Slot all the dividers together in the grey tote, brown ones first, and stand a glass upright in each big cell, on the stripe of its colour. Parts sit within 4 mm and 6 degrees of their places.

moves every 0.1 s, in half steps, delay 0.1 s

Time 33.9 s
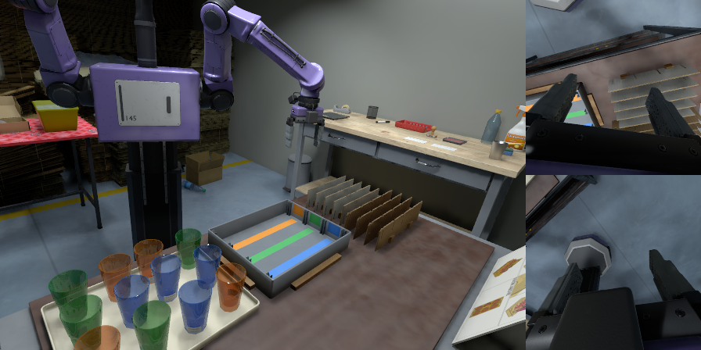C523 R352544382500600500405500468094e355479465 L540574495500600500595500531094e467480503

hold
B500500504
B500500514
B500500530
R504500500 L502500503 B500500545
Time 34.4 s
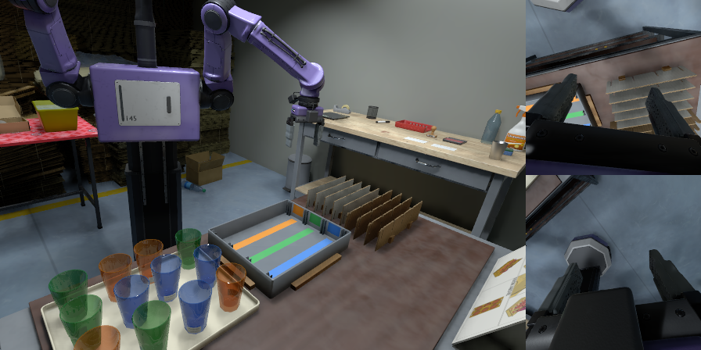C523 R357544380500600500406500465094e358479464 L541574500501600500594500535094e468480505

B500500558
R507498500 L503502505 B500500568
B500500575
B500500579
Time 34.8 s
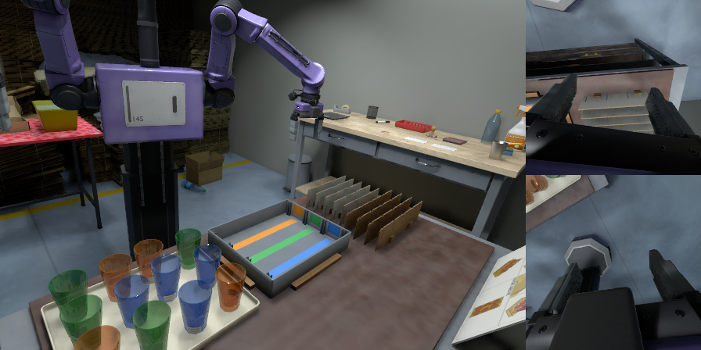C523 R386544375500600500414500449094e372479457 L546574526500600500586500551094e472480518

R501500502 L499500503 B500500579
B500500577
B500500571
L500498500 B500500562
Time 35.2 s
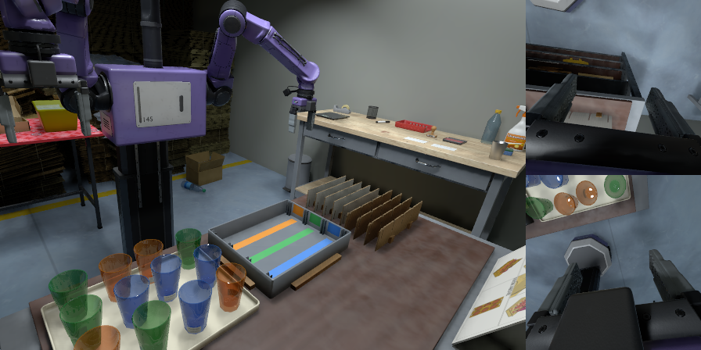C523 R421544376500600500427500432094e389479453 L545574558500600500573500568094e475479534

R497500499 B500500551
B500500537
R494500499 L498498497 B500500523
L500500496 B502500508
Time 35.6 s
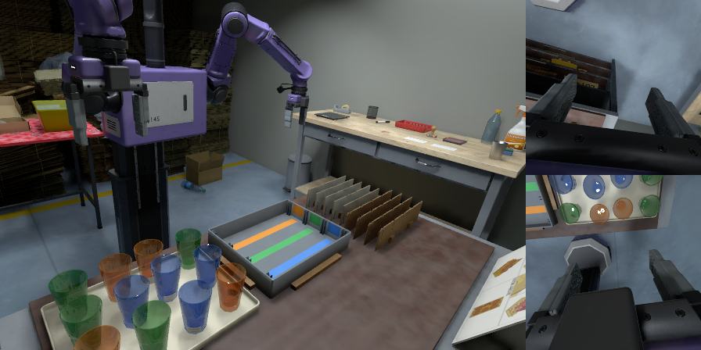C523 R439544380500600500435500424094e399479453 L541574575500600500565500576094e474479543

R493500497 L499500494 B510500499
L501500494 B524500493
B539500491
B552499488
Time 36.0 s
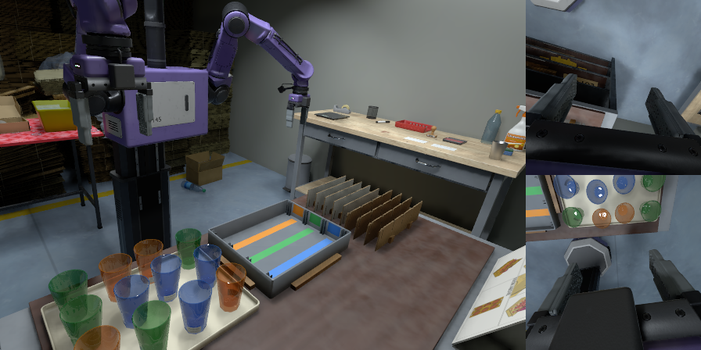C523 R442543375501600499435500424094e404479447 L547574568501600499565500576094e480480536

B560499487
B565499486
B566499488
B563499487
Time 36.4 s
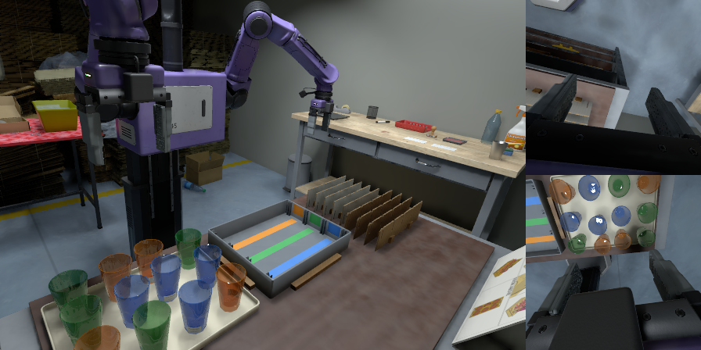C523 R455544358500600500432500427094e415479435 L566574548500600500568500573094e494480522

B556499489
B546500491
B534500493
B519500496
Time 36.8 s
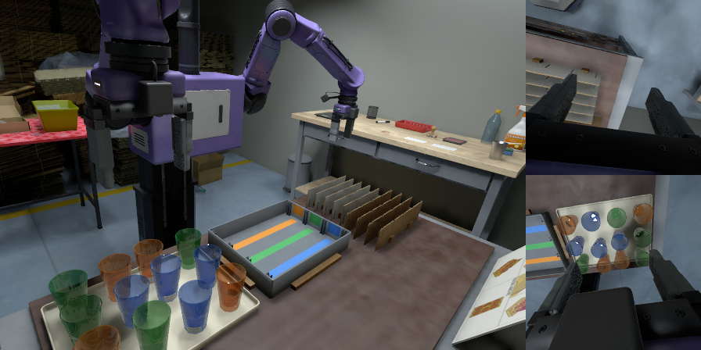C523 R466545342500600500430500429094e429479419 L582575528500600500570500571094e511480504

hold
hold
hold
hold
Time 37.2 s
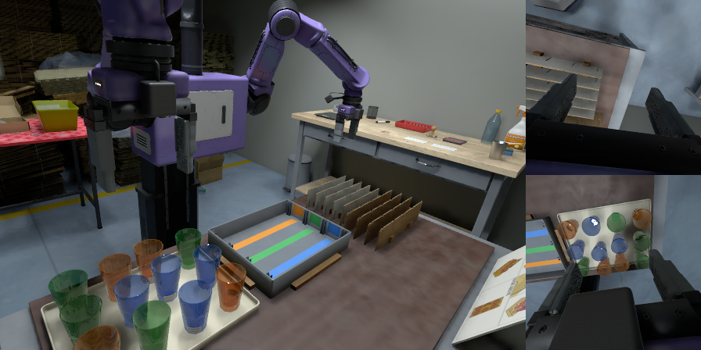C523 R466544340500600500430500429094e432479416 L584574526500600500571500571094e515480500

hold
hold
hold
hold
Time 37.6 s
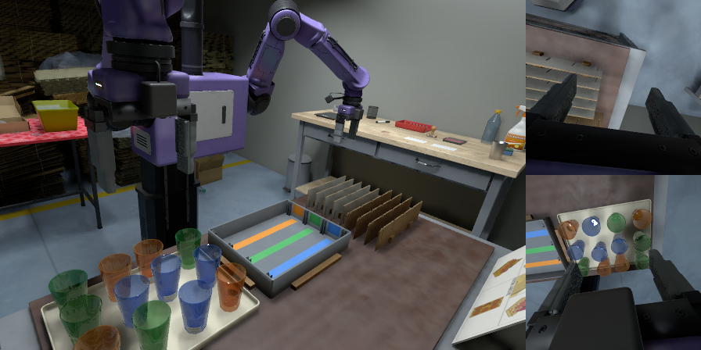C523 R467544340500600500430500429094e432479416 L584574526500600500571500571094e515480500

R487518513500488500474 L501506483500514500460
R478540521500476500500 L508512460500530500460
R465564531500462500500 L511520439500544500460
R457576536500454500500 L513522430500552500465
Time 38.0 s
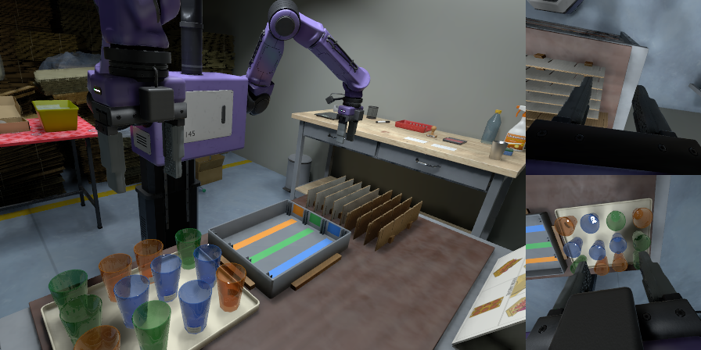C523 R464549342500600500436500423068e430478418 L585576522500600500578500563053e515480499

R451582542500450500500 L512522429500554500500
R450584545500448500500 L514522428500554500500e510508489
R450586545500448500500 L514522428500554500500e511510488
R449586543500448500500 L515524425500554500500e513512487
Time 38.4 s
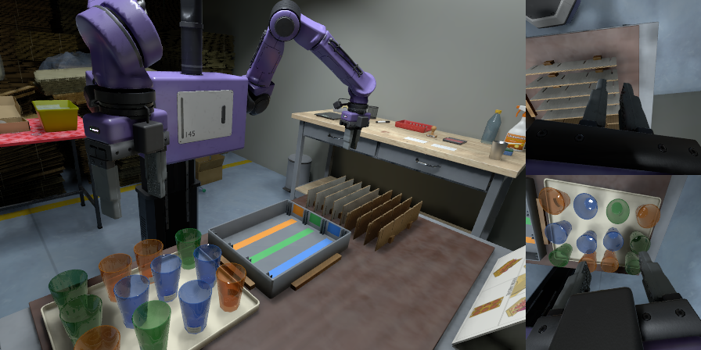C523 R457560348500600500456500410068e426476420 L587579512500600500591500541020e516480499

R449586543500448500500 L515522425498554501500e513510490
R449584543500450500500 L513522426497554499500
R454576540500454500500 L514522428497554499500
R463564535500462500500 L514522428499556498500
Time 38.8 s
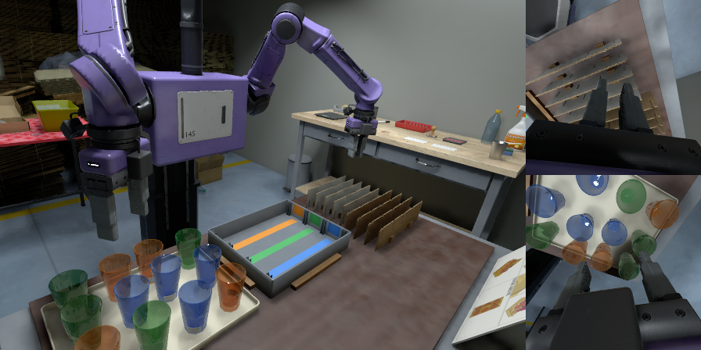C523 R450573354500600500482500402068e420475420 L589582501500600500599500514020e518482497

R475544525500474500500 L514524428500556500500
L516524427500556500500
L516524427500554500500e521520485
R498502501501498502500 L514522428499554498500e520520483
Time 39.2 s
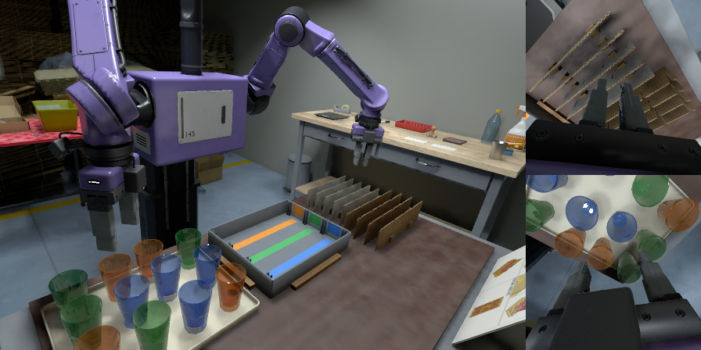C523 R446580358501600500496500400068e416475418 L592586488500600500598500481020e522485495

L513522426500554500500
L513522426499554498500
R500500500500500500500 L513522426500554500500
L514524428498554501500
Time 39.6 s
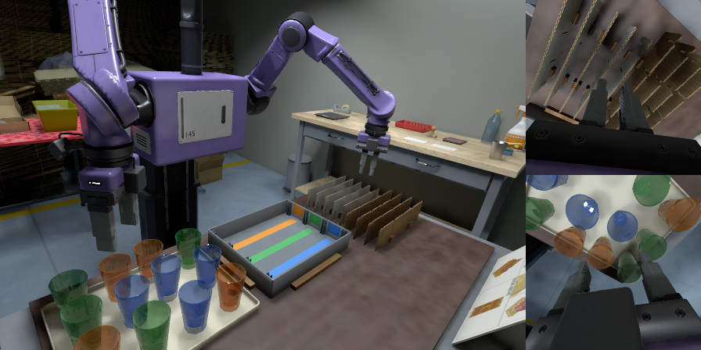C523 R446580358500600500496500400068e416475418 L594590477500600500589500454020e525488492

L514532428498554501500
L514540432497552499500
L511552446499540498500e528538478
L507558462499528498500e526538477
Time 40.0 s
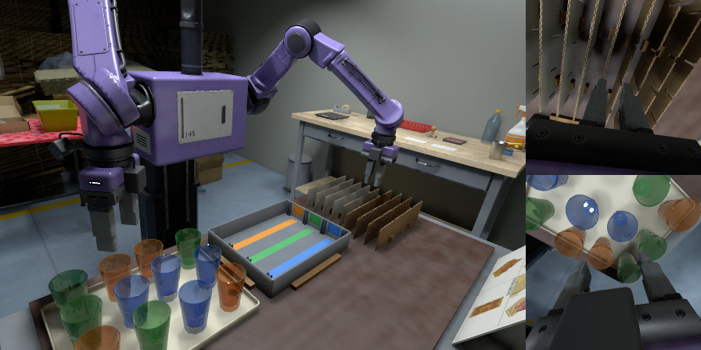C523 R446580358500600500496500400068e416475418 L596595467500600500573500431020e530493490

L502548480
hold
L499512498
hold
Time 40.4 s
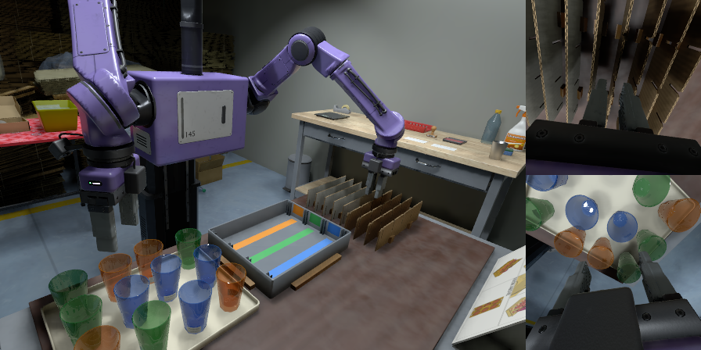C523 R446580358500600500496500400068e416475418 L596601464500600500568500427020e532497488

hold
hold
L503518501
L503534501501500502500
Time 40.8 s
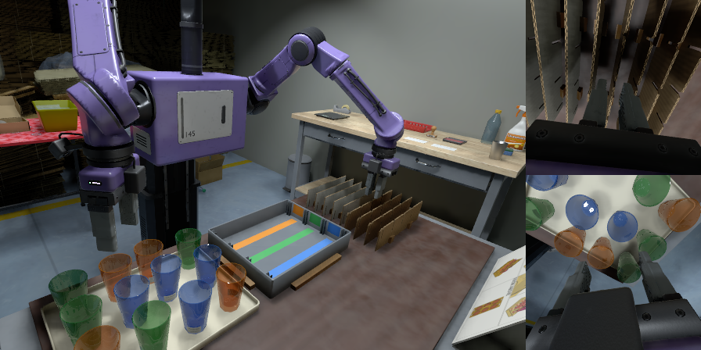C523 R446580358500600500496500400068e416475418 L596602464500600500568499427020e533497488

L503548501
L503548501
L502536499
hold
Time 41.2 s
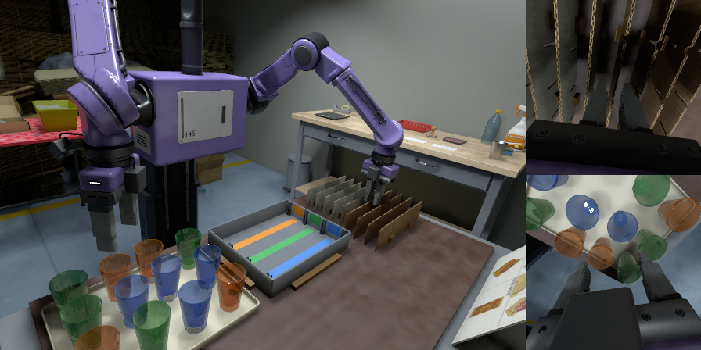C523 R446580358500600500496500400068e416475418 L597609464499600500568501427020e536501487

L500508500
hold
hold
hold
L500500500500500500480
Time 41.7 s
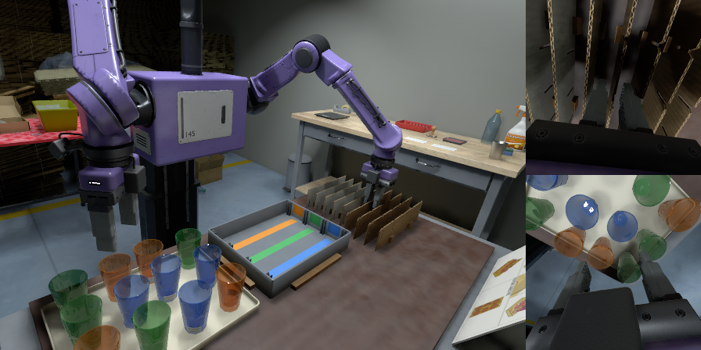C523 R446580358500600500496500400068e416475418 L597610464500600500568500427020e536501487

hold
hold
hold
L500484500
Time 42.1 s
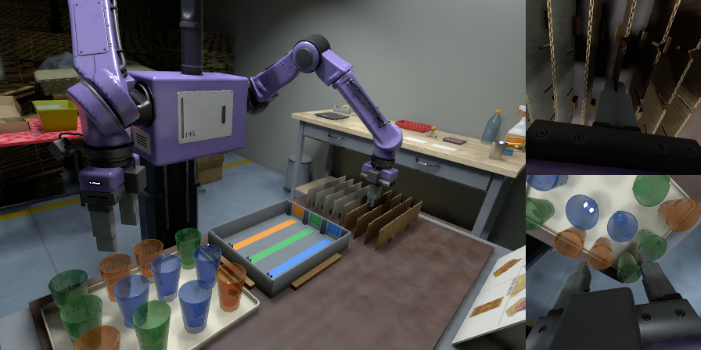C523 R446580358500600500496500400068e416475418 L597610464500600500568500427002e536501487

L500456500
L499420498e470462512
L496384498e457448518
L474374493
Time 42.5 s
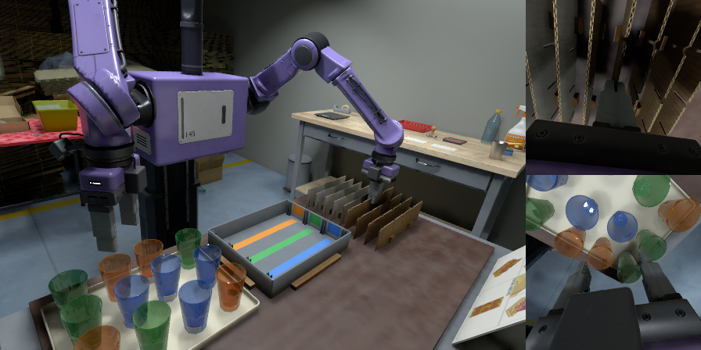C523 R446580358500600500496500400068e416475418 L597603464500600500568500427002e533497488

L440386483
L402418471502498499500
L373452463e410442518
L357478460e422446530
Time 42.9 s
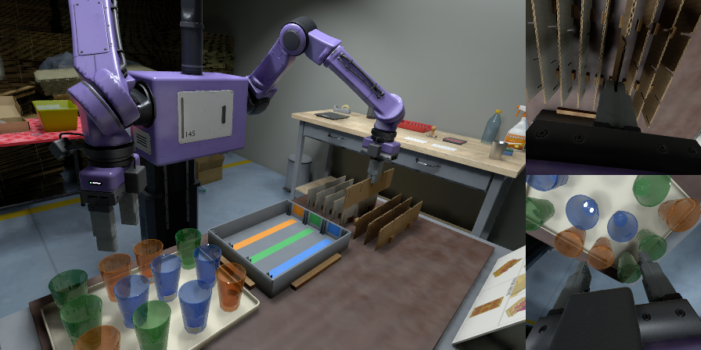C523 R446580358500600500496500400068e416475418 L590587462500600500568500427002e524489490

L350494457503500501500e438452544
L348500456503502501500e448458544
L347500454e455464545
L344500454502502499500e463470542
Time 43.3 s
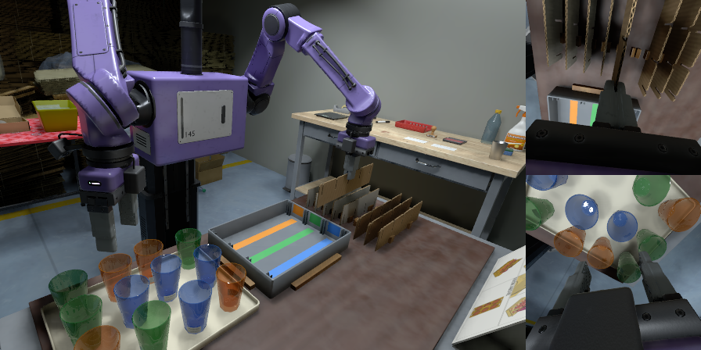C523 R446580358500600500496500400068e416475418 L566585455501600502569500427002e510480496

L344500454502500499500e469474538
L344500454502500499500e477480531
L344500454502500499500e484486524
L346500453e492492517
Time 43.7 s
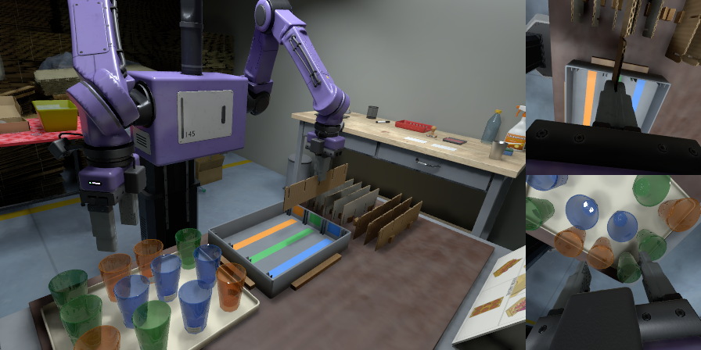C523 R446580358500600500496500400068e416475418 L543585448503600503568500427002e505477501

L346500453e497498507
L347504454500500500500e504504495
L349514455e509510480
L372530462500500500500e517518466
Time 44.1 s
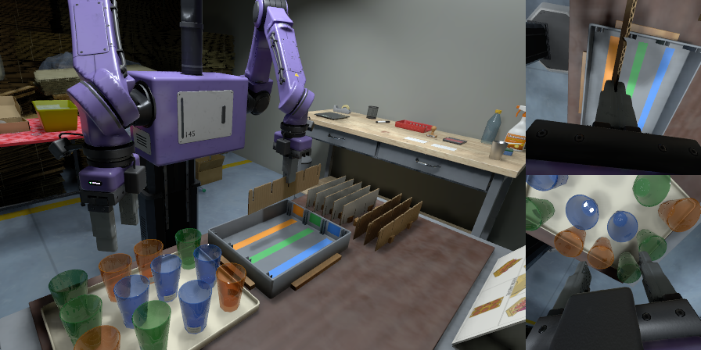C523 R446580358500600500496500400068e416475418 L520585441504600504568500427002e504477501

L410546473e523524457
L448550485e523524462
hold
hold
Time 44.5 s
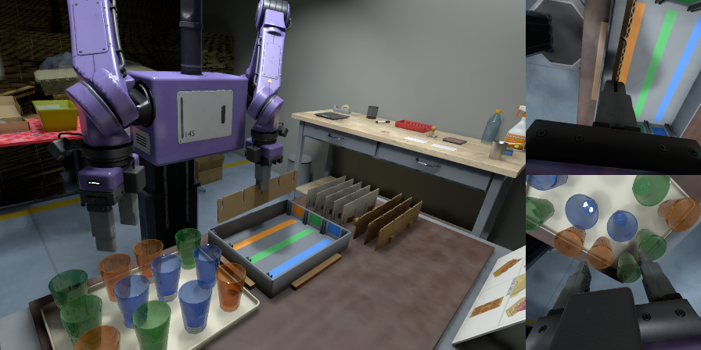C523 R446580358500600500496500400068e416475418 L506591436504600504569500427002e507480496

L497506499
hold
hold
hold
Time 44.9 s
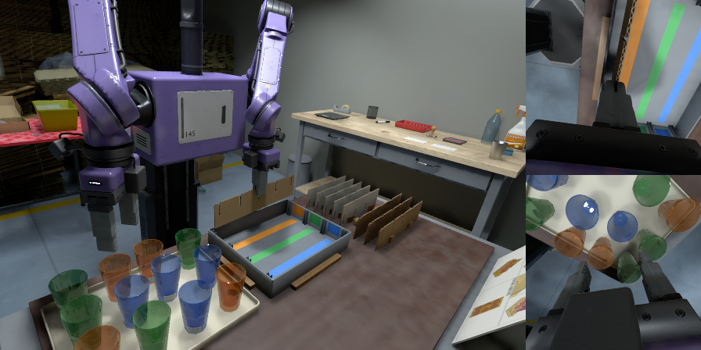C523 R446580358500600500496500400068e416475418 L505593436503600503568500427002e508480495

L501512502502500499500
L499522503e509510485
L494528499e514514482
L492524495e517514482
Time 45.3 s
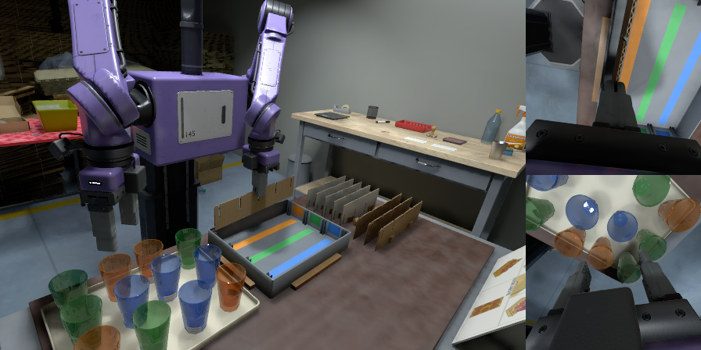C523 R446580358500600500496500400068e416475418 L505595436504600504568501427002e509481494

L493520493
L495518496
L497518499498500501500
L501518502497500502500
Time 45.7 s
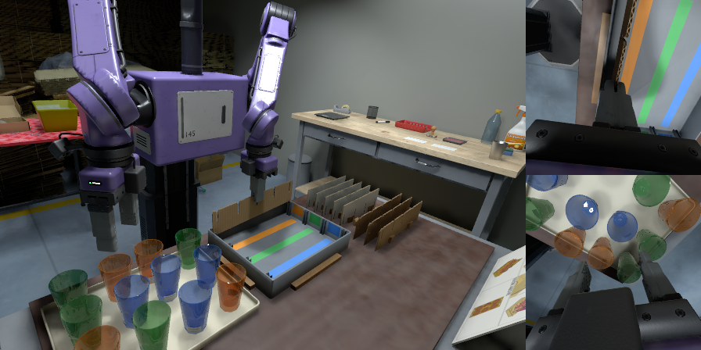C523 R446580358500600500496500400068e416475418 L504598435504600504568500427002e510483491

L503526505494500506500
L505534504493500507500
L505542504
L504544502
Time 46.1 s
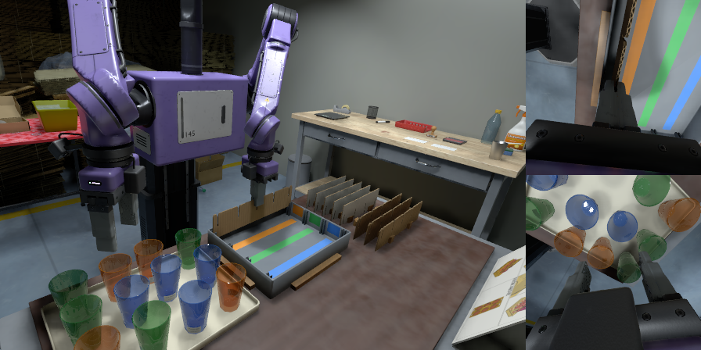C523 R446580358500600500496500400068e416475418 L505603436501600501568500427002e512484490

L502540503
L501532502
L498522501
L500512500
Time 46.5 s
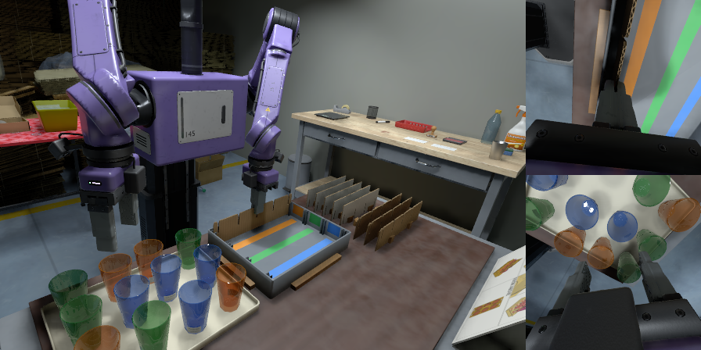C523 R446580358500600500496500400068e416475418 L505608436500600501568500427002e512487487

L500504500
hold
hold
L500500500502500499518
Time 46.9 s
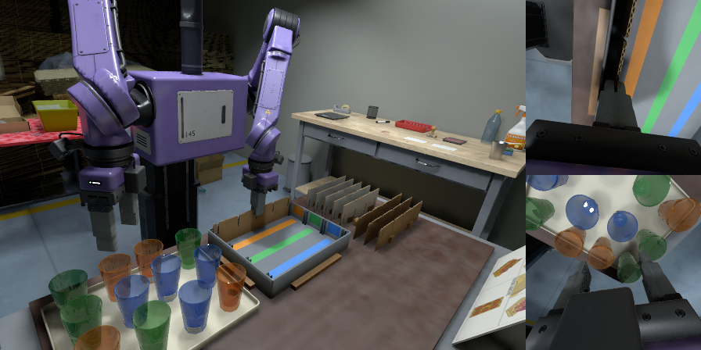C523 R446580358500600500496500400068e416475418 L505609436500600500568500427002e512487487

hold
hold
hold
L501496502
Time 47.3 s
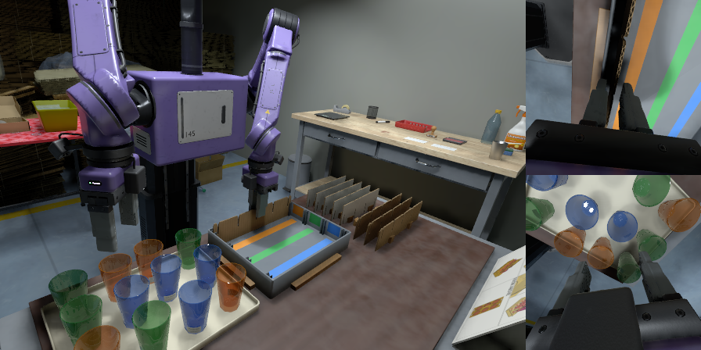C523 R446580358500600500496500400068e416475418 L505609436500600501568500427020e512487486

L501474502
L506450501
L529434505
L560432512
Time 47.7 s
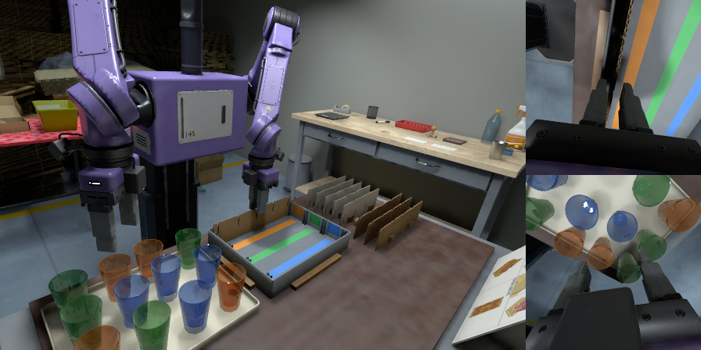C523 R446580358500600500496500400068e416475418 L505605436500600501568500427020e512486488

L595450521
L620472526
L637490530
L642498532
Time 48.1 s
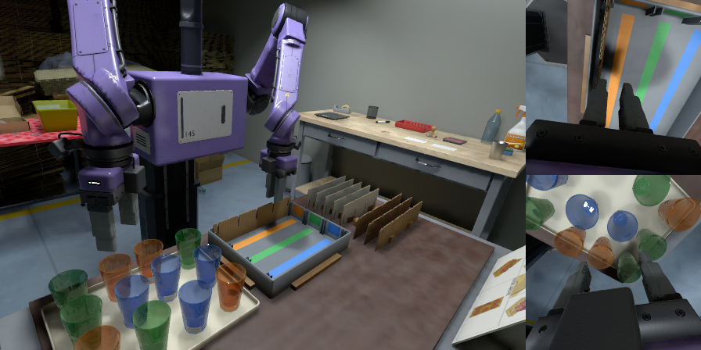C523 R446580358500600500496500400068e416475418 L522597440500600500568500427020e522483499

L645500532500500500500
L645500532
L645500532
L646500534
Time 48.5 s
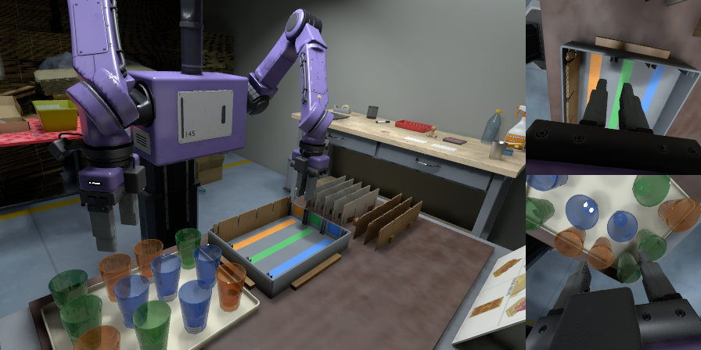C523 R446580358500600500496500400068e416475418 L544597444500600500568501427020e533485506

L645500532
L645500532
L645500532
L645500532
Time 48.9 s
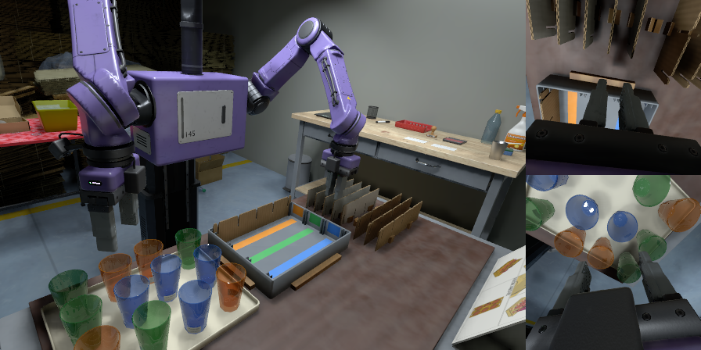C523 R446580358500600500496500400068e416475418 L566597449500600500568501427020e542490511

L645502532
L645502532
L642502532
L635504531
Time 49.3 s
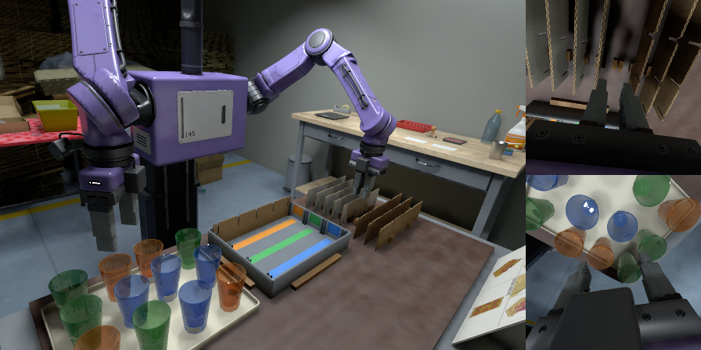C523 R446580358500600500496500400068e416475418 L585597454499600500568501427020e549496514

L607518525
L574530517
L540530508
hold
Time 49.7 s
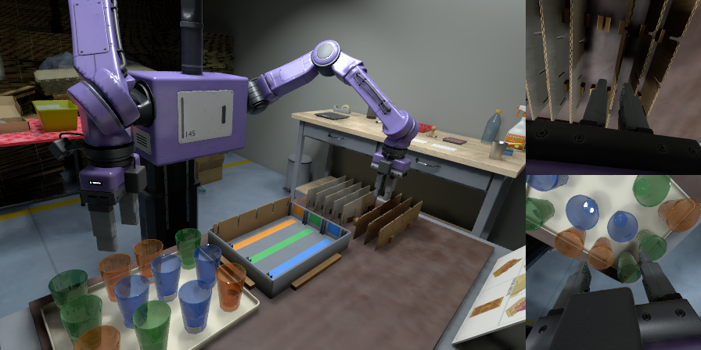C523 R446580358500600500496500400068e416475418 L602600458499600501568501427020e556505515

hold
hold
hold
hold
L500518500
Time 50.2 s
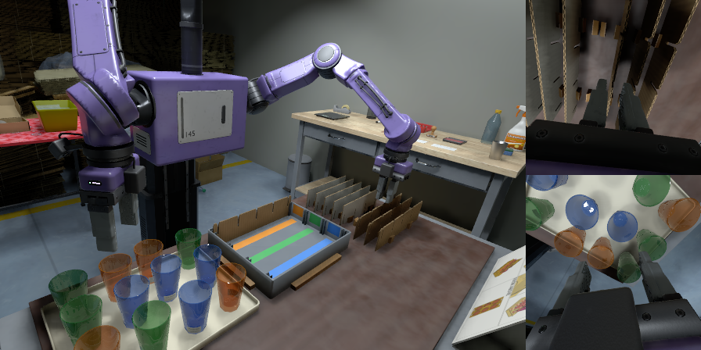C523 R446580358500600500496500400068e416475418 L603601458500600501568500427020e556506514

L498534501
L498548501
L498548501498500501500
L500536500
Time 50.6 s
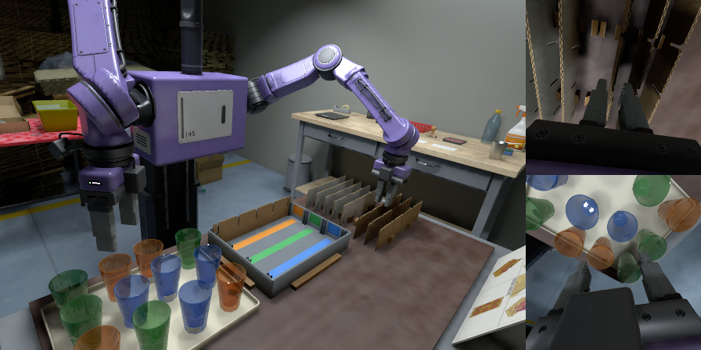C523 R446580358500600500496500400068e416475418 L602605458500600501568500427020e557507513

hold
hold
hold
hold
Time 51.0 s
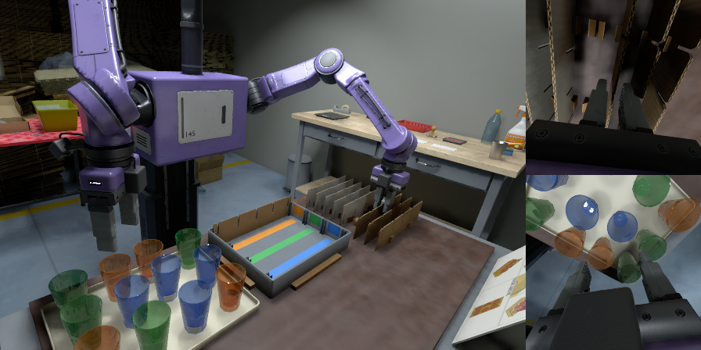C523 R446580358500600500496500400068e416475418 L602610458500600500568500427020e558510513

L498500501500500500480
hold
hold
hold
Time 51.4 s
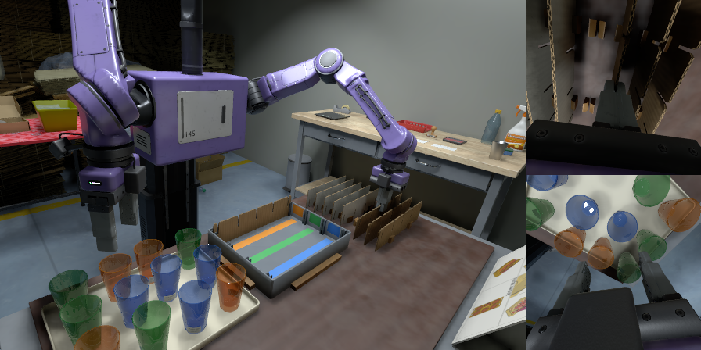C523 R446580358500600500496500400068e416475418 L602610458500600500568500427002e558509513

L500494500
L500472500
L500442500
L498404501
L492378498e476448529
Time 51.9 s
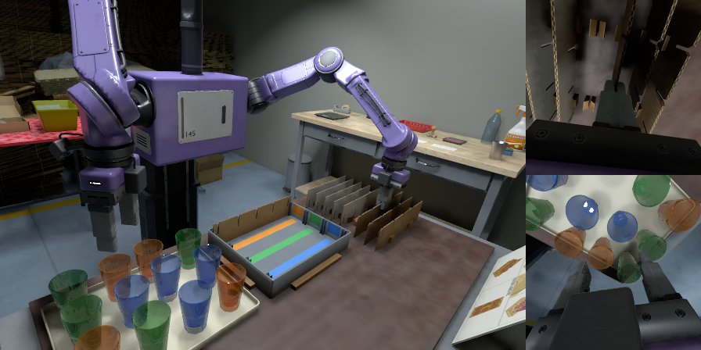C523 R446580358500600500496500400068e416475418 L602605458500600500568500427002e556506514

L463378486502500499500e465440524
L429396473
L395432460
L373464452
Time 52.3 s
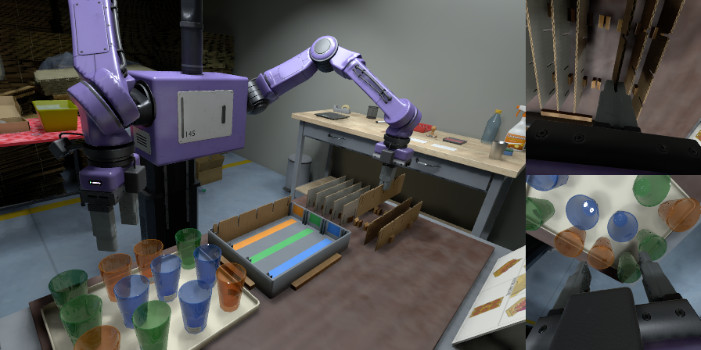C523 R446580358500600500496500400068e416474418 L599589456500600500568500427002e552499517

L360486446502500499500
L356496446
L356500446502500499500
L356500446502500499500
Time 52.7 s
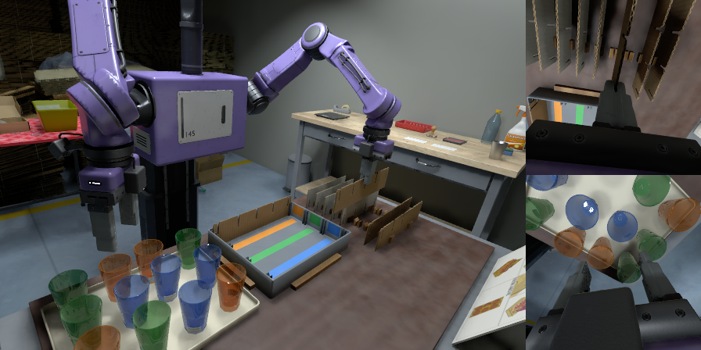C523 R446580358500600500496500400068e416475418 L579585448501600501568500427002e544491514

L356500446
L353500446502500499500
L353500446502500499500
L353500446
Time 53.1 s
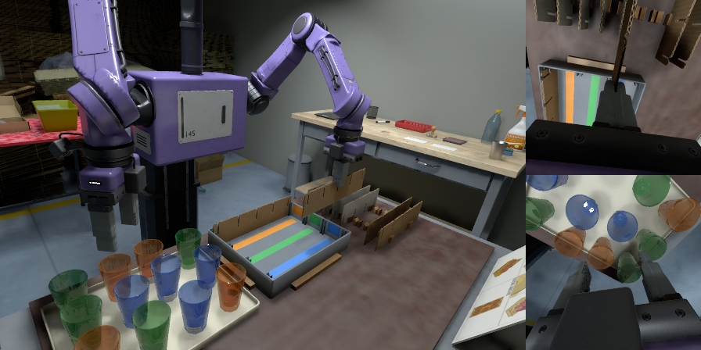C523 R446580358500600500496500400068e416474418 L554585439502600502568500427002e532485505

L355500444503502501500
L356502446
L361510447502500499500
L371522451502500499500
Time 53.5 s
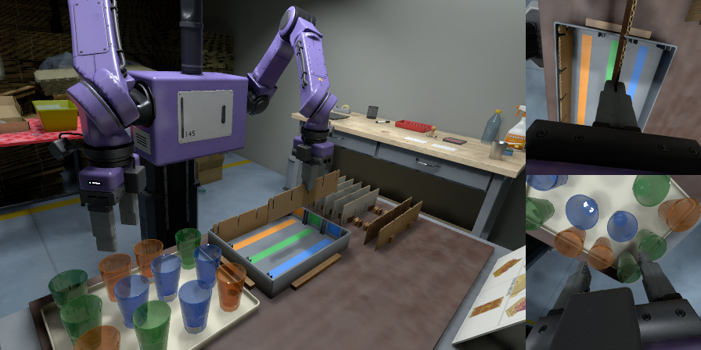C523 R446580358500600500496500400068e416474418 L535585431503600503568500427002e524483499

L402540464
L437552478
L469544489
hold
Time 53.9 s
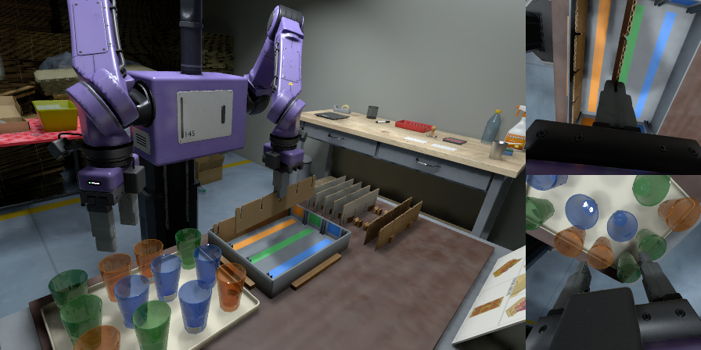C523 R445580358500600500496500400068e416474418 L517590425504600504568500427002e515486489

hold
hold
hold
L499510498
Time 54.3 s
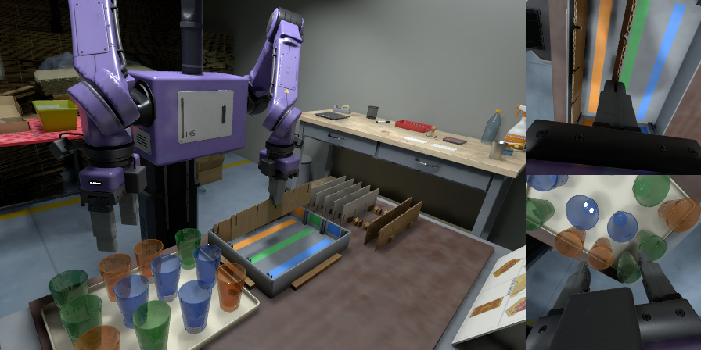C523 R446580358500600500496500400068e416474418 L516593424503600504568500427002e515486489

L498520497499498498500
L497526495
L493524493
L493520493
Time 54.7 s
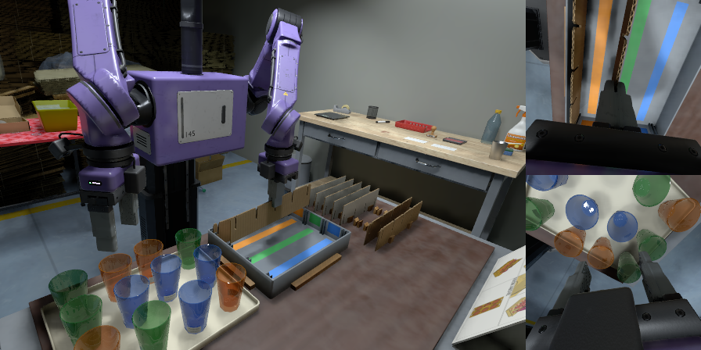C523 R446580358500600500496500400068e416474418 L516595424504600503568500427002e514487487

L495518496
L499516498498500501500
L501520502498500504500
L502528503494500506500
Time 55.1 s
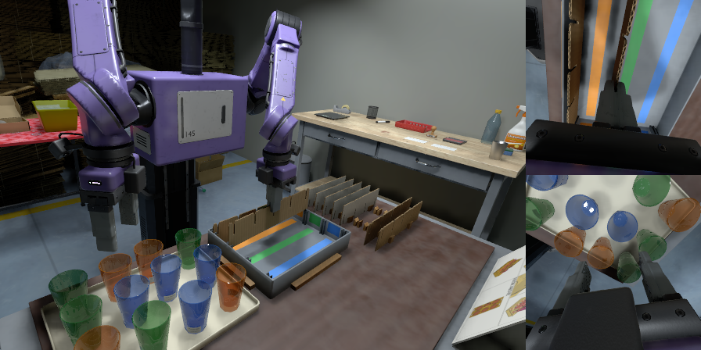C523 R446580358500600500496500400068e416474418 L515598423504600503569500427002e514489485

L505536504494500509500
L505542504
L504544502
L501540502
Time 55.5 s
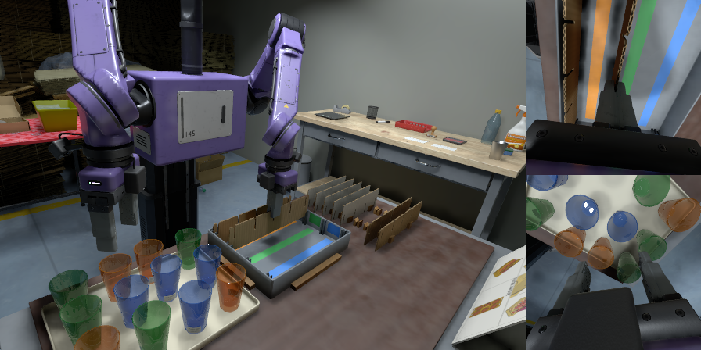C523 R446580358500600500496500400068e416474418 L516603424500600500569500427002e518491484

L500532500
L500520500
hold
hold
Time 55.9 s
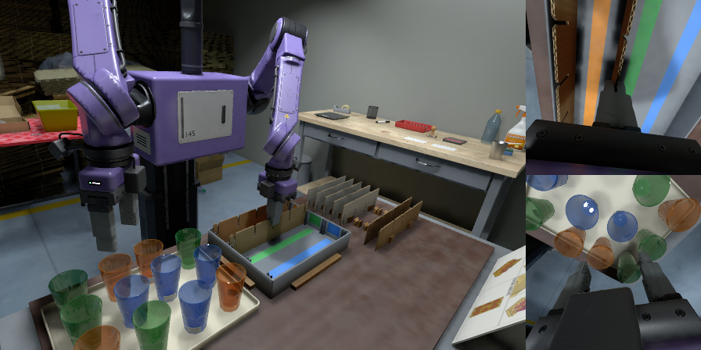C523 R446580358500600500496500400068e416474418 L516608424500600500569500427002e518493482

hold
L500500500500500500518
hold
hold
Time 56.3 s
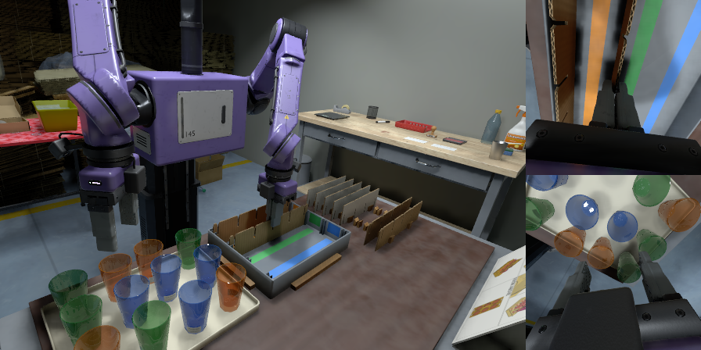C523 R446580358500600500496500400068e416474418 L516609424500600500569500427020e518493482

hold
L498496501
L500472500
L507446503
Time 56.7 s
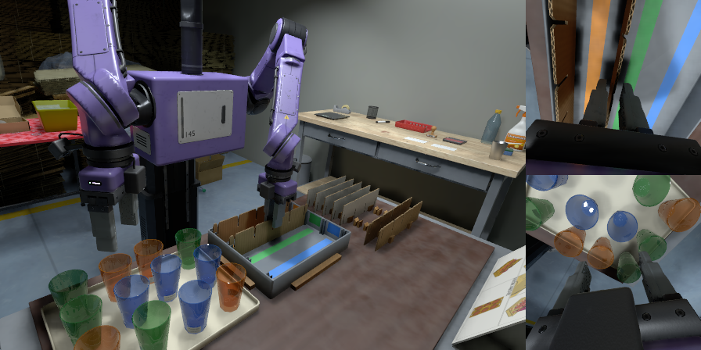C523 R446580358500600500496500400068e416474418 L516608424500600500569500427020e518493482

L535432511
L570434522
L608454534
L633474540
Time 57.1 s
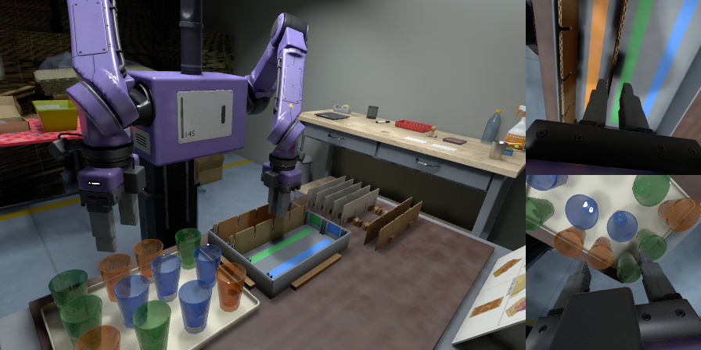C523 R446580358500600500496500400068e416475418 L521599425500600500569500427020e522488490

L645490544
L651498545
L652500547
L652502547
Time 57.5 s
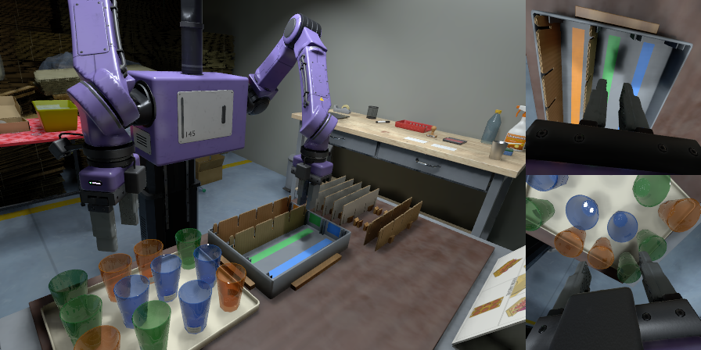C523 R446580358500600500496500400068e416474418 L543597432499600500568500427020e533490497

L652500547
L652502547
L652500547
L652500547
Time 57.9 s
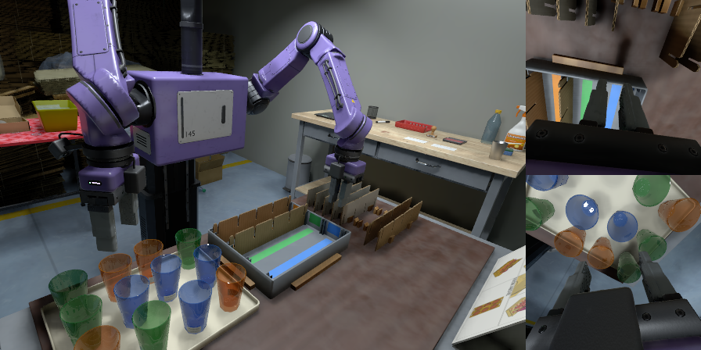C523 R446580358500600500496500400068e416474418 L566597439499600500568500427020e543494504

L652500547
L651500545
L651502545
L644504542
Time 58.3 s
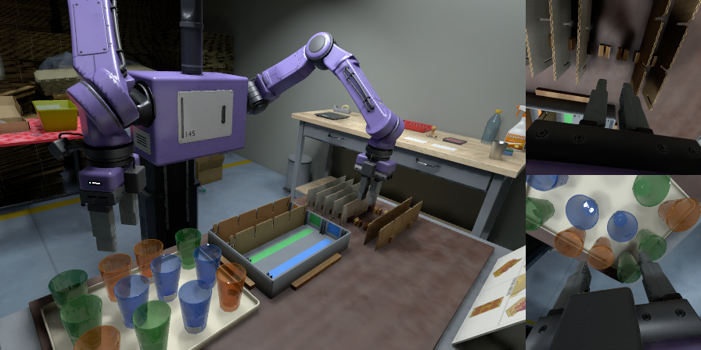C523 R446580358500600500496500400068e416474418 L589597446499600500568501427020e551502508

L617518536
L581532525
L545532515
hold
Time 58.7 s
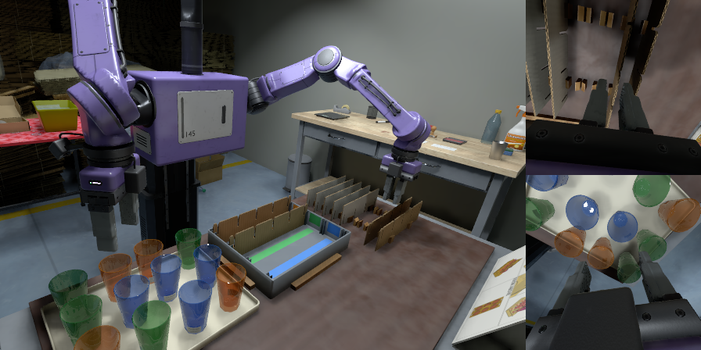C523 R446580358500600500496500400068e416474418 L607600452499600500568501427020e557510508

hold
hold
hold
hold
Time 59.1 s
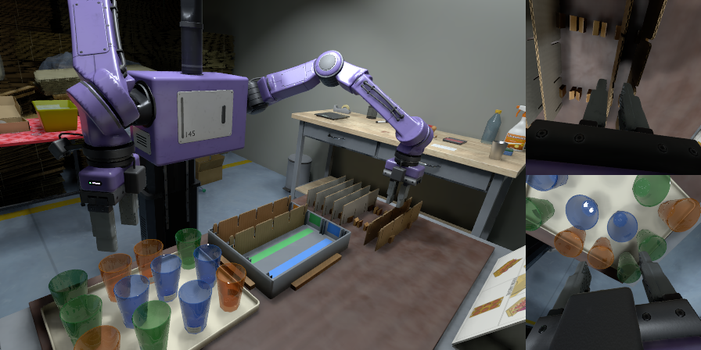C523 R446580358500600500496500400068e416474418 L608602452500600500569500427020e557511508

L500516500
L499532498
L499546498500502500500
L499546498
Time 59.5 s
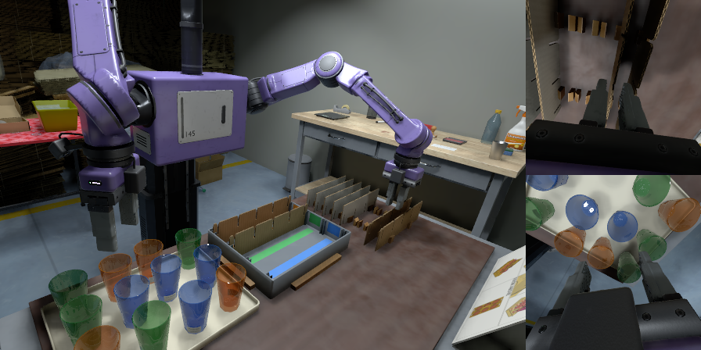C523 R446580358500600500496500400068e416474418 L608605452500600500568500427020e558513507

L500534500
L500520500
hold
hold
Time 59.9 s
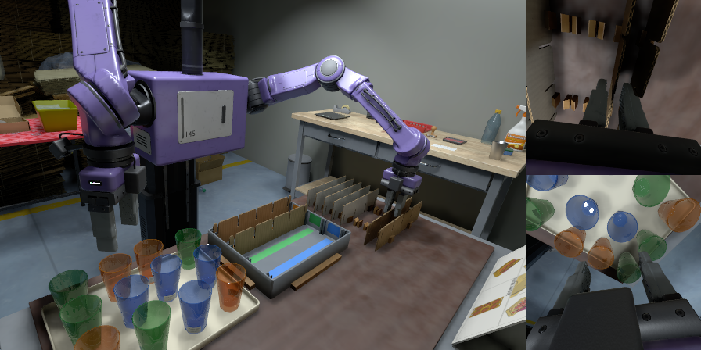C523 R446580358500600500496500400068e416474418 L608609452500600500568500427020e558515506

hold
L500500500500500500480
hold
hold
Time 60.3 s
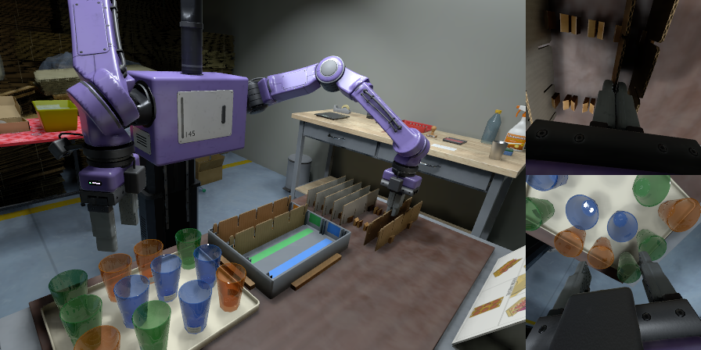C523 R446580358500600500496500400068e416474418 L608609452500600500568500427002e558515506

hold
L498496501
L498474501
L498444501
L497406499
L491380496e481448526
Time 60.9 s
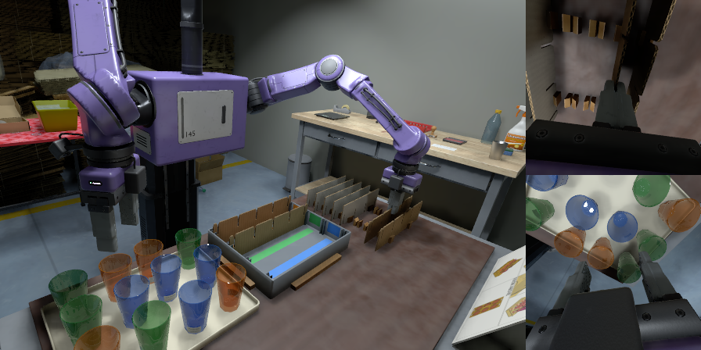C523 R446580358500600500496500400068e416474418 L608607452500600500568500427002e558514507

L467378485
L436394469502500499500
L403430454
L381462442
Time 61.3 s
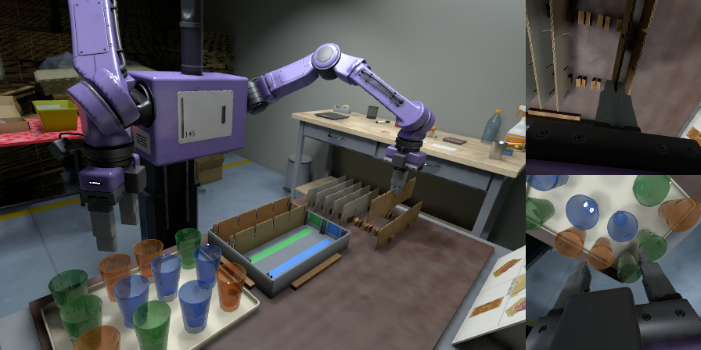C523 R446580358500600500496500400068e416475418 L605589450500600500568500427002e554505510

L369486438502500499500
L365496435502500499500
L364500436502500499500
L363500435502500499500
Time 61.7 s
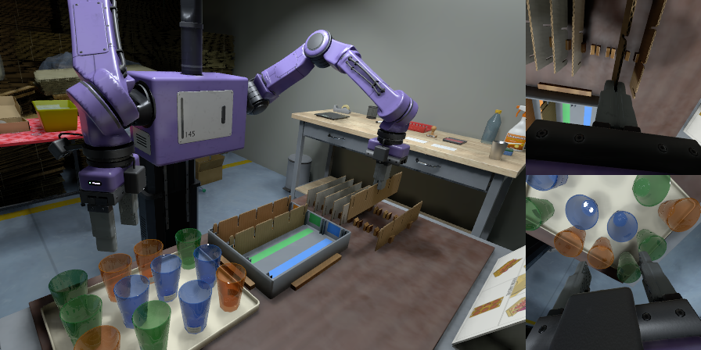C523 R446580358500600500496500400068e416475418 L584585439502600501568500427002e544495505

L361502436
L361500436502500499500
L363500435502500499500
L363500435502500499500
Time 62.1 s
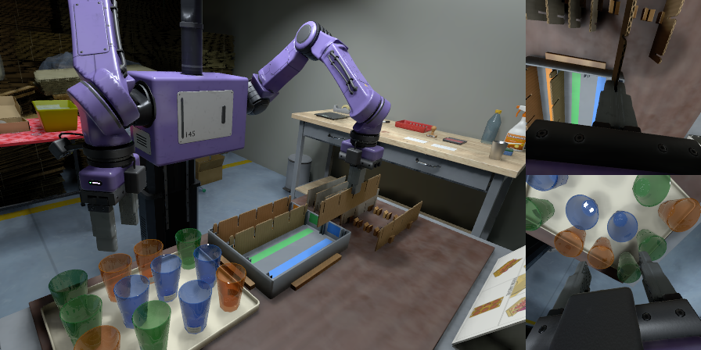C523 R446580358500600500496500400068e416475418 L563585429503600502568500427002e535491498

L363500435502500499500
L364504436
L368512439502500499500
L377524442
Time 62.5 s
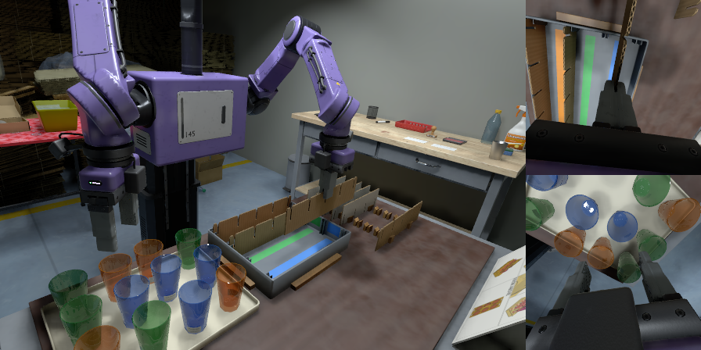C523 R446580358500600500496500400068e416475418 L542585419504600503568500427002e525490489

L407540457
L443550472500500500500
L474544488
hold
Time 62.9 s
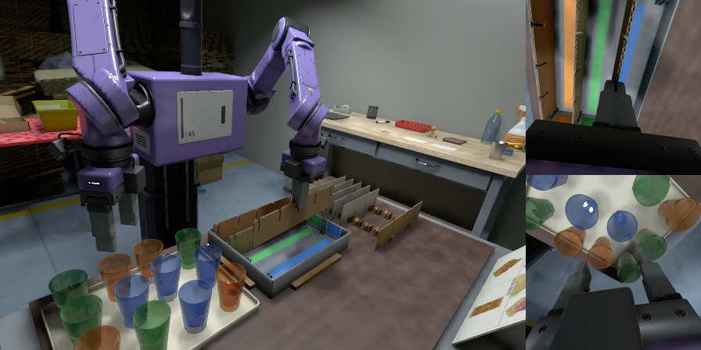C523 R446580358500600500496500400068e416475418 L528591412504600504568500427002e519494482

hold
hold
hold
L499510498
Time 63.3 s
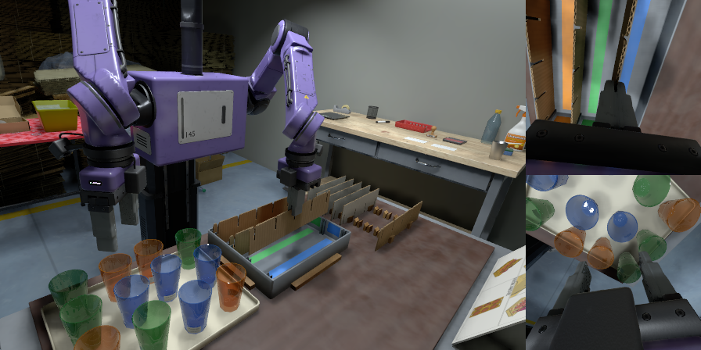C523 R446580358500600500496500400068e416475418 L527593412504600504568500427002e519494482

L500520496
L496524493500498500500
L493522493
L493518493
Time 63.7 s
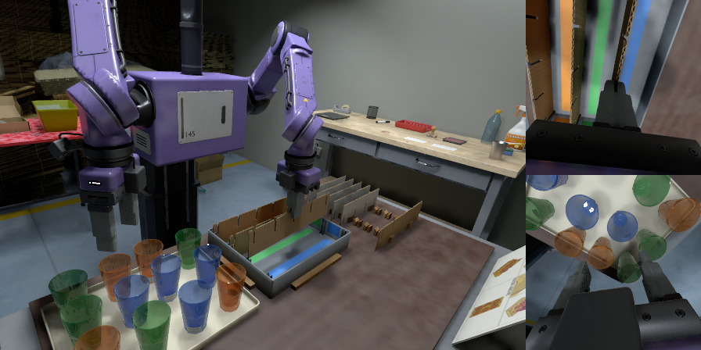C523 R446580358500600500496500400068e416475418 L527595412504600504568500427002e519495481

L495518496
L499516498498500501500
L500520500498500504500
L501528502494500506500
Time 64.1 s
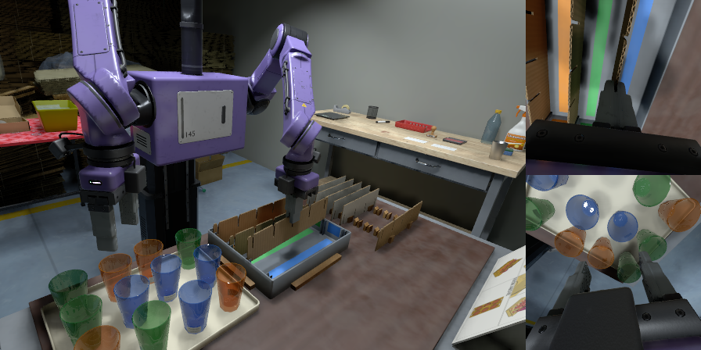C523 R446580358500600500496500400068e416475418 L527598411504600503569500427002e519497479

L502536503493500507500
L502544503494500506500
L502544503
L501540502
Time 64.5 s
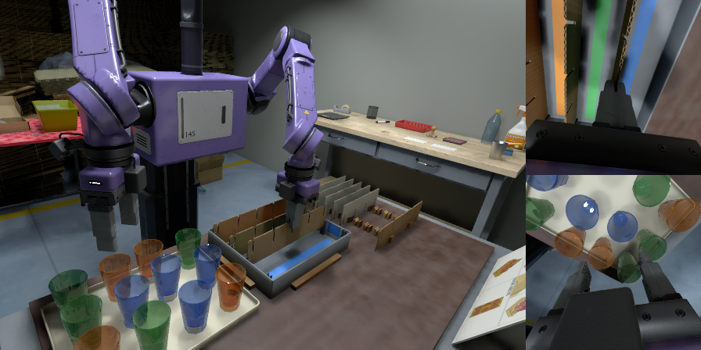C523 R446580358500600500496500400068e416475418 L527603412501600500569500427002e522499479

L501532502
L500520500
hold
hold
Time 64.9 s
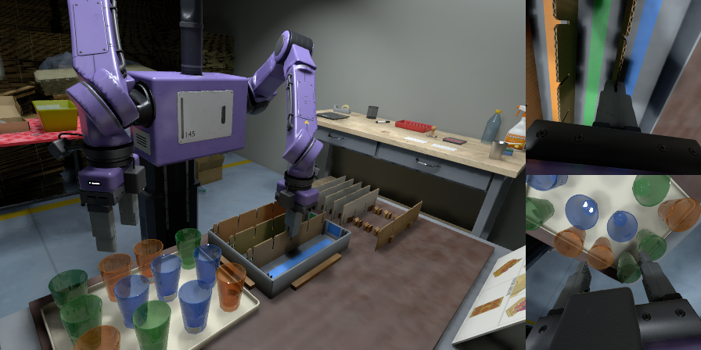C523 R446580358500600500496500400068e416475418 L527608412500600500569500427002e522501477

hold
L500502500500500500518
hold
hold
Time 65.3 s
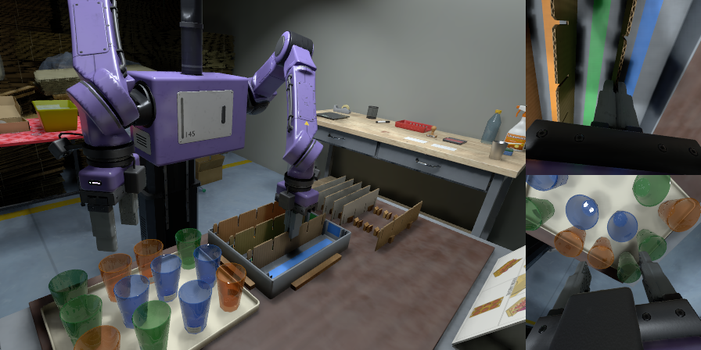C523 R446580358500600500496500400068e416475418 L527609412500600500568500427019e522501477

hold
L501494502
L498472501
L505448504
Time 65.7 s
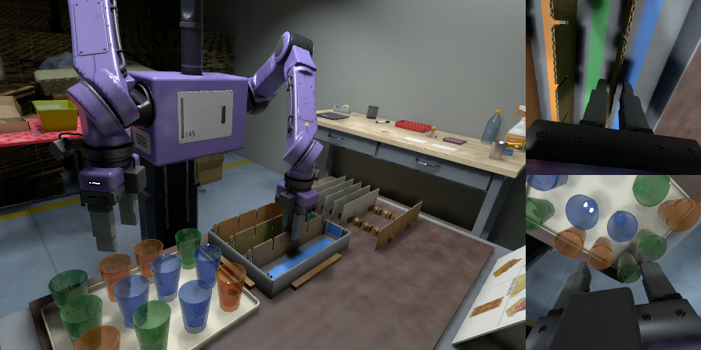C523 R446580358500600500496500400068e416475418 L527609412500600500569500427020e522501477

L532432513
L565434525
L600452539
L624474548
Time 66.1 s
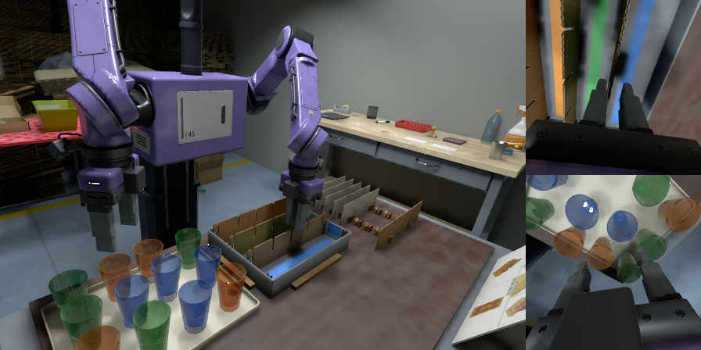C523 R446580358500600500496500400068e416475418 L532599414500600500569500427020e525496483

L637490554
L643498555
L643500555
L644500557
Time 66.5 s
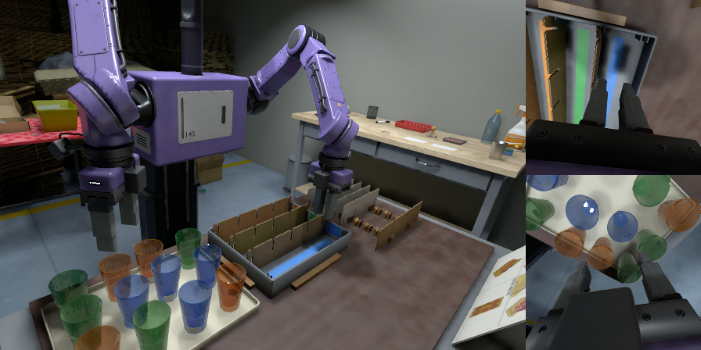C523 R446580358500600500496500400068e416475418 L553597421500600500568500427020e536497491

L644500557
L644502557
L644500557
L644502557
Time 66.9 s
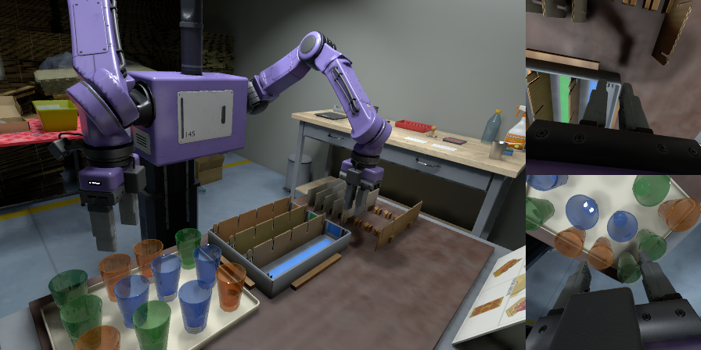C523 R446580358500600500496500400068e416475418 L574597430499600500568500427020e545501497

L644500557
L644500557
L643502555
L636504552
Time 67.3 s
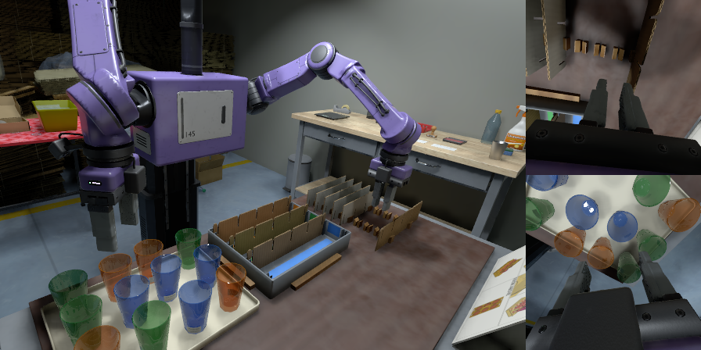C523 R446580358500600500496500400068e416475418 L593597437499600500568500427020e551507500

L609518543
L576532531
L541530517
hold
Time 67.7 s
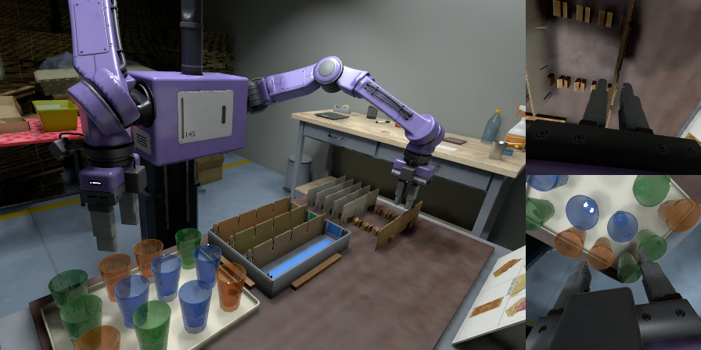C523 R446580358500600500496500400068e416475418 L613600445499600500568501427020e557518501

hold
L500502500
hold
hold
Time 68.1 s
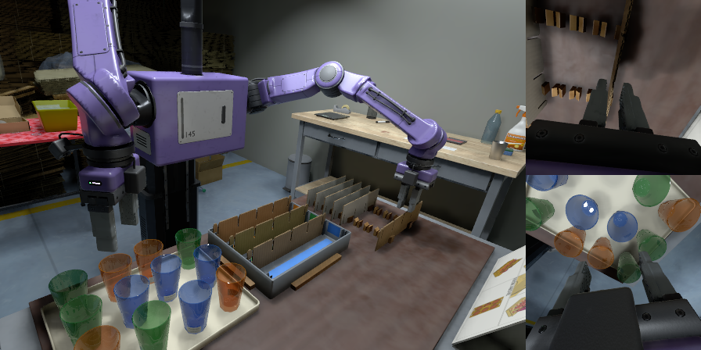C523 R446580358500600500496500400068e416475418 L614602446500600500569500427020e558519501

L500518500
L500534500
L500546500500502500500
L500546500
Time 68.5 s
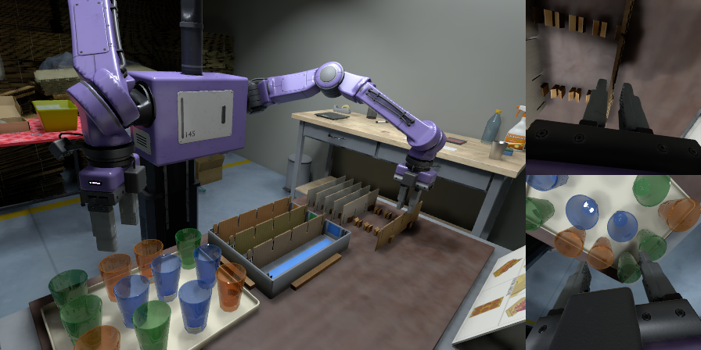C523 R446580358500600500496500400068e416475418 L614603446500600500569500427020e558520501

L500534500
hold
hold
hold
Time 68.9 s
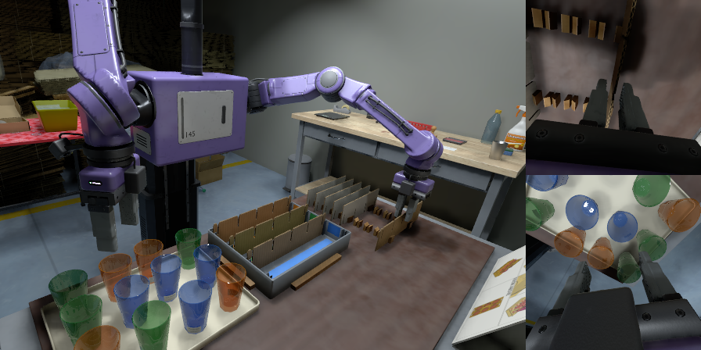C523 R446580358500600500496500400068e416475418 L614609446500600500568500427020e558523500

hold
L500500500500500500480
hold
hold
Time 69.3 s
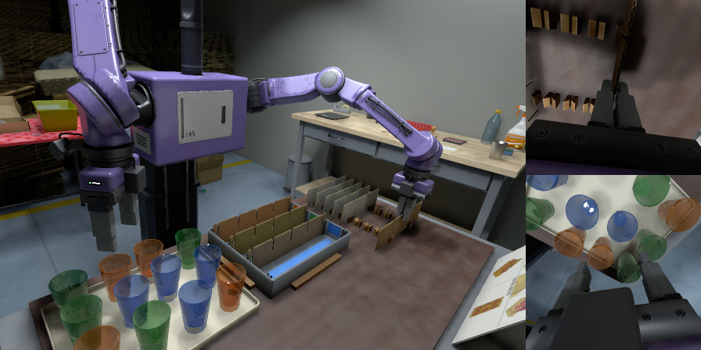C523 R446580358500600500496500400068e416475418 L614610446500600500568500427002e558523500

hold
L500486500
L500460500
L499426498
L497392499
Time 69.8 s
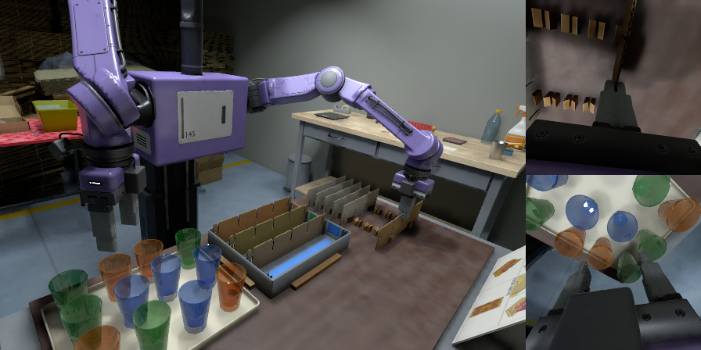C523 R446580358500600500496500400068e416475418 L614607446500600500568500427002e558521501

L482378490
L456382475502500499500e476436510
L426410457
L399446440
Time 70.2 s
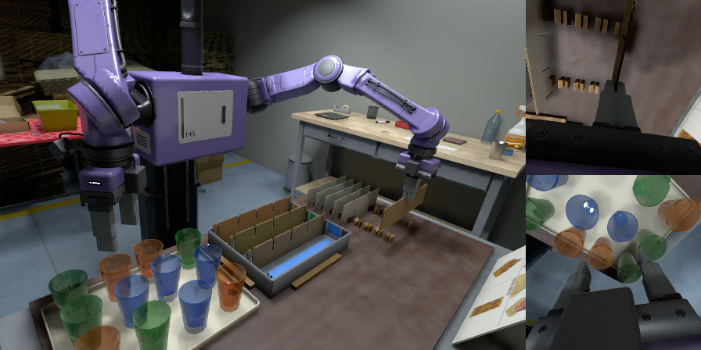C523 R446580358500600500496500400068e416475418 L612592444500600500568499427002e556514502

L384474431502500499500
L374492426502500499500
L371498425502500499500
L371500425502500499500
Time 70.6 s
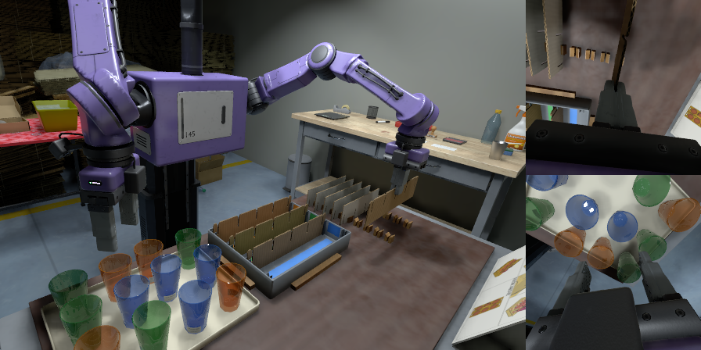C523 R446580358500600500496500400068e416475418 L594585433501600501568500427002e547504498

L371500425
L371500425502500499500
L371500425
L371500425502500499500
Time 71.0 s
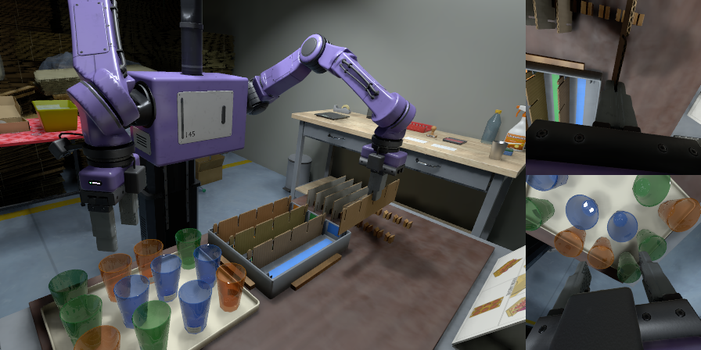C523 R446580358500600500496500400068e416475418 L574585421502600502568500427002e539500491

L371500422502500499500
L372500424
L374506426502500499500
L378518430
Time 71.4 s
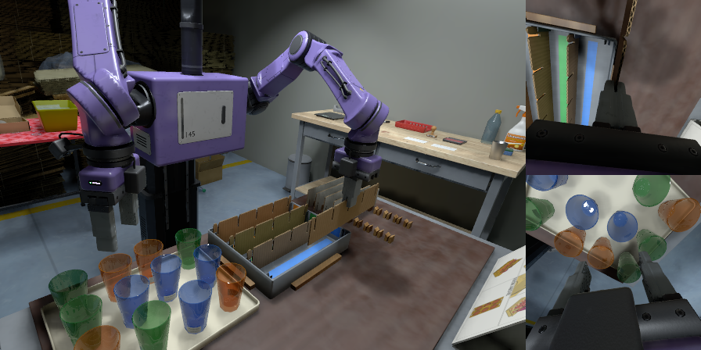C523 R446580358500600500496500400068e416475418 L557585411503600503568500427002e532500484

L397532441502500499500
L431548461
L463548478
L486534492
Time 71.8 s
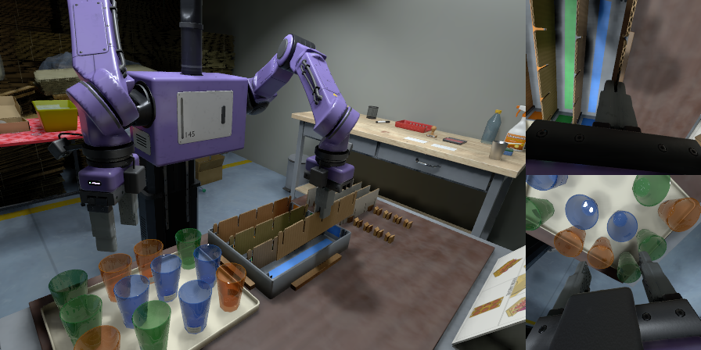C523 R446580358500600500496500400068e416475418 L540590401504600504568501427002e523505475

L496518498
hold
hold
hold
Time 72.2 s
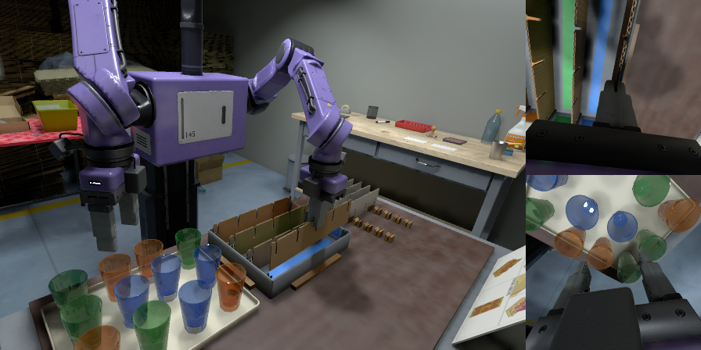C523 R446580358500600500496500400068e416475418 L539593400504600504568500427002e523506474

hold
L502510499
L501520497
L497524495
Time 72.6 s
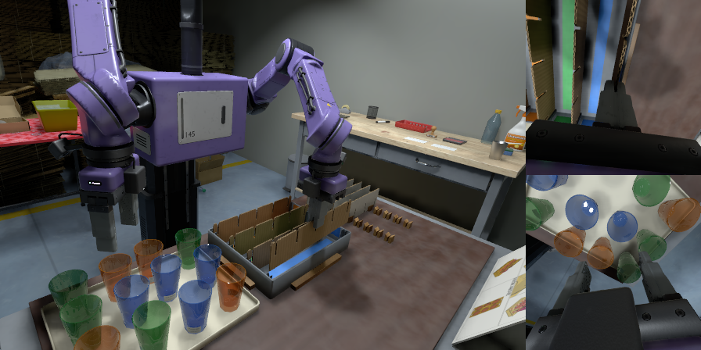C523 R446580358500600500496500400068e416475418 L539593400504600504568500427002e523507474

L493524493
L493520493e506514494
L494518494497498499500e511510498
L497516499e520510502
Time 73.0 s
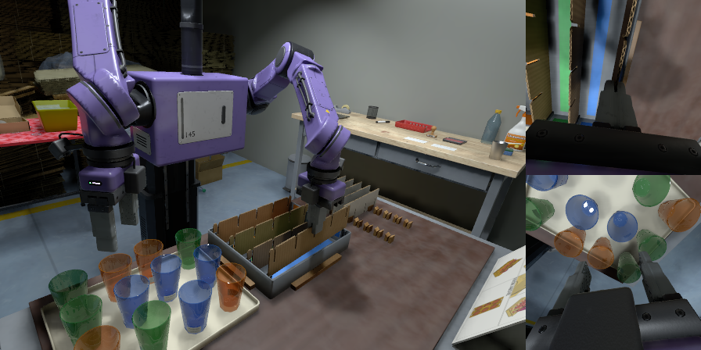C523 R446580358500600500496500400068e416475418 L538597399504600504568500427002e524509473

L498520501495500503500
L501528502494500506500
L504536502494500509500
L502542503
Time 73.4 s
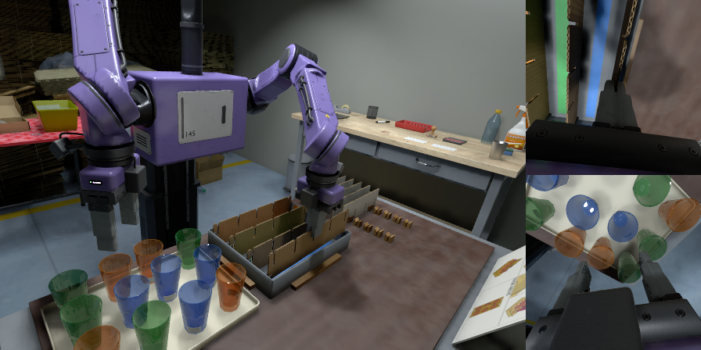C523 R446580358500600500496500400068e416475418 L538600399502600502568500427002e527510474

L502546503
L501540502498500501500
L501534502
L500520500
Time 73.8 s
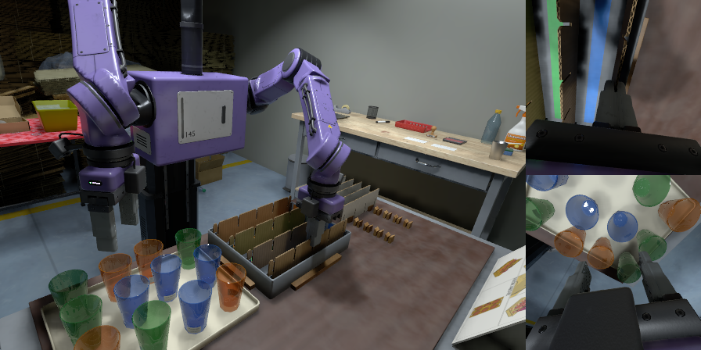C523 R446580358500600500496500400068e416475418 L538607399500600500568500427002e528513473

hold
hold
hold
L500500500500500500518
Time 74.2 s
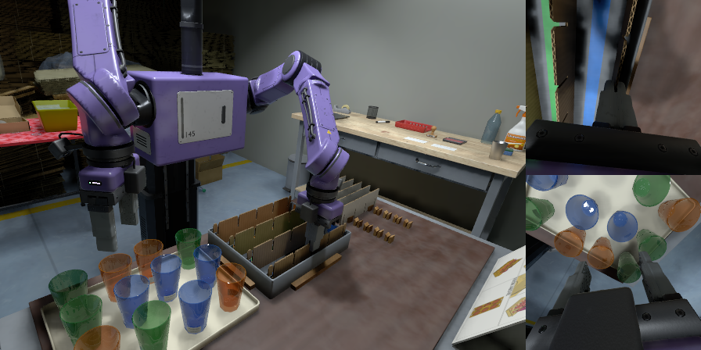C523 R446580358500600500496500400068e416475418 L538609400500600500568500427002e529514473

hold
hold
hold
L500496500
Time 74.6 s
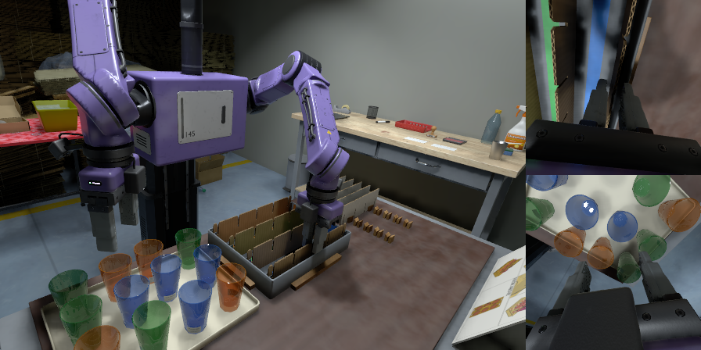C523 R446580358500600500496500400068e416475418 L539609399500600500568500427020e529514473

L500476500
L503452505
L518434524
L536432551
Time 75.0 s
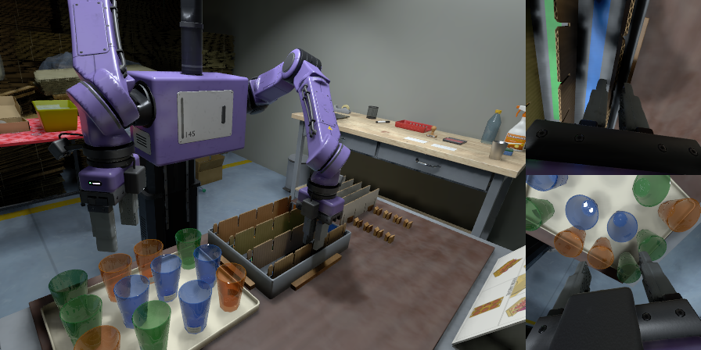C523 R446580358500600500496500400068e416475418 L539604400500600500568500427020e529510474

L559450579
L574470600
L583488611
L586496616
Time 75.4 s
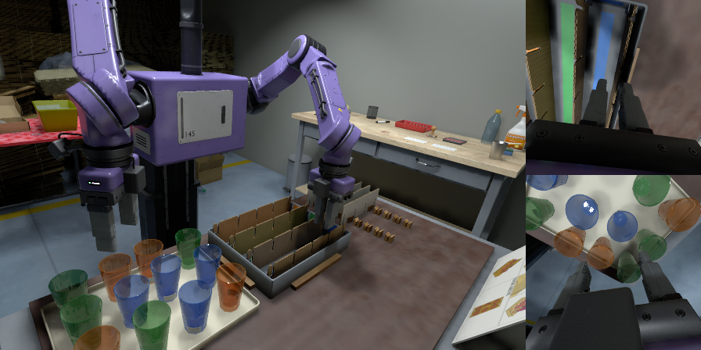C523 R446580358500600500496500400068e416475418 L549597413500600499568499427020e534501485

L586500619
L586500619
L586500619
L586500619
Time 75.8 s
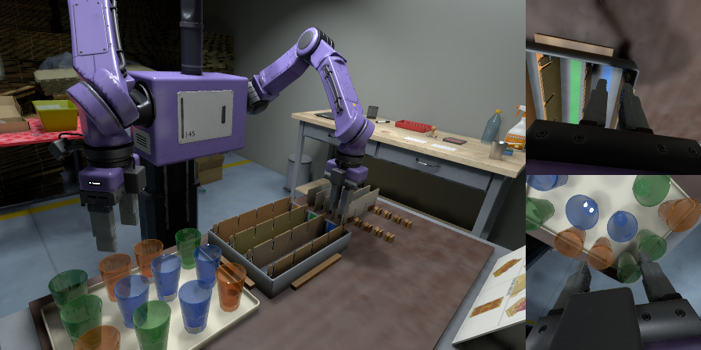C523 R446580358500600500496500400068e416475418 L562597431500600499568500427020e541496498

L587500618
L587500618e539496593
L587500618
L587500618
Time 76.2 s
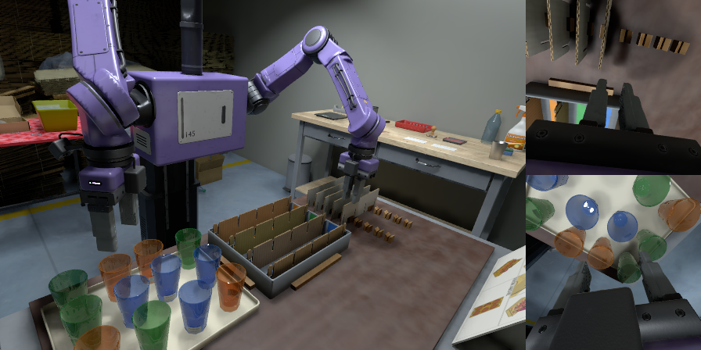C523 R446580358500600500496500400068e416475418 L575597449500600499568500427020e547495513

L586502619
L581506612
L565520589
L543532561
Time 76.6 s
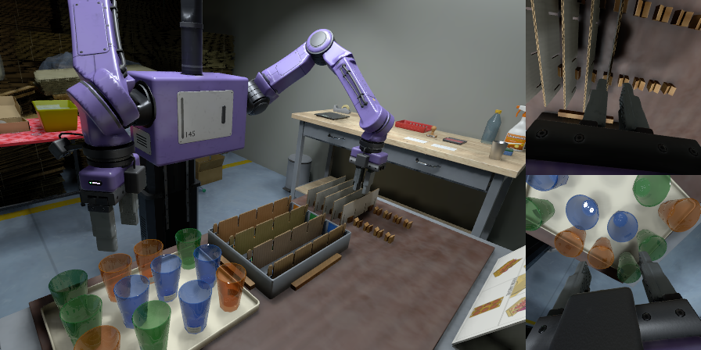C523 R446580358500600500496500400068e416475418 L587598465500600499568500427020e550495523

L523530533
hold
hold
hold
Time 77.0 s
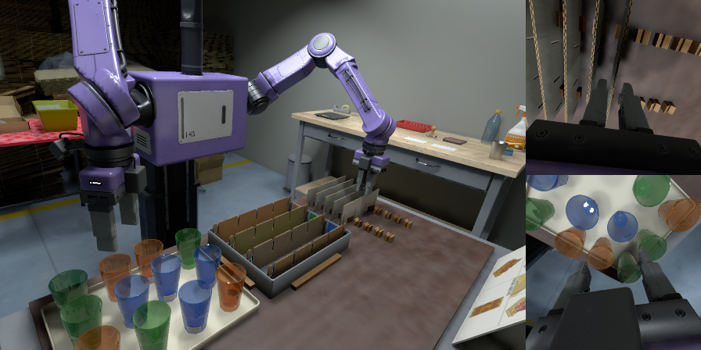C523 R446580358500600500496500400068e416475418 L591602470500600500568500427020e553498527

hold
L500518500
L502534499
L502546499
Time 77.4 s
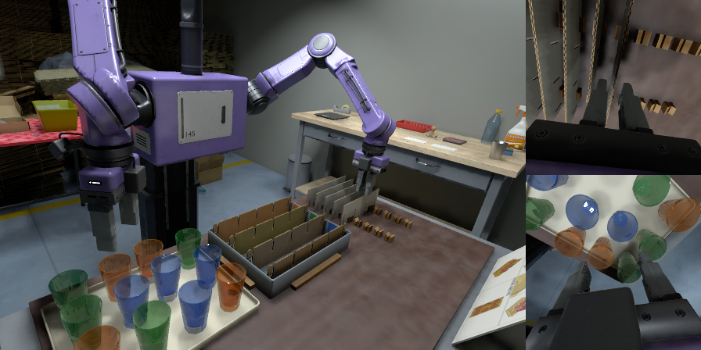C523 R446580358500600500496500400068e416475418 L591604470500600500568500427020e553499527

L502546499
L500534500
hold
hold
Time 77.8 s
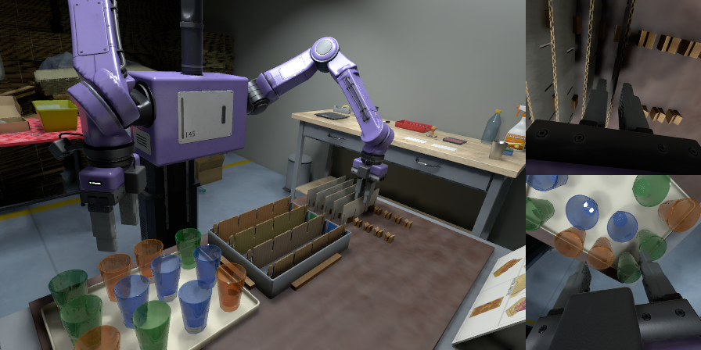C523 R446580358500600500496500400068e416475418 L591610470500600500568500427020e555501524

hold
hold
L500500500500500500480
hold
hold
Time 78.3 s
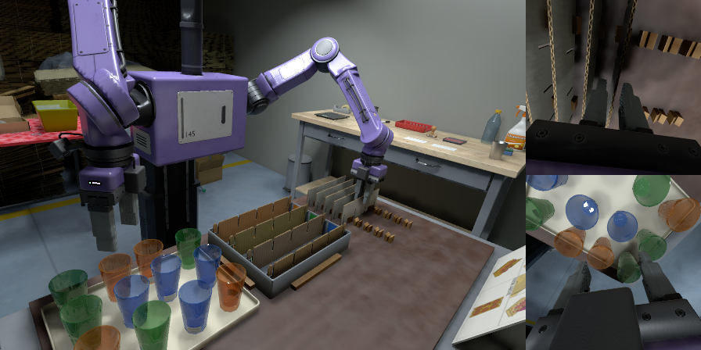C523 R446580358500600500496500400068e416475418 L591610470500600500568500427004e555501524

hold
L500484500
L500460500
L499424498
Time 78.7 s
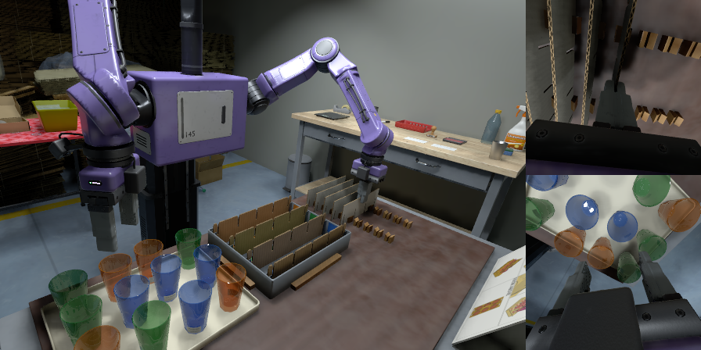C523 R446580358500600500496500400068e416475418 L591609470500600500568500427002e554501525

L496390498500502500500
L479380485500510500500
L452392464501522502500
L426422442501536502500e472468496
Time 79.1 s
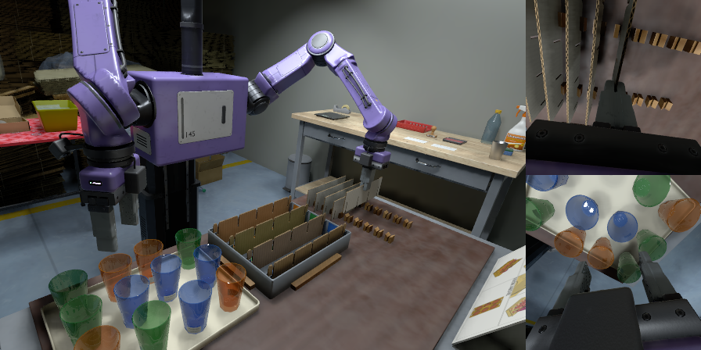C523 R446580358500600500496500400068e416475418 L590594469500600499567499426002e549494529

L407456426503544501500e479480478
L399480417500550500500e485488465
L392494414500552500500e488492454
L392498414498552501500
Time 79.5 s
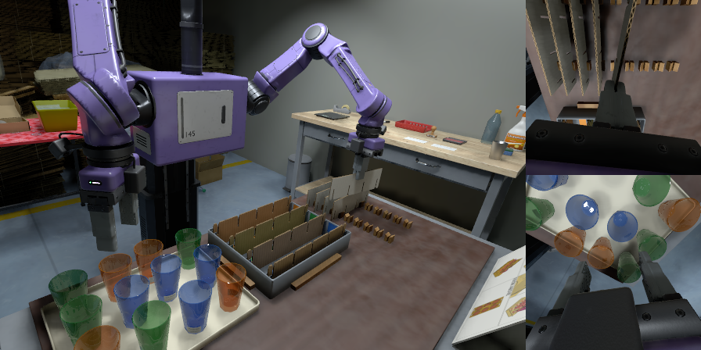C523 R446580358500600500496500400068e416475418 L576586458500600501548500413002e546491525

L389500413498552501500
L389502413498552501500
L389500413500552500500
L389500413500552500500
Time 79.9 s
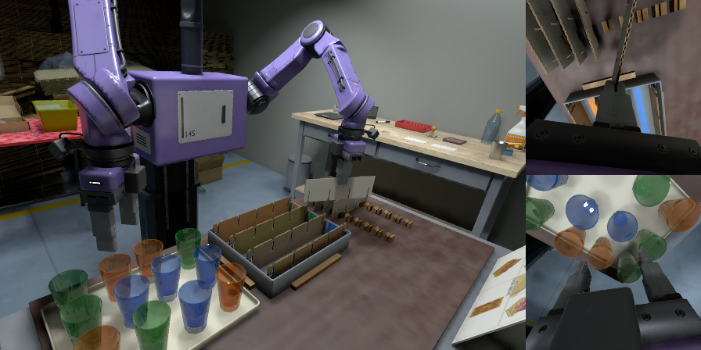C523 R446580358500600500496500400068e416474418 L562586447500600500526500403002e544490518

L389500413501552502500
L389500413499552503500
L391502415499552503500
L391500412498552501500
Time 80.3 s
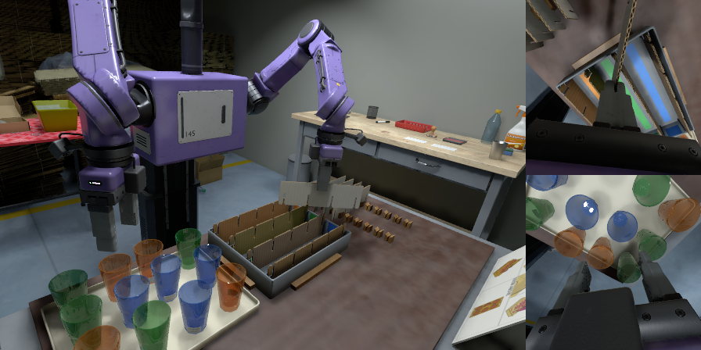C523 R446580358500600500496500400068e416474418 L543586432500600501495501400002e540492504

L391500412498552501500
L391500412498552501500
L389500413498552501500
L391500415498552501500
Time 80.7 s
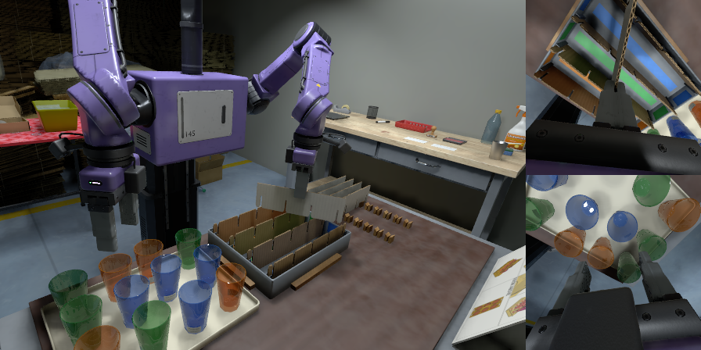C523 R446580358500600500496500400068e416474418 L527586418500600501468501405002e535495491

L391500415498552501500
L392500414498552501500
L391500412498552501500
L402506422498548501500
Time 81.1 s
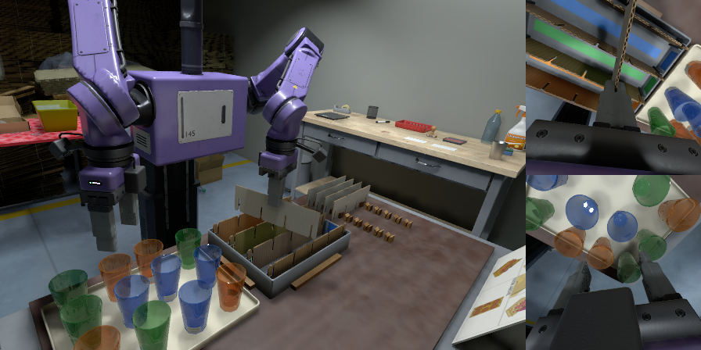C523 R446580358500600500496500400068e416474418 L510586405500600501443501418002e527502479

L422518440498538501500
L448522462498524501500
L473518479
hold
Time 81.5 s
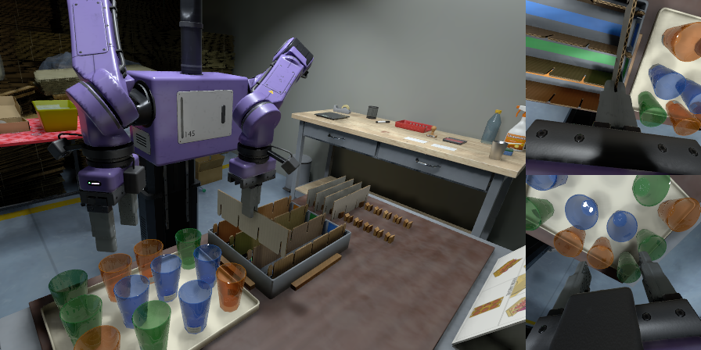C523 R446580358500600500496500400068e416474418 L498589396500600501428500431002e521508472

hold
hold
hold
L500508500499502498500
L501514502e506512494
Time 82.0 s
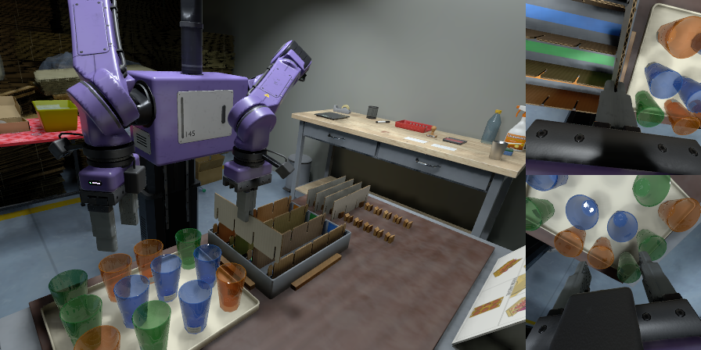C523 R446580358500600500496500400068e416474418 L497589395500600500427500431002e521508471

L501526502e506516494
L501534502
L500542500
L500548500
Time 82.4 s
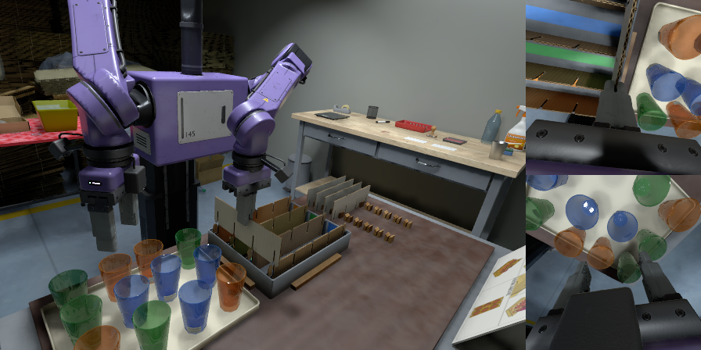C523 R446580358500600500496500400068e416475418 L498593395500600500427500432002e521511471

L500550500
L500548500
L500548500500500500500
L500548500
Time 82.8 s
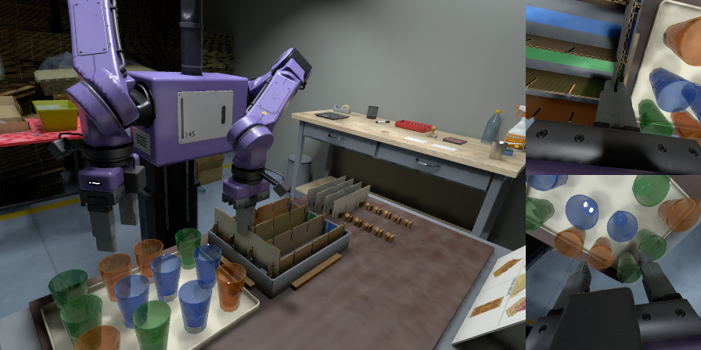C523 R446580358500600500496500400068e416475418 L498600395500600500427500432002e521513469

L500548500
L501544502
L500530500
L501516502
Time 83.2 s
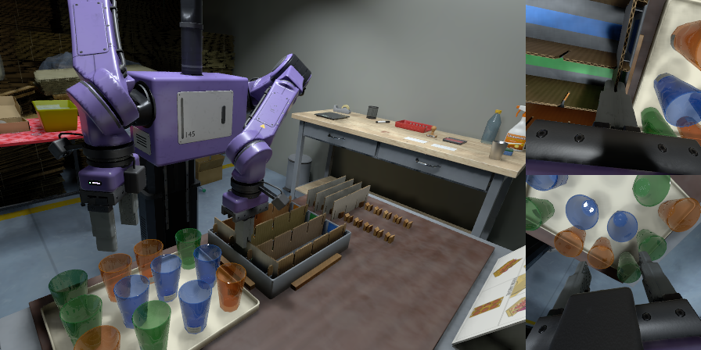C523 R446580358500600500496500400068e416475418 L498608395500600500427500432002e521518467

hold
hold
hold
L500502500500500500518
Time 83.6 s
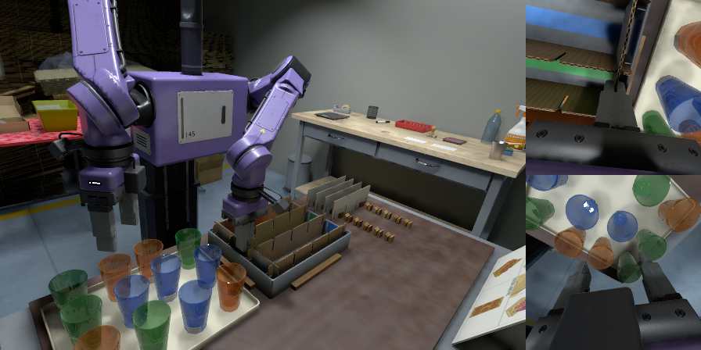C523 R446580358500600500496500400068e416475418 L498609395500600500427500432002e521518467

hold
hold
hold
L500484500
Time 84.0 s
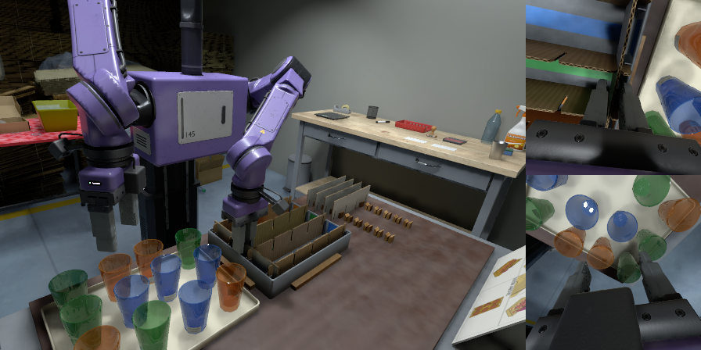C523 R446580358500600500496500400068e416475418 L498609395500600500427500432020e521518467

L500458500
L512436511500494500500
L537430533500482500500
L562440558500468500500
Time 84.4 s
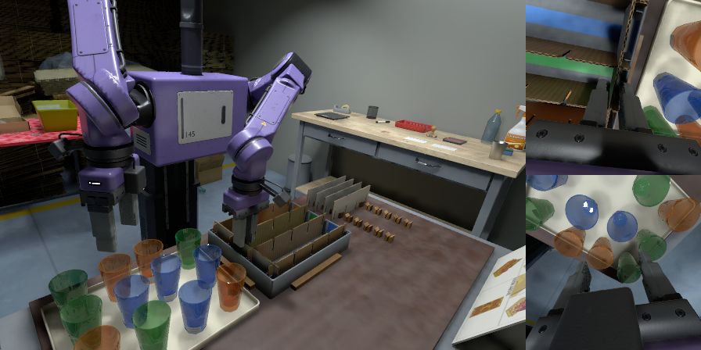C523 R446580358500600500496500400068e416475418 L499602396500600500428500430020e522513470

L584462577500458500500
L598482590500450500500
L604494595502448499500
L605498597503446501500e554452579
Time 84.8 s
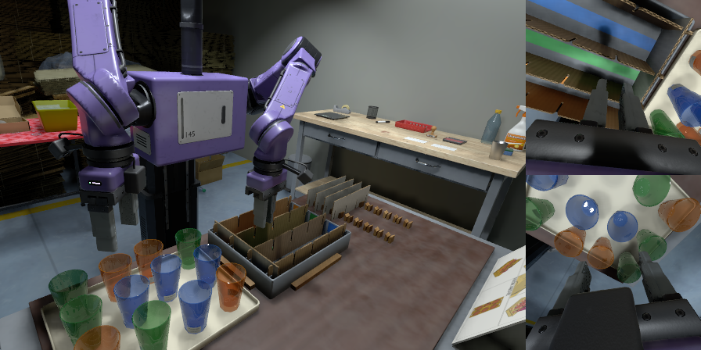C523 R446580358500600500496500400068e416475418 L510597407500600499444499417020e528505478

L605500597503446501500e552458580
L605500597501446502500e549464583
L605500597500446500500e542466582
L604500598502446499500
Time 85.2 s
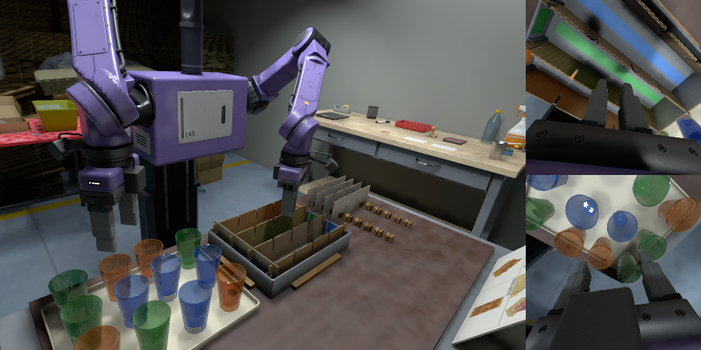C523 R446580358500600500496500400068e416475418 L526597421500600500469500405020e536498490

L604500598502446499500
L604500598502446499500
L605500597502446499500
L605500597500446500500
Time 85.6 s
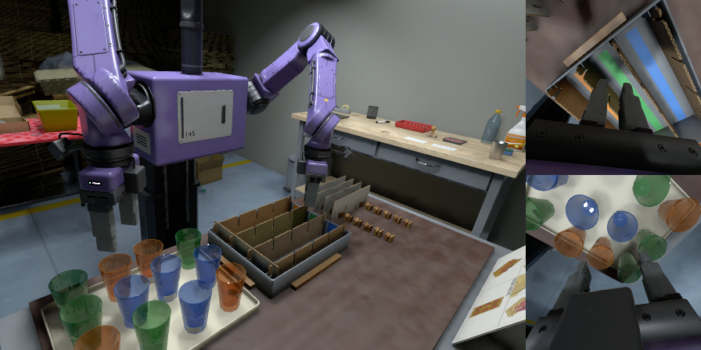C523 R446580358500600500496500400068e416475418 L544597438500600500501500400020e542492506

L605500597500446500500
L604500595500446500500
L604498595502446499500
L604498595502446499500
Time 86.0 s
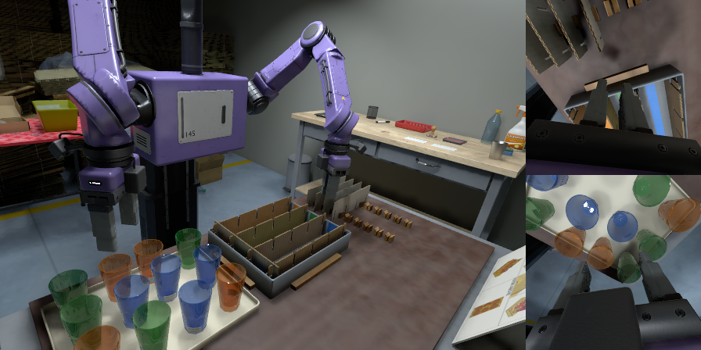C523 R446580358500600500496500400068e416475418 L560597453500600499529499404020e545491518

L604500595502448499500
L604500595502448499500
L605500597502448499500e514510560
L593510586502452499500e515514547
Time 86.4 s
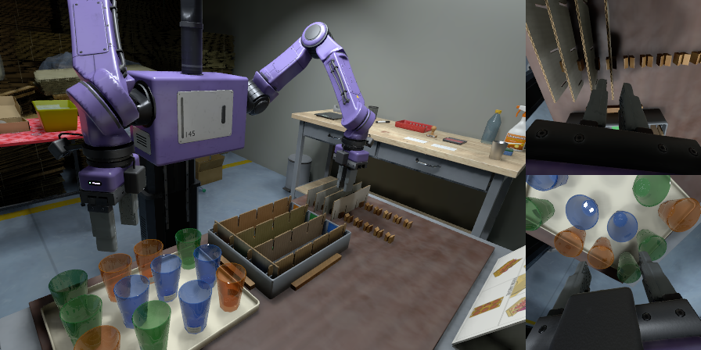C523 R446580358500600500496500400068e416475418 L576597467500600500554500416020e547491527

L572526566500464500500e518518529
L545534542500476500500e517518508
Le511512498
hold
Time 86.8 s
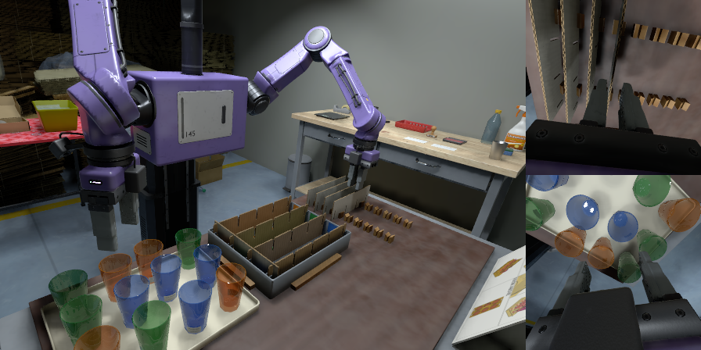C523 R446580358500600500496500400068e416475418 L585601476500600500568500426020e549494531

hold
hold
hold
hold
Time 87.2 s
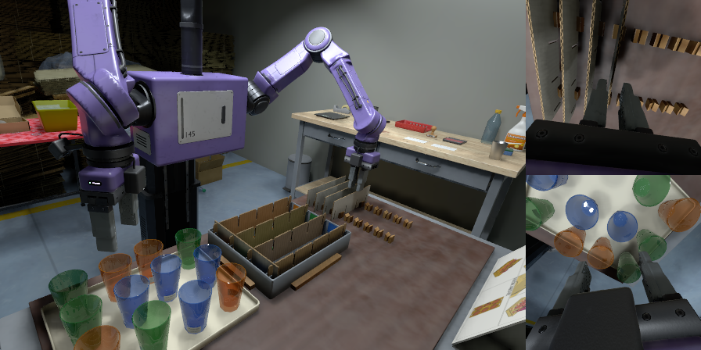C523 R446580358500600500496500400068e416475418 L586601476500600500568500427020e549494531

L498518501
L497534502
L496548505503500501500
L496548505
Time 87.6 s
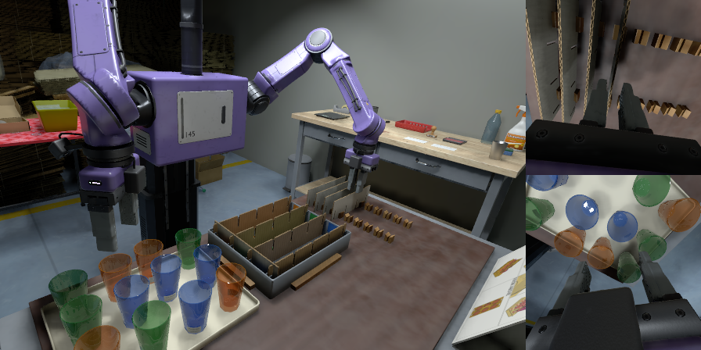C523 R446580358500600500496500400068e416475418 L585605476500600500568500427020e550495529

L498536504
hold
hold
hold
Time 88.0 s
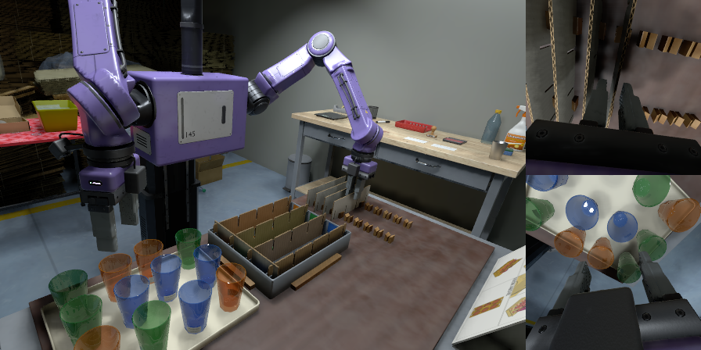C523 R446580358500600500496500400068e416475418 L585610477500600501568501427020e552497527

L500500500
hold
L502500499500500500480
hold
hold
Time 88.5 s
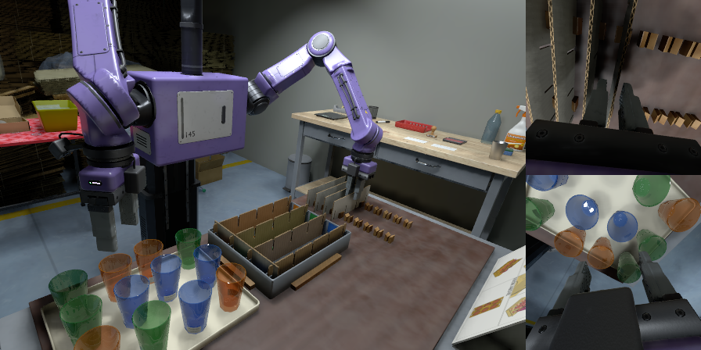C523 R446580358500600500496500400068e416475418 L585610477500600501568501427002e552497527

hold
L498494501
L498472501
L498444501
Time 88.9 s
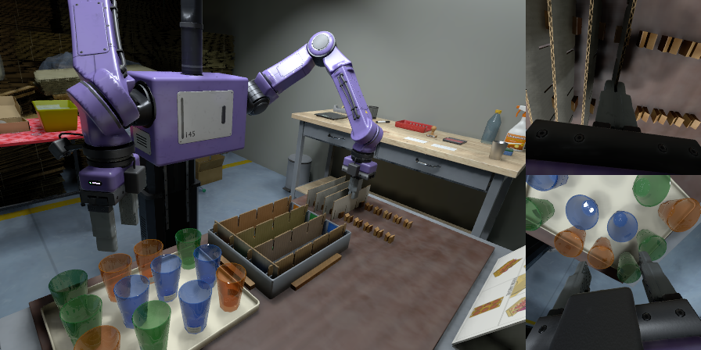C523 R446580358500600500496500400068e416475418 L585609477500600501568501427002e552497527

L496408498500502500500
L491382494500504500500
L472384475500516500500
L450404454500530500500
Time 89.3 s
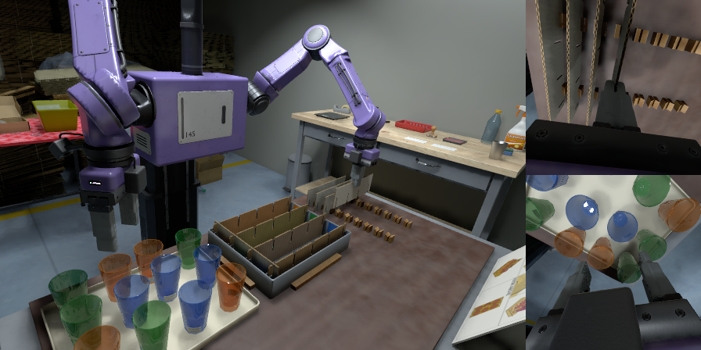C523 R446580358500600500496500400068e416475418 L584594476500600500567500425002e546490532

L429440436500542500500
L420468425500548500500e491490478
L414488422499550503500
L413496420499552503500
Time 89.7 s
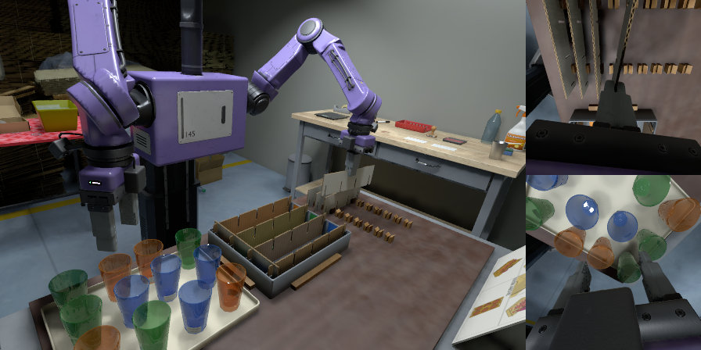C523 R446580358500600500496500400068e416475418 L573586465501600501548500412002e543487530

L413500420499552503500
L413502420498552501500
L411502418498552501500
L410500420498552501500
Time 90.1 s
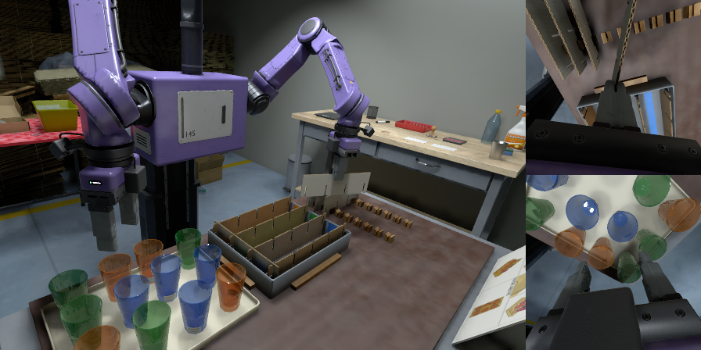C523 R446580358500600500496500400068e416474418 L560586453500600501522501402002e542488522

L413500420498552501500
L413500420498552501500
L413500420500552500500
L413500420500552500500
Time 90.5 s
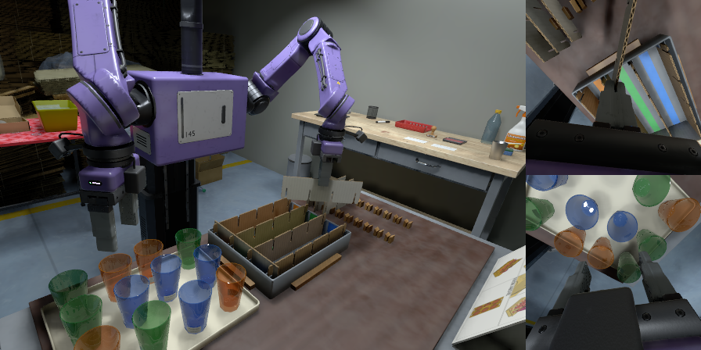C523 R446580358500600500496500400068e416474418 L548586442500600501498501400002e541488515

L411500421500552500500
L411500421498552501500
L410500420498552501500
L413500420498552501500
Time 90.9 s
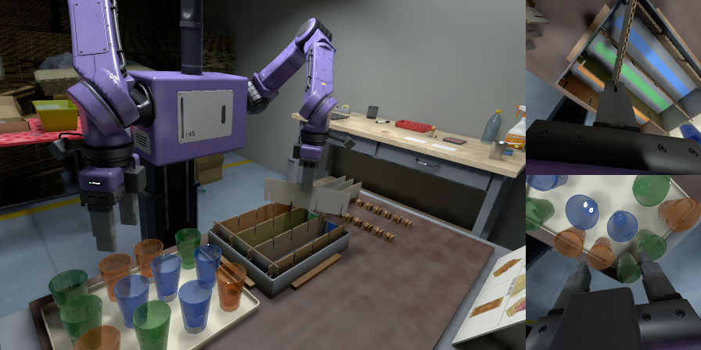C523 R446580358500600500496500400068e416474418 L533586428501600501467501406002e538491502

L413500420499552503500
L413500420499552503500
L413500420498552501500
L414504422498550501500
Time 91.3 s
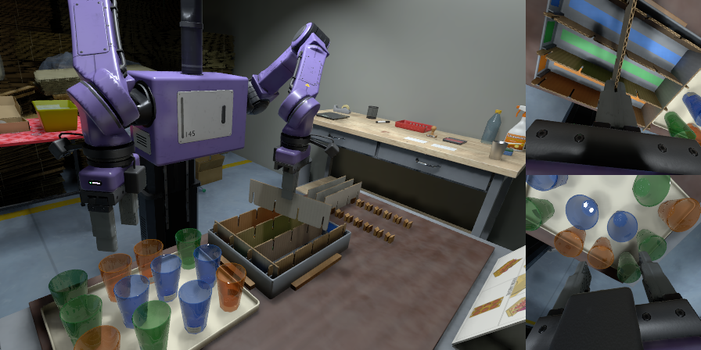C523 R446580358500600500496500400068e416474418 L520586416500600501443501418002e534496490

L427512435498542501500
L443522451498532501500
L468520471
L484514486
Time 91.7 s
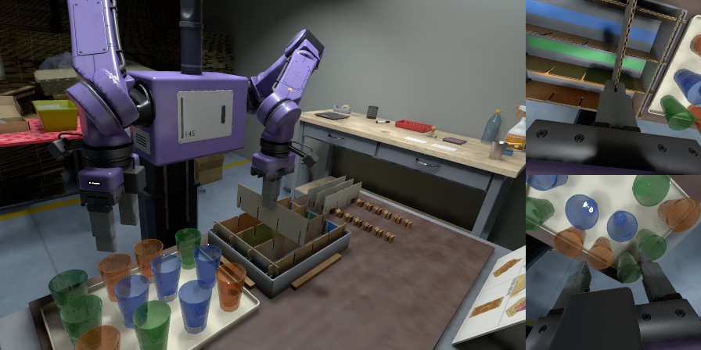C523 R446580358500600500496500400068e416474418 L510589407500600501428500431002e530501482

hold
hold
hold
hold
L502506499
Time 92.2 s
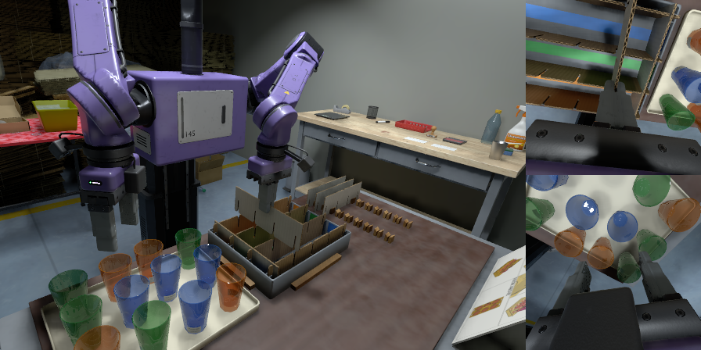C523 R446580358500600500496500400068e416474418 L509589407500600500427500432002e530502481

L503512498
L502524499
L502534499499500498500
L500544500
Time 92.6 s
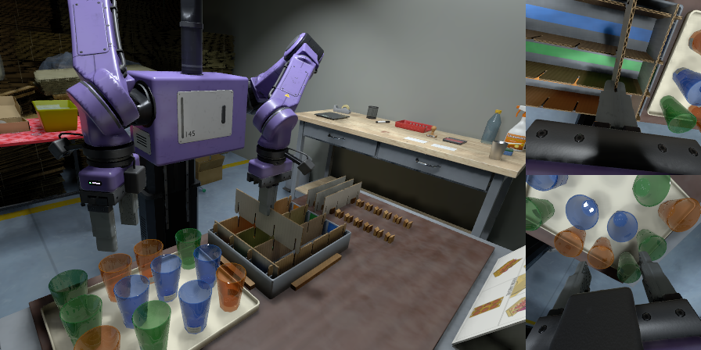C523 R446580358500600500496500400068e416474418 L510592406500600500427500432002e530503480

L500548500
L501550502e506526487
L501548502
L500548500
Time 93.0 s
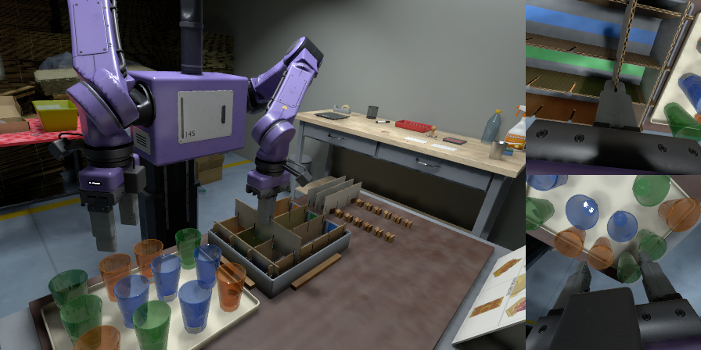C523 R446580358500600500496500400068e416475418 L510600406500600500427500432002e530506478

L500548500
L500546500
L500542500
L501530502
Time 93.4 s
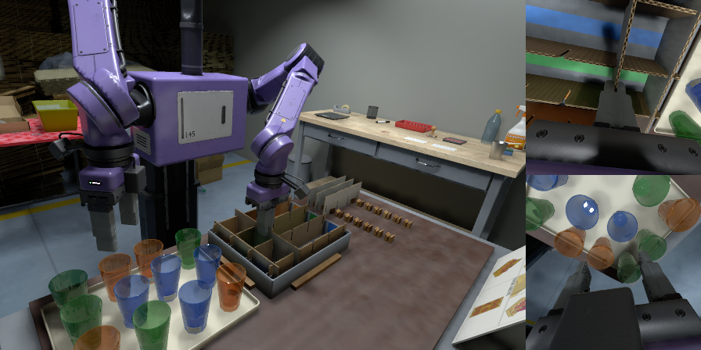C523 R446580358500600500496500400068e416475418 L510607406500600500427500432002e530510476

L498518501500500500500
hold
L498502501
hold
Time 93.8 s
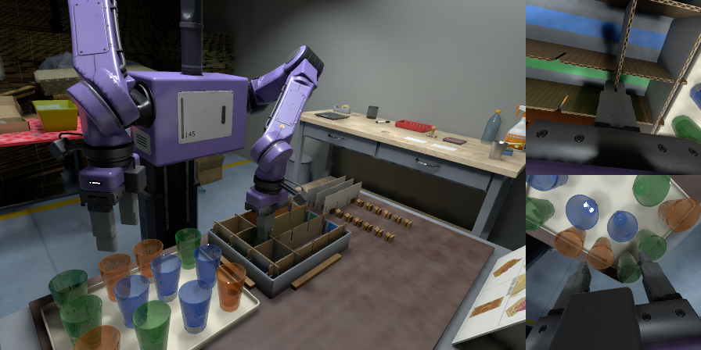C523 R446580358500600500496500400068e416475418 L510609406501600500427500432002e530511475

hold
hold
L500502500501500502518
hold
hold
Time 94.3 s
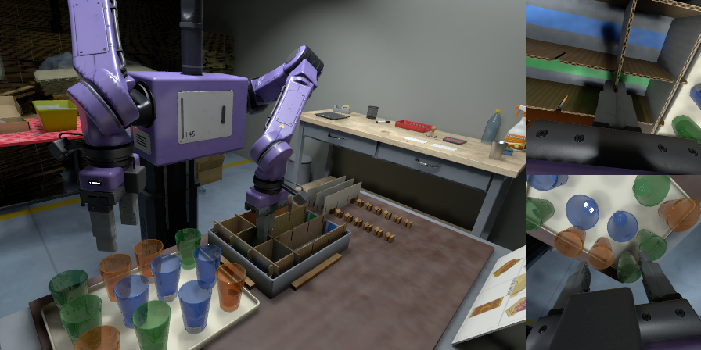C523 R446580358500600500496500400068e416475418 L510609406500600500427500432020e530511475

L500498500500500500500
L500484500
L500458500
L512438511500494500500
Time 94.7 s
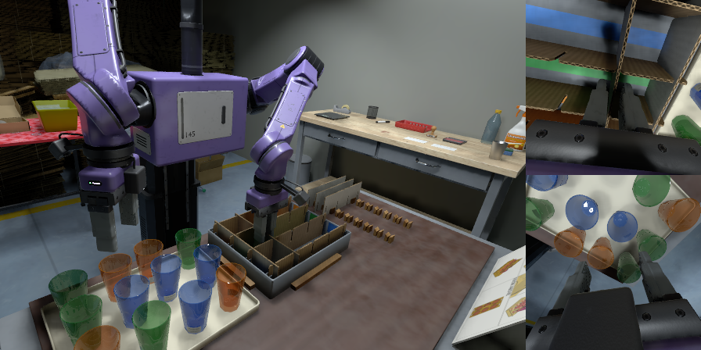C523 R446580358500600500496500400068e416475418 L510608406500600500427500432020e530511475

L529430531500482500500
L551442555500468500500
L567462574500456500500
L576482584500450500500
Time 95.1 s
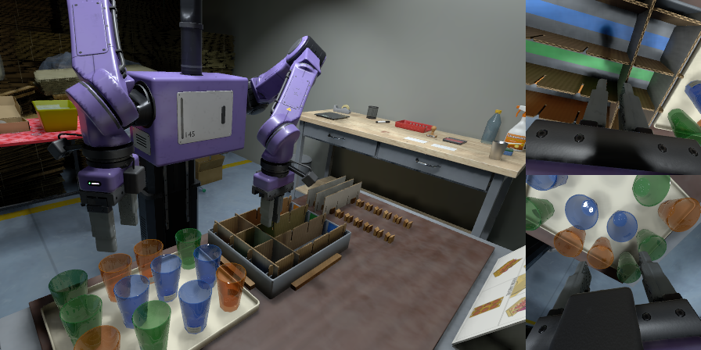C523 R446580358500600500496500400068e416475418 L515598412500600500436500423020e533502484

L581492589500448500500
L582498590503448501500
L582498590503446501500
L582500590503446501500
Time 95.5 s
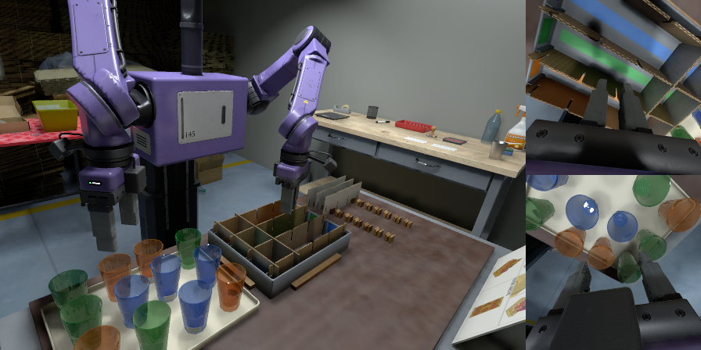C523 R446580358500600500496500400068e416475418 L528597426500600500460500409020e538495495

L582498590500446500500e526472576
L583500592500448500500
L582500590500448500500
L582500590502448499500
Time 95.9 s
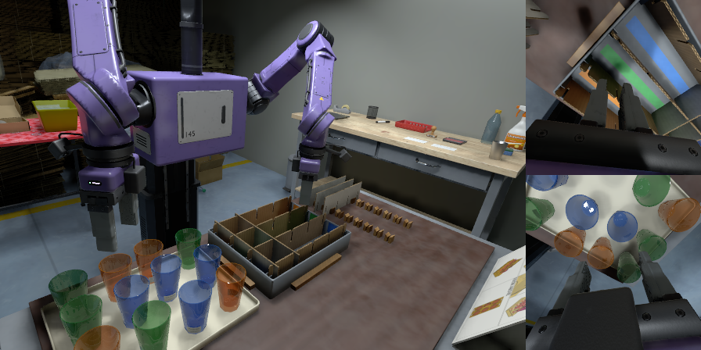C523 R446580358500600500496500400068e416474418 L540597440500600500487500401020e541491507

L582500590502446499500
L582498590502446499500
L582498590502446499500
L582498590502448499500
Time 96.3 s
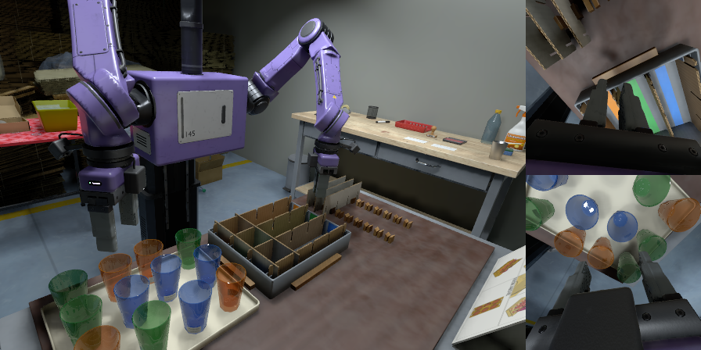C523 R446580358500600500496500400068e416474418 L553597454500600500515500401020e543489518

L582500590502448499500
L582500590500446500500
L582500590500446500500
L582500590502446499500
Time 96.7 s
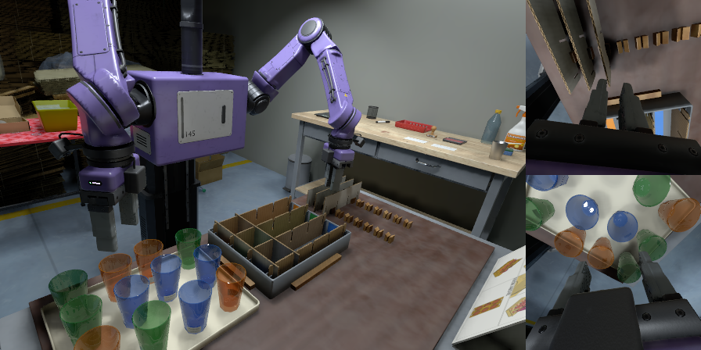C523 R446580358500600500496500400068e416474418 L565597467500600500542500409020e543488527

L582500590502448499500
L573510579502454499500
L558524563502464499500
L537532541502476499500
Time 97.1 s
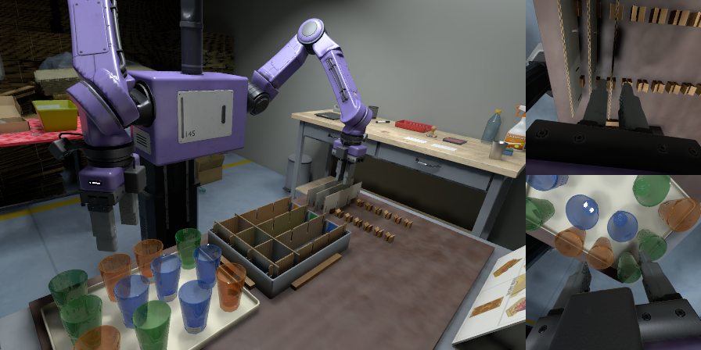C523 R446580358500600500496500400068e416474418 L577598480500600500564500423020e544488534

L520526521
hold
hold
hold
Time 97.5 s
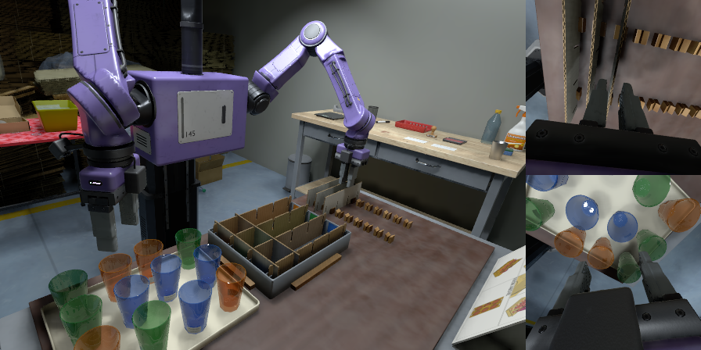C523 R446580358500600500496500400068e416474418 L579601483500600501568501427020e545489533

hold
L500518500e510510501
L500534500498500501500e517518497
L499548503
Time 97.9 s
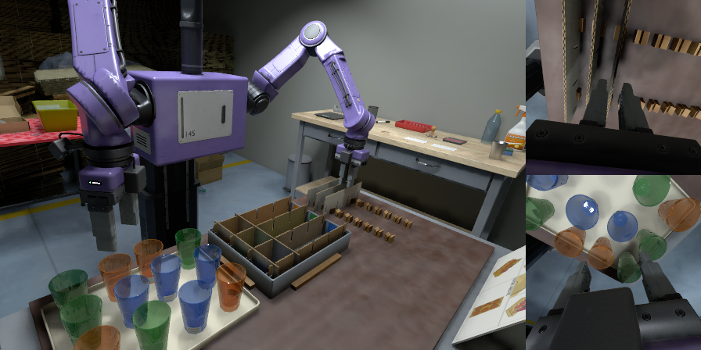C523 R446580358500600500496500400068e416475418 L579603483500600501568500427020e546490533

L499548503
L499536503
hold
hold
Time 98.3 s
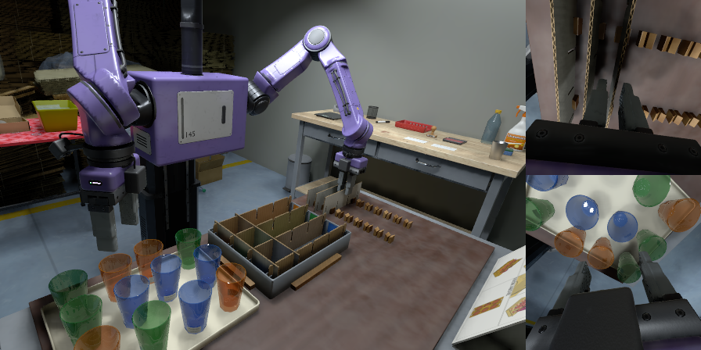C523 R446580358500600500496500400068e416475418 L579609483500600500568500427020e548493531

hold
hold
L500500500500498500480
hold
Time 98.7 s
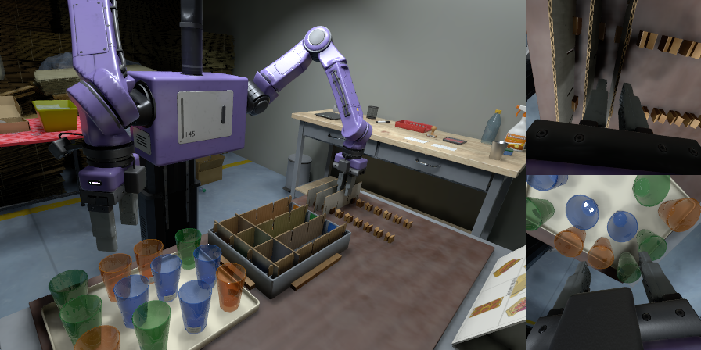C523 R446580358500600500496500400068e416475418 L579610483500600500568500427003e549493531

hold
L500500500500500500500
L498496501
L498474501
L500444500
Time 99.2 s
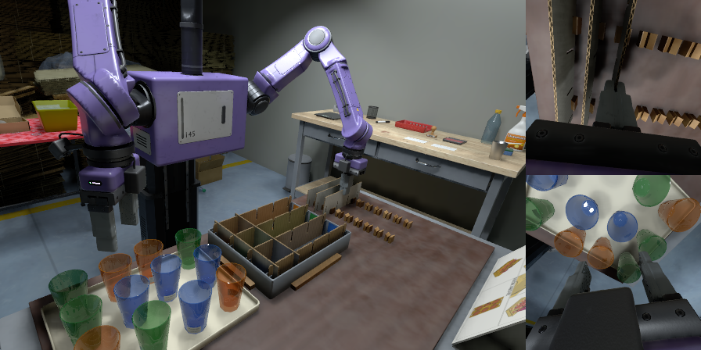C523 R446580358500600500496500400068e416475418 L579609483500600500568500427002e548493531

L499408498500502500500
L493382493500506500500
L476384477500518500500
L459404457500530500500
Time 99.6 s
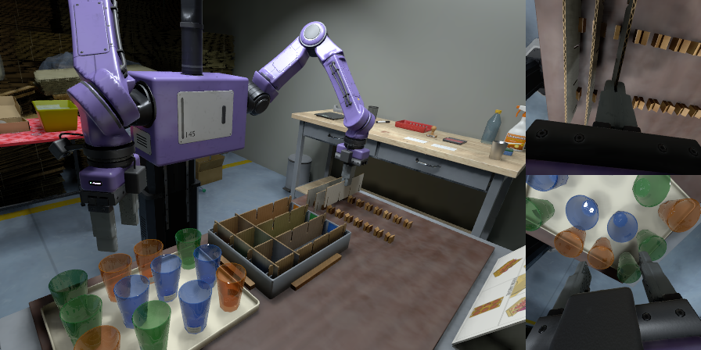C523 R446580358500600500496500400068e416475418 L579596482500600500567500426002e542487537

L446438440500542500500
L439468429500548500500
L436488427500550500500
L433496426500550500500
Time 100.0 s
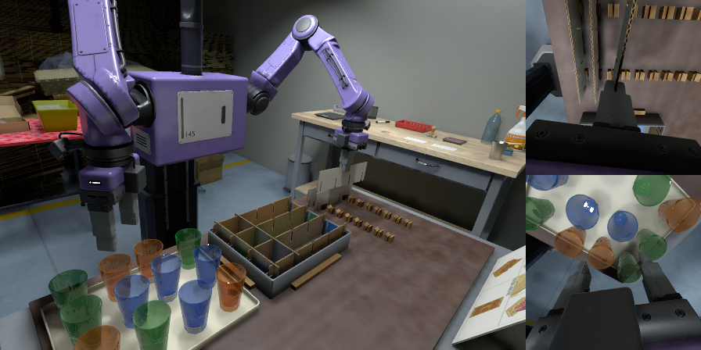C523 R446580358500600500496500400068e416475418 L571586474500600500551500414002e539485535

L433498426498550501500
L433500426498552501500
L435500425498552501500
L435500425500552500500
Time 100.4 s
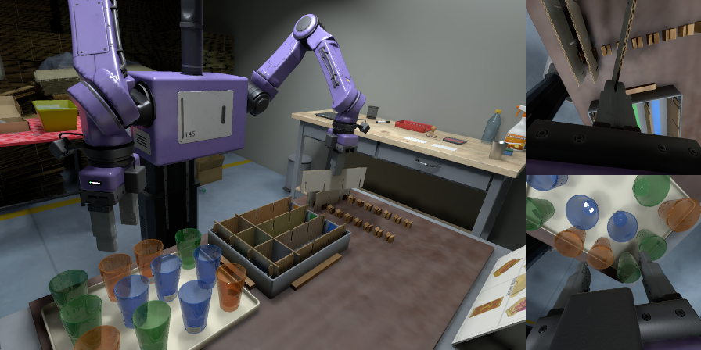C523 R446580358500600500496500400068e416475418 L561586463500600500526500403002e540485529

L435500425500552500500
L432500425500552500500
L432500425498552501500
L432500425498552501500
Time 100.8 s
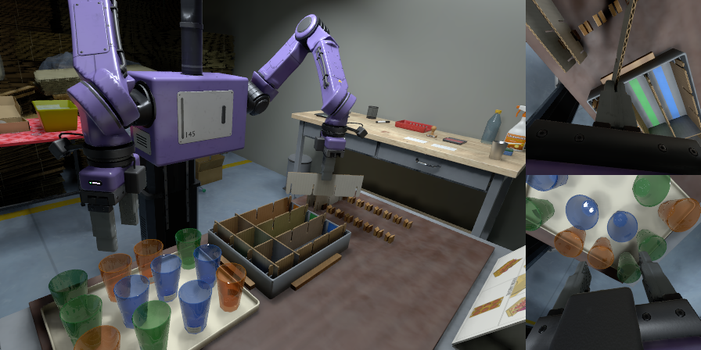C523 R446580358500600500496500400068e416475418 L553586452501600500502500400002e540486522

L433500426498552501500
L436500427498550501500
L433500426498550501500
L433500426498550501500
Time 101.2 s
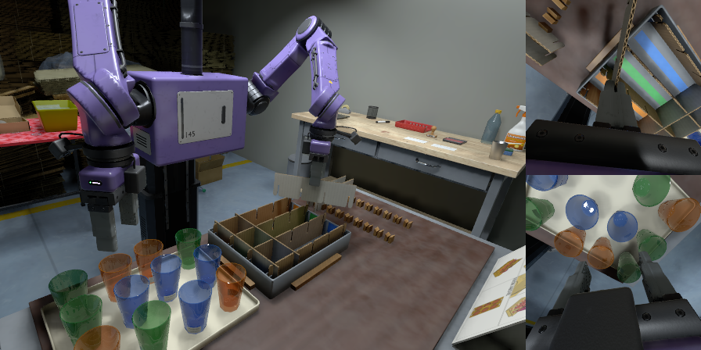C523 R446580358500600500496500400068e416475418 L541586440500600500471500404002e540489511

L433498426500552500500
L433498426500552500500
L435500425500552500500e493530436
L436502427498550501500
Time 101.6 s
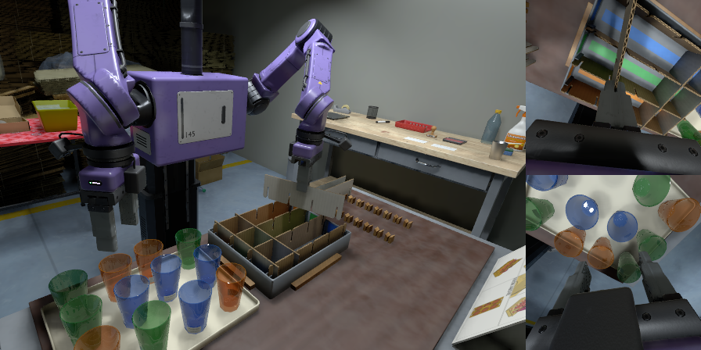C523 R446580358500600500496500400068e416475418 L531586428500600500446500416002e538492501

L445512438498542501500
L456520452498532501500
L473520472500520500500
L486514485
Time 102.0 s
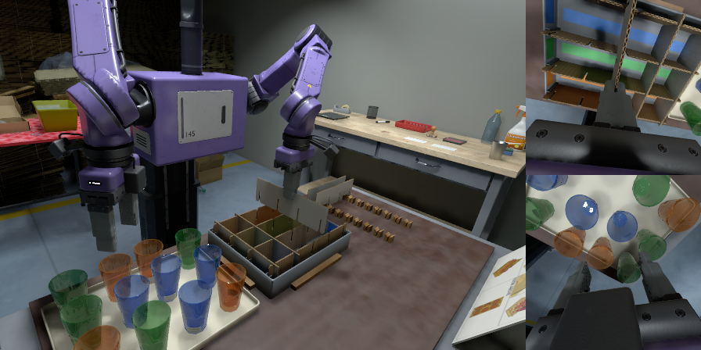C523 R446580358500600500496500400068e416475418 L523588419500600500429500429002e537497493

hold
hold
hold
L500508500
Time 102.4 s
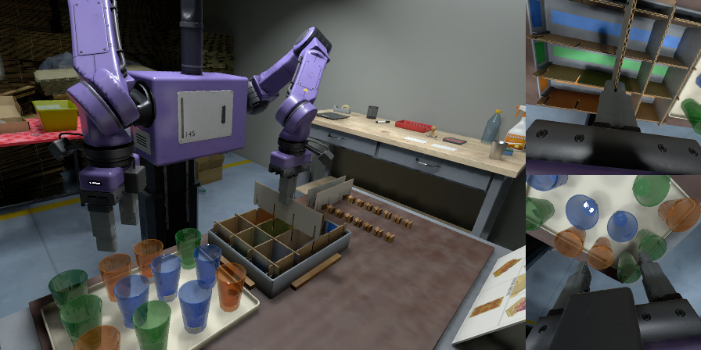C523 R446580358500600500496500400068e416475418 L522589417500600500427500431002e537497492

L500516500499502503500
L500528500
L501536502
L501542502500500500500
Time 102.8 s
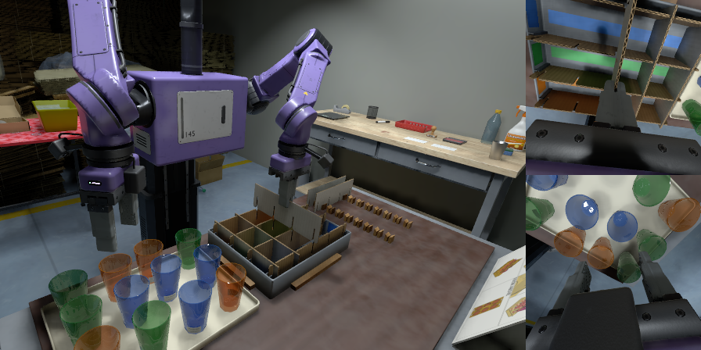C523 R446580358500600500496500400068e416475418 L522592417499600500427499432002e538499491

L501548502
L500548500
L500548500
L500548500
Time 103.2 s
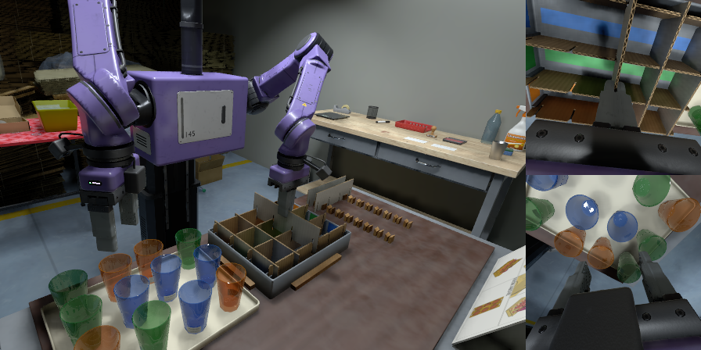C523 R446580358500600500496500400068e416475418 L522598418499600500427500432002e538501489

L498550501
L500548500
L498542501
L500528500
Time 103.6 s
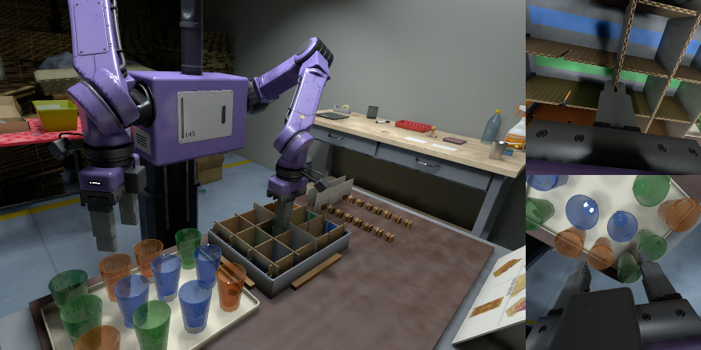C523 R446580358500600500496500400068e416475418 L522607417499600500427500432002e538505485

L500516500
hold
hold
hold
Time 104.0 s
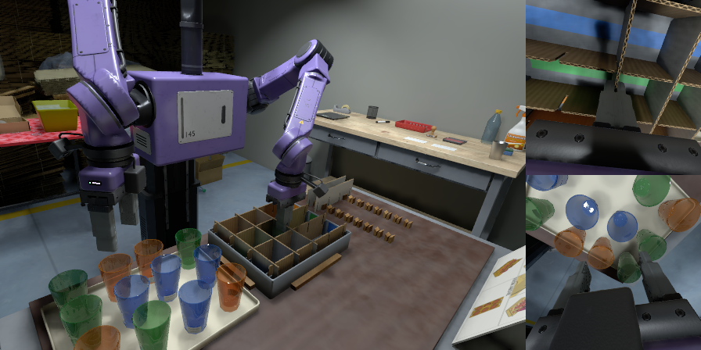C523 R446580358500600500496500400068e416475418 L522609417500600500427500432002e538506485

hold
L500500500
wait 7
L500500500500500500518
hold
hold
hold
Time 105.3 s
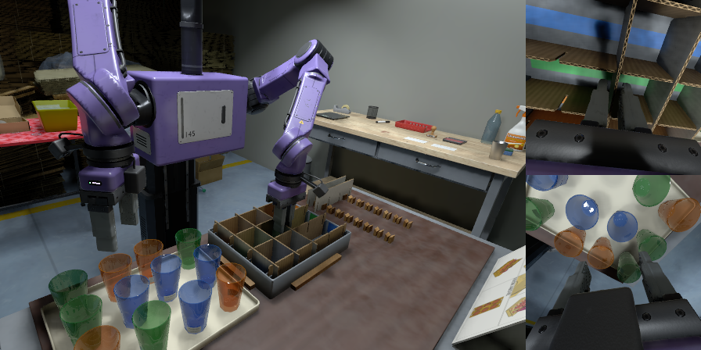C523 R446580358500600500496500400068e416475418 L522609417500600500427500432020e538506485

L500494500
L500470500
L503446505500498500500
L517434523500486500500
L532436544500474500500
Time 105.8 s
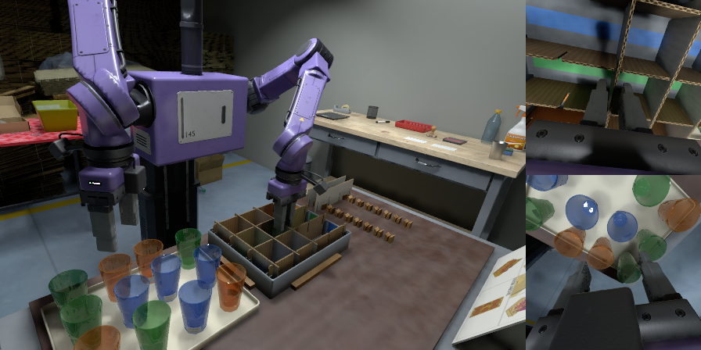C523 R446580358500600500496500400068e416475418 L522604418500600500427500432020e538503487

L545456564500460500500
L555476577500452500500
L560492581501448502500
L561498582501448502500
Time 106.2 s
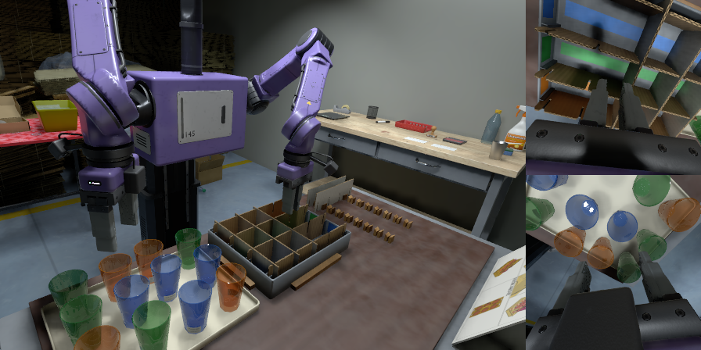C523 R446580358500600500496500400068e416475418 L528597427500600499442499419020e540496498

L561500582501448502500
L562500584502448499500
L560500585502448499500
L560500585502446499500
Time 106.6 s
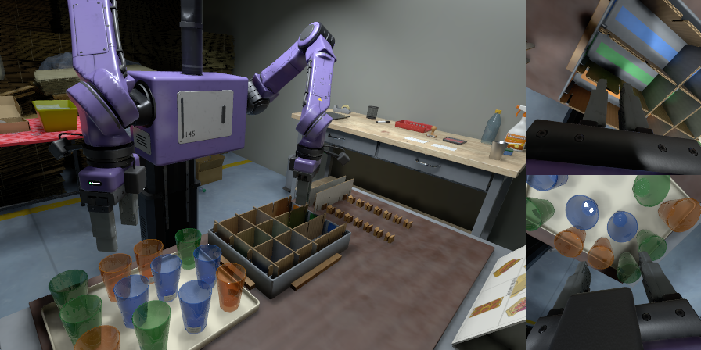C523 R446580358500600500496500400068e416475418 L537597438499600499463499407020e541492505

L560500585503446501500
L562500584503446501500
L562500584503448501500
L561500582500448500500
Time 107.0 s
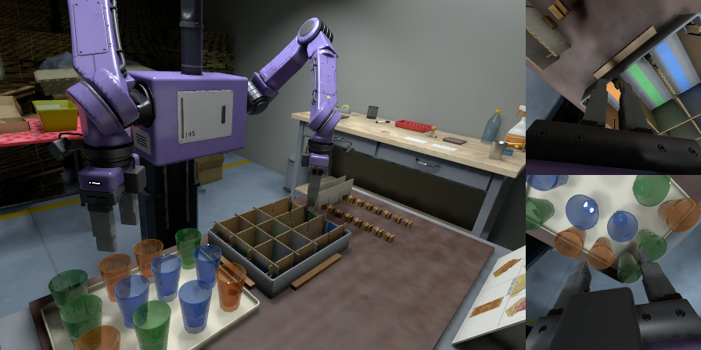C523 R446580358500600500496500400068e416475418 L547597452499600500495500400020e542488518

L562500584500448500500
L562500584502448499500
L562500584502448499500
L562500584502448499500
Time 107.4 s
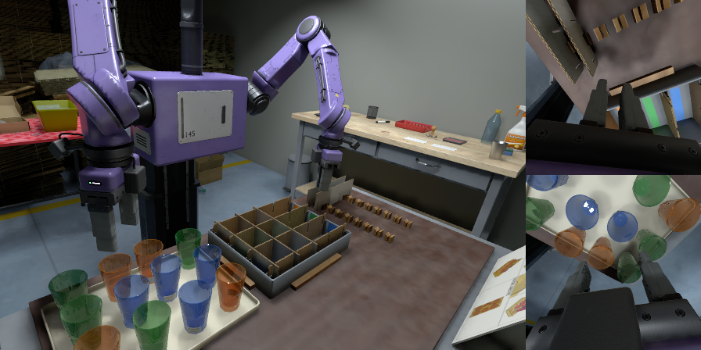C523 R446580358500600500496500400068e416475418 L555597463499600499519499402020e541486525

L561500582502446499500e495494553
L561500582502446499500e495496548
L561502582502446499500
L558506582502450499500
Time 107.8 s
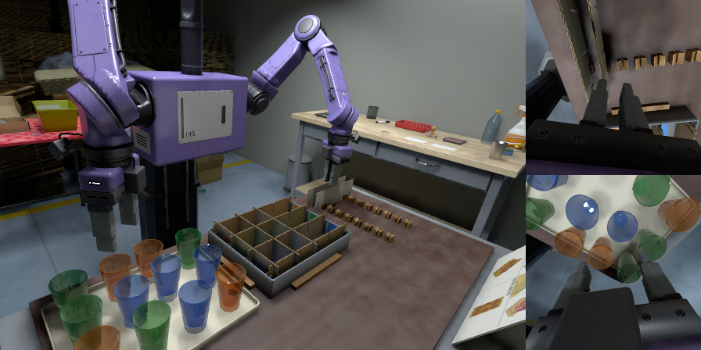C523 R446580358500600500496500400068e416475418 L566597478499600500549500413020e540485535

L548520566500458500500
L535532549500470500500
L520530528
L510520513502492499500
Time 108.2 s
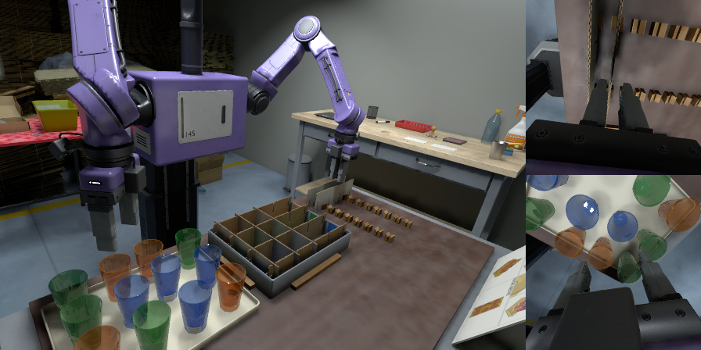C523 R446580358500600500496500400068e416475418 L573600488499600499566500425020e541486537

hold
hold
hold
hold
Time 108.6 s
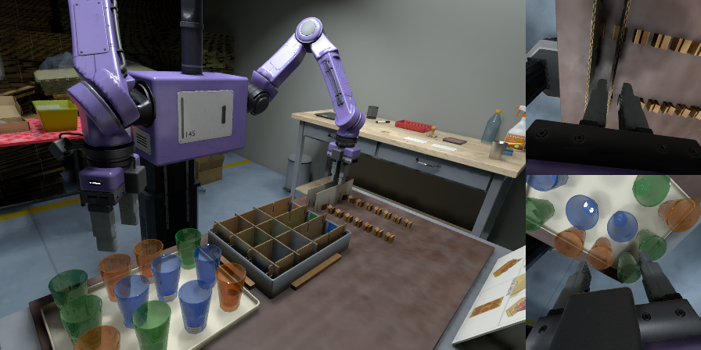C523 R446580358500600500496500400068e416475418 L574602489500600500568500427020e541486537

L498516501
L498530501
L497542502
L498542501
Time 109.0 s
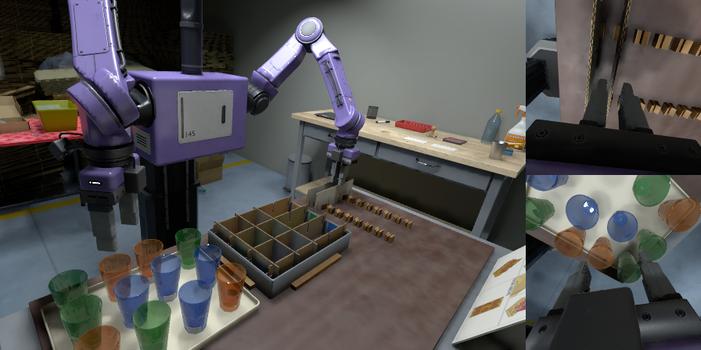C523 R446580358500600500496500400068e416475418 L574604489500600500568500427020e542487536

L498532501
hold
hold
hold
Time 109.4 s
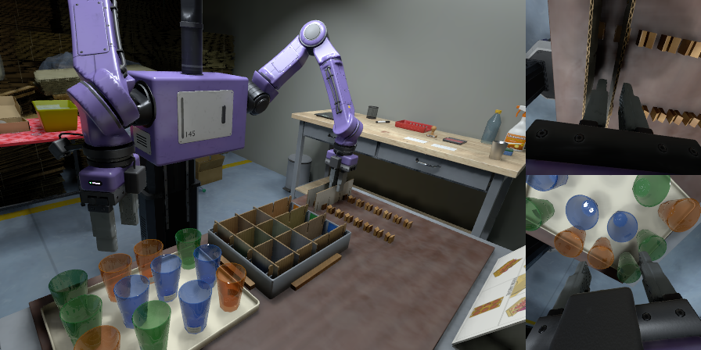C523 R446580358500600500496500400068e416475418 L573609489500600500568500427020e544489533

hold
L500500500500500500480
hold
hold
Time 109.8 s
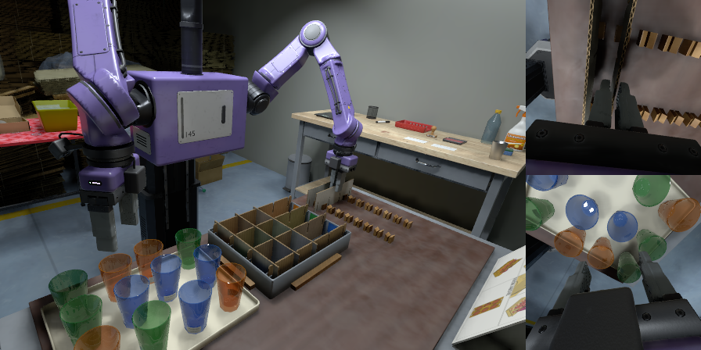C523 R446580358500600500496500400068e416475418 L573609489500600500568500427002e545489533

hold
L500496500
L500474500
L500444500
L499408498
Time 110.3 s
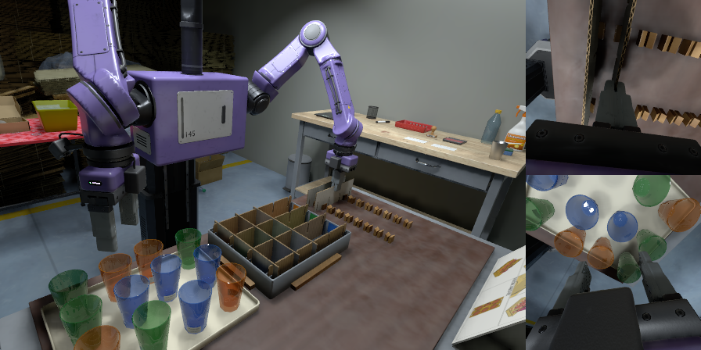C523 R446580358500600500496500400068e416475418 L573608489500600500568500427002e543488534

L494384494500504500500
L485386479500518500500
L471406461501530502500
L462438443501542502500
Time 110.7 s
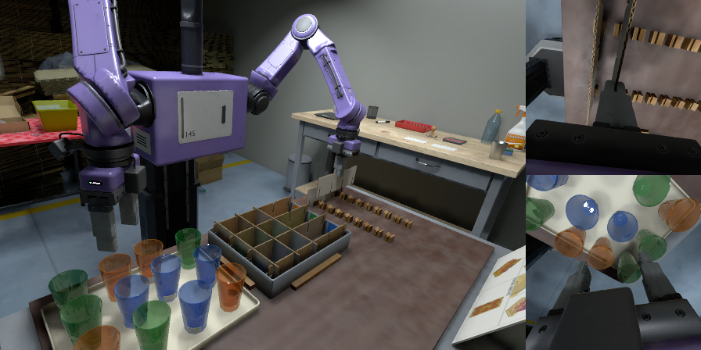C523 R446580358500600500496500400068e416475418 L572592488500600500565500424002e535483541

L457466435501548502500
L456486433500550500500
L455496431500552500500
L455498431498552501500
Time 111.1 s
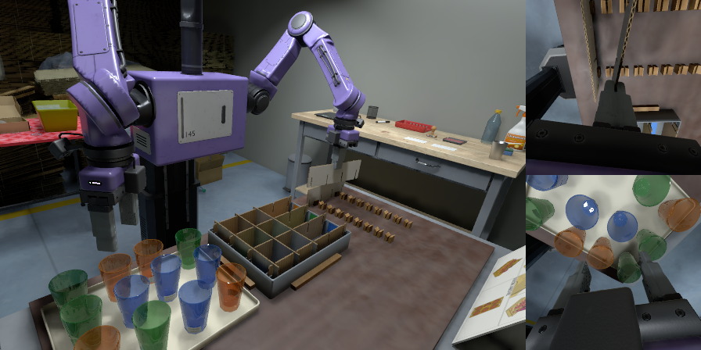C523 R446580358500600500496500400068e416475418 L566586478500600501545501410002e536482538

L455500431498552501500
L453500433498552501500
L453500433498550501500
L453500433498550501500
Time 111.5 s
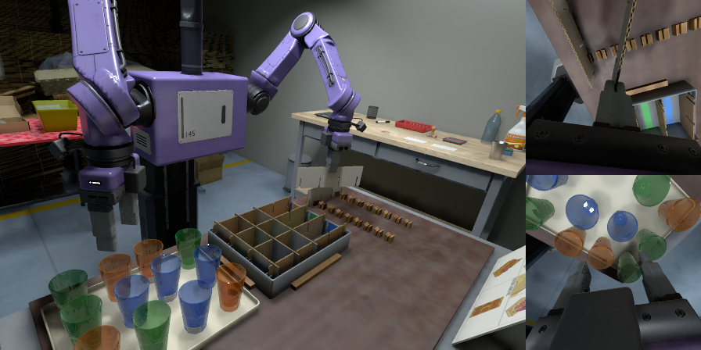C523 R446580358500600500496500400068e416475418 L559586468500600501518501402002e538484532

L455500431498550501500
L453500433498552501500
L455500431498552501500
L455500431500552500500
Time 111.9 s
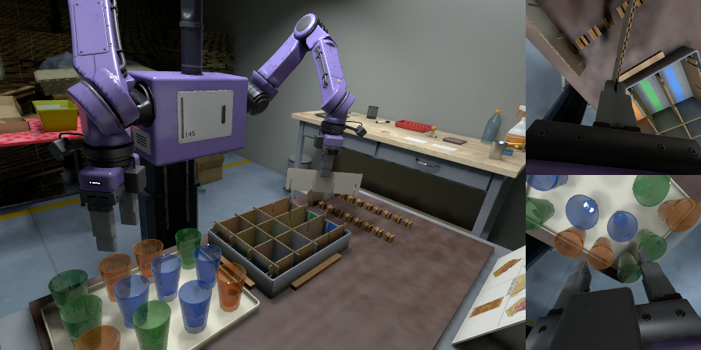C523 R446580358500600500496500400068e416475418 L552586457500600500491500400002e540486525

L455500431500550500500
L453500433500550500500
L453498433498550501500
L453500433498552501500
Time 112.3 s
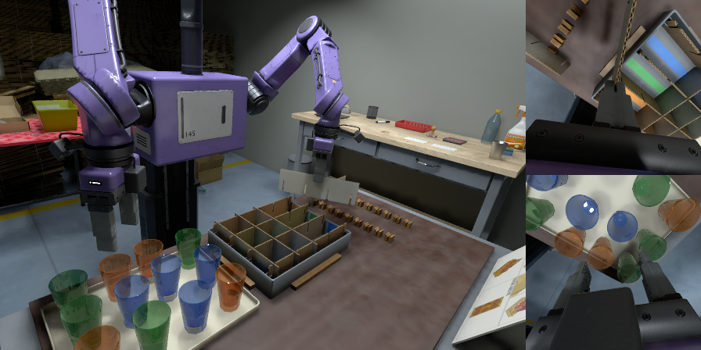C523 R446580358500600500496500400068e416475418 L547586448500600501468501405002e541487519

L453500433498552501500
L455500431498552501500
L456502433498550501500
L461510442498542501500
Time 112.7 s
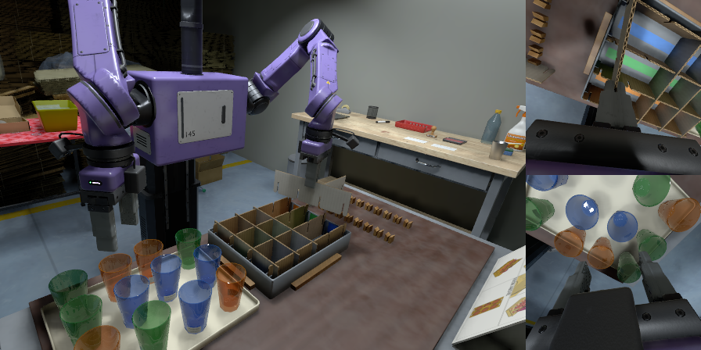C523 R446580358500600500496500400068e416475418 L539586436500600501441500419002e542491508

L470520455497534499500
L480520472
hold
L495506496500504500500
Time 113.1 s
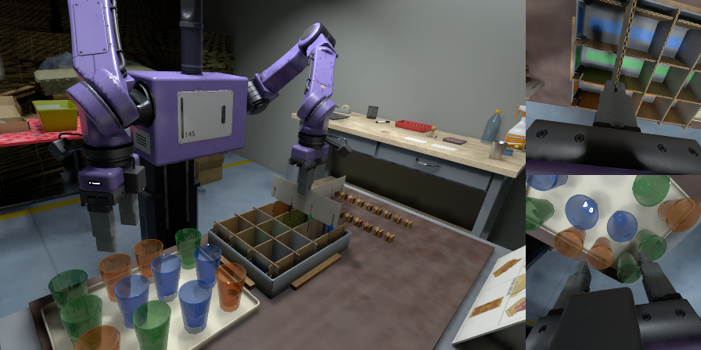C523 R446580358500600500496500400068e416475418 L534588429500600500428500431002e542494503

hold
hold
hold
L500508500
L500516500
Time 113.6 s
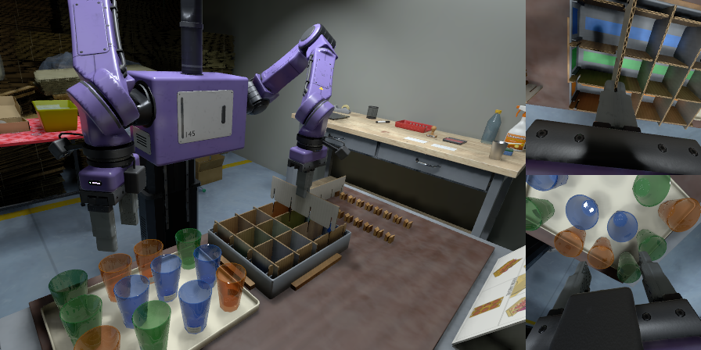C523 R446580358500600500496500400068e416475418 L534589429500600500427500432002e542494502

L500528500
L500536500
L500544500
L500548500
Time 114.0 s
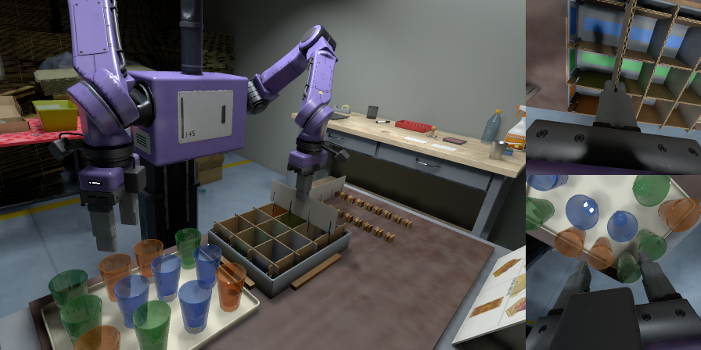C523 R446580358500600500496500400068e416475418 L534593429500600500427500432002e542496500

L500548500
L498548501
L498548501
L498548501
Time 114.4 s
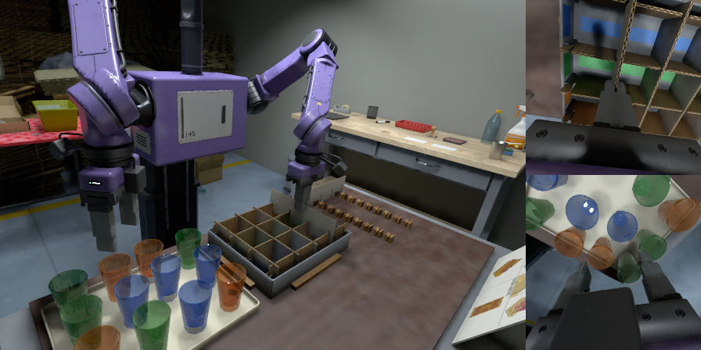C523 R446580358500600500496500400068e416475418 L534600429500600500427500432002e543499497

L500548500
L500542500e509524485
L500530500
hold
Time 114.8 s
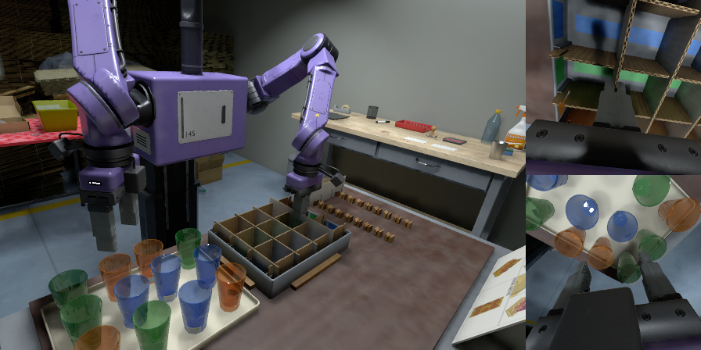C523 R446580358500600500496500400068e416475418 L534607429500600500427500432002e544502495

hold
hold
hold
hold
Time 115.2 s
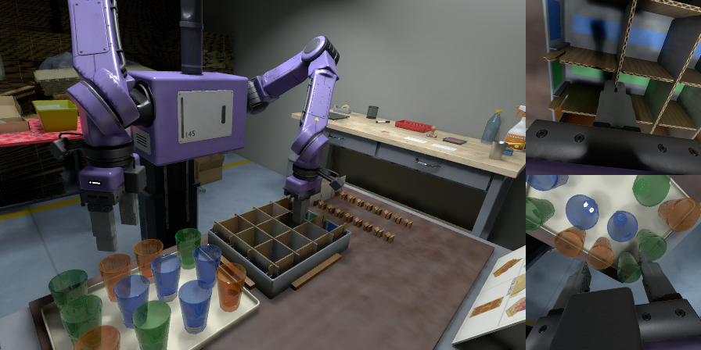C523 R446580358500600500496500400068e416475418 L534608429500600500427500432002e544503495

L500502500500500500518
hold
hold
hold
L500484500
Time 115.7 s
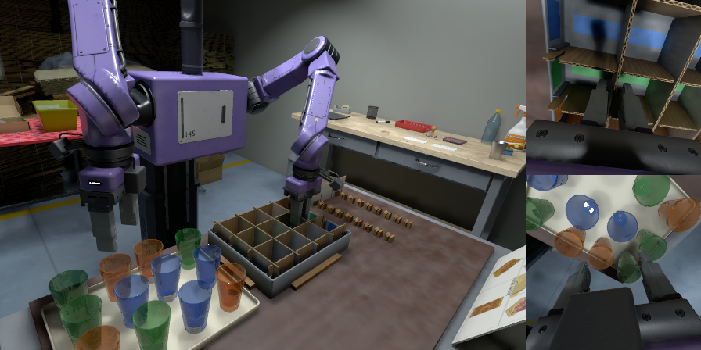C523 R446580358500600500496500400068e416475418 L534609429500600500427500432020e544503495

L500458500
L506438510500494500500
L515432528500482500500
L525444548500468500500
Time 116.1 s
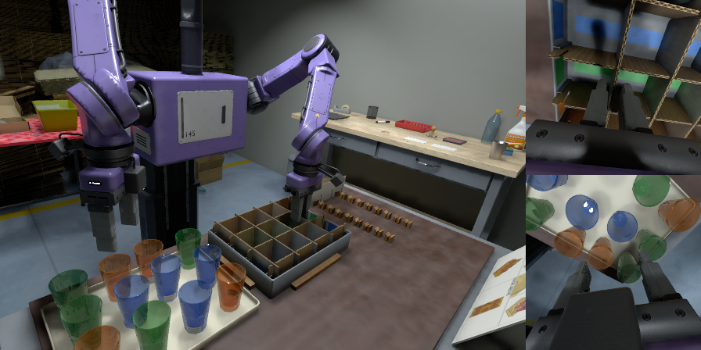C523 R446580358500600500496500400068e416475418 L534603429500600500428500431020e544499498

L533464564500458500500
L537482574501450502500
L539494577501448502500
L540498576501446502500
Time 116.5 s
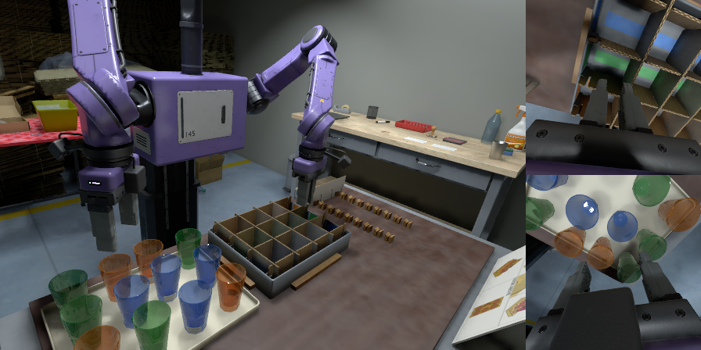C523 R446580358500600500496500400068e416475418 L539597439500600500444500417020e544493508

L540500576502448499500
L539500577502448499500
L539500577502448499500
L539500577500448500500
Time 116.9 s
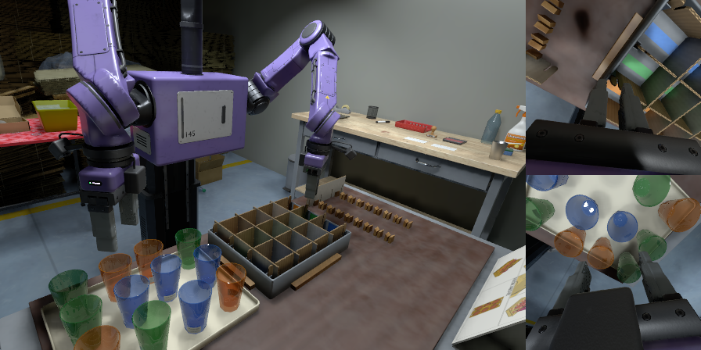C523 R446580358500600500496500400068e416475418 L545597450500600500469500405020e543489517

L540500579500448500500
L541500578500446500500
L541500578502446499500
L540500576502446499500
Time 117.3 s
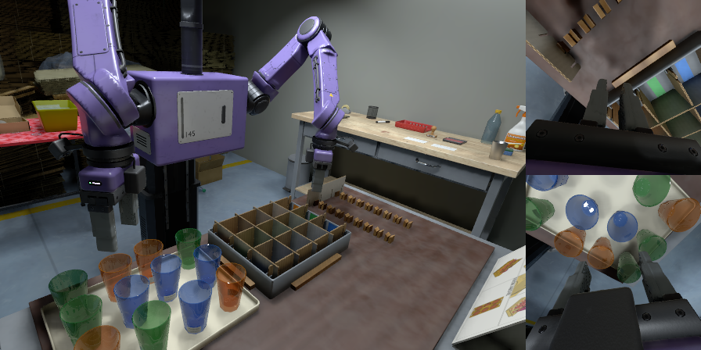C523 R446580358500600500496500400068e416475418 L550597461500600499493499400020e542487524

L539500577503448501500
L539500577502448499500
L540498579500448500500
L540500579500448500500
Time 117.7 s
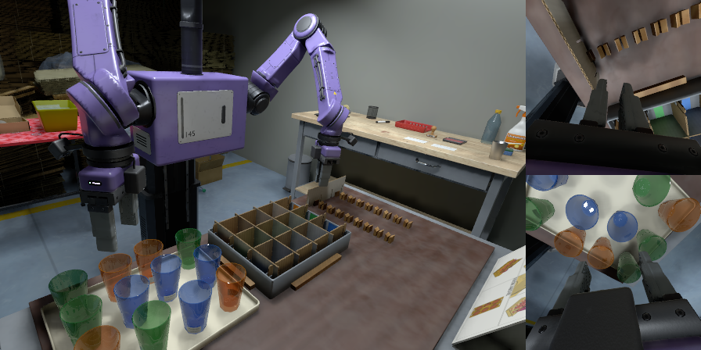C523 R446580358500600500496500400068e416475418 L557597474500600500525500403020e538484533

L540500576500448500500
L540500576503448501500
L540502576503448501500
L536510569502452499500
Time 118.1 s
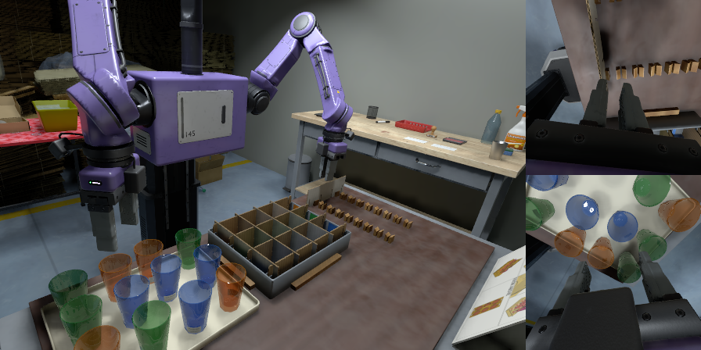C523 R446580358500600500496500400068e416475418 L563597486499600500551500414020e536482539

L529526557502462499500
L520532539502474499500
hold
hold
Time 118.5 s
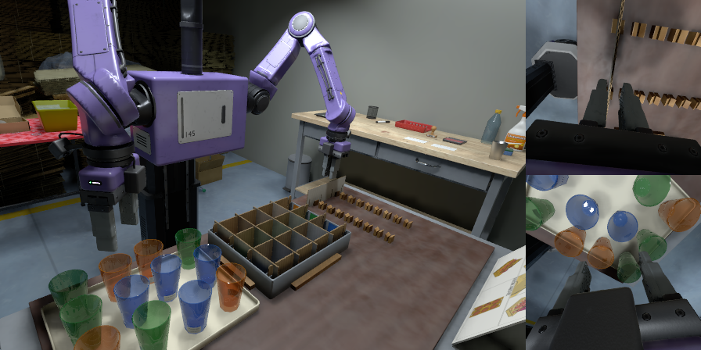C523 R446580358500600500496500400068e416475418 L567601494500600500567500426020e536483539

hold
hold
hold
L498518501
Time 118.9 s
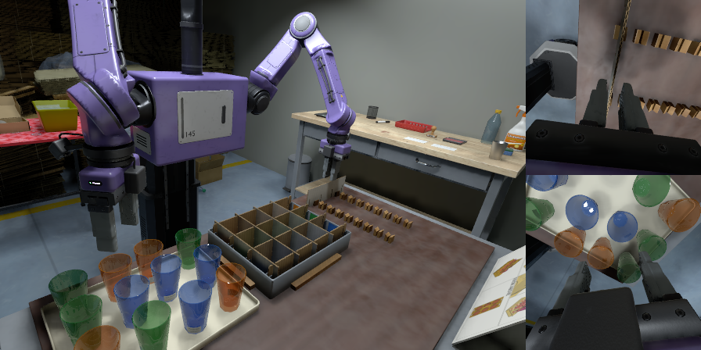C523 R446580358500600500496500400068e416475418 L568602495500600500568501427020e536483539

L498534501
L498546501499498498500
L498546501
L498534501
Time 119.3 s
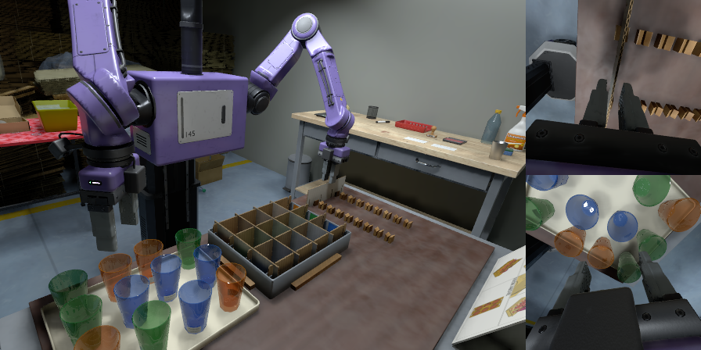C523 R446580358500600500496500400068e416475418 L568606495500600500568500427020e539484535

hold
hold
hold
hold
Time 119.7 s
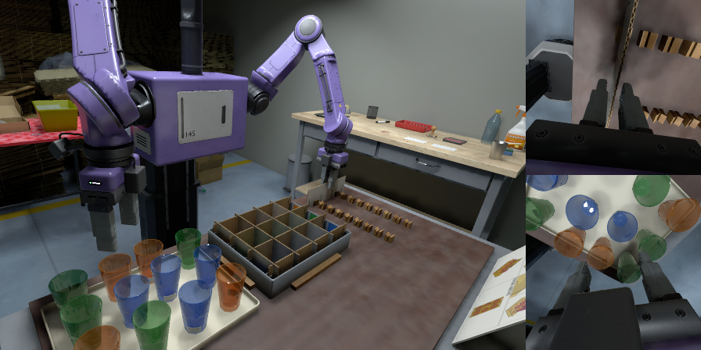C523 R446580358500600500496500400068e416475418 L567610495501600500569500427020e540485534

L500500500500500500480
hold
hold
hold
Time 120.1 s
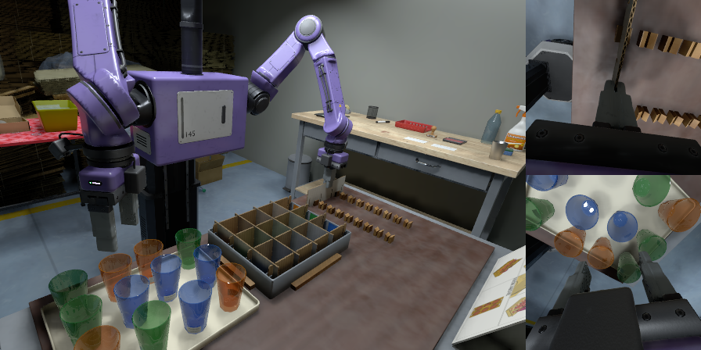C523 R446580358500600500496500400068e416475418 L568610495501600500569500427002e540485534

L500494500
L500470500
L500442500
L499420498500502500500
L496410498499504503500e434460520
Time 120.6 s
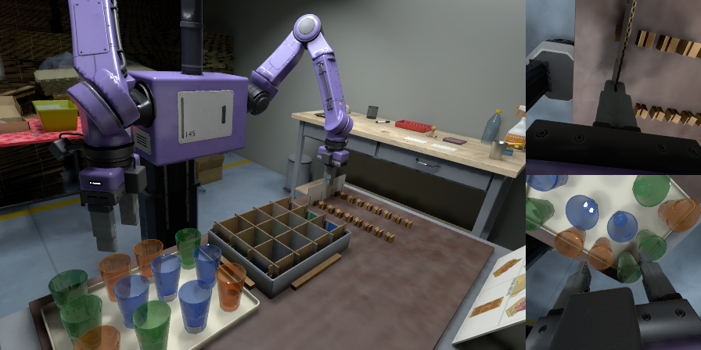C523 R446580358500600500496500400068e416475418 L568605495501600500569500427002e536483538

L493410497501506502500e396442447
L491416482501516502500e378440395
L486428459500530500500e380452379
L481446439500544500500e412474404
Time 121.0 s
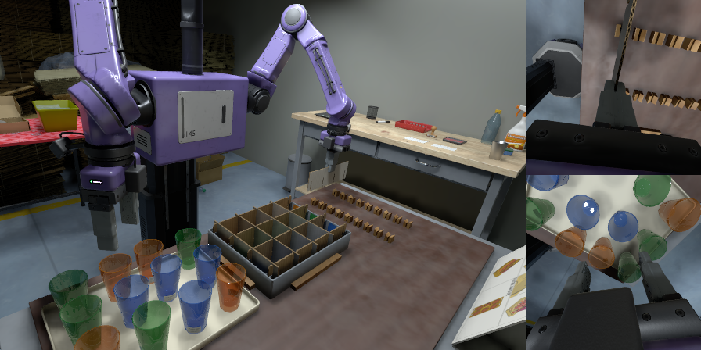C523 R446580358500600500496500400068e416475418 L567592495500600501565500424002e520474528

L477468432498550501500e451490441
L475486433498554501500
L474496436498554501500
L474498436498556501500
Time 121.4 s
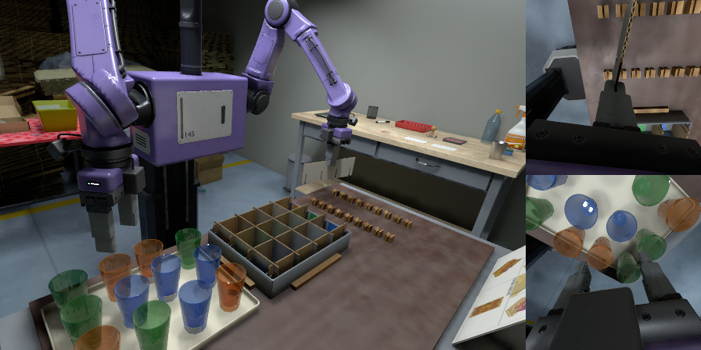C523 R446580358500600500496500400068e416475418 L563586484500600500544500410002e514473520

L473498434498556501500
L472498433500554500500
L472500433500554500500
L474500431500554500500
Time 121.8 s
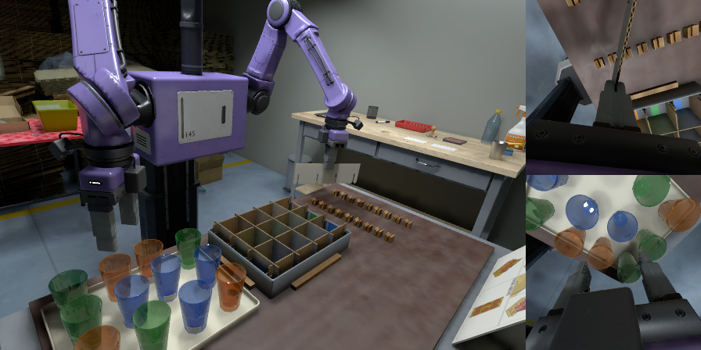C523 R446580358500600500496500400068e416475418 L559586474500600500516500401002e517474518

L473500434498554501500
L474500431498556501500
L472500433498556501500e517510478
L472500433498556501500
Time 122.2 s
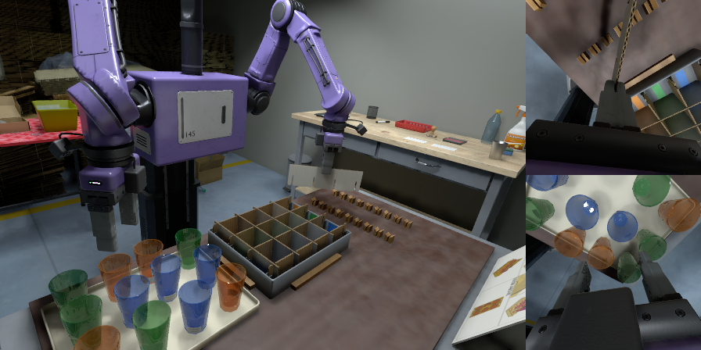C523 R446580358500600500496500400068e416475418 L555586464500600500486500401002e520476515

L473500434499554498500
L473500434499554498500
L475500433499554498500
L472500433498554501500
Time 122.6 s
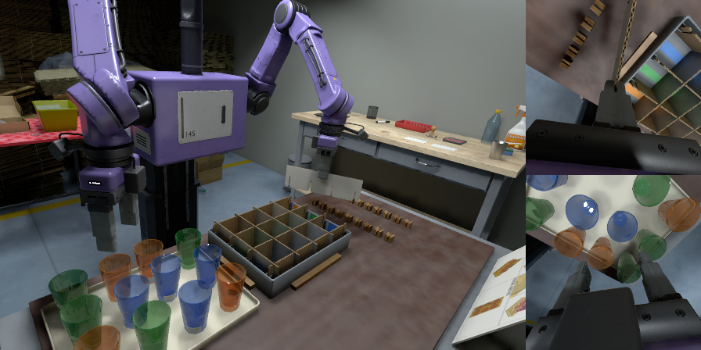C523 R446580358500600500496500400068e416475418 L551586454500600500458500409002e522478511

L472500433498554501500
L475506438498550501500
L479518447500542500500
L484522463500530500500
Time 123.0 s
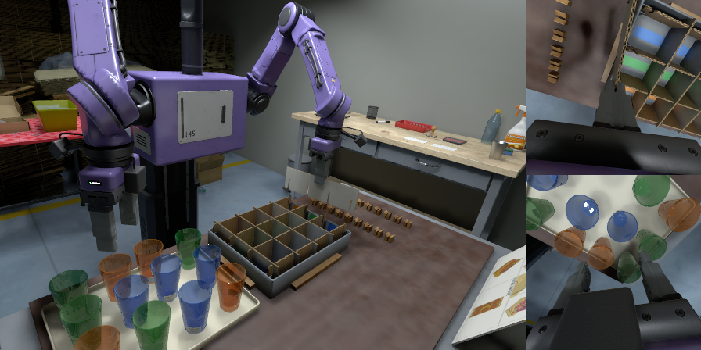C523 R446580358500600500496500400068e416475418 L547586444500600500435500424002e526481506

L492518479500518500500
L496508490
hold
hold
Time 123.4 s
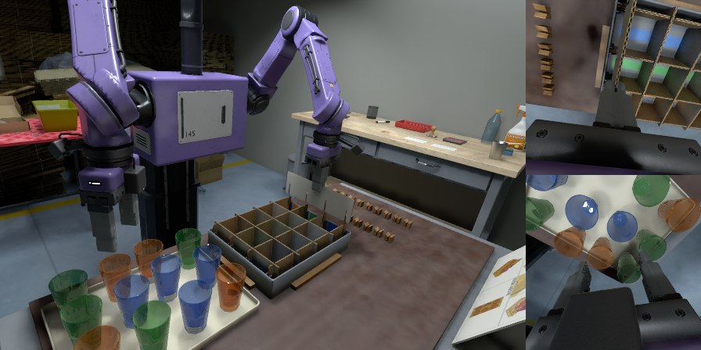C523 R446580358500600500496500400068e416475418 L546589440500600500427500431002e527483504

hold
hold
L500506500
L498514501
L498526501
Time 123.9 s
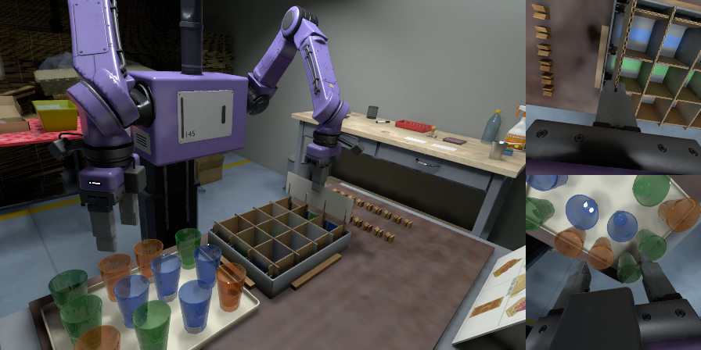C523 R446580358500600500496500400068e416475418 L546589440500600500427500432002e527483504

L498536501
L500544500
L501548502e506518475
L501548502e506518475
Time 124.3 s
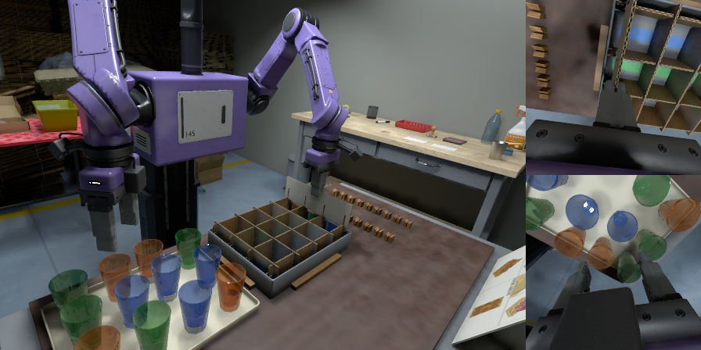C523 R446580358500600500496500400068e416475418 L546595440500600500427500432002e528485501

L499548503e506518475
L498548501e507520474
L498548501e509522473
L500546500e507522474
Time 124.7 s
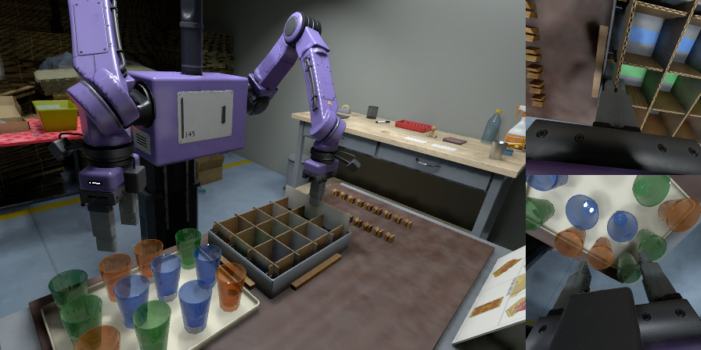C523 R446580358500600500496500400068e416475418 L546601440500600500427500432002e529487498

L500542500e507520477
L500530500e507514484
Le504508491
hold
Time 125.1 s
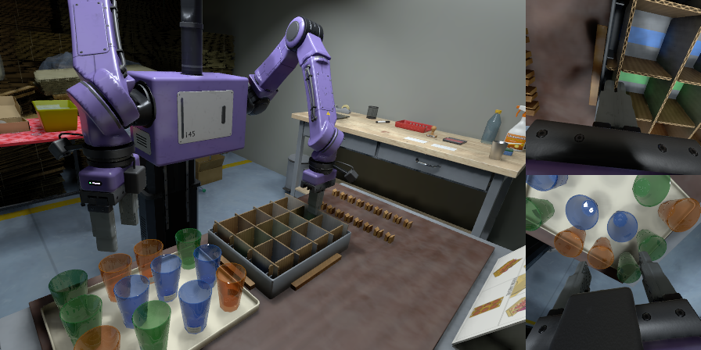C523 R446580358500600500496500400068e416475418 L546608440500600500427500432002e531491494

hold
hold
R523506514 L500500500501500502518
R546514528 L500496500
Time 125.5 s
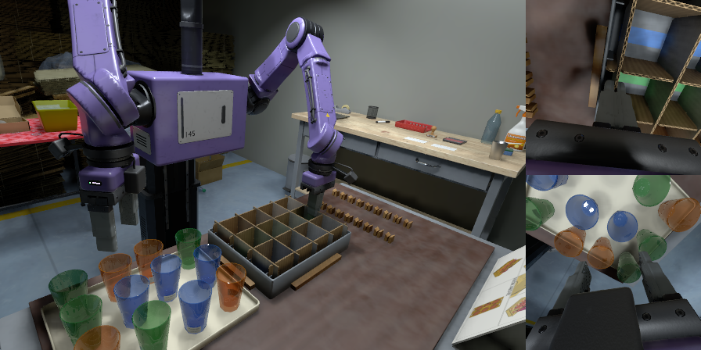C523 R446580358500600500496500400068e416475418 L546609440500600500427500432010e531491494

R580524549 L500476500
R603530563 L503448501
R619534574 L503412501
R624538578 L503386505e476452560
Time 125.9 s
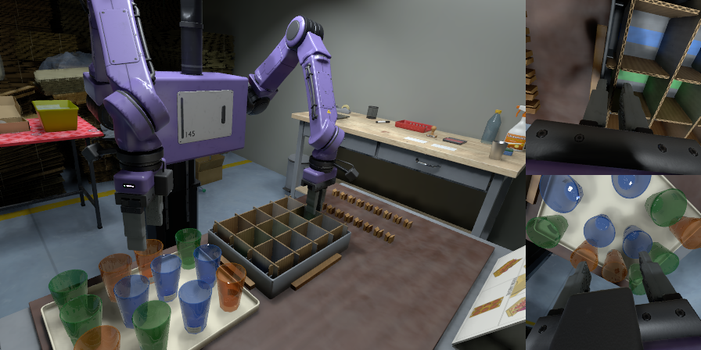C523 R460584366500600500496500400068e424475420 L546603440500600500427500431020e530488497

R619544577 L514378522e478450575
R607552570 L530386545e486454587
R579560552 L553416573e503466595
R552562534 L570446593e514478598
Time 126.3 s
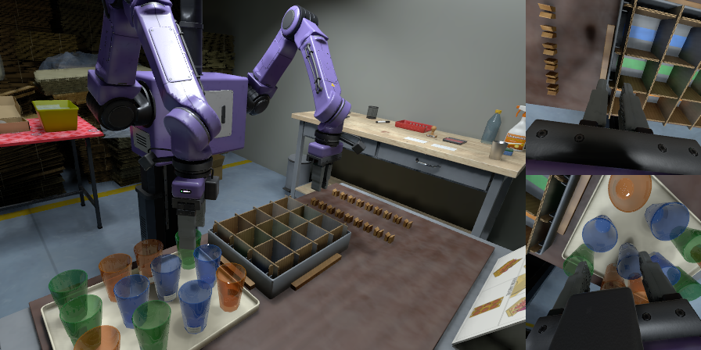C523 R476591377499600500496500400068e436478422 L549585445500600500427500431020e527481509

R527548516 L582470609e521488598
R510528505 L585480614e522494595
L585482617e520498593
L585484617e518502593
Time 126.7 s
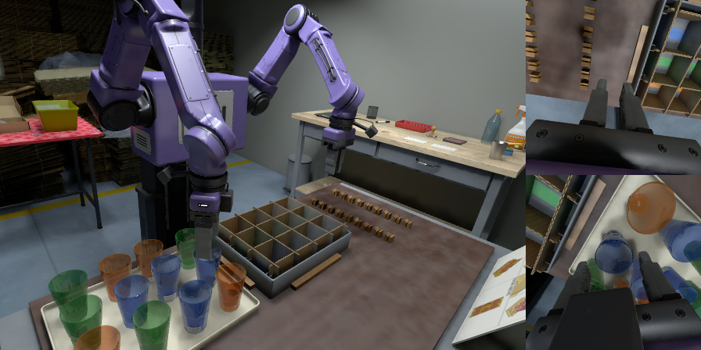C523 R480597379500600500496500400068e440481420 L562581462499600500427499431020e530479524

L585486617e516506589
L584488612e511510582
L573490598e507510568
L558492577
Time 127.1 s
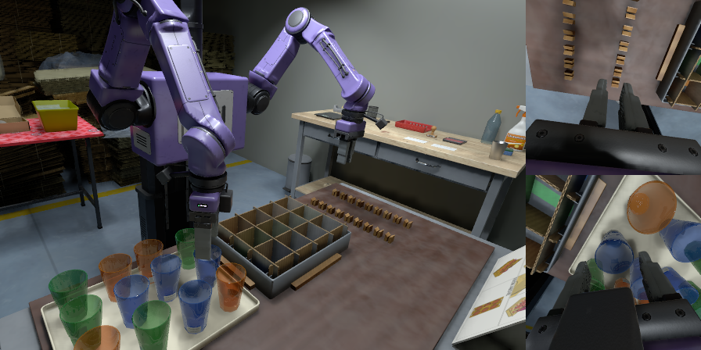C523 R480598379500600500496500400068e440481420 L574579479499600500427499432020e533481538

L535494549
L519496526
hold
hold
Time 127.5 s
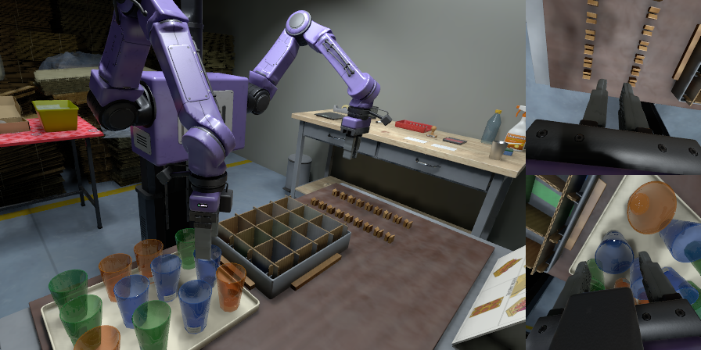C523 R479597379500600500496500400068e440481420 L579578485499600500427500432020e533481542

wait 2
R500512500
R502526499
R502536499
R502536499
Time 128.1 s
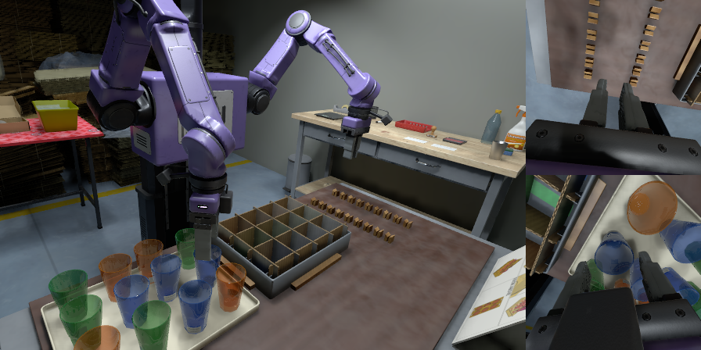C523 R480599379500600500496500400068e441482419 L579578485500600500427500432020e533481542

R502526499
hold
hold
hold
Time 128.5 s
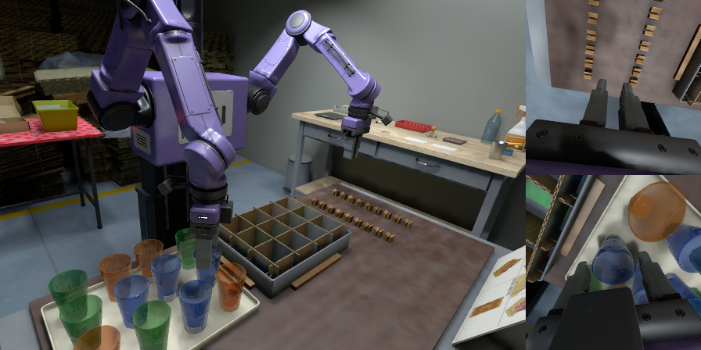C523 R480603379500600500497500400068e443484417 L579578485500600500427500432020e533481542

hold
R498500501500500500486
hold
hold
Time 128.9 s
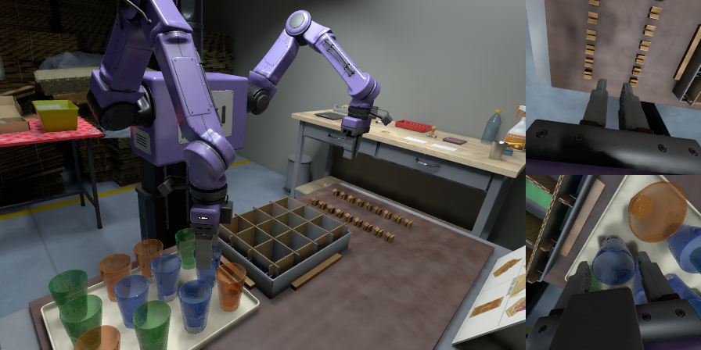C523 R480604379500600500496500400057e443484417 L579578485500600500427500432020e533481542

hold
R500496500
R500472500
R502440499
R502400499
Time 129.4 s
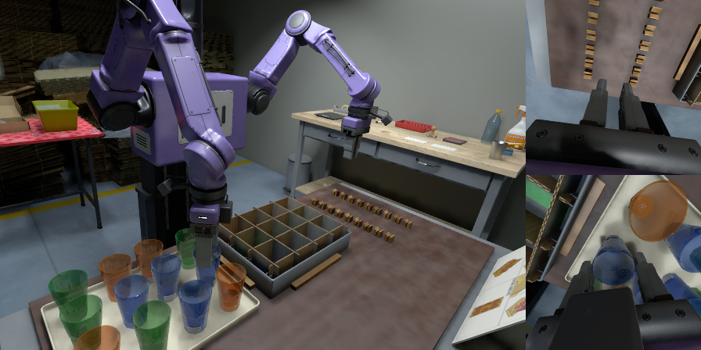C523 R480602379500600500496500400057e441482419 L579578485500600500427500432020e533481542

R508374505e452458558
R532374520
R562392539
R595428558
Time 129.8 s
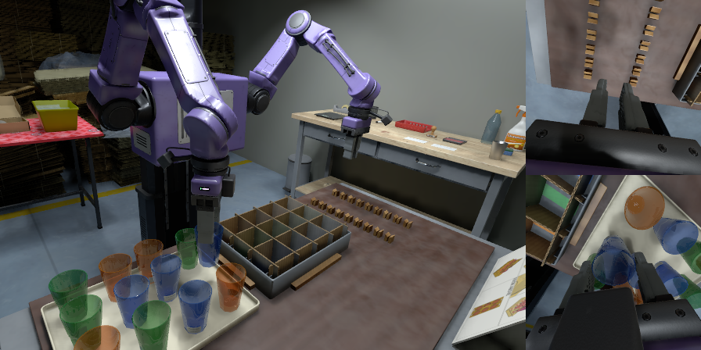C523 R482584380500600500496500400057e435477428 L579578485500600500427500432020e533481541

R618462572e534510521
R631486578e543520497
R635496583e547526480
R636498582e550534471
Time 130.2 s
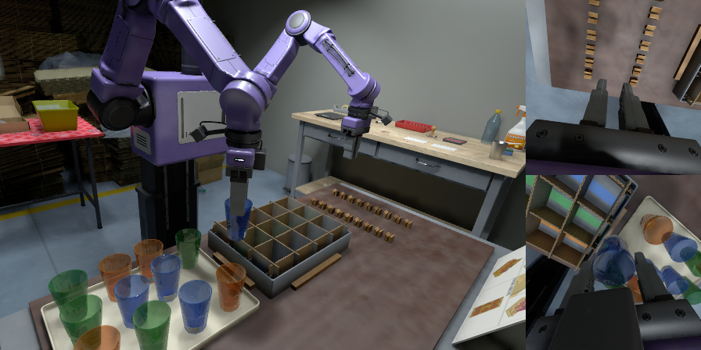C523 R499578391499600500496500400057e441479430 L579578485500600500427500432020e533481541

R635498583e556540472
R637500584e562548471
R637500584e568558469
R637500584e574568468
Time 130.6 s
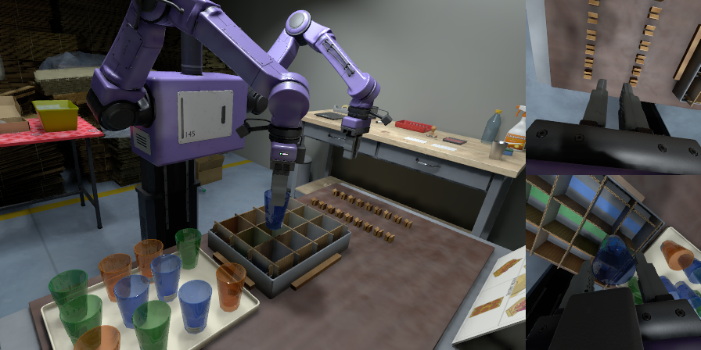C523 R520578403499600500497500400057e450486426 L579578485500600500427500432020e533481541

R636502582e578582470
R634506579e584596476
R626516574e585608485
R597532557e571600489
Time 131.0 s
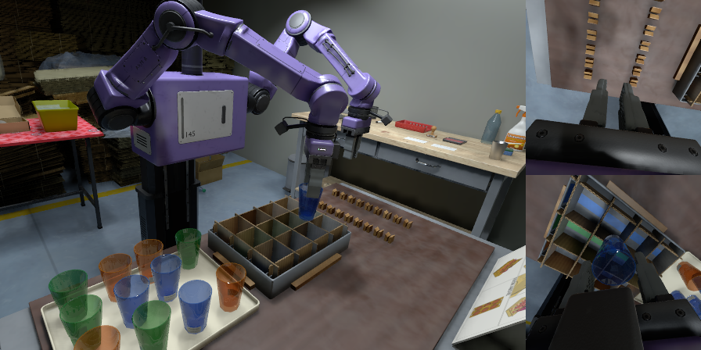C523 R540578416499600500497500400057e463499422 L579578485500600500427500432020e533481542

R564546538e549580488
R531542519
hold
R503512501
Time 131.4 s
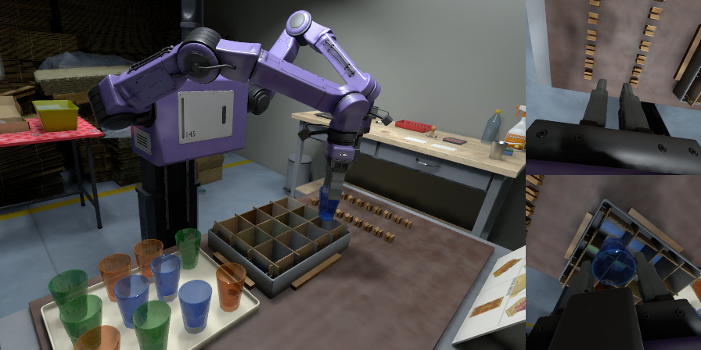C523 R551583422499600500497500400057e469508421 L579578485500600500427500432020e533481542

hold
hold
hold
R500516500e504512491
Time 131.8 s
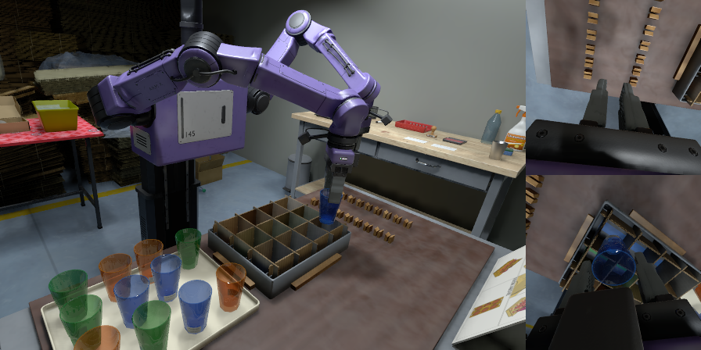C523 R551585422500600500497500400057e470510421 L579578485500600500427500432020e533481541

R500532500e506522482
R500556500
R500572500e511540479
R499578498e512544478
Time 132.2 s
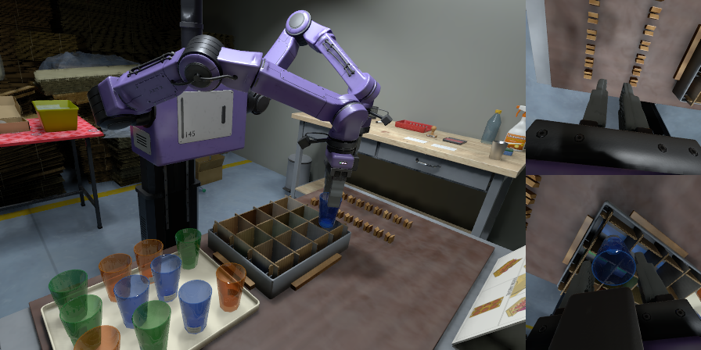C523 R551590422500600500497500400057e471514418 L579578485500600500427500432020e533481542

R498576501
R498560501
R498544501
R498526501
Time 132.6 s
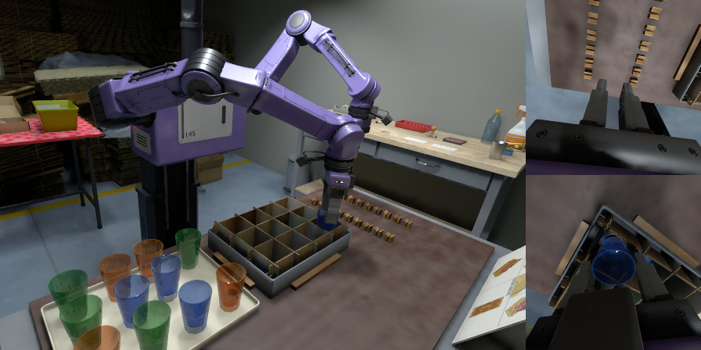C523 R551601422500600500497500400057e472519416 L579578485500600500427500432020e533481541

hold
hold
hold
hold
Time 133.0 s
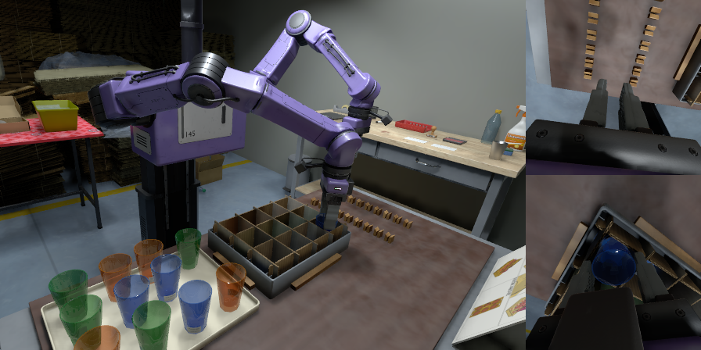C523 R551604422500600500497500400057e472520416 L579578485500600500427500432020e533481541

R500500500501500502511
hold
hold
R500500500500500500500
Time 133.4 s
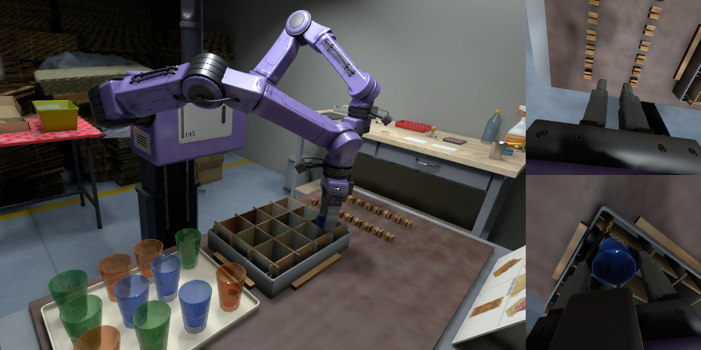C523 R551604423499600500497500400068e472520416 L579578485500600500427500432020e533481541

R497484499
R496456498
R472440489
R434444477
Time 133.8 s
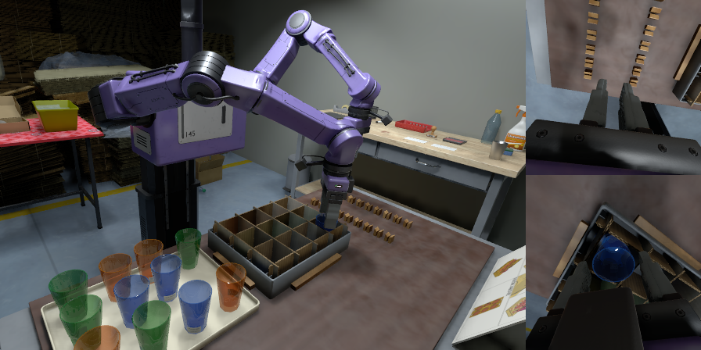C523 R550599422500600500497500400068e471517416 L579578485499600500427500432020e533481541

R392462466e417406443
R364478455e399406433
R349488450e389416432
R346494450e385426440
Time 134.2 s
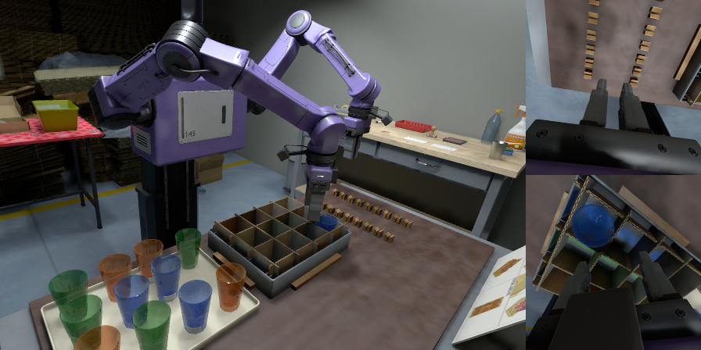C523 R533594416500600500496500400068e458503407 L579578485499600500427500432020e533481541

R344498451e382436446
R346500450e380446452
R344500451e376454457
R345500448e372464462
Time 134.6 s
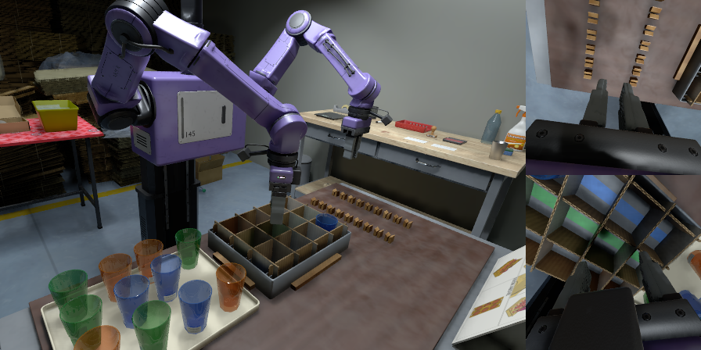C523 R513594409500600500496500400068e444495401 L579578485499600500427500432020e533481541

R342500447e367472468
R345502448e361480474
R343502449e355488479
R346502450e351496484
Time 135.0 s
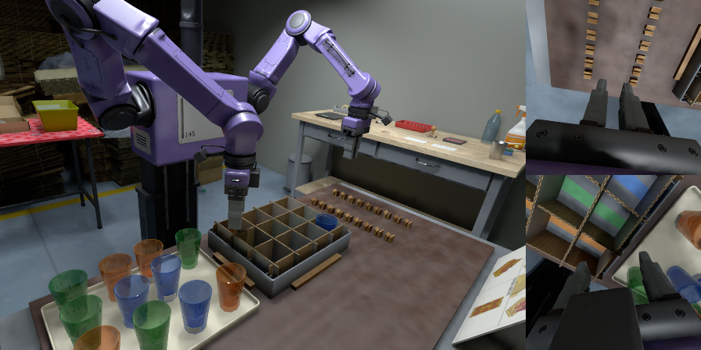C523 R487594400500600500496500400068e419490394 L579578485499600500427500432020e533481542

R363508458e369506490
R394522470e405512491
R430528482
R463522490
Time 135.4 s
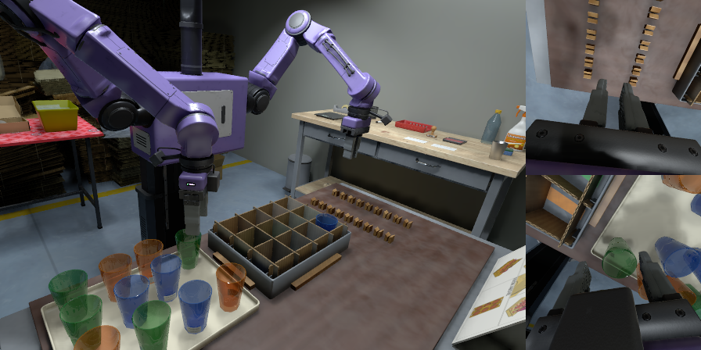C523 R469596394501600500496501400068e401491393 L578578485500600500427500432020e533481542

hold
hold
hold
hold
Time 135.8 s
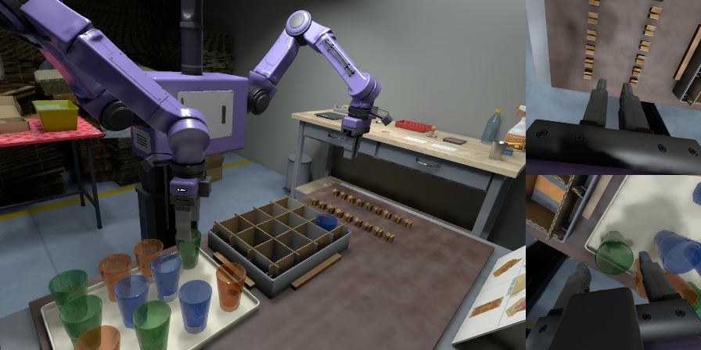C523 R467597393500600500497500400068e400491392 L579578485499600500427500432020e533481542

hold
hold
R500514500
R499526498
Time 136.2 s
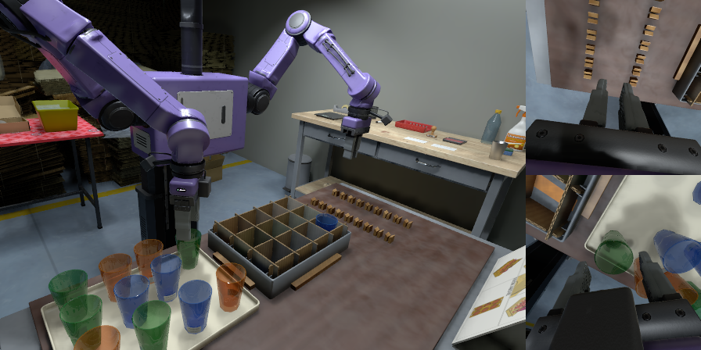C523 R467598393500600500497500400068e400491392 L579578485500600500427500432020e533481542

R499536498
R499536498
R500526500
hold
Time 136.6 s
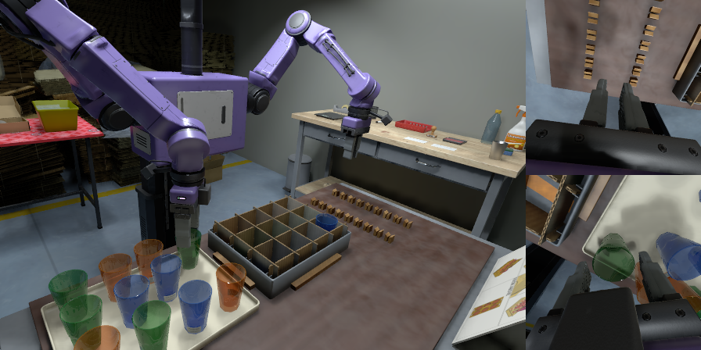C523 R467603393499600500497500400068e404493391 L579578485500600500427500432020e533481542

hold
hold
hold
R499500498499500498486
hold
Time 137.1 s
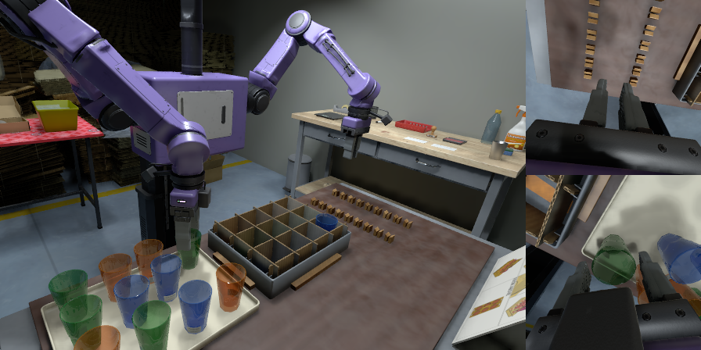C523 R467604393499600500497500400063e404493391 L579578485500600500427500432020e533481542

hold
R500500500500500500500
R500486500
R500458500
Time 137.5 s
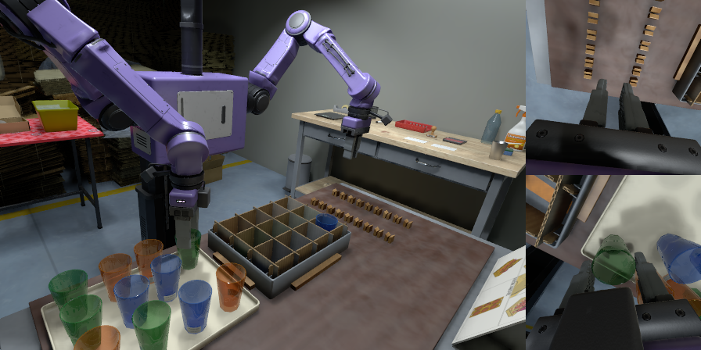C523 R466604393500600500496500400057e404493391 L579578485500600500427500432020e533481542

R501420502e451482523
R502384503e435478536
R519372512e454472540
R547380527e498466539
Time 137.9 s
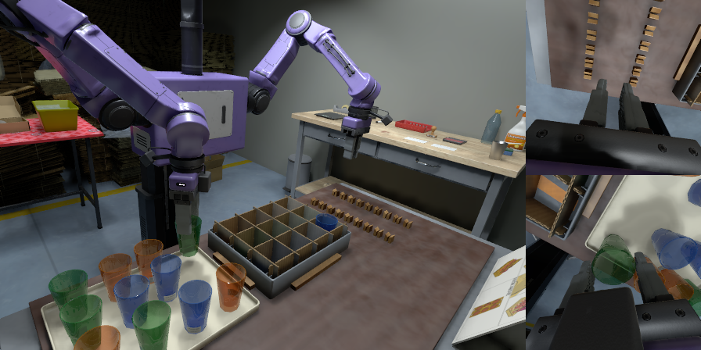C523 R467589393500600500496500400057e396490395 L579578485500600500427500432020e533481541

R582408545e553462533
R612444562e601466526
R631474574e628476524
R639492579e641486525
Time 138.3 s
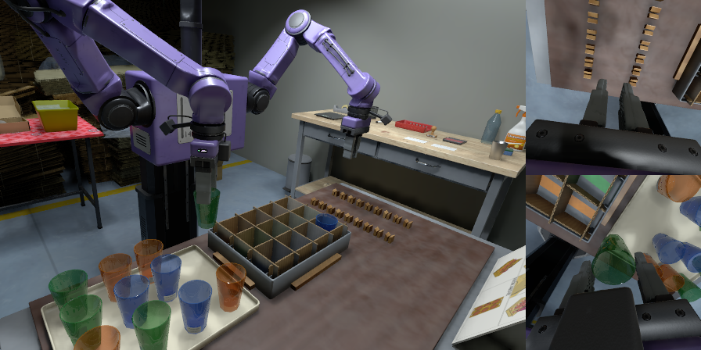C523 R481578401499600500496499400057e407484400 L579578485500600500427500432020e533481541

R642500581e643498529
R641502582e640506535
R641502582e636516540
R641502582e631524543
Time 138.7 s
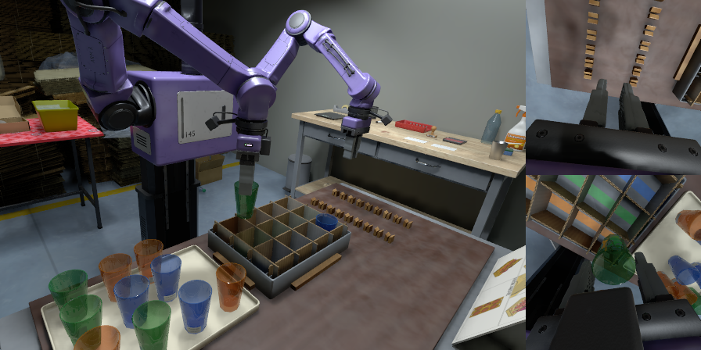C523 R502578413499600500496500400057e429484405 L579578485500600500427500432020e533481541

R642502581e627532548
R642502581e624540552
R641506579e620550557
R637512577e617560559
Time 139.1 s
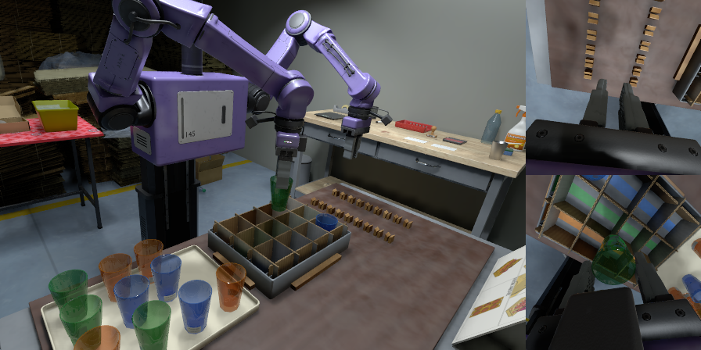C523 R521578424499600500497500400057e443487411 L579578485500600500427500432020e533481541

R617526566e601564552
R583542547
R549546529
R522534512
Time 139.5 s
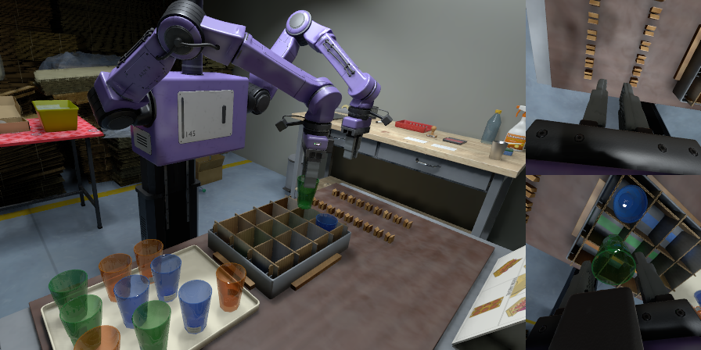C523 R539583434499600500497500400057e461498420 L579578485500600500427500432020e533481541

R508518502
hold
hold
hold
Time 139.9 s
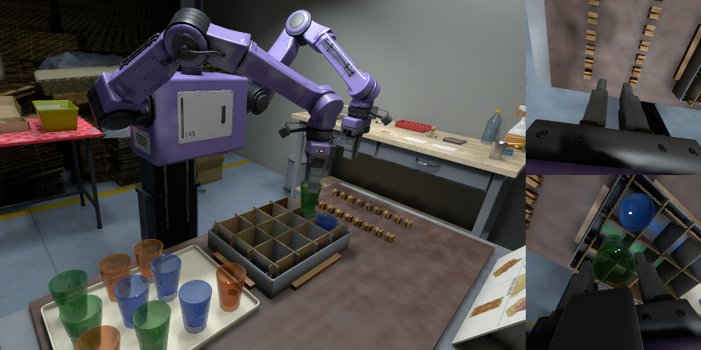C523 R540585434500600500497500400057e463499420 L579578485500600500427500432020e533481541

R500516500
R500534500
R498558501
R500572500
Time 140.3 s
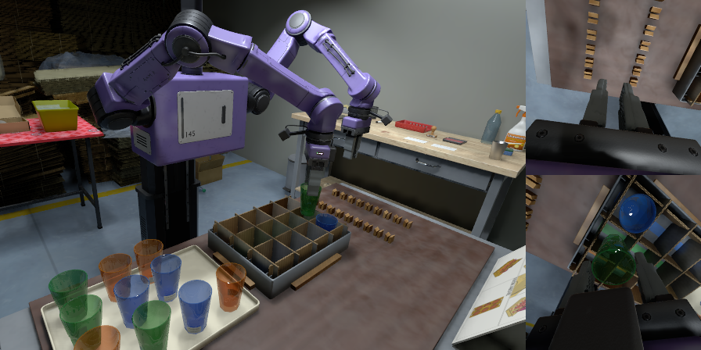C523 R540589434500600500497500400057e464501420 L579578485500600500427500432020e533481541

R500578500
R500574500e521538489
R497560499e515534483
R497544499e511530479
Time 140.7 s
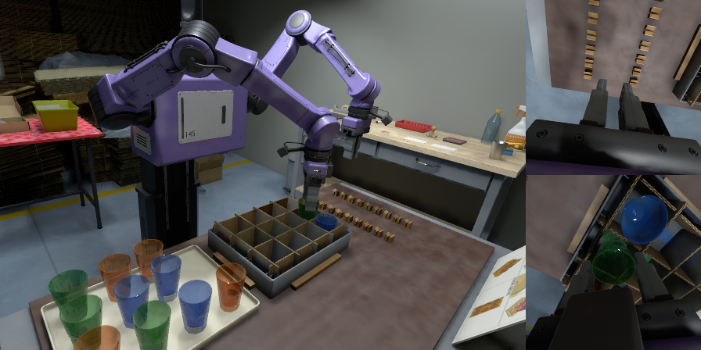C523 R540600434500600500497500400057e467506420 L579578485500600500427500432020e533481542

Re506518487
R500512500
hold
hold
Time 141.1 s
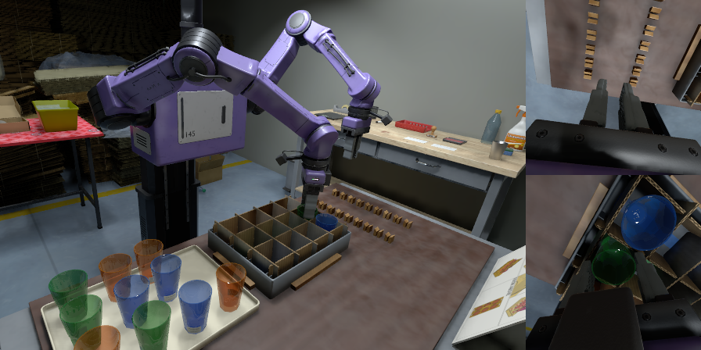C523 R540604434500600500497500400057e468509418 L579578485500600500427500432020e533481542

hold
hold
R500500500500500500511
hold
hold
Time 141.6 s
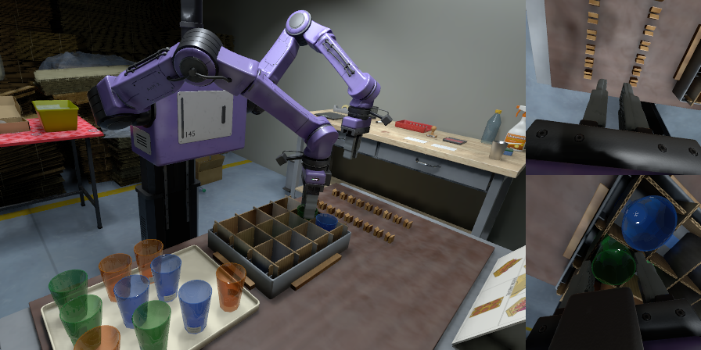C523 R540604434500600500497500400068e468509418 L579578485500600500427500432020e533481541

hold
R497496499
R497474499
R493450493
R475442464
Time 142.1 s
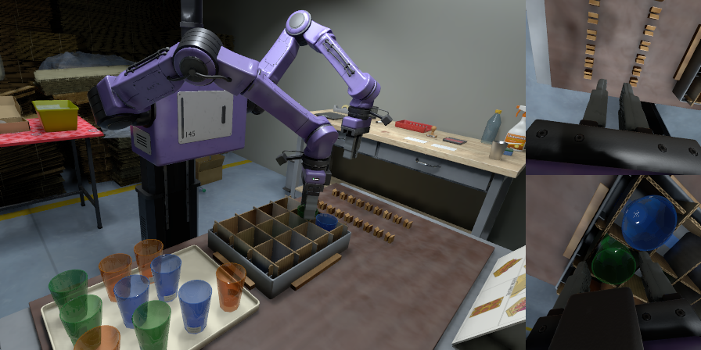C523 R540602434500600500497500400068e467507418 L579578485500600500427500432020e533481542

R452450431
R433468400e433462434
R420484383e425468424
R416494376e421476422
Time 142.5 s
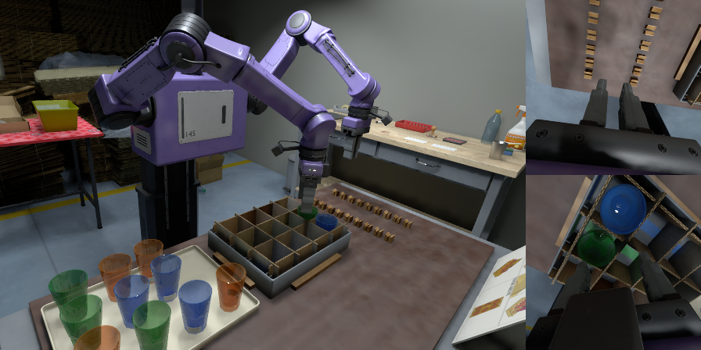C523 R533595424500600500497500400068e458501410 L579578485499600500427500432020e533481542

R413498375e420482428
R413498375e418486433
R415498374e418492436
R415500374e418498440
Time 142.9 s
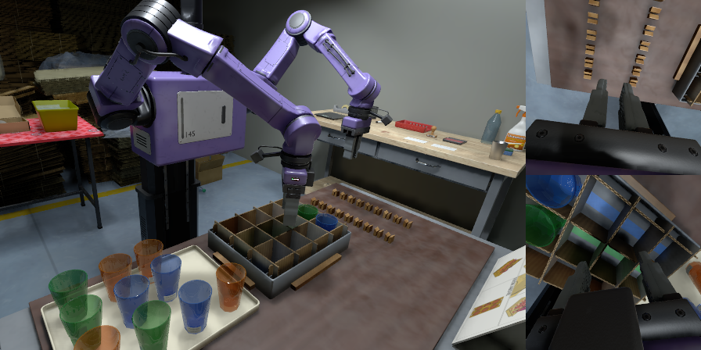C523 R520594405500600500497500400068e445498399 L579578485499600500427500432020e533481542

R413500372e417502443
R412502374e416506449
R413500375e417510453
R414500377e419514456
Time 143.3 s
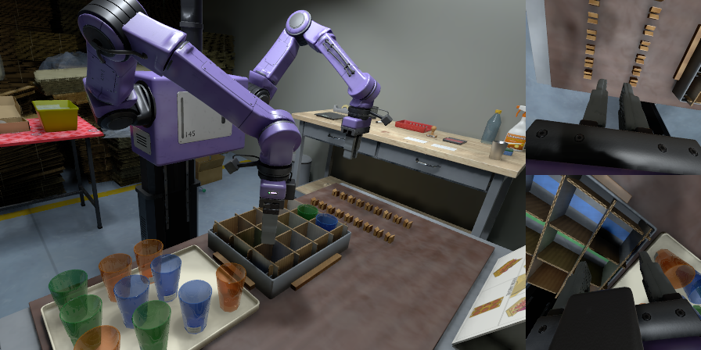C523 R507594385500600500497500400068e432499390 L579578485499600500427500432020e533481541

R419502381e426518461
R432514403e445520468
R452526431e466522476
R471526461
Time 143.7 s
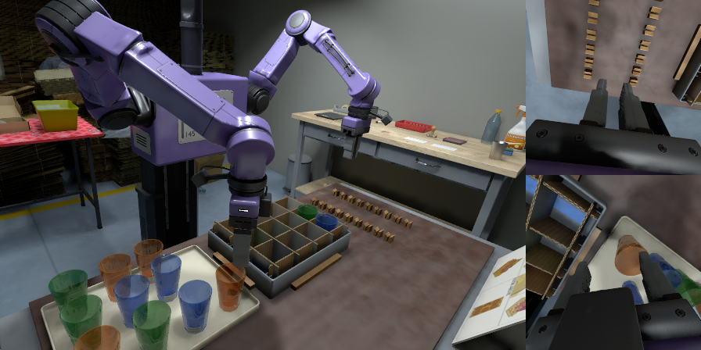C523 R497594370500600500497500400068e424501386 L579578485500600500427500432020e533481542

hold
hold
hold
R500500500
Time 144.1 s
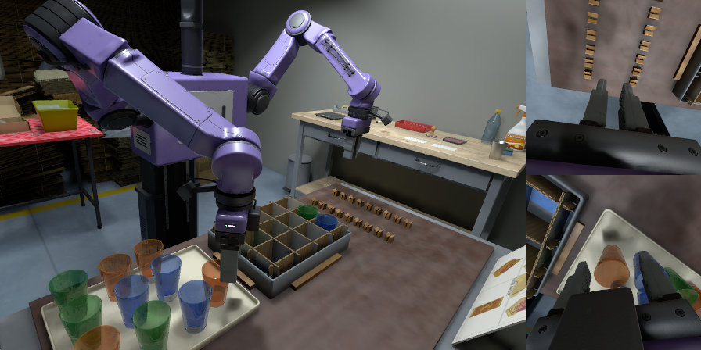C523 R493598365500600500497500400068e422503384 L579578485499600500427500432020e533481542

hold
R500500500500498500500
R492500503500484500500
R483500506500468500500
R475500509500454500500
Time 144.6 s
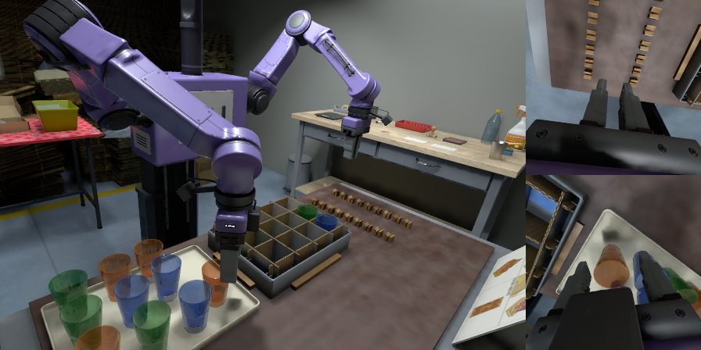C523 R493598365500600500500500400068e421503383 L579578485500600500427500432020e533481542

R470500512500448500500
R469498510500446500500
R471500511500448500500
R478500507500462500500
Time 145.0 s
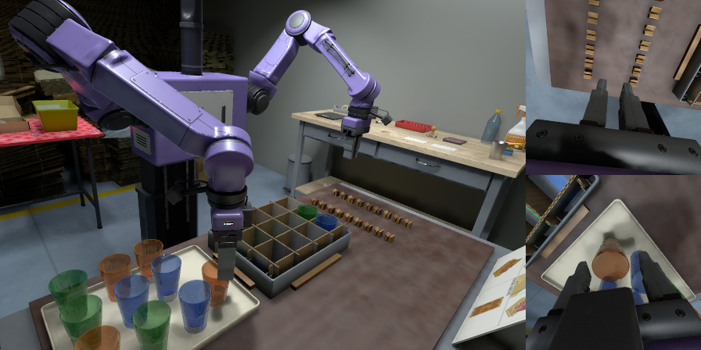C523 R488598366500600500526500404068e415504382 L579578485500600500427500432020e533481542

hold
hold
hold
hold
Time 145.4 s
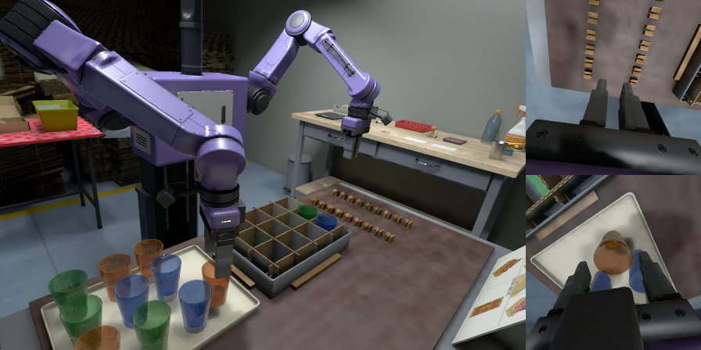C523 R486598367500600500539500408068e413504381 L579578485500600500427500432020e533481542

R501512502e501510494
R501522502
R501532502
R500532500500498500500
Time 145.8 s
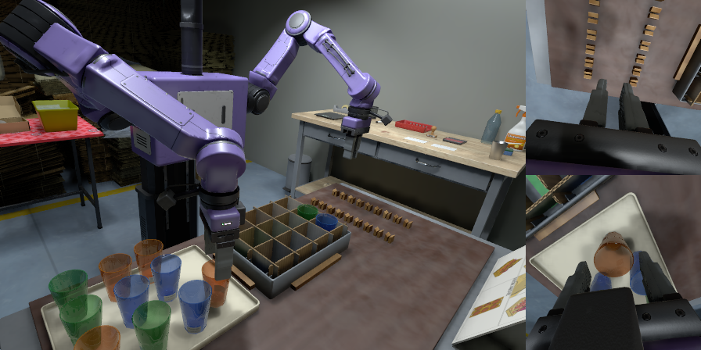C523 R486600367500600500539500408068e413506381 L579578485500600500427500432020e533481542

R498524501
R498514501
R498506501500500500500
hold
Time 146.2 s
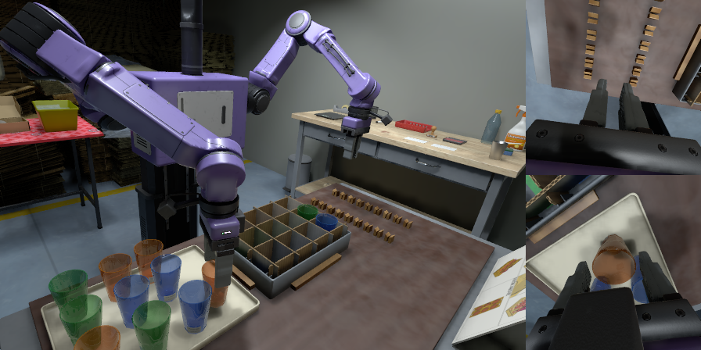C523 R486603367500600500539500408068e414507380 L579578485500600500427500432020e533481542

R500500500
hold
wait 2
R500500500500500500486
hold
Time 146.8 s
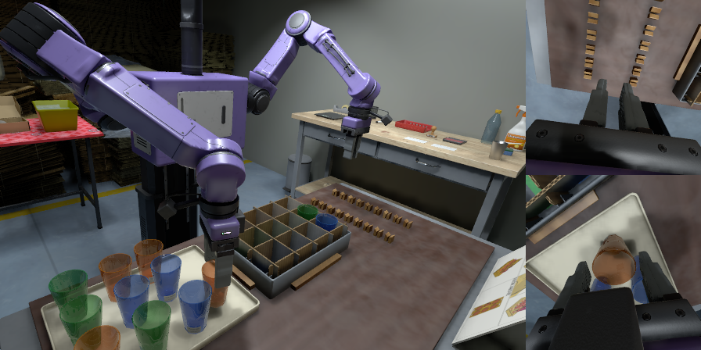C523 R486603367500600500539500408056e414507380 L579578485500600500427500432020e533481542

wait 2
R500486500
R500460500
R500424500
R501390502e471462521
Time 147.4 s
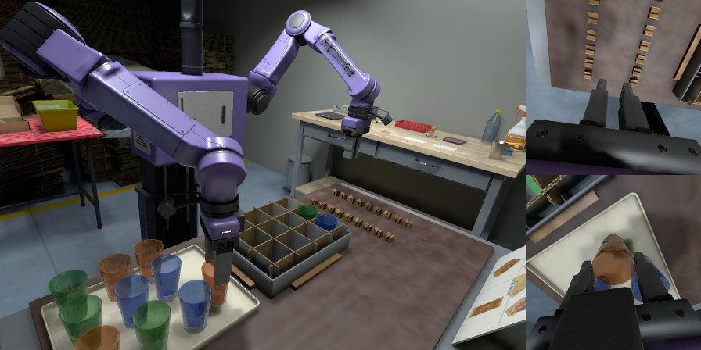C523 R486601367500600500539500408057e413505381 L579578485500600500427500432020e533481542

R508374516500502500500e477456528
R524378542500506500500e493450535
R540404572500512500500e518448541
R556440602500516500500e544450544
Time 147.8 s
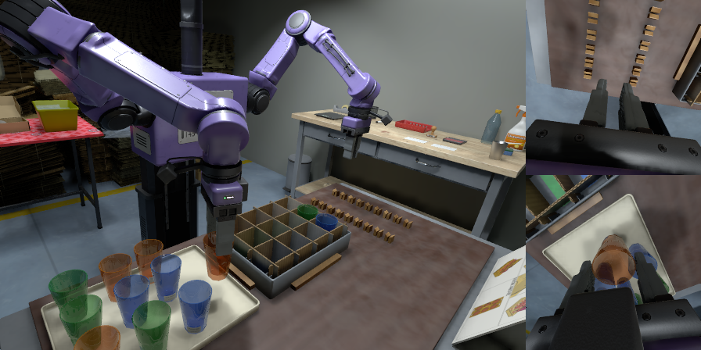C523 R488583370500600500538500407057e411498386 L579578485500600500427500432020e533481541

R566470621501518502500e562456544
R570488631501520502500e575462548
R570498635501520502500e581466551
R570500635500522500500e582470555
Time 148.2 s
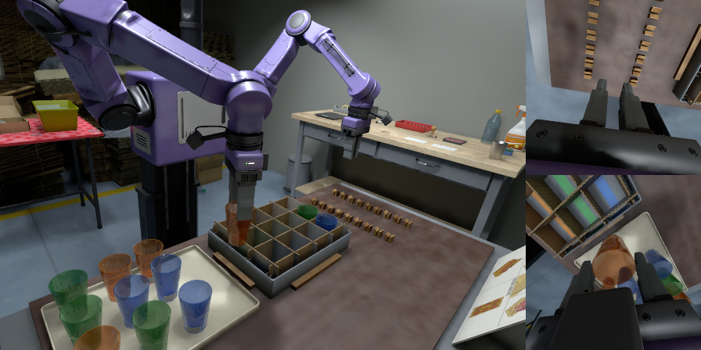C523 R497577388499600500529500404057e421492393 L579578485500600500427500432020e533481541

R570500635500522500500
R572500634500522500500
R572500634502520499500
R573500636502520499500
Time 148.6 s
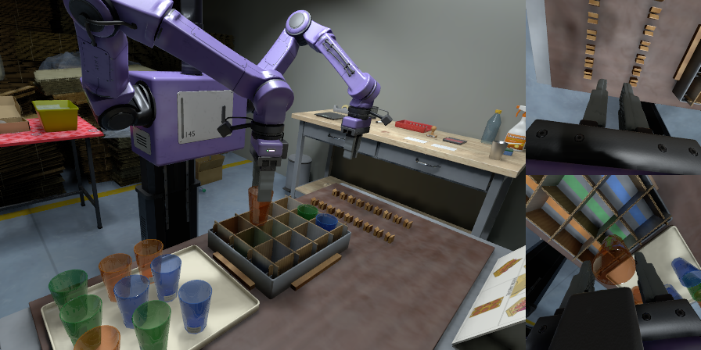C523 R508577408499600500517500402057e434488403 L579578485500600500427500432020e533481541

R573500636502520499500e582496574
R573500636502522499500e579502578
R572504634499522498500e577510579
R570512631499520498500e577516582
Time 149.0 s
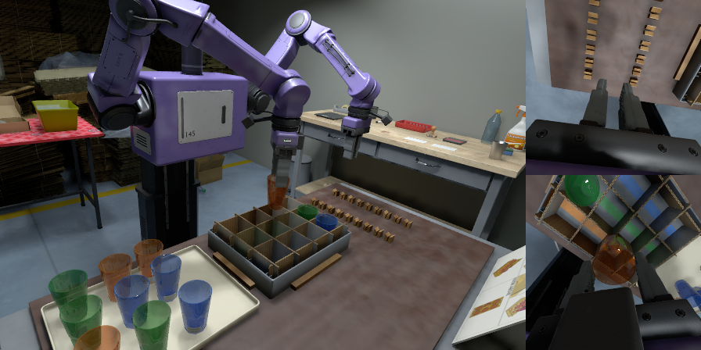C523 R519577429499600500506500400057e447487415 L579578485500600500427500432020e533481541

R558526612501518497500
R541542578502512499500
R523544545
R511532517
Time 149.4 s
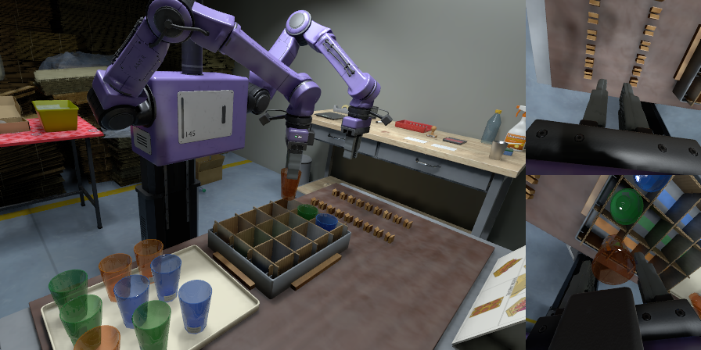C523 R527581444499600500498500400057e454490423 L579578485500600500427500432020e533481541

R503516505
hold
hold
R500500500
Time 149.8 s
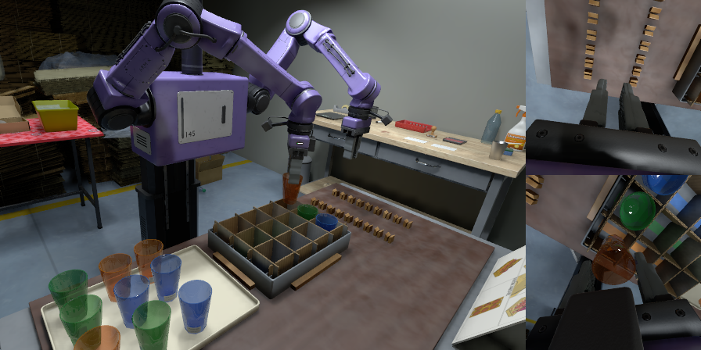C523 R528585447499600500497500400057e457491425 L579578485500600500427500432020e533481541

hold
R501508497
R501524497
R501546497499502498500
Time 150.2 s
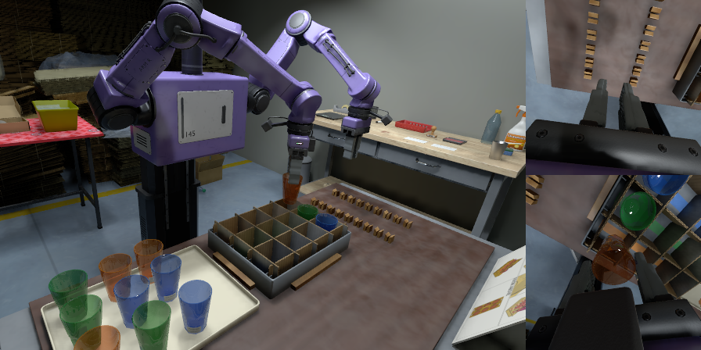C523 R529585447499600500497500400057e458492425 L579578485500600500427500432020e533481541

R500566500
R500576500e527530497
R500576500e528538485
R500568500e525538480
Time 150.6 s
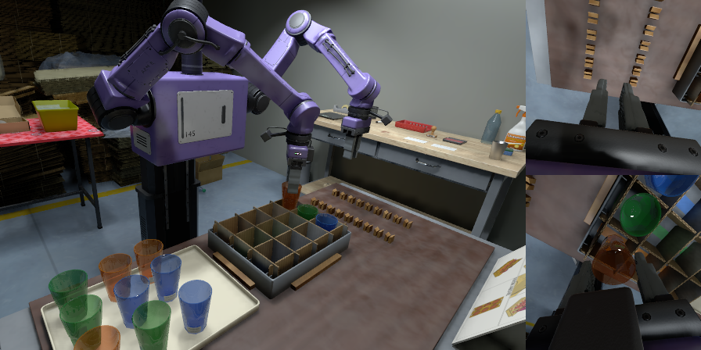C523 R529593446500600500496500400057e460494425 L579578485500600500427500432020e533481541

R500552500
R500534500
hold
hold
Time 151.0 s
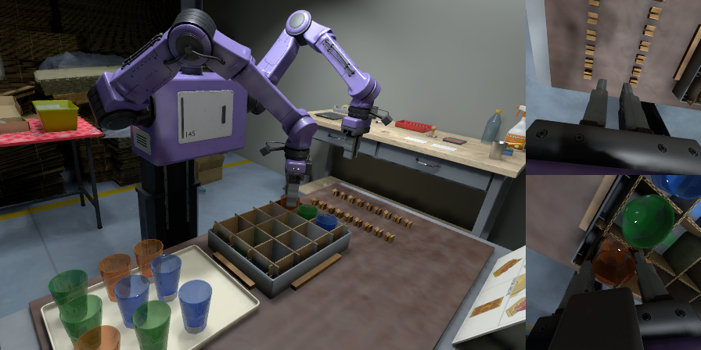C523 R529603446500600500496500400057e464500423 L579578485500600500427500432020e533481541

hold
hold
R499500498500500500511
hold
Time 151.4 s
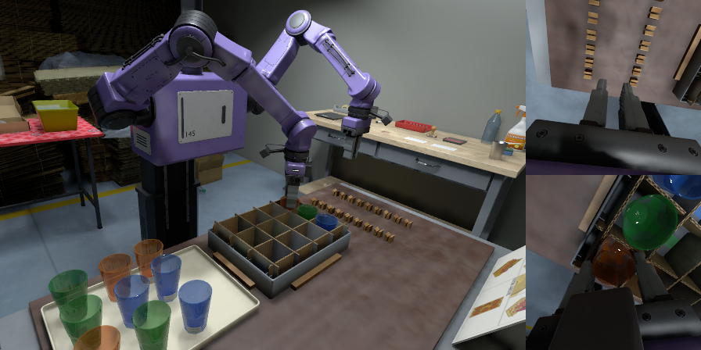C523 R529603446500600500496500400068e464500423 L579578485500600500427500432020e533481541

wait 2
R500486500
R499460498
R487444480
R468444445
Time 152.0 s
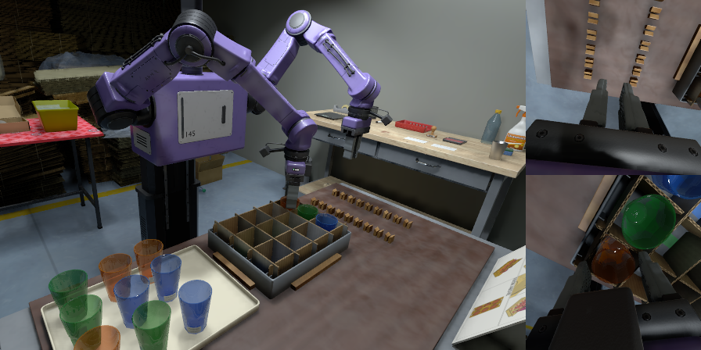C523 R529602446500600500496500400068e464499423 L579578485499600500427500432020e533481541

R450460409
R436478382
R431490371e427482421
R428498366
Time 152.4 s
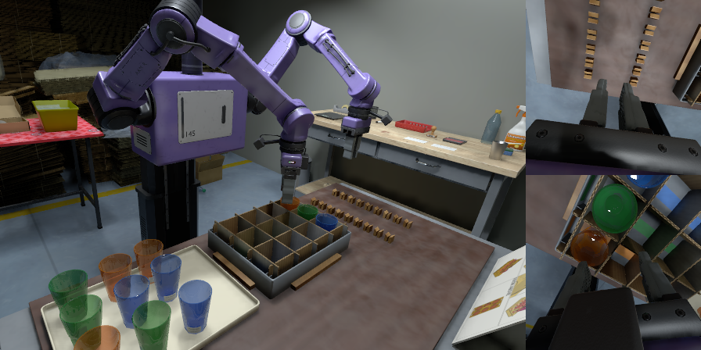C523 R522594433501600500496500400068e453493414 L579578485499600500427500432020e533481541

R428500366
R426500367
R426500367
R425500365e419506435
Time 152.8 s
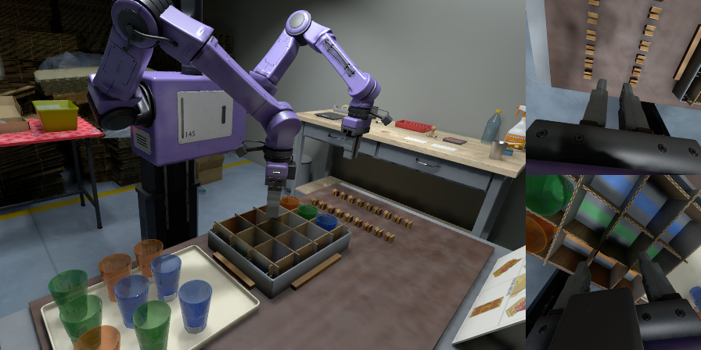C523 R513594415501600500496500400068e444492405 L579578485499600500427500432020e533481542

R427500364e419512438
R427500364e419516442
R427502364e422520450
R428500366e424522453
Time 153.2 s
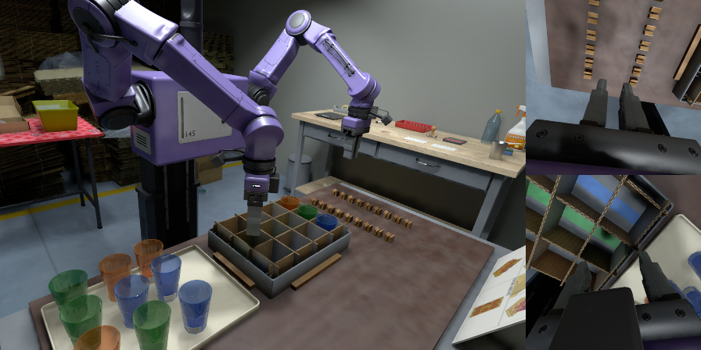C523 R500594392500600500496500400068e428494393 L579578485499600500427500432020e533481541

R426500367e427526458
R428500366e429528462
R428500366e434532466
R428500366
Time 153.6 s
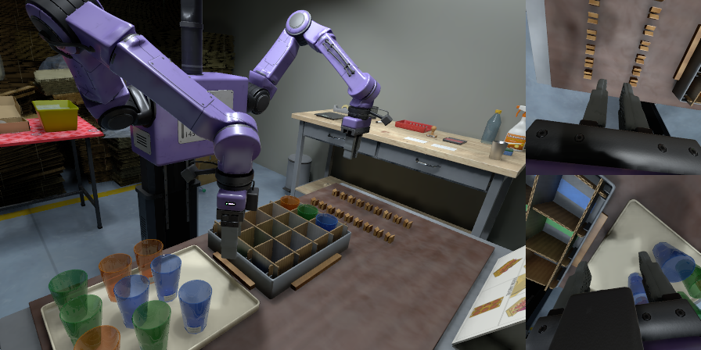C523 R489594371501600500496500400068e417498386 L579578485499600500427500432020e533481542

R436508382
R451522410
R467526443
R484522470
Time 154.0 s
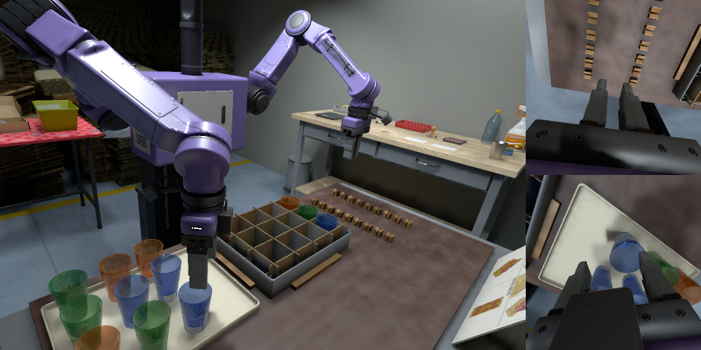C523 R480596354500600500496500400068e411503382 L579578485500600500427500432020e533481542

hold
hold
hold
hold
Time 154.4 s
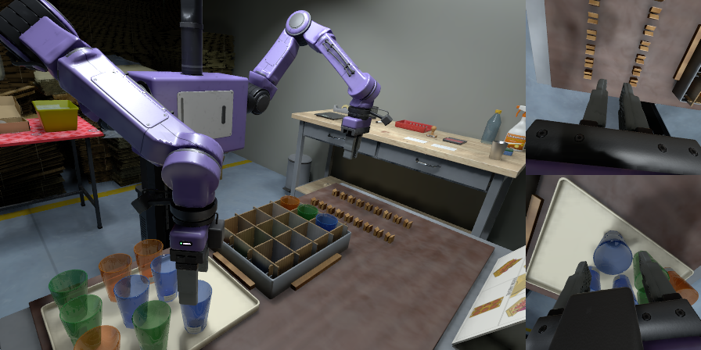C523 R479598351500600500496500400068e411504382 L579578485500600500427500432020e533481542

R501512502
R501524502500498500500
R501532502
R501532502
R500524500
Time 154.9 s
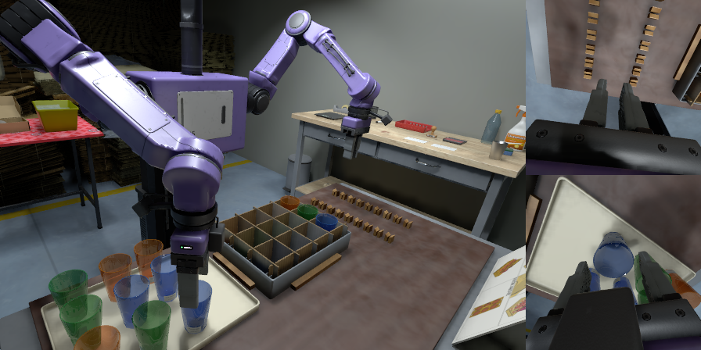C523 R479600352500600500497500400068e412505381 L579578485500600500427500432020e533481542

hold
hold
hold
hold
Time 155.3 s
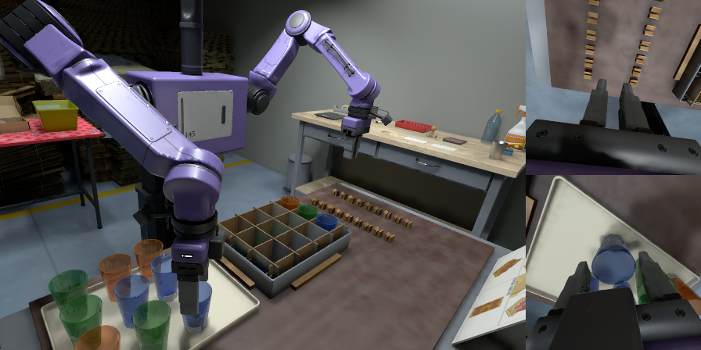C523 R479603352500600500497500400068e413506381 L579578485500600500427500432020e533481542

R501500502500500500486
hold
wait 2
R500494500
R500470500
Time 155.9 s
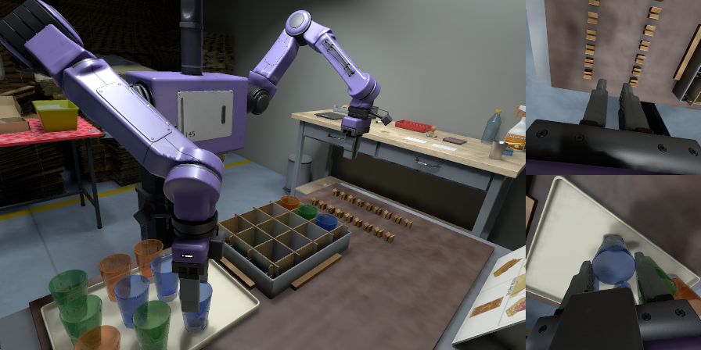C523 R479603352500600500497500400057e413506381 L579578485500600500427500432020e533481542

R500438500e480480510
R501400502e474468519
R506372506e474458526
R527374528e495454534
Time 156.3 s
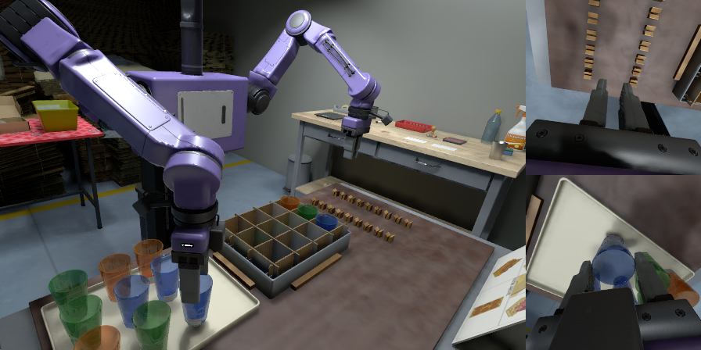C523 R479594352500600500497500400057e409502383 L579578485500600500427500432020e533481541

R554390553e522454536
R581428581
R602460599
R610486608
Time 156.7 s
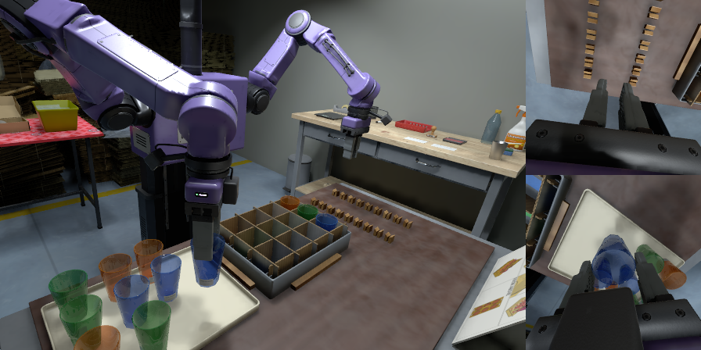C523 R485579358500600500497500400057e412496387 L579578485500600500427500432020e533481541

R613498613e595486535
R613500613e596492537
R614500615e597498538
R614500615
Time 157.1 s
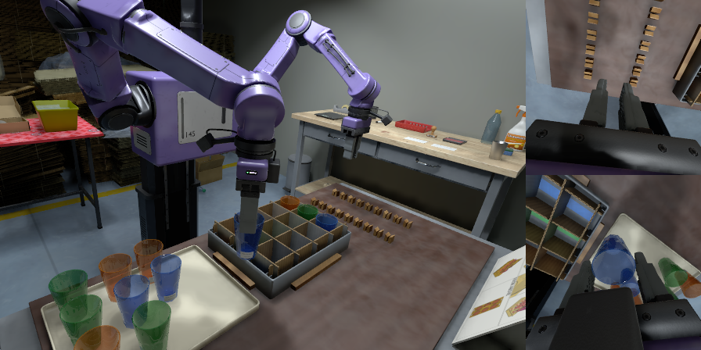C523 R504577376499600500497500400057e429493394 L579578485500600500427500432020e533481541

R614500615
R614500615
R614502615
R612506612
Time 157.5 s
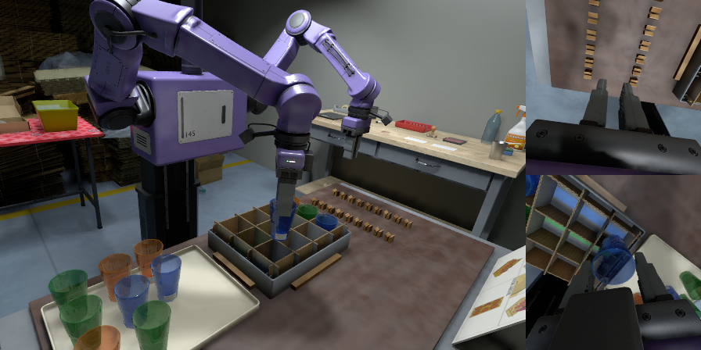C523 R521577394499600500497500400057e445494403 L579578485500600500427500432020e533481541

R603516605e593540555
R581532581
R554546553
R528540525
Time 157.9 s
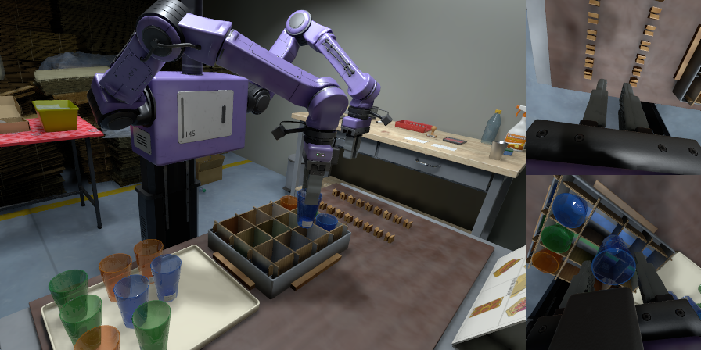C523 R536580409499600500497500400057e458500410 L579578485500600500427500432020e533481541

R511526510
hold
hold
hold
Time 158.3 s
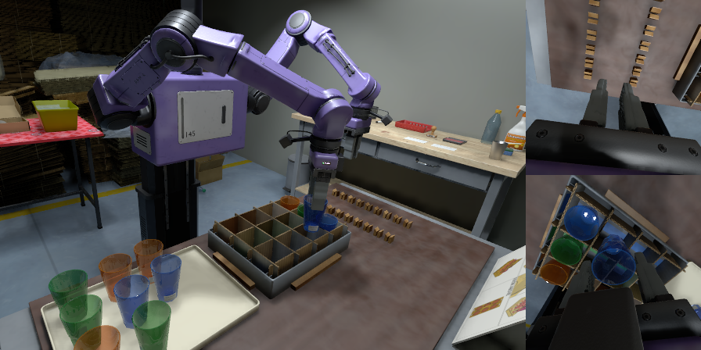C523 R539585412500600500497500400057e460502411 L579578485500600500427500432020e533481541

R501516497
R500534496
R500558496501502502500
R498574497
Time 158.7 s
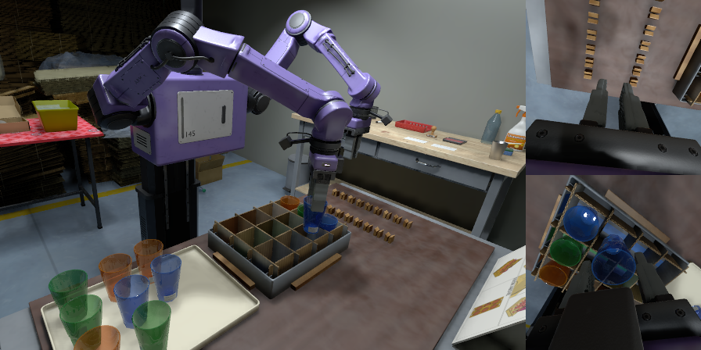C523 R539587411500600500497500400057e461503411 L579578485500600500427500432020e533481541

R500580500
R500576500500500500500
R500560500
R498542501
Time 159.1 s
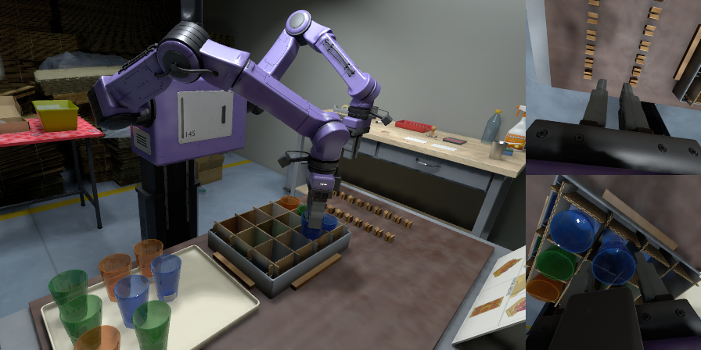C523 R539599411499600500496500400057e464509410 L579578485500600500427500432020e533481541

R498524501
hold
hold
R500500500
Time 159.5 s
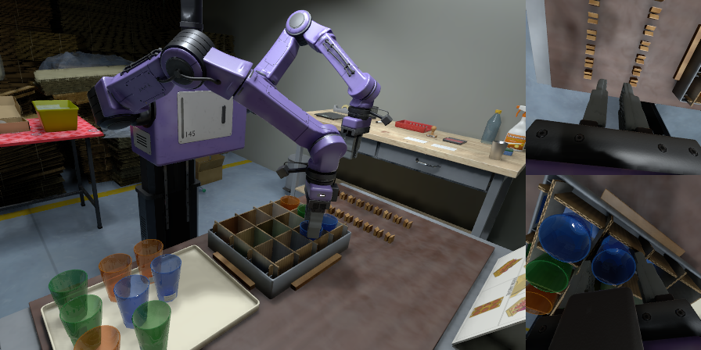C523 R539603411499600500496500400057e465510410 L579578485500600500427500432020e533481541

hold
hold
R500500500500500500511
hold
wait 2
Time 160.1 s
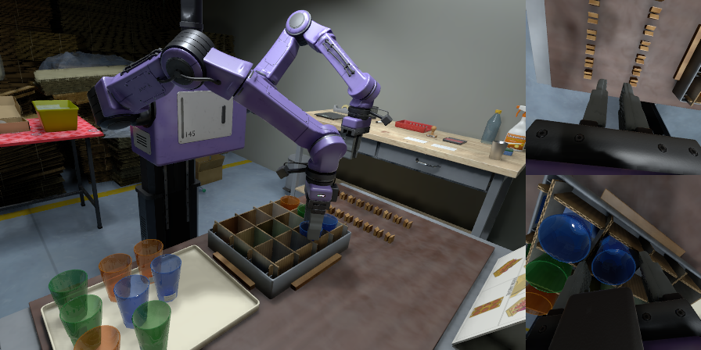C523 R539604411499600500496500400068e465510410 L579578485500600500427500432020e533481541

R499486498
R497460499
R476444491
R441444480500498500500e442442475
R402458467e416432460
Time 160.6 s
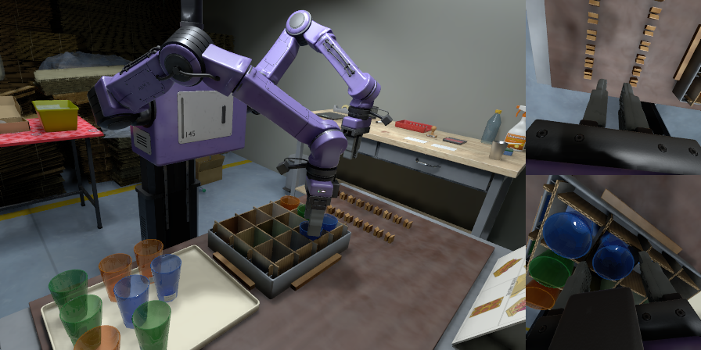C523 R538598411500600500496500400068e461505409 L579578485499600500427500432020e533481541

R375476458500496500500
R360488453
R354496452501496502500
R354498454501496502500
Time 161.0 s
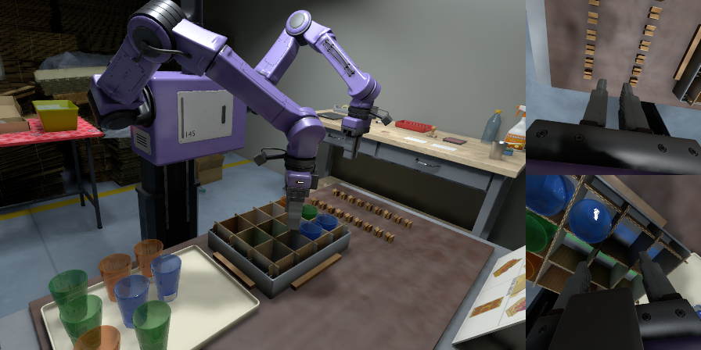C523 R520594404500600500498500400068e446495403 L579578485499600500427500432020e533481541

R354500454501494502500e381462464
R353500453e377470466
R352500451e373478471
R352500451501496502500e370484477
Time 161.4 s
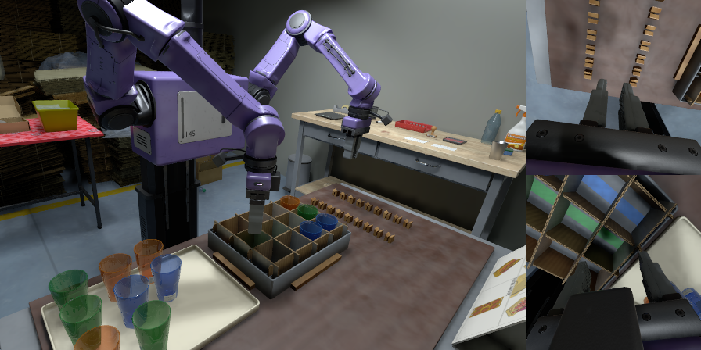C523 R498594397500600500500500400068e427489397 L579578485499600500427500432020e533481541

R353502453501496502500e367490484
R353502453499494503500e364496490
R353502453e360504498
R371502460499496503500
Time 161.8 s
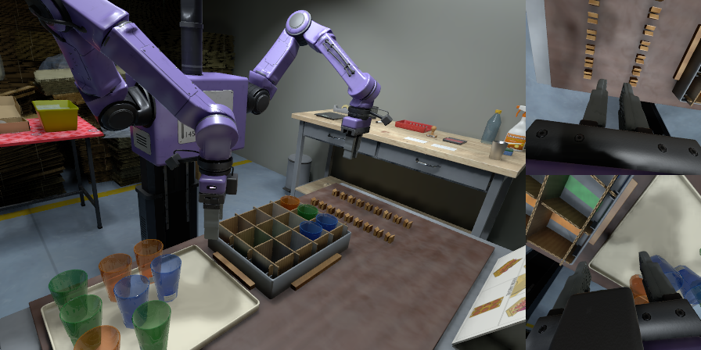C523 R476594389500600500502500400068e406488395 L579578485499600500427500432020e533481541

R401502470
R432502481501498502500
R453500485
R461500487
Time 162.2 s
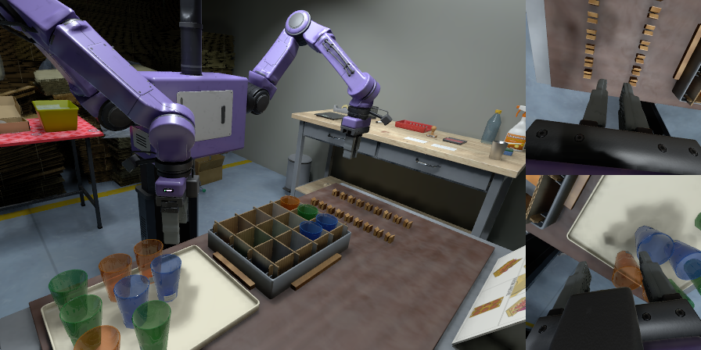C523 R460594384500600500504500400068e393490396 L579578485500600500427500432020e533481542

R464500487
R460500492501498502500e426554476
R460500489e383628445
R461510487500498500500e364686429
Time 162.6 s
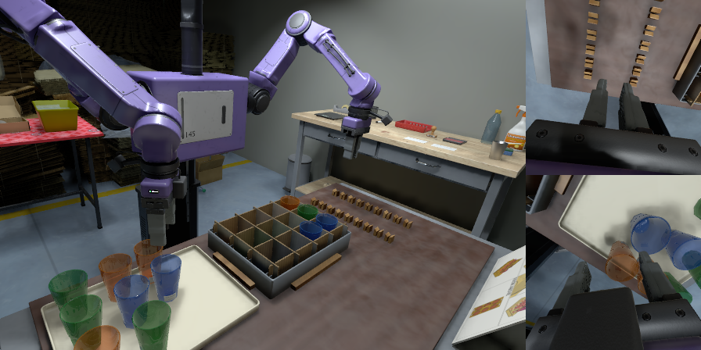C523 R455594383499600501504501400068e383495394 L579578485499600500427500432020e533481541

R462524481e378716440
R471528483e420676463
hold
hold
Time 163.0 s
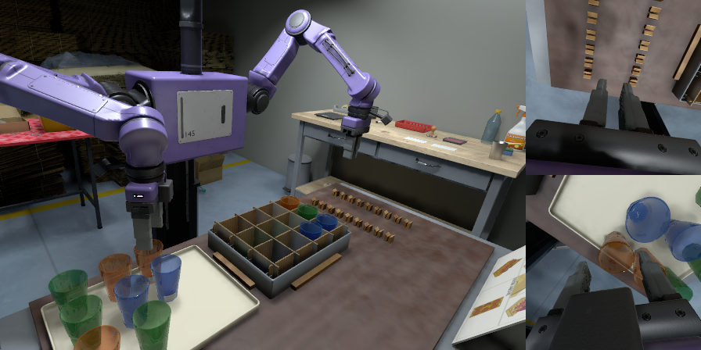C523 R449597380500600501505501400068e368523386 L578578485500600500427500432020e533481541

hold
hold
hold
hold
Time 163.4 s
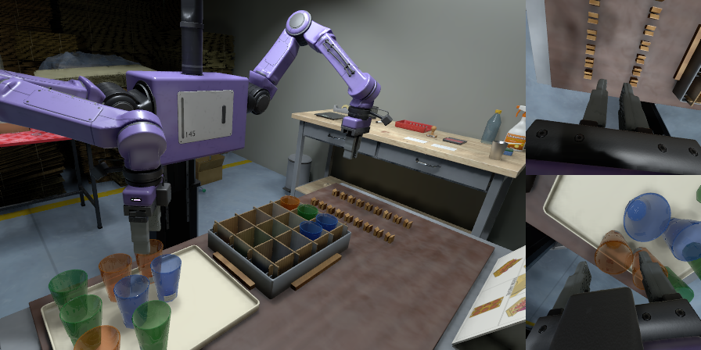C523 R449597380499600501505501400068e367525386 L579578485499600500427500432020e533481542

hold
R500512500e495524496
R500526500497500499500e494536494
R498536501e491544494
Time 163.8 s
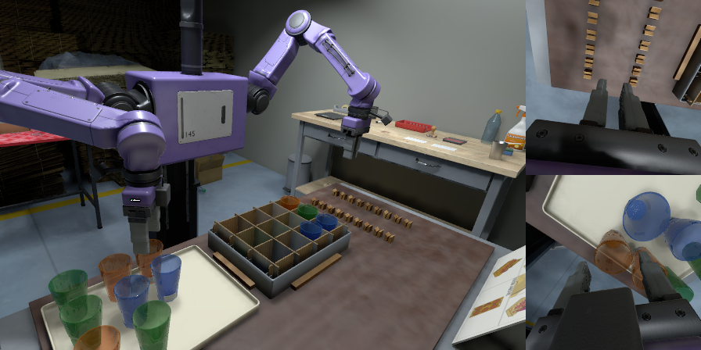C523 R449598380499600501505501400068e367525386 L579578485500600500427500432020e533481542

R497538499e499538494
Re498524497
R500514500
hold
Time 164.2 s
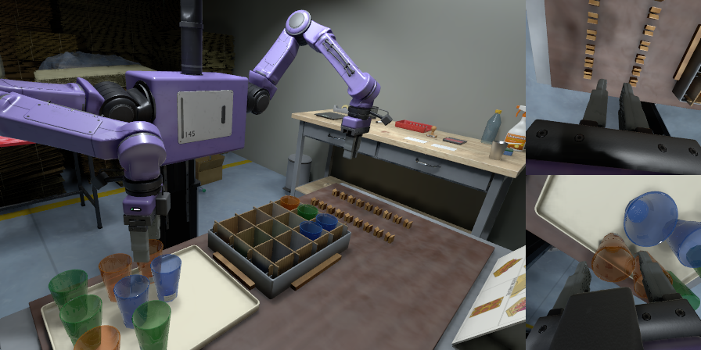C523 R448603380500600500505500400068e367532385 L579578485500600500427500432020e533481542

hold
hold
hold
R500500500500500500486
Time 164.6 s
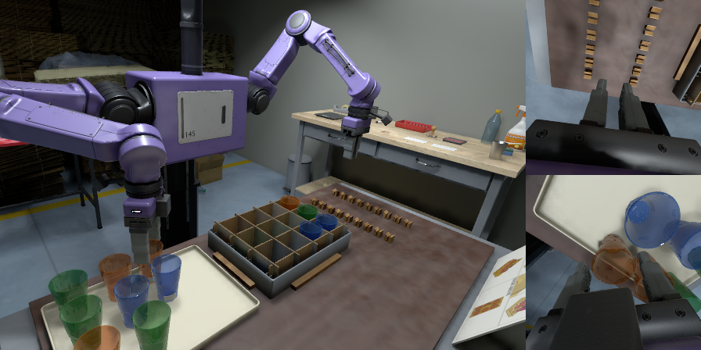C523 R449604380500600499505499400068e367532385 L579578485500600500427500432020e533481542

hold
R500500500
hold
R500486500
R500462500e492524503
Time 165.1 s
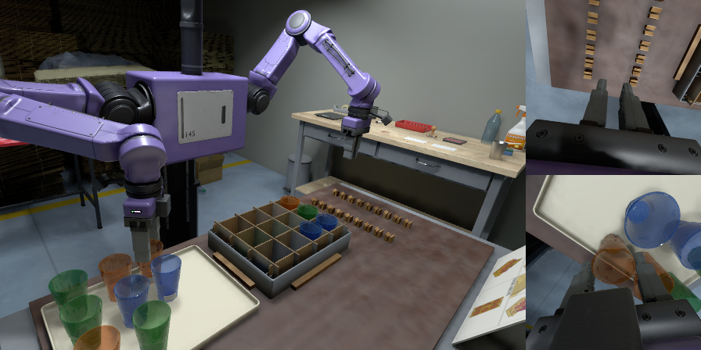C523 R449604380500600499505499400057e367532385 L579578485500600500427500432020e533481542

R500428500e489528505
R501394502e488528503
R511378510e502486499
R530378526500502500500e527444490
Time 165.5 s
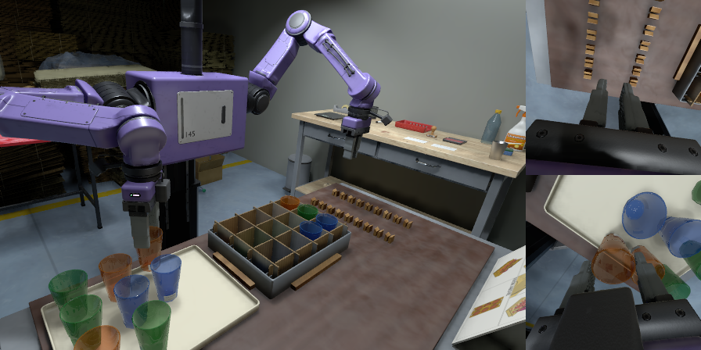C523 R449593380500600499505499400057e365535385 L579578485500600500427500432020e533481541

R558402548e557408481
R586436569e587388477
R605468585500502500500e613382477
R615488593502504499500e630384485
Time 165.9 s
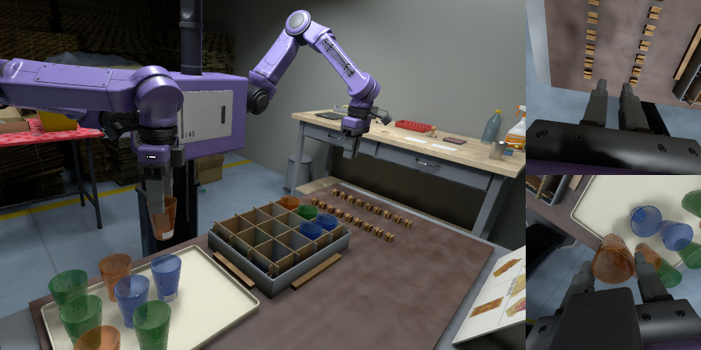C523 R459578389499600499504499400057e376520382 L579578485500600500427500432020e533481541

R617498597502504499500e642390497
R617502597502504499500
R617502597502504499500
R617502597
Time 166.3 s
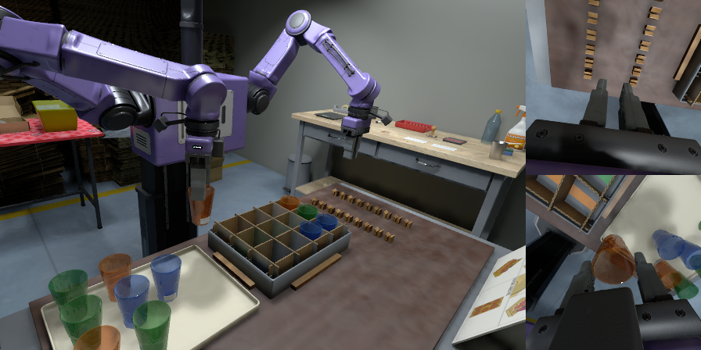C523 R475577401499600499502499400057e392507382 L579578485500600500427500432020e533481541

R619502596501504497500e648452530
R619502596501504497500e645466537
R619502596501504497500e641478542
R616500595501504497500e636484552
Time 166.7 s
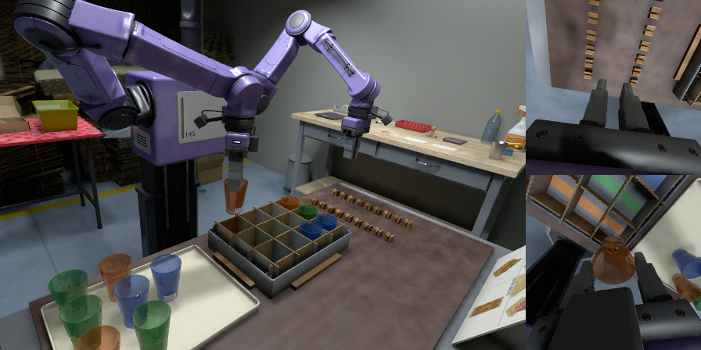C523 R494578417499600499500499400057e421497388 L579578485500600500427500432020e533481541

R615506593501504497500e630494558
R611514591501506497500e625502561
R595528577e608514553
R569542554
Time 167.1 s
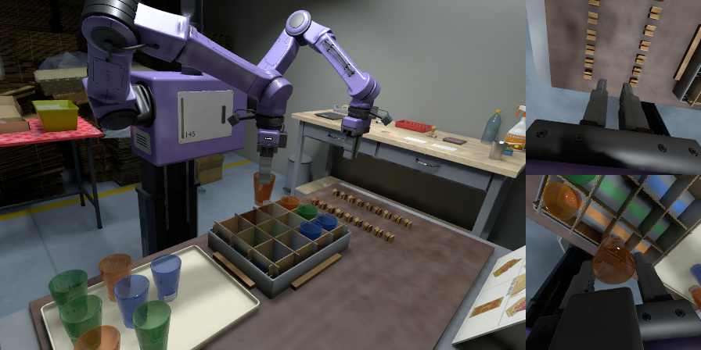C523 R511579432499600499497499400057e440496397 L579578485500600500427500432020e533481541

R539544528
R516532511
hold
hold
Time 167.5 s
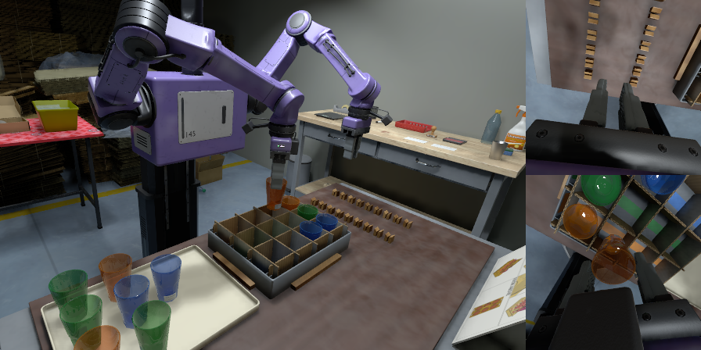C523 R516585435500600500497500400057e447499400 L579578485500600500427500432020e533481542

hold
hold
hold
R501516497501500502500
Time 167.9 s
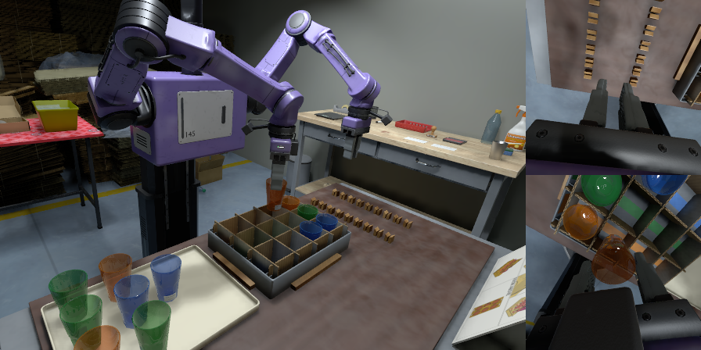C523 R516585435500600500497500400057e447499400 L579578485500600500427500432020e533481542

R502532496
R502556499
R502572499e526532493
R500578500
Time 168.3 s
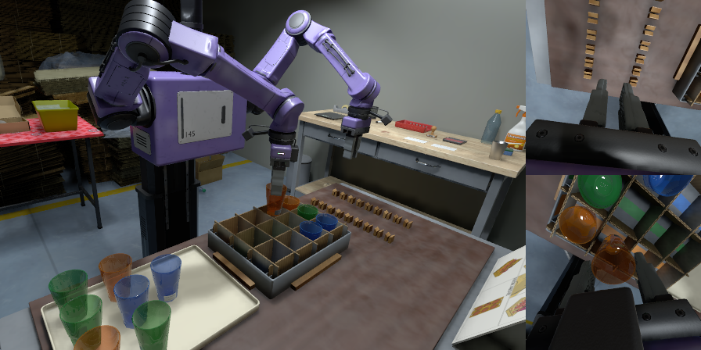C523 R516592435499600500496500400057e449501399 L579578485500600500427500432020e533481542

R498576501
R498560501
R498544501
hold
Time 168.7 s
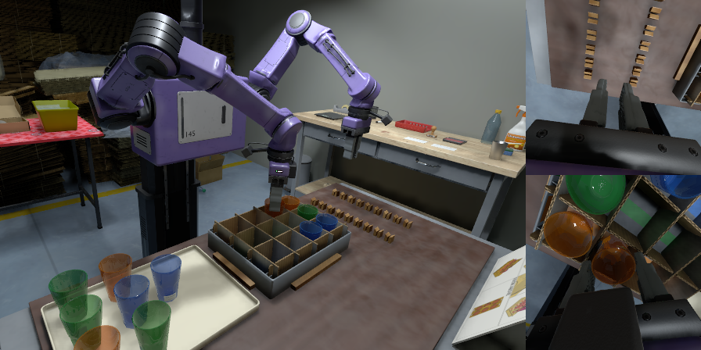C523 R516601435499600500497500400057e453505399 L579578485500600500427500432020e533481541

R500512500
hold
hold
hold
R499500498500500500512
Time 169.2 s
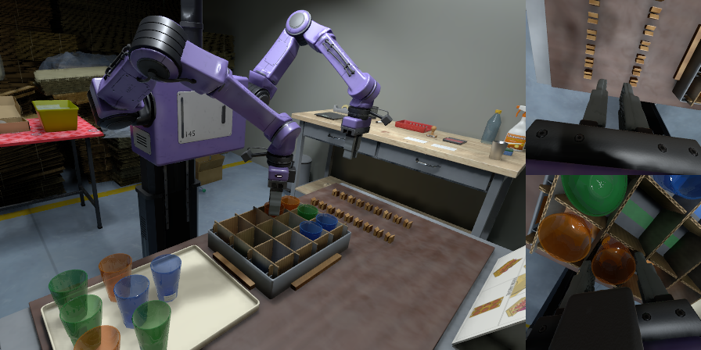C523 R516603435500600500497500400057e454506399 L579578485500600500427500432020e533481541

hold
hold
R500500500
R500484500
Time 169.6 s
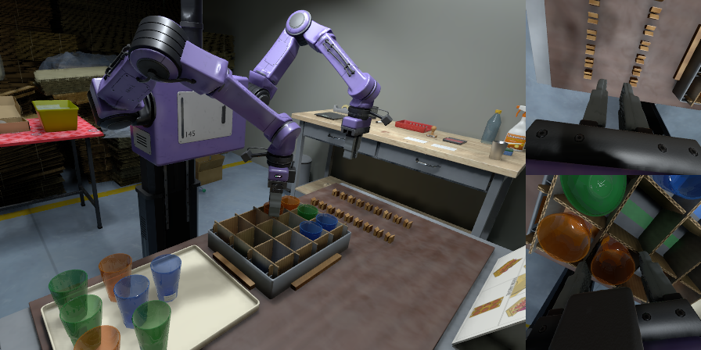C523 R516604435499600500497500400069e454506399 L579578485500600500427500432020e533481541

R499458498
R488442477e463478486
R468444442e437480464
R448462405e416490444
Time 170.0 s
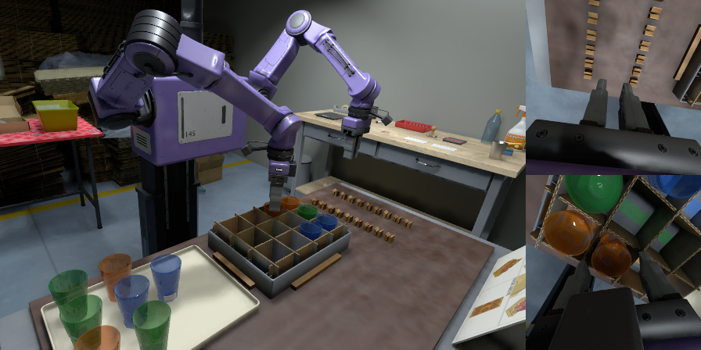C523 R515597432500600500497500400069e449504397 L579578485499600500427500432020e533481541

R434478379e400496435
R426492367e395506434
R424498363e392512440
R424500363e391518446
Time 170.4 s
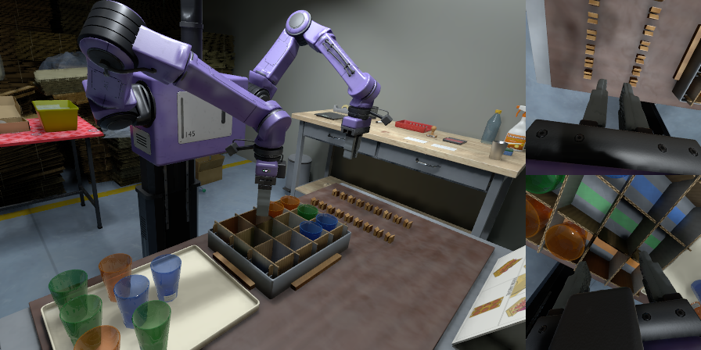C523 R505594413500600500497500400069e434504387 L579578485500600500427500432020e533481541

R424500363e392522454
R424500363e395526460
R423502362e397530467
R425502361e400534473
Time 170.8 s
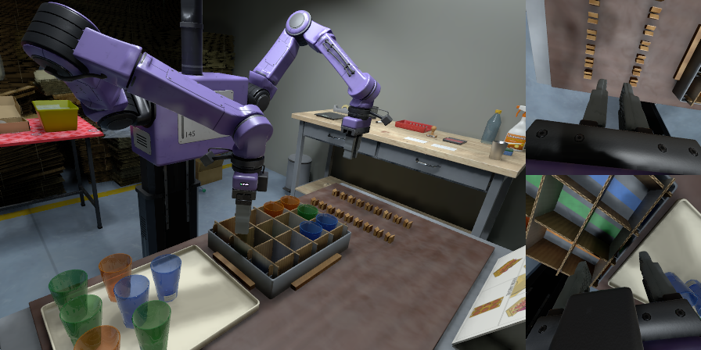C523 R495594395500600501497501400069e421506381 L579578485499600500427500432020e533481542

R423502362e406536478
R423500362e412536484
R423500362e422536488
R425502361e431536491
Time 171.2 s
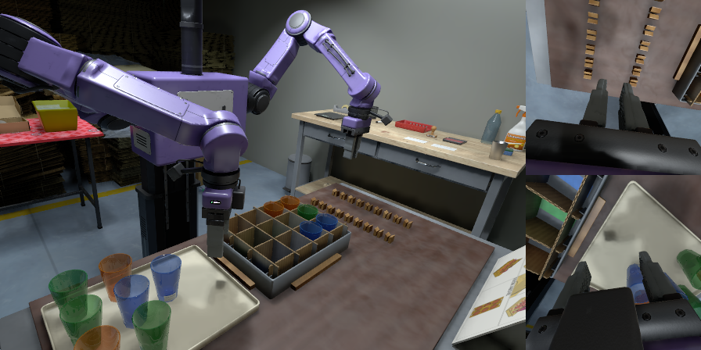C523 R483594372500600501497501400069e403513377 L579578485499600500427500432020e533481542

R425500361e440536495
R425502361e450534496
R424500363e458532498
R434508379e472528496
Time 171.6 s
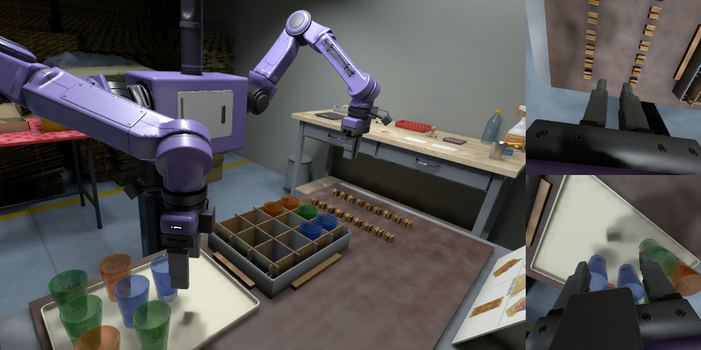C523 R473594353500600501497501400069e396517376 L579578485499600500427500432020e533481542

R446520406
R465526440
R482522467
hold
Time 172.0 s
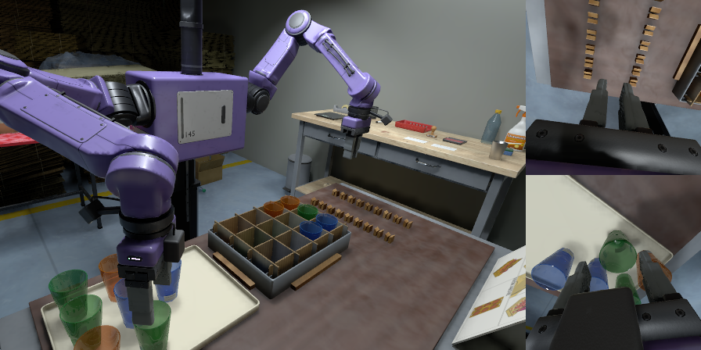C523 R465597339500600501497501400069e392521376 L579578485500600500427500432020e533481542

hold
hold
hold
R501512502
R501522502
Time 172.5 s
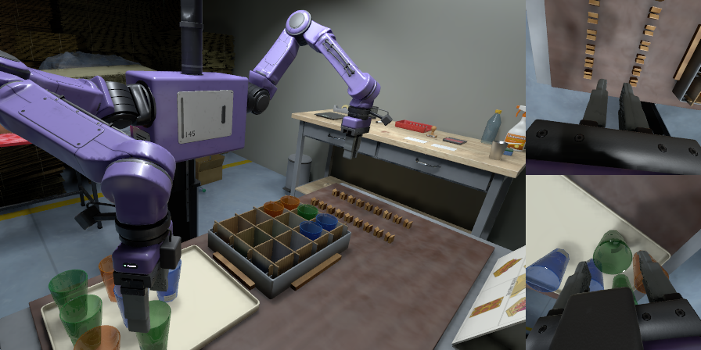C523 R465598338500600500497500400069e393522375 L579578485500600500427500432020e533481541

R501532502
R501532502
R501524502499500498500
hold
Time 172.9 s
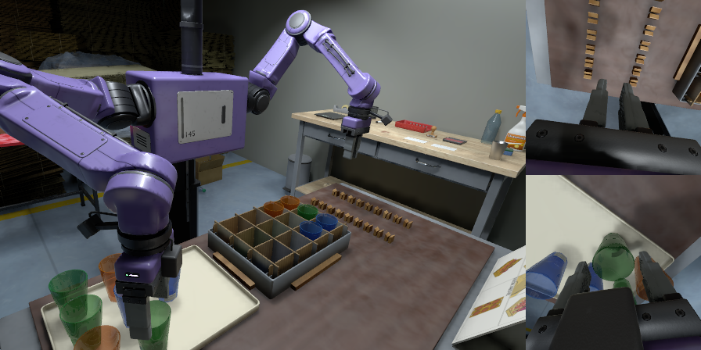C523 R465603338499600500497500400069e394523375 L579578485500600500427500432020e533481541

R500506500
hold
hold
hold
R500500500500500500485
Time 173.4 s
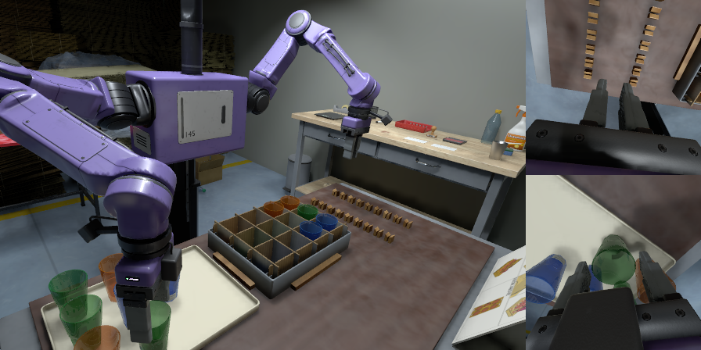C523 R465603338500600500497500400069e393523375 L579578485500600500427500432020e533481541

hold
hold
hold
R500494500
R500472500
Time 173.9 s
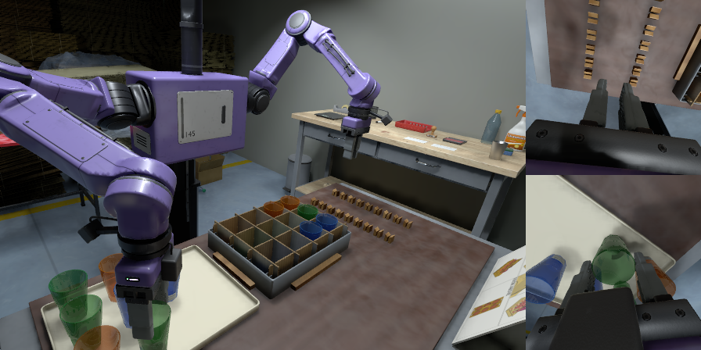C523 R465603338500600500497500400056e393523375 L579578485500600500427500432020e533481541

R501440502
R501402502e490472511
R505376508e490466514
R521374529
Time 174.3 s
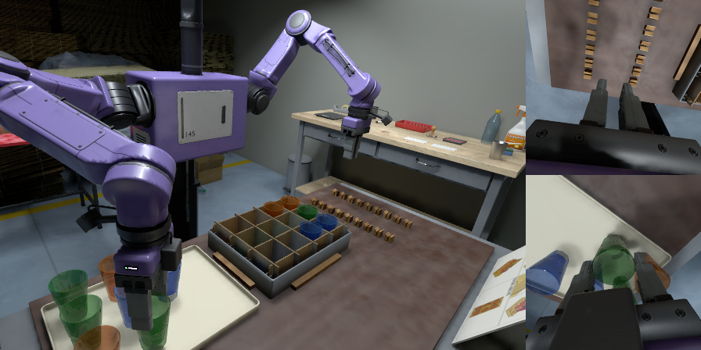C523 R465597338500600500497500400056e392521376 L579578485500600500427500432020e533481541

R542388556
R566424586
R581458607
R591484620e557458509
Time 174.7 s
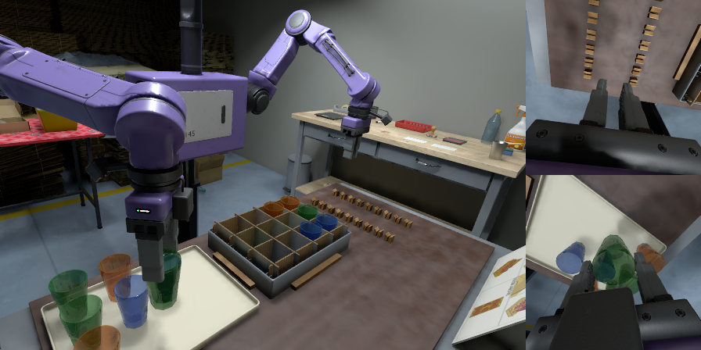C523 R469579344500600499497499400056e393515378 L579578485500600500427500432020e533481541

R593496626e566464508
R594500628e575466510
R593500626e581466513
R593500626e587466519
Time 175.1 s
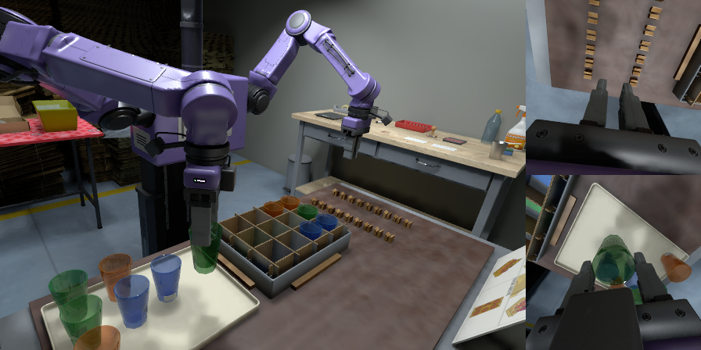C523 R485577365500600499497499400056e405507380 L579578485500600500427500432020e533481541

R594500628e592468523
R594500628e598470529
R595500627e604474534
R595500627e605478540
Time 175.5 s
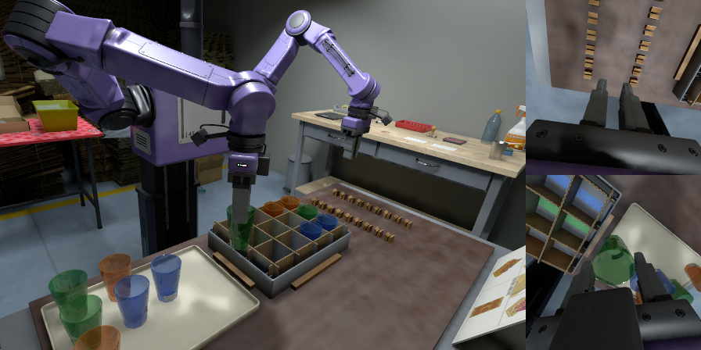C523 R499578385500600499497499400056e420502384 L579578485500600500427500432020e533481541

R595500627e607482547
R595500627e608488553
R595500627e607492558
R594508625e605500562
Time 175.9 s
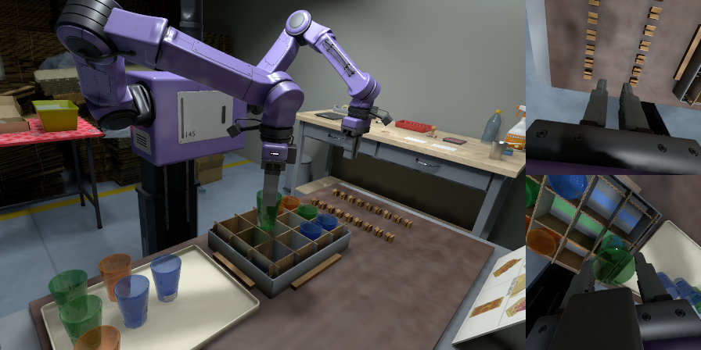C523 R514578404499600499497499400056e436499392 L579578485500600500427500432020e533481541

R587516618e600510562
R568532590
R544546560
R523540530
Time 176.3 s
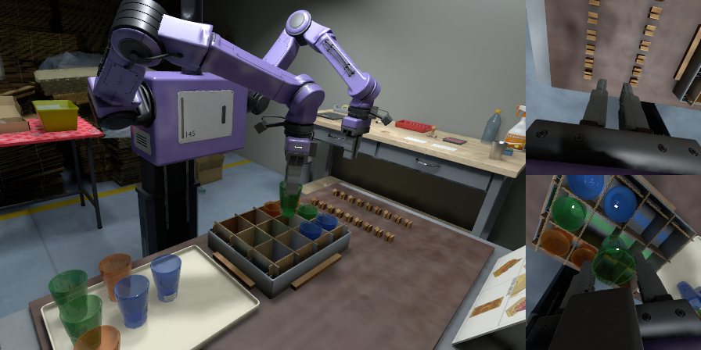C523 R526581421499600499497499400056e450501400 L579578485500600500427500432020e533481541

hold
hold
hold
hold
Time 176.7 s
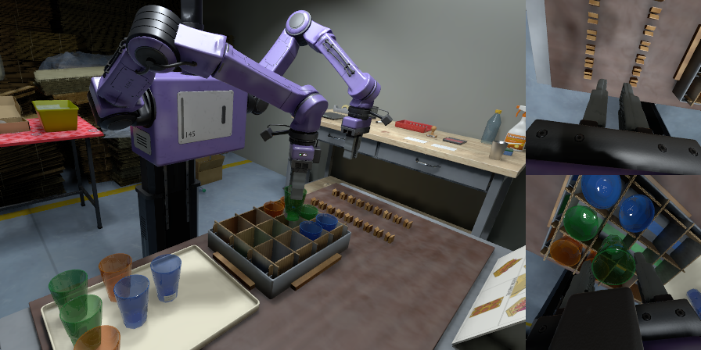C523 R528585423500600500497500400056e452502401 L579578485500600500427500432020e533481542

R497516499
R497534499503500501500
R497558499
R497572499e520532490
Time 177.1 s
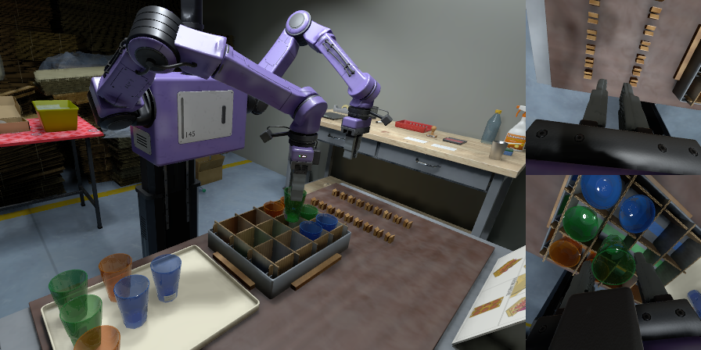C523 R528587423500600500497500400056e453504400 L579578485500600500427500432020e533481542

R498578501e521534492
R498574501e519534493
R498560501e517528497
R498544501e512520497
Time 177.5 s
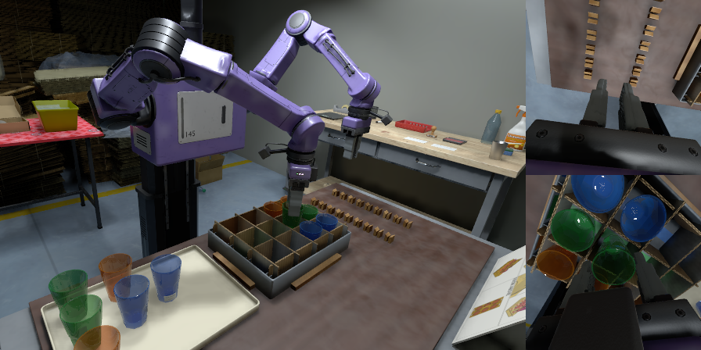C523 R528599423499600501497501400056e456509399 L579578485500600500427500432020e533481542

Re506510499
R500512500
hold
hold
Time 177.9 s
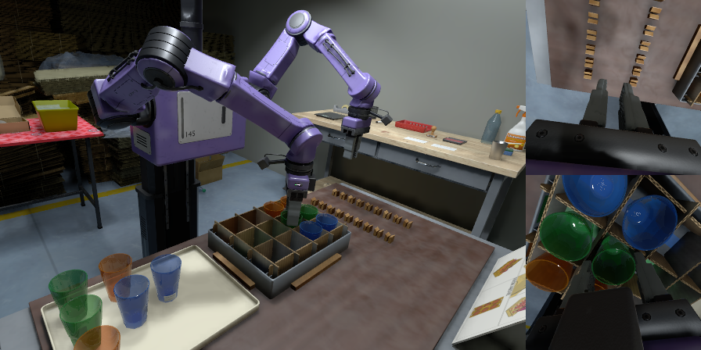C523 R528603423500600501497501400056e457510399 L579578485500600500427500432020e533481541

hold
R500500500500502500512
hold
hold
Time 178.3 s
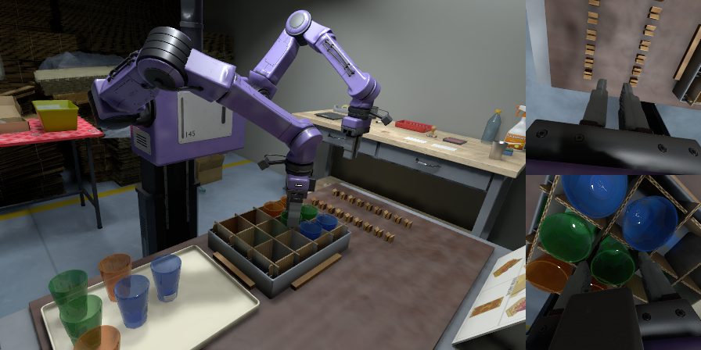C523 R528604423500600501496501400068e457510399 L579578485500600500427500432020e533481541

hold
R499494498
R497472499
R491448494500498500500
R463442471500496500500e450466477
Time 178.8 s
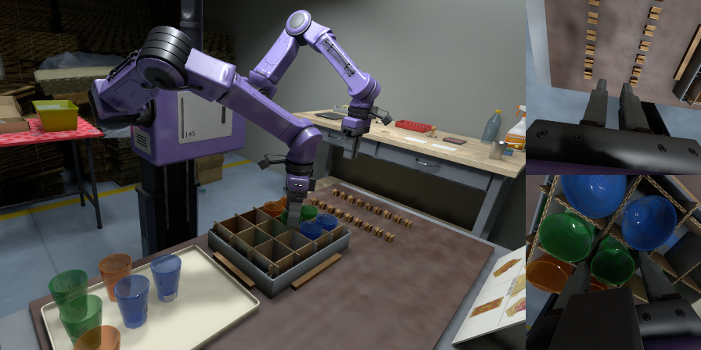C523 R528602423500600501496501400068e456509399 L579578485500600500427500432020e533481541

R431452446500494500500e421466457
R404470421500492500500e398472439
R386484408500492500500e384480435
R380494403500492500500e375490436
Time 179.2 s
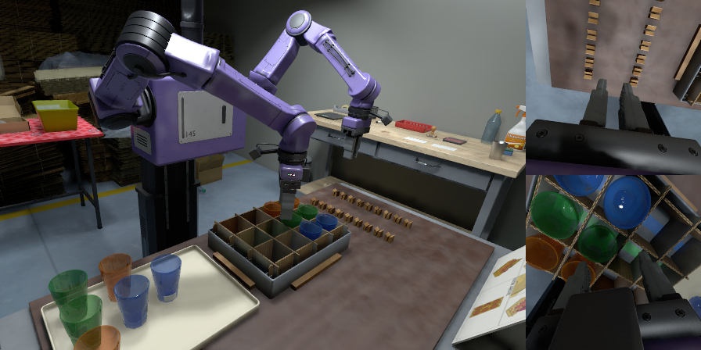C523 R520595417500600500498500400068e447505394 L579578485499600500427500432020e533481542

R378500402500492500500e371500441
R378500402498490501500e367506449
R376502403499490503500e365514457
R376502403499490503500e363520465
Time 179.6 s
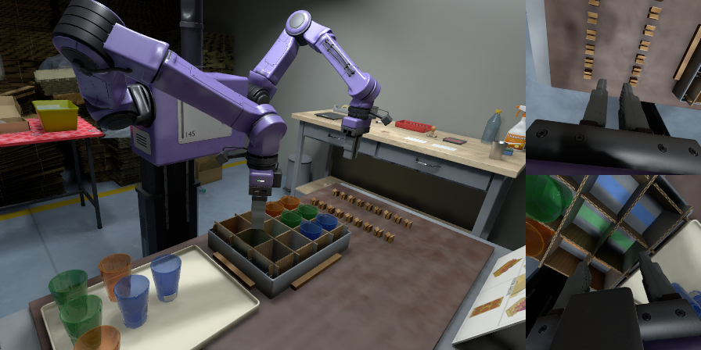C523 R500594400501600500503500400068e422504383 L579578485499600500427500432020e533481542

R376502403499490503500e360528472
R376502403501490502500e358538480
R378502402501492502500e359546489
R378502402501492502500e360556498
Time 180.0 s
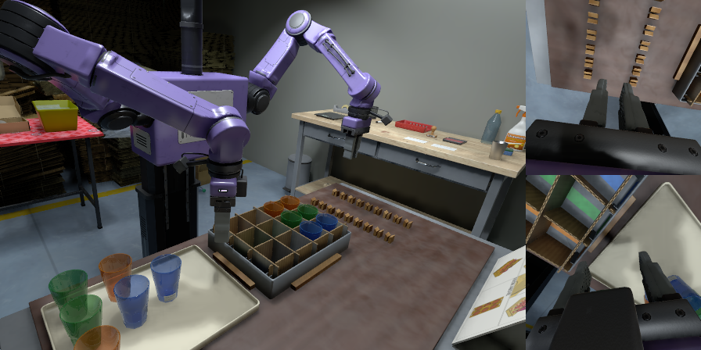C523 R481594385501600501509500400068e400509379 L579578485499600500427500432020e533481542

R382504406498492501500e369562506
R403516424498492501500e398558507
R428526446e430550506
R459526469
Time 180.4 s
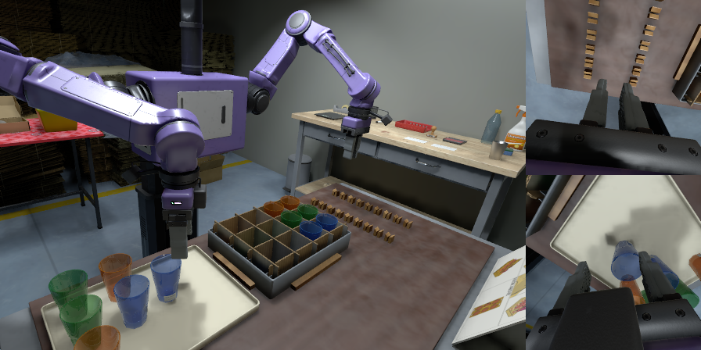C523 R465595372501600501513501401068e383518380 L579578485500600500427500432020e533481542

hold
R494508494
hold
hold
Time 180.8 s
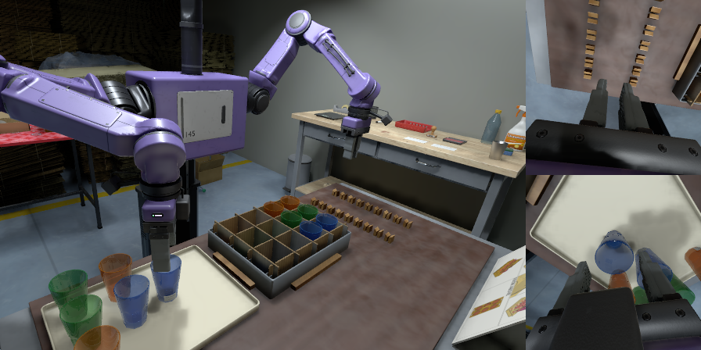C523 R461598369500600500513500401068e381520380 L579578485499600500427500432020e533481541

hold
R500512500
R502524499
R502534499499498503500
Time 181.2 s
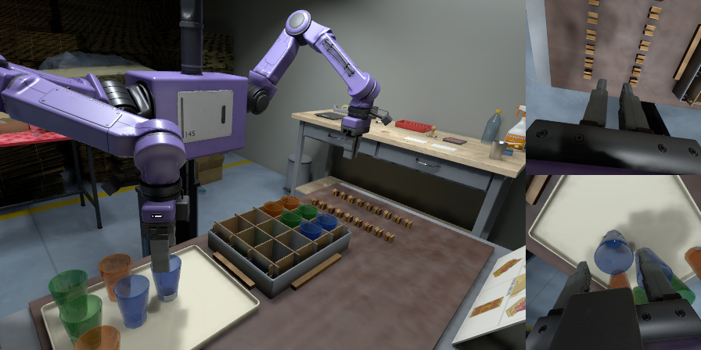C523 R461599369500600500513500401068e381520380 L579578485500600500427500432020e533481541

R499534498
R499524498
R500514500500500500500
hold
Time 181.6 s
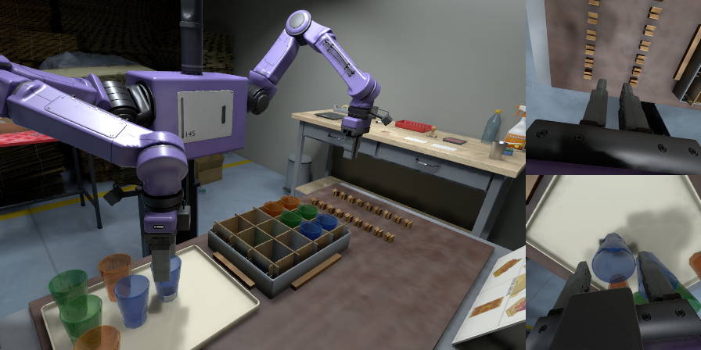C523 R461603368499600500514500401068e383521379 L579578485500600500427500432020e533481541

hold
hold
R500500500500500500486
hold
hold
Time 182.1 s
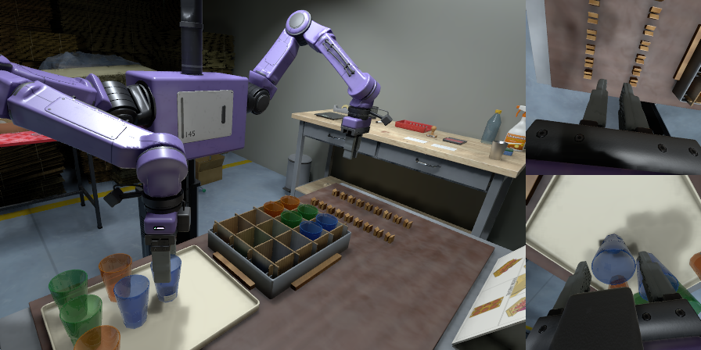C523 R461604368499600500514500401063e383521379 L579578485500600500427500432020e533481541

hold
R498496501
R500472500
R500440500
R503398501e482478516
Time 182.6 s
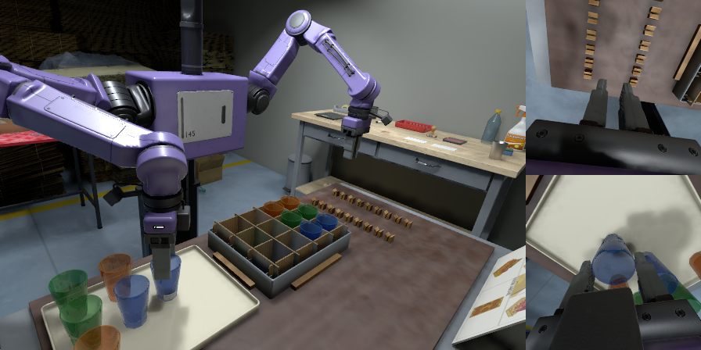C523 R461601368499600500514500401057e382520379 L579578485500600500427500432020e533481541

R508372505
R537372517500502500500
R569390532500504500500
R604428550500508500500
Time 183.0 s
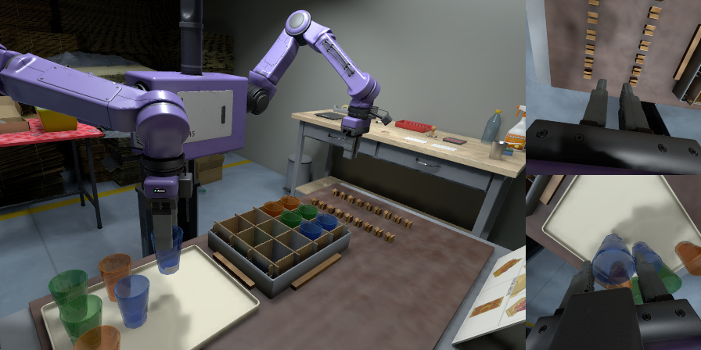C523 R463584369500600500513500401057e381516381 L579578485500600500427500432020e533481542

R630462561500510500500e628426505
R641486568500510500500e642442505
R646498572502510499500e650458510
R646502572501510497500e650470517
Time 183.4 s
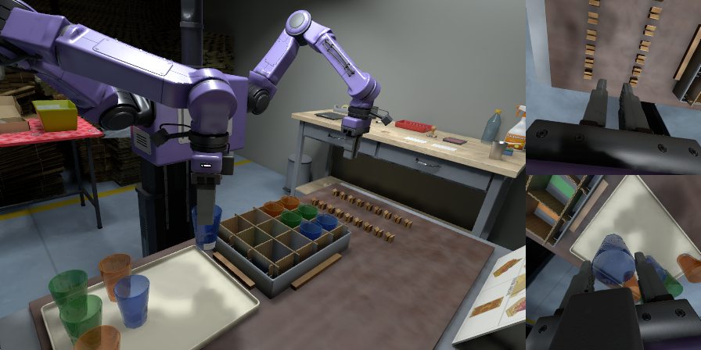C523 R485578379498600500508500400057e404502383 L579578485500600500427500432020e533481541

R647502573501512497500e649480527
R649502572501512497500e648490533
R649502572501512497500e646500541
R645508570501510497500e642512546
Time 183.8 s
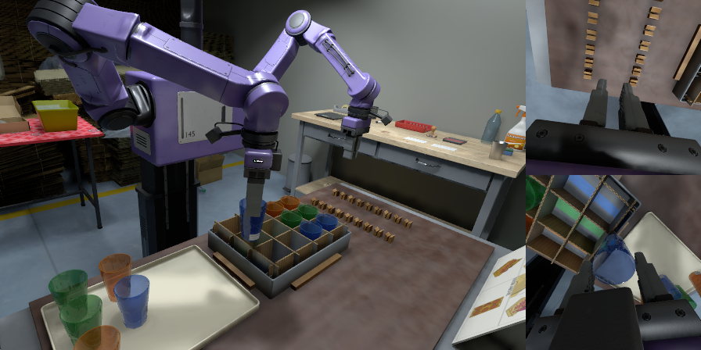C523 R504578389498600500503500400057e421499386 L579578485500600500427500432020e533481541

R636516566499510498500e632522550
R606534552499508498500
R569548535
R537542517
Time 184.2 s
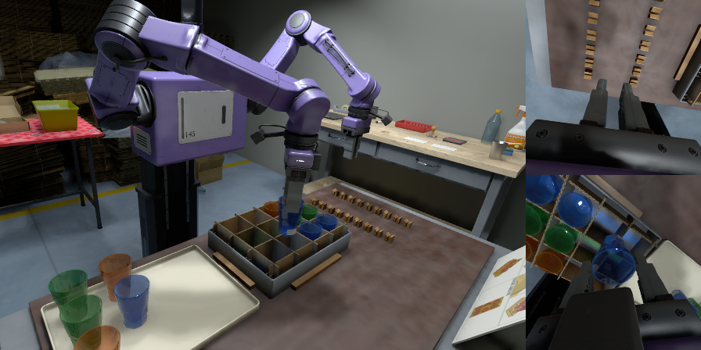C523 R525582399499600500497500400057e445503394 L579578485500600500427500432020e533481541

hold
hold
R499504498
hold
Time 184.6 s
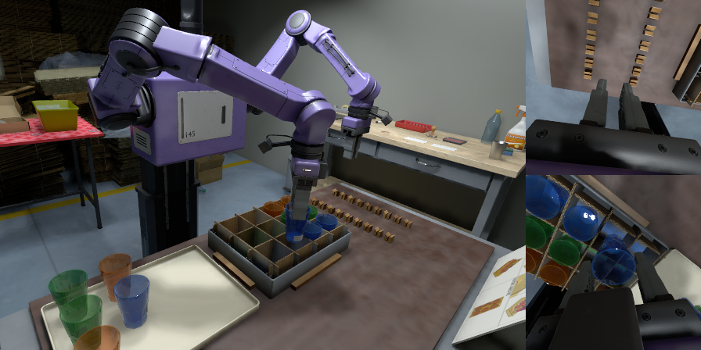C523 R527585400499600500497500400057e447504395 L579578485500600500427500432020e533481542

hold
R500514500
R500532500502502499500
R500556500
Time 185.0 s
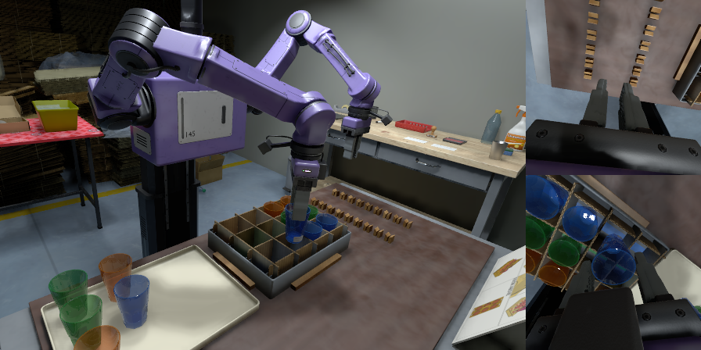C523 R527587400499600500497500400057e448505395 L579578485500600500427500432020e533481542

R500572500
R500578500e516536488
R500574500
R498560501
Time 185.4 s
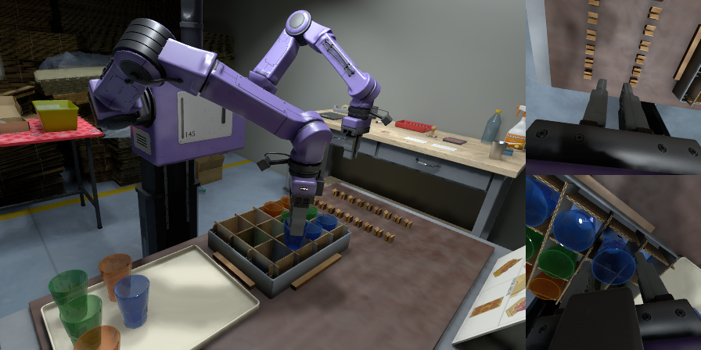C523 R527598400499600501496501400057e450510393 L579578485500600500427500432020e533481542

R498542501
R498524501
hold
R500504500
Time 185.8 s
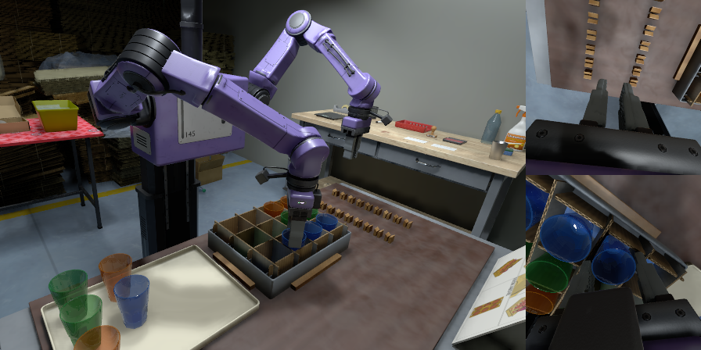C523 R527603400500600501496501400057e451512393 L579578485500600500427500432020e533481542

hold
hold
R500500500500500500511
hold
hold
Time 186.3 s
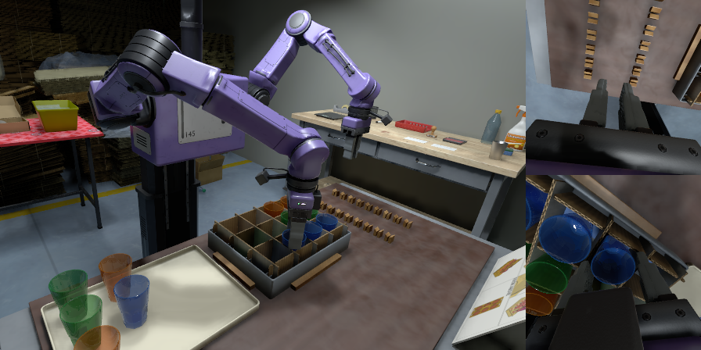C523 R527604400500600501496501400068e451512393 L579578485500600500427500432020e533481541

hold
R500496500
R499474498
R491450496
R460442485
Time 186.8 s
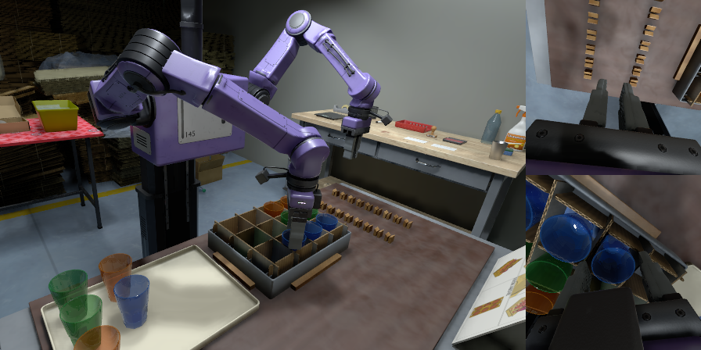C523 R527601400500600501496501400068e451511393 L579578485499600500427500432020e533481541

R421450471e419456473
R387468459e392460459
R366484451500500500500e375468455
R358494450e369476459
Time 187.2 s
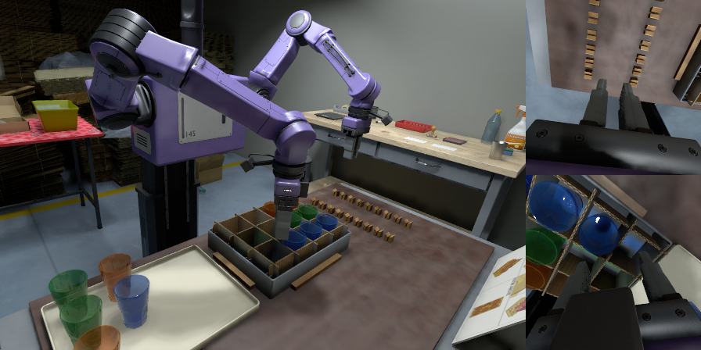C523 R516595396500600500496500400068e442506390 L579578485499600500427500432020e533481541

R355500449e365484464
R356500451e362494471
R356500451e356502477
R355500449e351512484
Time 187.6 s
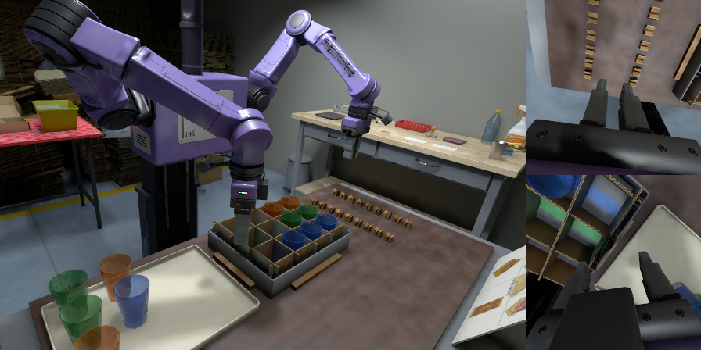C523 R492594387501600500496500400068e416503383 L579578485499600500427500432020e533481541

R355500449e347524492
R355502449e345538500
R355502449e341552510
R355502449e336576517
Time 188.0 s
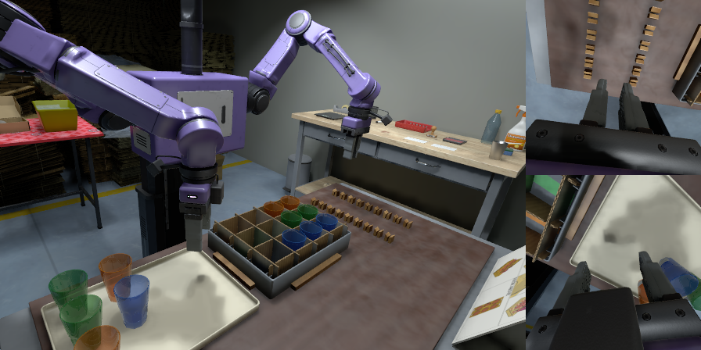C523 R470594378501600500496500400068e392507382 L579578485499600500427500432020e533481542

R359502451e334618521
R375502458e354650523
R396504468e380700523
R415504473e421734528
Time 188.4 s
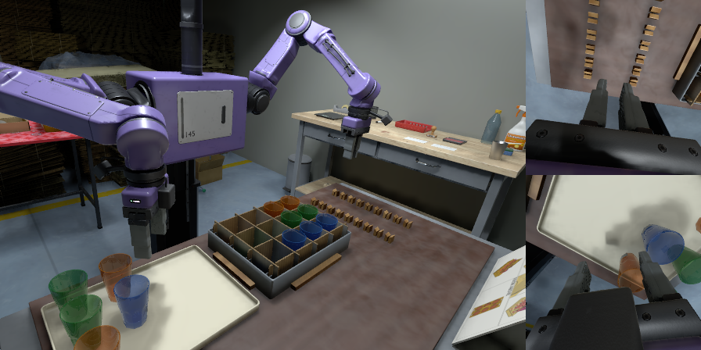C523 R450594371501600501496501400068e367528385 L579578485499600500427500432020e533481542

R429510476e451718535
R439522477e473666540
R449530482e477594538
R465524489e485546526
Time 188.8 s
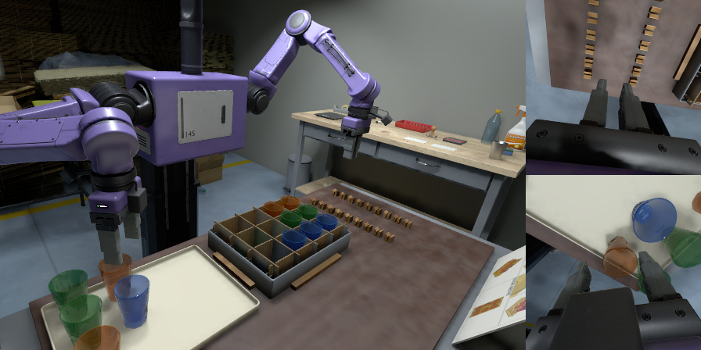C523 R440596368501600501497501400068e361557391 L579578485499600500427500432020e533481542

hold
hold
hold
hold
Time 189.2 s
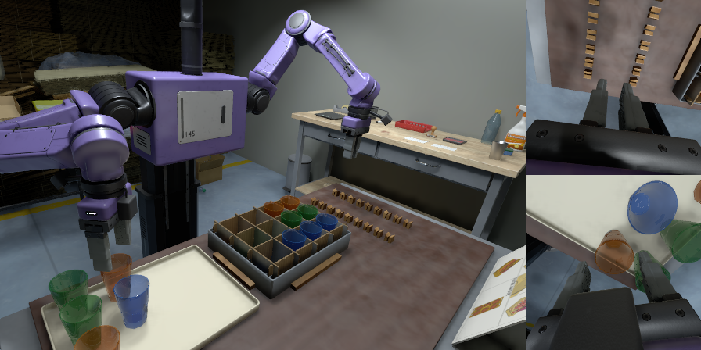C523 R438598367500600500496500400068e359559392 L579578485500600500427500432020e533481542

hold
R502512499e497492499
R502524499e496488500
R503534498e496490500
R502534499e498494501
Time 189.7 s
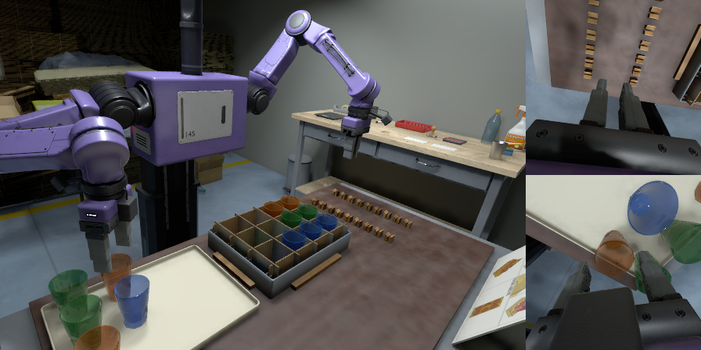C523 R438600367500600500496500400068e359558392 L579578485500600500427500432020e533481542

R502526499e498496501
hold
hold
hold
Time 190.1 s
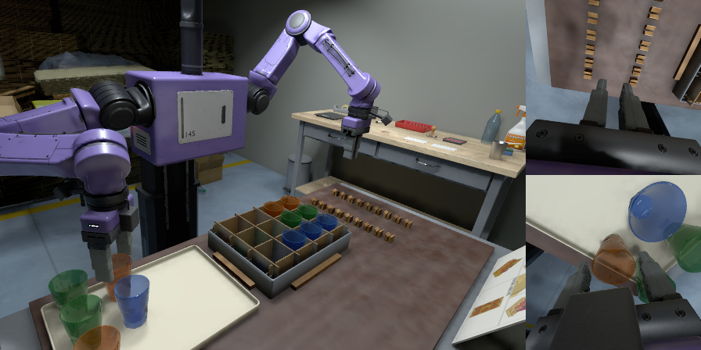C523 R438604367500600500496500400068e359557392 L579578485500600500427500432020e533481541

hold
R500500500500500500486
hold
hold
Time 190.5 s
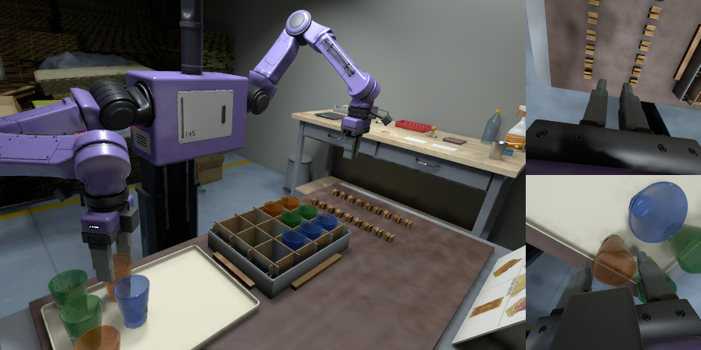C523 R438604367500600500496500400057e359557392 L579578485500600500427500432020e533481541

hold
R500496500
R500474500e500482496
R500444500e497466492
R500408500e503456486
R505382504e507442481
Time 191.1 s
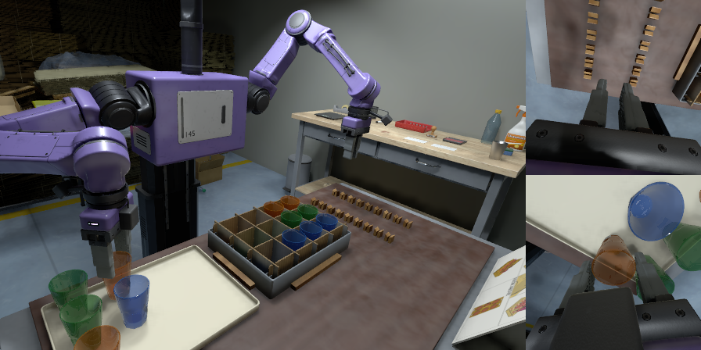C523 R438599367500600500496500400057e359554392 L579578485500600500427500432020e533481541

R523374518
R545386538
R574420562
R593454581
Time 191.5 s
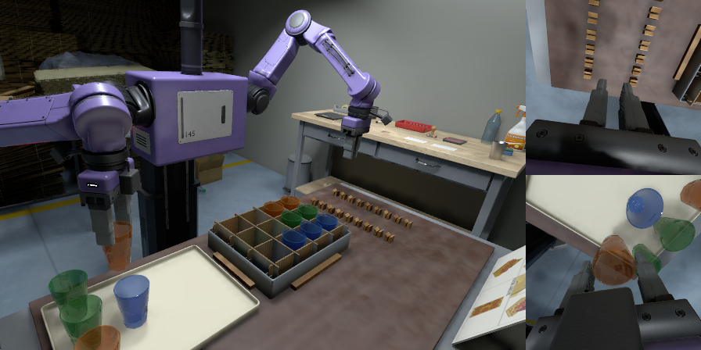C523 R442582370500600500496500400057e363541387 L579578485500600500427500432020e533481541

R607480592
R612494597
R614500599
R615502598
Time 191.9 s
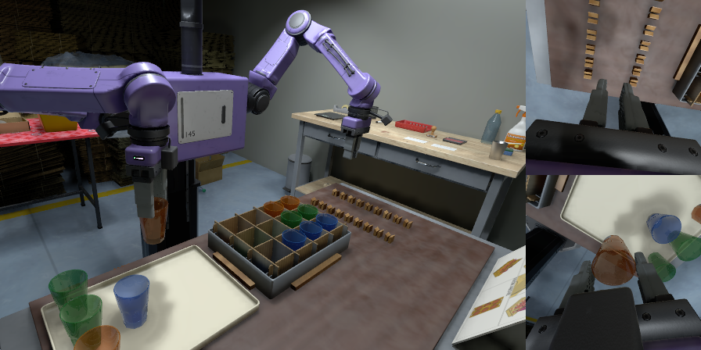C523 R455578381499600500496500400057e372526383 L579578485500600500427500432020e533481541

R615502598
R616500600e638418499
R616500600e642432505
R615500601e643444514
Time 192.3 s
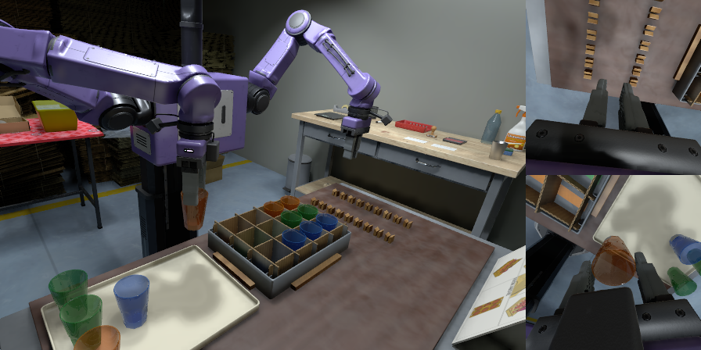C523 R472578396499600500496500400057e392509381 L579578485500600500427500432020e533481541

R615500598e644454523
R615502598e642462532
R612510597e639474538
R605520590e630488539
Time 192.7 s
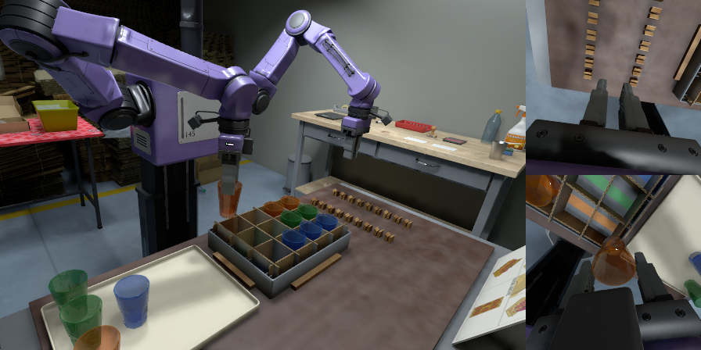C523 R492578413499600500496500400057e419499386 L579578485500600500427500432020e533481541

R580536568
R551546544
R524538520
R509524506
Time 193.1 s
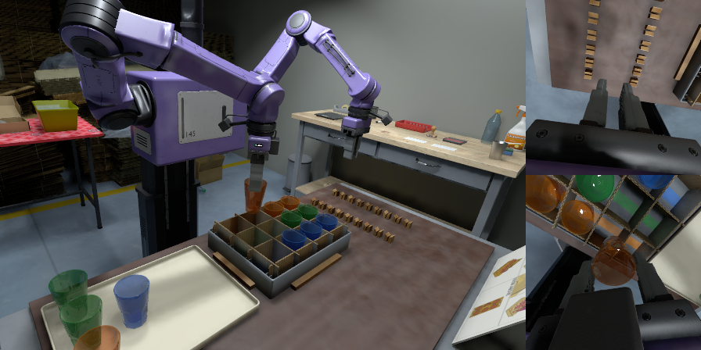C523 R503582423499600500496500400057e432499389 L579578485500600500427500432020e533481541

hold
hold
hold
hold
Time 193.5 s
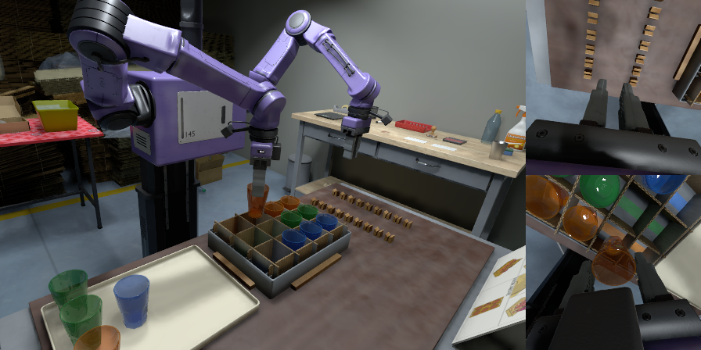C523 R504585424500600500496500400057e434500390 L579578485500600500427500432020e533481542

R502516499
R500534500500498500500
R500556500e521524492
R500572500e527532490
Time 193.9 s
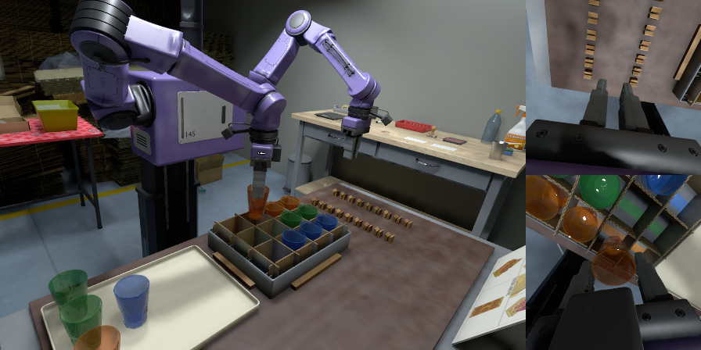C523 R504588424500600500497500400057e435502389 L579578485500600500427500432020e533481542

R500578500e529534489
R498576501e528532492
R498560501e523526495
R498544501e515518498
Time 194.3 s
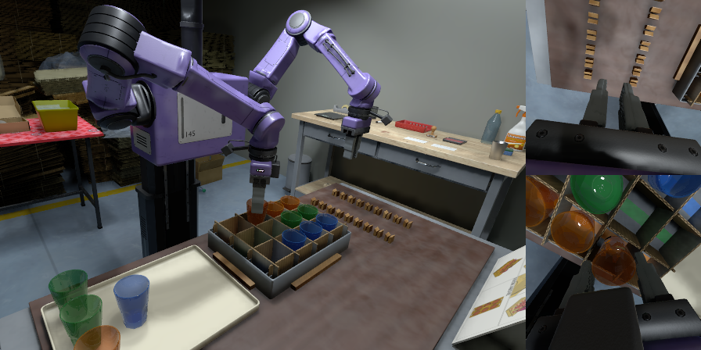C523 R505599424499600500497500400057e439507388 L579578485500600500427500432020e533481541

Re509512499
hold
hold
hold
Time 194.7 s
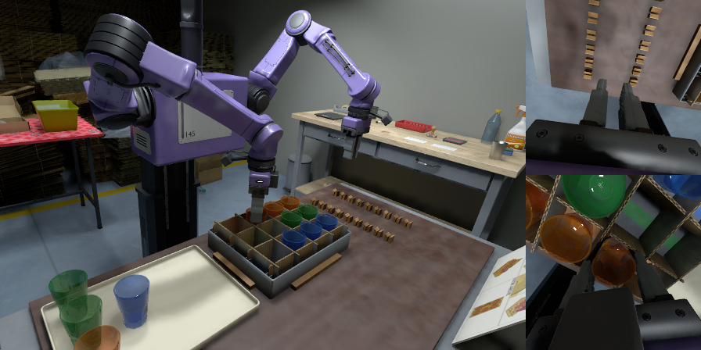C523 R504603424500600500497500400057e440508388 L579578485500600500427500432020e533481542

hold
R500500500498500501511
hold
hold
hold
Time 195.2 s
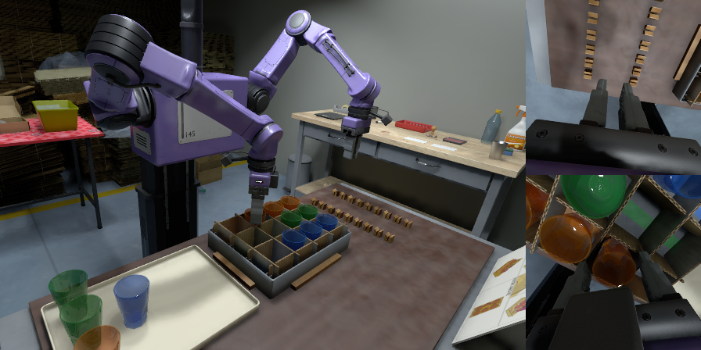C523 R504603424499600500497500400068e441508388 L579578485500600500427500432020e533481542

R499486498
R498460497
R483444480e456478490
R459444450e423482475
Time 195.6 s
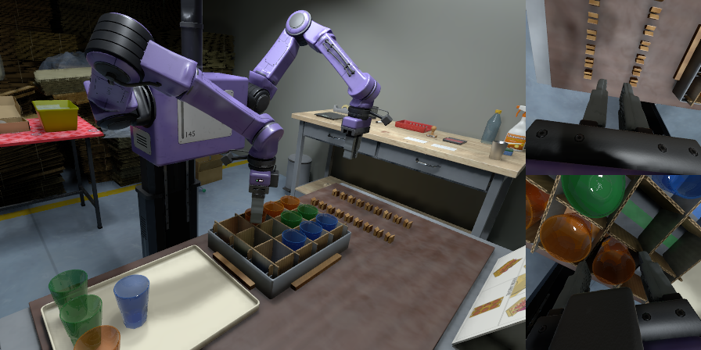C523 R504601424499600500497500400068e439506388 L579578485500600500427500432020e533481542

R433460419e395496460
R416478395e375508455
R406490384e366520456
R404498381500500500500
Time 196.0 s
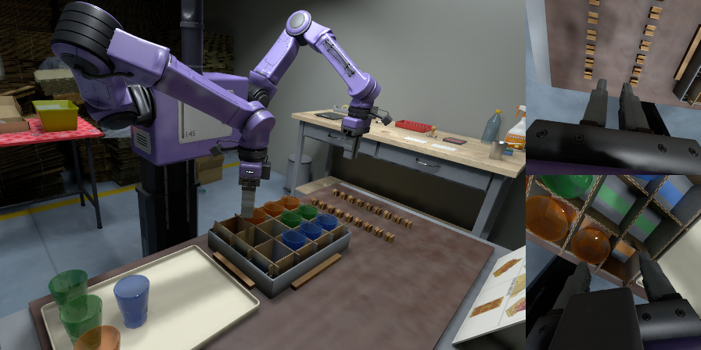C523 R495594412500600500497500400068e422506382 L579578485499600500427500432020e533481542

R404500381
R404500381e363542481
R402500380e366550489
R401502378e373558497
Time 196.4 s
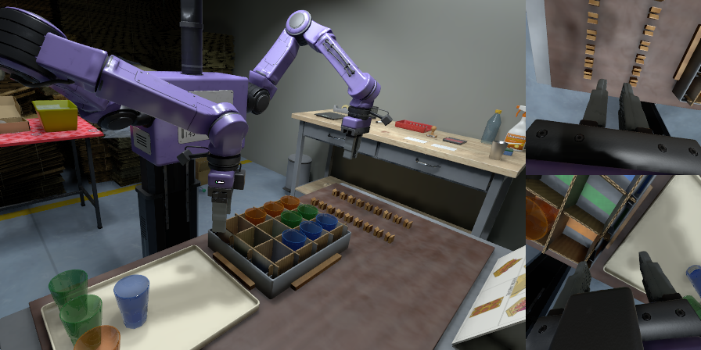C523 R483594396500600500497500400068e406510378 L579578485499600500427500432020e533481542

R401502378e378560505
R402502377e389564510
R403500379
R403500379
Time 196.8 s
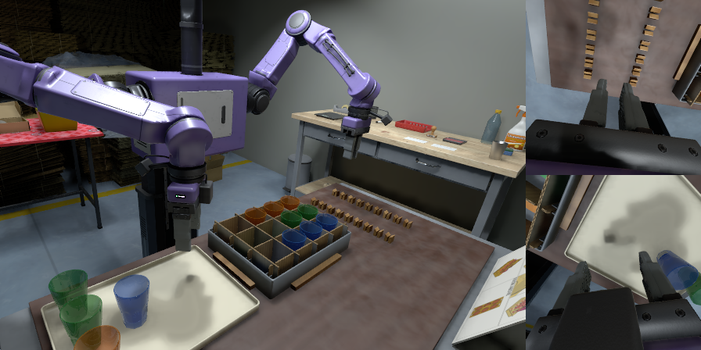C523 R466594375501600500497500400068e382522379 L579578485499600500427500432020e533481542

R401502378
R401502378
R401502378
R403500379
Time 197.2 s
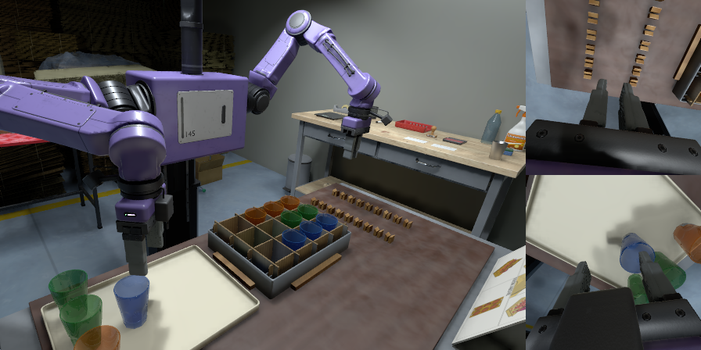C523 R452594357501600500497500400068e371531382 L579578485499600500427500432020e533481541

R414508393
R434520416
R454526446
R475522471
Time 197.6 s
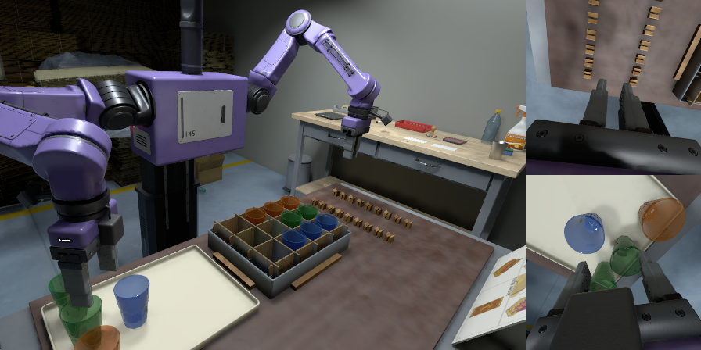C523 R440595341500600500497500400068e367536384 L579578485500600500427500432020e533481541

hold
hold
hold
hold
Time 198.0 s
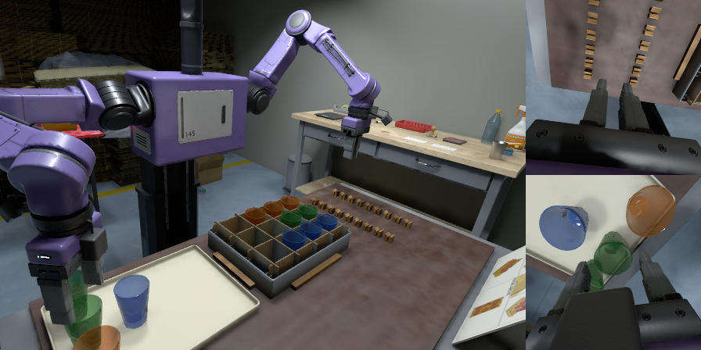C523 R438597339500600500497500400068e367537384 L579578485500600500427500432020e533481541

R500514500
R498526501500502500500
R498536501
R497536502
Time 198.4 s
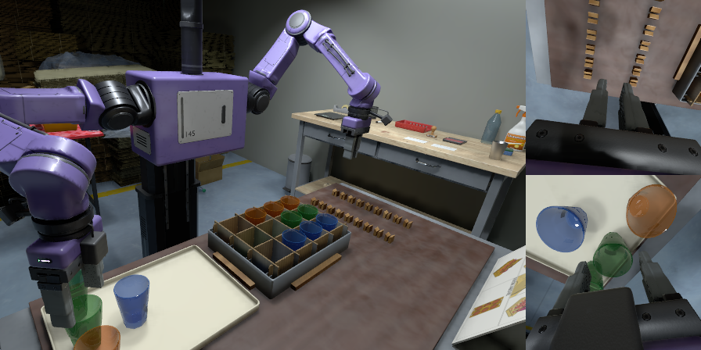C523 R437600339500600500496500400068e367537384 L579578485500600500427500432020e533481541

R498526501
hold
hold
hold
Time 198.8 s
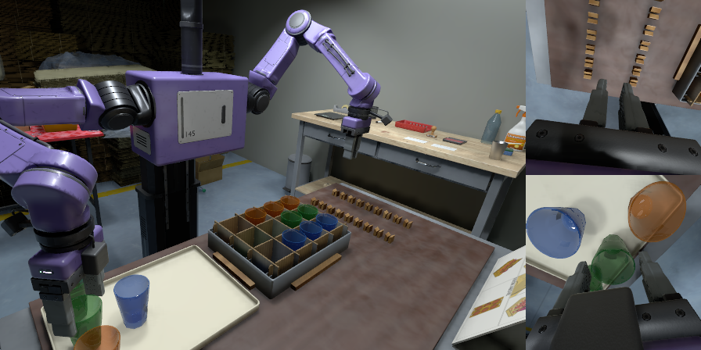C523 R437604339500600500496500400068e367537384 L579578485500600500427500432020e533481541

hold
R500500500500500500486
hold
hold
hold
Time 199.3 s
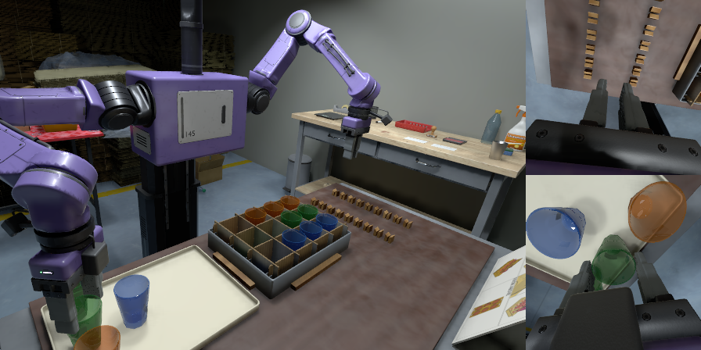C523 R437604339500600500496500400057e367537384 L579578485500600500427500432020e533481541

R500484500
R500458500
R501420502
R502384503
R517370515
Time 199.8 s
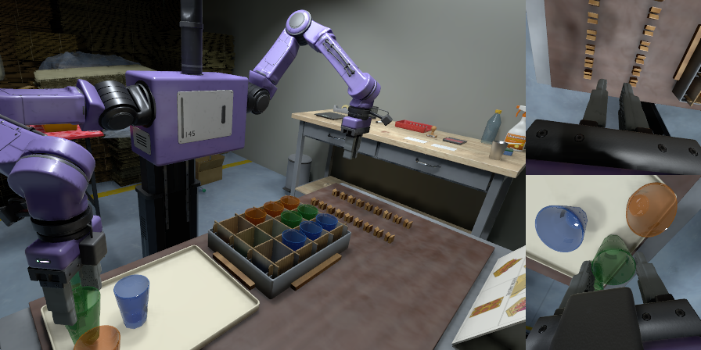C523 R437597339500600500496500400057e367537384 L579578485500600500427500432020e533481541

R539378537e519458493
R570408563e532446487
R593444586
R608474598
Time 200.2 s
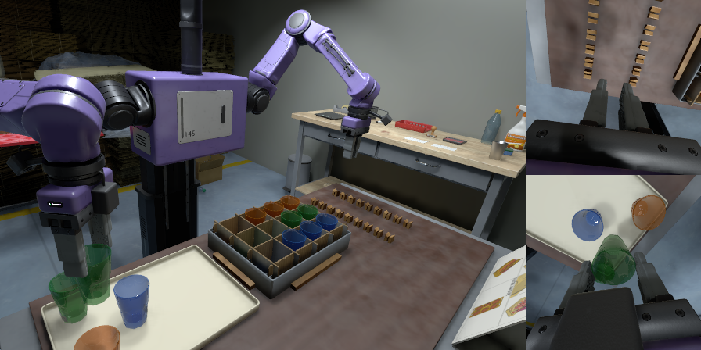C523 R445579346500600499496499400057e370530383 L579578485500600500427500432020e533481541

R615490605
R617498608
R617500608e588430485
R617502608e597434489
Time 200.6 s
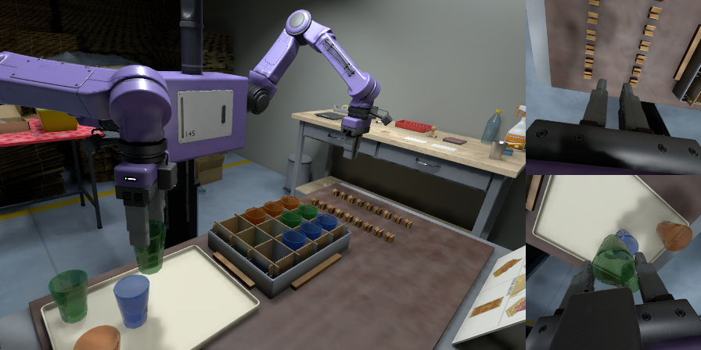C523 R463577362499600499496499400057e381518380 L579578485500600500427500432020e533481541

R618502610e606438493
R618500610e614442497
R618500610
R618500610
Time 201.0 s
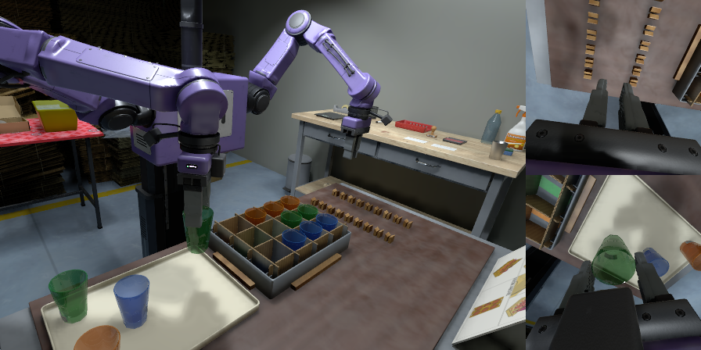C523 R480578378499600499496499400057e398508380 L579578485500600500427500432020e533481541

R620502609e629458518
R620500609e632466526
R620500609e632474533
R617504608e630482539
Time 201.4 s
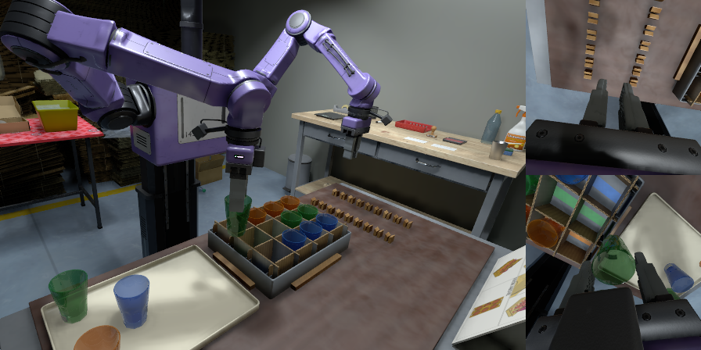C523 R496578393499600499496499400057e413503382 L579578485500600500427500432020e533481541

R616510607e629492544
R599524591
R572542566
R542546537
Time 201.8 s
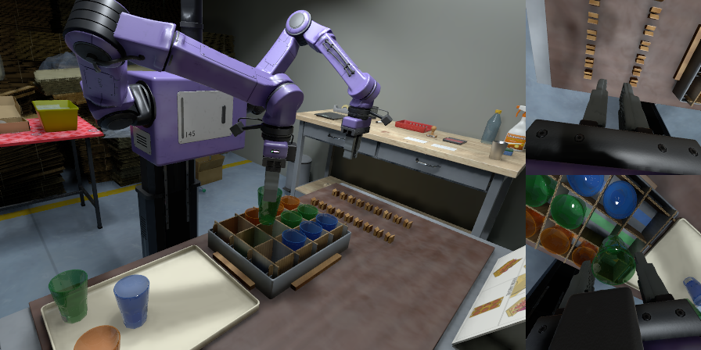C523 R514581410499600499496499400057e436501390 L579578485500600500427500432020e533481541

hold
R507518503
R500506500
hold
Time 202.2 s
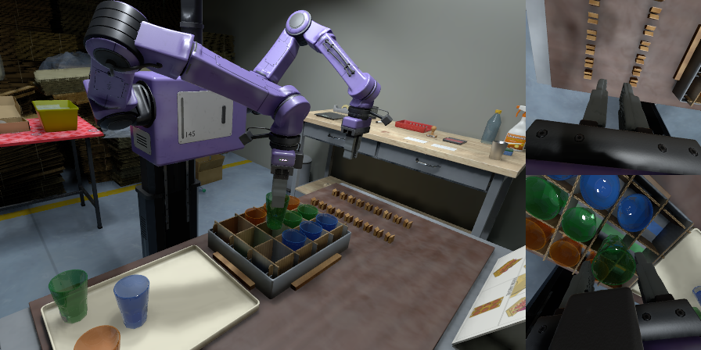C523 R516585411500600500496500400057e439503391 L579578485500600500427500432020e533481541

hold
hold
R498514501
R497532502502500499500
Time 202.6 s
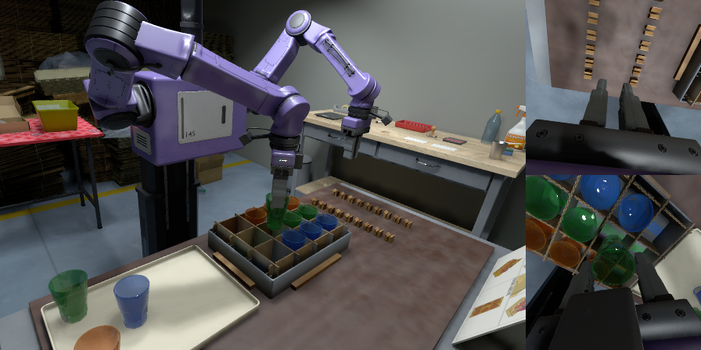C523 R516585412500600500496500400057e439503390 L579578485500600500427500432020e533481542

R498556504
R499572503e519534488
R501578502e521536489
R500574500e521536489
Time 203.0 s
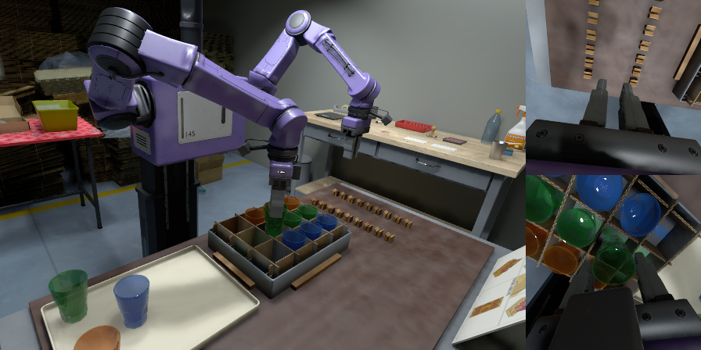C523 R516593412500600500496500400057e441505390 L579578485500600500427500432020e533481542

R498560501
R498544501
hold
R500512500
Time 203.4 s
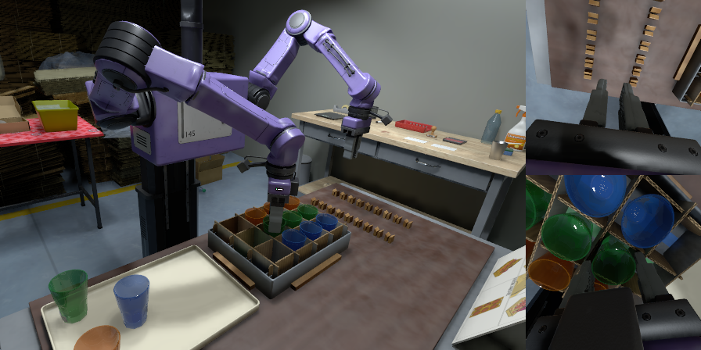C523 R516603412500600500496500400057e444511388 L579578485500600500427500432020e533481541

hold
hold
hold
R498500501500500500511
hold
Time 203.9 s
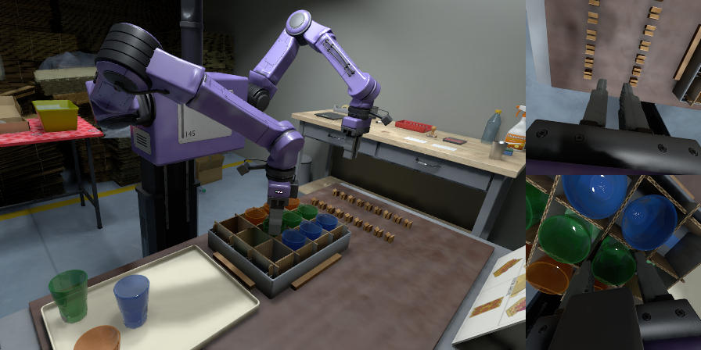C523 R516603412500600500496500400057e444511388 L579578485500600500427500432020e533481541

hold
hold
R499494498
R499472498
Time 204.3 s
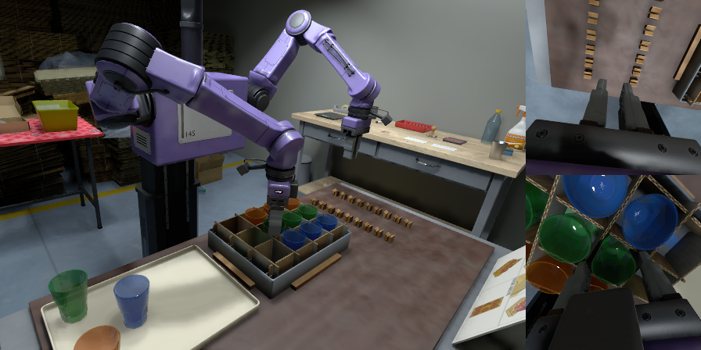C523 R516604412500600500496500400068e444511388 L579578485500600500427500432020e533481541

R493448493
R465442467e447474486
R432452441e414480469
R404470414e388492457
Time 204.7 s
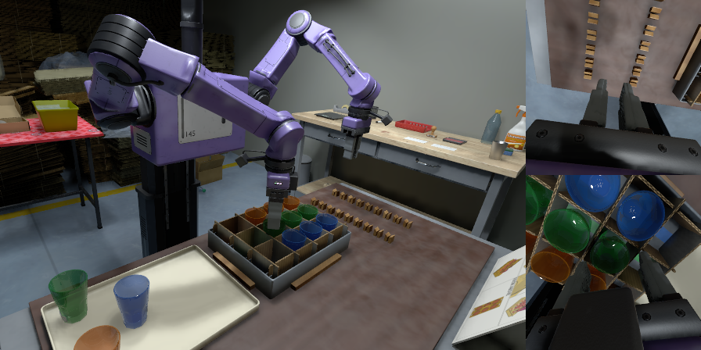C523 R512596409500600500496500400068e438507387 L579578485499600500427500432020e533481541

R390486399e373502454
R384496393e369512459
R382500394e366520466
R382500394e365528473
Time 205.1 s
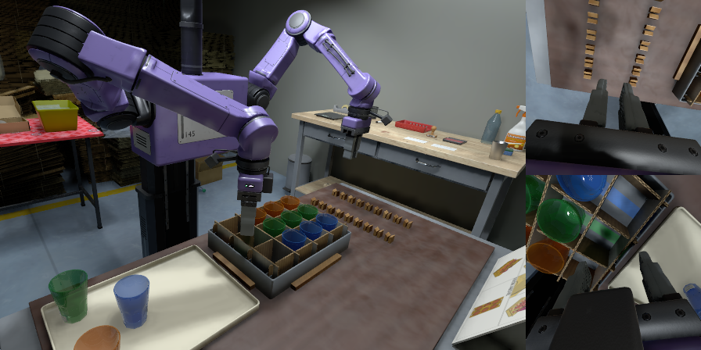C523 R495594393501600501496501400068e418508380 L579578485499600500427500432020e533481542

R381500395e366534482
R382502394e369542490
R381502393e371548498
R381502393e376554505
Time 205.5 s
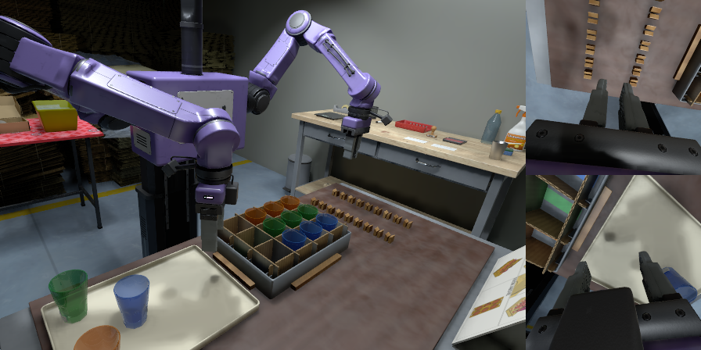C523 R478594377501600501496501400068e397514377 L579578485499600500427500432020e533481542

R380502394e383560512
R382502394e388564518
R385504399e404568520
R406516417
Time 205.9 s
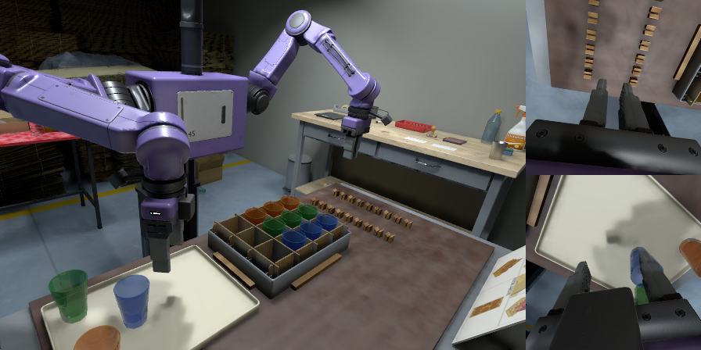C523 R462594363501600501496501400068e383521379 L579578485499600500427500432020e533481542

R430528437
R459528464
hold
hold
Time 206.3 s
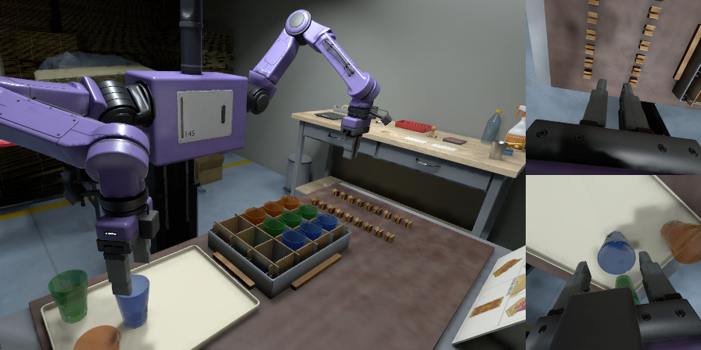C523 R452598353501600501496501400068e373529381 L579578485500600500427500432020e533481541

hold
hold
R499500498
R499502498
R499512498498500501500
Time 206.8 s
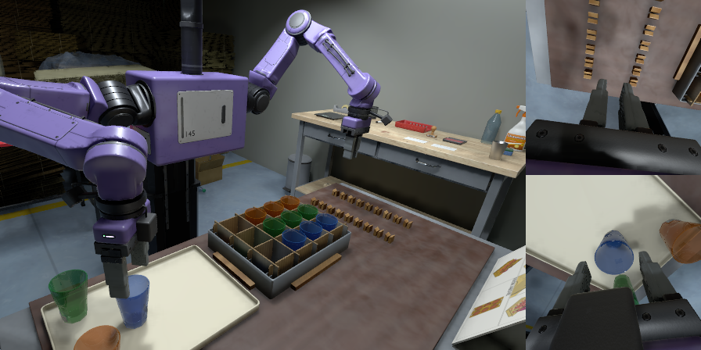C523 R451598353500600501496501400068e373529381 L579578485500600500427500432020e533481541

R500524500
R500532500
R502532499
R501524497
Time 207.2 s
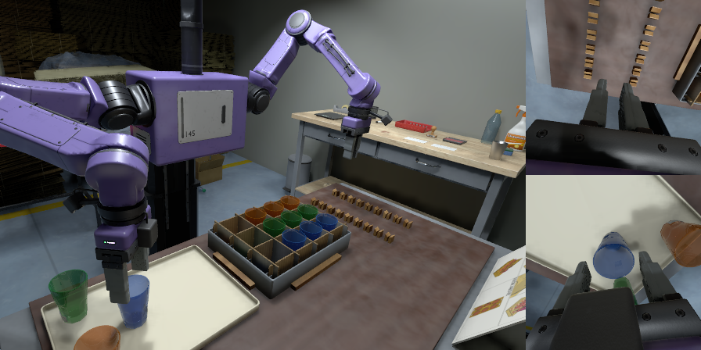C523 R451602353500600500496500400068e374529380 L579578485500600500427500432020e533481541

hold
R500506500
hold
hold
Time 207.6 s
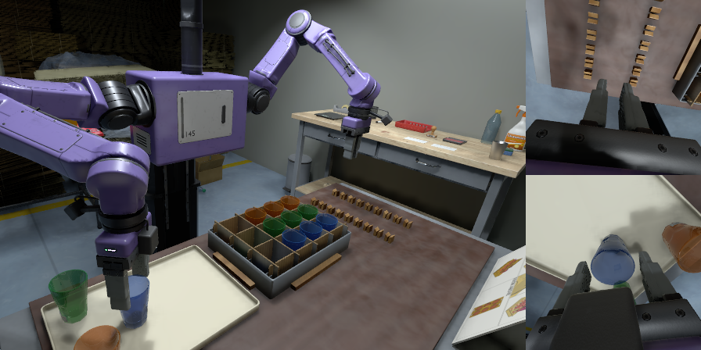C523 R451604352500600500496500400068e375530380 L579578485500600500427500432020e533481541

hold
R500500500500498500486
hold
hold
hold
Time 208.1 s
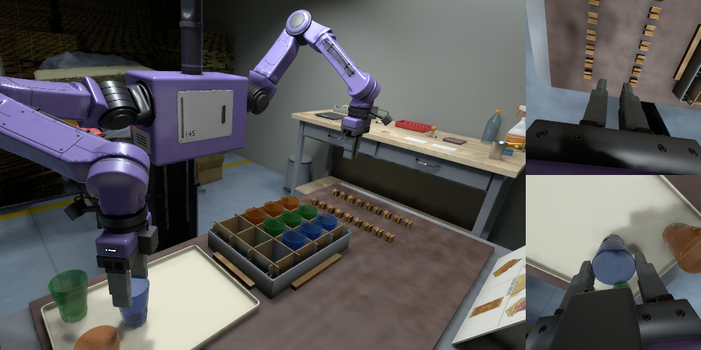C523 R451604352500600500497500400057e375530380 L579578485500600500427500432020e533481541

R500494500
R500470500
R500438500
R503398501
R509372506
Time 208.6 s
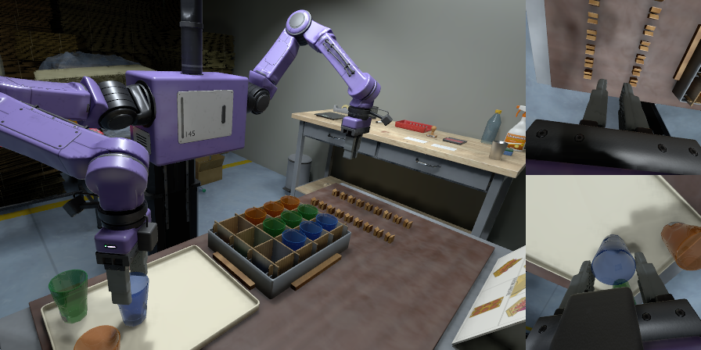C523 R451599352500600500497500400057e373529381 L579578485500600500427500432020e533481541

R537374522e524448501
R569392539
R601430557
R623462569
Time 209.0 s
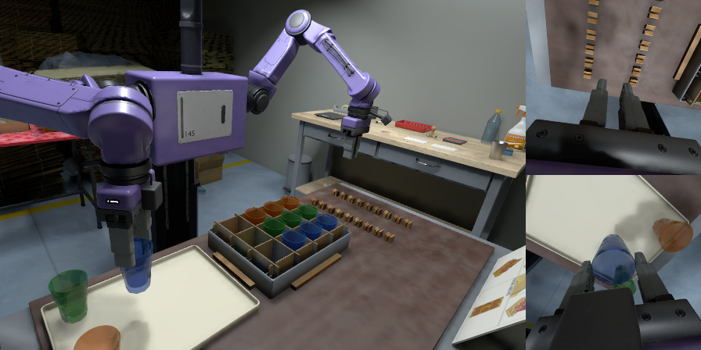C523 R457581355500600500497500400057e379519381 L578578485500600500427500432020e533481541

R636486578e621428490
R641496582e631440494
R642500581e635452498
R642502581e638460506
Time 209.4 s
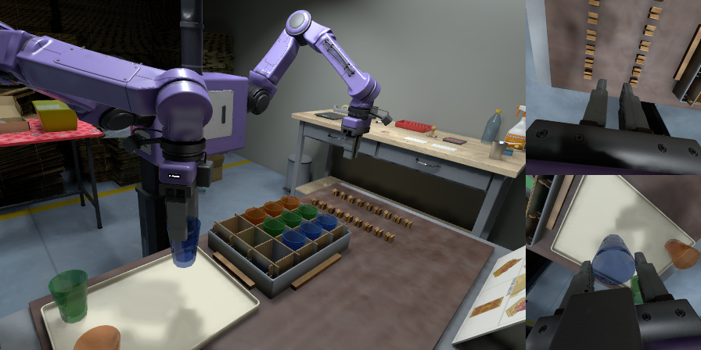C523 R477578367499600499497499400057e398508380 L579578485500600500427500432020e533481541

R642502581e641468514
R643504583e640478521
R641508582e640488528
R633516577e632500531
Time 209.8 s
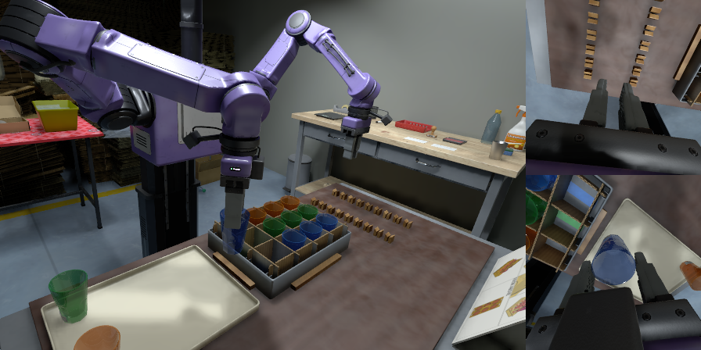C523 R496578377499600500497500400057e414504382 L579578485500600500427500432020e533481541

R603534559e606512523
R568548540e574520513
R533544519
hold
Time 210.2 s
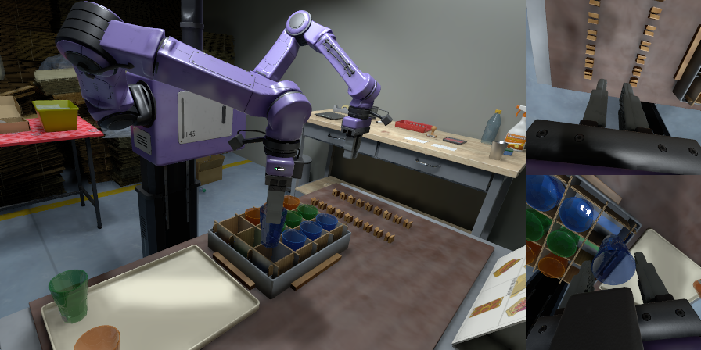C523 R514583388499600500497500400057e434506386 L579578485500600500427500432020e533481542

hold
hold
hold
R500514500500502500500
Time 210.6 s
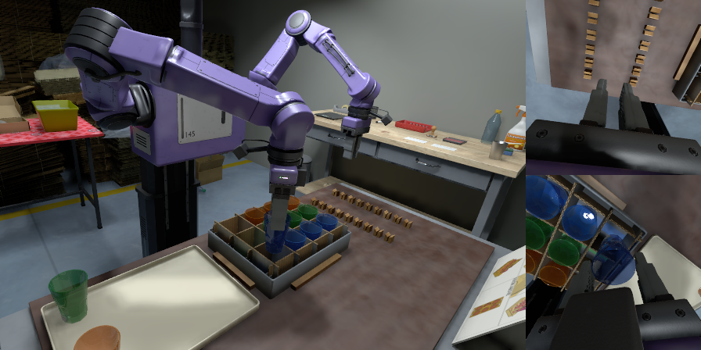C523 R515585389500600500497500400057e434506386 L579578485500600500427500432020e533481542

R502530499
R500554500
R500570500
R498578501e516536488
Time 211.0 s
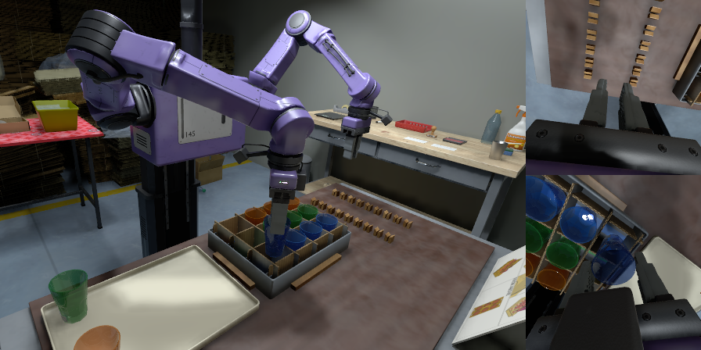C523 R515590389500600500496500400057e436509385 L579578485500600500427500432020e533481542

R500574500
R498562501
R500544500
hold
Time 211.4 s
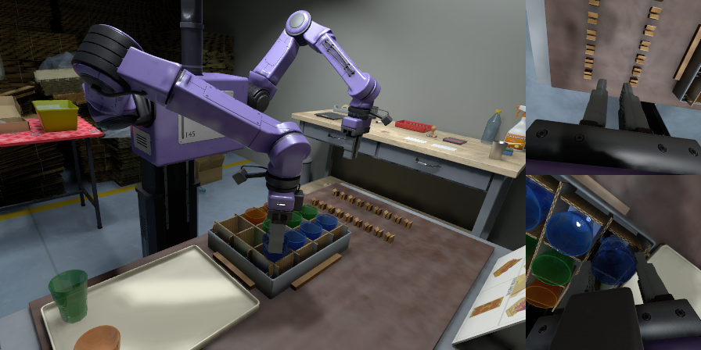C523 R515601389500600500496500400057e438513384 L579578485500600500427500432020e533481542

R498512501
hold
hold
hold
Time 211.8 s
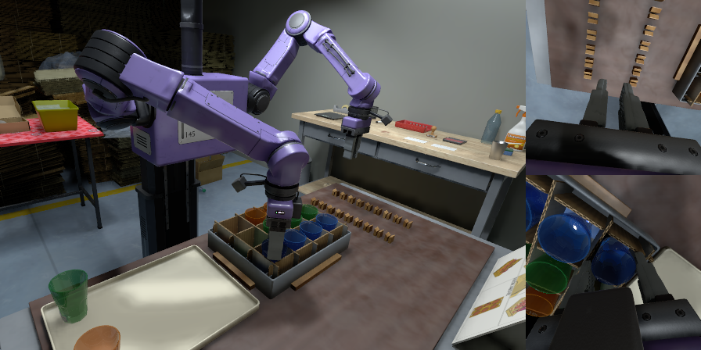C523 R515604389500600500496500400057e438514383 L579578485500600500427500432020e533481542

R500500500500500500511
hold
hold
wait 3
R500494500
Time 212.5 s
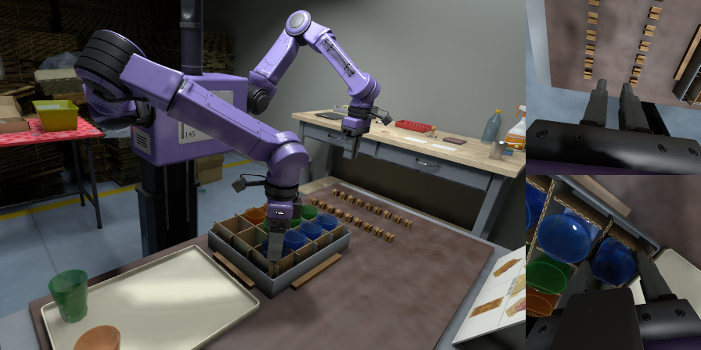C523 R515604389500600500496500400068e438514383 L579578485500600500427500432020e533481542

R500472500
R491448496
R457442484
R418450471e412472480
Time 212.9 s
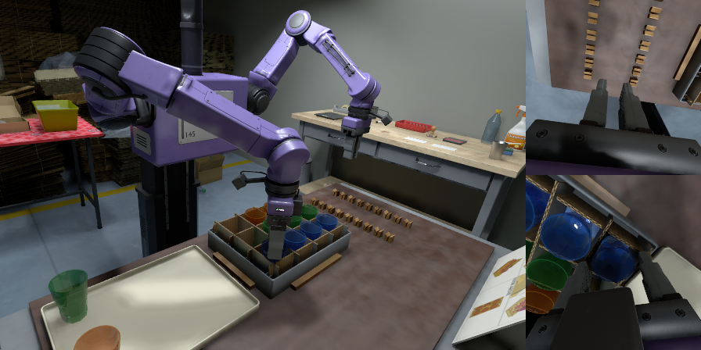C523 R514599388500600500496500400068e436511384 L579578485499600500427500432020e533481542

R384470457e380482471
R364484448e363494470
R355494444e355504475
R353498446e350516483
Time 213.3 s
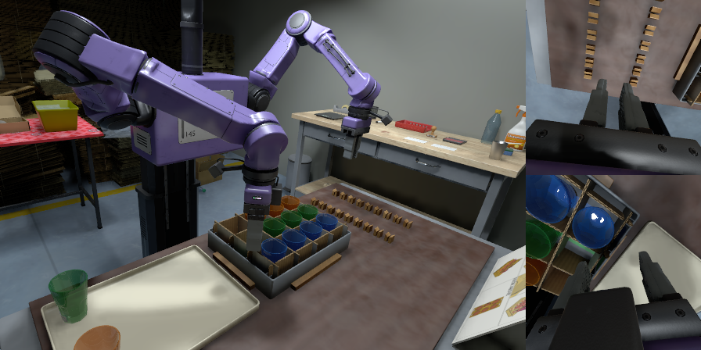C523 R498594382500600500496500400068e417509379 L579578485499600500427500432020e533481541

R352500448e348526491
R352500448e347540501
R351502447e345554509
R351502447e347570520
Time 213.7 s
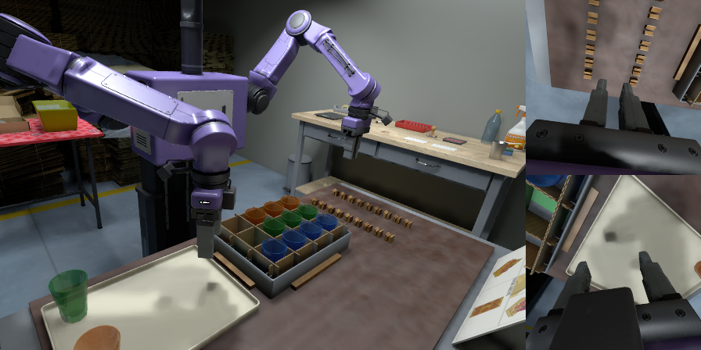C523 R476594373500600500496500400068e393514378 L579578485499600500427500432020e533481541

R351502447e348594529
R354502447e350628539
R355502449e367666548
R357504448e391688559
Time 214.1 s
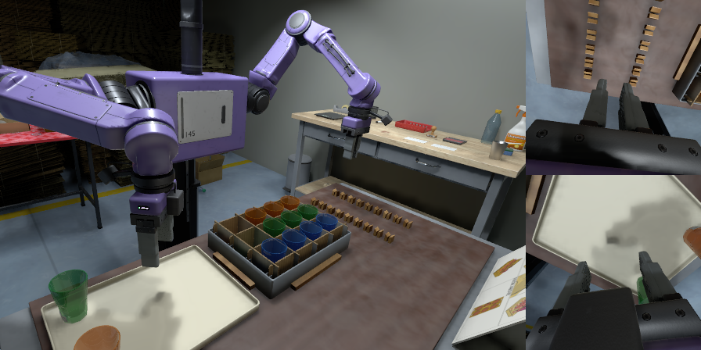C523 R453593365501600500496500400068e369531383 L579578485499600500427500432020e533481541

R354504447e415684572
R358506447
R381516456
R410528469
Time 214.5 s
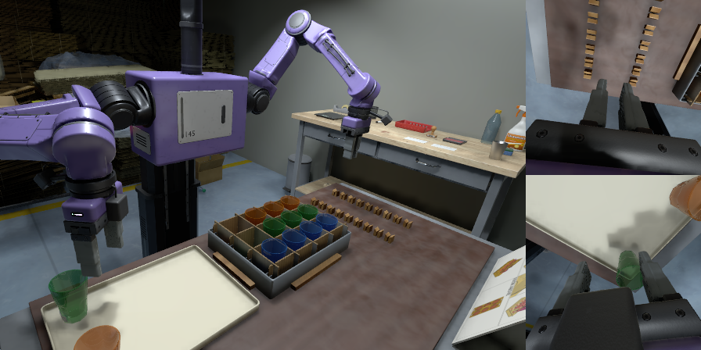C523 R433594357501600500497500400068e357557394 L579578485499600500427500432020e533481541

R447526483
R473518491
hold
hold
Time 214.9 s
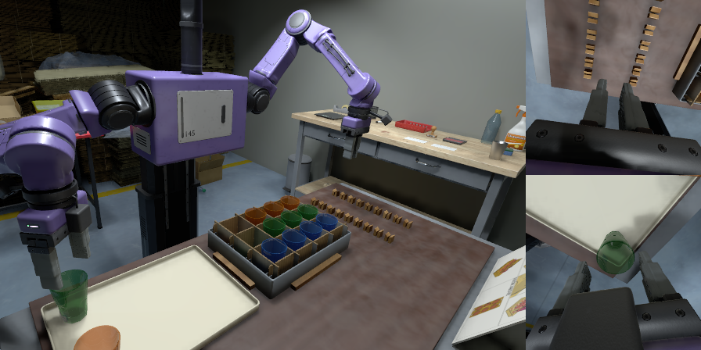C523 R424597354500600500496500400068e355562398 L579578485500600500427500432020e533481541

hold
hold
R499512498
R501526497
R501536497
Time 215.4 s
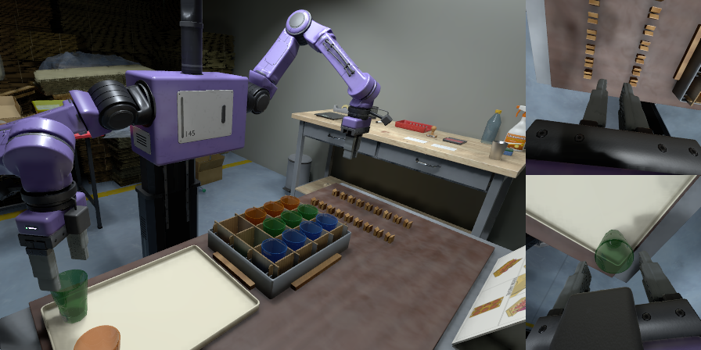C523 R424598354500600500496500400068e355563398 L579578485500600500427500432020e533481541

R502536499
R500526500
hold
R500506500
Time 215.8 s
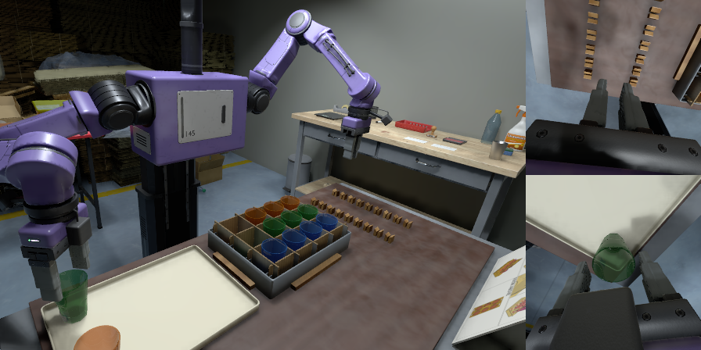C523 R424603353500600500496500400068e355564399 L579578485500600500427500432020e533481541

hold
hold
hold
R500500500500500500486
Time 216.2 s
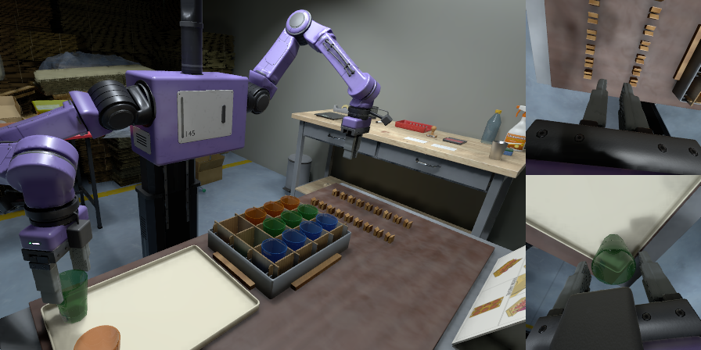C523 R424604353500600500496500400068e355565399 L579578485500600500427500432020e533481541

hold
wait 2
R500494500
R500472500
R500442500e502478487
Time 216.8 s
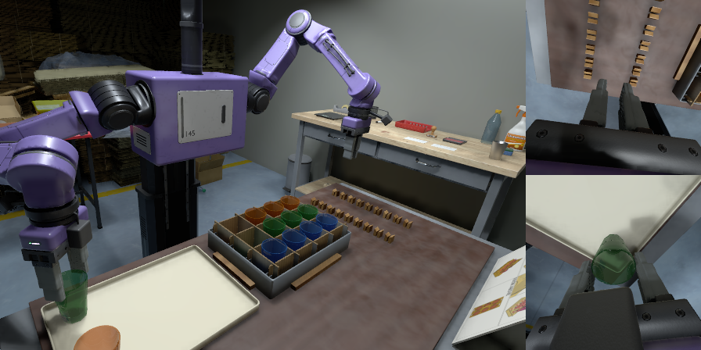C523 R424603353500600500496500400057e355564399 L579578485500600500427500432020e533481541

R501404502e502456477
R508378505e507442470
R532374518
R562388535
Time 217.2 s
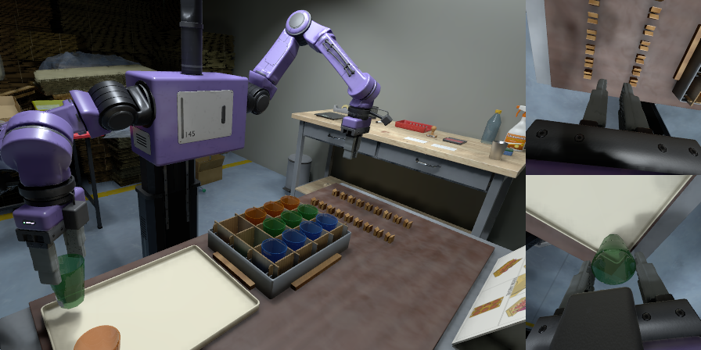C523 R424590354500600500496500400057e356557395 L579578485500600500427500432020e533481542

R592424553
R615458567
R626484574
R631496578
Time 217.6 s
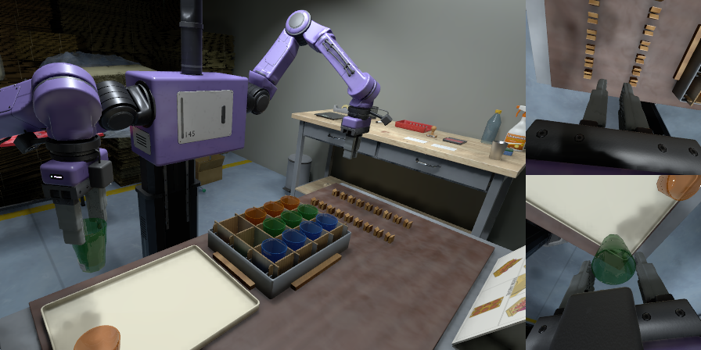C523 R437578361499600500496500400057e362542387 L579578485500600500427500432020e533481541

R634500579
R635502581
R637502580
R637502580e627406473
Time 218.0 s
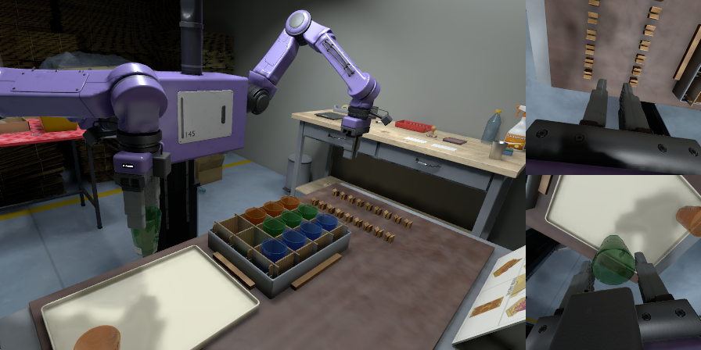C523 R457578373499600500496500400057e377524381 L579578485500600500427500432020e533481541

R637500580e637418481
R637502580e644432488
R638502581e647442498
R637502580e648454507
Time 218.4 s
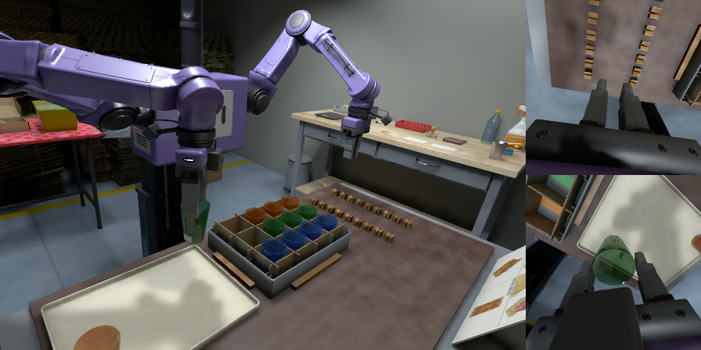C523 R478578385499600500496500400057e398511378 L579578485500600500427500432020e533481541

R634508579e646466515
R626516574e638480520
R597534557e608498515
R564546538
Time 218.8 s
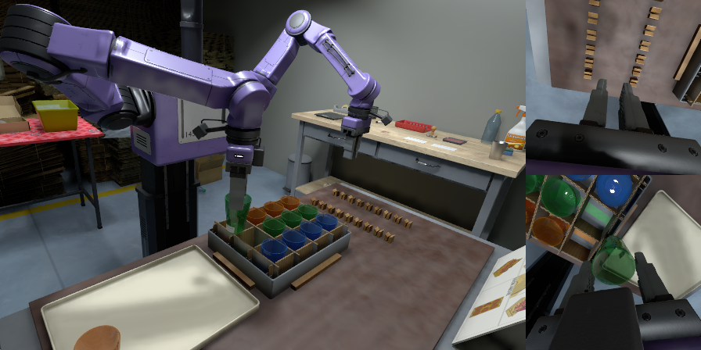C523 R498579397499600500496500400057e420507381 L579578485500600500427500432020e533481541

R532542518
hold
hold
hold
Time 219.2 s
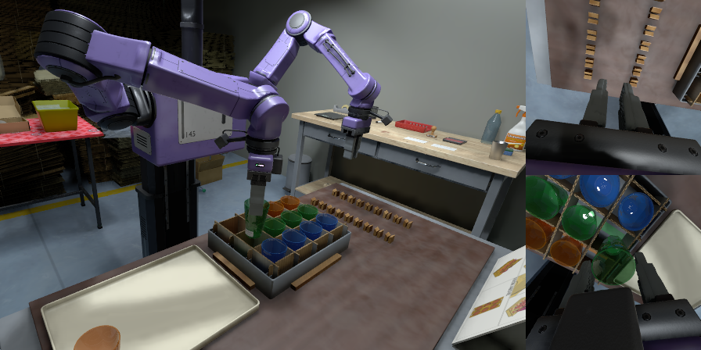C523 R504585400499600500496500400057e425508381 L579578485500600500427500432020e533481542

hold
R498514501
R498530501
R498554501
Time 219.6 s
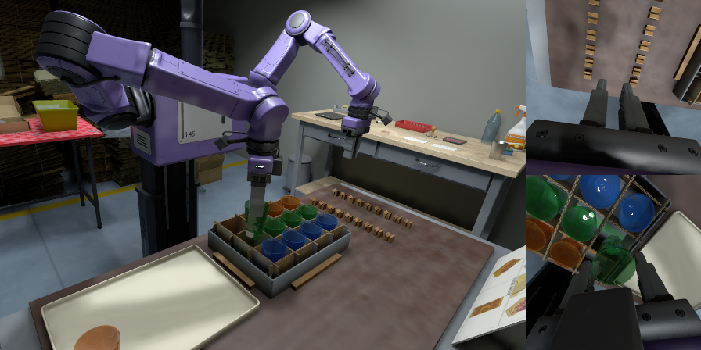C523 R504586401500600500496500400057e425509381 L579578485500600500427500432020e533481542

R498572501e516532488
R498578501
R498576501
R498560501
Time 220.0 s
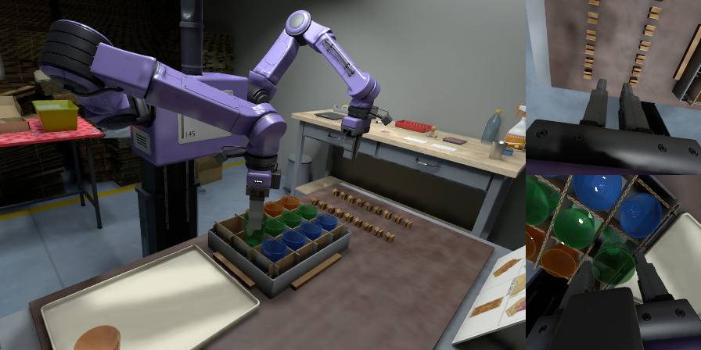C523 R503595401499600500496500400057e427512380 L579578485500600500427500432020e533481542

R498544501
hold
R500510500
hold
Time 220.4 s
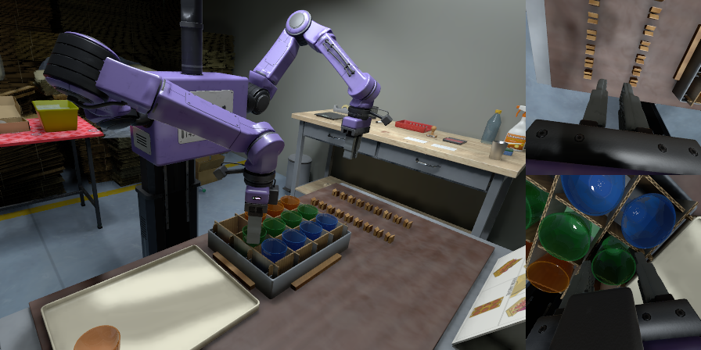C523 R503603401500600500496500400057e429516379 L579578485500600500427500432020e533481541

hold
R500500500
hold
R500500500500500500511
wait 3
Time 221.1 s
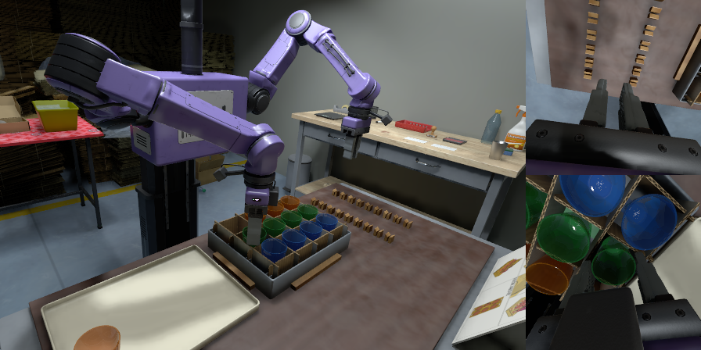C523 R503604401500600500496500400057e429516379 L579578485500600500427500432020e533481541

hold
hold
R500496500
R500474500
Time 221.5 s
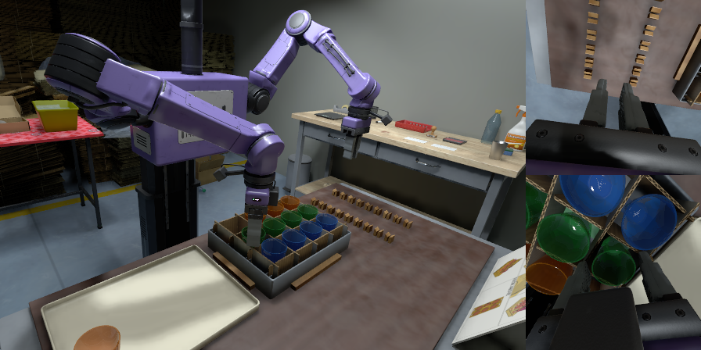C523 R503603401500600500496500400068e429516379 L579578485500600500427500432020e533481541

R494452494e479484501
R475442468e454486494
R453450435e425496485
R432468406e405508479
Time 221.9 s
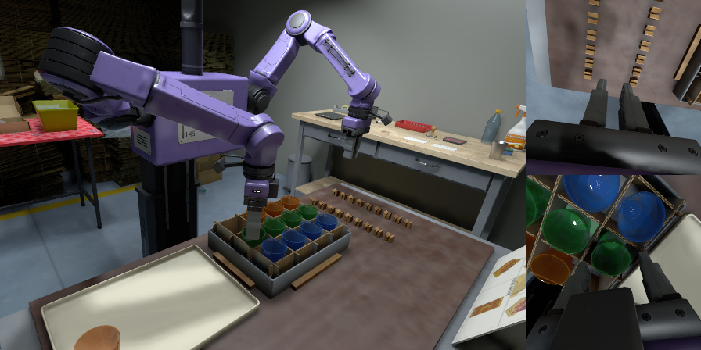C523 R501596397500600500496500400068e424514378 L579578485499600500427500432020e533481541

R420484387e397518479
R414494381e395524483
R413498380e398528488
R413500380e406532493
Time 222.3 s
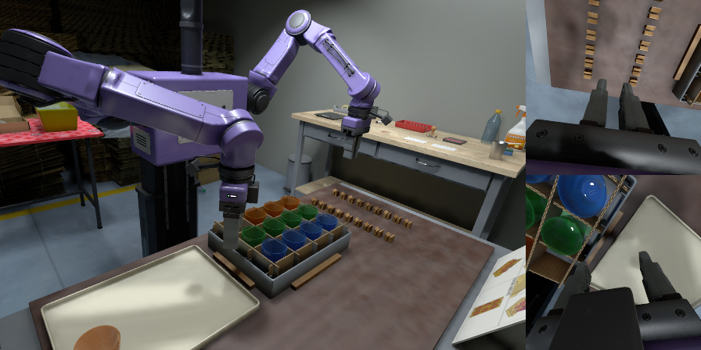C523 R489594380500600500496500400068e408517375 L579578485500600500427500432020e533481541

R413500380e411536497
R412500378
R412502378
R412502378
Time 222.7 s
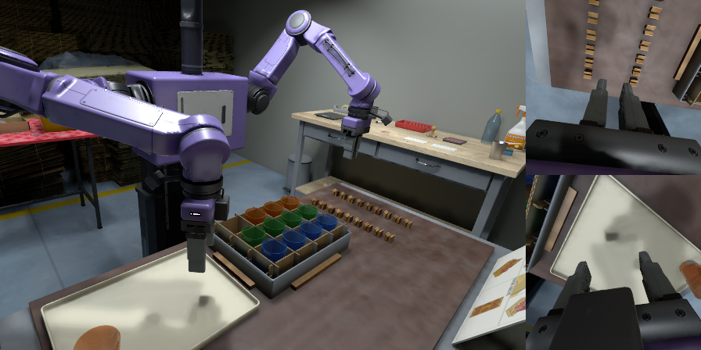C523 R478594364500600500496500400068e397521375 L579578485499600500427500432020e533481542

R413502380
R413500380
R413500380e463530504
R413500380
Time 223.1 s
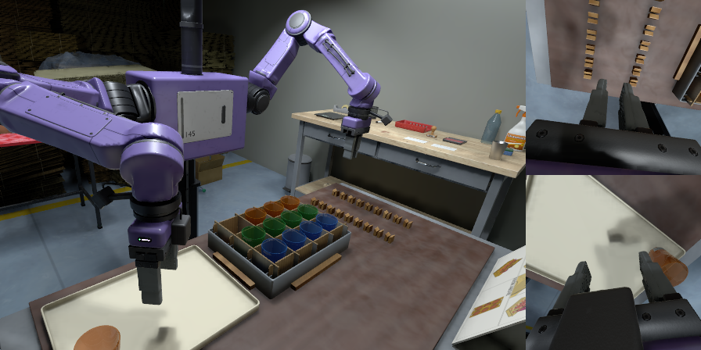C523 R463594343500600500496500400068e387526376 L579578485500600500427500432020e533481542

R416502385
R430514407
R452524434
R472524463
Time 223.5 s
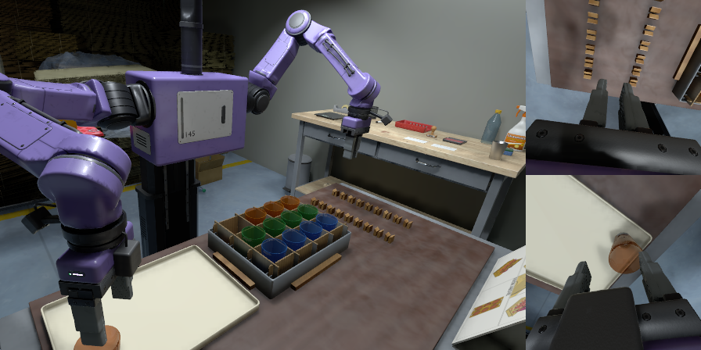C523 R452596327500600501496501400068e384529376 L579578485500600500427500432020e533481542

hold
hold
hold
hold
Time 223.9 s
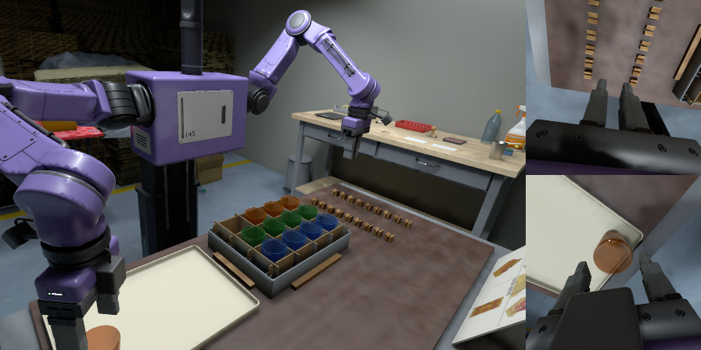C523 R450598325500600500496500400068e385530376 L579578485500600500427500432020e533481541

R501514502
R503526501
R504536502
R503534501
R503524501
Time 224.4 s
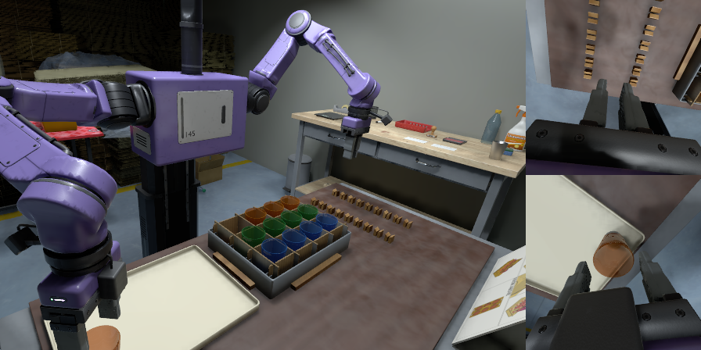C523 R450601325500600500496500400068e385531375 L579578485500600500427500432020e533481541

hold
hold
hold
hold
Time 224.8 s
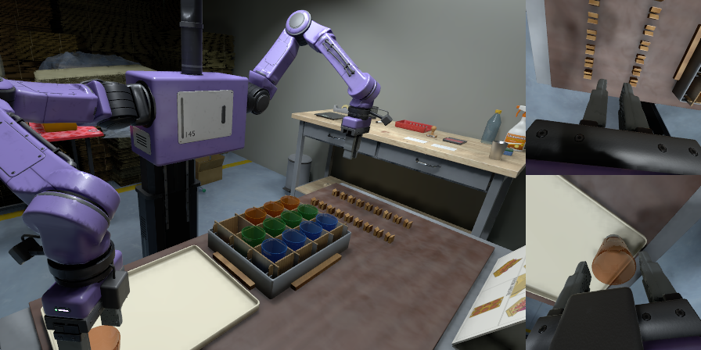C523 R451604325500600500496500400068e386531375 L579578485500600500427500432020e533481541

R500500500500500500486
hold
hold
hold
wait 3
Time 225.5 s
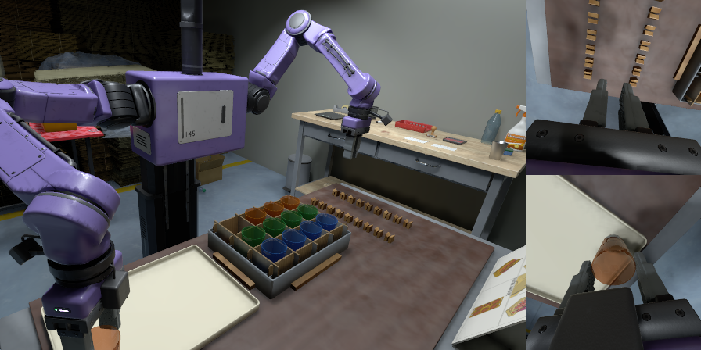C523 R451604325500600500496500400057e386531375 L579578485500600500427500432020e533481541

hold
R500484500
R500456500
R501418502
R502382503
R511370521e492470510
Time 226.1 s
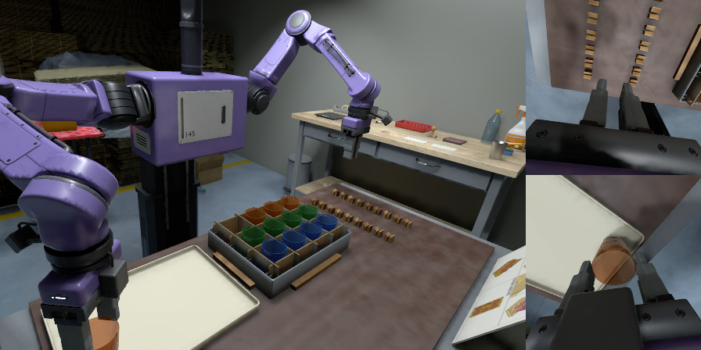C523 R451595325500600500496500400057e385529376 L579578485500600500427500432020e533481541

R526380552
R543410588
R556446616
R565474634
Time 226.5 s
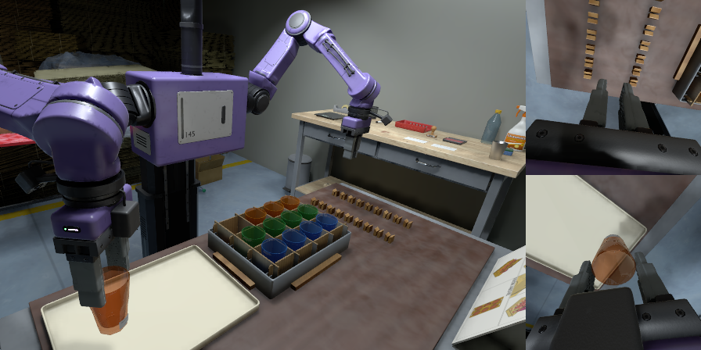C523 R456579335500600499496499400057e383524378 L579578485500600500427500432020e533481542

R568490644e507482503
R569498648
R569500648
R569502648
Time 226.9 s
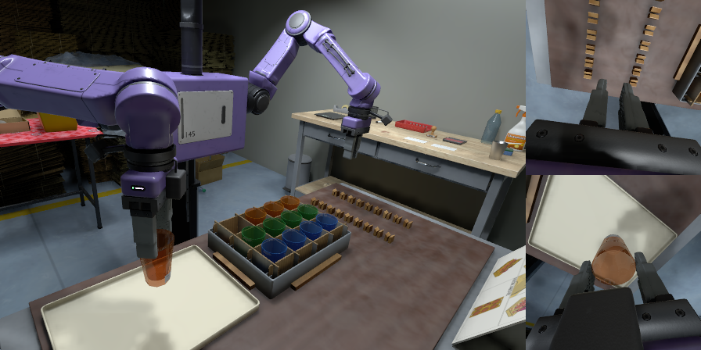C523 R466578357499600499496499400057e385521378 L579578485500600500427500432020e533481542

R570500650
R570500650e561456500
R571500649e571456501
R571502649
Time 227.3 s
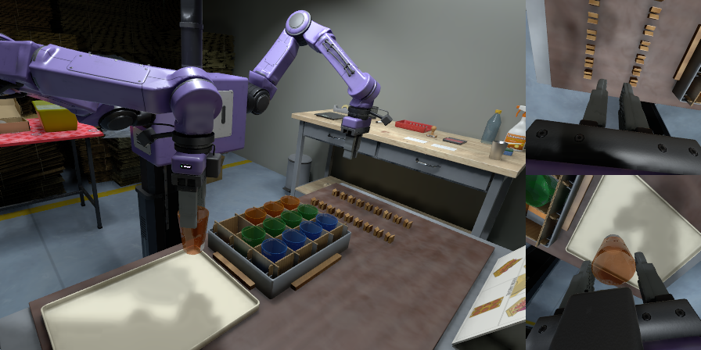C523 R475577376499600499496499400057e391515378 L579578485500600500427500432020e533481542

R570502650
R569506648e599452516
R568510646e604456520
R558526627
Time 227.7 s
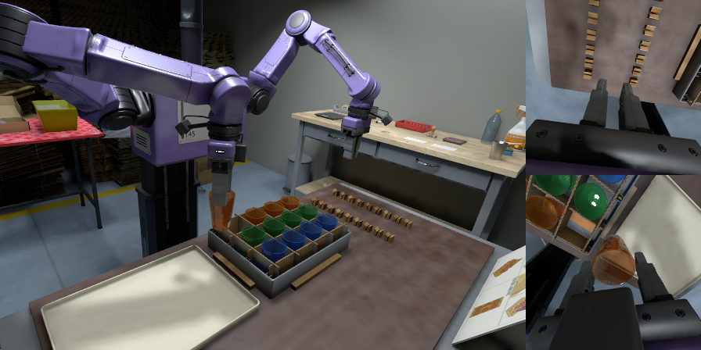C523 R487578401499600499496499400057e408506380 L579578485500600500427500432020e533481541

R541542592
R525548555
R511536526
hold
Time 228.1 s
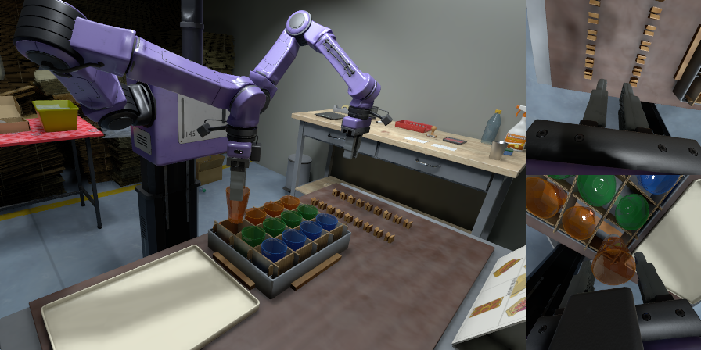C523 R492584412499600500496500400057e418504382 L579578485500600500427500432020e533481541

hold
R499502503
hold
hold
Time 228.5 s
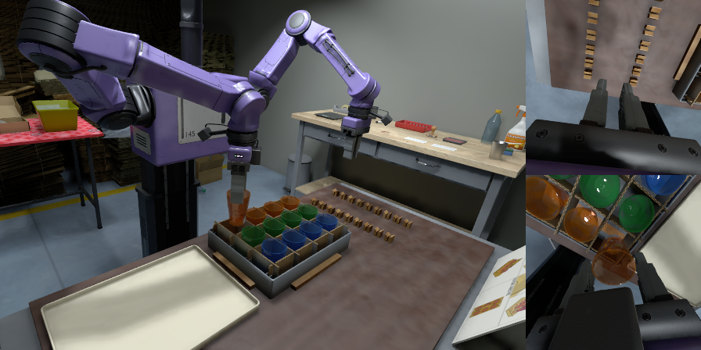C523 R492585413500600500496500400057e419505382 L579578485500600500427500432020e533481542

R500516500
R498534501
R498558501e515528486
R498574501
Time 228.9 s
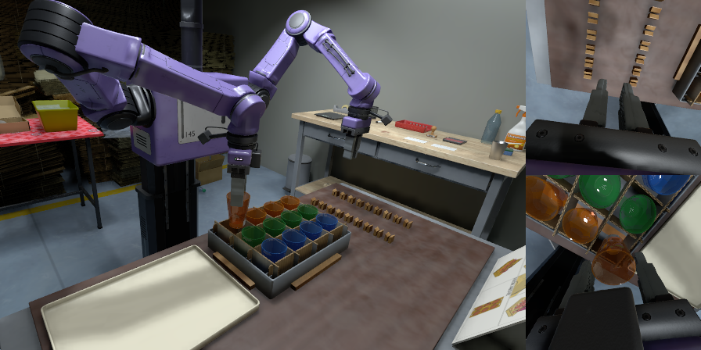C523 R492589413499600500496500400057e420506381 L579578485500600500427500432020e533481542

R500578500
R500576500
R498560501
R498542501
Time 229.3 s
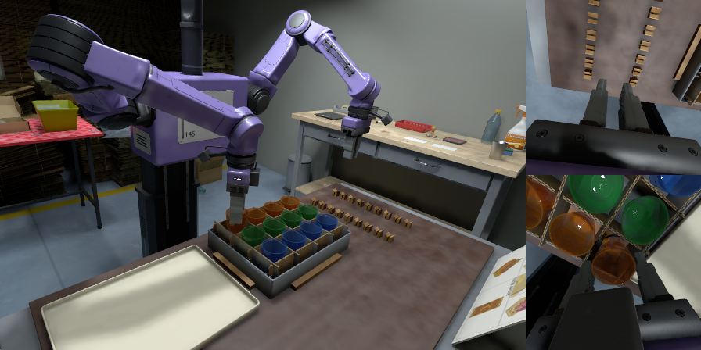C523 R492600413499600500496500400057e424511379 L579578485500600500427500432020e533481542

R498524501
hold
R500504500
hold
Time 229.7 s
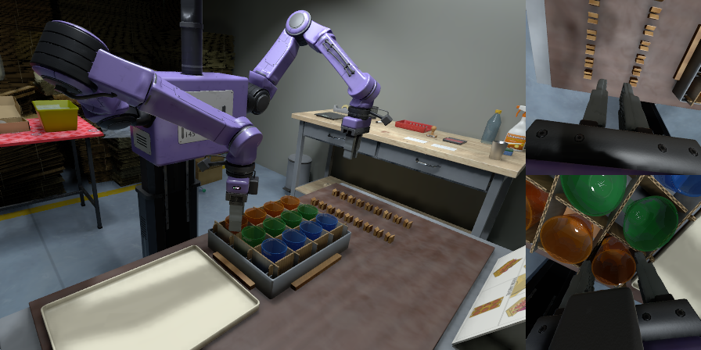C523 R492604413500600500496500400057e425512379 L579578485500600500427500432020e533481542

hold
R500500500502500499511
hold
hold
hold
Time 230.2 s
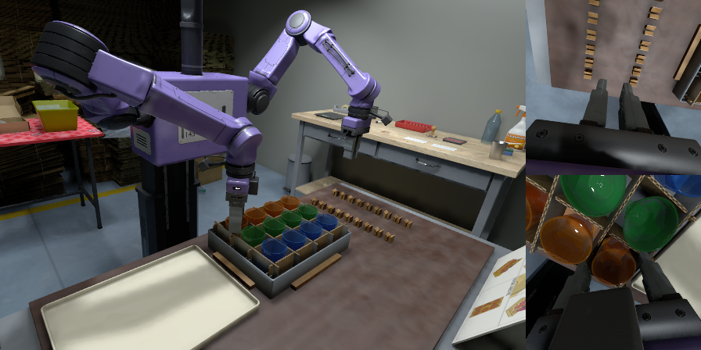C523 R492604413500600501496501400068e424512379 L579578485500600500427500432020e533481542

R500496500
R500474500
R500448500e482482504
R495414496e466468509
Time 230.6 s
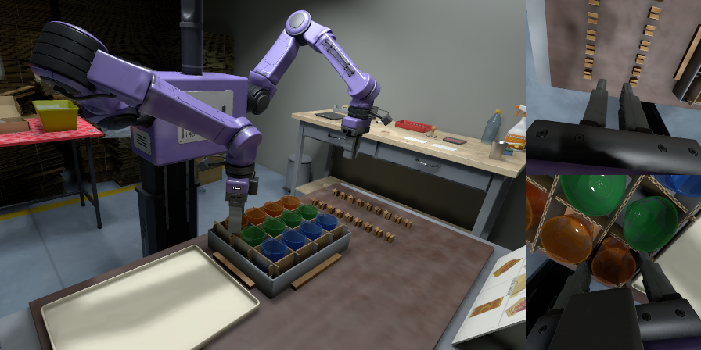C523 R492603413500600501496501400068e424512379 L579578485500600500427500432020e533481542

R486392490e450464510
R463394467e422470506
R437412445e396490499
R415440424e374512494
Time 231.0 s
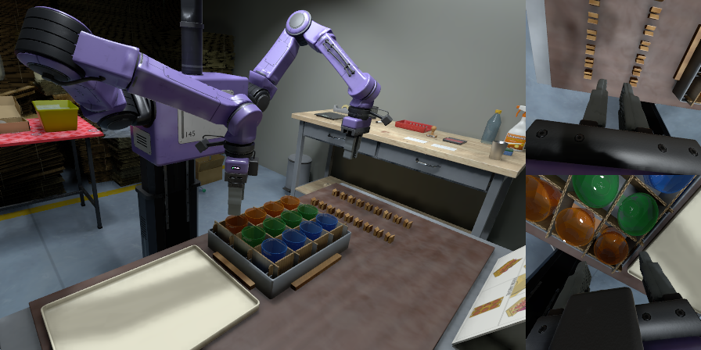C523 R490587410500600501496501400068e413507380 L579578485499600500427500432020e533481541

R400460411e362532494
R395472407e362546499
R398476408e370556503
R412482423e392554508
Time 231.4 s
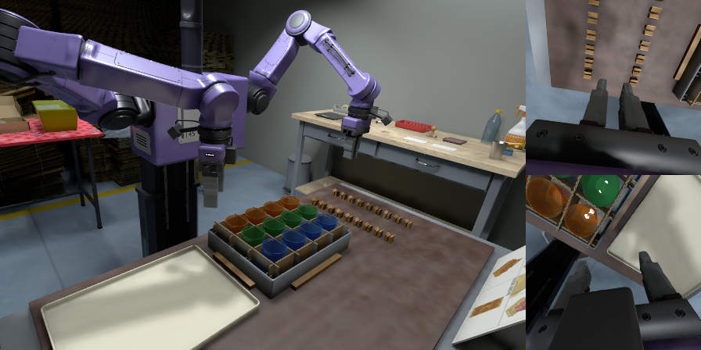C523 R475580397501600501496501400068e392513379 L579578485499600500427500432020e533481542

R431486439e418546509
R455494462
hold
R490500492
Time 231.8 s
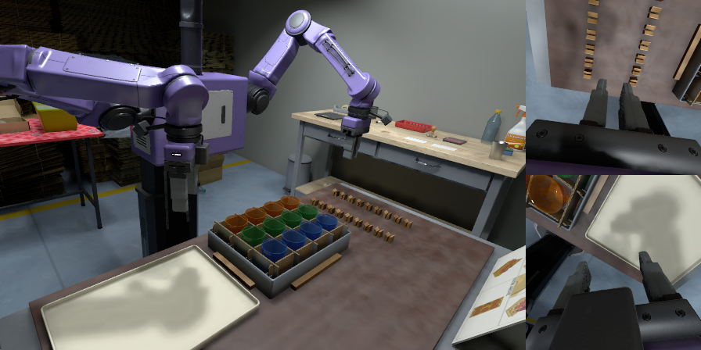C523 R465578388501600501496501400068e381519380 L579578485500600500427500432020e533481541

hold
hold
hold
hold
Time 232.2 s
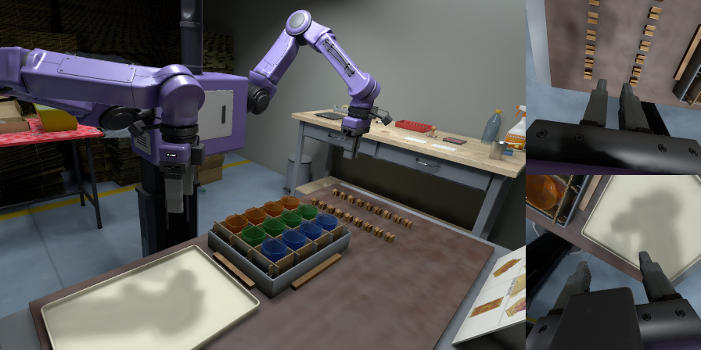C523 R465578388500600501496501400068e381519380 L579578485500600500427500432020e533481541

hold
hold
hold
hold
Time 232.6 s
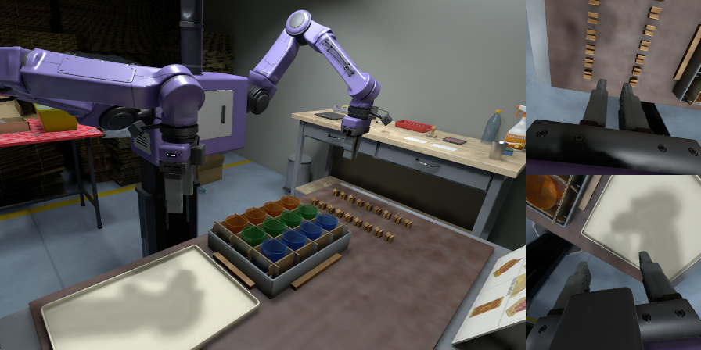C523 R465578388500600501496501400068e381519380 L579578485500600500427500432020e533481541

hold
hold
hold
hold
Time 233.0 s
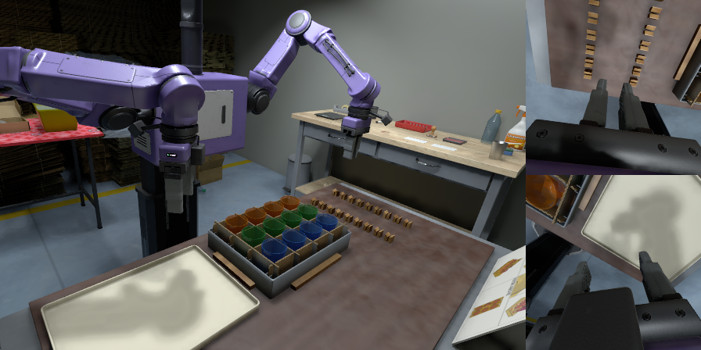C523 R465578388500600501496501400068e381519380 L579578485500600500427500432020e533481541

done
